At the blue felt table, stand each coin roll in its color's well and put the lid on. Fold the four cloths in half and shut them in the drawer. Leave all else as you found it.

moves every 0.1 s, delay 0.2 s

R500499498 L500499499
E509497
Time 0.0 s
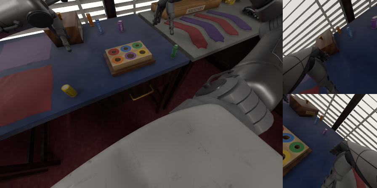C558 R523556387500600500445500584104t509490633i525612635m507613635r489613631e614535340 L413561362500600500555500417104t509510633i525388635m506387635r489387631e370534275 E467558

E532491
E566482
E600472
R500499499 E627464
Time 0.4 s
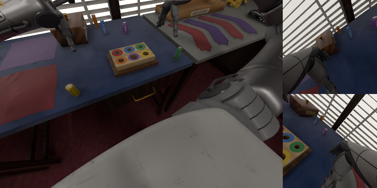C557 R538557384500600500454500589104t509490633i525612635m507613635r489613631e624535327 L426561370500600500546500411104t509510633i525388635m506387635r489387631e374534287 E473557

E642460
E642460
E627464
E600471
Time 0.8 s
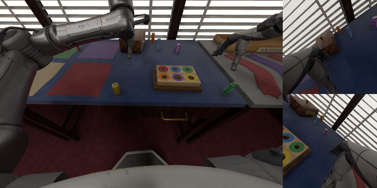C548 R609559339500600500507500600104t509490633i525612635m507613635r489613631e652537246 L505563386500600500493500400104t509510633i525388635m506387635r489387631e419536342 E505548

E563482
hold
hold
hold
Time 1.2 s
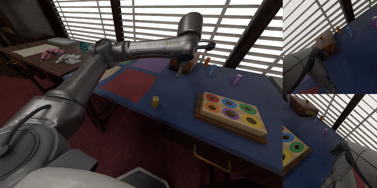C542 R636560296500600500540500592104t509490633i525612635m507613635r489613631e647538194 L554565374500600500461500408104t509510633i525388635m506387635r489387631e458538361 E524542

hold
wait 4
Re501499500 L498500499e500500500
Le499500501
R499500499e501496499 Le499497500
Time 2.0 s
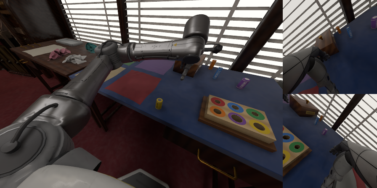C542 R638560292500600500542500591104t509490633i525612635m507613635r489613631e646538190 L558565372500600500458500409104t509510633i525388635m506387635r489387631e461538362 E525542

Re501496499 L499500500e500497500
Re501495499 Le500495500
Re501493499 Le500494501
Re501492498 Le499494500
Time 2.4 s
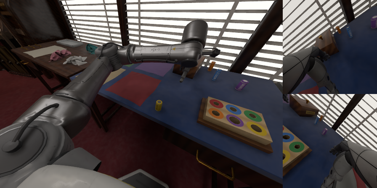C542 R638565292500600500542500591104t509490633i525612635m507613635r489613631e646540189 L557569372500600500458500409104t509510633i525388635m506387635r489387631e460540363 E525542

Re500491498 Le499493501
Re500492498 Le500494501
Re501492498 Le500493501
Re501490498 Le500492501
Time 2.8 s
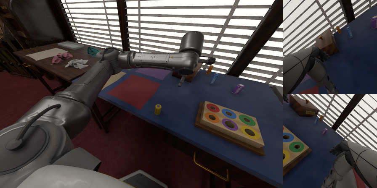C542 R638572292500600500542500591104t509490633i525612635m507613635r489613631e646544188 L557576372500600500458500409104t509510633i525388635m506387635r489387631e460545363 E525542

Re500490498 Le499492500
Re500492499 Le499493499
Re500492499 Le499493499
Re500490499 Le500492499
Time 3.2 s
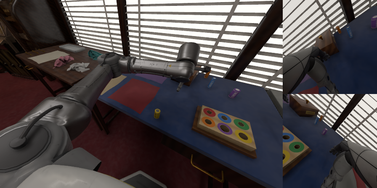C542 R638581292500600500542500591104t509490633i525612635m507613635r489613631e646549186 L557586372500600500458500409104t509510633i525388635m506387635r489387631e459550363 E525542

Re500490499 L499499499e500491499
Re500491499 Le500492499
Re500493500 Le500493499
R499498499e500494500 Le500495499
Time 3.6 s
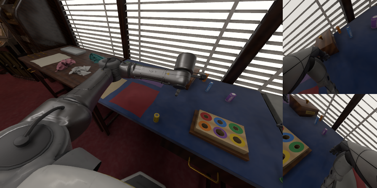C542 R638591292500600500542500591104t509490633i525612635m507613635r489613631e646554185 L557595372500600500458500409104t509510633i525388635m506387635r489387631e458556363 E525542

Re500496501 Le500496499
Re500497501 Le500497499
L499498500
hold
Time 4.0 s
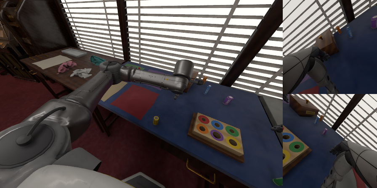C542 R638597292500600500542500591104t509490633i525612635m507613635r489613631e645557185 L557601372500600500458500409104t509510633i525388635m506387635r489387631e458559362 E525542

hold
L498498499
L498498499
hold
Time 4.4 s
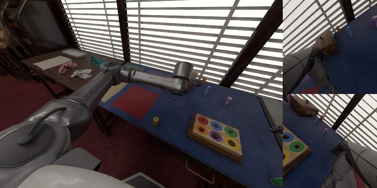C542 R638598292500600500542500591104t509490633i525612635m507613635r489613631e645558185 L557602372500600500458500409104t509510633i525388635m506387635r489387631e458560362 E525542

hold
E492502
E468507
E435515
E402523
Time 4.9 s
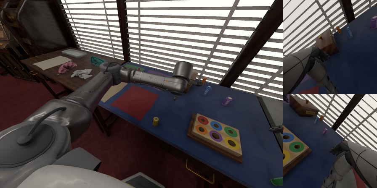C542 R637597294500600500540500591104t509490633i525612635m507613635r489613631e646558187 L555602373500600500460500408104t509510633i525388635m506387635r489387631e456560362 E524542

E380528
E376529
E389525
E420518
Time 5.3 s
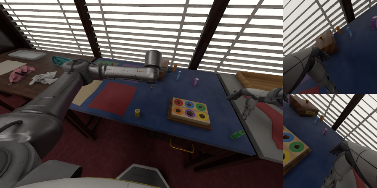C546 R611596336500600500509500600104t509490633i525612635m507613635r489613631e653557237 L508601385500600500491500400104t509510633i525388635m506387635r489387631e418559343 E506547

hold
hold
hold
hold
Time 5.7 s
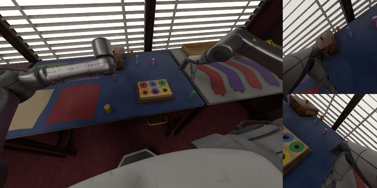C552 R562595373500600500469500595104t509490633i525612635m507613635r489613631e640555299 L449599378500600500531500405104t509510633i525388635m506387635r489387631e382558304 E483552

hold
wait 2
R500498497t500503501i500497501m500497500r500497500 L499498496500502500500t500497501i500503501m500503500r500503500
R500498496t501507501i500493501m500493500r500493500 L499498492500505500500t501493501i500507501m500507500r500507500
R500499495t501509500i500490500m500490500r500490500 L499497486500509500500t502490500i500510500m500510500r500510500
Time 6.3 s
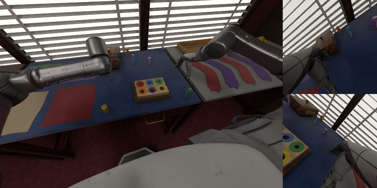C552 R560595374500600500468500595104t509490633i525612635m507613635r489613631e639555301 L447599378500600500532500405104t509510633i525388635m506387635r489387631e381558302 E482552

R501499494500501500500t502510500i500490499m500489500r500490500 L500496482500512500500t502490500i500510499m500511500r500510500
R502499492t502509500i500491499m500489500r500490500 L499495479500515499500t501491499i500509499m500511500r500510500
R502499491t502510500i500491500m500490500r500490500 L499495476500517499500t501491500i500509500m500511500r500510500
R502499490t502510500i500491500m500490500r500489500 L499496475500517500500t502490500i500510500m500510500r500511500e480494482
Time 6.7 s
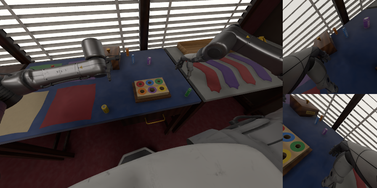C552 R561595373500600500469500595082t511502634i525599635m506600635r489601631e640554299 L447598372500600500518500402082t511498634i525400635m506400635r489399631e375557298 E482552

R502499489500501500500t502510500i500490500m500489500r500489500 L500497475500517500500t501495500i500506500m500505500r500505500
R503499488t501509500i500495500m500495500r500495500 L500497476500517500500t501496500i500505500m500505500r500505500
R503499487500501500500t501503500i500495500m500495500r500495500 L499497476500517499500t500499500i500501500m500501500r500503500
R504499486500501499500t500503500i500497500 L499497476499517499500t500494500i500504500m500502500
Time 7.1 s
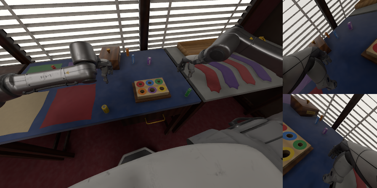C552 R562595369500600500470500595057t513514634i525587635m506587635r489587631e642554296 L447597362500600500493500400062t512488634i525411635m506410635r489410631e368556290 E482552

R504499484500502499500t500503500i500497500r500498500 L499498475499518500500t500499500i500501500
R504499484t500499500i500499500 L500499476500518500500t500497500i500502500
R504499483500501500500t500503500i500498500m500499500 L500499476500517499500t500501500i500499500m500501500
R505499484500501500500t500499500i501500500m501500500 L499499476500517499500
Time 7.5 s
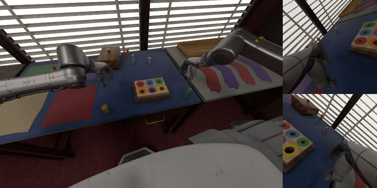C552 R564595363500600500472500596049t513518634i525584635m506584635r489584631e644554291 L447597353500600500468500405056t513485634i525414635m506413635r489412631e361554283 E482552

R505500484500502500500t500501500i501500500m500501500 L499499475499517500500
R504500484t500499500i500501500m500501500 L500499476499517500500
R503499484 L500499476500517500500
R504499485500501500500 L500501476500517500500i500501500
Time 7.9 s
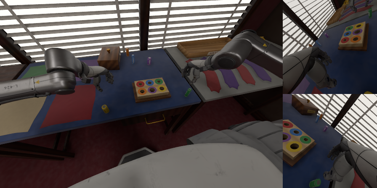C552 R566596357500600500474500597049t513518634i526583635m507584635r489584631e645558285 L448597343500600500446500416056t513485634i525413635m506413635r489412631e357552276 E482552

R504499486m500499500 L500501476499517500500
R503499488500501499500 L500502476499517500500
R502499489499501499500 L500502476500517499500
R502499490 L500503476500518499500
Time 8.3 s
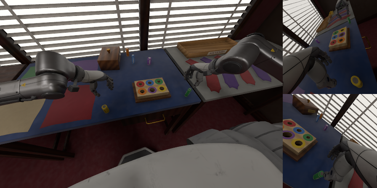C552 R567595353500600501475499597050t513518634i525584635m507584635r489584631e646561281 L448597335500600500429500430056t513485634i525413635m506413635r489412631e354550271 E482552

R502499491500501500500 L500503476499517500500e495490491
R502499492 L500503477499516500500
R501500493 L500503480500514500500
R501500494 L500503485500510500500
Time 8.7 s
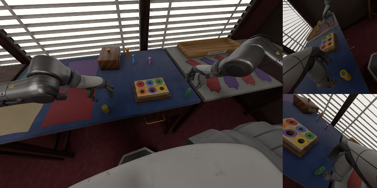C552 R569596349500600500476500597050t513518634i525584635m507583635r489584631e647563278 L448598325500600500414500450056t513485634i525414635m506413635r489412631e352547266 E482552

R500499496 L500502490499507500500
hold
hold
hold
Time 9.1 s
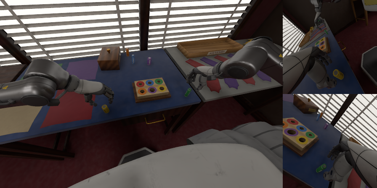C552 R569596347500600500476500597050t513518634i525584635m507583635r489584631e647564276 L449600319500600500406500465056t513485634i525414635m506413635r489412631e351545264 E482552

hold
L499499498
R499498497 L499499497e498504498
Le499506499
hold
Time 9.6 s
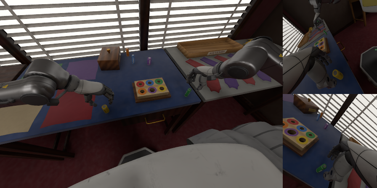C552 R569596347500600500476500597050t513518634i525584635m507583635r489584631e647564276 L449600319500600500406500465056t513485634i525414635m506413635r489412631e351545264 E482552

R500499499
hold
hold
R499502499 L499503499
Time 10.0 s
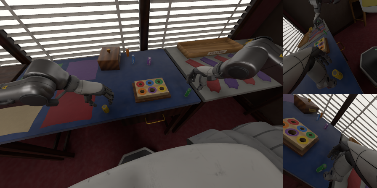C552 R569596346500600500476500597050t513518634i525584635m507583635r489584631e647564276 L448600318500600500406500465056t513485634i525414635m506413635r489412631e351546264 E482552

R499506499 L499507499
R499511499 L500511499
R500514498 L500514499501500500500
R500516498 L500516499
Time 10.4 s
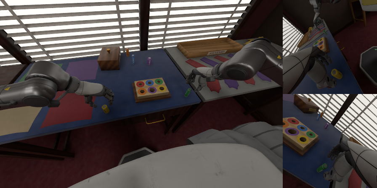C552 R569598347500600500476500597050t513518634i525584635m507583635r489584631e647564276 L448602318500600499406500465056t513485634i525414635m506413635r489412631e351547264 E482552

R499516499 L499516498
R499513499500501500500 L499513499
R499509499 L499509499
L500505499
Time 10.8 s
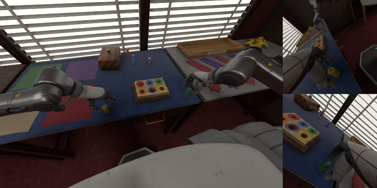C552 R569605346500600500477500597050t513518634i525584635m507583635r489584631e647568274 L448609318500600500406500465056t513485634i525414635m506413635r489412631e351553264 E482552

hold
R500499498
hold
Rt500502500i500498500m500498500r500498500 Lt500498500i500502500m500502500r500502500
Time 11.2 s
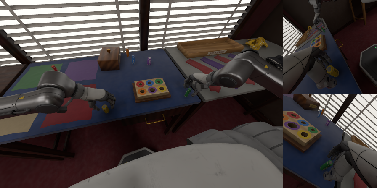C552 R569606346500600500477500597050t513518634i525584635m507583635r489584631e646568274 L448611318500600500406500465056t513485634i525414635m506413635r489412631e351555264 E482552

Rt501505500i500495500m500495500r500495500 Lt501495500i500505500m500505500r500505500
Rm500495500r500495500 Lm500505500r500505500
Rt501504500i500495500m500495500r500495500 Lt501496500i500505500m500505500r500505500
Rt501504500i500495500m500495500r500495500 Lt501496500i500505500m500505500r500505500
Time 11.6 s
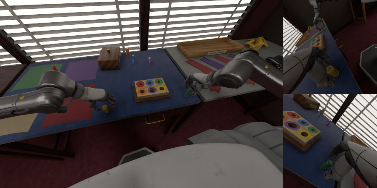C552 R569606346500600500477500597042t514522634i525580635m507579635r489580631e647568274 L448610318500600500406500465048t513482634i525418635m506418635r489417631e351554264 E482552

Rt501504500i500495500m500495500r500495500 Li500505500m500505500r500505500
Rt501504500i500495500m500495500r500495500 Lt501497500i500505500m500505500r500505500
Rt501504500i500495500m500495500r500495500 Lt501497500i500504500m500505500r500505500
Rt501504500i500495500m500495500r500495500 Lt501496500i500505500m500505500r500505500
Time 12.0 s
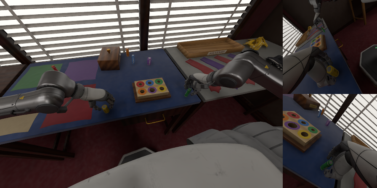C552 R569606346500600500477500597032t514526634i525574635m507574635r489575631e647568274 L448610318500600500406500465039t514478634i525423635m506423635r489422631e351555264 E482552

Rt501504500i500495500m500495500r500495500 Li500504500m500505500r500505500
Rt501504500i500495500m500495500r500495500 Lt501497500i500505500m500505500r500505500
Rt501504500i500495500m500495500r500495500 Lt501496500i500505500m500505500r500505500
Rt501504500i500495500m500495500r500495500 Li500505500m500505500r500505500
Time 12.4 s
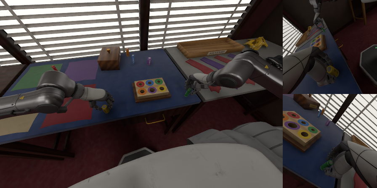C552 R569606346500600500477500597021t515530634i525568635m507567635r489568631e647568274 L448610318500600500406500465029t515474634i525429635m506429635r489428631e351555264 E482552

Rt501504500i500495500m500495500r500495500 Lt501496500i500505500m500505500r500505500
Rt500502500i500495500m500494500r500495500 Lt500501500i500501500m500501500r500506500
Rt500504499i499497499m500499499r500495500 Lt500492498i499504498m500502498
Rt501513496i499494497m500498498 Lt501484496i499508497m500504498
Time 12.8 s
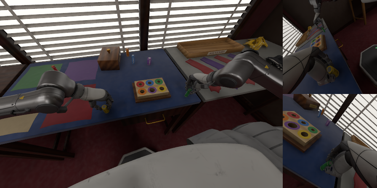C552 R569606346500600500477500597013t516533635i525563636m507562636r489561632e646568274 L448610319500600500406500465023t515472634i525433636m506434636r489436631e351554264 E482552

Rt502521493i498491496m500496497 Lt502479494i499511496m500506497
Rt502521493i498489496m500494497 Lt501480494
Rt502520493i498488495m499493497r500498500 Lt501480494i498513496m500508497r500501500
Rt502519493i498487495 Lt501481494
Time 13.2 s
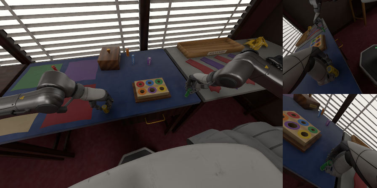C552 R569606346500600500477500597010t516536634i525563635m507562635r489558632e647568274 L448611318500600500406500465020t515469633i525433635m506433635r489438631e351555264 E482552

Rt501519493 Lt501481494
Rt501519494m500493497 Lt501480494
R500498499t501516495i498489496m500494497 Lt501480494
R499492499t500513496i498491497m500495498 Lt501480494
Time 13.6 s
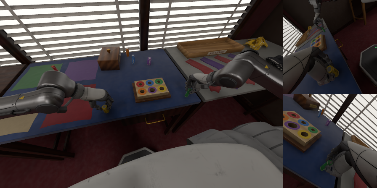C552 R569606346500600500477500597010t516536634i525563635m506562635r489556632e647568274 L448611318500600500406500465019t515469634i525434635m507434635r489439631e351554264 E482552

R498485500t500513496 Lt501480494
R494475502t500513496 Lt501480494
R489469504500499500500t500514496i498490497 Lt501480494
R479470510t501516495i498489496 L499499499t501480494
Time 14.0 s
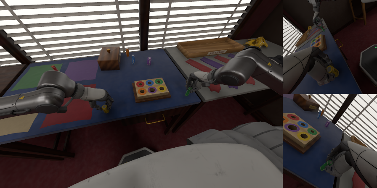C552 R568601347500600500477500597010t516536634i525563636m506562635r489556632e647565277 L448611318500600500406500465019t515469634i525434635m507434635r489439631e351555264 E482552

R471477515t501518494i498488495m500494497 Lt501480494
R469485516t501520493i498487495m500493497 Lt501480494
R470490514500500501500t501520493 Lt501480494
R473493513t501520493e484477536 Lt501480494
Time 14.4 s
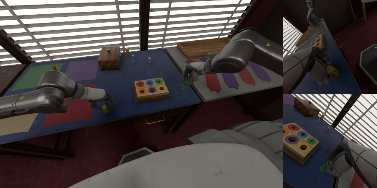C552 R558592352501600500476500597010t516536634i525563635m506561635r489556632e643548293 L448611318500600500406500465019t515469634i525434635m507434635r489439631e351554263 E482552

R473495513t501519493e482511541 Lt501480494
R471498514t501519493 Lt501480494
R467500515t500519493 Lt501480494
R463501516t500519494 Lt501480494
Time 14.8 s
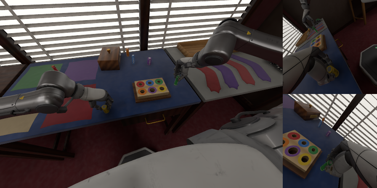C552 R546590358500600500477500597010t516536634i525563636m506562635r489556632e636547309 L448611318500600500406500465019t515469634i525434635m507434635r489439631e351555263 E482552

R462502516t500519494 Lt501480494
R464504515t500519493 Lt501480494
R472504511t500519493 Lt501480494
R480504507t500519493 Lt501480494
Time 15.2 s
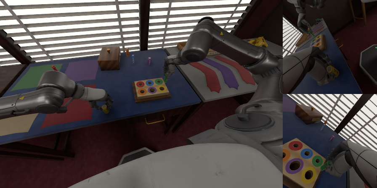C552 R532592365500600499477500597010t516536634i525563636m506562635r489556632e622560327 L448611318500600500406500465019t515469634i525434635m507434635r489439631e351554263 E482552

R490502503t500519493 Lt501480494
Rt500519494 Lt501480494
R500498499t500519494 Lt501480494
Rt500519494 Lt501480494
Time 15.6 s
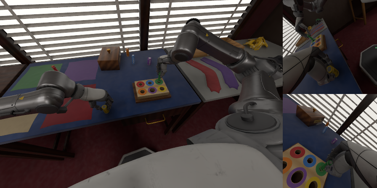C552 R526593367500600500477500597010t516536634i525563636m506562635r489556632e617563332 L449611318500600500406500465019t515469634i525434635m507434635r489439631e351554263 E482552

Rt499519493 Lt501480494
R500499499501500500500t499519493 Lt501480494
R501500499503500500500t499519493 Lt501480494
R501501499504500501500t499519493 Lt501480494
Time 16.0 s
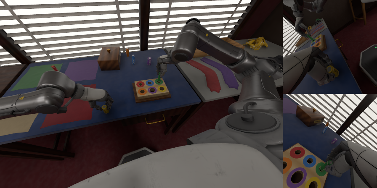C552 R526593367500600500477500597010t516536634i525563636m506562635r489556632e617563332 L448611318500600500406500465019t515469634i525434635m507434635r489439631e351555263 E482552

R501501498503500501500t499519493 Lt501480494
R501501498t499519493 Lt501480494
R500501499t499519493 Lt501480494
R500502499t499519494 Lt501480494
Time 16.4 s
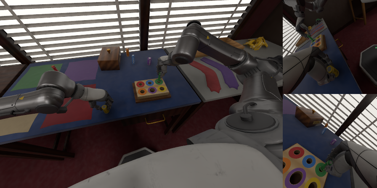C552 R526594367499600504477496597010t516536634i525563636m506562635r489556632e618563331 L448611318500600500406500465019t515469634i525434635m507434635r489439631e351555263 E482552

R500504499t499519494 Lt501480494
R500505499t499519493 Lt501480494
R500506499501500500500t499519493 Lt501480494
R500507499t498519493 Lt501480494
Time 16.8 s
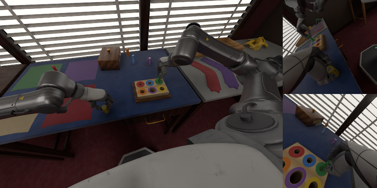C552 R526596368499600504477496597010t516536634i525563636m506562635r489556632e618564330 L448611318500600500406500465019t515469634i525434635m507434635r489439631e351555263 E482552

R500507498t498519493 Lt501480494
R500507499t498518494 Lt501480494
R500505499t498518494 Lt501480494
R500504499t498518493 Lt501480494
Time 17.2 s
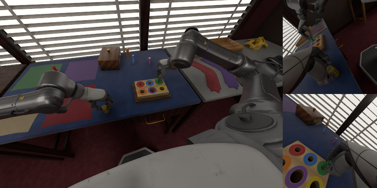C552 R526600367499600505477495597010t516536634i525563636m506562635r489556632e619566329 L448611318500600500406500465019t515469634i525434635m507434635r489439631e351555263 E482552

R500502499t498519493e498507500 Lt501480494
R500501499t498519493e499506500 Lt501480494
Rt498518494 Lt501480494
Rt498518494 Lt501480494
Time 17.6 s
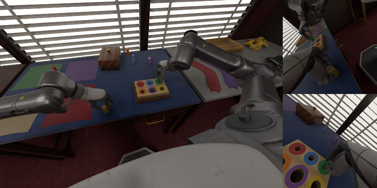C552 R526601368499600505477495597010t516536634i525563636m506562635r489556632e619568329 L448610318500600500406500465019t515469634i525434635m507434635r489439631e351554263 E482552

Rt498518494 Lt501480494
Rt498516495i499489496m500494498 Lt501480494
Rt499507498i499495498m500498499 Lt501480494
Rt500500499i499500500m500501500 Lt501480494
Rt500499500i499501500r500501500 Lt501480494
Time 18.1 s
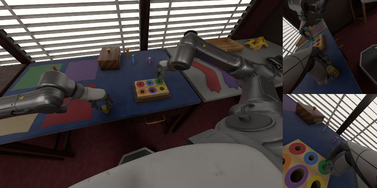C552 R526601368499600505477495597010t516536634i525563636m506562636r489556632e619567329 L448610318500600500406500465019t515469634i525434635m507434635r489439631e351554263 E482552

Ri500501500m500501500r500502500 Lt501480494
Ri500501500r500502500 Lt501480494
Rt500499500i500502500m500502500r500503500 Lt501480494
Rt499495499i500507499m500508499r500507500 Lt501480494
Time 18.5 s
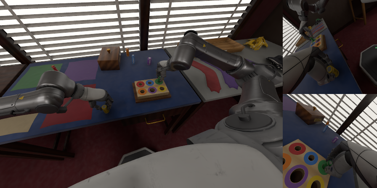C552 R526601368499600505477495597014t516534634i525565636m506563636r489558631e619567329 L448610318500600500406500465019t515469634i525434635m507434635r489439631e351554263 E482552

Rt499491500i500509500m500511500r500508499 Lt501480494
Rt498490500i500511500m500512500r500512500 Lt501480494
Rt498489500i500510500m500511500r500515500 Lt501480494
Rt498490500i500510500m500511500r500518500 Lt501480494
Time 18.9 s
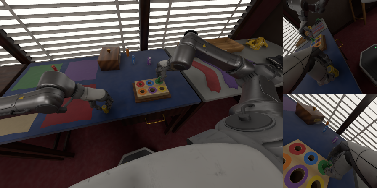C552 R526601368499600505477495597032t514526634i525574636m506574636r489567631e619567329 L448610318500600500406500465019t515469634i525434635m507434635r489439631e351554263 E482552

Rt499491500i500509500m500509500r500515500 Lt501480494
Rt499496500 Lt501480494
Lt501480494
Lt501480494
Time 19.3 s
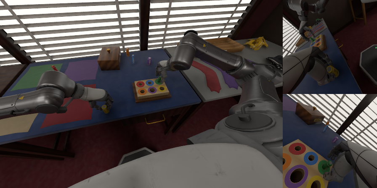C552 R526601368499600505477495597055t513515634i525586635m506586636r489586631e619567329 L448610318500600500406500465019t515469634i525434635m507434635r489439631e351554263 E482552

Lt501480494
Lt501480494
Lt501480494
R500494499 L501494499t501480494
R499487499 L502487500t501480494
R499480505499501500500 L505477502t501480494
R498476513 L510468504500499500500t501480494
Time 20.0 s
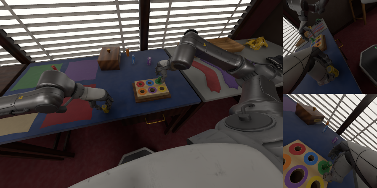C552 R526599368499600505477495597055t513515634i525586635m506587636r489587631e618566330 L449608318500600500406500465020t515469634i525434635m507434635r489439631e351553264 E482552

R496480526499501500500 L520470509500498500500t501480494
R495487539499502500500 L531477513500497500500t501480494
R494494547 L538485516t501480494
R493497548500501500500e478508516 L540489516500498500500t501480494
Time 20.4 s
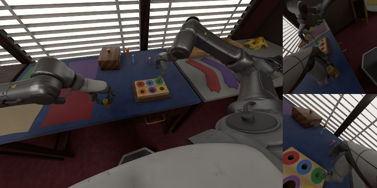C552 R525591376499600503478497598055t513515634i525586635m506587636r489587631e616563333 L455598321500600500407500463020t515469634i525434635m507434635r489439631e353548269 E482552

R491499547500501500500 L541492515t501480494
R491500546500502500500 L541493514501499500500t501480494
R490503546 L540495515501498500500t501481494
R490505547501502500500 L541496515t500480494e533503533
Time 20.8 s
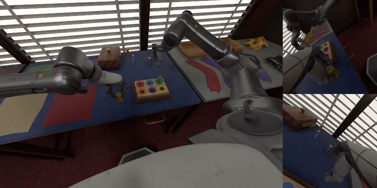C552 R521591398499600501480499598055t513515634i525586635m506587636r489587631e605565341 L473594329499600499408499461020t515469634i525434635m507434635r489439631e368550290 E482552

R489508547501502499500 L541497515501498499500t500480494e535502531
R489509546500502500500 L541498515501498499500t500480494
R489511541500502500500 L540499515t500480494
R490511537 L540499515501498500500t500480494
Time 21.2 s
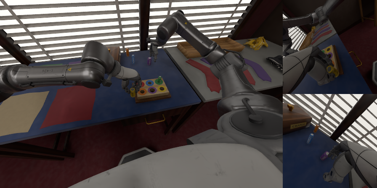C552 R517594417500600499483501599055t513515634i525586635m506587636r489587631e593566348 L490593336499600500409499458020t515469634i525434635m507434635r489439631e382550304 E482552

R492510528 L540500514501498500500t500480494
R494507519502501500500 L541501514501498499500t500480494
R497503509 L541501515501498499500t500480494
R498501502 L540502515t500480494
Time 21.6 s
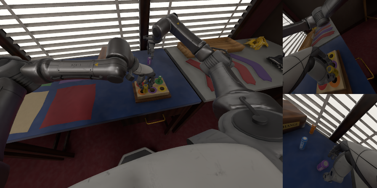C552 R514598430500600499484501599055t513515634i525586635m506587636r489587631e584566351 L507594343499600500410499456020t515469634i525434635m507434635r489439631e399551313 E482552

L538503514501498499500t500480494
R499499498500500500500 L535505513501498499500t500481494
L528504510t500480494
L519503507t500480494
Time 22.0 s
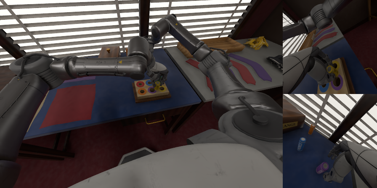C552 R513599431500600500485500599055t513515634i525586635m506587636r489587631e583566351 L524596349499600499412499453020t515469634i525434635m507434635r489439631e415552319 E482552

L509501504t500480494
Lt500481494
L499498499t500481494
L499498498500499500500t500480494
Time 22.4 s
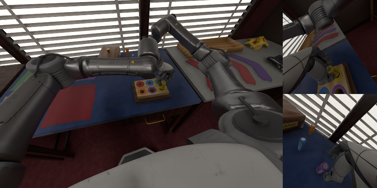C552 R513599431500600500485500599055t513515634i525586635m506587636r489587631e583566351 L529597352500600500412500453020t515469634i525434635m507434635r489439631e420553320 E482552

Lt500480494
Lt500480494
Lt500480494
R500499499 L499499499501500499500t500480494
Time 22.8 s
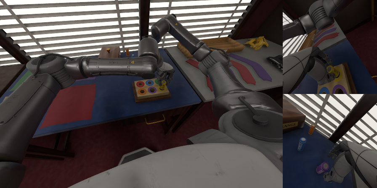C552 R513599431500600500485500599055t513515634i525586635m506587636r489587631e583566351 L529597351499600500412499452020t515469634i525434635m507434635r489439631e421553320 E482552

R500501499e496506500 L498500499t500480494
R499503499 L498501499t500481494
R499504498 L499502499t500480494
R499504499 L500503499t500480494
R500506499 L500504498t500480494
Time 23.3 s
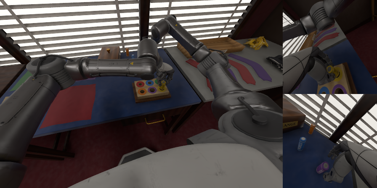C552 R513600431500600499485501599055t513515634i525586635m506587636r489587631e583568351 L529598352500600501412501452020t515469634i525434635m507434635r489439631e420554320 E482552

R499507499 L499505498t500481494
R499508499 L499506499t500481494
R499508499 L499507499t500480494
R500508498 L499507499t500480494
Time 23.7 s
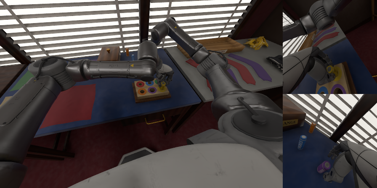C552 R513603431500600500485500599055t513515634i525586635m506587636r489587631e583570351 L529600352500600501412500452020t515469634i525434635m507434635r489439631e420556320 E482552

R499507498501501500500 L500506498t500480494
R499505499 L500504498t500480494
R499503499 L500503498t500481494
R499502499 L499501499t500481494
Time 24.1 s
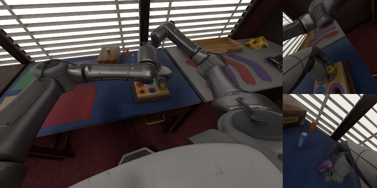C552 R513607431500600500486500599055t513515634i525586635m506587636r489587631e583571350 L529604352500600501412500452020t515469634i525434635m507434635r489439631e420558320 E482552

R499501498 L499500499t500480494
Lt500480494
Lt500480494
Lt500481494
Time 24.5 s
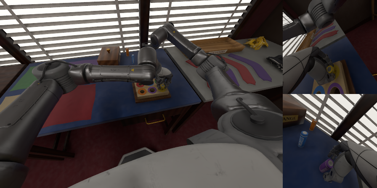C552 R513608431500600500485500599055t513515634i525586635m506587636r489587631e583572350 L529605352500600501412500452020t515469634i525434635m507434635r489439631e420559319 E482552

Rt500502500i500499500m500499500r500499500 Lt500483495i498511496m500506498
Rt501505500i500495500m500495500r500495500 Lt500493498i499505498m500502499
Rt501505500 Lt500501500i500499500m500500499
Rt501504500i500495500m500495500r500495500 Lm500499500r500499500
Rt501504500i500495500m500495500r500495500 Li500499500r500498500
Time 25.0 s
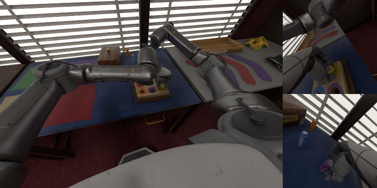C552 R513608431500600500485500599048t513519634i525583635m506583636r489583631e583572350 L529605352500600501412500452022t515471634i525433635m507433635r489439631e420559319 E482552

Ri500495500m500495500r500495500 Lt500500499m500499500r500498500
Rt500503500i500495500m500495500r500495500 Lt500502500i500498500m500498500r500497500
Rt500503501i500495500m500494500r500495500 Lt499506500i500493500m500492500r500493500
Rt500503500i500495500m500494500r500495500 Lt499508501i500490500m500488500r500490500
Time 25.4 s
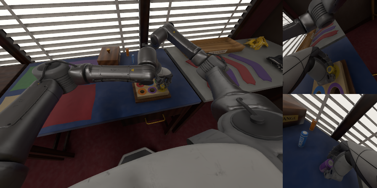C552 R513608431500600500485500599038t514523634i525577635m506577636r489577631e583572350 L529605352500600501412501452025t515472633i525431635m507431636r489437631e420559319 E482552

Rt501504500i500495500m500494500r500495500 Lt498510501i500488500m500488500r500486500
Rt501505500i500495500m500494500r500495500 Lt499507500i500491500m500492500r500489500
Ri500495500m500494500r500495500 Lt500503500r500489500
Rt500502499i500498499m500499499r500495500
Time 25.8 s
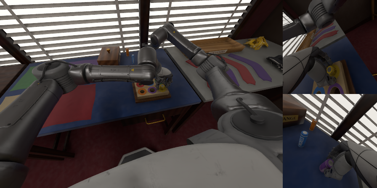C552 R513608431500600500485500599027t515527634i525571636m506570636r489571631e583572350 L529605352500600501412501452048t513482634i525418636m507418636r489422631e420559320 E482552

Rt501510497i500495498m500497498r500495500
Rt502519495i499491497m500495497
Rt502522494i499489497m500494498
Rt502520495
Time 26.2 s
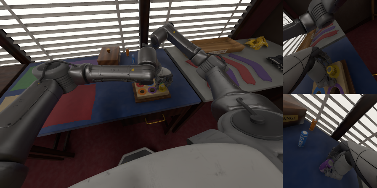C552 R513608431500600500485500599025t515528634i525569635m506569635r489565631e583572350 L529605352500600501412500452050t513483634i525416636m507416636r489416631e420559319 E482552

Rt502520494i498487496m500492497r500499500
Rt501520494
Rt501520494 L500494499
Rt501520494 L499487499500498499500
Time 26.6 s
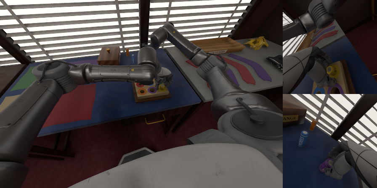C552 R513608431500600500485500599024t515529634i525569635m506569635r489564631e583572350 L529605352500600501412501452050t513483634i525416636m507416636r489416631e420559320 E482552

Rt501520494 L496477498500495499500e496484501
Rt501520494 L490471498500491500500e494479501
Rt501520494 L477471498500490501500e484482498
Rt501520494 L463477498500490500500
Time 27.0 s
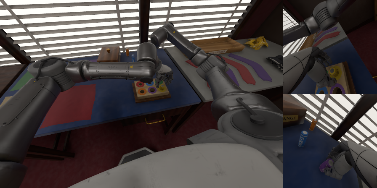C552 R513608431500600500485500599024t515529634i525569635m506569635r489563631e583572350 L527597352501600501416501446050t513483634i525416636m507416636r489416631e418553320 E482552

Rt501520494 L453484499500491500500
Rt501520494 L450489500500492500500
Rt501520494 L450492500499492500500
Rt501520494 L450494500499492501500
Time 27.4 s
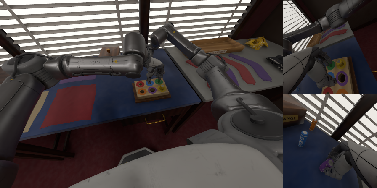C552 R513608431500600500485500599024t515529634i525569635m506569635r489563631e583572350 L510589352501600501423502436050t513483634i525416636m507416636r489416631e404550315 E482552

Rt501520494 L450495502500492501500
R500498499t501520494 L449497503500491500500
R500494499500499500500t501520494 L449498504499491500500
R500487498t501520494 L450498505499490501500
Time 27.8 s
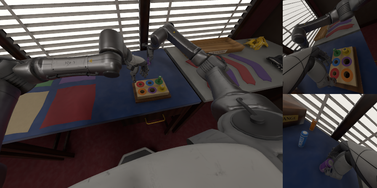C552 R513608431500600500485500599024t515529634i525569635m506569635r489563631e584572350 L490588353501600501432502427050t513483634i525416636m507416636r489416631e387550307 E482552

R499477495500497500500t501520494 L451498507500490501500e469494476
R499468491500496500500t501520494 L451498507500490501500
R496467481500495500500t501520494 L450498508500491500500
R493473469500494500500t501520494e508495498 L451498509500491500500
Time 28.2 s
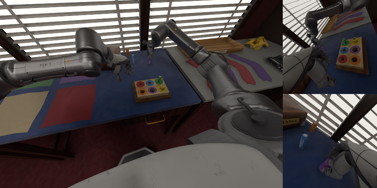C552 R513601430500600500482500598024t515529634i525569635m506569635r489563631e585568350 L469587355501600500443501418050t513483634i525416636m507416636r489416631e374548296 E482552

R490481461500494500500t501520494e509500496 L451499510500490500500
R489485458500494500500t501520494e509500496 L452498511500490501500
R489489456499495500500t501520494e508501496 L452498511500491501500
R490490456499496500500t501520494 L451499512500491501500
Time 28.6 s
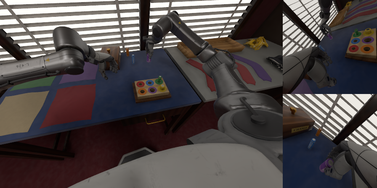C552 R510593416500600501474499596024t515529634i525569635m506569635r489563631e590567349 L449587360501600500455501411050t513483634i525416636m507416636r489416631e364547286 E482552

R491492456499496500500t501520494 L451499512500490500500
R493493455499495499500t501520494 L452499513501490500500
R496495455499495500500t501520494 L452499513501490500500
R499496454499495500500t501520494 L452499513500491501500
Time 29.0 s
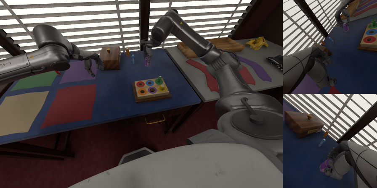C552 R507590398500600501468499595024t515529634i525569635m506569635r489563631e594566347 L429587365501600500467501406050t513483634i525416636m507416636r489416631e358547277 E482552

R502498454499495500500t501520494e511505493 L453498514500491501500
R504500455499495500500t501520494 L453498514500490501500
R505501455499494500500t501520494 L453499514500490500500
R506502455499494500500t501520494 L453499514500490500500
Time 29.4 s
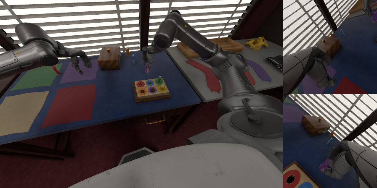C552 R507590380500600501461499592024t515529634i525569635m506569635r489563631e599567344 L409587372500600500480500402050t513483634i525416636m507416636r489416631e355546272 E482552

R507503456499495500500t501520494 L453499514501490501500
R508505456499495499500t501520494 L453500515501490501500e499499499
R509506459499495500500t501520494e510505491 L453501515501490501500e500498502
R509506463499496500500t501520494 L454501515500491501500
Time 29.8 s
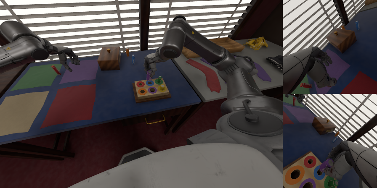C552 R510592362500600501454499589024t515529634i525569635m506569635r489563631e606567340 L389587378501600500494500400050t513483634i525416636m507416636r489416631e354546270 E482552

R508505471499497500500t501520494 L455503516500491501500
R506503480499498500500t501520494 L455504517501490500500
R503502489t501520494 L454506517501490500500
Rt501520494 L454507517501490501500
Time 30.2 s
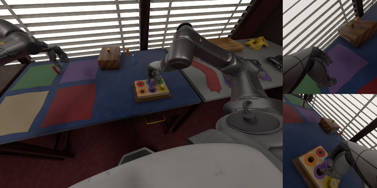C552 R513594350500600500450500586024t515529634i525569635m506569635r489563631e610567337 L370588385501600500508500400050t513483634i525416636m507416636r489416631e355545272 E482552

Rt501520494 L456507518500490501500
Rt501520494 L457507518500490501500
R501498499500499500500t501520494 L460506517501491501500
Rt501520494 L463506516501492501500
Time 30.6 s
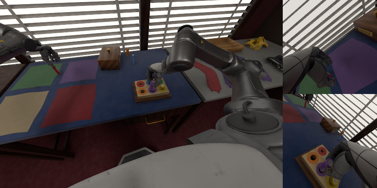C552 R514594349500600500449500586024t515529634i525569635m506569635r489563631e610568337 L351591392501600499522499402050t513483634i525416636m507416636r489416631e359547279 E482552

Rt500520494 L471504512501494501500
Rt500520494 L481503508501496502500
Rt500520494 L491501504501497502500
Rt500520494 L498499501500499501500
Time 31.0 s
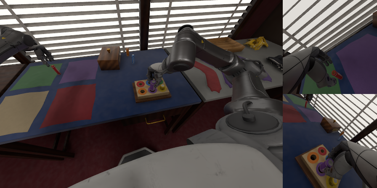C552 R514594349500600500449500586024t515529634i525569635m506569635r489563631e610567336 L338593397501600500531500405050t513483634i525416636m507416636r489416631e365548287 E482552

Rt500520494
Rt500520494
Rt500520494
Rt500520494
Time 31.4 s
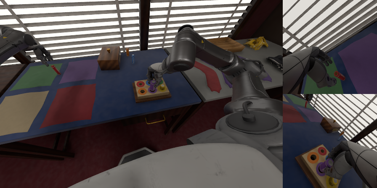C552 R514594349500600500449500586024t515529634i525569635m506569635r489563631e610567336 L337593398500600500531500405050t513483634i525416636m507416636r489416631e366548288 E482552

Rt500520494
Rt500520494
Rt500520494 L502499498
Rt500520494
Rt500520494
Rt500520494
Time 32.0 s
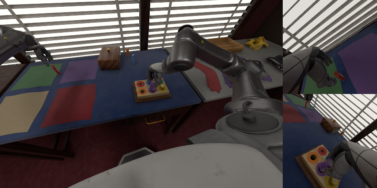C552 R514594349500600500449500586024t515529634i525569635m506569635r489563631e610567336 L337594398500600500531500405050t513483634i525416636m507416636r489416631e366548288 E482552

R501499499t500520494
R501500499501500500500t500520494 L501500498
R501501499501500501500t500520494 L502501497
R501502499501500501500t500520494 L502502496
R501502499501500501500t500520494 L503503496e500500500
R501502499t500520494 L503504497
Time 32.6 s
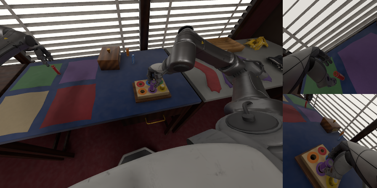C552 R514595349500600500449499586024t515529634i525569635m506569635r489563631e611568336 L337594398500600500531500405050t513483634i525416636m507416636r489416631e365549287 E482552

R501502499t500520494 L503506497
R500503499t500520494 L503508497
R500504499t500520494 L502509498
R500505499t500520494 L501509498
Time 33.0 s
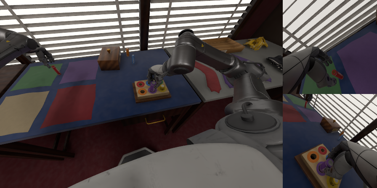C552 R514597349499600501449498586024t515529634i525569635m506569635r489563631e612569334 L338597397500600500531500405050t513483634i525416636m507416636r489416631e364550286 E482552

R501506499t500520494 L501509498500499500500
R500506499t500520494 L501507498
R500506499t500520494 L501506498
R500505499t500520494 L501505498
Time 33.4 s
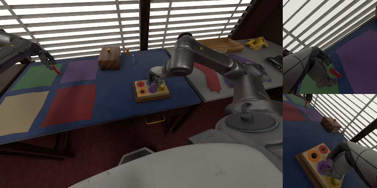C552 R514600349499600501449498586024t515529634i525569635m506569635r489563631e613570334 L339601397500600500532500405050t513483634i525416636m507416636r489416631e364552285 E482552

R501504499t500520494 L501505499
R500502499t500520494 L500503499
R500501499t500520494 L500502498
Rt500520494 L500500498
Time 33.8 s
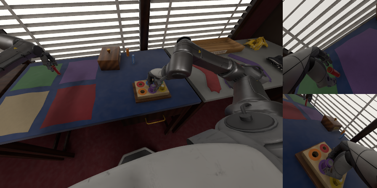C552 R514603349499600501449498586024t515529634i525569635m506569635r489563631e613572333 L339604397500600500532500405050t513483634i525416636m507416636r489416631e364554285 E482552

Rt500520494
Rt500520494
Rt500520494
Rt500512497i499492498m500495498 Lt501495500i500503500m500504500r500503500
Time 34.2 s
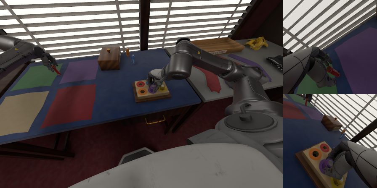C552 R514603349499600501449498586024t515529634i525569635m506569635r489563631e613572333 L339604397500600500532500405050t513483634i525416636m507416636r489416631e364554285 E482552

Rt500502500i500499500m500499500 Lt501493500i500505500m500506500r500505500
Rt500499500i500501500m500501500r500501500 Li500505500m500506500r500505500
Lt501495500i500505500m500506500r500505500
Rt500500499i500501500m500501500r500502500 Lt501496500i500505500m500506500r500505500
Rt500499500m500501500r500502500 Lt501496500i500505500m500506500r500505500
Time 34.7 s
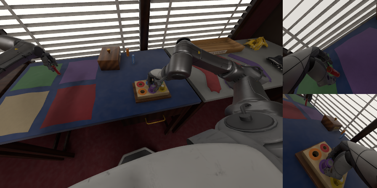C552 R514603349499600501449498586027t515527634i525571636m506570636r489564631e613572333 L339604397500600500532500405038t514476634i525421636m507422636r489421631e364554285 E482552

Rt499496500i500504500m500504500r500504500 Lt501496500i500506500m500506500r500505500
Rt499493500i500508499m500510499r500510500 Lt501496500i500506500m500506500r500505500
R501500499t499491500i500510500m500511499r500511500 Lt501496500i500506500m500506500r500505500
Ri500508500m500509500r500515500 Lt501496500i500506500m500506500r500505500
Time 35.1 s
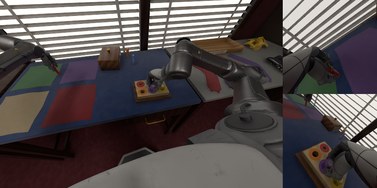C552 R514603349499600501449498586030t515526634i525573636m506572636r489566631e613572333 L339604397500600500532500405028t515472634i525427636m507429636r489426631e364554285 E482552

Rt500497500m500504500 Lt501496500i500506500m500506500r500505500
R500499499 Lt501496500i500506500m500506499r500505500
Lt500501500i500506500m500501499r500505500
Li500506500r500505500
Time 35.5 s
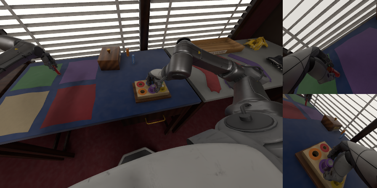C552 R515603349499600501449498586050t513518634i525583635m506584635r489584631e613572333 L339604397500600500532500405015t516467634i525436636m507437636r489434631e364554285 E482552

Lt501495499i499502499m500503499r500507500
Lt502485496i498505497m500505498r500507500
Lt502480495i498506497m500506498
Lt502483495i499508497
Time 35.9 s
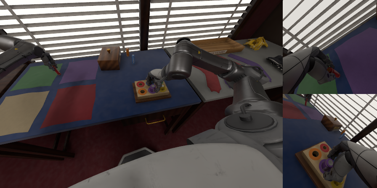C552 R514603349499600501449498586050t513518634i525583635m506584635r489584631e613572333 L339604397500600500532500405014t515468634i525439636m507438636r489441632e364554285 E482552

Lt501485496
Lt501485496m499507497
R500497499 Lt501485496
R500491499500501500500 Lt501485495
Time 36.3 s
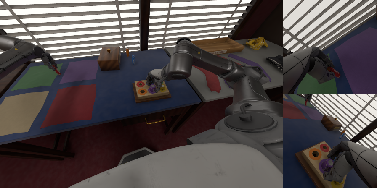C552 R514603349499600501449498586050t513518634i525583635m506584635r489584631e613572333 L339604397500600500532500405012t516466634i525438636m507437636r489445632e364554285 E482552

R500483500500502500500 Lt501485495
R498474503500503500500e489492512 Lt501485496
R495471511500504500500 Lt501486496
R490476525500504500500 Lt501486496
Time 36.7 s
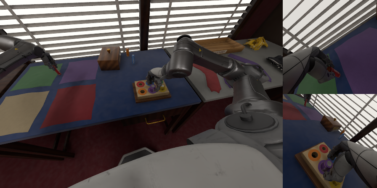C552 R514599350499600501450498587050t513518634i525583635m506584635r489584631e611569335 L339604397500600500532500405011t516465634i526438636m506437636r489445632e364554285 E482552

R486484537500503500500 Lt501485496
R483490542500503500500 L501499499t501485496
R483494544500504500500 Lt501485496
R482497543501504500500e476505514 Lt501485495
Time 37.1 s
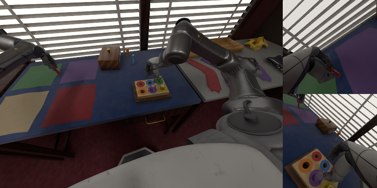C552 R510590361499600501455499589050t513518634i525583635m506584635r489584631e604566342 L339604397500600500532500405011t516465634i526438636m506438636r489445632e364554285 E482552

R482499543501504500500e473505514 Lt501486495
R483500544501504500500e474504513 Lt501486496
R483500544501505500500e473502513 L501496498t501486496
R483501544501505500500e473501512 L501491498500501500500t501486496m500507497
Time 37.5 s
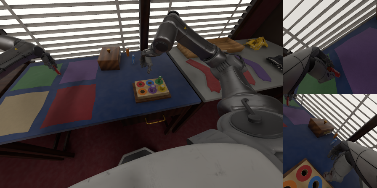C552 R503589377499600500459500591050t513518634i525583635m506584635r489584631e596567346 L339604397500600500532500405011t516465634i526438636m506438636r489445632e364554285 E482552

R483501543501504500500e471500512 L503483498500503500500t501485496
R483502543501504500500 L508474497500506500500t500485496
R483502544502504501500 L517470494500509500500t501484495i498509497m500508497
R483503544502504501500 L530474489501511500500t501482494i498510496m500508496
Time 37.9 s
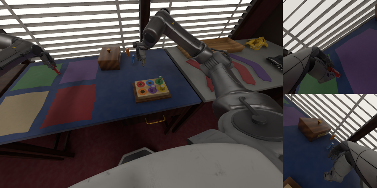C552 R495589398500600499466501594050t513518634i525583635m506584635r489584631e582567352 L339600396500600500530500404011t516465634i526438636m506438636r489445632e364551284 E482552

R484504543502504500500 L542481485500511500500t501480493i498511496m499509496e489490486
R483505543501504500500 L548488483500510500500t501479493i497512496
R484506542501504500500 L549490484500509499500t501480493
R485506539501504500500e464497505 L549493484499508499500t501480493i498512495m500510496
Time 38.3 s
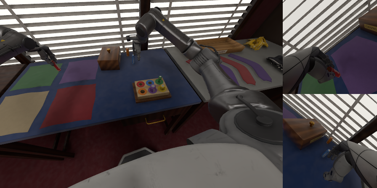C552 R488590414500600499470501595050t513518634i525583635m506584635r489584631e573565355 L350592393499600501517501401011t516465634i526439636m507438636r489445631e360547279 E482552

R487505532502504500500 L550493484499508499500t501480493
R491504522 L550494484499507499500t501480493
R496503514 L551495484500507499500t501480493
R499501506 L551496484500507500500t501480493
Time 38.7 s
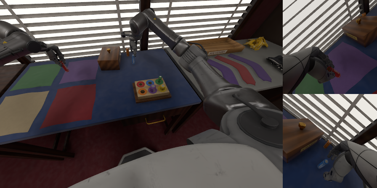C552 R481594431501600499476501597050t513518634i525583635m506584635r489584631e557562358 L373589386499600501504501400011t516465634i526439635m506438636r489445631e356546273 E482552

R501500501501501501500 L551497485499507500500t501480493
L551497485499507499500t500480493m500510495
L551497486500507499500t500480493
L550498486500507499500t500480493e506501511
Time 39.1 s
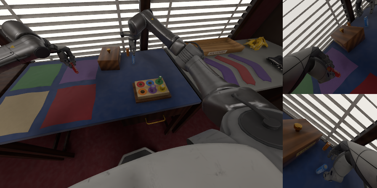C552 R480594434500600500477500597050t513518634i525583635m506584635r489584631e555562358 L393588380499600500494500400011t516465634i526439635m506438636r489445631e356546273 E482552

L550498486499507500500t500480493e509500514
L550498487499508500500t500480493e510500516
L551499488500509499500t500480493
L550499488500508499500t500480493
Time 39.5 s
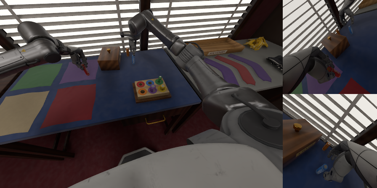C552 R480594434500600500477500597050t513518634i525583635m506584635r489584631e556562358 L414587375499600500484500401011t516465634i526439635m507438636r489445631e359546278 E482552

L550498488500508500500t500480493
L550499488500509500500t500480493
L550500489500509500500t500480493
L551501489500508499500t500480493
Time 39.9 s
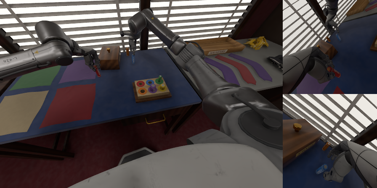C552 R480593434500600500477500597050t513518634i525583635m506584635r489584631e555561358 L434586371500600501472500404011t516465634i526439635m507438636r489445631e364547285 E482552

L551500489500508499500t500480493
R500499499 L550500490500509499500t500480493e524502524
L550501490500509500500t500480493e527500525
L550501490500508500500t500480493
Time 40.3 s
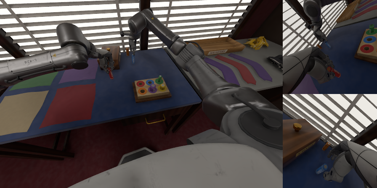C552 R480593434500600500477500597050t513518634i525583635m506584635r489584631e555561358 L455587367500600501461501408011t516465634i526439635m507438636r489445631e373548295 E482552

L550503490500508500500t500480493m499510495
L550502491500508499500t500480493i497510496
L548503492500508499500t500480493
L543503493500507500500t500480493
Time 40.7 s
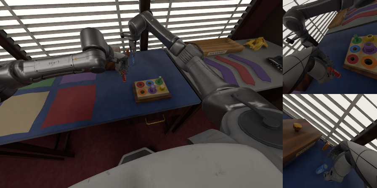C552 R480595434500600500477500597050t513518634i525583635m506584635r489584631e555562358 L476590363500600500450500413011t516465634i526439635m506438636r489445631e385551305 E482552

L536502494500506500500t500480493i498511496
L526501495500505499500t500480494
L516500496t500480494
Lt500480494
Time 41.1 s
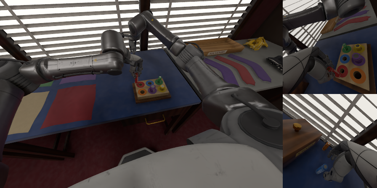C552 R480595434500600500477500597050t513518634i525583635m506584635r489584631e555562358 L493591361500600500442500419011t516465634i525439635m506438636r489445631e395552311 E482552

L501499498t500480493
L499499499t500480493
Lt500480493
Lt500480493
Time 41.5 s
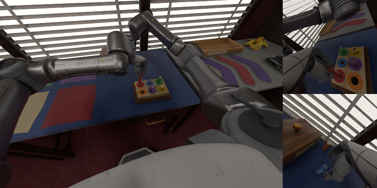C552 R480595434500600500477500597050t513518634i525583635m506584635r489584631e555562358 L496592361501600500441500419011t516465634i525439636m506438636r489445631e397553312 E482552

Lt499480493
L498498499t499480493
R499498498 Lt499480493
Lt499480493
Lt499480493
Lt499480493m500511494
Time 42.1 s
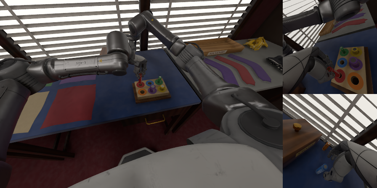C552 R480595434500600500477500597050t513518634i525583635m506584635r489584631e555562358 L496591361501600500441500419011t516465634i525439636m506438636r489445631e396553312 E482552

Lt499480493
R500500499 L500500498502500501500t499480493
R500501499 L501502497503500501500t499480493m500510495
R500503498 L501503497t499480493
R500504498 L500503498t499480493
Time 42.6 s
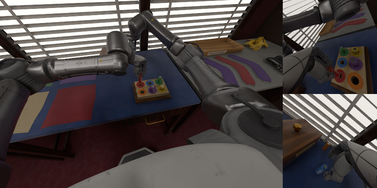C552 R480595434500600500477500597050t513518634i525583635m506584635r489584631e555562358 L496592361500600501441501419011t516465634i525439635m506438635r489445631e397553312 E482552

R500506498 L499504498t498480493
R499507498 L499504499t498480493
R499509498 L499505499t498480493
R500509499 L499506499t498480493
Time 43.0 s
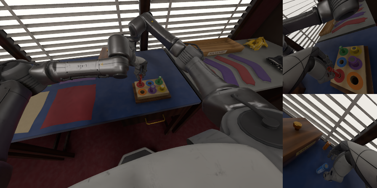C552 R480598434500600500477500597050t513518634i525583635m506584635r489584631e555564358 L496594360500600502441502419011t516465634i525439635m507438635r489445631e397555312 E482552

R500509499500499499500 L500507498t498480493
R500509498 L500507498t498480493i498510496
R499508498500500500500e496509499 L500506499t498480493e499503499
R500506498 L499505499t498480493
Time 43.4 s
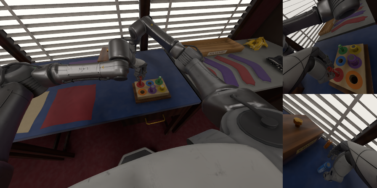C552 R480601434500600500477500597050t513518634i525583635m506584635r489584631e555565357 L496596360500600502441501419011t516466634i525439635m507438635r489445631e397556311 E482552

R499504498 L499503499t498480493
R499502499 L500501498t498480493
L500501498t498480493
Lt498480493
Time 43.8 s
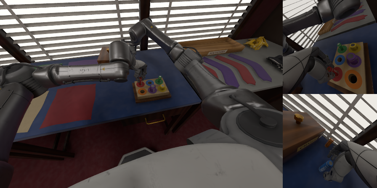C552 R480604434500600500477500597050t513518634i525583635m506584635r489584631e555567357 L496598361500600502441502419011t516466634i525439635m507438635r489445631e396557311 E482552

R500499498 Lt498480493
Lt498480493
Rt500502500i500499500m500499500r500499500 Lt498483495i499509497m499509496
Rt501505500i500495500m500496500r500495500 Lt499493498i500504499m500504498
Rm500495500 Lt500501500i499500500m501500500
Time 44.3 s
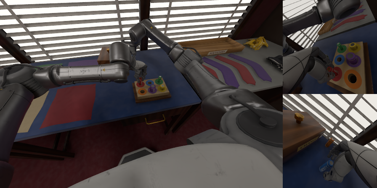C552 R480604434500600500477500597049t513518634i525583635m506584635r489584631e555568357 L496599360500600502441502419011t516466634i525439635m507438635r489445631e396557311 E482552

Rt501504500i500495500m500495500r500495500 Li499499500m500499500r500499500
Rt501503500i500495500m500495500r500495500 Lr500498500
Rt500503500i500495500m500495500r500495500 Lt500500499i500499500m500499500r500498500
Rt500503500i500495500m500495500r500495500 Lt500501500i500498500m500498500r500497500
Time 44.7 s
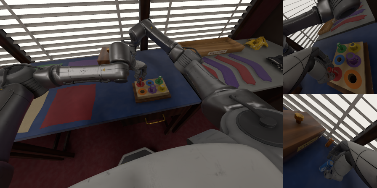C552 R480604434500600500477500597039t514523634i525578635m506578635r489579631e555568357 L496599360500600502441502419015t515468634i525437636m507437636r489444631e396557311 E482552

Rt500503500i500495500m500495500r500495500 Lt499505499i500492499m500493499r500493500
Rt501503500i500495500m500495500r500495500 Lt499508500i500489499m500489499r500492499
Rt501504500i500495500m500495500r500495500 Lt499509500i500488500m500488500r500488500
Ri500495500m500495500r500495500 Lt498509500i500489500m499489500r500485500
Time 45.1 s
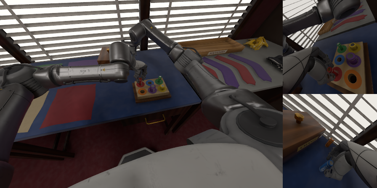C552 R480604434500600500477500597028t515527634i525570636m506571635r489571631e555567357 L496599360500600502441502419027t515473634i525430635m507430635r489437631e396557311 E482552

Rt501504500i500495500m500495500r500495500 Lt499508500i500491500m499491500r500482500
Rt501504500i500494500m500495500r500495500 Lt499505500i500494500r500488500
Ri500494500m500495500r500495500 Lt500501500r500493500
Rt500499500i500499499m500495500r500495500
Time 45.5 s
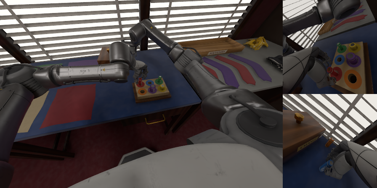C552 R480604434500600500477500597017t515531634i525564636m506565635r489565631e555568357 L496599360500600502441502419049t513482634i525418635m506417635r489418631e396557311 E482552

Rt500506499i499496498m500499499r500494500
Rt501515496i498493497m500498498
Rt502519495i498491497m500498498
Rt501515496
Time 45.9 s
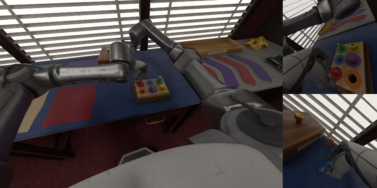C552 R480604434500600500477500597016t515531634i525562635m506563635r489559632e555567357 L496599360500600502441502419049t513482634i525417635m506416635r489416631e396557311 E482552

Rt501514496m500495498
Rt501514496
Rt501514496 L499494499
Rt501514496 L499487499500498500500
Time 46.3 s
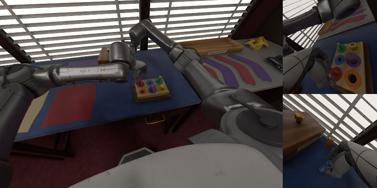C552 R480604434500600500477500597014t516533634i525563635m507563635r489557631e555568357 L496599360500600502441502419049t513482634i525417635m506416635r489416631e396557311 E482552

Rt501515496i499490497 L498478499500494500500
Rt501515496 L495471498500490500500
Rt501516495 L481473498500489500500
Rt501516495i498490496 L464481497500488500500
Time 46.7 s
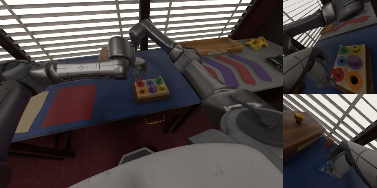C552 R480604434500600500477500597014t516533634i526563636m507563635r489557631e555567357 L495591360500600502447502415049t513482634i525417635m506416635r489415631e397552312 E482552

Rt501516495 L453488497500489500500
Rt501516496 L451491498500490500500e466493479
Rt501516496 L451493500500490500500
Rt501516495 L451493502499489500500
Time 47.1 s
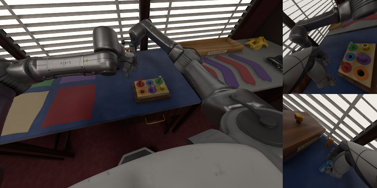C552 R480604434500600500477500597014t516533634i526562635m507563635r489557631e555567357 L478585360500600502461502408049t513482634i525417635m506416635r489415631e385548305 E482552

Rt501517495i498489497m499494498 L451492505499488500500
Rt501517495 L452493507499488500500
R500494499t501517494 L453493510500488500500
R500488498t501517495i497489496 L453494512500488501500
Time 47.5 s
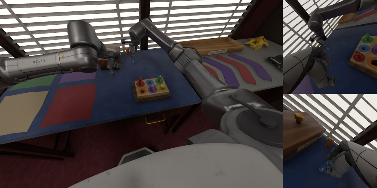C552 R480603434500600500477500597013t516533634i526562636m506563635r489557631e555567357 L458581362500600501477501403049t513482634i525417635m506416635r489415631e373546296 E482552

R501477496500499500500t501518494m500494497 L453494514500488501500
R503469491t501519494i497487495m500493497 L454494515500488500500e486494485
R509469480500498500500t501519494e513491500 L455494517500488500500
R514475469t501519494 L456496518500488501500
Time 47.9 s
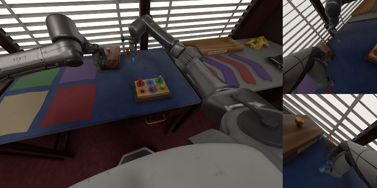C552 R480597432500600500476500597013t516533634i525563636m506563636r489557631e557564358 L438580368500600501494501400049t513482634i525417635m506416635r489415631e366545288 E482552

R518486462500499500500t501520494 L460498519500489501500
R518487461500499500500t501520494 L464497519500491500500
R519491459t501520494 L473499515500493500500
R519492458499498500500t501519494e526504493 L481499510500495500500
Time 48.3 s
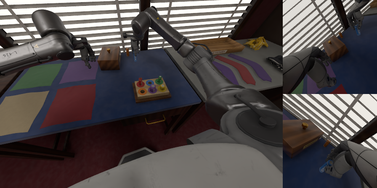C552 R487590419500600501474499597013t516533634i525562636m506563636r489557631e569564356 L421579376500600500509500400049t513482634i525417635m506416635r489415631e363544285 E482552

R519494458t501519493e525506492 L491498505501497501500
R519495458t501519493e523504492 L497498501
R519496458499499499500t500519494e524504491
R518498458t500519494 L500500499500500500500
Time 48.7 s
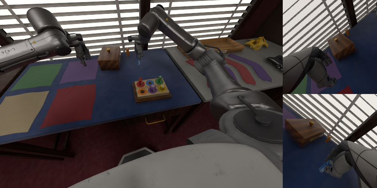C552 R494587402500600502472498596013t516533634i525562636m506563636r489557631e581565353 L416579379500600500514500401049t513482634i525417635m506416635r489415631e363544285 E482552

R517499458499499500500t500519494
R518501458498498500500t500519494
R518502457t500519494
R517503457499499500500t500519494e520505489
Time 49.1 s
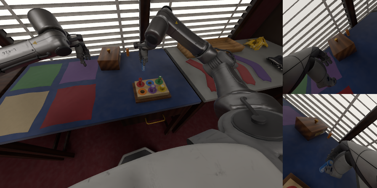C552 R501587387500600502471498596013t516533634i525562636m506563636r489557631e589566350 L416579379500600500514500401049t513482634i525417635m506416635r489415631e363544285 E482552

R516504460499499500500t500519494
R514505465499499499500t500519494
R511504472499499499500t500519494
R507503480t500519494
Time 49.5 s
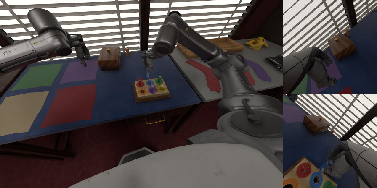C552 R509590369500600501469499595013t516533634i525562636m506563636r489557631e600567344 L416579379500600500514500401049t513482634i525417635m506416635r489415631e363544285 E482552

R504501489t500519494
R501500495t500519494
Rt499519494
Rt499519494
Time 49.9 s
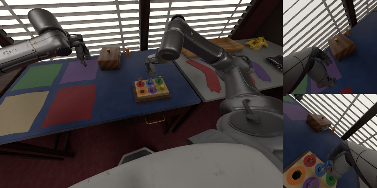C552 R511591364500600500468500595013t516533634i525562636m506563636r489557631e602567343 L416579379500600500514500401049t513482634i525417635m506416635r489415631e363544285 E482552

Rt499519494
Rt499519494
Rt499519494
Rt499519494 L501499498
Rt499519494
Rt499519494
Rt499519494
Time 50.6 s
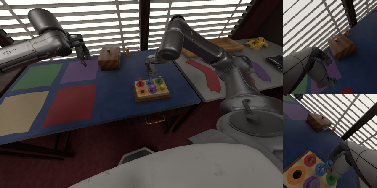C552 R511591364500600500468500595013t516533634i525562636m506563636r489557631e602567343 L416579379500600500514500401049t513482634i525417635m506416635r489415631e363544285 E482552

Rt499519494
R500499499501500501500t499519494
R501500499502500502500t499519494
R501501499503500503500t499519494
R501501499503500503500t498519494
R501500500503500503500t498519494
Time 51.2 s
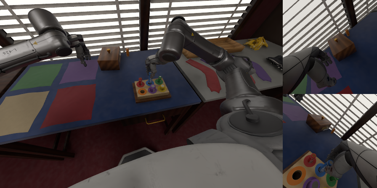C552 R511592364498600502468497595013t516533634i525562636m506563636r489557631e604567341 L416579379500600500514500401049t513482634i525417635m506416635r489415631e363544285 E482552

R500501499t498519494
R500502499t498519494
R499504499t498519494
R500505499t498519494
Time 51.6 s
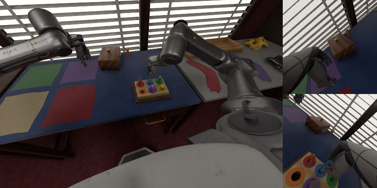C552 R511593364495600505468494595013t516533634i525562636m506563636r489557631e605569340 L416579379500600500514500401049t513482634i525417635m506416635r489415631e363544285 E482552

R500506498t498519494
R500506498t498519494
R500506499t498519494
R500506499t498519494
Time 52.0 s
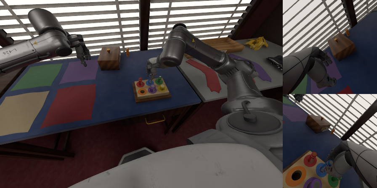C552 R511596364495600505468494595013t516533634i525562636m506563636r489557631e606570339 L416579379500600500514500401049t513482634i525417635m506416635r489415631e363544285 E482552

R500505499t498519494
R500504499t498519494e498508499
R500503499t498519494e498507499
Rt497519494
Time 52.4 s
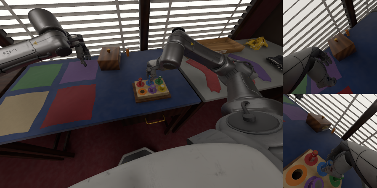C552 R511598364495600505468494595013t516533634i525562636m506563636r489557631e606571339 L416579379500600500514500401049t513482634i525417635m506416635r489415631e363544285 E482552

Rt497519494
Rt497519494
Rt497519494
Rt497519494
R500499499t498512497i499492497m500496498
Rt500502500i500499500m500499500
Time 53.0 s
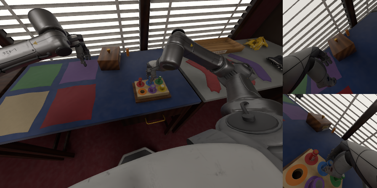C552 R511599364495600505468494595013t516533634i525562636m506563636r489557631e606573338 L416579379500600500514500401049t513482634i525417635m506416635r489415631e363544285 E482552

Rt500499500i500501500m500501500r500501500
hold
Rt500500499i499501499m500501499r500502500
Rt500500499m500501500r500502500
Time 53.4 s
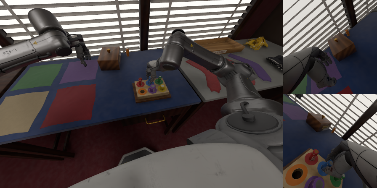C552 R511599364495600505468494595017t515531634i526564636m506564636r489558631e606573338 L416579379500600500514500401049t513482634i525417635m506416635r489415631e363544285 E482552

Rt499497500i500504500m500504500r500504500
Rt499493500i500511500m500509500r500509500
Rt499491500i500513499m500511499r500510499
Rt498491500i500512500m500512500r500514500
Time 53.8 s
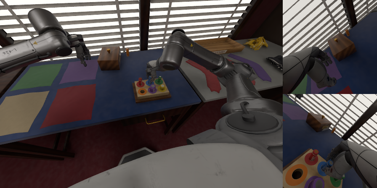C552 R511599364495600505468494595021t515529634i525567636m506567636r489561631e606573338 L416579379500600500514500401049t513482634i525417635m506416635r489415631e363544285 E482552

Rt498490500i500510500m501511500r500517500
Rt499493500i500507500m501508500
Rt499497500r500508500
Rt500501500
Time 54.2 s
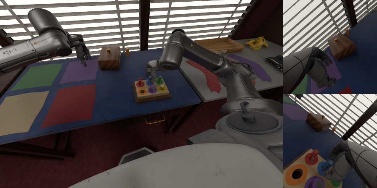C552 R511599364495600505468494595051t513516634i525583635m507583635r489582631e606573338 L416579379500600500514500401049t513482634i525417635m506416635r489415631e363544285 E482552

hold
hold
R500497499
R500491499
R499484500
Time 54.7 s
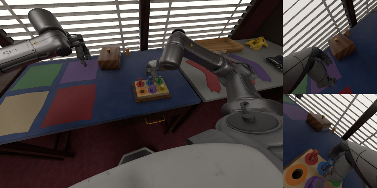C552 R511599364495600505468494595051t513517634i525585635m507585635r489585631e606572338 L416579379500600500514500401049t513482634i525417635m506416635r489415631e363544285 E482552

R498475502499500499500
R495473510499501499500
R489481524
R483491536
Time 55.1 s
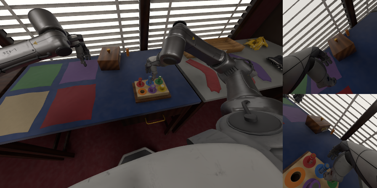C552 R510590366496600504469495595051t513517634i525585635m507585635r489585631e603567342 L416579379500600500514500401049t513482634i525417635m506416635r489415631e363544285 E482552

R481497542e476504513
R480499543500501499500e473505514
R480499543e472503514
R480499542500501500500e472501513
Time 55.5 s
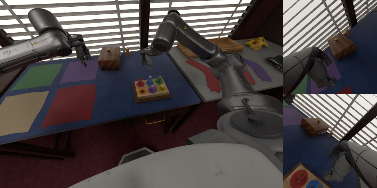C552 R503588383497600503470497595051t513517634i525585635m507585635r489585631e594567347 L416579379500600500514500401049t513482634i525417635m506416635r489415631e363544285 E482552

R480500542e472500512
R480501542501501500500e469499512
R480502542501501499500e469499511
R479502541e466498511 L500499499
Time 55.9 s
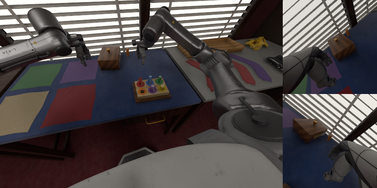C552 R494588401498600501471498596051t513517634i525585635m507585635r489585631e583566352 L416579379500600500514500401049t513482634i525417635m506416635r489415631e363544285 E482552

R479503541
R479503541501501500500
R479504542500501500500
R478505541
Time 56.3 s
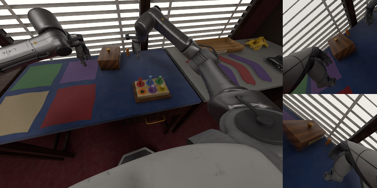C552 R486589418499600501472499596051t513517634i525585635m507585635r489585631e569564356 L416579379500600500514500401049t513482634i525417635m506416635r489415631e364544285 E482552

R478507541501501500500
R479507539e453493504
R481507535
R484507529501501500500
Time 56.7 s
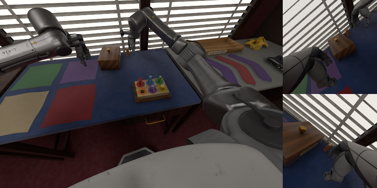C552 R478591433500600499472501596051t513517634i525585635m507585635r489585631e557561358 L416579379500600500514500401049t513482634i525417635m506416635r489415631e364544285 E482552

R488506521
R493504512
R498502505502500499500
hold
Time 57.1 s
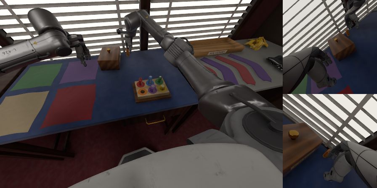C552 R472594445500600499473501596051t513517634i525585635m507585635r489585631e539556358 L416579379500600500514500401049t513482634i525417635m506416635r489415631e364544285 E482552

R501500498501500500500
hold
hold
R500498499 B502500500
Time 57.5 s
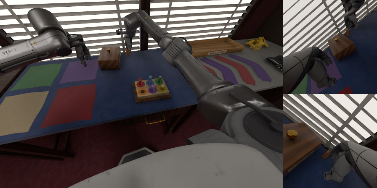C552 R471595445500600500473500596051t513517634i525585635m507585635r489585631e539556358 L416579379500600500514500401049t513482634i525417635m506416635r489415631e364544285 E482552

B510500500
B521500500
B531500501
B537500501
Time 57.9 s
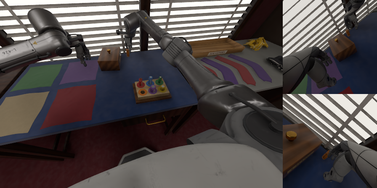C552 R471594446500600501473500596051t513517634i525585635m507585635r489585631e538556359 L416579379500600501514501401049t513482634i525417635m506416635r489415631e364544285 E482552

B537500501
B532500500
B521500500
hold
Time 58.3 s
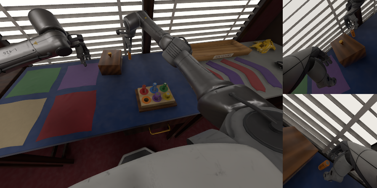C552 R471595445501600500473500596051t513517634i525585635m507585635r489585631e539555357 L416580378500600500514500401049t513482634i525417635m506416635r489415631e364544283 E482552

hold
hold
hold
hold
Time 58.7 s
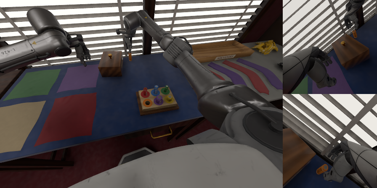C552 R471594445500600500473500596051t513517634i525585635m507585635r489585631e539556359 L416579378500600501514501401049t513482634i525417635m506416635r489415631e363544285 E482552

hold
hold
hold
hold
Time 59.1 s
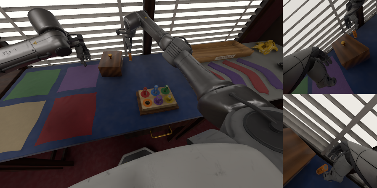C552 R471595445500600500473500596051t513517634i525585635m507585635r489585631e539556358 L416579379500600500514500401049t513482634i525417635m506416635r489415631e364544284 E482552

hold
R501500499
R502502499
R503506499
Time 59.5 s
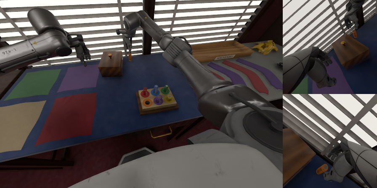C552 R471595445500600500473500596051t513517634i525585635m507585635r489585631e539556358 L416579379500600500514500401049t513482634i525417635m506416635r489415631e364544285 E482552

R504511499
R504515499
R503518499
R502518499
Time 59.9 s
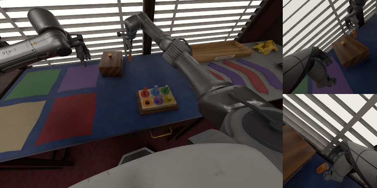C552 R472599446500600500473500596051t513517634i525585635m507585635r489585631e540558358 L416579379500600500514500401049t513482634i525417635m506416635r489415631e364544285 E482552

R501514499
R500510498
hold
R501501498
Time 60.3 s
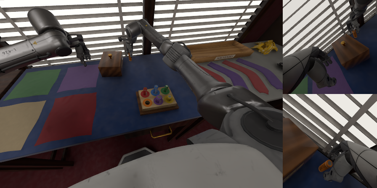C552 R473605446500600500473500596051t513517634i525585635m507585635r489585631e540561358 L416579379500600500514500401049t513482634i525417635m506416635r489415631e364544285 E482552

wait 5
R502499499
hold
hold
hold
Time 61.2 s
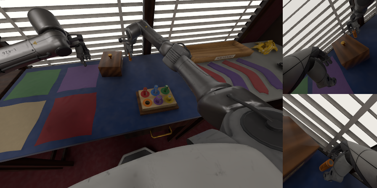C552 R473606446500600500473500596051t513517634i525585635m507585635r489585631e540562358 L416579379500600500514500401049t513482634i525417635m506416635r489415631e364544285 E482552

Rt501504500i500497500m500497500r500497500
Rt501505500i500495500m500495500r500495500
Rt501505500r500495500
Rt501504500i500495500m500495500r500495500
Rt501503500i500495500m500495500r500495500
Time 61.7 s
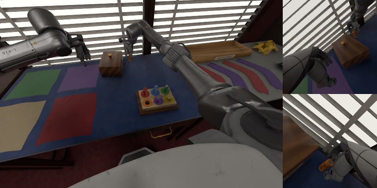C552 R473606446500600500473500596044t514521634i525581635m507581635r489581631e540562358 L416579379500600500514500401049t513482634i525417635m506416635r489415631e364544285 E482552

Rt500503500i500495500m500495500r500495500
Rt501503500i500495500m500495500r500495500
Rt501503500i500495500m500495500r500495500
Rt501504500i500495500m500495500r500495500
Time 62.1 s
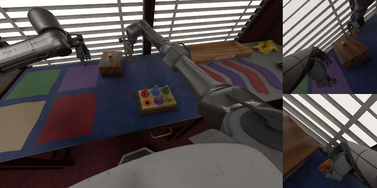C552 R473606446500600500473500596034t514525634i525575635m507575635r489575631e540562358 L416579379500600500514500401049t513482634i525417635m506416635r489415631e364544285 E482552

Ri500495500m500495500r500495500
Rt501504500i500495500m500495500r500495500
Rt501504500i500495500m500495500r500495500
Rt501504500i500497500m500495500r500495500
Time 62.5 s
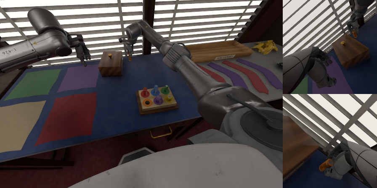C552 R473606446500600500473500596024t515529634i525569635m507568635r489569631e540562358 L416579379500600500514500401049t513482634i525417635m506416635r489415631e364544285 E482552

Rt500499500i499500500m500495500r500495500
Rm500498500r500495500
Rt501509498i499494498m500499499
Rt502517496i499490497m500498498
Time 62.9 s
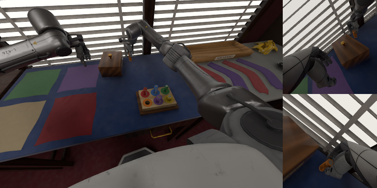C552 R473606446500600500473500596020t515529634i525567636m507564636r489562631e540562358 L416579379500600500514500401049t513482634i525417635m506416635r489415631e364544285 E482552

Rt501515497i499492498
Rt501515496i499491497m500497498
Rt501515496i499490497m499496499
Rt501515496i499489497
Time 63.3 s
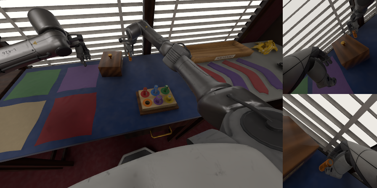C552 R473606446500600500473500596017t515532634i525567636m507564635r489560631e540562358 L416579379500600500514500401049t513482634i525417635m506416635r489415631e364544285 E482552

Rt501515496
Rt501516495i498489496
Rt501516495i498488496
Rt501517495
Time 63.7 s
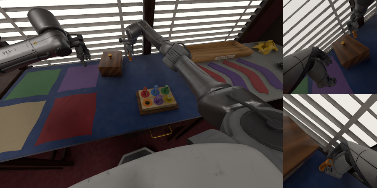C552 R473606446500600500473500596016t516532634i526567636m506563635r489560631e540562358 L416579379500600500514500401049t513482634i525417635m506416635r489415631e364544285 E482552

Rt501517495
Rt501517495i498487496
Rt501517494
Rt501518494i497487495m500497498
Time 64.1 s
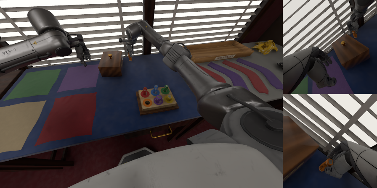C552 R473606446500600500473500596016t516533634i526567636m506563635r489560631e540562358 L416579379500600500514500401049t513482634i525417635m506416635r489415631e364544285 E482552

Rt501518494i497486495
R501496498t501518494
R501491498t501518494
R501483497500500501500t501519494i498485495m501496499
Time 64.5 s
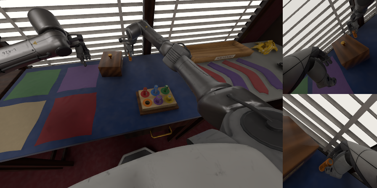C552 R473606446500600500473500596016t516533634i525567636m506563634r489560631e540562358 L416579379500600500514500401049t513482634i525417635m506416635r489415631e364544285 E482552

R502475494t501519494
R505472488t501519494
R508473481t501519494
R510477476t501519494e520504500
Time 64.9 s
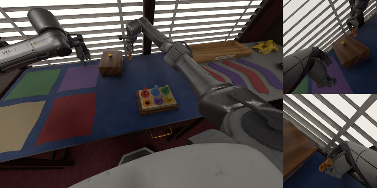C552 R473600444500600500473500596016t516533634i526567636m507563635r489560631e543559358 L416579379500600500514500401049t513482634i525417635m506416635r489415631e364544284 E482552

R510483475t501519494e520506499
R509490477t501519494
R507494482t501519494
R504496488t501519494
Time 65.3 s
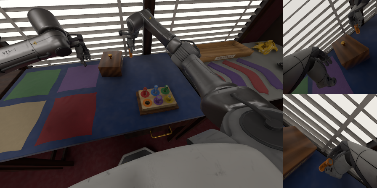C552 R476592437499600501473499596016t516533634i526567636m507563635r489560631e551560358 L416579379500600500514500401049t513482634i525417635m506416635r489415631e363544284 E482552

R502497494t501519494i497484494
Rt501519494
R500499498t501519494
Rt501519494
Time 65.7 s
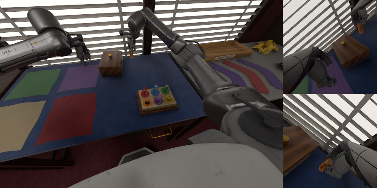C552 R478591432500600500473500596016t516533634i525567636m507563635r489560631e556561358 L416579379500600500514500401049t513482634i525417635m506416635r489415631e364544285 E482552

Rt501519494 B496500500
Rt501519494 B484500500
Rt501519494 B469500500
Rt501519494 B462500500
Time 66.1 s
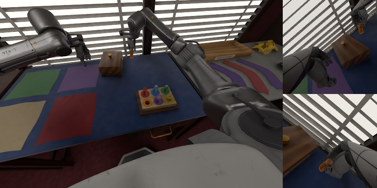C552 R478592431500600500473500596016t516533634i525567636m507563635r489560631e556561356 L416580378500600500514500401049t513482634i525417635m506416635r489415631e364544282 E482552

Rt501519494 B467500500
Rt501519494 B481500501
Rt501519494
Rt501519494
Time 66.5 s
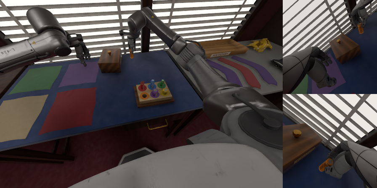C552 R478590432499600501473499596016t516533634i525567636m507563635r489560631e555561360 L416578379500600501514501401049t513482634i525417635m506416635r489415631e363544286 E482552

Rt501519494
Rt501519494
Rt501519494
Rt501519494
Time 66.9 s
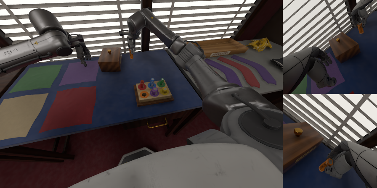C552 R478592431500600499473501596016t516533634i525567636m507563635r489560631e556561357 L416580379500600500514500401049t513482634i525417635m506416635r489415631e364544283 E482552

Rt501519494
Rt501519494
Rt501519494
Rt501519494
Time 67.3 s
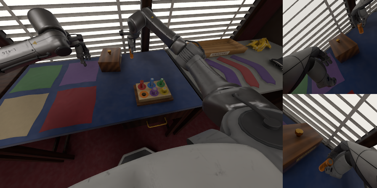C552 R478591432500600500473500596016t516533634i525567636m507563635r489560631e556561358 L416579379500600500514500401049t513482634i525417635m506416635r489415631e363544285 E482552

R501497496t501519494 Lt500503500i500497500m500498500r500498500
R501496490500499500500t501519494 Lt499504500i500496500m500496500r500496500
R501495482t501519494
R502493473500498500500t501519494
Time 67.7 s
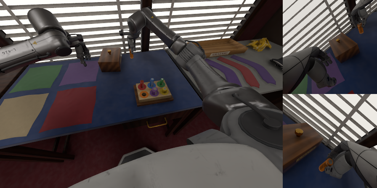C552 R478591431500600500473500596016t516533634i525567636m507563635r489560631e557561358 L416579379500600500514500401052t513483634i525415635m506415635r489414631e364544285 E482552

R502491465500497500500t501519494
R502489459500496500500t501519494
R503489456499496500500t501519494e514506497 L501499501
R503491456499496500500t501519494 L503499506500499500500
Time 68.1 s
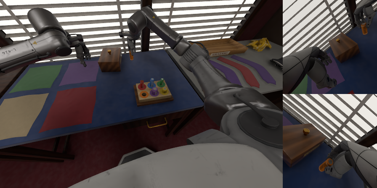C552 R479589421500600500470499596016t516533634i525567636m507563635r489560631e562562357 L416579379500600500514500401057t513486634i525413635m506413635r489412631e364544284 E482552

R503492456499496500500t501519494 L505499513500498500500
R504493456499496500500t501519494 L508499521500497500500
R504493456499496500500t501519494 L511499528500496500500
R504494456499496500500t501519494e507502498 L514498535501496501500
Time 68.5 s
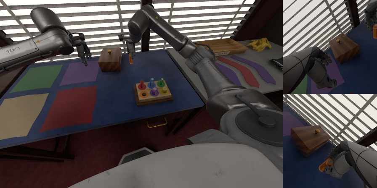C552 R480586401499600501464499593016t516533634i525567636m507563635r489560631e571564356 L417579383500600500516500401057t513486634i525413635m506412635r489412631e367544289 E482552

R504495455499496499500t501519494e506504498 L516498539501495501500
R504495455499496499500t501519494e505504498 L517498540501495500500
R504496455499496500500t501519494e504503498 L516498540501495500500
R504497454499496500500t501519494e503502499 L516499540501495500500
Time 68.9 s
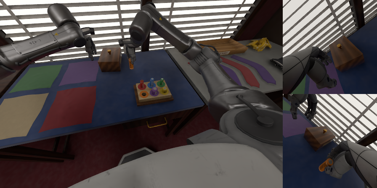C552 R482584384500600501459499591016t516533634i525567636m507563635r489560631e574564355 L423579398500600499523499403057t513486634i525413635m506412635r489412631e380544302 E482552

R504498455499496500500t501519494e502499499 L516500540501494501500
R504499455499496500500t501518494e503489500 L516502540502494501500
R505500456499496500500t501518494e504484500 L515503538502495501500
R507501456499496499500t501518494e506481501 L514507533502496500500
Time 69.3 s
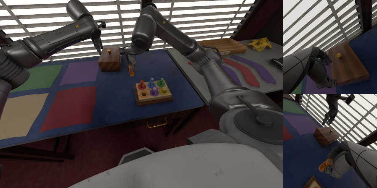C552 R483584368499600501455499589016t516533634i525567636m507563635r489560631e576565354 L428579413500600498529498404057t513486634i525413635m506412635r489412631e394543311 E482552

R512501458499496499500t501519494m500497498e510486500 L511506527502496500500
R520503462499496500500t501519494 L508505519
R526507468499496500500t501519494 L505503511501498501500
R528511476499497500500t501518495
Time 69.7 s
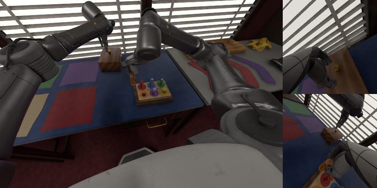C552 R488585348500600501450499586016t516533634i525567636m507563635r489560631e581558354 L434582429501600499536499407057t513486634i525413635m506412635r489412631e418542320 E482552

R526514484499497499500t501518495
R519512492t501519494
R511509497500498500500t501519494
R504504499500499500500t501519494
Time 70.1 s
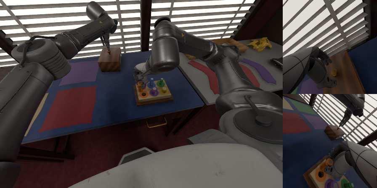C552 R498590340499600500446499584016t516533634i525567636m507563635r489560631e590559350 L435582431500600499537500407057t513486634i525413635m506412635r489412631e421542321 E482552

Rt501519494
Rt501519494
Rt501519494
Rt501519494
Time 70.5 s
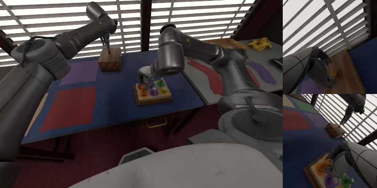C552 R501592340500600500445500583016t516533634i525567636m507563635r489560631e595560347 L435583431500600500537500407057t513486634i525413635m506412635r489412631e421542321 E482552

Rt501519494
Rt501519494i498483494m500497499
R498499499t501519494 L499499496
Rt501519494
Rt501519494 L499499497
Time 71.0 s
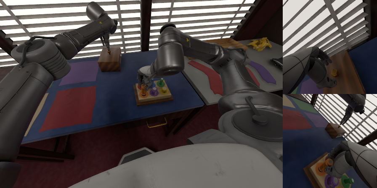C552 R501592340500600500445500583016t516533634i526566636m507563635r489560631e595560348 L435583431500600500537500407057t513486634i525413635m506412635r489412631e421542321 E482552

Rt501519494i496484494
Rt501519494
R500499499t501519494
R501500499501500501500t501519494 L499501497
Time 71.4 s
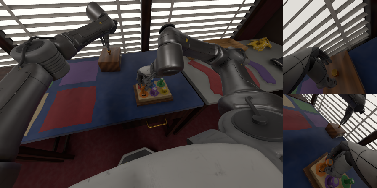C552 R501593340500600500445500583016t516533634i525567636m507563635r489560631e595560348 L435583431500600500537500407057t513486634i525413635m506412635r489412631e420542321 E482552

R502500500t501519494 L499503497
R502500500501500501500t501519494 L499504498
R501501500t501519494 L499504498
R500502499t501519494 L499505497
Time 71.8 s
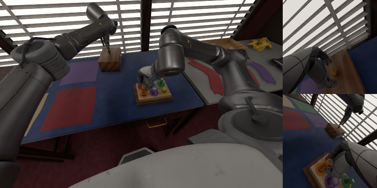C552 R502593341499600501445499583016t516533634i525567636m507563635r489560631e597561347 L435584431500600500537500407057t513486634i525413635m506412635r489412631e420543321 E482552

R499503498t501519494 L499506497
R499504498t501519494 L499506498
R499505498t501519494 L499507498
R499506499t500519494 L500508497501500499500
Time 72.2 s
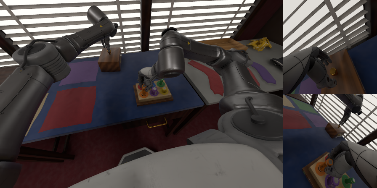C552 R502595341498600501445498583016t516533634i525567636m507563635r489560631e597562346 L435587431500600500537500407057t513486634i525413635m506412635r489412631e420545321 E482552

R499506499t500519494 L500507497
R499507499t500519494 L499506498
R500506498t500519494 L499504498
R500505498t500519494 L500504497
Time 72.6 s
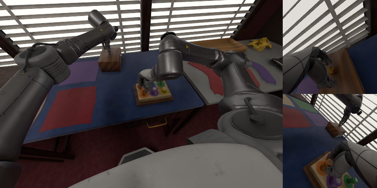C552 R502598341498600501445498583016t516533634i525567636m507563635r489560631e598564345 L435590431500600500537500407057t513486634i525413635m506412635r489412631e419547320 E482552

R500502499t500519494 L499503497
R499501499t500519494 L499502497
Rt500519494 L499501498
R499499498t500519494
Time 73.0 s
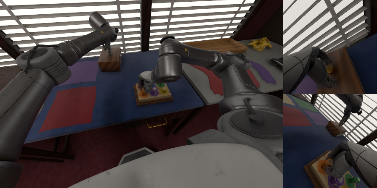C552 R502600341498600501445498583016t516533634i525567636m507563635r489560631e598565345 L435592431500600501537500407057t513486634i525413635m506412635r489412631e418548320 E482552

Rt500519494
Rt500519494
R499499499t500516495i498486495m500498499 Lt500498500i500501500m500501500r500501500
Rt500507498i499494498m500499499 Lt501495500i500505500m500504500r500504500
Rt500499500i500501500m500501500 Lt501494500m500505500r500505500
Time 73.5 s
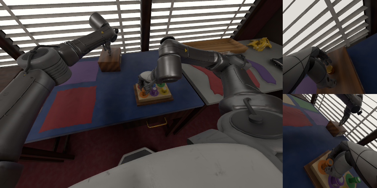C552 R502600341498600501445498583016t516533634i525567636m507563635r489560631e598565345 L435592431500600500537500407057t513485634i525413635m506413635r489412631e419548320 E482552

Rr500501500 Li500505500m500505500r500505500
Rm500501500r500502500 Lt501496500i500505500m500505500r500505500
Rt500499500i500501500m500501500r500502500 Li500505500m500505500r500505500
Rt500498500i500502500m500503500r500503500 Lt500497500i500505500m500505500r500505500
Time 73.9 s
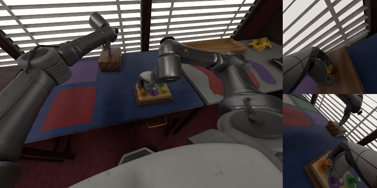C552 R502601341498600501445498583020t515531634i525569636m507564635r489560631e598565345 L435592431500600500537500407045t514480634i525419635m506418635r489417631e419548320 E482552

Rt499494499i500506499m500507500r500507500 Lt500497500i500505500m500505500r500505500
Rt499493499i500508499m500510500r500513500 Lt501497500i500505500m500505500r500505500
Rt499495500i500506500m500509500r500513500 Lt501497500i500505500m500505500r500505500
Rt500499501 Lt501497500i500505500m500505500r500505500
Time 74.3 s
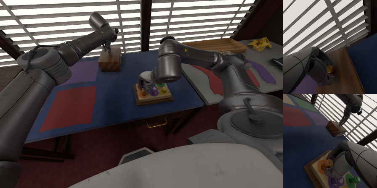C552 R502600341498600501445498583031t515525633i525574635m507571635r489569631e598565345 L435592431500600500537500407034t514476634i525426635m506425635r489424631e419548320 E482552

Lt501497500i500505500m500505500r500505500
Ri500499500 Lt501496500i500505500m500505500r500505500
Li500499500m500499500r500505500
Lt501496501i500499500m500499500r500505500
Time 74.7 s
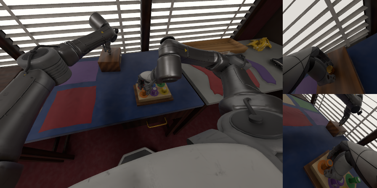C552 R502600341498600501445498583036t514524634i525577636m507576635r489577631e598565345 L435592431500600501537500407025t515472634i525431636m506430636r489431631e419548320 E482552

Lt500497499i500504499m500502499r500505500
Lt501483495i499512497m500507498
Lt503471489i498519494m500511496
Lt504466486i497520492m500511496
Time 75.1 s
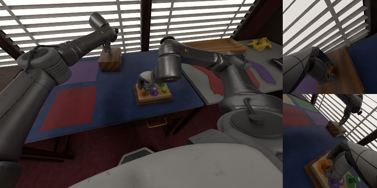C552 R502600341498600501445498583036t514524634i525576636m507576635r489577631e598565345 L435592431500600500537500407023t515470634i525432635m506430635r489436631e419548320 E482552

Lt504466486i497521492m500512496
Lt504466486r500502500
Lt503468487i497520492
Lt503468487
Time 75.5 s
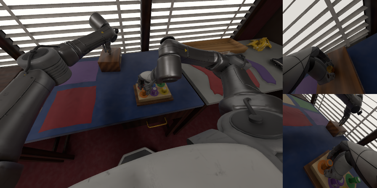C552 R502600341498600501445498583036t514524634i525576636m507576635r489577631e598565345 L435592431500600501537500407019t516468633i526433635m507432636r489438631e419548320 E482552

R500494498 Lt503468487
R500488498500501500500 Lt502476492i498516495m499510497
R499477499500502500500 Lt502477492i498515495
R500469499500503500500 Lt502477492m500510496
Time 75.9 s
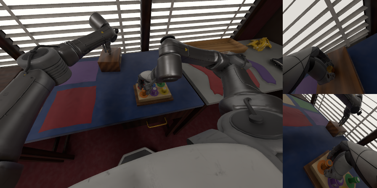C552 R502599341498600501445498583036t514524634i525576636m507576635r489577631e598565345 L435592431500600501537500407019t516468634i525433635m507432636r489439631e419548320 E482552

R510470501500504500500e506483499 Lt502476492
R525477504500505499500e524484487 Lt502476492m500509496
R536486506500504499500 Lt502476492
R540491507500503500500 Lt502476492
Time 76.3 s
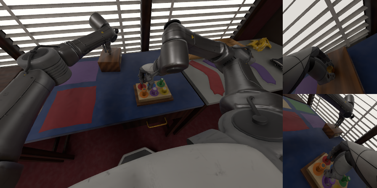C552 R505589341498600501449498586036t514524634i525576636m507576635r489577631e598558347 L435592431500600501537500407020t515469634i525433636m507432636r489439631e419548320 E482552

R541495507500503500500 Lt502476492
R541497507500504500500 Lt502476492
R541499507500504499500 Lt502476492
R541499507500504499500 Lt502476492
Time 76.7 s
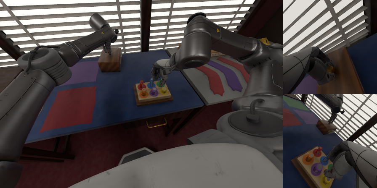C552 R523586345498600501454498589036t514524634i525576636m507576635r489577631e622549328 L435593431500600500537500407020t515468634i525433636m506432636r489439631e419549320 E482552

R542500507500504500500 Lt502476492
R542500506500504500500 Lt502476492
R541500505500504500500 Lt502476492
R539500505500504499500e483401443 Lt502476492
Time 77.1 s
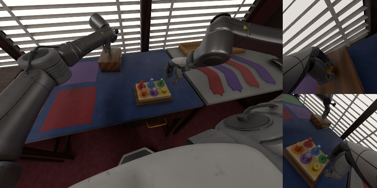C552 R541586349499600501459499591036t514524634i525576636m507576635r489577631e636529303 L435593431500600500537500407020t515468634i525433636m506432636r489439631e418549320 E482552

R538500505500504499500e473419454 Lt502476492
R541500507500504500500 Lt502476492
R541501507500504501500 Lt502476492
R539503505500504500500 Lt502476492
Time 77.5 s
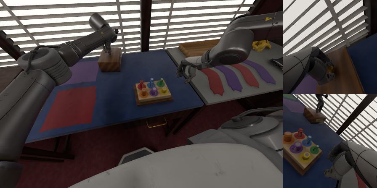C552 R555586351500600500463500593036t514524634i525576636m507576635r489577631e630499286 L435592431501600501537500407020t515469634i525433636m506432636r489439631e419548321 E482552

R531503503500503500500 Lt502476492
R521502502500502500500 Lt502476492
R511500501 Lt502476492
R504499499 Lt502476492
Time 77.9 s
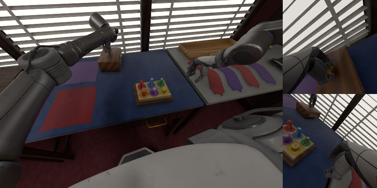C552 R571588354499600500468500595036t514524634i525576636m507576635r489577631e626489275 L435592431500600500537500407020t515469634i525433636m506432636r489439631e419548321 E482552

R500499498 Lt502476492
Lt502476492m500510496
Lt502476492i497515494
L499496497t502476492
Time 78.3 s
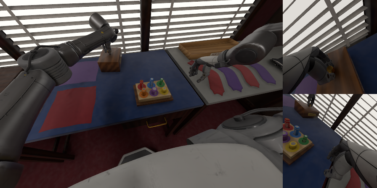C552 R572588354499600500468500595036t514524634i525576636m507576635r489577631e626489274 L435592431500600501537500407020t515469634i525433636m506432636r489439631e419548321 E482552

L499491497t502476492
L500483496t502475492i498516495
L501475494t503472489i498518493m500511495
L504469490500502501500t503468488i498520493m500512495
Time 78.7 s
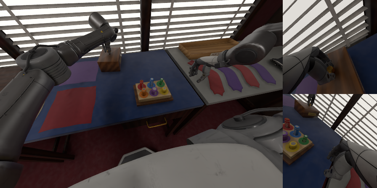C552 R572588354499600500468500595036t514524634i525576636m507576635r489577631e626489274 L435590430500600500537500407020t515469634i525434635m507432636r489439631e418547320 E482552

L507467485499504501500t504466486i497521491m499513494e492482498
L512469481499507500500t504466486e484483494
L517474477500510499500t504466486e480487494
L520478476500512500500t504467486
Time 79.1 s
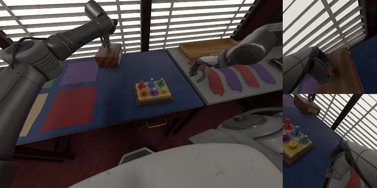C552 R572588354499600500468500595036t514524634i525576636m507576635r489577631e626489274 L438578426499600500532500405019t515468634i525434636m506432635r489439631e412541319 E482552

L522481476500513500500t504467486
L523483476499513499500t503467486
L523485476499513499500t503467486
L523487475499514500500t503467486
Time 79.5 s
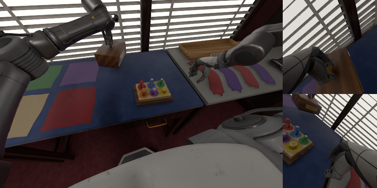C552 R572589354499600500468500595036t514524634i525576636m507576635r489577631e626489275 L447571417499600501515501401019t516468634i525434636m506432635r489439631e404538316 E482552

L522489475500514500500t503467486
L523490475499513499500t503467486
L524492475499513499500t503467486e495497497
L524492475499514499500t503467486e495496497
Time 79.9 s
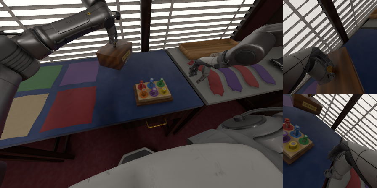C552 R572589354499600500468500595036t514524634i525576636m507576635r489577631e626489275 L456567407499600500496500400019t516468634i525434636m506432635r489439631e400538314 E482552

L525493475500514500500t503467487
L526493474500513500500t503467487
L527495474499513500500t503467487
L527495474499513499500t503467486
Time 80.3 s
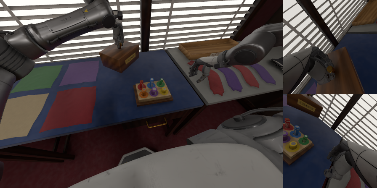C552 R572588354499600500468500595036t514524634i525576636m507576635r489577631e626489275 L467565397499600501477500403019t516468634i525434636m506432635r489439631e398536313 E482552

L527495474500514499500t503467486
L526496474500513499500t503467487
L527496474499513500500t503467487
L527496474499513500500t503467487
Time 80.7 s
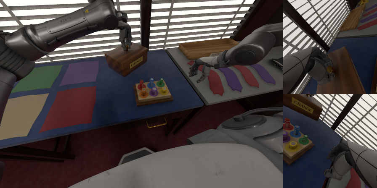C552 R572588354499600500468500595036t514524634i525576636m507576635r489577631e626489275 L478563387500600501459500409019t516468634i525434636m506432635r489439631e398537313 E482552

L527496474500514500500t503467487e507498503
L526497473500513499500t503467487e505499502
L525497473500513499500t503467487e507500503
L524497473500513500500t503467487i497521491e507502503
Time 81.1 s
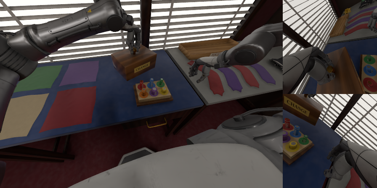C552 R572588354499600500468500595036t514524634i525576636m507576635r489577631e626489275 L489563378499600501444500417019t516468634i525434636m506432635r489439631e400537314 E482552

L524498473500513500500t503467487e510499504
L524499472499513500500t502467487
L523499472499513500500t502467487
L522500473500513500500t502467487
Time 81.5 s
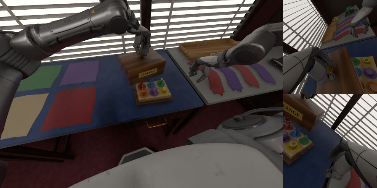C552 R572588354499600500468500595036t514524634i525576636m507576635r489577631e626489274 L500562366500600500428500431019t516468634i526434635m506432635r489439631e403536315 E482552

L522501473500513499500t502467487
L520501475500512499500t502467487
L516500479500510500500t502467487
L512500483499508500500t502467487
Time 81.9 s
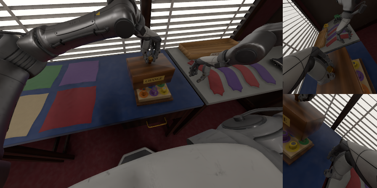C552 R572588354499600500468500595036t514524634i525576636m507576635r489577631e626489274 L510563356500600501416500445019t516468634i526434635m506432635r489439631e407537317 E482552

L508500487499505500500t502467487
L504499492500503500500t502468487
Lt502468487
Lt502468487
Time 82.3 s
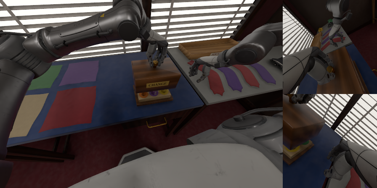C552 R571588354499600500468500595036t514524634i525576636m507576635r489577631e625489275 L514564351500600500412500452019t516468634i526435635m506432635r489439631e409538318 E482552

Lt502467487
Lt502468487
Lt502468487i496521491
L499498499t502468487
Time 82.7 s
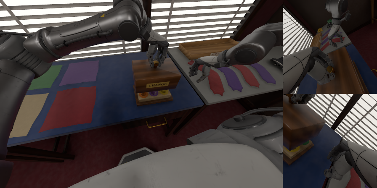C552 R572588354499600500468500595036t514524634i525576636m507576635r489577631e626489275 L514564351500600500412500453019t516468634i526435635m506432635r489439631e409538318 E482552

L499498500t502468487
Lt502468487
Lt502468487m501514494
Lt502468487
Lt502468487
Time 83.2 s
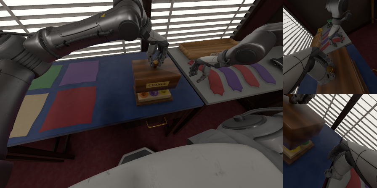C552 R572588354499600500468500595036t514524634i525576636m507576635r489577631e626489274 L514564351500600500412500453019t516468634i526435635m506432635r489439631e409538318 E482552

L499499498t502467487m499513494
L500501498500499499500t502467487
L500505497t502468487
L500508497501499498500t503468487
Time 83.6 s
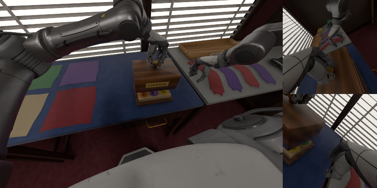C552 R572588354499600500468500595036t514524634i525576636m507576635r489577631e626489274 L514564351500600500412500453019t516468634i526435635m507432636r489439631e409538318 E482552

L500511497501499498500t503468487
L499513497t503468487
L499513498500499499500t503468487m500514494
L500514498t503468487
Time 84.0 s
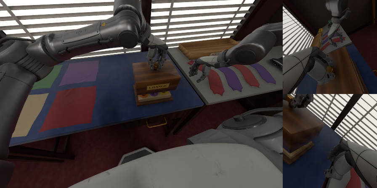C552 R572588354499600500468500595036t514524634i525576636m507576635r489577631e626489275 L514569351502600501413502451019t516468634i526435635m506432636r489439631e408543318 E482552

L500514498t503468487
L500513498t503468487
L499511499t503468487
L499508499t503468487
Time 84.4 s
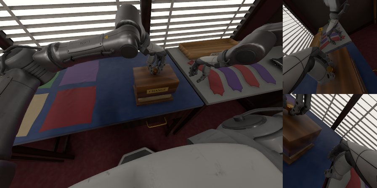C552 R572588354499600500468500595036t514524634i525576636m507576635r489577631e626489274 L514575351503600501413503450019t516468634i526435635m507432636r489439631e407547317 E482552

L499505498t503468487
Lt503468487
Lt503468487
Lt503468487m499514493
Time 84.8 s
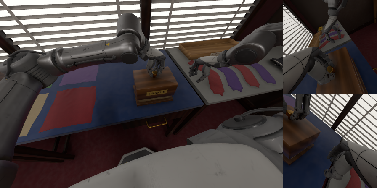C552 R572588354499600500468500595036t514524634i525576636m507576635r489577631e626489274 L514579351503600500413503450019t516468634i526435635m507432636r489439631e407549317 E482552

Lt503468487
L499498499t503468487
L499499500500499500500t503468487
L500500500500498500500t504468487
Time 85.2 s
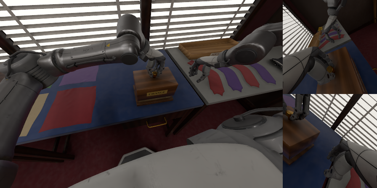C552 R572588354499600500468500595036t514524634i525576636m507576635r489577631e626489275 L514579350503600500413503451019t516468634i526435635m507432635r489439631e407550317 E482552

L500500499t504468487
L499500499t504468487i495521491
L499501498t504468487
L499503498t504468487
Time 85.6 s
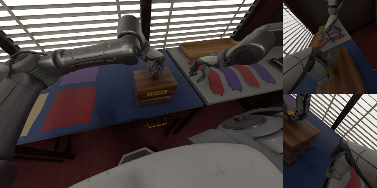C552 R572588354499600500468500595036t514524634i525576636m507576635r489577631e626489274 L514580351503600500414502449019t516468634i526435635m507432635r489439631e407550317 E482552

L500504498t504467487
L500506499t504467487i499521491
L500507499t504467487
L499506499t504467487
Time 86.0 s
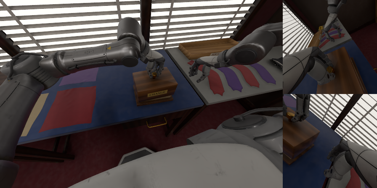C552 R572588354499600500468500595036t514524634i525576636m507576635r489577631e626489275 L514582351503600500414503449019t515469634i523434635m506433635r489439631e407551317 E482552

L499505498t503467487
L499505498t503467487i496521491
L499504498t504467487
L499503499t504467487
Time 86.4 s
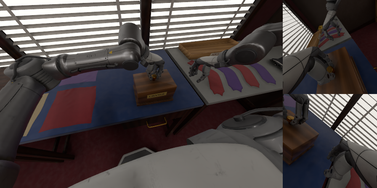C552 R572588354499600500468500595036t514524634i525576636m507576635r489577631e626489275 L514585351503600500414502449019t515469634i526435635m507433635r489439631e407554317 E482552

L499502499t504467487
L500501499t504467487
L500501498t504467487
Lt504467487
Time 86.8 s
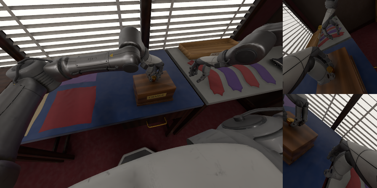C552 R572588354499600500468500595036t514524634i525576636m507576635r489577631e626489275 L514587351503600500414503449019t515469634i525435635m506433635r489439631e407555317 E482552

L499502499t503467487
Lt503467487
Lt503467487
Lt503467487
Lt502478493i498514495m500509496
Lt500495499i500503499m500502499
L499502498t500501500i500499500m500499500
Lr500499500
Li499499500r500498500
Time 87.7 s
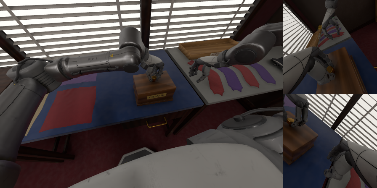C552 R572588354499600500468500595036t514524634i525576636m507576635r489577631e626490275 L514587351503600501414503449021t515470634i525434635m506432635r489439631e407555317 E482552

Lt500500499m500499500r500498500
Lt500503500i500497500m500497500r500496500
Lt499506500i500491500m500492500r500490500
Lt499508500i500489500m500490500r500488500
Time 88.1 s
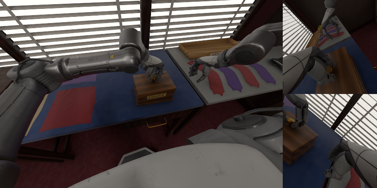C552 R572588354499600500468500595036t514524634i525576636m507576635r489577631e626489275 L514588351503600500414502449024t515471634i524432635m506430635r489438631e407556317 E482552

Lt499505500m500493500r500489500
Lr500491500
hold
hold
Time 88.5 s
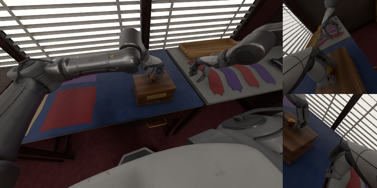C552 R572588354499600500468500595036t514524634i525576636m507576635r489577631e626489275 L514588351503600500414502449042t514479634i525421635m507420635r489424631e407556317 E482552

hold
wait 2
L499498499501499500500
L499494499501497500500
L499488498501495500500
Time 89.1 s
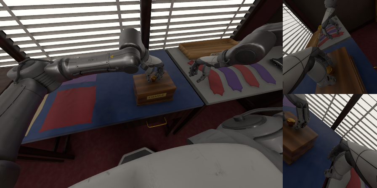C552 R572588354499600500468500595036t514524634i525576636m507576635r489577631e626489275 L514588351503600500414503449042t514479634i525421635m507420635r489420631e407556317 E482552

L500481498502491500500
L499478498502488499500
L499478499503485499500
L495480499503484499500
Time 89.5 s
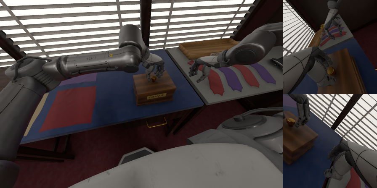C552 R572588354499600500468500595036t514524634i525576636m507576635r489577631e626489275 L514584351502600502418503443042t514479634i525421635m507420635r489420631e407553317 E482552

L488483500503484499500
L480486502503484499500
L472488504503483499500
L468489504503483499500
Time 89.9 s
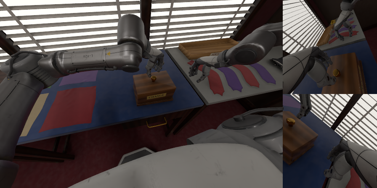C552 R571588354499600500468500595036t514524634i525576636m507576635r489577631e625489275 L511575352503600507435508424042t514479634i525421635m506420635r489420631e406549317 E482552

L467492505503484500500e483495493
L468495506503484500500e482495492
L470498506503484500500
L472499506503483499500
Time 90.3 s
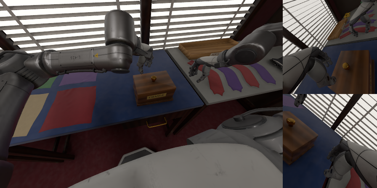C552 R572588354499600500468500595036t514524634i525576636m507576635r489577631e626490275 L498572354502599512455512412042t514479634i525421635m506420635r489420631e399547314 E482552

L473499506503483499500
L474499507503483500500
L474499508503483500500
L474499508503484500500
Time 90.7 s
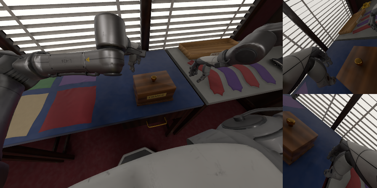C552 R572588354499600500468500595036t514524634i525576636m507576635r489577631e626489275 L487571357500599517478517404042t514479634i525421635m506420635r489420631e394547312 E482552

L473500508503484499500
L473500509503483499500
L473500509503483500500e495497497
L475499510503484500500e494487498
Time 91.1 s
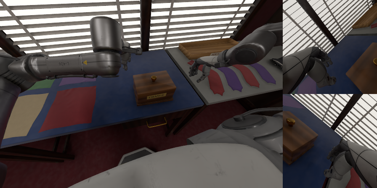C552 R572588354499600500468500595036t514524634i525576636m507576635r489577631e626489275 L477571361498598520498520402042t514479634i525421635m506420635r489420631e392548311 E482552

L477499509503485500500e493481497
L480499508503487500500e495480497
L485499506502491500500e495482497
L490499503501494500500e497487498
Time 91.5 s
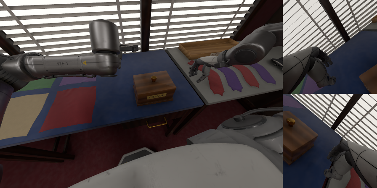C552 R572588354499600500468500595036t514524634i525576636m507576635r489577631e626489275 L465571366493597523524524406042t514479634i525421635m506420635r489420631e389542309 E482552

Le499494499
Re499500503 L498498499
hold
hold
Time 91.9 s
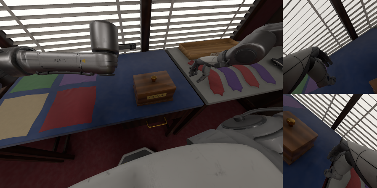C552 R572587354499600500468500595036t514524634i525576636m507576635r489577631e626489274 L462571367491597524531526408042t514479634i525421635m506420635r489420631e388538308 E482552

hold
hold
hold
B497499500
B490498499
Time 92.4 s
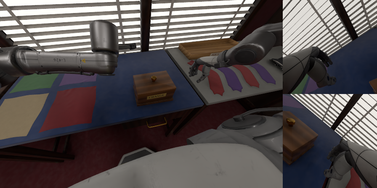C552 R572588354499600500468500595036t514524634i525576636m507576635r489577631e625489275 L462571367491597524530526408042t514479634i525421635m506420635r489420631e388538308 E482552

B481496497
B472493496
R501497496501500500500 B463491495
B455489495
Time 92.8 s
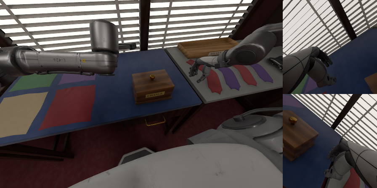C552 R572588354500600500468500595036t514524634i525576636m507576635r489577631e626489274 L462571367491597524530525408042t514479634i525421635m506420635r489420631e389538307 E482552

B448488493
B442487493
B437486492
R500499498 B433485491
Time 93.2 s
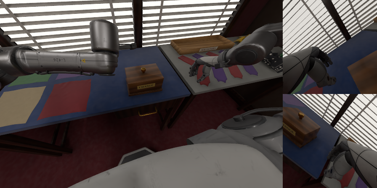C552 R572588354500600500468500595036t514524634i525576636m507576635r489577631e625489274 L462571367491597524530526408042t514479634i525421635m506420635r489420631e388538307 E482552

B430484490
B429484491
B429484491
B430484491
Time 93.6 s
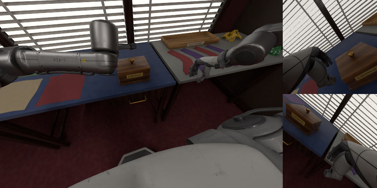C552 R572588354499600500468500595036t514524634i525576636m507576635r489577631e623489278 L462571367491597524530526408042t514479634i525421635m506420635r489420631e386538311 E482552

B433484491
B436485492
L499500500 B441486492
B447488493
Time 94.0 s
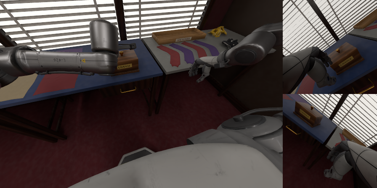C552 R572588354499600500468500595036t514524634i525576636m507576635r489577631e623489279 L462571368491597524530526408042t514479634i525421635m506420635r489420631e386538311 E482552

B454490494
B461491495
B470493496
B479495497
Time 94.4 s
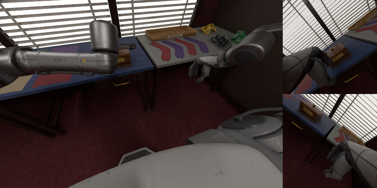C552 R571588355499600500468500595036t514524634i525576636m507576635r489577631e625489276 L461571368491597524530526408042t514479634i525421635m506420635r489420631e388539309 E482552

B488497498
L498500500500500499500
hold
hold
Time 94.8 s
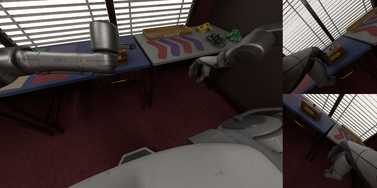C552 R571588355499600500468500595036t514524634i525576636m507576635r489577631e625489276 L461571368491597524531526408042t514479634i525421635m506420635r489420631e387539308 E482552

hold
hold
hold
hold
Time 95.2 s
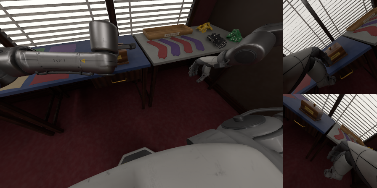C552 R572588354500600500468500595036t514524634i525576636m507576635r489577631e625489275 L462571367492597524531526408042t514479634i525421635m506420635r489420631e388539308 E482552

hold
E507498
E528490
E554479
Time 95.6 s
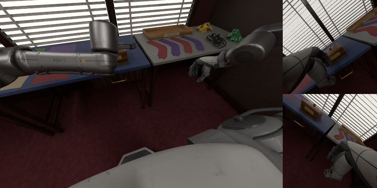C552 R572588354499600500469500595036t514524634i525576636m507576635r489577631e625489274 L462571368492597524530526408042t514479634i525421635m506420635r489420631e388539308 E482552

E571473
E565475
hold
hold
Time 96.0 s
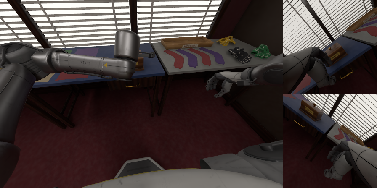C547 R594589335500600500489500599036t514524634i525576636m507576635r489577631e630490247 L490572371497597525511526404042t514479634i525421635m506420635r489420631e405540328 E494547

hold
hold
hold
hold
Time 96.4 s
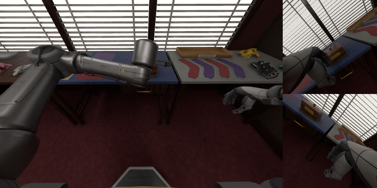C545 R604590324500600500499500600036t514524634i525576636m507576635r489577631e631490232 L504573371499597526501526403042t514479634i525421635m506420635r489420631e415540337 E500545

hold
L499505500502500500500t500497500i500503500m500503500r500503500
L500512501503500500500i500502500m500501500r500504500
L500521504505500500500t501485498i500508499m500504499
L500529507507500500500t500499500i500502500m500502500
L499537510509500500500t500496499i500503499m500503499e501527500
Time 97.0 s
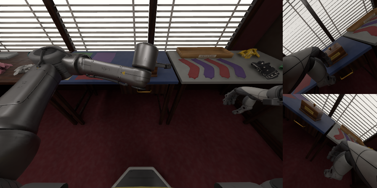C545 R604590324500600500499500600036t514524634i525576636m507576635r489577631e631490232 L504576371499596528501528404038t514476634i525423635m506422635r489423631e416544337 E500545

L499541511510500499500t499505501i500498500m500501500e500529499
L500543512509500499500e502527499
L499544514509500500500
L499542516509500500500
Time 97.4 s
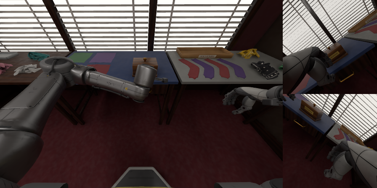C545 R604590324500600500499500600036t514524634i525576636m507576635r489577631e631491232 L504592376499592540501540408031t515473634i525426635m506425635r489424631e416555337 E500545

L498542516508500499500e503530496
L497541517508500499500e503526496
L497541518508500500500e505524496
L498541519507500500500e507524496
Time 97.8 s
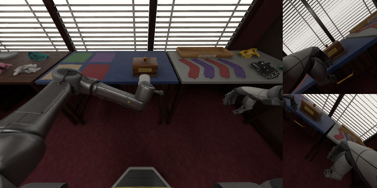C545 R604590324500600500499500600036t514524634i525576636m507576635r489577631e631490232 L504610384499586550501550414034t514474634i525425635m506425635r489424631e417566336 E500545

L497538520506500499500e506523495
L497535520505501499500e506522495
L496529518504500500500e506518496
L497521514503500500500e506513497
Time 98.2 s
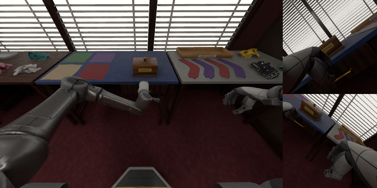C545 R604590324500600500499500600036t514524634i525576636m507576635r489577631e631490232 L503627393499581558501558419034t514474634i525425635m506425635r489424631e420576334 E500545

L498513509e504508498
L498505505501500499500e502504499
L499501501
hold
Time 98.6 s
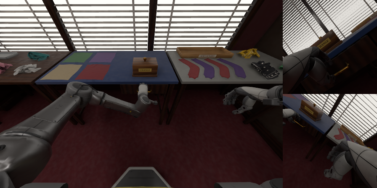C545 R604590324500600500499500600036t514524634i525576636m507576635r489577631e631490232 L503635398499579561501561421034t514474634i525425635m506425635r489424631e421580333 E500545

hold
hold
hold
L500499500
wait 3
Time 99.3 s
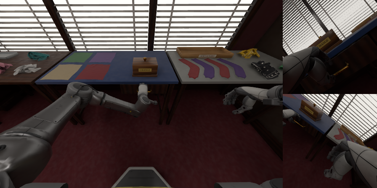C545 R604590324500600500499500600036t514524634i525576636m507576635r489577631e631490232 L503635399499579561501561421034t514474634i525425635m506425635r489424631e422580333 E500545

L499502501
L500506504
L500511508
L501515511
L501516511e510507499
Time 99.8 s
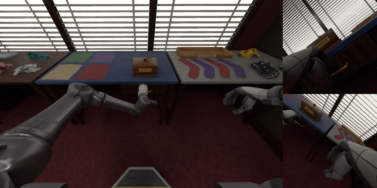C545 R604590324500600500499500600036t514524634i525576636m507576635r489577631e631490232 L503637401499579561501561421034t514474634i525425635m506425635r489424631e423581333 E500545

L501516510e511507499
L501512509
L500509507
hold
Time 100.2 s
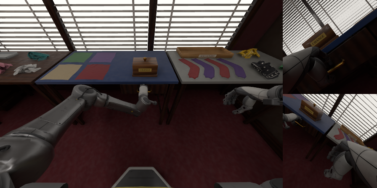C545 R604590324500600500499500600036t514524634i525576636m507576635r489577631e631490232 L504644406499579561501561421034t514474634i525425635m506425635r489424631e426584332 E500545

L499500500
hold
L499499499
Lt500498500m500501500r500501500
Lt501495500i500503500m500504500r500505500
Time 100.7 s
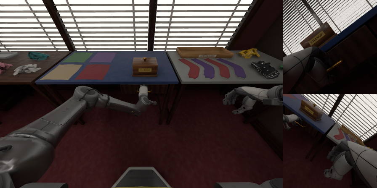C545 R604590324500600500499500600036t514524634i525576636m507576635r489577631e631490232 L504646407499579561501561421033t515474634i525425635m506425635r489424631e427585332 E500545

hold
Lt501496500i500503500m500504500r500505500
Lt501496500i500503500m500504500r500505500
Li500503500m500504500r500505500
Lt500497500i500503500m500504500r500505500
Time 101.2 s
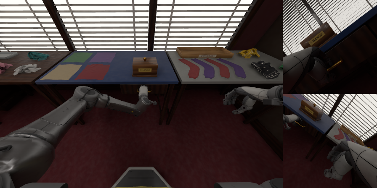C545 R604590324500600500499500600036t514524634i525576636m507576635r489577631e631490232 L504646407499579561501561421024t515469634i525428635m506429635r489430631e427585332 E500545

Lt500497500i500503500m500504500r500505500
Lt501497500i500503500m500504500r500505500
Lt501497500i500503500m500504500r500505500
Lt501497500i500503500m500504500r500505500
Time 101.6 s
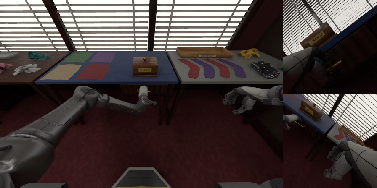C545 R604590324500600500499500600036t514524634i525576636m507576635r489577631e631490232 L504646407499579561501561421015t516465634i525432635m506435635r489437631e427585332 E500545

Lt501497500i500503500m500504500r500505500
Lt501497500i500504500m500504500r499500500
Lt501497500i500504500m500504500
Lt500497500i500504500m500504500r500499499
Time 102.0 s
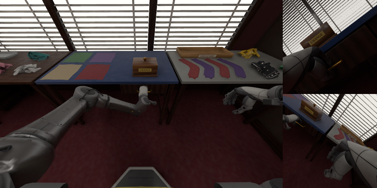C545 R604590324500600500499500600036t514524634i525576636m507576635r489577631e631490232 L504646407499579561501561421006t517461634i525436635m506440635r489440632e427585332 E500545

Lt500497500i500504500m500504500
Lt500497500i500504500
Lt501497500i500504500m500499500
Lt500499500i501500500m500501500
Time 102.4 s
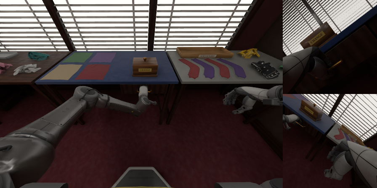C545 R604590324500600500499500600036t514524634i525576636m507576635r489577631e631490232 L504646407499579561501561421000t517458634i525441635m506444636r489439631e427585332 E500545

Lt501488496i499507497m500505498r500502499
Lt503475489i497514494m499509496r500504499
Lt504467482i496519491m499511494r500505498
Lt504469483r500505498
L499496498501500500500t503470484i497519491r500505498
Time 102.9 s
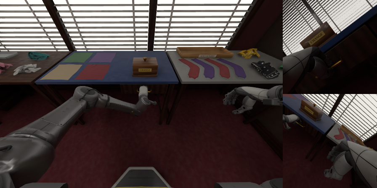C545 R604590324500600500499500600036t514524634i525576636m507576635r489577631e631490232 L504646407499579561501561421000t518454633i525443635m506446635r489440631e427585331 E500545

Lt503471485
Lt503471485
L500495498t503471484
Lt503470484
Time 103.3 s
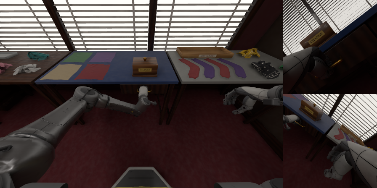C545 R604590324500600500499500600036t514524634i525576636m507576635r489577631e630490231 L503646406499579562501562421000t518453633i527444635m506448634r489442630e427586331 E500545

L500495494t503470485m500508496
L500495491t503470485
L501495486t503471485m499509495
L501495480t502472485i493519490m498509495
L501495474t503471484i493518492e496500499
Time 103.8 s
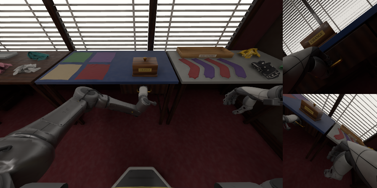C545 R604590324500600500499500600036t514524634i525576636m507576635r489577631e630490231 L503646406499579562501562421000t518452633i528443635m508447635r489441631e427586330 E500545

L501495471t503471484i494518491e496500499
L501495468t503471484e495502498
L501495465t503471484e495505497
L501495463t503471484e495506497
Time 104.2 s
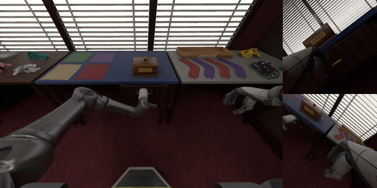C545 R604590323500600500499500600036t514524634i525576636m507576635r489577631e630490231 L503647398499579562501562421000t518451632i528443635m507447635r489441631e425587330 E500545

L501495463t503471485e496506497
L501495462t503471485e497507496
L501495462t503471484e498508496
L501495461t503471484e498508496
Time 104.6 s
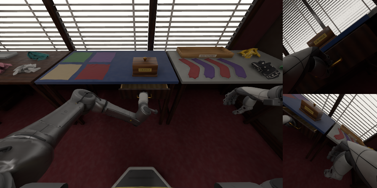C545 R604590323500600500499500600036t514524634i525576636m507576635r489577631e630490231 L503646386499579562501562421000t518451632i529443635m507447635r489441631e423589328 E500545

L501495462t503471484e499508496
L501495463t503471484e500508495
L501495464t503471484e501509495
L501495466t503471484e502509496
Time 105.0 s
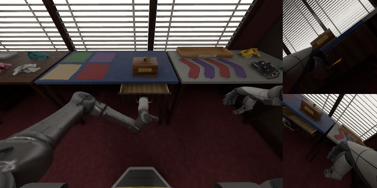C545 R604590323500600500499500600036t514524634i525576636m507576635r489577631e630490231 L504647373499579562501562421000t518451632i529443635m507447635r489441631e422593326 E500545

L501495469t503471484e502508496
L501495473t503471484e502507497
L501495476t503471484e503506497
L501495480t503471484
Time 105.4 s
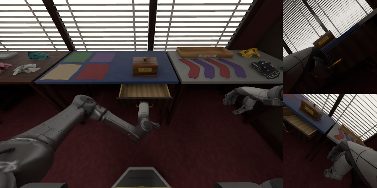C545 R604590323500600500499500600036t514524634i525576636m507576635r489577631e630490231 L504647362499579562501562421000t518451632i529443635m507447635r489441631e423596325 E500545

L501494484t503471484
L501495488t503471484
Lt503471484
Lt503471484
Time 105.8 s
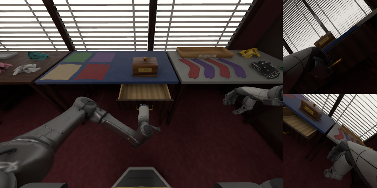C545 R604590324500600500499500600036t514524634i525576636m507576635r489577631e630490231 L504647358499579562501562421000t518451632i529443635m507447635r489441631e423598324 E500545

Lt503471484
L501494492t503471484
L501494490t503471484
L501495487t503471484
L501495485t503471484
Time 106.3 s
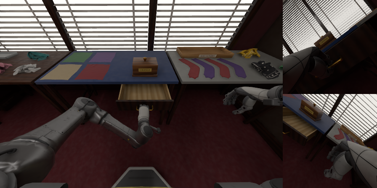C545 R604590324500600500499500600036t514524634i525576636m507576635r489577631e630490231 L504647357499579562501562421000t518451632i529443635m507447635r489441631e423598324 E500545

L501494484t503471484
L501494483t503471484
L501495483t503471484
L501495483t503471484
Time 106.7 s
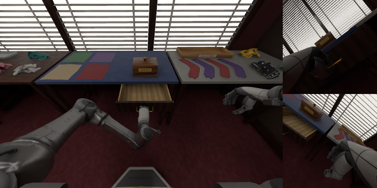C545 R604590324500600500499500600036t514524634i525576636m507576635r489577631e630490231 L504647353499579562501562421000t518451632i529443635m507447635r489441631e423600323 E500545

L501495483t503471484
L501495483t503471484e500510493
L501495483t503471484e499513491
L501494482t503471484e499513490
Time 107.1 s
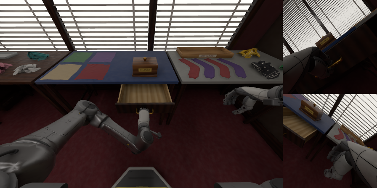C545 R604590324500600500499500600036t514524634i525576636m507576635r489577631e630490231 L504647349499579562501562421000t518451632i529443635m507447635r489441631e423603321 E500545

L501494482t503471484e499512491
L501495483t503471484e499512491
L501495483t503471484e500512491
L501494483t503471484e500512490
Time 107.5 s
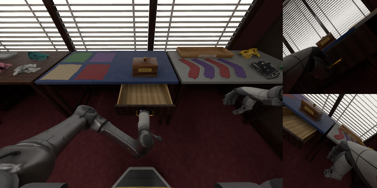C545 R604590324500600500499500600036t514524634i525576636m507576635r489577631e631490231 L504647345499579562501562421000t518451632i529443635m507447635r489441631e422608317 E500545

L501494483t503471484e500512490
L501495484t503471484e500511490
L501495485t503471484e500510491
Lt503471484e500507494
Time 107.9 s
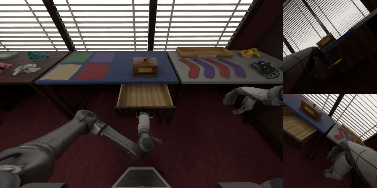C545 R604590324500600500499500600036t514524634i525576636m507576635r489577631e631490231 L504647341499579562501562421000t518451632i529443635m507447635r489441631e422613313 E500545

Lt503471484
Lt503471484
Lt503471484
R498498498t500499500i500502500m500502501r500502500 Lt502478489i494514494m499507496r500503499
R493498501t499496500i500505500m500505501r500505500 Lt501492497i497505499m499502499r500501500
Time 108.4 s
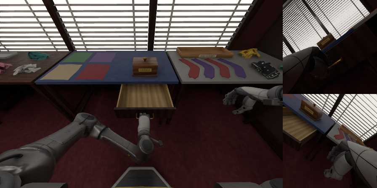C545 R604590324500600500499500600036t514524634i525576636m507576635r489577631e631490231 L504647340499579562501562421000t518451632i529443635m507447635r489441631e422614312 E500545

R486499505500499500500t499494500i500507500m500507501r500507500 Lt500501500i501500500m500499500r500499500
R476500511m500505500 L501495494i501500500
R469500515500498500500 Li500501499m500500499r500500499
R467500517 Lt500500499i499501499m500501499r500500499
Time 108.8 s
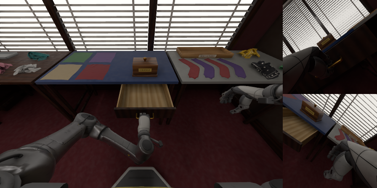C545 R599590327500600500498500600047t513519634i525583636m507583636r489584631e633493236 L504646340499579562501562421000t518453633i530439636m507444636r489438632e422614312 E500545

R469499516501498500500 Lt500502499i499500498m500500498r500499499
R470499515e542597534 Lt499508500i499496498m500494498r500495499
R467499517501499500500e534617550 Lt498514501i497492499m500491498r500491499
R461500521501498500500 Lt497516501i496488499m499487498r500489499
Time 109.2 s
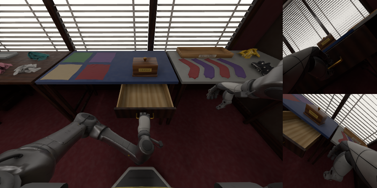C545 R586590334499600500496500600049t513519634i525584636m507584636r489584631e647518248 L505646340499579562501562421003t518457632i529437635m508439636r489435631e422614312 E500545

R455500523500497499500 Lt498514501i496486500m499485498r500488500
R452500524500497499500 L498499499t498511501i498489501m498484500r500490500
R452499524500497499500 L499495495t498510500i500491501m499489501r500491501e500506495
R454500523 L500490489t499508500r500493500e499512488
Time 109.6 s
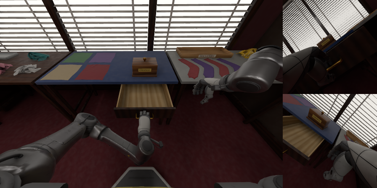C545 R569591344499600501494499600049t513519634i525584636m507584636r489584631e647552276 L504646339499579562501562421037t514475634i525421635m507421634r489421631e422614312 E500545

R456500522501498500500 L500481483r500497500e499517483
R456500522501497500500 L498471481500500500500e500519481
R456500523 L494461487497500500500r500501500e498518480
R455500524501498500500 L489454496493500500500e497517479
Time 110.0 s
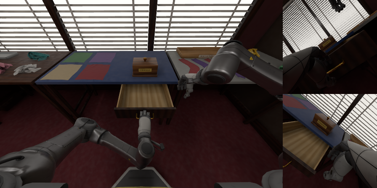C545 R553591352500600501491499600049t513519634i525584636m507584636r489584631e637560295 L505640334499579562501562421050t513482634i525416635m506416635r489414631e422619308 E500545

R455500524501498500500 L484451503489500499500e500517478
R456500523501497500500 L480452506487500499500e508518479
R459500521 L478453509486501500500e524523473
R463500519501498500500 L476454513485501500500e552531459
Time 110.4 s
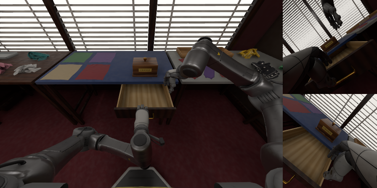C545 R535592362500600501488499599049t513519634i525584636m507584636r489584631e621565314 L500622333500586551501551414050t513482634i525416635m506416635r489415631e422626299 E500545

R472500514 L474459521486502501500e577527456
R481499509 L475467525488502501500e588512466
R490499505 L483481518493501501500e563500482
L493493507497500501500e528498493
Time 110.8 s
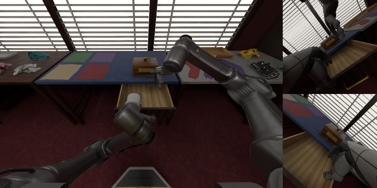C545 R521592370500600501485499599049t513519634i525584636m507584636r489584631e607566324 L490605339501595531498531405050t513482634i525416635m506416635r489415631e442637285 E500545

hold
hold
hold
hold
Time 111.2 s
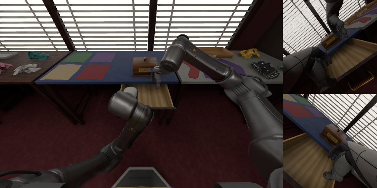C545 R519592371500600502485498599049t513519634i525584636m507584636r489584631e605566326 L487602342501597526498526403050t513482634i525416635m506416635r489415631e458636280 E500545

R500500499500499500500
hold
R499499499 L500498500501501500500
L502497503502502500500e492499506
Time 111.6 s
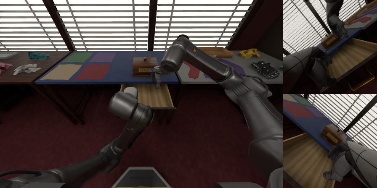C545 R520592371500600502485498599049t513519634i525584636m507584636r489584631e605566325 L487602342501597526498526404050t513482634i525416635m506416635r489415631e458636280 E500545

L504496508503504501500e483497513
L507495513504507501500e474495520
L509494516505509502500e466491527
L511495519505511502500e458486533
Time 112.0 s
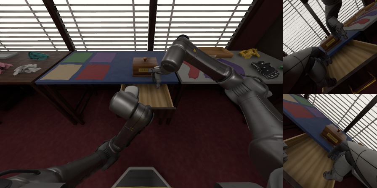C545 R520592371500600502485498599049t513519634i525584636m507584636r489584631e605566326 L489601345501596529493529405050t513482634i525416635m506416635r489415631e455636283 E500545

L510496520504512503500e451479537
L508497522502512503500e445471540
L503498522500512503500e440462541
L497500522497510503500e437454539
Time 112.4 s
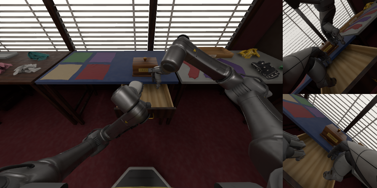C545 R520592371500600502485498599049t513519634i525584636m507584636r489584631e605566325 L494599355501594535475534409050t513482634i525416635m506416635r489415631e433627300 E500545

L489501522495507503500e437446535
L480500522492504503500e438439530
L472498521490500502500e440435523
L466495519489496501500e445432516
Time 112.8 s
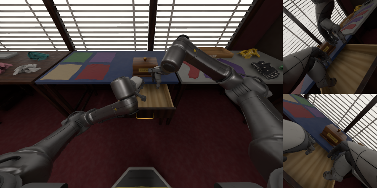C545 R520592371500600502485498599049t513519634i525584636m507584636r489584631e605566325 L492600363499595530465528411050t513482634i525416635m506416635r489415631e415612312 E500545

L462492516490493500500e450434508
L461488514490491499500e457438502
L462486511490490498500e462444496
L466485508492490497500e469451493
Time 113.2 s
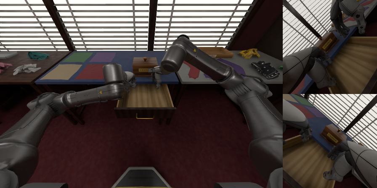C545 R520592371500600502485498599049t513519634i525584636m507584636r489584631e605566325 L476598370496599513472512405050t513483634i525416635m506416635r489415631e388578319 E500545

L471487505494491497500e475461491
L478488503495493497500e483473492
L486491501497495498500e490481495
L493495500
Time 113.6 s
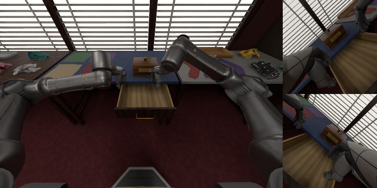C545 R520592371500600502485498599049t513519634i525584636m507584636r489584631e606566325 L464593373500600503485503401050t513483634i525416635m506416635r489415631e377562315 E500545

L498498499499499500500
hold
hold
hold
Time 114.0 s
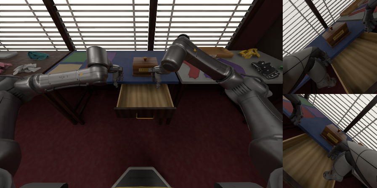C545 R520592371500600502485498599049t513519634i525584636m507584636r489584631e605566325 L462592373500600501487501401050t513483634i525416635m506416635r489415631e376558315 E500545

hold
hold
L501500499
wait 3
B501501500
B504506500
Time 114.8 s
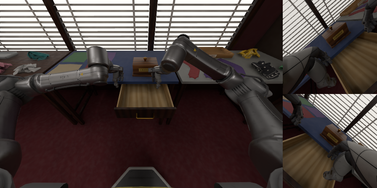C545 R520592371500600502485498599049t513519634i525584636m507584636r489584631e605566325 L462592373500600501487501401050t513482634i525416635m506416635r489415631e376559315 E500545

B509512500
L499500500 B514519500
B518525500
B522531499
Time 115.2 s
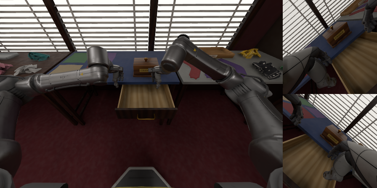C545 R519591371500600502485498599049t513519634i525584636m507584636r489584631e606566325 L462592373500600501487501401050t513483634i525416635m506416635r489415631e376559315 E500545

B526537499
B530542500
B534546500
B537550499
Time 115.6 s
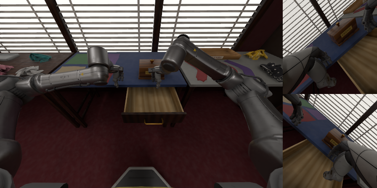C545 R520592371500600502485498599049t513519634i525584636m507584636r489584631e605566326 L462592373500600501487501401050t513483634i525416635m506416635r489415631e376559315 E500545

B539554499
B540557500
B542559500
B544560499
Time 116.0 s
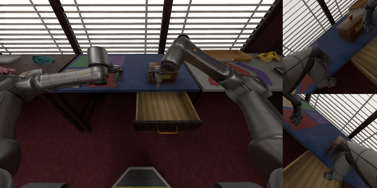C545 R520592371500600502485498599049t513519634i525584636m507584636r489584631e605566325 L462592373500600501487501401050t513482634i525416635m506416635r489415631e376559315 E500545

B544560499
B544560500
B543560500
B542558499
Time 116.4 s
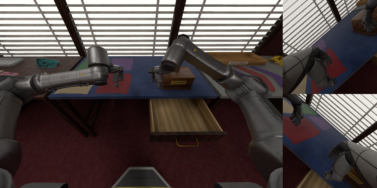C545 R520592371500600502485498599049t513519634i525584636m507584636r489584631e605566325 L462592373500600501487501401050t513482634i525416635m506416635r489415631e376559315 E500545

B540556499
B538553500
B535549500
B533545500
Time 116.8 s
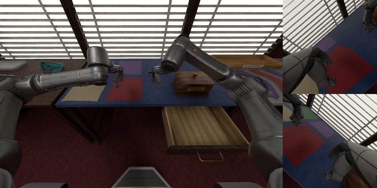C545 R520592371500600502485498599049t513519634i525584636m507584636r489584631e606566325 L462592373501600501487501401050t513482634i525416635m506416635r489415631e377559315 E500545

B530541499
B526535499
B521529500
B516523500
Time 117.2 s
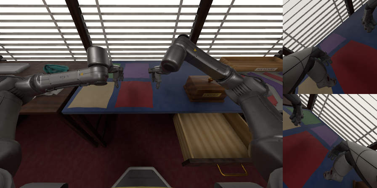C545 R520592370500600502485498599049t513519634i525584636m507584636r489584631e606566325 L462592373501600501487501401050t513482634i525416635m506416635r489415631e377559315 E500545

B512517500
B508511500
hold
hold
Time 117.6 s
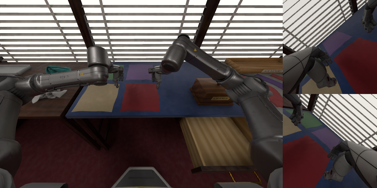C545 R520591370500600502485498599049t513519634i525584636m507584636r489584631e606566325 L462592373501600501487501401050t513482634i525416635m506416635r489415631e377559315 E500545

hold
hold
hold
Rt500501500i500499500m500499500r500499500 Lr500499500
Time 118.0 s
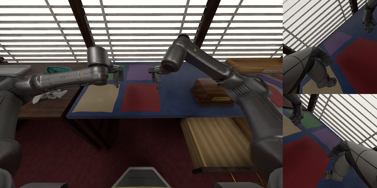C545 R520591371500600502485498599049t513519634i525584636m507584636r489584631e605566326 L462592373500600501487501401050t513483634i525416635m506416635r489415631e376559315 E500545

R501502499t500498500i500501500m500501500r500501500 L502501499
R502504499 L505503498
R502507500500501500500 L507506499
R502510501500502500500 L508508499
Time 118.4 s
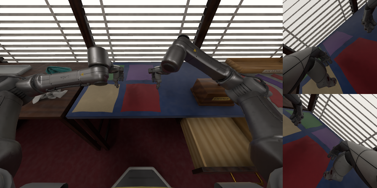C545 R520593371500600502485498599050t513517634i525584636m507584636r489585631e606566325 L463593373500600501487501401050t513482634i525416635m506416635r489415631e377559315 E500545

R502513501 L509511499500499500500
R502515501500501500500 L510514499
R503517501500502500500 L511516499
R503520501 L512519499
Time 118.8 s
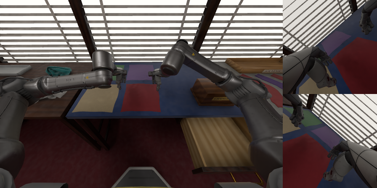C545 R521598372500600501487499599051t513517634i525585636m507584636r489585631e606569324 L466597373500600501488501401050t513482634i525416635m506416635r489414631e380563317 E500545

R503522501501502500500 L512521499501499500500
R502523500 L511523499
R501522500500501500500e500516495 L508523498
R501520500e500516495 L505522499
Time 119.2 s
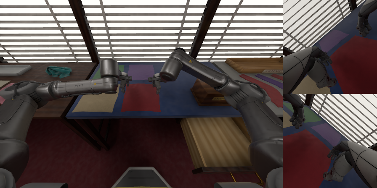C545 R522607372500600502489498599051t513517634i525585636m507584636r489585631e607573322 L471606373500600502489502401050t513483634i525416635m506416635r489414631e384569319 E500545

R501519500 L503521499
R500517499 L502519499
R500514499 L501515499
R500512499 L499513499e500505498
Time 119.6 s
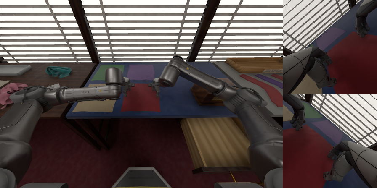C545 R522615373500600501490499599051t513517634i525585636m507584636r489585631e607578320 L473615373500600502489502401050t513483634i525416635m506416635r489414631e385575318 E500545

R500509499 L499510499
R500506499 L500506499
R500506499 L500506499
Lt500501500
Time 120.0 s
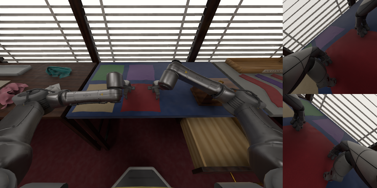C545 R522618373500600501489499599051t513517634i525585636m507585636r489585631e608580320 L473619373500600502489502401050t513482634i525416635m506416635r489414631e385577318 E500545

hold
Rm499500500 Lt500502501
Rt500502500i500498500m499498500r500498500 L500505499t500499501i500501500m500501501r500502500
R500504499t501505500i500495500m500495500r500495500 L500503499t501496501i500505501m500504501r500505500
R500503499i500495500 L500502499i500505500
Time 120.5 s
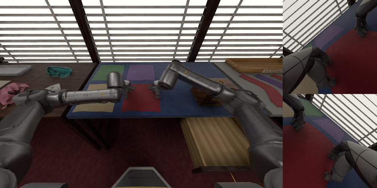C545 R522618373500600501489499599052t513517634i525584636m507585635r489585631e607580321 L473619374500600501489501401050t513482634i525416635m506416635r489414631e385577319 E500545

R500502499i500495500m500495500r500495500 Lt501496500i500505500m500505500r500505500
Ri500494500m500495500r500495500 Lt501495500i500506500m500506500r500505500
Rt501505500i500494500m500495500r500495500 Lm500506500r500505500
Rt501506500i500494500m500495500r500495500 Lt501495500i500506500m500506500r500504500
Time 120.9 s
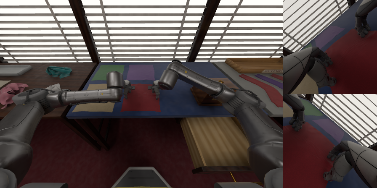C545 R522618373500600501489499599047t513517634i525581636m507580635r489580631e607580320 L473618373500600501489501401045t513482634i525421635m506419636r489420631e385577318 E500545

Ri500493500m500495500r500495500 Lt501494500i500506500m500506500r500505500
Rt501507500i500493500m500495500r500495500 Li500506500m500506500r500504500
Ri500492499m500495500r500495500 Lt501493500i500506500m500506500r500504500
Rt501507500i500491499m500495500r500495500 Lt501492500i499506500m500506500r500504500
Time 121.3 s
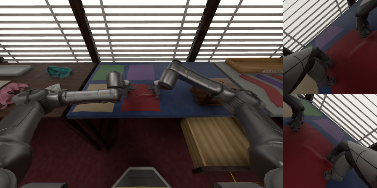C545 R522618373500600501489499599039t513519635i525574636m507573635r489573631e608580320 L473618373500600501489501401037t513481635i525430636m506427636r489427631e385577318 E500545

Rt501508499i500492499m500495500r500495500 Lt501491500i499506500m500506500r500504500
R500503500t501508500i500495500m500495500r500495500 Lt502490499i500506499m500506499r500504500
Rt501503499i500495500m500495500r500495500 Lt501492499i500506499m500506499r500504500
Ri500495500m500495500r500495500 Lt501494499i500506500m500506500r500504500
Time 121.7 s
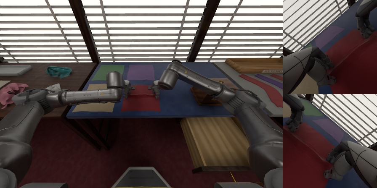C545 R522618373500600501489499599029t514521635i525565635m507568635r489567631e608580320 L473618373500600501489501401029t513480635i525436636m506433636r489431631e385577319 E500545

Ri500495500m500495500r500495500 Lm500505500r500505500
Ri499494500m500495500r500495500 Li500505500m500505500r500505500
Ri499494500m500495500r500495500 Li500506499m500505500r500505500
Ri500496500m500494500r500495500 Lm500505500r500505500
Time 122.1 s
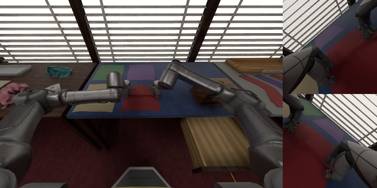C545 R522618373500600501490499599021t514523634i525559636m507561636r489560631e608580320 L473618373500600501489501401020t514479635i525444636m506441635r489437631e385577318 E500545

Ri500499499m500494500r500495500 Lm500505500r500505500
Ri500501499m500494499r500495500 Lt502486498i499503499m500502499r500506500
Rt501516498i498491497m500497498 Lt503472494i497510496m500505497r500506500
Rt503529492i497485493m499495496 Lt505460487i495517492m499509495
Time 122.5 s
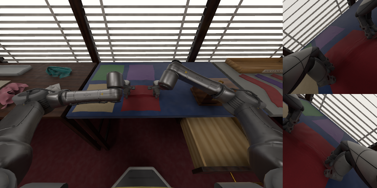C545 R522618373500600502490498599015t514524634i525555636m507555635r489554632e608580320 L473618373500600501489501401015t514478635i525449635m506447636r489443631e385577318 E500545

Rt505539486i495481490m499492495 Lt504465486i495516491m499510495
Rt504533487m499491496 Lt504466486
Rt503532487 Lt504466485m501509495
Rt503532487m499490496 Lt504467486m502509496
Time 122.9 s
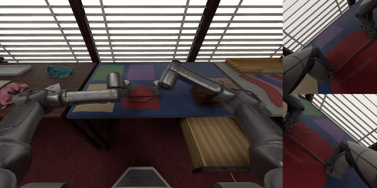C545 R522619373500600501489499599000t516534633i522547633m506552633r489551632e608580320 L473619373500600502489502401000t516465633i524451634m504450634r489449631e385577318 E500545

Rt504533486m499488495 Lt504467486
Rt504533486 Lt504466485
Rt504534486 Lt504466485
Rt504534485 Lt504465485
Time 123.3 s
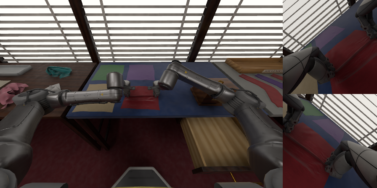C545 R522619373500600502490498599000t516535633i524548633m507551635r489551632e608580320 L473619373500600502489502401000t516464633i525451634m507450635r489449631e385577318 E500545

Rt504534485 Lt504465485
Rt504534485 Lt504465485
R500501499t504534485 L500500499t504465485
R500498499t504534485 L500498499t504465485
R500494499t504534485 L500494500t504465484m498510494
R500489499t504534485 L500489500t504466484
R500484499t504535485 L500484499t504466484
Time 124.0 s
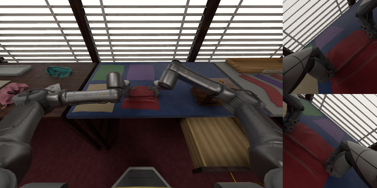C545 R522618373500600501490499599000t516535633i524548633m508552635r489551632e608580320 L473618373500600502489502401000t516463634i525450634m507449635r489449631e385577318 E500545

R500481499t504535485 L500481498t504466484
R500479499t504535485 L500479498t504466484
R500478499t504535485e498492504 L500477499t504466484
R500476499t504535485e498492504 L501476499t504466484
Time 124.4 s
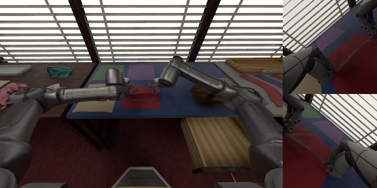C545 R522612373500600502490498599000t516535633i524548633m508552636r489551632e608575321 L473612373500600502489502401000t516463633i525450634m508449635r489449631e385573319 E500545

R500476499t504535484 L500476499t504466484
R500475499t504535484i495484491 L500475499t504466484
R500475499t504535484 L500476499t504466484
R500476499t504535484 L500475499t504466484
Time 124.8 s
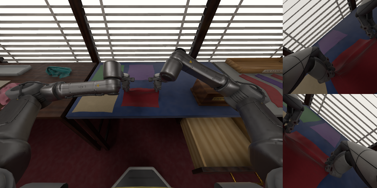C545 R522603372500600501490499599000t516536633i524548633m508552636r489551632e607571323 L473602373501600502489502401000t516463633i525450634m508449635r489449631e385567320 E500545

R500476499t504534484 L500476499t504466484
R500477499t504534484 L500477499t504466484e502483504
R500478499t504534484 L500479499t504466484
R500481499t504534484 L500480499t504466484
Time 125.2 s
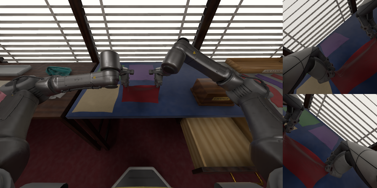C545 R522592373500600502490498599000t516536633i524548634m508552636r489551632e606565325 L473593373501600502489502401000t516463633i525450634m508449635r489449631e385561322 E500545

R500483499t504534484 L500483499t504466484
R500487499t504534484e498499502 L500486499t504466484
R500490499t504534484e497499502 L500490499t504466484
R499494499t504534484 L500494499t504466484
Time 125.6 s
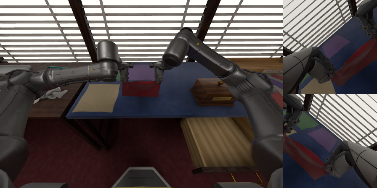C545 R522585373500600502490498599000t516536633i524548634m508552636r489551632e605561326 L473585373501600502489502401000t516463633i525450634m508449635r489449631e386556323 E500545

R499496499t504534484 Lt504466484
Rt504534484 L500498499t504466484
Rt504534484 Lt504466484
Rt504534484 L500499499t504466484
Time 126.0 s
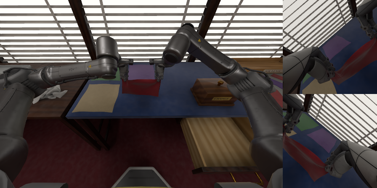C545 R522583373500600501490499599000t516536633i524548634m508552636r489551632e605560326 L473583373500600502489502401000t516463633i525450634m508449635r489449631e386555323 E500545

Rt504534484 Lt504466484
Rt504534484 Lt504466484
R501500499t504534484 L499500499t504466484
Rt504534484 Lt504466484
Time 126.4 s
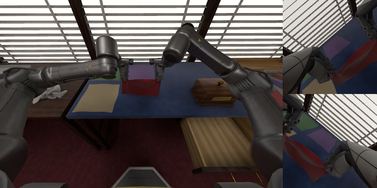C545 R522583373500600501490499599000t516536633i524548634m508552636r489551632e605561326 L473583373500600502489502401000t516463633i525450634m508449635r489449631e386555323 E500545

Rt504534484 Lt504466484
Rt504534484 Lt504466484
Rt504534484 Lt504466484
Rt504534484 Lt504466484
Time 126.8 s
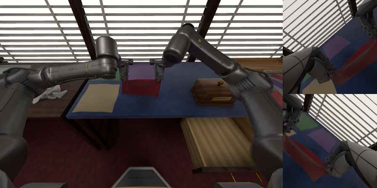C545 R522583373500600501490499599000t516536633i524548634m508552636r489551632e605561326 L473583373500600502489502401000t516463633i525450634m508449635r489449631e386555323 E500545

Rt504534484 Lt504466484
Rt504534484 Lt504466484
Rt504534484 Lt504466484
Rt504534484 Lt504466484
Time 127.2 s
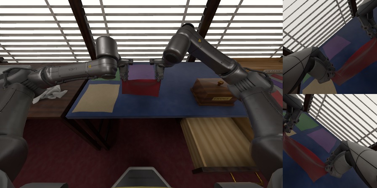C545 R522583373500600501490499599000t516536633i524548634m508552636r489551632e605561326 L473583373500600502489502401000t516463633i525450634m508449635r489449631e386555323 E500545

Rt504534484 Lt504466484
Rt504534484 Lt504466484
Rt504534484 Lt504466484
Rt504534484 Lt504466484 B499498500
Rt504534484 Lt504466484 B495493500
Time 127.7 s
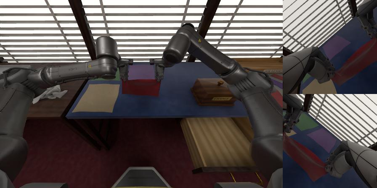C545 R522583373500600501490499599000t516536633i524548634m508552636r489551632e605561326 L473583373500600502489502401000t516463633i525450634m508449635r489449631e386555323 E500545

Rt504534484 Lt504466484 B490487500
Rt504534484 Lt504466484 B486481500
Rt504534484 Lt504466484 B482475501
Rt504534484 Lt504466484 B477469501
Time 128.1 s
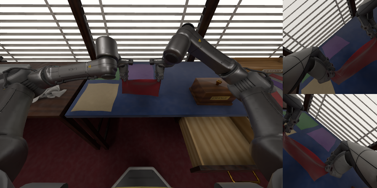C545 R522583372500600501490499599000t516536633i524548634m508552636r489551632e606560326 L473583372501600502489502401000t516463633i525450634m508449635r489449631e386555322 E500545

Rt504534484 Lt504466484 B473463501
Rt504534484 Lt504466484 B470458500
Rt504534484 Lt504466484 B467454501
Rt504534484 Lt504466484 B464450501
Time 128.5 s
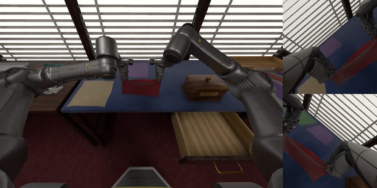C545 R522583372500600501490499599000t516536633i524548634m508552636r489551632e606561326 L473583373501600502489502401000t516463633i525450634m508449635r489449631e386555322 E500545

Rt504534484 Lt504466484 B461447501
Rt504534484 Lt504466484 B459444500
Rt504534484 Lt504466484 B458442501
Rt504534484 Lt504466484 B456440501
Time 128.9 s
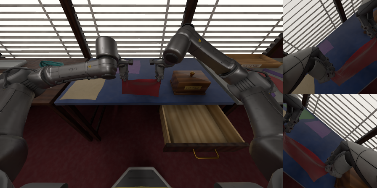C545 R522583372500600501490499599000t516536633i524548634m508552636r489551632e603561328 L473583373501600502489502401000t516463633i525450634m508449635r489449631e383555325 E500545

Rt504534484 Lt504466484 B455439501
Rt504534484 Lt504466484 B456439501
Rt504534484 Lt504466484 B457439501
Rt504534484 Lt504466484 B457441501
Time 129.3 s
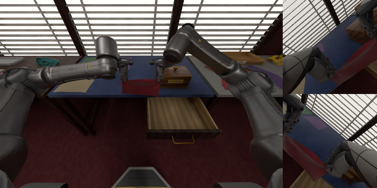C545 R522583373500600502490498599000t516536633i524548634m508552636r489551632e605561327 L473583373500600502489502401000t516463633i525450634m508449635r489449631e386555323 E500545

Rt504534484 Lt504466484 B458443501
Rt504534484 Lt504466484 B460445501
Rt504534484 Lt504466484 B463448500
Rt504534484 Lt504466484 B465452500
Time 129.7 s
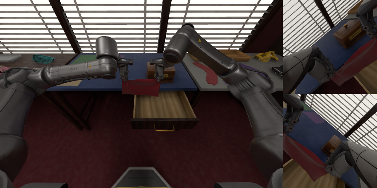C545 R522583373500600501490499599000t516536633i524548634m508552636r489551632e602561328 L473583373500600502489502401000t516463633i525450634m508449635r489449631e383555325 E500545

Rt504534484 Lt504466484 B468456501
Rt504534484 Lt504466484 B471461501
Rt504534484 Lt504466484 B475466500
Rt504534484 Lt504466484 B480472500
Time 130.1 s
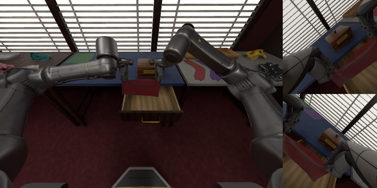C545 R522583373500600502490498599000t516536633i524548634m508552636r489551632e605561327 L472583373500600502489502401000t516463633i525450634m508449635r489449631e385555323 E500545

Rt504534484 Lt504466484 B484478501
Rt504534484 Lt504466484 B488484501
Rt504534484 Lt504466484 B493490500
Rt504534484 Lt504466484
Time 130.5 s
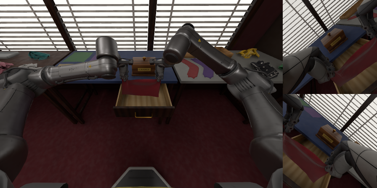C545 R522583373500600501490499599000t516536633i524548634m508552636r489551632e604561327 L472583373500600502489502401000t516463633i525450634m508449635r489449631e385555323 E500545

Rt504534484 Lt504466484
Rt504534484 Lt504466484
Rt504534484 Lt504466484
Rt504534484 Lt504466484
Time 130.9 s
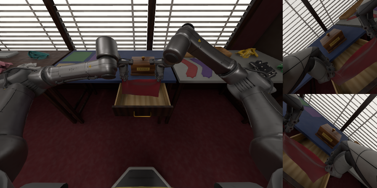C545 R522583373500600501490499599000t516536633i524548634m508552636r489551632e605561326 L473584373500600502489502401000t516463633i525450634m508449635r489449631e386555323 E500545

Rt504534484 Lt504466484
Rt504534484 Lt504466484
Rt504534484 Lt504466484
Rt504534484 Lt504466484
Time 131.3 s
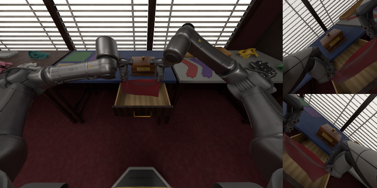C545 R522583373500600502490499599000t516536633i524548634m508552636r489551632e605561326 L473583373500600502489502401000t516463633i525450634m508449635r489449631e386555323 E500545

Rt504534484 Lt504466484
Rt504534484 Lt504466484
Rt504534484 Lt504466484
Rt504534484 Lt504466484
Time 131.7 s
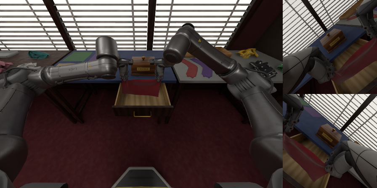C545 R522583373500600501490499599000t516536633i524548634m508552636r489551632e605561326 L473583373500600502489502401000t516463633i525450634m508449635r489449631e386555323 E500545

Rt504534484 Lt504466484
Rt504534484 Lt504466484
Rt504534484 Lt504466484
Rt504534484 Lt504466484
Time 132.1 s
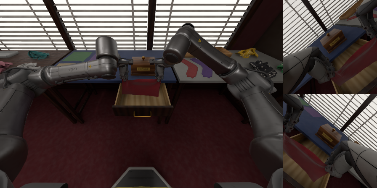C545 R522583373500600501490499599000t516536633i524548634m508552636r489551632e605561326 L473583373500600502489502401000t516463633i525450634m508449635r489449631e386555323 E500545

Rt504534484 Lt504466484
Rt504534484 Lt504466484
Rt504534484 Lt504466484
Rt504534484 Lt504466484
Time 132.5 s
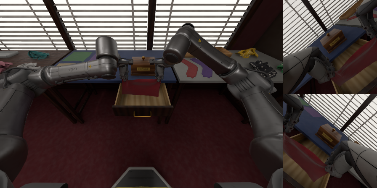C545 R522583373500600501490499599000t516536633i524548634m508552636r489551632e605561326 L473583373500600502489502401000t516463633i525450634m508449635r489449631e386555323 E500545

Rt504534484 Lt504466484
Rt504534484 Lt504466484
Rt504534484 Lt504466484
Rt504534484 Lt504466484
R500501499t504534484 L500501499t504466484
R501504499t504534484 L500504499t504466484
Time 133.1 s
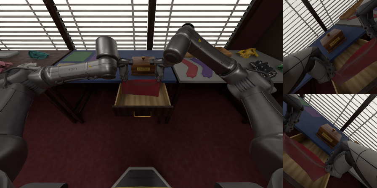C545 R522583373500600501490499599000t516536633i524548634m508552636r489551632e605561326 L473583373500600502489502401000t516463633i525450634m508449635r489449631e386555323 E500545

R501508499t504534484 L501508499t504466484
R501511499t504534484 L501512499t504466484
R501515498t504534484 L501515499t504466484
R502517498t504534484 L502517498t504466484
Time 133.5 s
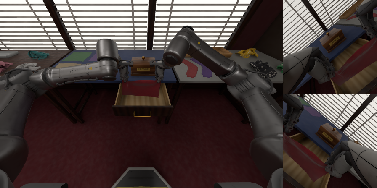C545 R522586373500600502490499599000t516536633i524548634m508552636r489551632e606562326 L473587373500600502489502401000t516463633i525450634m508449635r489449631e386557323 E500545

R502520499t504534484 L502519498t504466484
R502522499t504534484 L502522498t504466484
R501524498t504534484 L501524498t504466484
R501525498t504534484e502518494 L501526498t504466484
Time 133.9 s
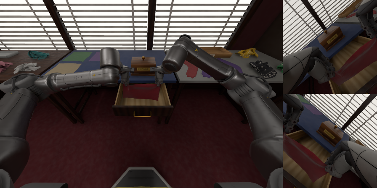C545 R523595373500600501490499599000t516536633i524548634m508552636r489551632e607567324 L473595373500600502489502401000t516463633i525450634m508449635r489449631e386563322 E500545

R501526497t504534484e501519494 L501526498t504466484
R501525497t504534484 L501525497t504466484
R500525497t504534484 L500525497t504466484
R500525496t504534484 L500525496t504466484
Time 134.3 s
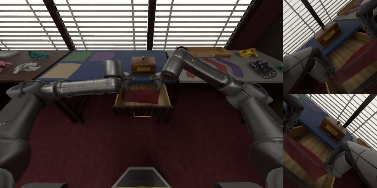C545 R524606372500600501490499599000t516536633i524548634m508552636r489551632e609573321 L474606372500600502489502401000t516463633i525450634m508449635r489449631e386570320 E500545

R500525496t504534484 L500526496t504466484e500514495
R500525496t504534484 L500525496t504466484
R500525499t504534484 L500524499t504466484
R500524502t504534484e498516495 L500524502t504466484
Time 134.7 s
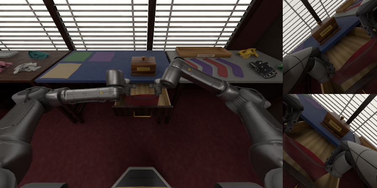C545 R524617371500600501489499599000t516536633i524548634m508552636r489551632e609579319 L474617371500600502489502401000t516463633i525450634m508449635r489449631e386576318 E500545

R500520509t504534484e496514497 L499521509t504466484
R500517515t504534484 L500518515t504466484
R500515519501500500500t504534484 L500515519501500500500t504466484
R500516520t504534484 L499515520t504466484
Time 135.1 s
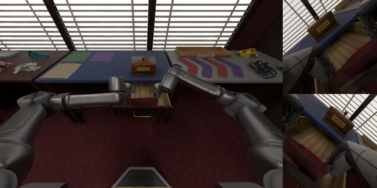C545 R524626375500600501489499599000t516536633i524548634m508552636r489551632e608584318 L474626375500600502489502401000t516463633i525450634m508449635r489449631e387581317 E500545

R500516519502500500500t504534484 L499515519502500500500t504466484
R500515519t504534484 L500516519t504466484
R499516518502500500500t504534484 L500517518502500500500t504466484
R499516519t504534484 L500516519t504466484e507505502
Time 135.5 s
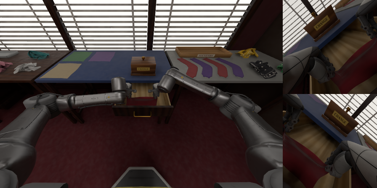C545 R523633383500600502489498599000t516536633i524548634m508552636r489551632e605586318 L474633383500600503489503401000t516463633i525450634m508449635r489449631e390584318 E500545

R500516519502500500500t504534484 L499516519502500499500t504466484e508505502
R500516518t504534484 L499515519502500499500t504466484
R500516517503500501500t504534484 L500517517502500500500t504466484
R500516517t504534484e490511500 L500516516503500500500t504466484
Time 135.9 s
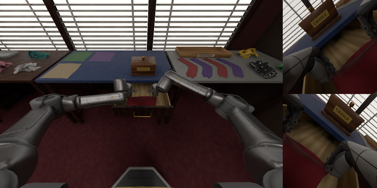C545 R523640391501600504489496599000t516536633i524548634m508552636r489551632e602589319 L473640392501600505489505401000t516463633i525450634m508449635r489449631e393587318 E500545

R500515515502500500500t504534484 L500514515t504466484
R500513513502500500500t504534484 L500513513502500500500t504466484
R500510511t504534484 L499511512502500500500t504466484
R500510509502501500500t504534484 L500509509t504466484
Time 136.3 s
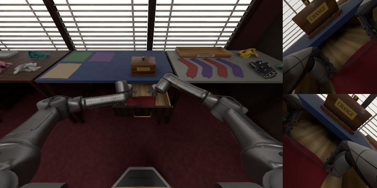C545 R523646397500600506489494599000t516536633i524548634m508552636r489551632e599591319 L474646398500600507489507401000t516463633i525450634m508449635r489449631e396590319 E500545

R500507507t504534484 L500507507t504466484
R500505505501500500500t504534484 L500505505501500500500t504466484
R500502503t504534484 L499502503t504466484
Rt504534484 Lt504466484
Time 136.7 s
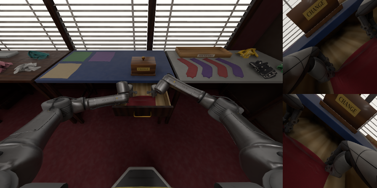C545 R523650402500600508490492599000t516536633i524548633m508552636r489551632e597593320 L473650402500600508489508401000t516463633i525450634m508449635r489449631e399592319 E500545

Rt504534484 L500500499t504466484
Rt504534484 Lt504466484
Rt504534485m497488493 Lt504467485
Rt502526490i498492496m498495496r499506501 L500500500t502475490i497510495m498504497r500494501
R500499500t499504498i501514502m499512500r499522502 Lt499497498i501486502m499486500r500485502
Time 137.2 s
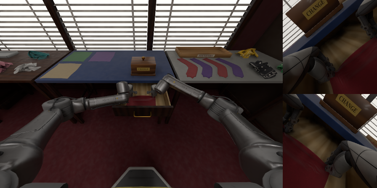C545 R523651402500600508490492599000t516536633i524548633m508552636r489551632e596593320 L473651402500600509489509401000t516463633i525450634m508449635r489449631e399592319 E500545

Rt497484501i501529503m499528500r500533502 L500500500t497517501i500469502m500471502r500472502
R499499501t496476502i499533501r500522499 L500499500t496523501i498468501m499470501r500473499
R499496501t496479501m499514499r501509498 L500496501i498480499m499482499
R500493502t499492500i499511499m500508499r500505498 L500492502t499508500i499491499m499493498r500492498
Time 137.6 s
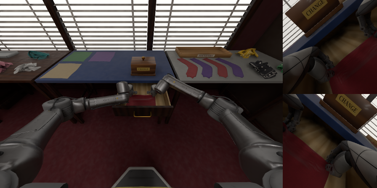C545 R523651402500600508490492599023t515530634i526568636m507572636r488577634e596593320 L473651403500600508489508401025t515470634i526429636m508428637r489427633e400592319 E500545

R500487501 L500487501i500497500
R500482499 L500482499r500499500e499489506
R500476495499500500500 L500476496499500500500
R500473492 L499473493
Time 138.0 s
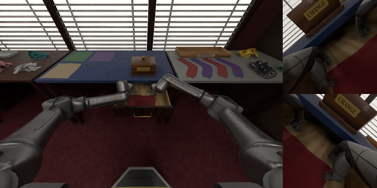C545 R523647403500600508490492599051t513517634i525585635m507584635r489585631e596591321 L473648403500600509489509401052t513483634i525415635m507416635r489415631e399590320 E500545

R500470486499500500500e507490501 L500470486499500500500
R500469480499500500500e509490500 L500469480499500500500
R501467477498500500500e510489500 L501467476
R500466475 L500467475498500500500
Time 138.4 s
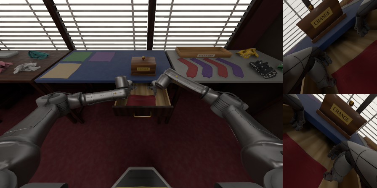C545 R523638400500600507490493599052t513517634i525585635m507584635r489585631e599587321 L473638400500600508489508401052t513483634i525415636m507416635r489415631e396585321 E500545

R500465476 L500465476
R500464478498500500500 L500464478498500500500e492478503
R500463479 L501463479
R500462480498500499500 L500463480498500501500
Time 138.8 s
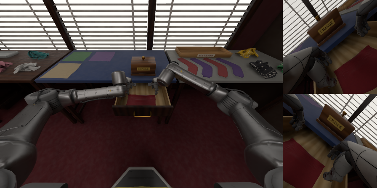C545 R523622390500600506490494599052t513517634i525585635m507584635r489585631e605580321 L474622390501600506489506401052t513483634i525415636m507416635r489415631e390577321 E500545

R500463480498500499500e503484504 L500463480
R500463482e501485504 L500463481498500500500
R500467483498499500500 L501467483498500500500
R500469486 L500470486
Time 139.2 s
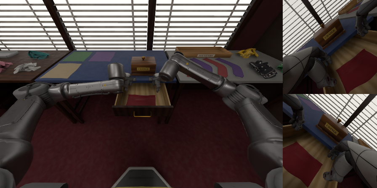C545 R523608382500600504490496599052t513517634i525585635m507584635r489585631e607573323 L474608382500600505489505401052t513483634i525415636m507416635r489415631e387568322 E500545

R500475488498500500500 L500475488498500500500
R499478490 L500478490
R499484492 L500483492
R500488494 L500487495
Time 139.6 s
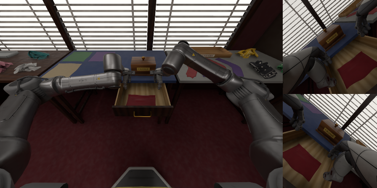C545 R524596376500600502490498599052t513517634i525585635m507584635r489585631e607567324 L474596376501600502489503401052t513483634i525415636m507416635r489415631e387563322 E500545

R501493497 L500493497
L500497498
R500499499
hold
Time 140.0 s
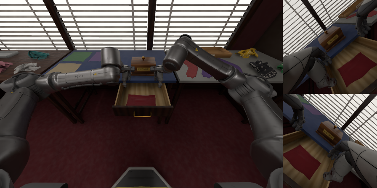C545 R524592375500600502490498599052t513517634i525585635m507584635r489585631e607565324 L474592375501600502489502401052t513483634i525415636m507416635r489415631e386561323 E500545

hold
B501502500
B503506500
B505511500
B507517500
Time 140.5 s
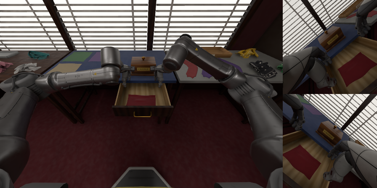C545 R523592375500600502490498599052t513517634i525585635m507584635r489585631e607565325 L474592375500600502489502401052t513483634i525415636m507416635r489415631e386561323 E500545

B509522500
B512528500
B514532501
B516537501
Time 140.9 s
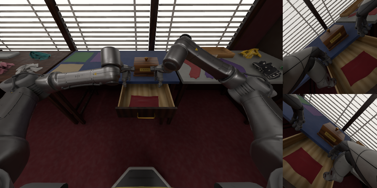C545 R523592375500600502490498599052t513517634i525585635m507584635r489585631e607565325 L474592375500600502489502401052t513483634i525415636m507416635r489415631e386561323 E500545

B518541501
B520546500
B521550500
B523554501
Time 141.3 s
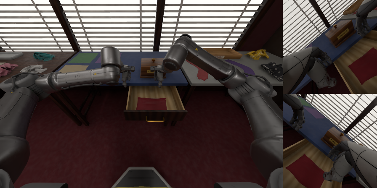C545 R524592375500600502490498599052t513517634i525585635m507584635r489585631e609565323 L474592375501600502489502401052t513483634i525415636m507416635r489415631e389561322 E500545

L499499499 B524557501
B526560501
B527562500
B528565501
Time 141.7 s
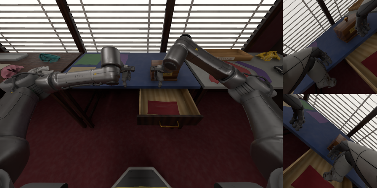C545 R524592375500600502490498599052t513517634i525585635m507584635r489585631e607565324 L474592375501600502489502401052t513483634i525415636m507416635r489415631e387561323 E500545

B529567501
B530570501
B530571501
B530571501
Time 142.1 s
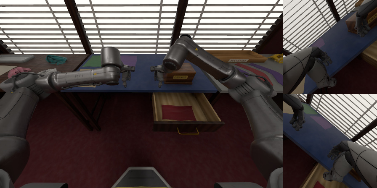C545 R524592375500600502490498599052t513517634i525585635m507584635r489585631e607565324 L474592375501600502489502401052t513483634i525415636m507416635r489415631e386561323 E500545

B531571501
B531571501
B530571501
B530571501
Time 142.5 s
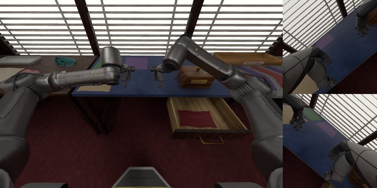C545 R524592375500600502490498599052t513517634i525585635m507584635r489585631e611565323 L474592375501600502489502401052t513483634i525415636m507416635r489415631e390561321 E500545

B530570500
B529567500
B528565501
B527564501
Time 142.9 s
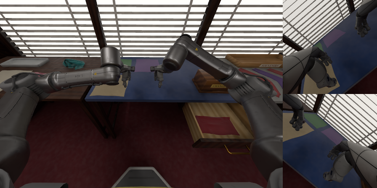C545 R524592374500600502490498599052t513517634i525585635m507584635r489585631e608565324 L474592375501600502489502401052t513483634i525415636m507416635r489415631e387561323 E500545

B526561501
B525558501
B524554501
B522550500
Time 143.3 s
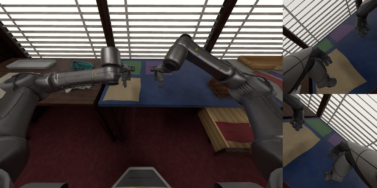C545 R524592374500600502490498599052t513517634i525585635m507584635r489585631e611565323 L474592375501600502489502401052t513483634i525415636m507416635r489415631e390561321 E500545

R501499499 B520546500
B518543501
B516538501
B514533500
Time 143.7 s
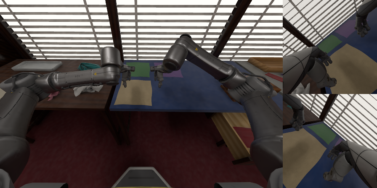C545 R524592374500600502490498599052t513517634i525585635m507584635r489585631e608565324 L474592375501600502489502401052t513483634i525415636m507416635r489415631e387561322 E500545

B512528500
B510524500
B508518500
B506512500
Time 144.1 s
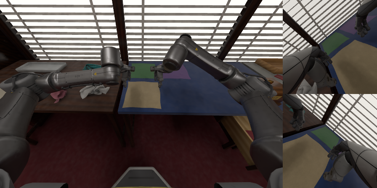C545 R524592374500600502490498599052t513517634i525585635m507584635r489585631e607565324 L474592375501600502489502401052t513483634i525415636m507416635r489415631e387561322 E500545

B503507501
hold
hold
hold
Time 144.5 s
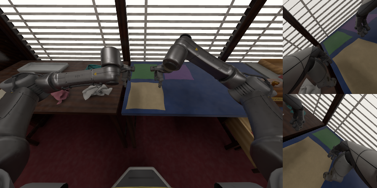C545 R524592374500600502490498599052t513517634i525585635m507584635r489585631e608565324 L474592374501600502489502401052t513483634i525415636m507416635r489415631e387560322 E500545

hold
hold
hold
hold
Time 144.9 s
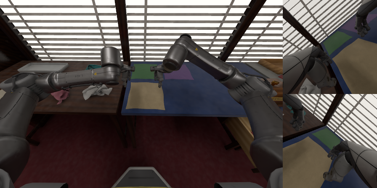C545 R524592375500600502490498599052t513517634i525585635m507584635r489585631e607565324 L474592375501600502489502401052t513483634i525415636m507416635r489415631e387561323 E500545

R502502499 L502501499
R503505499 L503504500
R505508500500501500500 L505508501500501500500
R506510500 L507511502
R508514500500501500500 L509514502500501500500
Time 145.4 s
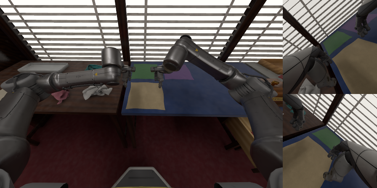C545 R524593375500600502490498599052t513517634i525585635m507584635r489585631e608565324 L475593375501600502489502401052t513483634i525415636m507416635r489415631e387561323 E500545

R508517500500501500500 L510516503500501500500
R509520500500502500500 L509520503500502500500
R508522501 L509523502
R507524500501501500500 L507525501
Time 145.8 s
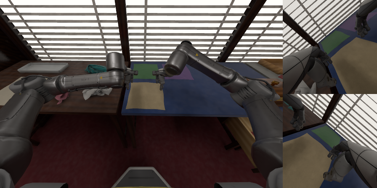C545 R528600375500600501492499600052t513517634i525585635m507584635r489585631e611569321 L478600377501600502487502401052t513483634i525415636m507416635r489415631e391566324 E500545

R505525500501501500500 L506524501501501500500
R503523499e500517494 L503523500
R501520499 L501521500
R500517499 L500518499
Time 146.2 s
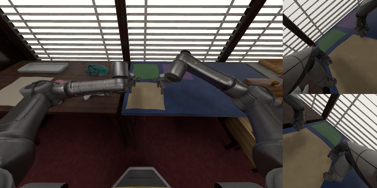C545 R530611376500600502493498600052t513517634i525585635m507584635r489585631e613574318 L481610378500600502485502401052t513483634i525415636m507416635r489415631e393573324 E500545

R500514499 L500515499e501507498
R500511499 L500510499
R499507499 L499507499
R499504499 L500504499
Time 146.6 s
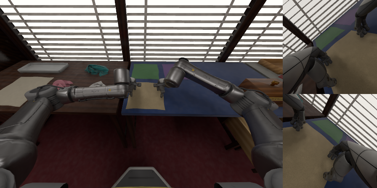C545 R531618376500600502493498600052t513517634i525585635m507584635r489585631e613578316 L481618378500600502485502401052t513483634i525415636m507416635r489415631e393577323 E500545

hold
hold
Rt501504500i500497500m500497500r500496500 Lt501496500i500504500m500503500r500503500
Rt501506500i500495500m500495500r500495500 Lt501495500i500505500m500504500r500505500
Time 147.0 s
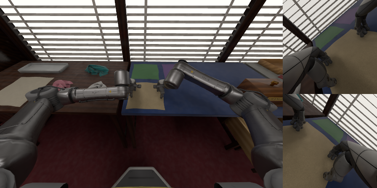C545 R530619376500600502493498600052t513517634i525585635m507584635r489585631e613579317 L481619378500600502485502401052t513483634i525415636m507416635r489415631e393577323 E500545

Ri500495500r500495500 Li500505500m500504500r500505500
Ri500495500m500495500r500495500 Li500506500m500504501r500505500
Ri500495500m500495500r500495500 Lt501495500i500506500m500504501r500505500
Ri500495500m500495500r500495500 Li500506500m500505500r500505500
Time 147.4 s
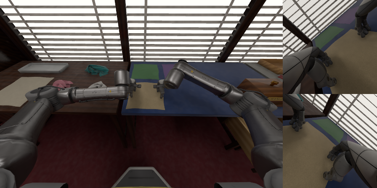C545 R530619376500600502493498600045t513518634i525579635m507579635r489579631e613579317 L481619378500600502485502401045t513482634i525422636m507420635r489420631e393577323 E500545

Rt501506500i500495500m500495500r500495500 Li500506500m500506500r500505500
Ri500495500m500495500r500495500 Lt501494500i500506500m500506500r500505500
Ri500495500m500495500r500495500 Li500506500m500505500r500505500
Rt501507500i500495500m500495500r500495500 Lt501493500i500506500m500506500r500505500
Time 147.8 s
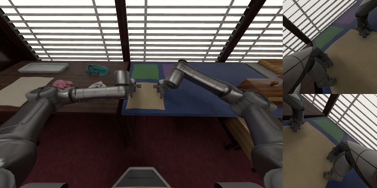C545 R530619376500600501493499600038t513518634i525573635m507572635r489573631e613579317 L481619378500600502485502401038t513482634i525430636m507427636r489427631e393577323 E500545

Rt501508500i500495500m500495500r500495500 Lt501492500i500506500m500506500r500505500
Rt501504499i500495500m500495500r500495500 Li500506500m500506500r500505500
Ri500495500m500495500r500495500 Lt501491500i500506500m500506500r500505500
Ri500495500m500495500r500495500 Lt502490500i500506500m500506500r500505500
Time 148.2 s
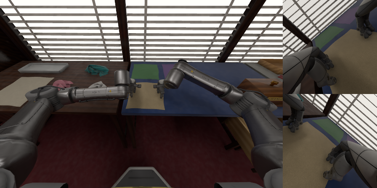C545 R530619376500600501493499600030t513519635i525566635m507566635r489566631e613579317 L481619378500600502485502401028t514479635i525437636m507434636r489433631e393577323 E500545

Ri500495500m500495500r500495500 Lt502490499i500507499m500506499r500505500
Ri500494500m500495500r500494500 Lt502488499i500507499m500506499r500505500
Ri500494500m500495500r500494500 Lt502489499i500506499m500506500r500505500
Ri500493500m500495500r500494500 Lr500505500
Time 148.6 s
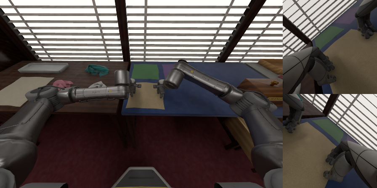C545 R530619376500600502493498600024t514521634i525561636m507560635r489560632e613579317 L481619378500600501485502401014t514474635i525445635m507442635r489440631e393577323 E500545

Ri500498499m500495500r500494500 Lt502491499m500505500r500505500
Ri500499499m500494500 Lt502491500m500504500r500505500
R500502498499500500500t501511499i499491497m499498499 Lt502491500r500504500
Rt502525495i497487495m499495497 Lt502490499
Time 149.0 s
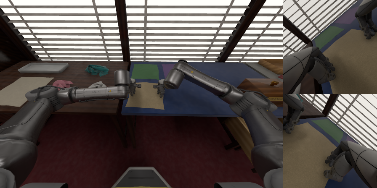C545 R530619376500600503493497600015t514522634i524555636m507554635r489552632e613579317 L482619378500600502485502401003t515468635i525449635m507448636r489446632e393577323 E500545

R500502499t504537488i495482491m499491495 Lt502488499
Rt503533487i496485492m499489495 Lt502490499
Rt503531487 Lt502491499
Rt503532487 Lt502490499
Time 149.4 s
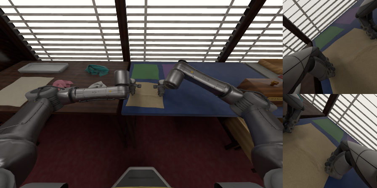C545 R530619376500600502493498600000t516534633i524547633m507551634r489552632e613579317 L481619378500600502485502401000t517461636i525449635m507449636r489448632e393577323 E500545

Rt504534486 Lt502488497i499504499m499502499
Rt504534486 Lt503475490i497511495m499506496
Rt504532486 Lt505463482i494518491m499510494
Rt504532486 Lt505461479i493520490m499511493
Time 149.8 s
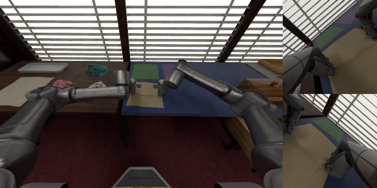C545 R530619376500600502493498600000t516537633i523544632m508551635r489552632e613579317 L481619378500600502485502401000t517457636i526448635m506448636r489448632e393577323 E500545

Rt504532486 Lt505463480i492519490m498510494
Rt504532486 Lt505464481
Rt504532486 Lt505464481i493521489
Rt504532486 Lt505464481
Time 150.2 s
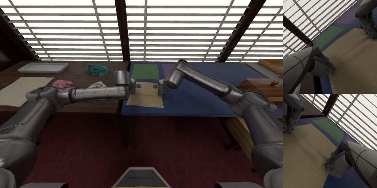C545 R530619376500600502493498600000t516537633i523545632m508551635r489552632e613579317 L481619378501600502485502401000t518453634i526448635m508450634r489448632e393577323 E500545

Rt504532486 Lt505465481m497509495
Rt504532486 Lt505465481
Rt504532486 Lt505465481
Rt504532486 Lt505465481
Rt504532486 Lt505465481
Rt504532486 Lt505465481
Rt504532486 Lt505465481
Rt504532486 Lt505465481
Rt504532486 Lt505465481
Rt504532486 Lt505465481
Rt504532485 Lt505465481
Rt504532485 Lt505465481
Rt504532486 Lt505465481
Rt504532486 Lt505465481
Rt504532485 Lt505465481
Rt504532485 Lt505465481
Rt504532485 Lt505465481
Rt504532485 Lt505465481
Rt504532485 Lt505465481
Rt504532485 Lt505465481
Rt504532485 Lt505465481
Rt503528488i498492495m498493495r500503500 Lt503470485i494517492m498505497r500497500
Rt500509496i501510502m499508499r500512501 Lt499495496i499499499m500490501r500488501
Rt497486501i504533505m500527501r500530501 Lt496520500i501475502m500471502r500470501
Rt496476502i503535503m499529501r500531500 Lt495530501i500471501m500470502r500467501
Rt496476502i501530501m498524500 Lt495529501i499468500m499478500r500479499
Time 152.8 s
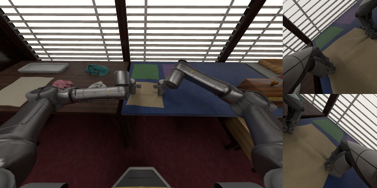C545 R530619376500600502493498600000t517539632i522548633m508553635r489556632e613579317 L482619378501600502485502401000t518452634i527447635m507448634r489444632e393577323 E500545

Rt498486501i500528498m497521499 Lt497521500i496474497m498481499r500492498
Rt498489500i499518497m498511499r500503499 Lt498515499i497489498
Rt498489500i500504500m500503501 Lt498513499i499500500m500495500
Rt498489500i500495502m501496501 Lt498511499i501505501m501502500
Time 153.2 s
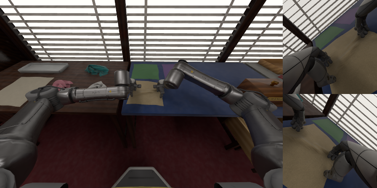C545 R530619376500600502493498600052t514520634i525589634m506589635r489587632e613579316 L482619378501600502485502401053t514480634i524409634m506413635r489414631e393577323 E500545

Lt499508500
Rt499493500i500496500 Lt500495501m501500500r500502500
Rt500503500i500499500r500497500 Lt501484500i500505500m500501500
Rt501509500i500498500r500496500 Lt502474497i500510499m500504499
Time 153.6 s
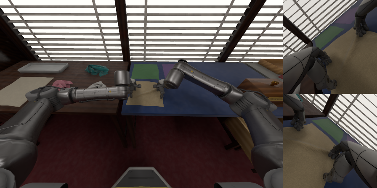C545 R530619376500600502493498600058t513514634i525588636m506587635r489588631e613579316 L482619378500600502485502401060t512488633i524413635m507413635r489413631e393577323 E500545

Rt501513500i500496500m500498500 Lt502476496i500510499r500502500
Rt501511499r500498500 Lt498510501i501496501m500499501r500498500
Rt500508500m500497500r500498500 Li501491501
Rt500505500m500497500r500496500 Lt497517502i501490501
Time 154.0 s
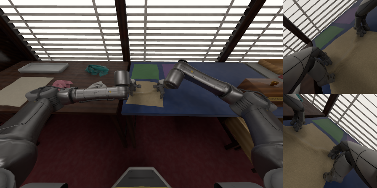C545 R530619376500600501493499600051t513518634i525584635m506587635r489584631e613579317 L481619378500600502485502401030t516465631i524422634m507416634r489416631e393577323 E500545

Rt500502500 Lt498512501i500496500
Rm500498500r500497500 Lt498510501i499500500
Rr500498500 Lt498510501
Rt500501500 Lt498510500i500501500
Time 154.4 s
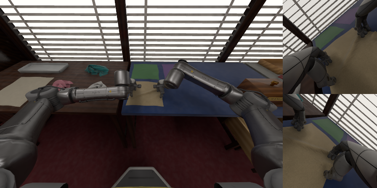C545 R530619376500600501493499600046t514522634i525583635m506584635r489580631e613579317 L482619378501600502485502401053t513481634i525412635m507413636r489413631e393577323 E500545

hold
Rt500501500 Lt499508500
Lt499506500
Lt499505500
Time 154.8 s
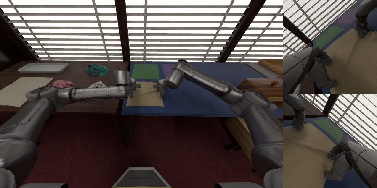C545 R530619376500600501493499600046t514521634i525583635m506583635r489579631e613579317 L482619378500600502485502401058t512487634i525413635m507413636r489413631e393577323 E500545

hold
Ri500501500 Lt499504500
Rt500500501
Lt499503500
hold
Ri500499500r500499500
Rt500501500m500499500 Lt500503500
Lt500502500
R500501499 L499500498
R500498499 L499498499
R500495500500500500500r500499500 L500495499499499500500m500500499
R500492500i500499500 L500492499t500501500
R499491500500500500500t500497500r500505500 L500491500499500501500t500498500
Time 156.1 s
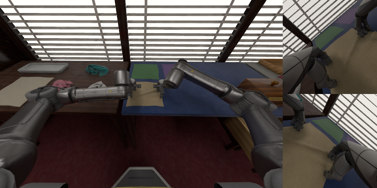C545 R530619376500600501493499600044t514522634i525583635m506582635r489578631e613578316 L481619378500600502485502401058t512487634i525413635m507413636r489413631e393577323 E500545

R499493502499500500500t499494500i500503500m500504500r500509500 L500493502499500501500t500497500
R498496505t499493500i500504500m500505500r500509500 L501495505
R498499507 L502498506
R497500507 L502500506m500500501
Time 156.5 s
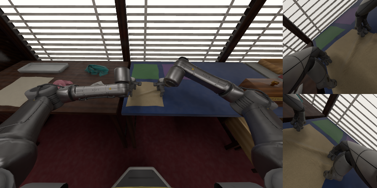C545 R530616377500600500494500600049t513519634i525584635m506584635r489584631e612576318 L482616379500600500486500401057t513486634i525413635m507413635r489413631e394575324 E500545

R498502505 L501502504
R498504502 L501504502500500500500
R499506500 L500507500
R500507500 L500507499
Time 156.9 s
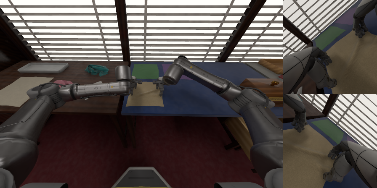C545 R529617379500600500493500600055t513515634i525586635m506587635r489587631e611577318 L482616381500600500486500401057t513485634i525413635m507413636r489413631e395575324 E500545

R500507499 L500507499
R500505499 L500504499
hold
L500503499499500500500
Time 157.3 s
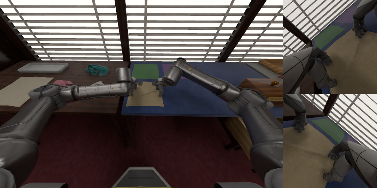C545 R529619380500600500493500600055t513515634i525586635m506587635r489587631e611578318 L482619381500600500486500401056t513485634i525413635m507414635r489413631e396577324 E500545

Li500501500
Rt500499499
Rt501505499i500497500m500497500r500497500 Lt501497500i500504500m500503500r500503500
Rt501506500i500495500m500495500r500495500 Lt501495500i500505500m500505500r500505500
Rt501505500r500495500
Rt501504500i500495500r500495500 Lt501496500i500505500m500505500r500505500
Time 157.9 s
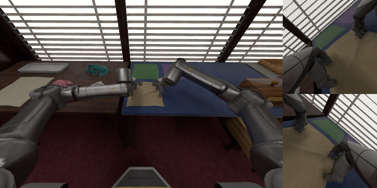C545 R529619380500600501493499600053t513517634i524586635m506586635r489585631e611578319 L482619382500600500486500401054t513484634i525414635m507414635r489415631e396577324 E500545

Ri500495500m500496500r500495500 Lt501496500i500505500m500505500r500505500
Rt501504500m500496500r500495500 Lt501496500m500505500r500505500
Rm500496500r500495500 Lt501496500i500505500m500505500r500505500
Rt501504500i500495500m500496500r500495500 Lt501496500i500506500m500505500r500504500
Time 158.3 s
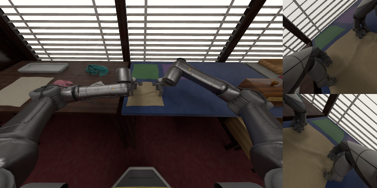C545 R529619380500600501493499600046t513519634i525583636m506581635r489578631e611578318 L482619382500600500486500401046t514480634i525415636m507421635r489422631e396577324 E500545

Ri500495500m500496500r500495500 Lt501496500m500505500r500504500
Rt501504500i500495500m500496500r500495500 Lt501496500i500501500m500505500r500504500
Rt501504500i500494499m500496500r500495500 Lt501496500m500505500r500504500
Rt501504500i500499499m500496500r500495500 Lt501496500m500505500r500504500
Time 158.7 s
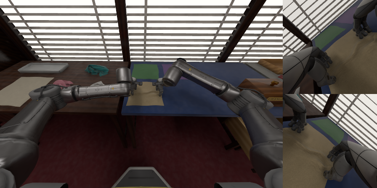C545 R529619380500600501493499600041t514522634i525582636m506576635r489571631e611578318 L482619382500600500487500401038t514476634i525416636m507426635r489427631e396577324 E500545

Rt501505500m500496500r500495500 Lt501496500m500505500r500504500
Ri500502500m500496500r500495500 Lt501496500m500501500r500504500
Rt501505500m500496500r500495500 Lt501496500r500504500
Rt501506500i500501500m500496500r500495500 Lt501496500r500504500
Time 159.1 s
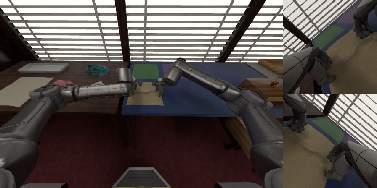C545 R529619380500600500493500600037t514523634i525581635m506572635r489565631e611578319 L482619382500600500486500401033t515472634i525417636m507429636r489432631e396577325 E500545

Rm500496500r500495500 Lt501496500r500504500
Rt500502500m500496501r500495500 Lt501496500r500505500
Ri500501500m500496500r500495500 Lt501496500r500505500
Rm500495500r500495500 Lt501496500r500505500
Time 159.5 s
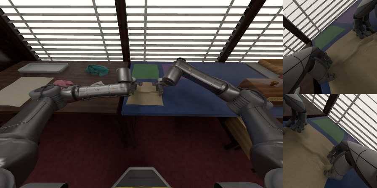C545 R529619380500600499493501600034t514524635i525581635m506567635r489559631e611578319 L482619382500600500486500401029t516467634i525416636m507428635r489438631e396577325 E500545

Rm500495500r500495500 Lt501496500r500505500
Rm500495500r500496500 Lt501496500r500505500
Rm500495500 Lt501495500r500505500
R500503499500500500500i500501501m500495500 Lt501495500r500505500
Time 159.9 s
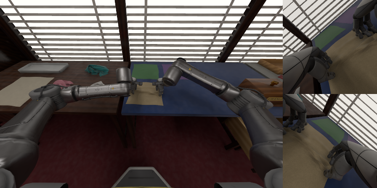C545 R529619380500600500493500600032t514523635i525582635m506562635r489553632e611578319 L482619382500600500486500401026t516464635i525416636m507428635r489444631e396577325 E500545

Rm500495500 Lt501494500r500503500
Rm500495500 Lt501493500
Rm500495500 Lt501492499
Rm500495500 Lt502491499
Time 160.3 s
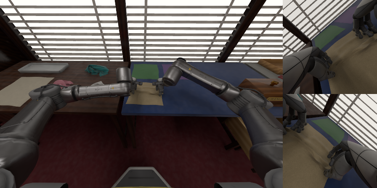C545 R529619380500600500493500600029t514524635i525582636m506557635r489552632e611578319 L482619382500600499486499401024t516463636i525417636m507428636r489449631e396576325 E500545

Rt501512498i500495499m500498499r500511500 Lt502490499
Rt503526493i499487497m499495496 Lt502489499
Rt504537487i499480495m499491495r500508500 Lt502486495i500506499m500503499r500481500
Rt503531487i499481495m499491495r500501500 Lt504472489i499515498m500508498r500482500
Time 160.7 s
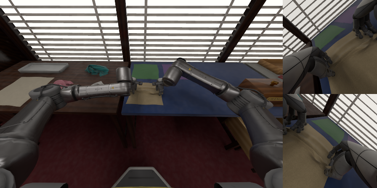C545 R529619380500600500493500600020t515530634i524580635m507553635r489557631e611578319 L482619382500600499486499401022t516460637i525417636m507429635r489449631e396576325 E500545

Rt502524489m500489495r500498500 Lt505462480i498521495m499512496
Rt502523490i499494499m500487495r500497500 Lt503471483i498519495m499511496
Rt502522490i499493499r500497500 Lt502477486
Rt502523489i499492498r500497500 Lt502478487
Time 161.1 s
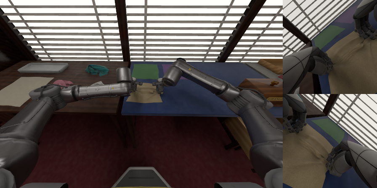C545 R529619380500600500493500600000t518546630i524563631m507554635r489560631e611578319 L483619382500600499486499401000t521440630i524426634m506433635r489431631e396577325 E500545

Rt502523489i499491497r500496500 Lt502478487
Rt502523489 Lt502478487
Rt502523489i499490497 Lt502479487
Rt502523488i500489496m500486493 Lt502479487r500501500
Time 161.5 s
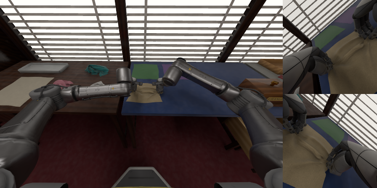C545 R529619380500600500493500600000t518548630i523564633m505554636r489556632e611578319 L483619382500600500486500401000t521439630i524425635m506433635r489431631e396577325 E500545

Rt502523488r500499500 Lt502479487
Rt502523488 Lt502479487
Rt502523488 Lt502479487
Rt502523488 Lt502479487
Rt502523488 Lt502479487
Rt502523488 Lt502479487
Rt502523488 Lt502479487
Rt502523488 Lt502479487
Rt502523488 Lt502479487
Rt502523488 Lt502479487
Rt502523488 Lt502479487
Rt502523488 Lt502479487
Rt502523488 Lt502479487
Rt502523488 Lt502479487
Rt502523488 Lt502479487
Rt502523488 Lt502479487
Rt502523488 Lt502479487
Rt502523488 Lt502479487
Rt502523488 Lt502479487
R501503499t502523488 L499501499t502479487
R501500499t502523488 L499498499t502479487
R501497499t502523488 L499495499t502479487
R501492499t502523488 L499490499t502479487
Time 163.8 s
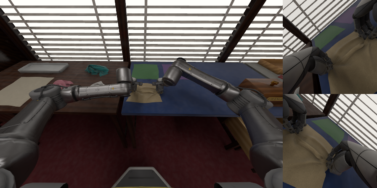C545 R529619380500600500493500600000t519548630i524563633m506554636r489554632e611578319 L483619382500600500486500401000t521439630i524425635m506433635r489432631e396577325 E500545

R500487499t502523488 L500486499t502479487
R500484499t502523488i498489496r500499500e498496503 L500484499t502479487
R500482499t502523488e498495503 L499482499t502479487e500488504
R500480499t502523488e498493504 L499480499t502479487e500486504
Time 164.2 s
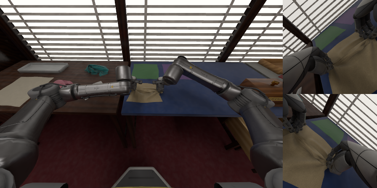C545 R529616380500600499493501600000t519549630i525563633m506554637r489554632e611576319 L482616381500600499486499401000t521439630i524425635m506434634r489432631e395575325 E500545

R500478499t502523488i498488495 L500478499t502479487e501486504
R499478499t502523488 L500478499t502479487
R499477499t502523488 L499477499t502479487
R500477499t502523488 L499478499t502479487
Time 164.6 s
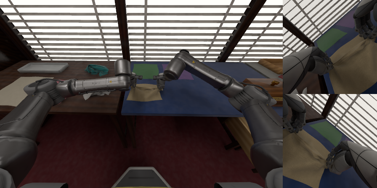C545 R529607380500600500493500600000t519550630i524564633m506554637r489553632e610571320 L483607381500600499486499401000t521439630i524425635m506434634r489432631e395568326 E500545

R500477499t502523488 L500477499t502479487
R500478499t502523488 L500477499t502479487
R500478499t502523487 L500478499t502479487
R500478499t502523487 L500478499t502479487
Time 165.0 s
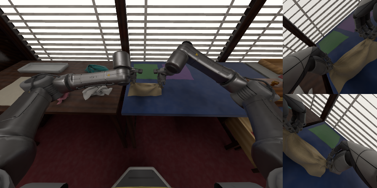C545 R529599380500600500493500600000t519550630i524564633m506554637r489553631e610567322 L482599381500600499486499401000t521439630i524425635m506434634r489432631e396564327 E500545

R500479499t502523487 L499479499t502479487
R500481499t502523488e495495504 L499481499t502479487
R499483499t502523488e495496504 L499484499t502479487
R499486499t502523488 L500486499t502479487
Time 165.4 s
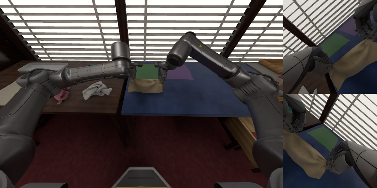C545 R529589380500600499493501600000t519550630i524564633m506554637r489553631e609562323 L482589381500600499486499401000t521439630i524425635m506434634r489432631e396558328 E500545

R500488499t502523487 L500488499t502479487e500490501
R500491499t502523487 L500491499t502479487e501493501
R500493499t502523487 L499493499t502479487e502497501
Rt502523487 Lt502479487e502500501
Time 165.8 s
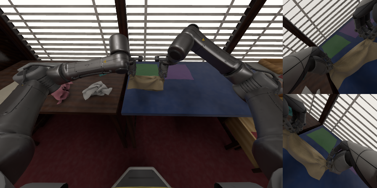C545 R529584380500600499493501600000t519550631i524564633m506555637r489553631e609559324 L482584381500600499486499401000t521439630i524425635m506434634r489432631e396554329 E500545

Rt502523487 Lt502479487
Rt502523488 Lt502479487
Rt502523488 Lt502479487
Rt502523487 Lt502479487
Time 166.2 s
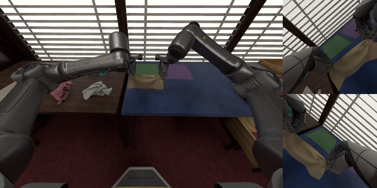C545 R529583380500600499493501600000t519550630i524564633m506555637r489553631e609559324 L482583381499600499486499401000t521439630i524425635m506434634r489432631e396554329 E500545

Rt502523487r500499500 Lt502479487
Rt502523487 Lt502479487
Rt502523487 Lt502479487
Rt502523487 Lt502479487
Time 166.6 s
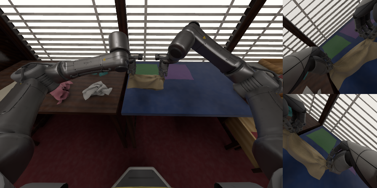C545 R529583380500600499493501600000t519550631i524564633m506555637r489553632e609559324 L482583381500600499486499401000t521439630i524425635m506434634r489432631e396554329 E500545

Rt502523487 Lt502479487
Rt502523487 Lt502479487
Rt502523487 Lt502479487
Rt502523487 Lt502479487
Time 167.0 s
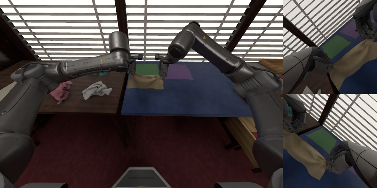C545 R529583380500600499493501600000t519550631i524564633m506555637r489552631e609559324 L482583381500600499486499401000t521439630i524425635m506434634r489432631e396554329 E500545

Rt502523487 Lt502479487 B499498500
Rt502523487 Lt502479487 B497494500
Rt502523487 Lt502479487 B494488500
Rt502523487 Lt502479487 B492482500
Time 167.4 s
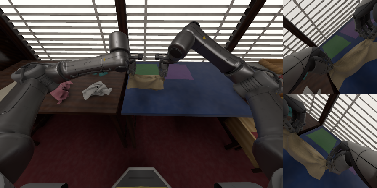C545 R529583380500600499493501600000t519550631i524564633m506555637r489552631e610559324 L482583381500600499486499401000t521439630i524425635m506434634r489432631e397554329 E500545

Rt502523487 Lt502479487 B489477500
Rt502523487 Lt502479487 B487472500
Rt502523487 Lt502479487 B484468499
Rt502523487 Lt502479487 B482463499
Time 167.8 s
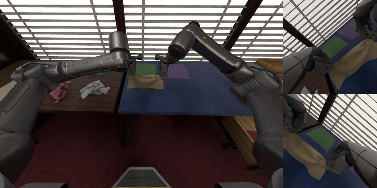C545 R529583380500600499493501600000t519550631i524564633m506555637r489552631e610559323 L482583381500600499486499401000t521439630i524425635m506434634r489432631e398554328 E500545

Rt502523487 Lt502479487 B480459499
Rt502523487 Lt502479487 B479454500
Rt502523487 Lt502479487 B477450500
Rt502523487 Lt502479487 B474446500
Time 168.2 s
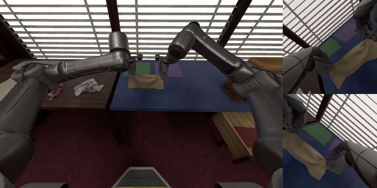C545 R529583380500600499493501600000t519550631i524564633m506555637r489552631e612559323 L482583381500600499486499401000t521439630i524425635m506434634r489432631e399554328 E500545

Rt502523487 Lt502479487 B473443499
Rt502523487 Lt502479487 B471440499
Rt502523487 Lt502479487 B470438499
Rt502523487 Lt502479487 B469435499
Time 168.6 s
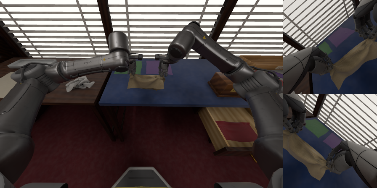C545 R529583380500600499493501600000t519550631i524564633m506555637r489552631e612559323 L482583381500600499486499401000t521439630i524425635m506434634r489432631e400554328 E500545

Rt502523487 Lt502479487 B468433499
Rt502523487 Lt502479487 B468432499
Rt502523487 Lt502479487 B467431499
Rt502523487 Lt502479487 B467430499
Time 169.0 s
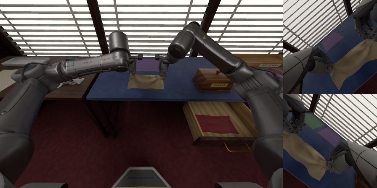C545 R529583380500600499493501600000t519550631i524564633m506555637r489552631e609559324 L482583381500600499486499401000t521439630i524425635m506434634r489432631e397554329 E500545

Rt502523487 Lt502479487 B466429499
Rt502523487 Lt502479487 B466430499
Rt502523487 Lt502479487 B467431500
Rt502523487 Lt502479487 B467431500
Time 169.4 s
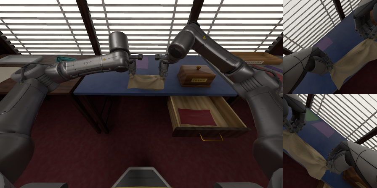C545 R529583380500600499493501600000t519550631i524564633m506555637r489552631e609559324 L482583381500600499486499401000t521439630i524425635m506434634r489432631e396554329 E500545

Rt502523487 Lt502479487 B468432499
Rt502523487 Lt502479487 B469434499
Rt502523487 Lt502479487 B470437499
Rt502523487 Lt502479487 B471439499
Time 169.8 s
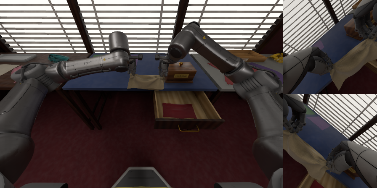C545 R529583380500600499493501600000t519550631i524564633m506555637r489552631e609559324 L482583381499600499486499401000t521439630i524425635m506434634r489432631e396554329 E500545

Rt502523487 Lt502479487 B472442499
Rt502523487 Lt502479487 B473445500
Rt502523487 Lt502479487 B475448500
Rt502523487 Lt502479487 B478453499
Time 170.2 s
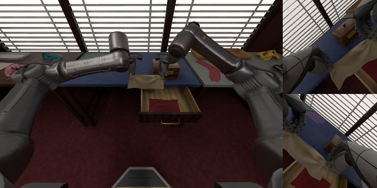C545 R529583380500600499493501600000t519550631i524564633m506555637r489552631e611559323 L482583381499600499486499401000t521439630i524425635m506434634r489432631e399554328 E500545

Rt502523487 Lt502479487 B480457499
Rt502523487 Lt502479487 B481461499
Rt502523487 Lt502479487 B483465500
Rt502523487 Lt502479487 B486470500
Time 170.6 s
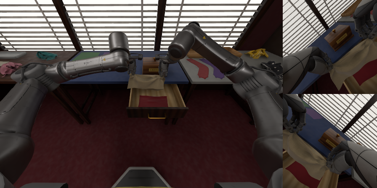C545 R529583380500600499493501600000t519550631i524564633m506555637r489552631e610559323 L482583381499600499486499401000t521439630i524425635m506434634r489432631e398554328 E500545

Rt502523487 Lt502479487 B488475500
Rt502523487 Lt502479487 B491481500
Rt502523487 Lt502479487 B493486500
Rt502523487 Lt502479487 B496491500
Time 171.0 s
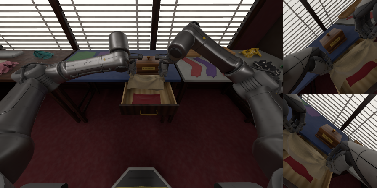C545 R529583380500600499493500600000t519550631i524564633m506555637r489552631e609559324 L482583381499600499486499401000t521439630i524425635m506434634r489432631e397554329 E500545

Rt502523487 Lt502479487
Rt502523487 Lt502479487
Rt502523487 Lt502479487
Rt502523487 Lt502479487
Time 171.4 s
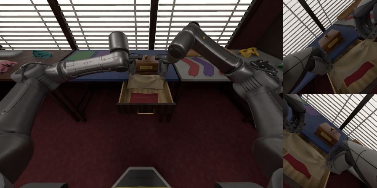C545 R529583380500600500493500600000t519550631i524564633m506555637r489552631e608559325 L482583381499600499486499401000t521439630i524425635m506434634r489432631e396554329 E500545

Rt502523487 Lt502479487
Rt502523487 Lt502479487
Rt502523487 Lt502479487
Rt502523487 Lt502479487
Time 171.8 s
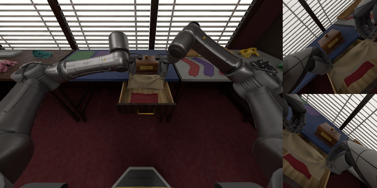C545 R529583380500600499493501600000t519550631i524564633m506555637r489552631e609559324 L482583381500600499486499401000t521439630i524425635m506434634r489432631e396554329 E500545

Rt502523487 Lt502479487
Rt502523487 Lt502479487
Rt502523487 Lt502479487
Rt502523487 Lt502479487
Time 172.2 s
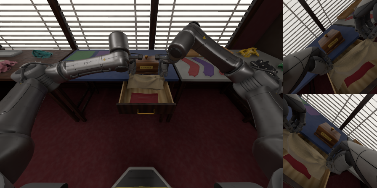C545 R529583380500600499493501600000t519550631i524564633m506555637r489552631e609559324 L482583381500600499486499401000t521439630i524425635m506434634r489432631e396554329 E500545

Rt502523487 Lt502479487
Rt502523487 Lt502479487
Rt502523487 Lt502479487
Rt502523487 Lt502479487
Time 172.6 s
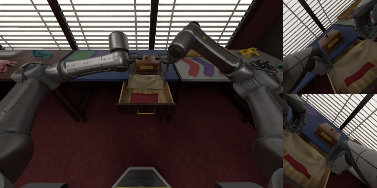C545 R529583380500600499493501600000t519550631i524564633m506555637r489552631e609559324 L482583381500600499486499401000t521439630i524425635m506434634r489432631e396554329 E500545

Rt502523487 Lt502479487
Rt502523487 Lt502479487
Rt502523487 Lt502479487
Rt502523487 Lt502479487
R500500499t502523487 L500501499t502479487
R500503499t502523487 L500503499t502479487
R500507499t502523487 L499507499t502479487
R499510498t502523487 L499510498t502479487
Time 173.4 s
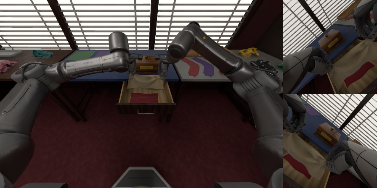C545 R529583380500600499493501600000t519550631i524564633m506555637r489552631e609559324 L482583381500600499486499401000t521439630i524425635m506434634r489432631e396554329 E500545

R499513498t502523487 L499513498t502479487
R499516498t502523487 L499516498t502479487
R500519499t502523487 L499519499t502479487
R499521499t502523487 L499521499t502479487
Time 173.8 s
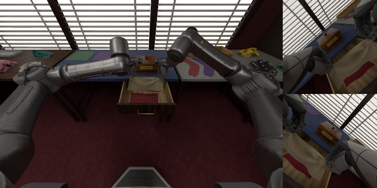C545 R529589380500600499493501600000t519550631i524564633m506555637r489552631e609562323 L482589381500600499486499401000t521439630i524425635m506434634r489432631e396558328 E500545

R499523498t502523487 L499523498t502479487
R500525497t502523487 L499524497t502479487
R500525497t502523487e499517496 L499525497t502479487
R500525498t502523487e499517496 L500525498t502479487
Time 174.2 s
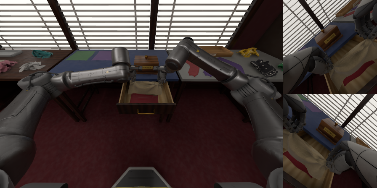C545 R529599379500600499493501600000t519550631i524564633m506555637r489552631e610567322 L482599381499600499486499401000t521439630i524425635m506434634r489432631e395564327 E500545

R499524498t502523487e499517496 L499525498t502479487
R499525498t502523487 L499525498t502479487
R499525497t502523487 L499526497t502479487
R500525497t502523487 L500525497t502479487e500513496
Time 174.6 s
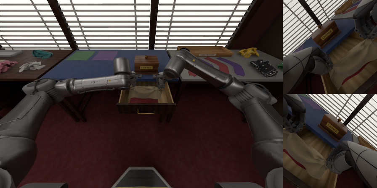C545 R529608379500600499493501600000t519550631i524564633m506555637r489552631e610572320 L482608380499600499486499401000t521439630i524425635m506434634r489432631e395569326 E500545

R500524497t502523487 L500525497t502479487
R500525497t502523487 L500525498t502479487
R500524499t502523487 L499525500t502479487
R500523504t502523487 L499522504t502479487
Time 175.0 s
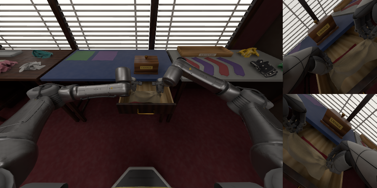C545 R529620378500600499493501600000t519550631i524564633m506555637r489552631e611579318 L482621379499600499486499401000t521439630i524425635m506434634r489432631e395577323 E500545

R500520510t502523487 L499520509t502479487
R500517516t502523487 L500517516t502479487
R500515519501500500500t502523487e490511502 L499515519501500500500t502479487
R500515519t502523487 L499515519502500500500t502479487
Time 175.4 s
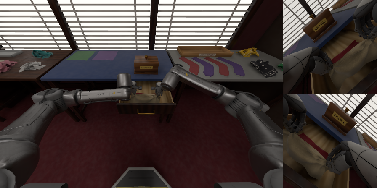C545 R529629382500600499493501600000t519550631i524564633m506555637r489552631e609582317 L482629384499600499486499401000t521439630i524425635m506434634r489432631e396582323 E500545

R499516518502500500500t502523487 L499516518t502479487
R500515519t502523487 L499516518502500500500t502479487
R499515519502500500500t502523487 L499515519t502479487e509505502
R499515519503500500500t502523487 L499515519502500500500t502479487e510504503
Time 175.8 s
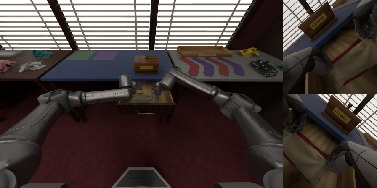C545 R529636390500600500493500600000t519550631i524564633m506555637r489552631e605586318 L482636392499600500486500401000t521439630i524425635m506434634r489432631e400585323 E500545

R500515518t502523487 L499515519503500500500t502479487e510506502
R500515517503501501500t502523487 L500515517t502479487e511508501
R500513517t502523487 L500513516502500499500t502479487e511507501
R500512515502500500500t502523487 L499511515502499499500t502479487e510506501
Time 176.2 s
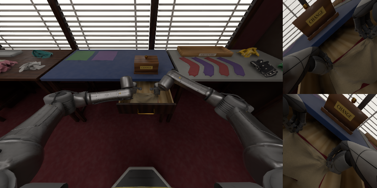C545 R528643398500600503493497600000t519550631i524564633m506555637r489552631e601589319 L481643400499600503486502401000t521439630i524425635m506434634r489432631e403587324 E500545

R499509513502500500500t502523487 L499510513502499500500t502479487
R499508511502500500500t502523487 L499508511502500500500t502479487
R500506509502500500500t502523487 L499506509502500500500t502479487
R500504506t502523487 L500504506t502479487
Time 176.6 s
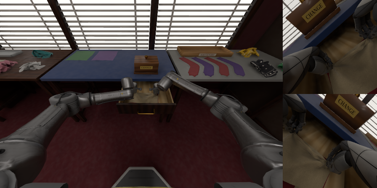C545 R528648404500600505494495600000t519550631i524564633m506555637r489552631e598590320 L481648405499600504487504401000t521439630i524425635m506434634r489432631e406588324 E500545

R500502503t502523488 L500502503501500500500t502479487
Rt502523488 Lt502479487
R500499500t502523487 L499500500t502479487
Rt502523487 Lt502479487
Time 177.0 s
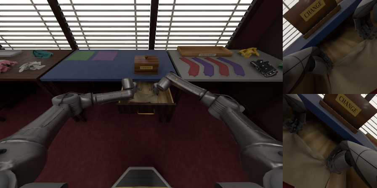C545 R528650406500600506493494600000t519550631i524564633m506554637r489552631e596591321 L481650408499600506486506401000t521439630i524425635m506434634r489432631e408589324 E500545

Rt502523487 Lt502479487
Rt502523487 Lt502479487
Rt502522488m500486492r500501500 Lt502480488
R500499500t500510494i499494498m501496495r500508501 L500499500t499493495i499510497m500502498r500496500
R500499501t496486502i500508501m502512499r500521501 L500499501t495521503i500499500m501491500r500489500
R499499503t494468504i501517502m501526500r500528500 L500499503t493539505i501492501m501484501r500485500
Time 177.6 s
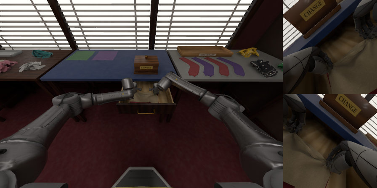C545 R528650407500600506493494600000t519551630i524565633m503552636r489553631e596591321 L481650408499600506486506401000t521439630i524425635m506434634r489432631e408590324 E500545

R499499504t494464505i501518502m501527500r500518500 L499499504t493539504i501489501m501483501
R500499504i501512501r500510499 L500498504t496526501i501492501m500491501
R500498503t499493500i500504500m501508499r500506499 L500497503i500498500
R499491501 L500491502
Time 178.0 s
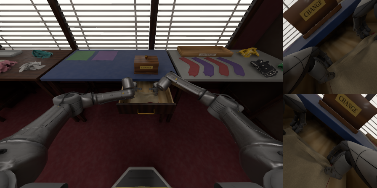C545 R528650408500600506493494600037t514525634i525580636m506576636r489578632e596591321 L481650409499600506486506401037t515472634i525419635m507419635r489417631e409589325 E500545

R499483500m500501500 L500484500t500501500
R500477495499500500500 L500477495499500500500
R500473489 L500473488e492486503
R501471481e511493498 L500471481499500500500e488485502
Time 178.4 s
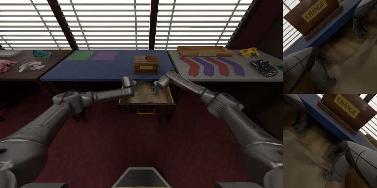C545 R528646409500600506493494600050t513518634i525584636m507584635r489584631e596588322 L481646410499600506486506401050t513482634i525416635m507416635r489416631e408587326 E500545

R500471474499500500500 L500470475499500500500
R501470472498500500500 L500470472498500500500
R500467474 L500468473
R500464476498500500500 L501465476498500500500
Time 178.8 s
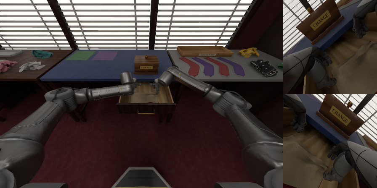C545 R528636402500600505494495600050t513518634i525584636m507584635r489584631e601585321 L481635404499600505487505401050t513482634i525417635m507417635r489416631e404582326 E500545

R500463478 L500463479
R500462481498500499500e505484503 L500461480498500500500e493477504
R500461482e504484503 L500461482498500500500
R500461484498499500500e502483504 L501461484
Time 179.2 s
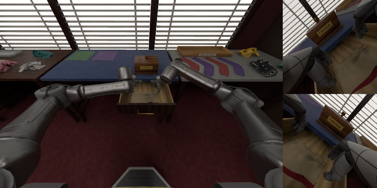C545 R529620392499600504494496600050t513518634i525584636m507584635r489584631e607577321 L481620393500600503487503401050t513482634i525417635m507417635r489416631e398574326 E500545

R500461486498499500500 L501462485498500500500
R500465489498500500500 L500464488
R500468491 L500468491498500500500
R499473493498500500500 L500474493
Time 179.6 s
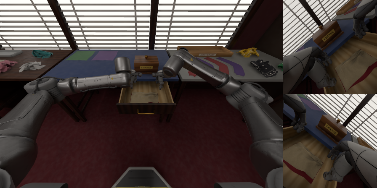C545 R529606386500600502493498600050t513518634i525584636m507584635r489584631e608571322 L482606387500600501487501401050t513482634i525417635m507417635r489416631e396567327 E500545

R499478495 L500478495
R500483497 L500483496
R500488497 L499487498
R500493498
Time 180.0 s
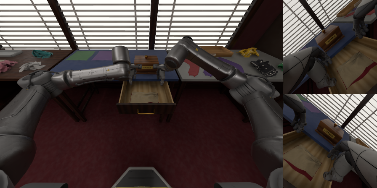C545 R529594383500600500493500600050t513518634i525584636m507584635r489584631e609563324 L482594384500600500487500401050t513482634i525417635m507417635r489416631e396560328 E500545

L500497499
hold
hold
hold
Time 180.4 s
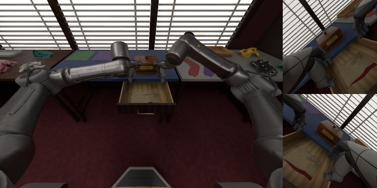C545 R529592383500600500493500600050t513518634i525584636m507584635r489584631e609562324 L482592384500600500487500401050t513482634i525417635m507417635r489416631e396559328 E500545

B502504500
B506512500
B511521500
B515529501
L496501500499500500500 B519536501
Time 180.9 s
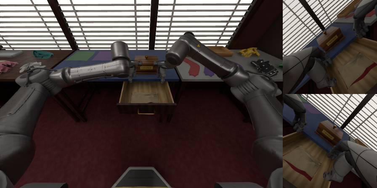C545 R528592383499600500493500600050t513518634i525584636m507584635r489584631e607563324 L482591384499600500487500401050t513482634i525417635m507417635r489416631e395559329 E500545

B523543501
B527550501
B529555502
L498499500 B530559502
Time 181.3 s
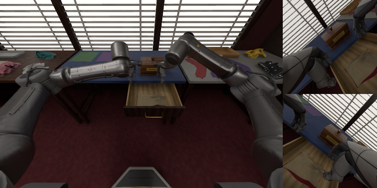C545 R528592383500600500493500600050t513518634i525584636m507584635r489584631e608563324 L481592384499600499487499401050t513482634i525417635m507417635r489416631e396559329 E500545

B532562502
B534564502
B534564502
B533563502
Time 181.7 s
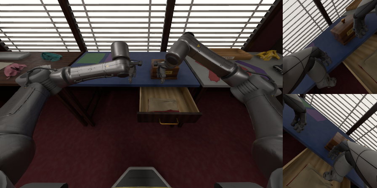C545 R529592383500600500493500600050t513518634i525584636m507584635r489584631e605563326 L482592384499600499487499401050t513482634i525417635m507417635r489416631e393559330 E500545

B532562501
B531559502
B528554502
B526549502
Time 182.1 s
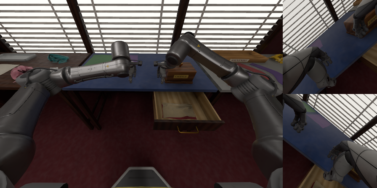C545 R529592383500600499493501600050t513518634i525584636m507584635r489584631e609562324 L482592384499600499487499401050t513482634i525417635m507417635r489416631e396559328 E500545

B522543501
B519536501
B515528500
B511520500
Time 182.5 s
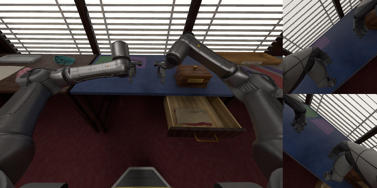C545 R529592383500600499493501600050t513518634i525584636m507584635r489584631e608562324 L482592384500600499487499401050t513482634i525417635m507417635r489416631e395559329 E500545

B506511500
hold
B505503500
B511506500
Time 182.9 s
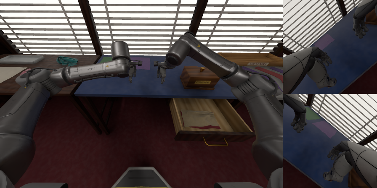C545 R529592383500600499493501600050t513518634i525584636m507584635r489584631e610562323 L482592384500600499487499401050t513482634i525417635m507417635r489416631e397559328 E500545

B519510500
B526513500
B532516500
B538519500
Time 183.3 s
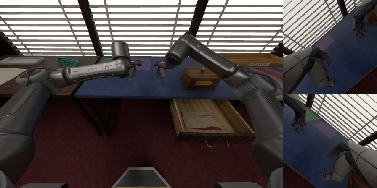C545 R529592383499600500493500600050t513518634i525584636m507584635r489584631e607563326 L482592385499600499487499401050t513482634i525417635m507417635r489416631e395559331 E500545

B542521501
B546523501
B550525500
B553527500
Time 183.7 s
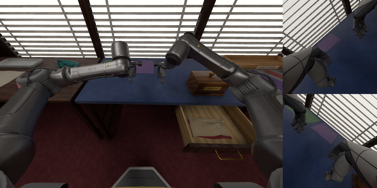C545 R529592383500600500493500600050t513518634i525584636m507584635r489584631e607563327 L482592384499600499487499401050t513482634i525417635m507417635r489416631e395559331 E500545

B555528500
B555528501
B555528500
B555528500
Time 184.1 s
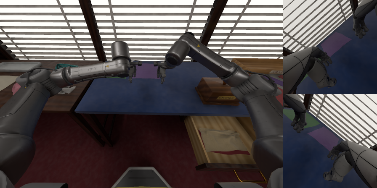C545 R529592383500600500493500600050t513518634i525584636m507584635r489584631e608563324 L482592384499600499487499401050t513482634i525417635m507417635r489416631e396559328 E500545

B554527500
B551525501
B547524501
B544522500
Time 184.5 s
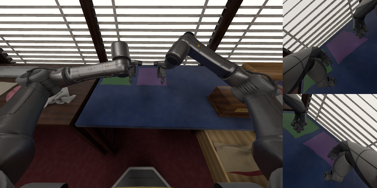C545 R529592383500600499493501600050t513518634i525584636m507584635r489584631e608562326 L482592384499600499487499401050t513482634i525417635m507417635r489416631e395559331 E500545

B539520500
B533517500
B527514500
B521511500
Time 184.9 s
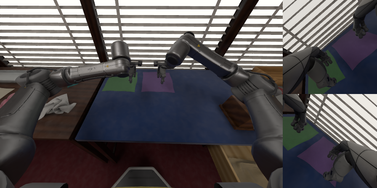C545 R529592383500600499493501600050t513518634i525584636m507584635r489584631e608562325 L482592384499600499487499401050t513482634i525417635m507417635r489416631e396559329 E500545

B515507501
B507504500
hold
hold
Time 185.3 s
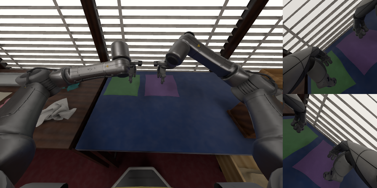C545 R529592382500600499493501600050t513518634i525584636m507584635r489584631e609562323 L482592384500600499487499401050t513482634i525417635m507417635r489416631e396559328 E500545

hold
hold
hold
hold
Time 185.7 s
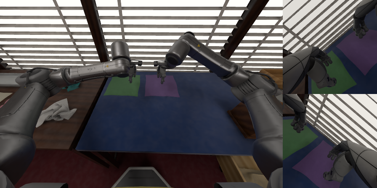C545 R529592383500600500493500600050t513518634i525584636m507584635r489584631e609563324 L482591384499600499487499401050t513482634i525417635m507417635r489416631e396559329 E500545

hold
hold
Re500492501
Re504482500
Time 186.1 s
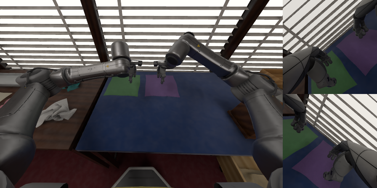C545 R529592383500600500493500600050t513518634i525584636m507584635r489584631e609562324 L482592384499600499487499401050t513482634i525417635m507417635r489416631e396559328 E500545

Re505472500
Re504470500
Re501476500
hold
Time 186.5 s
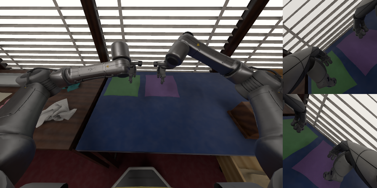C545 R529592383500600500493500600050t513518634i525584636m507584635r489584631e611552324 L482592384499600499487499401050t513482634i525417635m507417635r489416631e396559328 E500545

hold
hold
hold
R502499501t500499500i500501500m500501500r500501500 L502499501t500501500i500499500m500499500r500499500
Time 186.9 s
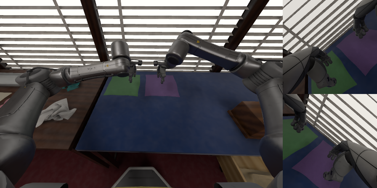C545 R529591383500600499493500600050t513518634i525584636m507584635r489584631e611549323 L482591384499600499487499401050t513482634i525417635m507417635r489416631e396559328 E500545

R505499502 L505499502
R508500504 L508500504m500499500
R511500506 L511500506
R514500508 L513500508
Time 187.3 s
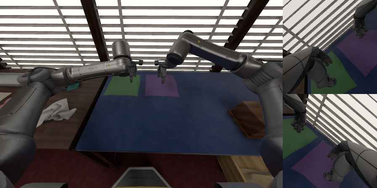C545 R531591384500600499493500600052t513517634i525585636m507585635r489585631e612549323 L484591385499600499487499401051t513483634i525416635m507416635r489415631e398559329 E500545

R516501509 L515501509
R518502510 L517502510
R520503511 L519503512501500500500
R522505513501500500500 L521505514
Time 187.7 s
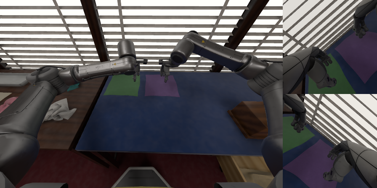C545 R537592388500600499493501600052t513517634i525585636m507585635r489585631e615549320 L490592390499600498487498401051t513483634i525416635m507416635r489415631e405559332 E500545

R524507514 L523507515501501499500
R525509515 L524509515501501499500
R525510515 L523512515
R524514515 L522514515e527505505
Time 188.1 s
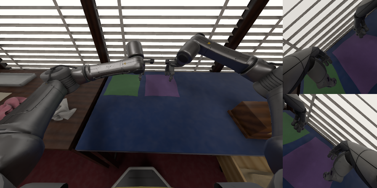C545 R547595394500600500493500600052t513517634i525585636m507585635r489585631e619551317 L499595396500600499486499401051t513483634i525416635m507416635r489415631e415561335 E500545

R523516514501501500500 L521517514502500500500e524506503
R520519512 L519519512
R517521509 L516522510
R512522507 L511522507501500499500
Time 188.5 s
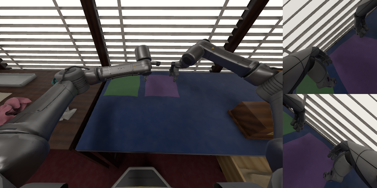C545 R557603401500600500494500600052t513517634i525585636m507585635r489585631e621554314 L508603403499600500486500401051t513483634i525416635m507416635r489415631e425563337 E500545

R508522504 L506522504
R503521502 L502521501
R500519500 L501519500
R499516499 L499516499
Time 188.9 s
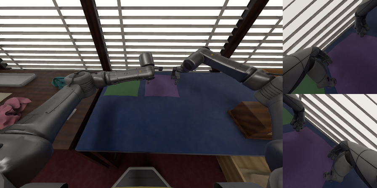C545 R561612403499600500494500600052t513517634i525585636m507585635r489585631e622559313 L512613405500600500486500401051t513483634i525416635m507416635r489415631e429569336 E500545

R499513498 L498514499
R499510499 L499510499
R499507499 L500506499
L499503498
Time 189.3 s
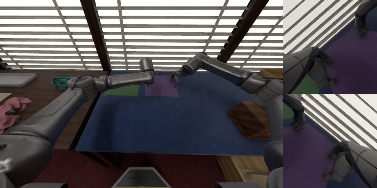C545 R561619403500600500494499600052t513517634i525585636m507585635r489585631e622562313 L512619405500600501486501401051t513483634i525416635m507416635r489415631e430573336 E500545

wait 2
Rt500502501i500498500m500499501r500499500 Lt500499500i500502500m500501500r500502500
Rt501505500i500495500m500496500r500495500 Lt501496500i500505500m500505500r500505500
Ri500495500m500495500 Lr500505500
R499503499i500495500r500495500 Li500505500r500505500
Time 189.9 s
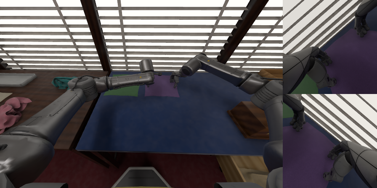C545 R561619404500600501494499600051t513517634i525584636m507584635r489585631e622562314 L512619406500600501486501401051t513483634i525416635m506415635r489416631e430573336 E500545

Rt501505500i500495500m500495500r500495500 Lt501496500i500505500m500505500r500505500
Rt501505500i500494500m500495500 Li500505500m500505500r500505500
Rt501505500i500494500m500495500r500496500 Lt501496500i500505500m500505500r500505500
Rt501506500i500494500m500495500r500496500 Lt501496500i500506500m500505500r500505500
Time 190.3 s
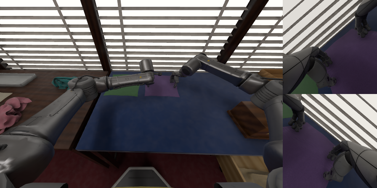C545 R561619404500600501494499600046t513518634i525579636m507580635r489579631e622562314 L512619406500600501486501401046t513481634i525419636m507420635r489422631e430573336 E500545

Rt501506500i500493499m500495500r500496500 Lt501496500m500505500r500505500
Rt501506500i500492499m500495500r500496500 Lt501496500i500501499m500505500r500505500
Rt501507499i500493499m500495500r500496500 Lt501496500m500505500r500505500
Rt501507500i500495500m500495500r500496500 Lm500505500r500505500
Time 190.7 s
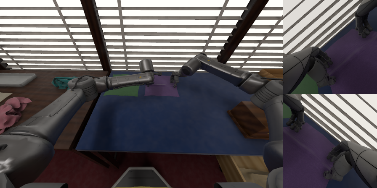C545 R561619404499600501494499600036t514520634i525573636m507573635r489573631e622562314 L512619406500600502486502401037t514477634i525421636m507428635r489429631e430573336 E500545

Rt500502500i500496500m500495500r500496500 Lt501496500m500505500r500505500
Ri500496500m500495500r500496500 Li500499500m500505500r500505500
Ri500496500m500495500r500496500 Lt501495500m500505500r500505500
Ri500496500m500495500r500496500 Lm500505500r500506500
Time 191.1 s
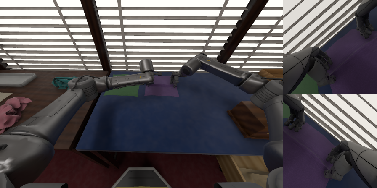C545 R561619404500600500494500600028t514522635i525566635m507567635r489568631e622562314 L512619406500600501485501401033t514476634i525421635m507433635r489436632e430573336 E500545

Ri500496500m500495500r500496500 Lt501494500m500505500r500506500
Ri500495500m500495500r500496500 Lt501493500m500505500r500506500
Ri500495500m500495500r500496500 Li500499501m500505500r500506500
Ri500495500m500495500r500496500 Lt501492500m500506500r500505500
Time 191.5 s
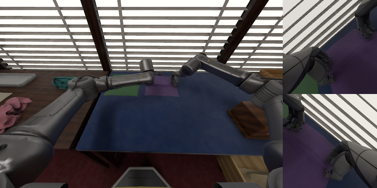C545 R561619404500600500494500600024t514521635i525561635m507561635r489563631e622562314 L512619406500600501485501401030t514475634i525420635m507438636r489443632e430573336 E500545

Ri500495500m500495500r500496500 Lt502491499m500506499
Ri500495500m500495500r500495500 Lt502490499m500506499
Ri500495499m500494500r500495500 Lt502490499m500505500
Rt502514498i499495498m499498499r500495500 Lt502491499
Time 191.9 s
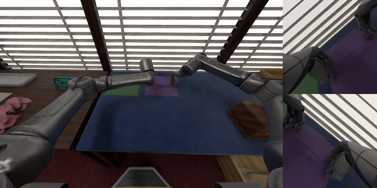C545 R561619404500600500494500600018t514521635i525555636m507556635r489558631e622562314 L512619406500600500485500401024t515472635i525419636m507445635r489449632e430573336 E500545

Rt503529493i497489495m499495496 Lt501491499
Rt505541486i495484492m499491495r500498500
Rt504535486i495486492 Lt501491500
Rt504534486i495485492m499491496
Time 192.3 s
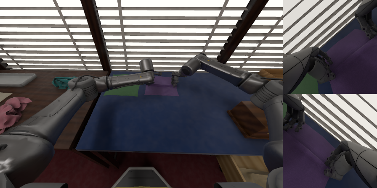C545 R561619404500600500494500600001t516532633i524547633m506551634r489552631e622562314 L512619406500600500485500401018t515468635i525419636m507449636r489449632e430573336 E500545

Rt504535485m499490495 Lt502490499
Rt504535485 Lt502488499
Rt504535485i495483491 Lt502488499
Rt504536485 Lt502489498
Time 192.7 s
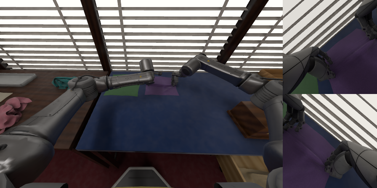C545 R561619404499600500494500600000t516534633i524548634m504550634r489551631e622562314 L512618406500600500485500401014t516465636i525419636m507449636r489449632e430573336 E500545

Rt504536485 Lt503481494i499509499m499504498r500493500
Rt504536484 Lt504468487i498517496m499508495r500494500
Rt504537484 Lt506459479i498522494m499512493
Rt504537484 Lt505460480
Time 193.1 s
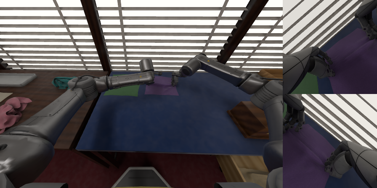C545 R561619404499600500494500600000t516534634i524548634m505550634r489551631e622562314 L512618406500600500485500401010t517460636i525421636m507448636r489447632e430573337 E500545

Rt504537484 Lt504466481
Rt504537484 Lt503471483
Rt504537484 Lt503473484
Rt504537484 Lt503473485
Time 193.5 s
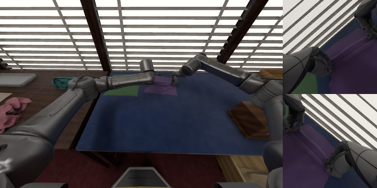C545 R560619404499600500494500600000t516534634i524549634m505550635r489551631e621562314 L512619406500600501485501401000t519446632i524433633m503450634r488444631e430573336 E500545

Rt504537484 Lt503474485
Rt504536484 Lt503474485
R500502499t504536484 L498502500t503475485
R500501499t504536484 L498501500t503475485
Rt504536484 Lt503475485
R500500499t504536484 L498500499t503475485
Rt504536484 Lt503475485
Rt504536484 Lt503475485
Rt504536484 Lt503475485
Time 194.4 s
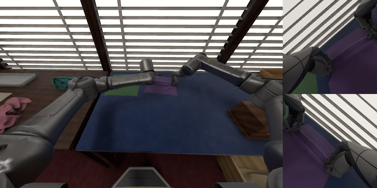C545 R560619403499600500494500600000t516534634i524549634m505550635r489551631e622562314 L512619405500600501485501401000t520445631i524432633m503450634r488444631e430573336 E500545

R500499499t504536484 L497499499t503475485
Rt504536484 Lt503475485
Rt504536484 Lt502476486
Rt504536484 L498499500t502477486
Rt504536484 Lt502478486
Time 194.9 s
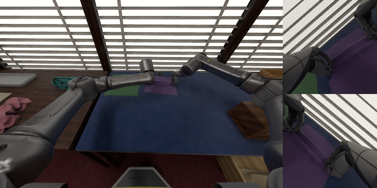C545 R560619403499600500494499600000t516535634i524549634m505550635r489551631e622562313 L512619405500600501485501401000t520442630i525430634m504455632r488444631e430573336 E500545

R500500499t504536484 Lt502478487m501502499
Rt504536484 Lt502478487
Rt504536484 Lt502478487
Rt504536484 Lt502478487
R500499499t504536484 L498499499t502478487
R500497499t504536484 L498497499t502478487e500496501
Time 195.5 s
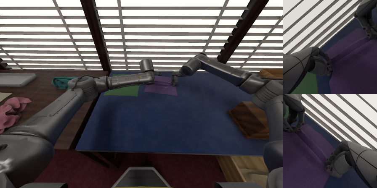C545 R560619403499600501494499600000t516535634i524549634m505550635r489551631e622562313 L512619405500600501485501401000t520442630i525429634m505459630r489443632e430573336 E500545

R500494499t504536484 L498494499t502479487
R500490499t504536484 L498489499t502479487
R500486499t504536484 L498486499t502479487
R500483499t504536484 L498483499t502479487
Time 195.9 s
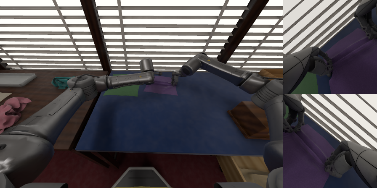C545 R560617403499600500494500600000t516535634i524549634m505550634r489551631e622561313 L512618405500600501485501401000t520441630i525429634m505459630r489443632e429571336 E500545

R500481498t504536484 L498482499t502479487
R500479498t504536484 L498479499t502479487
R500477497t504536484 L498477497t502479487
R500475495t504536484 L498476495t502479487
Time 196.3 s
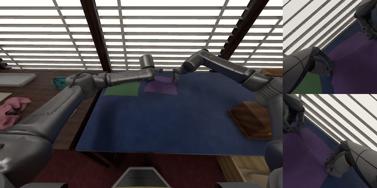C545 R560611403499600501494499600000t516535634i524549634m505550634r489551631e622557313 L512611405500600501485501401000t520441630i525429634m505459630r489443632e429567337 E500545

R500475493t504536484 L498477494t502479487
R500476492t504536484 L498477492t502479487e498486502
R500477491t504536484 L499476491t502479487
R500478489t504536484 L498477489t502479487
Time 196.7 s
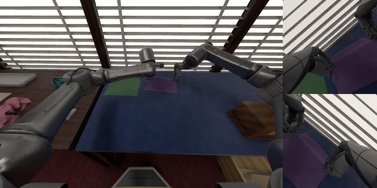C545 R560602401499600501494499600000t516535634i524549634m505550634r489551631e623553313 L512602404500600501485501401000t520441630i525429634m505459630r489443632e428562338 E500545

R500478487t504536484 L498478488t502479487
R500478486t504536484 L498479486t502479487
R500479485t504536484 L498480485t502479487
R500480485t504536484 L498481485t502479487
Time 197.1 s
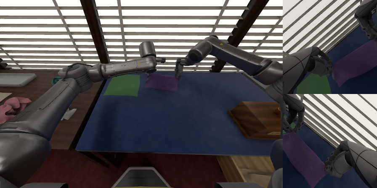C545 R561593397499600501494499600000t516535634i524549634m505550634r489551631e626548311 L512593399500600501485501401000t520441630i525429634m505459630r489443632e427558338 E500545

R500481485t504536484 L498482485t502479487
R500483485t504536484 L499483485t502479487
R500485485t504536484 L499485486t502479487
R500487487t504536484 L498488487t502479487
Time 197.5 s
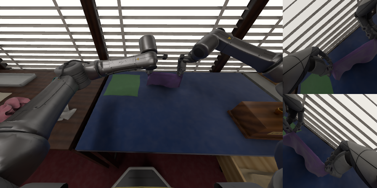C545 R561586392499600501494499600000t516535634i524549634m505550634r489551631e628544308 L512586394500600501485501401000t520441630i525429634m505459630r489443632e425555338 E500545

R500489489t504536484 L498490489t502479487
R500491491t504536484 L498492491t502479487
R500493493t504536484 L498494494t502479487
Rt504536484 L498496496t502479487
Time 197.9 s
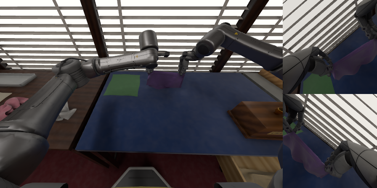C545 R561582387499600501494499600000t516535634i524549634m505550634r489551631e630542306 L512582389500600501485501401000t520441630i525429634m505459630r489443632e425553338 E500545

R499497497t504536484 Lt502479487
R499498498t504536484 Lt502479487
Rt504536484 Lt502479487
Rt504536484 Lt502479487
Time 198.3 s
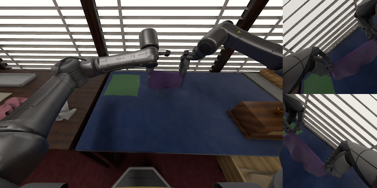C545 R561581386499600501494499600000t516535634i524549634m505550634r489551631e630541306 L512581388500600501485501401000t520441630i525429634m505459630r489443632e425553338 E500545

Rt504536484 Lt502479487
Rt504536484 Lt502479487
Rt504536484 Lt502479487
Rt504536484 Lt502479487
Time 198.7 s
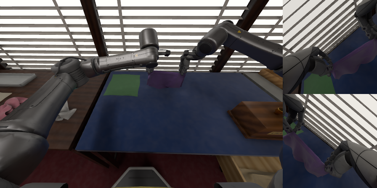C545 R561581386499600501494499600000t516535634i524549634m505550634r489551631e630541306 L512581388500600501485501401000t520441630i525429634m505459630r489443632e425553338 E500545

Rt504536484 Lt502479487
Rt504536484 Lt502479487
Rt504536484 Lt502479487
Rt504536484 Lt502479487
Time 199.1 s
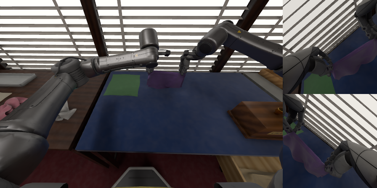C545 R561581386499600500494499600000t516535634i524549634m505550634r489551631e630541306 L512581388500600501485501401000t520441630i525429634m505459630r489443632e425553338 E500545

Rt504536484 Lt502479487
Rt504536484 Lt502479487
Rt504536484 Lt502479487
Rt504536484 Lt502479487
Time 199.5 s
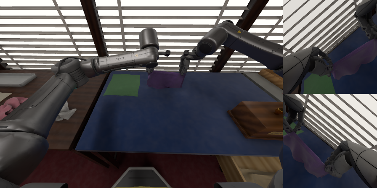C545 R561581386499600500494499600000t516535634i524549634m505550634r489551631e630541306 L512581388500600501485501401000t520441630i525429634m505459630r489443632e425553338 E500545

Rt504536484 Lt502479487 B496498500
Rt504536484 Lt502479487 B489495500
Rt504536484 Lt502479487 B480492500
Rt504536484 Lt502479487 B471488500
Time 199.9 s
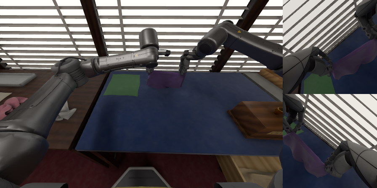C545 R561581386500600500494500600000t516535634i524549634m505550634r489551631e630541305 L512581388500600500485500401000t520441630i525429634m505459630r489443632e425553338 E500545

Rt504536484 Lt502479487 B464485500
Rt504536484 Lt502479487 B457482500
Rt504536484 Lt502479487 B451480500
Rt504536484 Lt502479487 B445477500
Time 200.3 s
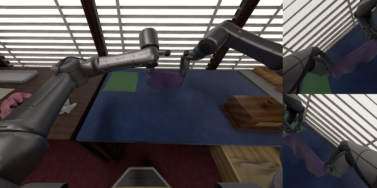C545 R561581385499600501494499600000t516535634i524549634m505550634r489551631e629541307 L512581387500600501485501401000t520441630i525429634m505459630r489443632e424553340 E500545

Rt504536484 Lt502479487 B440475500
Rt504536484 Lt502479487 B437473500
Rt504536484 Lt502479487 B434473500
Rt504536484 Lt502479487 B433472499
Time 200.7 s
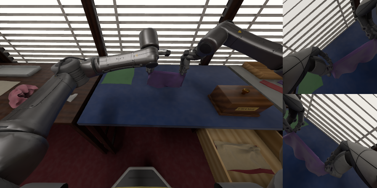C545 R561581386499600500494500600000t516535634i524549634m505550634r489551631e629541308 L512581388500600501485501401000t520441630i525429634m505459630r489443632e424553341 E500545

Rt504536484 Lt502479487 B432472499
Rt504536484 Lt502479487 B433472500
Rt504536484 Lt502479487 B434473500
Rt504536484 Lt502479487 B438474500
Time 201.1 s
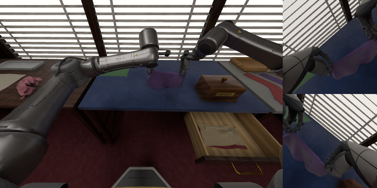C545 R561581386499600500494500600000t516535634i524549634m505550634r489551631e630541305 L512581388500600501485501401000t520441630i525429634m505459630r489443632e425553338 E500545

Rt504536484 Lt502479487 B441475500
Rt504536484 Lt502479487 B446477500
Rt504536484 Lt502479487 B452480500
Rt504536484 Lt502479487 B459483500
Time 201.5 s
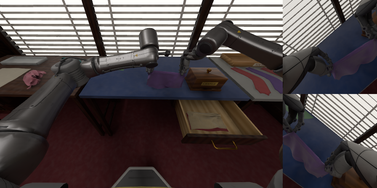C545 R561581386499600501494499600000t516535634i524549634m505550634r489551631e628542309 L512581388500600501485501401000t520441630i525429634m505459630r489443632e423553342 E500545

Rt504536484 Lt502479487 B466486500
Rt504536484 Lt502479487 B473489500
Rt504536484 Lt502479487 B481492500
Rt504536484 Lt502479487 B490496500
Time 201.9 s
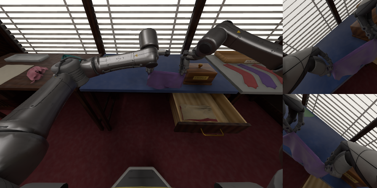C545 R560581386499600501494499600000t516535634i524549634m505550634r489551631e629542307 L512581388500600501485501401000t520441630i525429634m505459630r489443632e424553339 E500545

Rt504536484 Lt502479487 B496496500
Rt504536484 Lt502479487 B495491500
Rt504536484 Lt502479487 B489481500
Rt504536484 Lt502479487 B482470500
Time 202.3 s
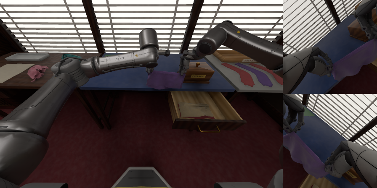C545 R561581386500600500494500600000t516535634i524550634m505550634r489551631e631542305 L512581388500600500485500401000t520441630i525429634m505459630r489443632e426553338 E500545

Rt504536484 Lt502479487 B476460500
Rt504536484 Lt502479487 B472452500
Rt504536484 Lt502479487 B469446500
Rt504536484 Lt502479487 B466443500
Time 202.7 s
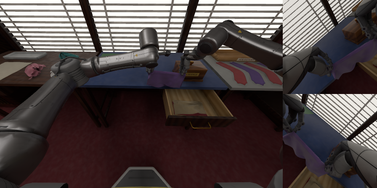C545 R561580386500600501494499600000t516535634i524550634m505550634r489551631e630541305 L513580388500600501485501401000t520441630i525429634m505459630r489443632e425553338 E500545

Rt504536484 Lt502479487 B465442500
Rt504536484 Lt502479487 B466442500
Rt504536484 Lt502479487 B468444500
R499499500t504536484 Lt502479487 B470448500
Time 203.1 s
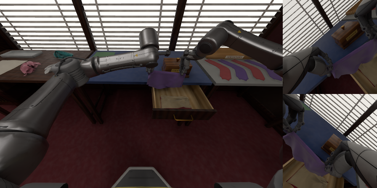C545 R561581386499600501494499600000t516535634i524550634m505550634r489551631e630541306 L512581388500600501485501401000t520441630i525429634m505459630r489443632e425553339 E500545

Rt504536484 Lt502479487 B473454500
Rt504536484 Lt502479487 B478462500
Rt504536484 Lt502479487 B484472500
Rt504536484 Lt502479487 B490483500
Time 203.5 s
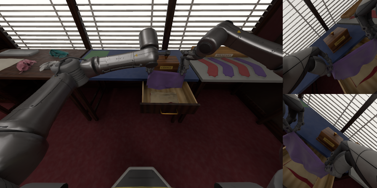C545 R560581386499600501494499600000t516535634i524550634m505550634r489551631e627542307 L512581388500600501485501401000t520441630i525429634m505459630r489443632e422553340 E500545

Rt504536484 Lt502479487
Rt504536484 Lt502479487
Rt504536484 Lt502479487
Rt504536484 Lt502479487
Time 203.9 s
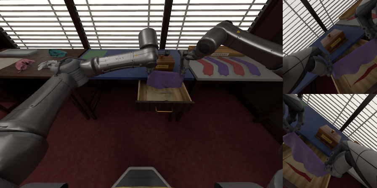C545 R560581386499600501494499600000t516535634i524550634m505550634r489551631e629542306 L512581388500600501485501401000t520441630i525429634m505459630r489443632e424553339 E500545

Rt504536484 Lt502479487
Rt504536484 Lt502479487
Rt504536484 Lt502479487
Rt504536484 Lt502479487
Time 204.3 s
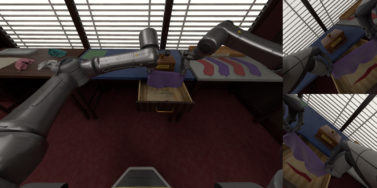C545 R561581386499600501494499600000t516535634i524550634m505550634r489551631e630542306 L512581388500600501485501401000t520441630i525429634m505459630r489443632e425553338 E500545

Rt504536484 Lt502479487
Rt504536484 Lt502479487
R499499499t504536484 L499499499t502479487
Rt504536484 Lt502479487
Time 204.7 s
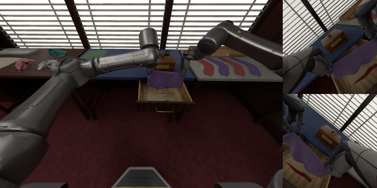C545 R561581386499600500494500600000t516535634i524550634m505550634r489551631e630542306 L512581388500600501485501401000t520441630i525429634m505459630r489443632e425553338 E500545

Rt504536484 Lt502479487
Rt504536484 Lt502479487
Rt504536484 Lt502479487
Rt504536484 Lt502479487
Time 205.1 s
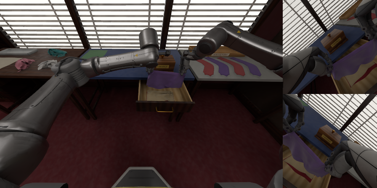C545 R561581386499600500494500600000t516535634i524550634m505550634r489551631e630542306 L512581388500600501485501401000t520441630i525429634m505459630r489443632e425553338 E500545

Rt504536484 Lt502479487
Rt504536484 Lt502479487
Rt504536484 Lt502479487
Rt504536484 Lt502479487
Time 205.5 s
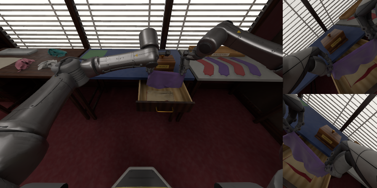C545 R561581386499600500494499600000t516535634i524550634m505550634r489551631e630542306 L512581388500600501485501401000t520441630i525429634m505459630r489443632e425553338 E500545

Rt504536484 Lt502479487
Rt504536484 Lt502479487
R500499498t504536484 L499499498t502479487
R500502498t504536484 L499502497t502479487
R501505499500499500500t504536484 L500505496500499500500t502479487
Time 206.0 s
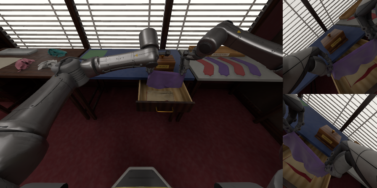C545 R561581386499600500494499600000t516535634i524550634m505550634r489551631e630542306 L512581388500600501485501401000t520441630i525429634m505459630r489443632e425553338 E500545

R501508499500498500500t504536484 L501508496500498500500t502479487
R502511498500497500500t504536484 L501511495500497500500t502479487
R503515497500496500500t504536484 L501514493500497500500t502479487
R503517498500496500500t504536484 L502516492500496500500t502479487
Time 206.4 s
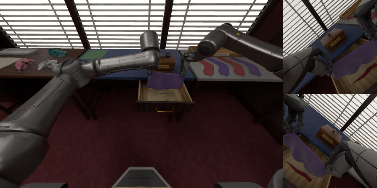C545 R561584386499600500492500600000t516535634i524550634m505550634r489551631e631543305 L513584387500600501488501401000t520441630i525429634m505459630r489443632e426555338 E500545

R503519497500497500500t504536484 L502518492500496500500t502479487
R503521497500497500500t504536484 L502520492500496500500t502479487
R502523496500497500500t504536484 L501522491500497500500t502479487
R502524496500497500500t504536484 L501523491501498500500t502479487
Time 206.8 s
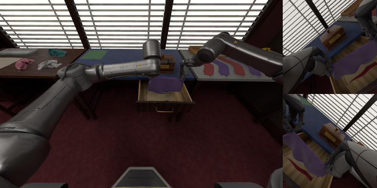C545 R562591385499600500487500599000t516535634i524550634m505550634r489551631e632546303 L514591384500600501493500400000t520441630i525429634m505459630r489443632e427559338 E500545

R502524495t504536484 L501524492t502479487
R501524494t504536484 L500524492500499500500t502479487e501512498
R500524493t504536484 L499523492t502479487
R500524493t504536484 L498523492t502479487
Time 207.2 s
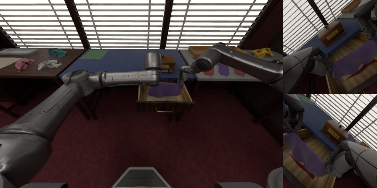C545 R563602384499600500484500599000t516535634i524550634m505550634r489551631e634551301 L515602381500600501495501400000t520441630i525429634m505459630r489443632e427567337 E500545

R500524493t504536484 L499523493t502479487
R500523495t504536484 L499524495t502479487
R499523500t504536484 L499523500t502479487
R499521507t504536484 L498522505t502479487
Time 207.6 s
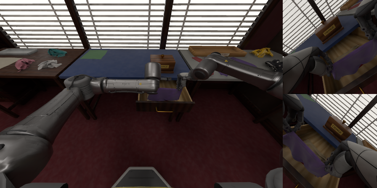C545 R563613381499600500484500599000t516535634i524550634m505550634r489551631e634555300 L515612378499600501496501400000t520441630i525429634m505459630r489443632e427573335 E500545

R499519513t504536484 L498519512t502479487
R500516517501500499500t504536484 L499517517t502479487
R500516518t504536484 L499516519t502479487
R499516517502500500500t504536484 L498516518t502479487e504504499
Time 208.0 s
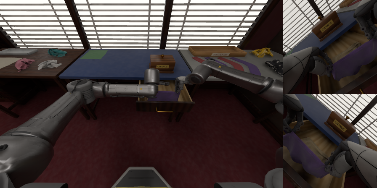C545 R563620385499600500484500599000t516535634i524550634m505550634r489551631e633559301 L515620382499600501496501400000t520441630i525429634m505459630r489443632e427576334 E500545

R499517517t504536484 L498517517502500499500t502479487e504504499
R500517517t504536484 L498517517t502479487
R499518517t504536484 L498517518t502479487
R499517517502500500500t504536484 L498517518502500500500t502479487
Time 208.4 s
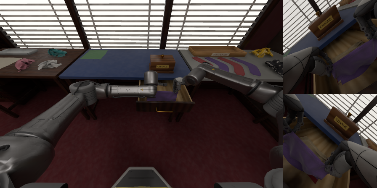C545 R563629394499600501484499599000t516535634i524550634m505550635r489551631e628565306 L515629390500600502495502400000t520441630i525429634m505459630r489443632e429579334 E500545

R500517517t504536484 L498517518t502479487
R500517516502500500500t504536484 L499516517t502479487
R500516517t504536484 L499516517502499500500t502479487
R500516517502500499500t504536484 L498516517t502479487
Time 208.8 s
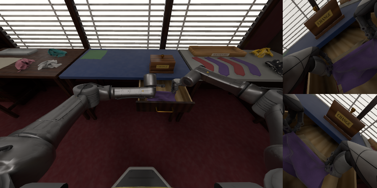C545 R563636401499600503484497599000t516535634i524550634m505550635r489551631e624570309 L515636398500600503495503400000t520441630i525429634m505459630r489443632e432582333 E500545

R499515517503500499500t504536484 L498516517502500500500t502479487
R499515515t504536484 L498514517503500499500t502479487
R499513514502500500500t504536484 L498512515t502479487
R500511513502500500500t504536484 L499511513t502479487
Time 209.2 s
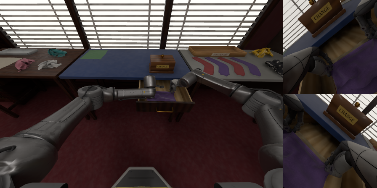C545 R563642407499600505484495599000t516535634i524550634m505550635r489551631e620573312 L515643404499600504495504400000t520441630i525429634m505459630r489443632e435584332 E500545

R500509510t504536484 L499509511502500500500t502479487
R500507508502500500500t504536484 L498507509t502479487e508500500
R499505506t504536484 L498505507t502479487
R500503505t504536484 L499503505t502479487
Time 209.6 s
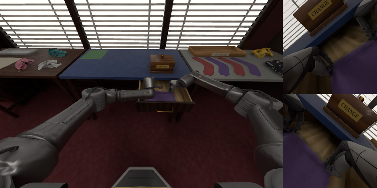C545 R563648413499600506484493598000t516535634i524550634m505550635r489551631e615577315 L514648410499600507496507400000t520441630i525429634m505459630r489443632e439586331 E500545

Rt504536484 Lt502479487
Rt504536484 Lt502479487
Rt504536484 Lt502479487
Rt504536484 Lt502479487
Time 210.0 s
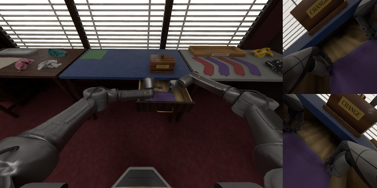C545 R563649415499600507484493598000t516535634i524550634m505550635r489551631e614578315 L515649411500600507496507400000t520441630i525429634m505459630r489443632e440586331 E500545

Rt504536484 Lt502479487
Rt504534485i495484491m501491495r500501500 Lt501481488i498513496m500499500r500499500
Rt501520493i499500499m501504499r499510501 L498499500t498498496i499506498m501487504r500495500
R499499500t498497500i501520502m501521502r499527503 L498499501t495525504i500494501m501469507r500483501
R499499501t497482501i502529501m501527501r500529500 L499498501t493540505i500487502m501461505r500479500
R499498502t496476502i501528500m501527500 L500498501t493538504r500485499
R499498501t497484500i499517499m501515499r501509498 L500498501t497521500m500483499r500490499
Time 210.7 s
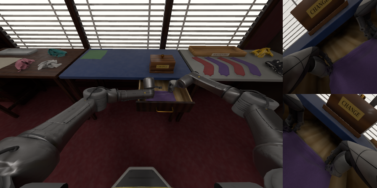C545 R563649415499600507484493598008t517538633i525561636m506564636r488570634e613578315 L514649412499600507496507400004t518453632i525427634m506439635r489431632e440586331 E500545

R498498501t499495500i499506500 L499498501t499506499m500495499r500493500
R498496501r500502500 L499496501t500501500
R499492500 L499493500r500498500
R500486498 L499486498
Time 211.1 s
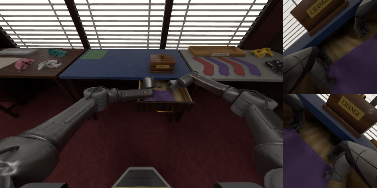C545 R563649416499600507484493598050t513518634i525584635m506584635r489583631e613578316 L514649412499600507496507400050t513482634i525417636m506416635r489418631e441586331 E500545

R499480495500501500500 L500480495500501500500
R499472492500501500500 L499475491
R499467488499501500500 L500473486499501500500
R499463483m500503501 L499470481499501500500e488486505
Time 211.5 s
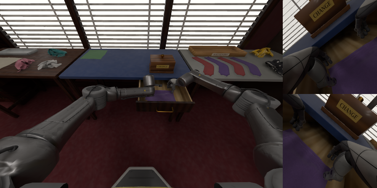C545 R563644414499600507485493599049t513518635i525583636m507582635r489584631e615575315 L514643412500600507495507400050t513482634i525417636m506416635r488416631e438583333 E500545

R499462479499501500500m500505501 L500468476
R500465475m500501500 L499467475499501500500
R498464475499501500500 L499466476498502500500
R494463478498501500500 L495464482498502500500
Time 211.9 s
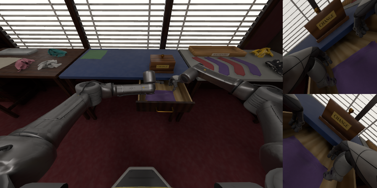C545 R563630407499600506486494599050t513518635i525583636m507585636r489584631e623566311 L515630404500600507494507400050t513482634i525416636m506416635r488416631e432577334 E500545

R488463482498502500500 L488462487498502500500e484479504
R481464485 L481463490498501500500e480478503
R476466486498501499500 L475467490498501500500e476480501
R471469486498501499500 L471470491498501500500
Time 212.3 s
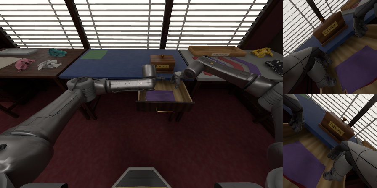C545 R560616399499600505488495599050t513518635i525583636m507584635r489584631e625558310 L512616397500600505491505401050t513482634i525416636m506416635r488416631e424570336 E500545

R468472487498501500500 L468473492498502500500
R466475488499501500500 L466475493
R465478490499501500500e480497518 L464477493498501500500
R464480491499501500500 L464479493
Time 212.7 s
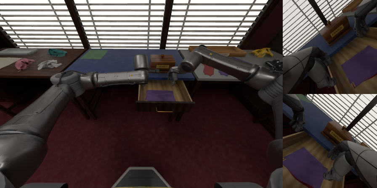C545 R549604394500600503490497599050t513518635i525583636m507584635r489584631e621553315 L500604394501600503489503401050t513482634i525416636m506416635r488416631e412564334 E500545

R465482492 L465482494499501500500
R467484493499501499500 L468485495499501501500
R471487494 L472487496499501501500
R476489495 L476490496
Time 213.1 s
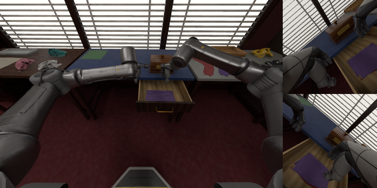C545 R536597391500600502491498600050t513518635i525583636m507584635r489584631e615552321 L488597391501600502489502401050t513482634i525416636m506416635r488416631e402561331 E500545

R481492496 L481492496
R486494497 L486494497
R490496498499500500500 L491496498
L495497499
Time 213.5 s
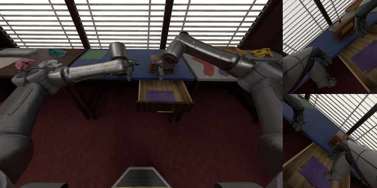C545 R526593389500600501492499600050t513518635i525583636m507584635r489584631e607550326 L478593390500600501488501401050t513482634i525416636m506416635r488416631e394558327 E500545

R499499499 Le499497500
R500499499
hold
L500499499
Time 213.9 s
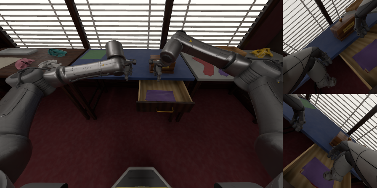C545 R524592389501600500492500600050t513518635i525583636m507584635r489584631e605549327 L475591390500600501488501401050t513482634i525416636m506416635r488416631e391556326 E500545

hold
B502503500
B506510500
B511519500
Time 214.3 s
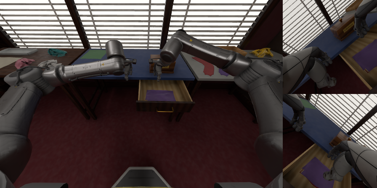C545 R524591389500600500492500600050t513518635i525583636m507584635r489584631e605549327 L475591390500600501488501401050t513482634i525416636m506416635r488416631e391556326 E500545

R497500500500500500500 B516529500
B521538500
B525545500
L499499499500501499500 B529551500
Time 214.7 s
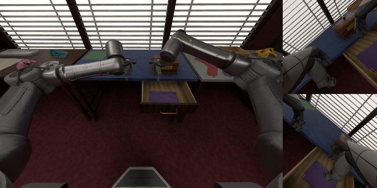C545 R523591389500600500492500600050t513518635i525583636m507584635r489584631e606549327 L475591390500600501488501401050t513482634i525416636m506416635r488416631e392556325 E500545

B532556500
L499499499 B534559500
B535561500
B535562500
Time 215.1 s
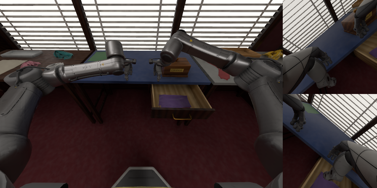C545 R523591389500600500492500600050t513518635i525583636m507584635r489584631e605549327 L475591390501600501487501401050t513482634i525416636m506416635r488416631e391556326 E500545

B534561500
B533558500
B530553500
B527548500
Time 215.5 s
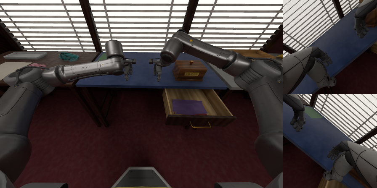C545 R524591389500600500492500600050t513518635i525583636m507584635r489584631e606549327 L475591390501600501487501401050t513482634i525416636m506416635r488416631e392556326 E500545

B523541500
B519534500
B514525501
B509515500
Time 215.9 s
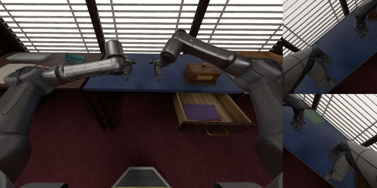C545 R524591388500600500492500600050t513518635i525583636m507584635r489584631e606549327 L475591389501600501487501401050t513482634i525416636m506416635r488416631e392556325 E500545

B504506500
B504504500
B509507500
B517512499
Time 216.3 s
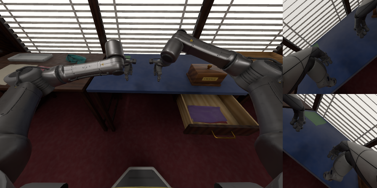C545 R524591388500600500492500600050t513518635i525583636m507584635r489584631e605549327 L475591389501600501487501401050t513482634i525416636m506416635r488416631e391556326 E500545

B524517499
R497501502 B530522499
B535527499
B540530499
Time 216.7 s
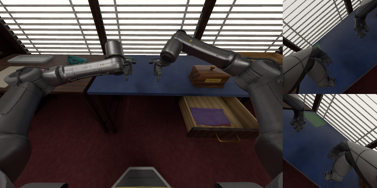C545 R523592389500600500492500600050t513518635i525583636m507584635r489584631e606549326 L475591390501600501487501401050t513482634i525416636m506416635r488416631e392556325 E500545

B544533499
B549536499
B552538499
B554539499
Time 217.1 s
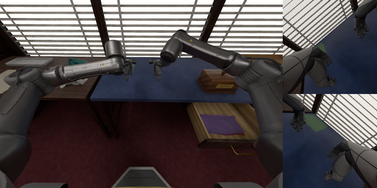C545 R523591389500600500492500600050t513518635i525583636m507584635r489584631e607549325 L475591390501600501487501401050t513482634i525416636m506416635r488416631e393556324 E500545

B555541498
B555541498
B554540498
B554540499
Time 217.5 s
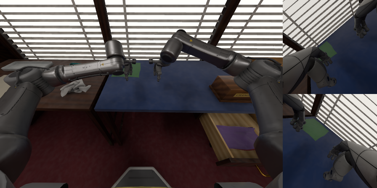C545 R524591389500600500492500600050t513518635i525583636m507584635r489584631e605549327 L475591390501600501487501401050t513482634i525416636m506416635r488416631e391556326 E500545

B552538499
B549536499
B544533499
B540530499
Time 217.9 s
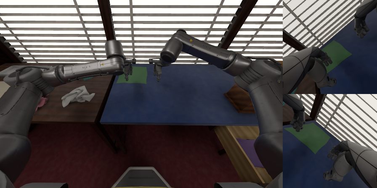C545 R524591389500600500492500600050t513518635i525583636m507584635r489584631e607549324 L475591390501600501487501401050t513482634i525416636m506416635r488416631e393556323 E500545

B535526499
B530522499
B523517499
B517512500
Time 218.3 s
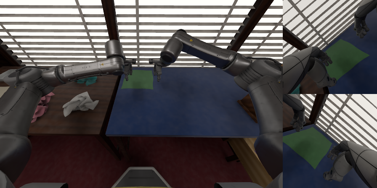C545 R524591388500600500492500600050t513518635i525583636m507584635r489584631e606549327 L475591389501600501487501401050t513482634i525416636m506416635r488416631e391556325 E500545

B510508500
hold
hold
hold
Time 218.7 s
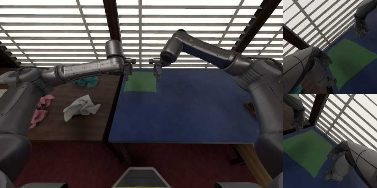C545 R524591388500600500492500600050t513518635i525583636m507584635r489584631e606549326 L475591389501600501487501401050t513482634i525416636m506416635r488416631e392556325 E500545

hold
hold
hold
hold
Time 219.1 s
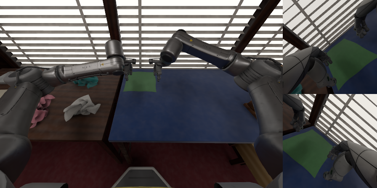C545 R524591389500600500492500600050t513518635i525583636m507584635r489584631e605549327 L475591390501600501487501401050t513482634i525416636m506416635r488416631e391556326 E500545

hold
R500500502t500499499i500501499m500501500r500501500 L500499502t500501500i500499499m500499500r500499500
R499501506 L499501506
R499502510i500501500 L499502510i500499500
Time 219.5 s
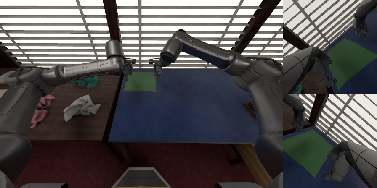C545 R524591389500600500492500600050t513518634i525584635m507584635r489585631e605549327 L475591390501600501487501401050t513482634i525416636m506416635r488416631e391556326 E500545

R499502512 L498503512
R498503515 L498503516
R498505518 L498505518
R497507522 L498507522
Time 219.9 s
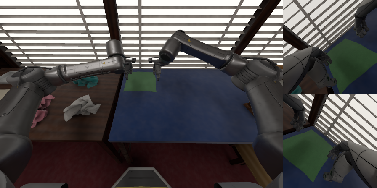C545 R523593394500600500492500600052t513517634i525585635m507585635r489585631e603550329 L474593396501600501487501401052t513483634i525415636m506415635r488415631e393557327 E500545

R497509524 L497509524
R497512525 L497512526
R497516526 L497515526501500500500
R497520525502500500500 L496519525
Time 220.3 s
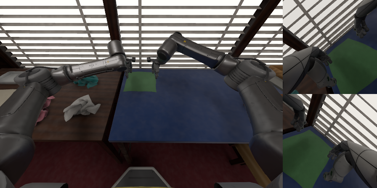C545 R522596403500600500492500600052t513517634i525585635m507585635r489585631e599551331 L473596404501600500487500401052t513483634i525415636m506415635r488415631e396558328 E500545

R498522522 L497522522
R498524516 L497525517e511512503
R499525511501501501500 L499525511e509511502
R499524505 L499523506
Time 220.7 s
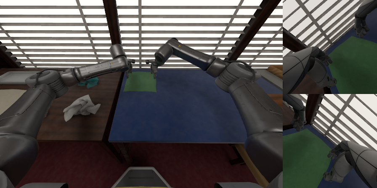C545 R521605413500600501492499600052t513517634i525585635m507585635r489585631e593555333 L472605415501600500487501401052t513483634i525415636m506415635r488415631e400562330 E500545

R499521501 L500521501
R500518499 L500518499
R501515498 L500516499
R500511499 L500511499
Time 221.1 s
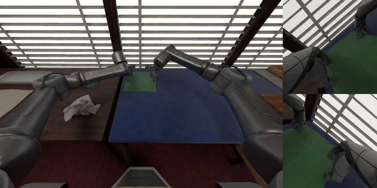C545 R520616416500600501493499600052t513517634i525585635m507585635r489585631e590561333 L472616417501600501487501401052t513483634i525415636m506415635r488415631e403568330 E500545

R500508499 L500508499
L500504498
Rt500501501
L500504499
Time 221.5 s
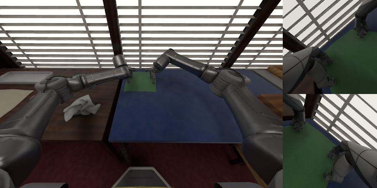C545 R520618416500600501493499600052t513517633i525585635m507585635r489585631e590563334 L472618418501600501487501401051t513482634i525415636m506415635r488415631e403570330 E500545

hold
Rt500502500i500498500m500499500r500498500 Lt500499501i500502500m500501501r500502500
R500503499t501505500i500495500m500495500r500495500 L500502499t501496500i500505500m500504500r500505500
R500502499i500495500r500495500 L500501499i500505500m500505500r500505500
R500501499i500495500m500495500r500495500 Lt501495500i500506500m500505500r500505500
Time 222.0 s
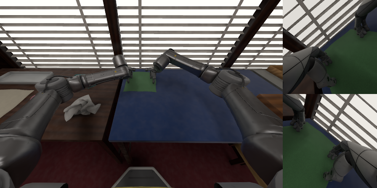C545 R520618416500600501493499600051t513517634i525583635m507585635r489584631e589563334 L472618418501600501487501401050t513482634i525416636m506415635r488416631e403570330 E500545

Rt501505500i500495500m500495500r500495500 Li500506500m500505500r500505500
Ri500495500m500495500r500495500 Li500506500m500505500r500505500
Rt501506500i500495500m500495500r500495500 Lt501495500i500506500m500505500r500505500
Ri500495500m500495500r500495500 Lt501494500i500506500m500505500r500505500
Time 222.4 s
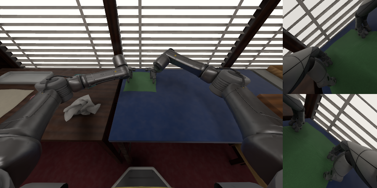C545 R520618416500600501493499600043t513518634i525577635m507578635r489577631e590563334 L472618418501600501487501401042t513481634i525424636m506421635r489423631e403570330 E500545

Rt501507500i500495500m500495500r500495500 Li500506500m500505500r500505500
Rt501507500i500494500m500495500r500495500 Lt501493500i500506500m500505500r500505500
Rt501508500i500494500m500495500r500495500 Lt501493500i500506500m500505500r500505500
Rt501509499i500494500m500495500r500495500 Lt501492500i500507500m500505500r500505500
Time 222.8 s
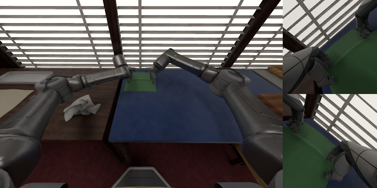C545 R520618416500600501493499600035t513520635i525571636m507572635r489571631e590563334 L472618418501600501487501401033t514479635i525431636m506428635r489429631e403570330 E500545

Rt501504499i500494500m500495500r500495500 Lt501492500i500507500m500505500r500505500
Ri500494499m500495500r500495500 Lt502491499i500507499m500505500r500506500
Ri499493500m500495500r500495500 Lt502490499i500507499m500505500r500506500
Ri499494500m500495500r500494500 Lt502491499i500507500m500505500r500506500
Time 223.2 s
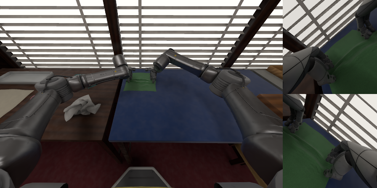C545 R520618416500600501493499600025t514524634i525565636m507566635r489565631e590563334 L472618418501600501487501401023t514475635i525437636m506434635r489435632e403570330 E500545

Ri500494500m500495500r500494500 Lt501492500m500505500r500506500
Ri500492499m500495500r500494500 Lt501493500i499506499m500505500r500506500
Ri500492498m500495500r500494500 Lt501492500m500505500r500506500
Rm500495500r500495500 Lt502490499m500506500
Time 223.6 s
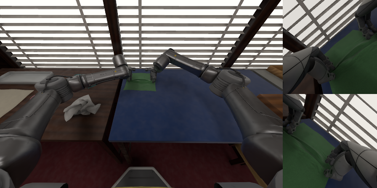C545 R520618416499600502493498600018t514525634i525558637m507559635r489557632e590563333 L472618417501600501487501401009t515468635i525446636m506441636r489444632e403570330 E500545

Rm500495500 Lt502489499m500506500
Rt501508499i499497499m500499499 Lt502489499
Rt502523495i497490496m499496497 Lt502480494i498508497m500505497
Rt504535488i495483492m499492495 Lt504466487i496516493m499510495
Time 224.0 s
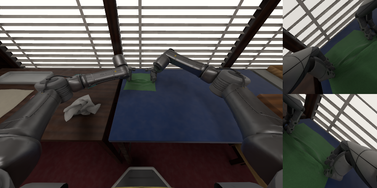C545 R520618416499600502493498600011t514525634i525552635m507553635r489552632e590563334 L472618418501600501487501401002t516464636i525447635m507446636r489448632e403570330 E500545

Rt504533486i495483491m499490495 Lt506456478i494521489m498513492
Rt503531487i494482491 Lt506457479
Rt503530487m500491496 Lt506457479i496521489m497513493
Rt503531487m500491496 Lt506458479i494521489
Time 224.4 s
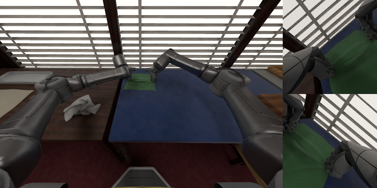C545 R520618416499600501493499600000t516537632i524550634m505550633r489551632e590563334 L472618418501600501487501401000t516462636i524448635m509446636r489448632e403570330 E500545

Rt504532486i494483491m499490496 Lt506458479
Rt504533486 Lt506458479
Rt504533486 Lt506458479
Rt504532486 Lt506458479i493520490
Rt504532485 L500502499t506458479
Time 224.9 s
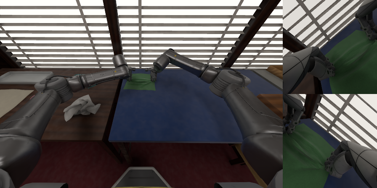C545 R520618416499600501493499600000t517538633i525550634m508550635r489551632e590563334 L472618418501600502487502401000t516461636i526448635m509446636r489448632e403570330 E500545

R500499499t504532485 L500500499t506458479
R500496499t504532485 L500497499t506458479
R501492499t504532485 L500492499t506458479
R501487499t504532485 L500487498t506458479
R500482498t504532485e498498501 L500483498t506458479
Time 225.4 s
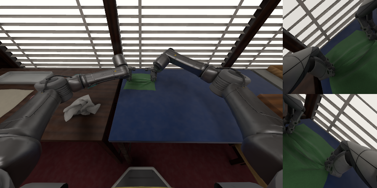C545 R520617416500600501493499600000t517539633i525550634m508550635r489551632e590562333 L472617417501600501487501401000t516462636i525449635m509446636r489448632e403569329 E500545

R500480498t504532485e497496502 L499481498t506458479
R500480498t504532485 L499479498t506458479
R500478498t504532485 L500478497t506458479
R500477495t504531485 L500477496t506458479
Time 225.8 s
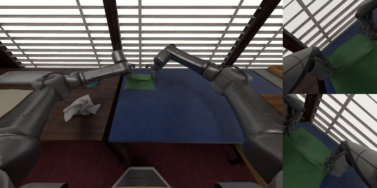C545 R520611416500600501493499600000t517539633i525550634m508550635r489551632e590560333 L472611417501600501487501401000t516462636i525449635m509446636r489448632e402566330 E500545

R500477493t504531485 L500477494t506458479
R501477491t503531485 L500477491t506458479e497485501
R501478490t503531485 L500478490t506458479e497485501
R500478489t503531485 L500478489500500501500t506458479e497487500
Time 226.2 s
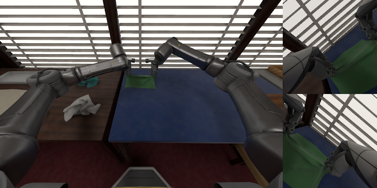C545 R520602414500600502493498600000t517539633i525550634m508550635r489551632e591555333 L472602415501600501487501401000t516462636i525449635m509446636r489448632e401562330 E500545

R500479488t503531485 L500480488t506458479e498492500
R501480487t503531485 L500480487t506458479
R501481486t503531485 L501481486t506458479
R501481485t503531485 L501481485t506458479
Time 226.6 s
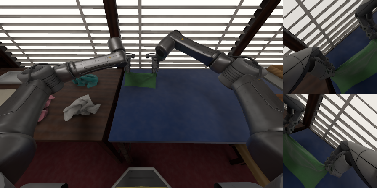C545 R521592409499600502493498600000t517539633i525550634m508550635r489551632e595550332 L472592410500600502487502401000t516462636i525449635m509446636r489448632e398555330 E500545

R501482485t503531485 L500482484t506458479
R500484485t503531485 L500484485t506458479
R500487486t503531485 L500486486t506458479
R501489488t503531485 L500488488t506458479
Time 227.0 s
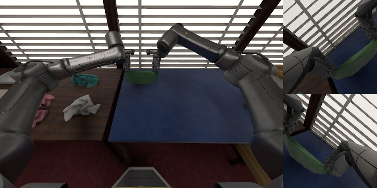C545 R521586404499600502493498600000t517539633i525550634m508550635r489551632e597547332 L472586405500600502487502401000t516462636i525449635m509446636r489448632e396553329 E500545

R501490489t503531485 L500490489t506458479
R500492491t503531485 L500492492t506458479
R500494493t503531485 L500494494t506458479
Rt503531485 L500497496t506458479
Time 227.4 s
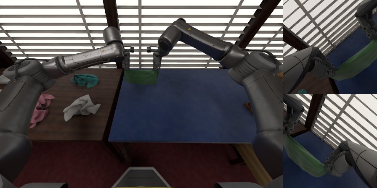C545 R521581399499600502493498600000t517539633i525550634m508550635r489551632e599544331 L472581401500600502487502401000t516462636i525449635m509446636r489448632e394550328 E500545

Rt503531485 Lt506458479
Rt503531485 Lt506458479
Rt503531485 Lt506458479
R500499498t503531485 Lt506458479
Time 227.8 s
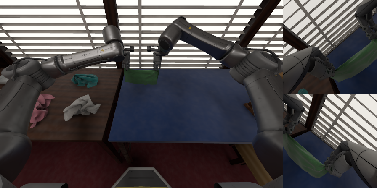C545 R521580398500600501493499600000t517539633i525550634m508550635r489551632e599543330 L473581400500600501487501401000t516462636i525449635m509446636r489448632e394550328 E500545

Rt503531485 Lt506458479
Rt503531485 Lt506458479
Rt503531485 Lt506458479
Rt503531485 Lt506458479
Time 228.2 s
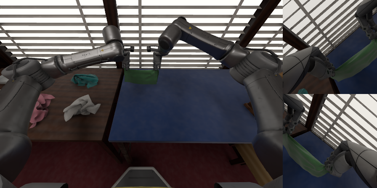C545 R521580398500600501493499600000t517539633i525550634m508550635r489551632e599543330 L473581400500600501487501401000t516462636i525449635m509446636r489448632e394550328 E500545

Rt503531485 Lt506458479
Rt503531485 Lt506458479
Rt503531485 Lt506458479
Rt503531485 Lt506458479
Rt503531485 Lt506458479 B498498500
Rt503531485 Lt506458479 B496495500
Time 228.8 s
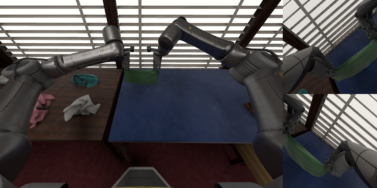C545 R521580398500600501493499600000t517539633i525550634m508550635r489551632e599543330 L473581400500600501487501401000t516462636i525449635m509446636r489448632e394550328 E500545

Rt503531485 Lt506458479 B492490500
R502498498t503531485 Lt506458479 B489486500
Rt503531485 Lt506458479 B486482500
Rt503531485 Lt506458479 B483478500
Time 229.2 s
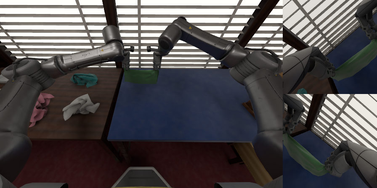C545 R521581398500600501493499600000t517539633i525550634m508550635r489551632e600543330 L473581400500600501487501401000t516462636i525449635m509446636r489448632e395550327 E500545

Rt503531485 Lt506458479 B479474500
Rt503531485 Lt506458479 B476470500
Rt503531485 Lt506458479 B474467500
Rt503531485 Lt506458479 B471464500
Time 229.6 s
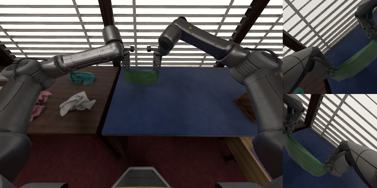C545 R521580398500600501493499600000t517539633i525550634m508550635r489551632e600543330 L473581400500600501487501401000t516462636i525449635m509446636r489448632e395550328 E500545

Rt503531485 Lt506458479 B469460500
Rt503531485 Lt506458479 B466457500
Rt503531485 Lt506458479 B464454500
Rt503531485 Lt506458479 B462452500
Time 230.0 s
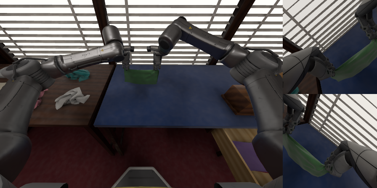C545 R521580398500600501493499600000t517539633i525550634m508550635r489551632e600543330 L473581400500600501487501401000t516462636i525449635m509446636r489448632e395550328 E500545

Rt503531485 Lt506458479 B459449500
Rt503531485 Lt506458479 B457446500
Rt503531485 Lt506458479 B456445500
Rt503531485 Lt506458479 B455443500
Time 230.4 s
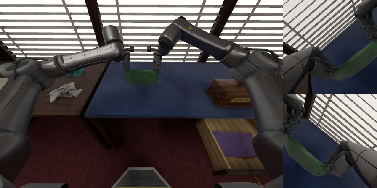C545 R521581398500600501493499600000t517539633i525550634m508550635r489551632e600543330 L473581400500600501487501401000t516462636i525449635m509446636r489448632e394550328 E500545

Rt503531485 Lt506458479 B454442500
Rt503531485 Lt506458479 B453440500
Rt503531485 Lt506458479 B452439500
Rt503531485 Lt506458479 B451439500
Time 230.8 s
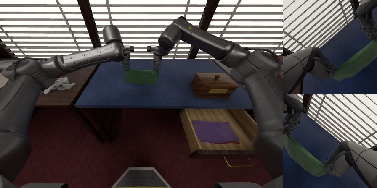C545 R521580398500600501493499600000t517539633i525550634m508550635r489551632e599543330 L473581400500600501487501401000t516462636i525449635m509446636r489448632e394550328 E500545

Rt503531485 Lt506458479 B452439500
Rt503531485 Lt506458479 B451438500
Rt503531485 Lt506458479 B451438501
Rt503531485 Lt506458479 B452439500
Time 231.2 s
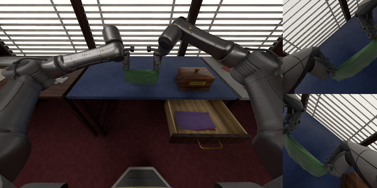C545 R521580398500600501493499600000t517539633i525550634m508550635r489551632e599543330 L473581400500600501487501401000t516462636i525449635m509446636r489448632e394550328 E500545

Rt503531485 Lt506458479 B453440500
Rt503531485 Lt506458479 B453441500
Rt503531485 Lt506458479 B454443500
Rt503531485 Lt506458479 B456444500
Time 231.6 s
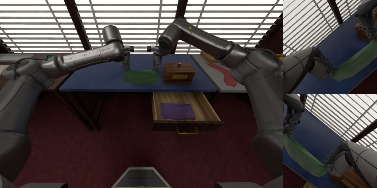C545 R521581398499600501493499600000t517539633i525550634m508550635r489551632e599543330 L473581400500600501487501401000t516462636i525449635m509446636r489448632e394550328 E500545

Rt503531485 Lt506458479 B458446500
Rt503531485 Lt506458479 B459448500
Rt503531485 Lt506458479 B461451500
Rt503531485 Lt506458479 B462453500
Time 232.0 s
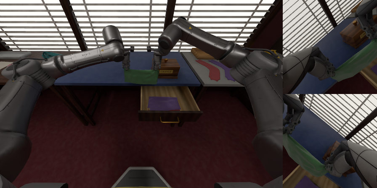C545 R521580398499600501493499600000t517539633i525550634m508550635r489551632e596543332 L472581400500600501487501401000t516462636i525449635m509446636r489448632e391550330 E500545

Rt503531485 Lt506458479 B465455500
Rt503531485 Lt506458479 B467459500
Rt503531485 Lt506458479 B470462500
Rt503531485 Lt506458479 B473466500
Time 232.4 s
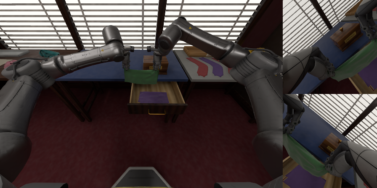C545 R521580398499600501493499600000t517539633i525550634m508550635r489551632e597543332 L473580400500600501487501401000t516462636i525449635m509446636r489448632e392550330 E500545

Rt503531485 Lt506458479 B476469500
Rt503531485 Lt506458479 B478473500
Rt503531485 Lt506458479 B481476500
Rt503531485 Lt506458479 B484480500
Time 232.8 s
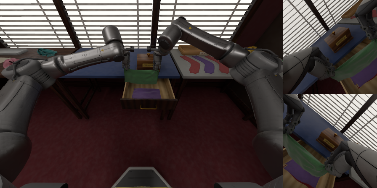C545 R521580398499600501493499600000t517539633i525550634m508550635r489551632e597543332 L472581400500600501487501401000t516462636i525449635m509446636r489448632e392550329 E500545

Rt503531485 Lt506458479 B488484500
Rt503531485 Lt506458479 B491489500
Rt503531485 Lt506458479 B494493500
Rt503531485 Lt506458479
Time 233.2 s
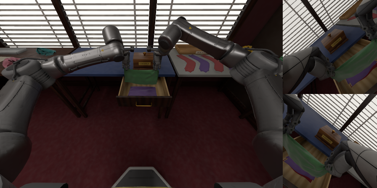C545 R521580399499600501493499600000t517539633i525550634m508550635r489551632e599543331 L472580400500600501487501401000t516462636i525449635m509446636r489448632e394550328 E500545

Rt503531485 Lt506458479
Rt503531485 Lt506458479
Rt503531485 Lt506458479
Rt503531485 Lt506458479
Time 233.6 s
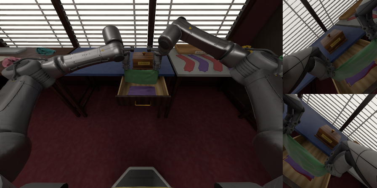C545 R521581398500600501493499600000t517539633i525550634m508550635r489551632e599543330 L473581400500600501487501401000t516462636i525449635m509446636r489448632e394550328 E500545

Rt503531485 Lt506458479
Rt503531485 Lt506458479
Rt503531485 Lt506458479
Rt503531485 Lt506458479
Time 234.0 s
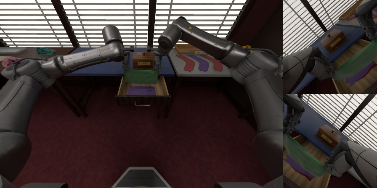C545 R521580398500600501493499600000t517539633i525550634m508550635r489551632e599543330 L473581400500600501487501401000t516462636i525448635m509446636r489448632e394550328 E500545

Rt503531485 Lt506458479
Rt503531485 Lt506458479
Rt503531485 Lt506458479
Rt503531485 Lt506458479
R500500499t503531485 L500500499t506458479
R500503499t503531485 L500503498t506458479
R501507498t503531485 L500507498t506458479
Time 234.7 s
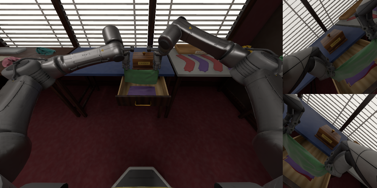C545 R521581398500600501493499600000t517539633i525550634m508550635r489551632e599543330 L473581400500600501487501401000t516462636i525448635m509446636r489448632e394550328 E500545

R501510498500499500500t503531485 L500510498500499500500t506458479
R501513498t503531485 L501513497t506458479
R501515498t503531485 L501516496500499500500t506458479
R501518498500499500500t503531485 L501519496t506458479
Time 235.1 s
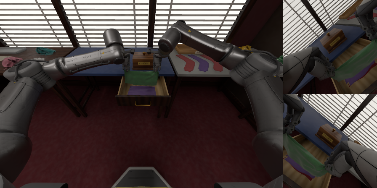C545 R521585398499600501492499600000t517539633i525550634m508550635r489551632e600545330 L473585399500600501488501401000t516462636i525448635m509446636r489448632e394552328 E500545

R501521497t503531485 L500520496500499500500t506458479
R501523497500499500500t503531485 L500523496t506458479
R501525496t503531485 L500524495t506458479
R501526496t503531485 L500525495t506458479
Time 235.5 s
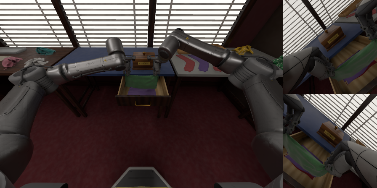C545 R522592397499600501491499600000t517539633i525550634m508550635r489551632e601548330 L473592398500600501489501401000t516462636i525448635m509446636r489448632e394556327 E500545

R500525495t503531485 L500525494t506458479
R500525494t503531485 L500525494t506458479e499514497
R500524493t503531485 L500525493t506458479e499513497
R500525494t503531485 L500525494t506458479
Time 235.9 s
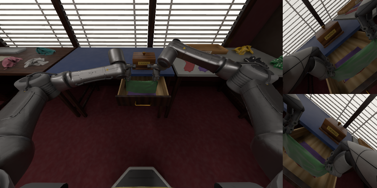C545 R522603396500600501491499600000t517539633i525550634m508550635r489551632e602554329 L473603396500600501489501401000t516462636i526448635m509446636r489448632e393563326 E500545

R500524496t503531485 L500525495t506458479
R500524501t503531485 L499524500t506458479
R499521508t503531485 L499521509501499500500t506458479
R500519514501500500500t503531485 L499518515t506458479
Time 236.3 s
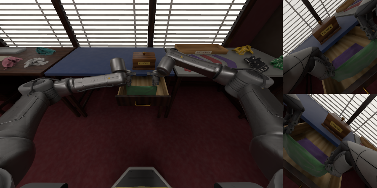C545 R522615395499600501491499600000t517539633i525550634m508550635r489551632e602560328 L473615395500600501489501401000t516462636i526448635m509446636r489448632e393570324 E500545

R500517518t503531486 L500518518t506458479
R500517519t503531486 L500517518t506458479
R500517518501500500500t503531485 L499517518501500500500t506458479
R500517517t503531485 L500517517t506458479
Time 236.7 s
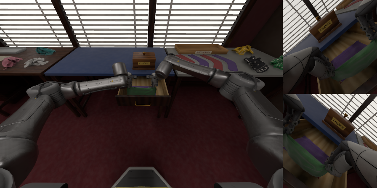C545 R521622401500600501491499600000t517539633i525550634m508550635r489551632e600564329 L473622401500600501490501401000t516462636i525448635m509446636r489448632e395574325 E500545

R501517517502500500500t504531485 L500517518502500500500t506458479e512507503
R501517518t504531485e487515502 L500517518t506458479
R501517518502500500500t504531485 L500517518502500500500t506458479
R500517518502500500500t503531485 L500517517502500500500t506458479
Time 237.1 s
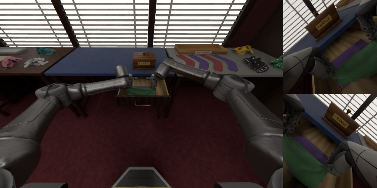C545 R522630409500600502491498600000t517540633i525550634m508550635r489551632e595568330 L473630409500600502489502401000t516462636i526448635m509446636r489448632e400577326 E500545

R501517517502500500500t503531485 L500517518503500500500t506458479
R500516517502500501500t503531485 L500516518t506458479
R501516517503500501500t504531485 L500516517502500500500t506458479
R500515517503500500500t504531485 L500514516502500500500t506458479
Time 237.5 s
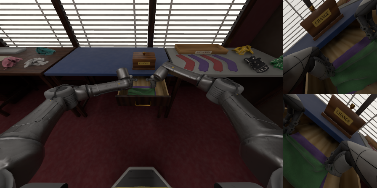C545 R522638417499600504490496599000t517540633i525550634m508550635r489551632e588573331 L473639418500600505489504401000t516461636i526448635m509446636r489448632e407581327 E500545

R500513515t504531485 L499513515502500500500t506458479
R500510513502500500500t504531485 L499511513502500500500t506458479
R500508511t504531485 L499509511502500500500t506458479
R500507508502500500500t504531485 L500507508502500500500t506458479
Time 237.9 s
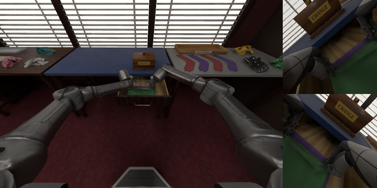C545 R522645424499600506490494599000t517540633i525550634m508550635r489551632e582576332 L473645424500600506489506401000t516461636i526448635m509446636r489448632e413584328 E500545

R500505506t503531485 L500505506t506458479
R500503503t504531485 L500503504t506458479
Rt504531485 L500500501501500500500t506458479
R500499500t504531485 L499499499t506458479
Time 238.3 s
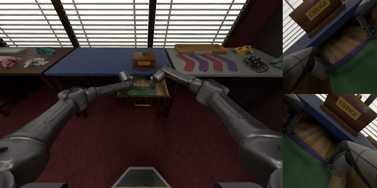C545 R522647427499600508490492599000t517540633i525550634m508550635r489551632e579578333 L473648428500600508489508401000t516461636i526448635m509446636r489448632e416585329 E500545

Rt504531485 Lt506458479
Rt504531485 Lt506458479
Rt504531485 Lt506458479
Rt503531486 Lt506458480
Rt502521491i497492496m498498497r500507501 L500499500t503470487i496510495m497505496r500493501
R500499500t499499499i501513502m500516501r500518501 L500499501t499496496i500489501m499487500r500482501
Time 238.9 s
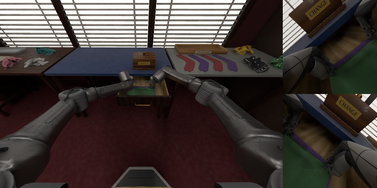C545 R521647428499600508490492599000t517540633i525550634m508550635r489551632e579578333 L473648428500600508489508401000t516461636i526448635m509446636r489448632e416586328 E500545

R500499501t497481501i501530501m499528500r500528500 L500499501t497518499i500477501m499473500r500472500
R500499502t496475502i501529500m499531501r500520500 L500499502t496525500i501471500m499477500r500480500
R499499502i499519499m499518499r500509499 L500498502t496523500i499479499m498485499r500491499
R499498501t499492500i498509499m499507499r500507499 L500498502t499509499i499489499m499493499r500493499
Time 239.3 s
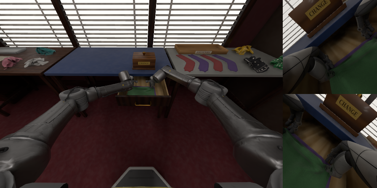C545 R522648429499600508490492599034t514526634i526575636m507576636r489577632e578578333 L473648429500600508489508401033t515474635i525427636m507423636r489423632e417585329 E500545

R500497500i499503500m500501500 L500497500t500501500i500497500
R500495499 L500496499
R500489499 L500490498
R500483498 L500483498e498490503
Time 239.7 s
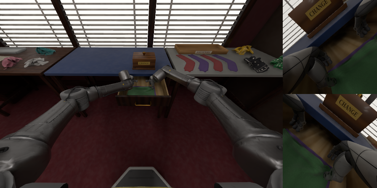C545 R522647429499600508490492599050t513518634i525584635m507584635r489584631e577577333 L473647430500600508489508401050t513482634i525416636m506416635r488416631e417585329 E500545

R500477494 L500476494e493487503
R500472489 L500471490e489486502
R501466485 L501466485
R501464481m500504499 L501464481m500495501
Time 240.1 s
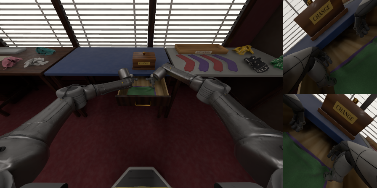C545 R522640427499600508490492599048t513518634i525584635m507581635r489584631e582574333 L473640427500600508489508401048t513482634i525416636m506420635r488416631e413581329 E500545

R501467475e520489496 L501467476
R501468472m500501500 L501468474m500499500
R501468471 L501469471m500501500
R501469470m500499500 L501470470
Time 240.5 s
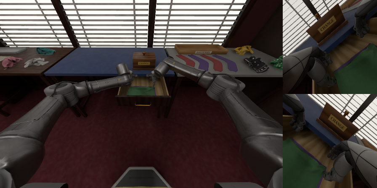C545 R522626418499600509491491599050t513517634i525584635m507584635r489584631e591568331 L474626419500600509489509401050t513482634i525416636m507415636r488416631e405576328 E500545

R501471469m500499500 L500472469m500501500e484486497
R501474469 L501474469
R501477471 L501477471
R501480473 L501480474
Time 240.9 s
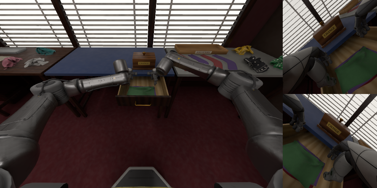C545 R523614406499600509490491599050t513517634i525584635m507584635r489584631e600561329 L474615407500600509489509401050t513482634i525416636m507416636r488416631e397571326 E500545

R500484477 L500484477
R500487480 L501487480
R500490485 L501491485
R500493489 L501494489
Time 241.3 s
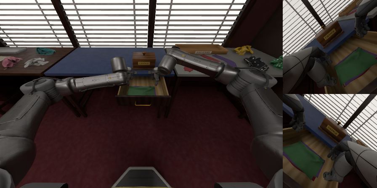C545 R523608397499600509491491599050t513517634i525584635m507584635r489584631e604557327 L474608397500600509489509401050t513482634i525416636m507416636r488416631e393568325 E500545

R500496493 L500496494
hold
L500499499
hold
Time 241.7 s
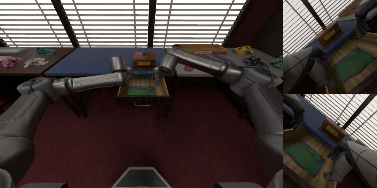C545 R523606394499600508490492599050t513518634i525584635m507584635r489584631e606556327 L474606395500600508489508401050t513482634i525416636m507416636r488416631e392568325 E500545

Lt500498500i500502500m500502500r500502500
R504498496 Lt501495500i500505500m500505500r500505500
R510497493 Lt501495500i500506500m500505500r500505500
R518495488501501500500 Lt501495500i500506500m500505500r500505500
R525493484501502500500 L501499498t500497499i499502499m500501499r500504500
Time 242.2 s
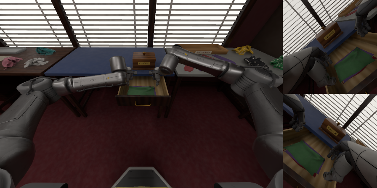C545 R525606393499600508491492599050t513518634i525584635m507584635r489584631e608556325 L475606395500600508489508401042t514478634i525420636m506421636r489420631e392568325 E500545

R532491480500503500500 L502499493501499500500t501487498i499507499m500504499
R535490478 L505499487502498500500t500499500i500501500m500502500r500501500
R537490476500503500500 L508500478504497499500t500494499i500504500m500502500e501506499
R538490476500503500500 L511501472506497499500t499505501i500498501m500500501
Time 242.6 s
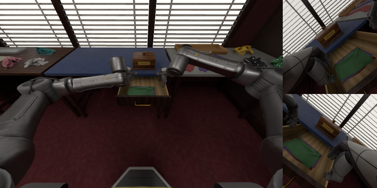C545 R537603386499600509494491599050t513518634i525584635m507584635r489584631e619552317 L476606392500600510490509401028t515470633i524426635m506425635r489424631e392569324 E500545

R537490476499503499500 L513502468508496499500i500498500
R536490477499502499500 L515503466508496499500
R534491479500502500500 L516505466508496499500
R530492481500502500500 L518506467509497500500e515519502
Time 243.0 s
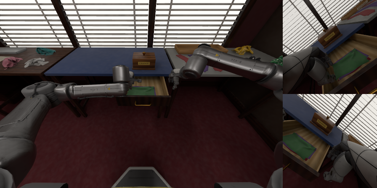C545 R553599377500600509498491600050t513518634i525584635m507584635r489584631e631547305 L481607381500598520496520402033t515474634i525425635m506424636r489424631e393574324 E500545

R522494486 L519509469511498500500e519520502
R514495490499501500500 L520512472513498500500e521521502
R507497494 L520520477513499499500
L519525481513500500500
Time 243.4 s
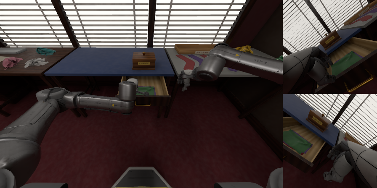C545 R563597371500600509500491600050t513518634i525584635m507584635r489584631e638543295 L489610369500594535500535406034t514474634i525424635m506425636r489424631e400583325 E500545

L517529485513500500500
L516531487512500500500e518525494
L514532489511500500500e516523493
L513533491509500500500e515521493
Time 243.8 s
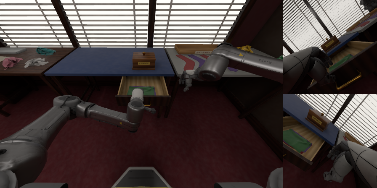C545 R564596370500600509500491600050t513518634i525584635m507584635r489584631e638543294 L496620364500586550500550414034t514474634i525424635m506425636r489424631e407592323 E500545

L510534494507500500500e512520492
L508533498505501500500e509517492
L504531506e505511494
L501526514500500499500e503505497
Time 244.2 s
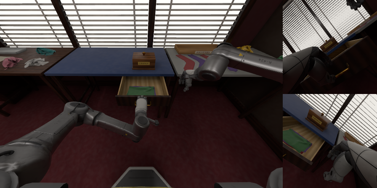C545 R563596370500600509500491600050t513518634i525584635m507584635r489584631e638543294 L501634361500579561500561421034t514474634i525424635m506425636r489424631e414601320 E500545

L499519516
L498512512
L498506507
R499499499
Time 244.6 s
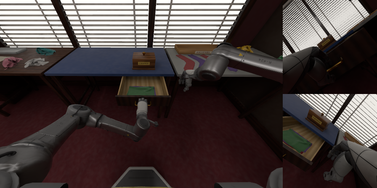C545 R563596370500600509500491600050t513518634i525584635m507584635r489584631e638543294 L502645367500579561500561421034t514474634i525424635m506425636r489424631e415604318 E500545

hold
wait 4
R498498499 L499498499
hold
hold
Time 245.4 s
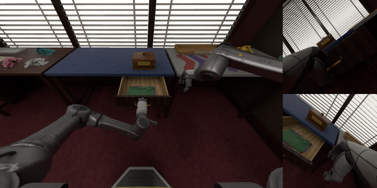C545 R563596370500600509500491600050t513518634i525584635m507584635r489584631e638543295 L502645368500579561500561421034t514474634i525424635m506425636r489424631e415604318 E500545

hold
Lt501496500i500502500m500504499r500503500
Lt501494500i500504500m500506499r500505500
Li500504500r500505500
Lt501495500i500504500m500505500r500505500
Lt501496500i500504500m500504500r500505500
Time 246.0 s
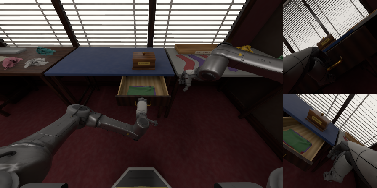C545 R563596370500600509500491600050t513518634i525584635m507584635r489584631e638543295 L501645368500579561500561421026t515470634i525427635m506429635r489428631e415604318 E500545

Lt501496500i500504500m500504500r500505500
Lt501496500i500504500m500504500r500505500
Lt501496500i500504500m500504500r500505500
Lt501496500i500504500m500504500r500505500
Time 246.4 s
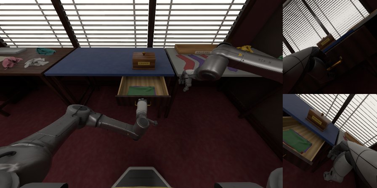C545 R563596370500600509500491600050t513518634i525584635m507584635r489584631e638543295 L501645368500579561500561421016t516465634i525432635m506434635r489434631e415604318 E500545

Lt501496500i500504500m500504500r500501500
Lt501496500i500504500m500504500
Lt501496500i500505500m500505500
Lt501496500i500505500m500499500
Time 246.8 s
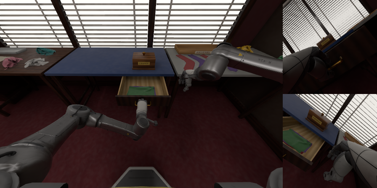C545 R563596370500600509500491600050t513518634i525584635m507584635r489584631e638543295 L501645368500579561500561421006t517460634i525437635m506439635r489436632e415604318 E500545

Lt501496500i500500499m500499500
Lt500498499i499503499m500503499r500502499
Lt501486494i498510496m500507497r500503499
Lt503474487i497517493m499510495r500505498
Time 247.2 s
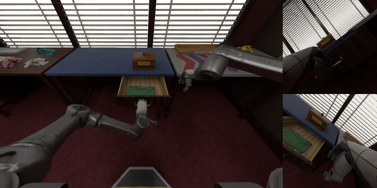C545 R563596370500600509500491600050t513518634i525584635m507584635r489584631e638543295 L501645368500579561500561421001t517456634i525439636m506439636r489436632e415604318 E500545

Lt504469483i497520491m499511495r500506498
Lt503471484m499509496
Lt503473485r500505498
Lt502473486
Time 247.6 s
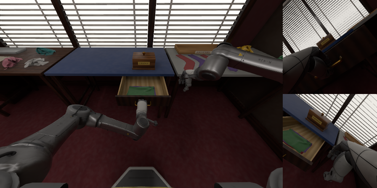C545 R563596370500600509500491600050t513518634i525584635m507584635r489584631e638543294 L501646368500579561500561421000t518451632i527442635m506444634r488439631e415604318 E500545

Lt502473486
Lt502473486i492518492
Lt502473486
L501495498t502473486i493519491
L500495500t502473486
L500495504t502473486
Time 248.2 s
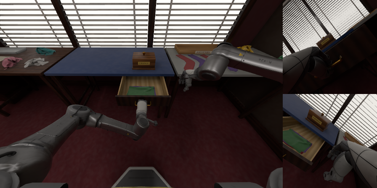C545 R563596370500600509500491600050t513518634i525584635m507584635r489584631e638543294 L501646368500579561500561421000t518451632i525442635m506445634r488440631e415604318 E500545

R499499499 L500495508t502472485
L500495511t502471485i503517492m500506497
L499496515t504469483e502492506
L499495519t504468483
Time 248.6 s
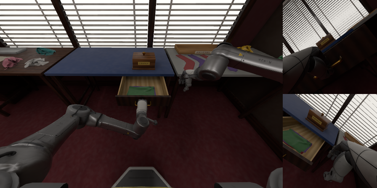C545 R563596370500600509500491600050t513518634i525584635m507584635r489584631e638543295 L502646370500579561500561421000t518454633i519444634m505448632r488443629e415604319 E500545

L499494523t504467483
L499494525t504467483
L499494526t504467483
L499494528t504467483e504489508
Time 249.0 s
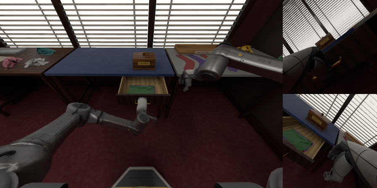C545 R563596371500600509500491600050t513518634i525584635m507584635r489584631e638543295 L502646377500579561500561421000t518455633i519444634m505450632r488443629e416602320 E500545

L499494530t507468483e505488509
L499494531t507469483i502515493e505488509
L499494532
L499493533t506470483i501514492
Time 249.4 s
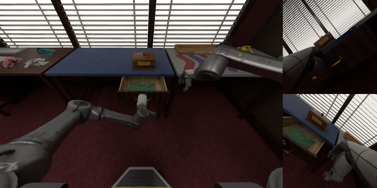C545 R563596371500600509500491600050t513518634i525584635m507584635r489584631e638543295 L502646387500579561500561421000t518455633i521444634m505450632r488443629e418599323 E500545

L499493534t506471484i499513493
L499493533e509489508
L498493533t506471484i498511494e510489508
L499493533t506472484e511490508
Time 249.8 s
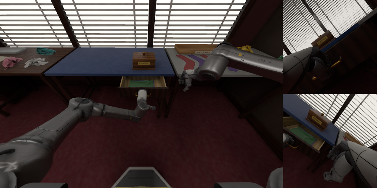C545 R563596370500600509500491600050t513518634i525584635m507584635r489584631e638543295 L502646398500579561500561421000t518455632i525446633m505450632r488443629e419597324 E500545

L499493533i497509495e512492507
L498493532e511492506
L498493532t506473485e513492506
L499493531
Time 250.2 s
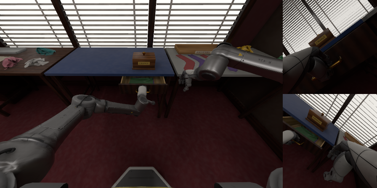C545 R563596370500600509500491600050t513518634i525584635m507584635r489584631e638543295 L502646409500579561500561421000t518455631i525446633m505450632r488443629e423594326 E500545

L498493530t506474485i498509495
L498493528
L498493525i498508496
L498492523t505475486i497507496
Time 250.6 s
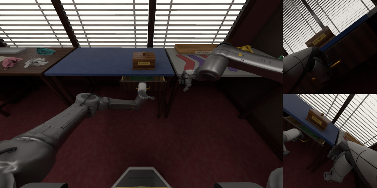C545 R563596370500600509500491600050t513518634i525584635m507584635r489584631e638543295 L502647420500579561500561421000t518455630i526446632m505451631r488443629e428593328 E500545

L498492521
L498493520i498507496e514493504
L498493517
L498492515t505475487i499507497
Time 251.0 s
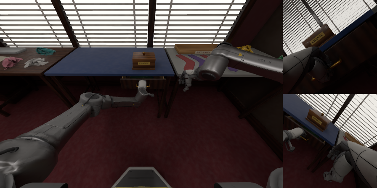C545 R563596370500600509500491600050t513518634i525584635m507584635r489584631e638543295 L502647429501579562500562421000t518455630i525446632m505451631r488443629e434592329 E500545

L498492512t505476487i498506497
L498492510
Lt505476486
hold
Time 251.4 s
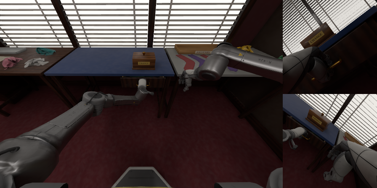C545 R563596370500600509500491600050t513518634i525584635m507584635r489584631e638543294 L502646432501579562500562421000t518455630i525446632m505451631r488443629e436592329 E500545

hold
Lt505476487
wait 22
L498493505
L498493508i499506497
L498492510
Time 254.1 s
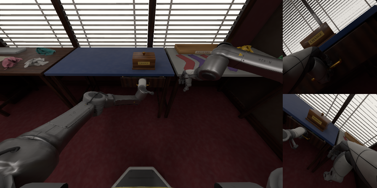C545 R563596370500600509500491600050t513518634i525584635m507584635r489584631e638543294 L502646433501579562500562421000t518456629i525446632m505451631r488443629e437592329 E500545

L498492511
L498492511i498505498
L498492511
L498492510
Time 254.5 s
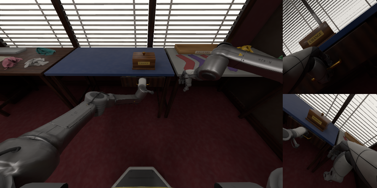C545 R563596370500600509500491600050t513518634i525584635m507584635r489584631e638543294 L502646436501579562500562421000t518456629i526447631m505451631r488443629e439592329 E500545

L498493509
L498493509
L498492509
L498492508
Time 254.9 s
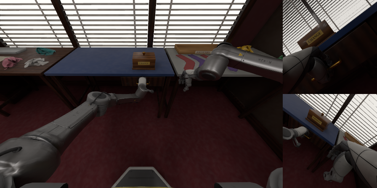C545 R563596370500600509500491600050t513518634i525584635m507584635r489584631e638543294 L502646438501579562500562421000t518456629i525446632m505451631r488443629e441592329 E500545

L498492507
L497493507
hold
L497493506t506473487i498506497
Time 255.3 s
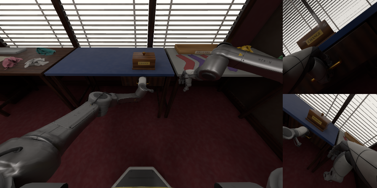C545 R563596370500600509500491600050t513518634i525584635m507584635r489584631e638543295 L502646439501579562500562421000t518457629i525447631m505452631r488443629e443592329 E500545

Lt506472488i498507497
Lt505474490i498508497
L497493504t503484496i499501500m500494502r500495502
L497493503t499502501i500486503m501484503r500488502
L497493501t497517503i501478504m501478504r500482502
L497494501t497519503i501477503m501474504r500484502
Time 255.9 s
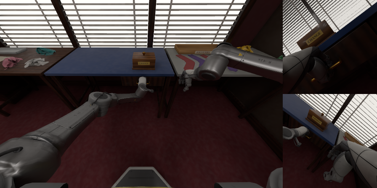C545 R563596370500600509500491600050t513518634i525584635m507584635r489584631e638543295 L502646439501578562500562422000t517459631i525445633m505448631r489442629e443592329 E500545

L497496501t497517502m501473504r500484502
L496497503499500501500t499506501i500486502m501474505r500485502
L496497503t500501500i500487501m501475505r500484502
L496497503t500498500i500488501m501472505r500483502
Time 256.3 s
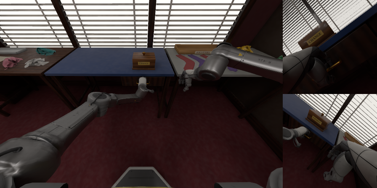C545 R563596371500600509500491600050t513518634i525584635m507584635r489584631e638543295 L502646437501578562500562422029t514478634i525429635m506437630r489431630e442592329 E500545

L496497504i500489501m501471505r500484502
L496496504t500498500m501471505r500485501
L496491501i500492501m501471505
L496483498m502472504e490488506
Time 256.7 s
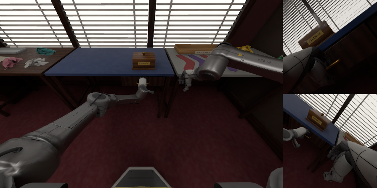C545 R563596371500600509500491600050t513518634i525584635m507584635r489584631e638543295 L502647436500579562501562421034t514476634i525423635m506430632r489423631e441593329 E500545

L496475492i500497500m501474503r500493501e482483508
L496470484i500503500e476483507
L496469477i500506500r500508500e473484505
L496468473i500506500m500494501r500511499e474485504
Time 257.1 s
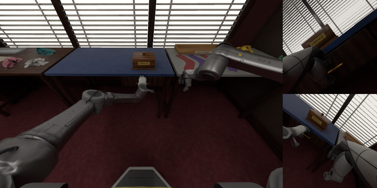C545 R563596370500600509500491600050t513518634i525584635m507584635r489584631e638543295 L502641433500578562500562422045t514475634i525416636m507411637r489411632e436590330 E500545

L494470471498500500500m499514500e474486503
L492472470497500500500m499520499e475486502
L490473470496500500500m499517498e476485501
L489474470495500501500m500509498r500501500e477485500
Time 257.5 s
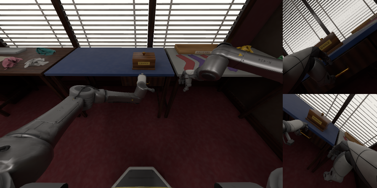C545 R563596370500600509500491600050t513518634i525584635m507584635r489584631e638543294 L500627420500580560500560420040t514475634i525423636m507414637r489422631e422582332 E500545

L488475469494500501500e476485499
L486477469494500500500e477485499
L484478468493499500500
L483480468492499501500
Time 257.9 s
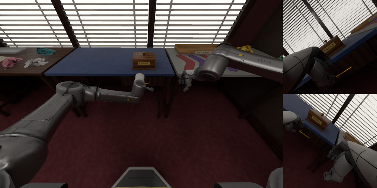C545 R563596370500600509500491600050t513518634i525584635m507584635r489584631e638543294 L496618407501584555500555416036t514475634i525423636m507423635r489423631e411576331 E500545

L483481469492500501500
L483483471492500501500e480485496
L485487476494500501500e485486497
L489491483495500500500
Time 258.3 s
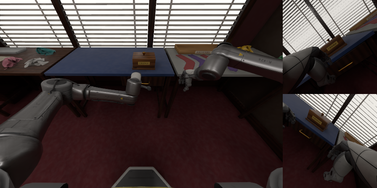C545 R563596370500600509500491600050t513518634i525584635m507584635r489584631e638543295 L489611395500589546500546411036t514475634i525423636m507423635r489423631e402570329 E500545

L494496491
hold
hold
L499499499
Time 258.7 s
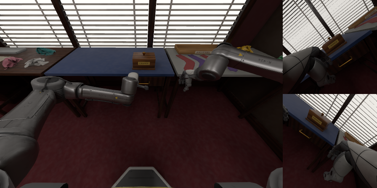C545 R563596370500600509500491600050t513518634i525584635m507584635r489584631e638543295 L487609390500591542500542409036t514475634i525423636m507423635r489423631e399568329 E500545

hold
hold
hold
hold
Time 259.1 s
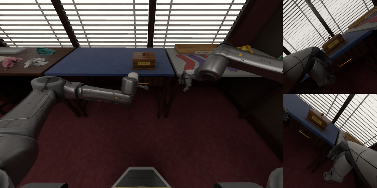C545 R563596370500600509500491600050t513518634i525584635m507584635r489584631e638543295 L487609390500591542500542409036t514475634i525423636m507423635r489423631e399568329 E500545

hold
hold
hold
hold
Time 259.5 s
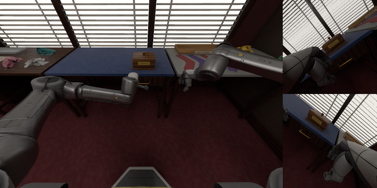C545 R563596370500600509500491600050t513518634i525584635m507584635r489584631e638543295 L487609390500591542500542409036t514475634i525423636m507423635r489423631e399568329 E500545

done
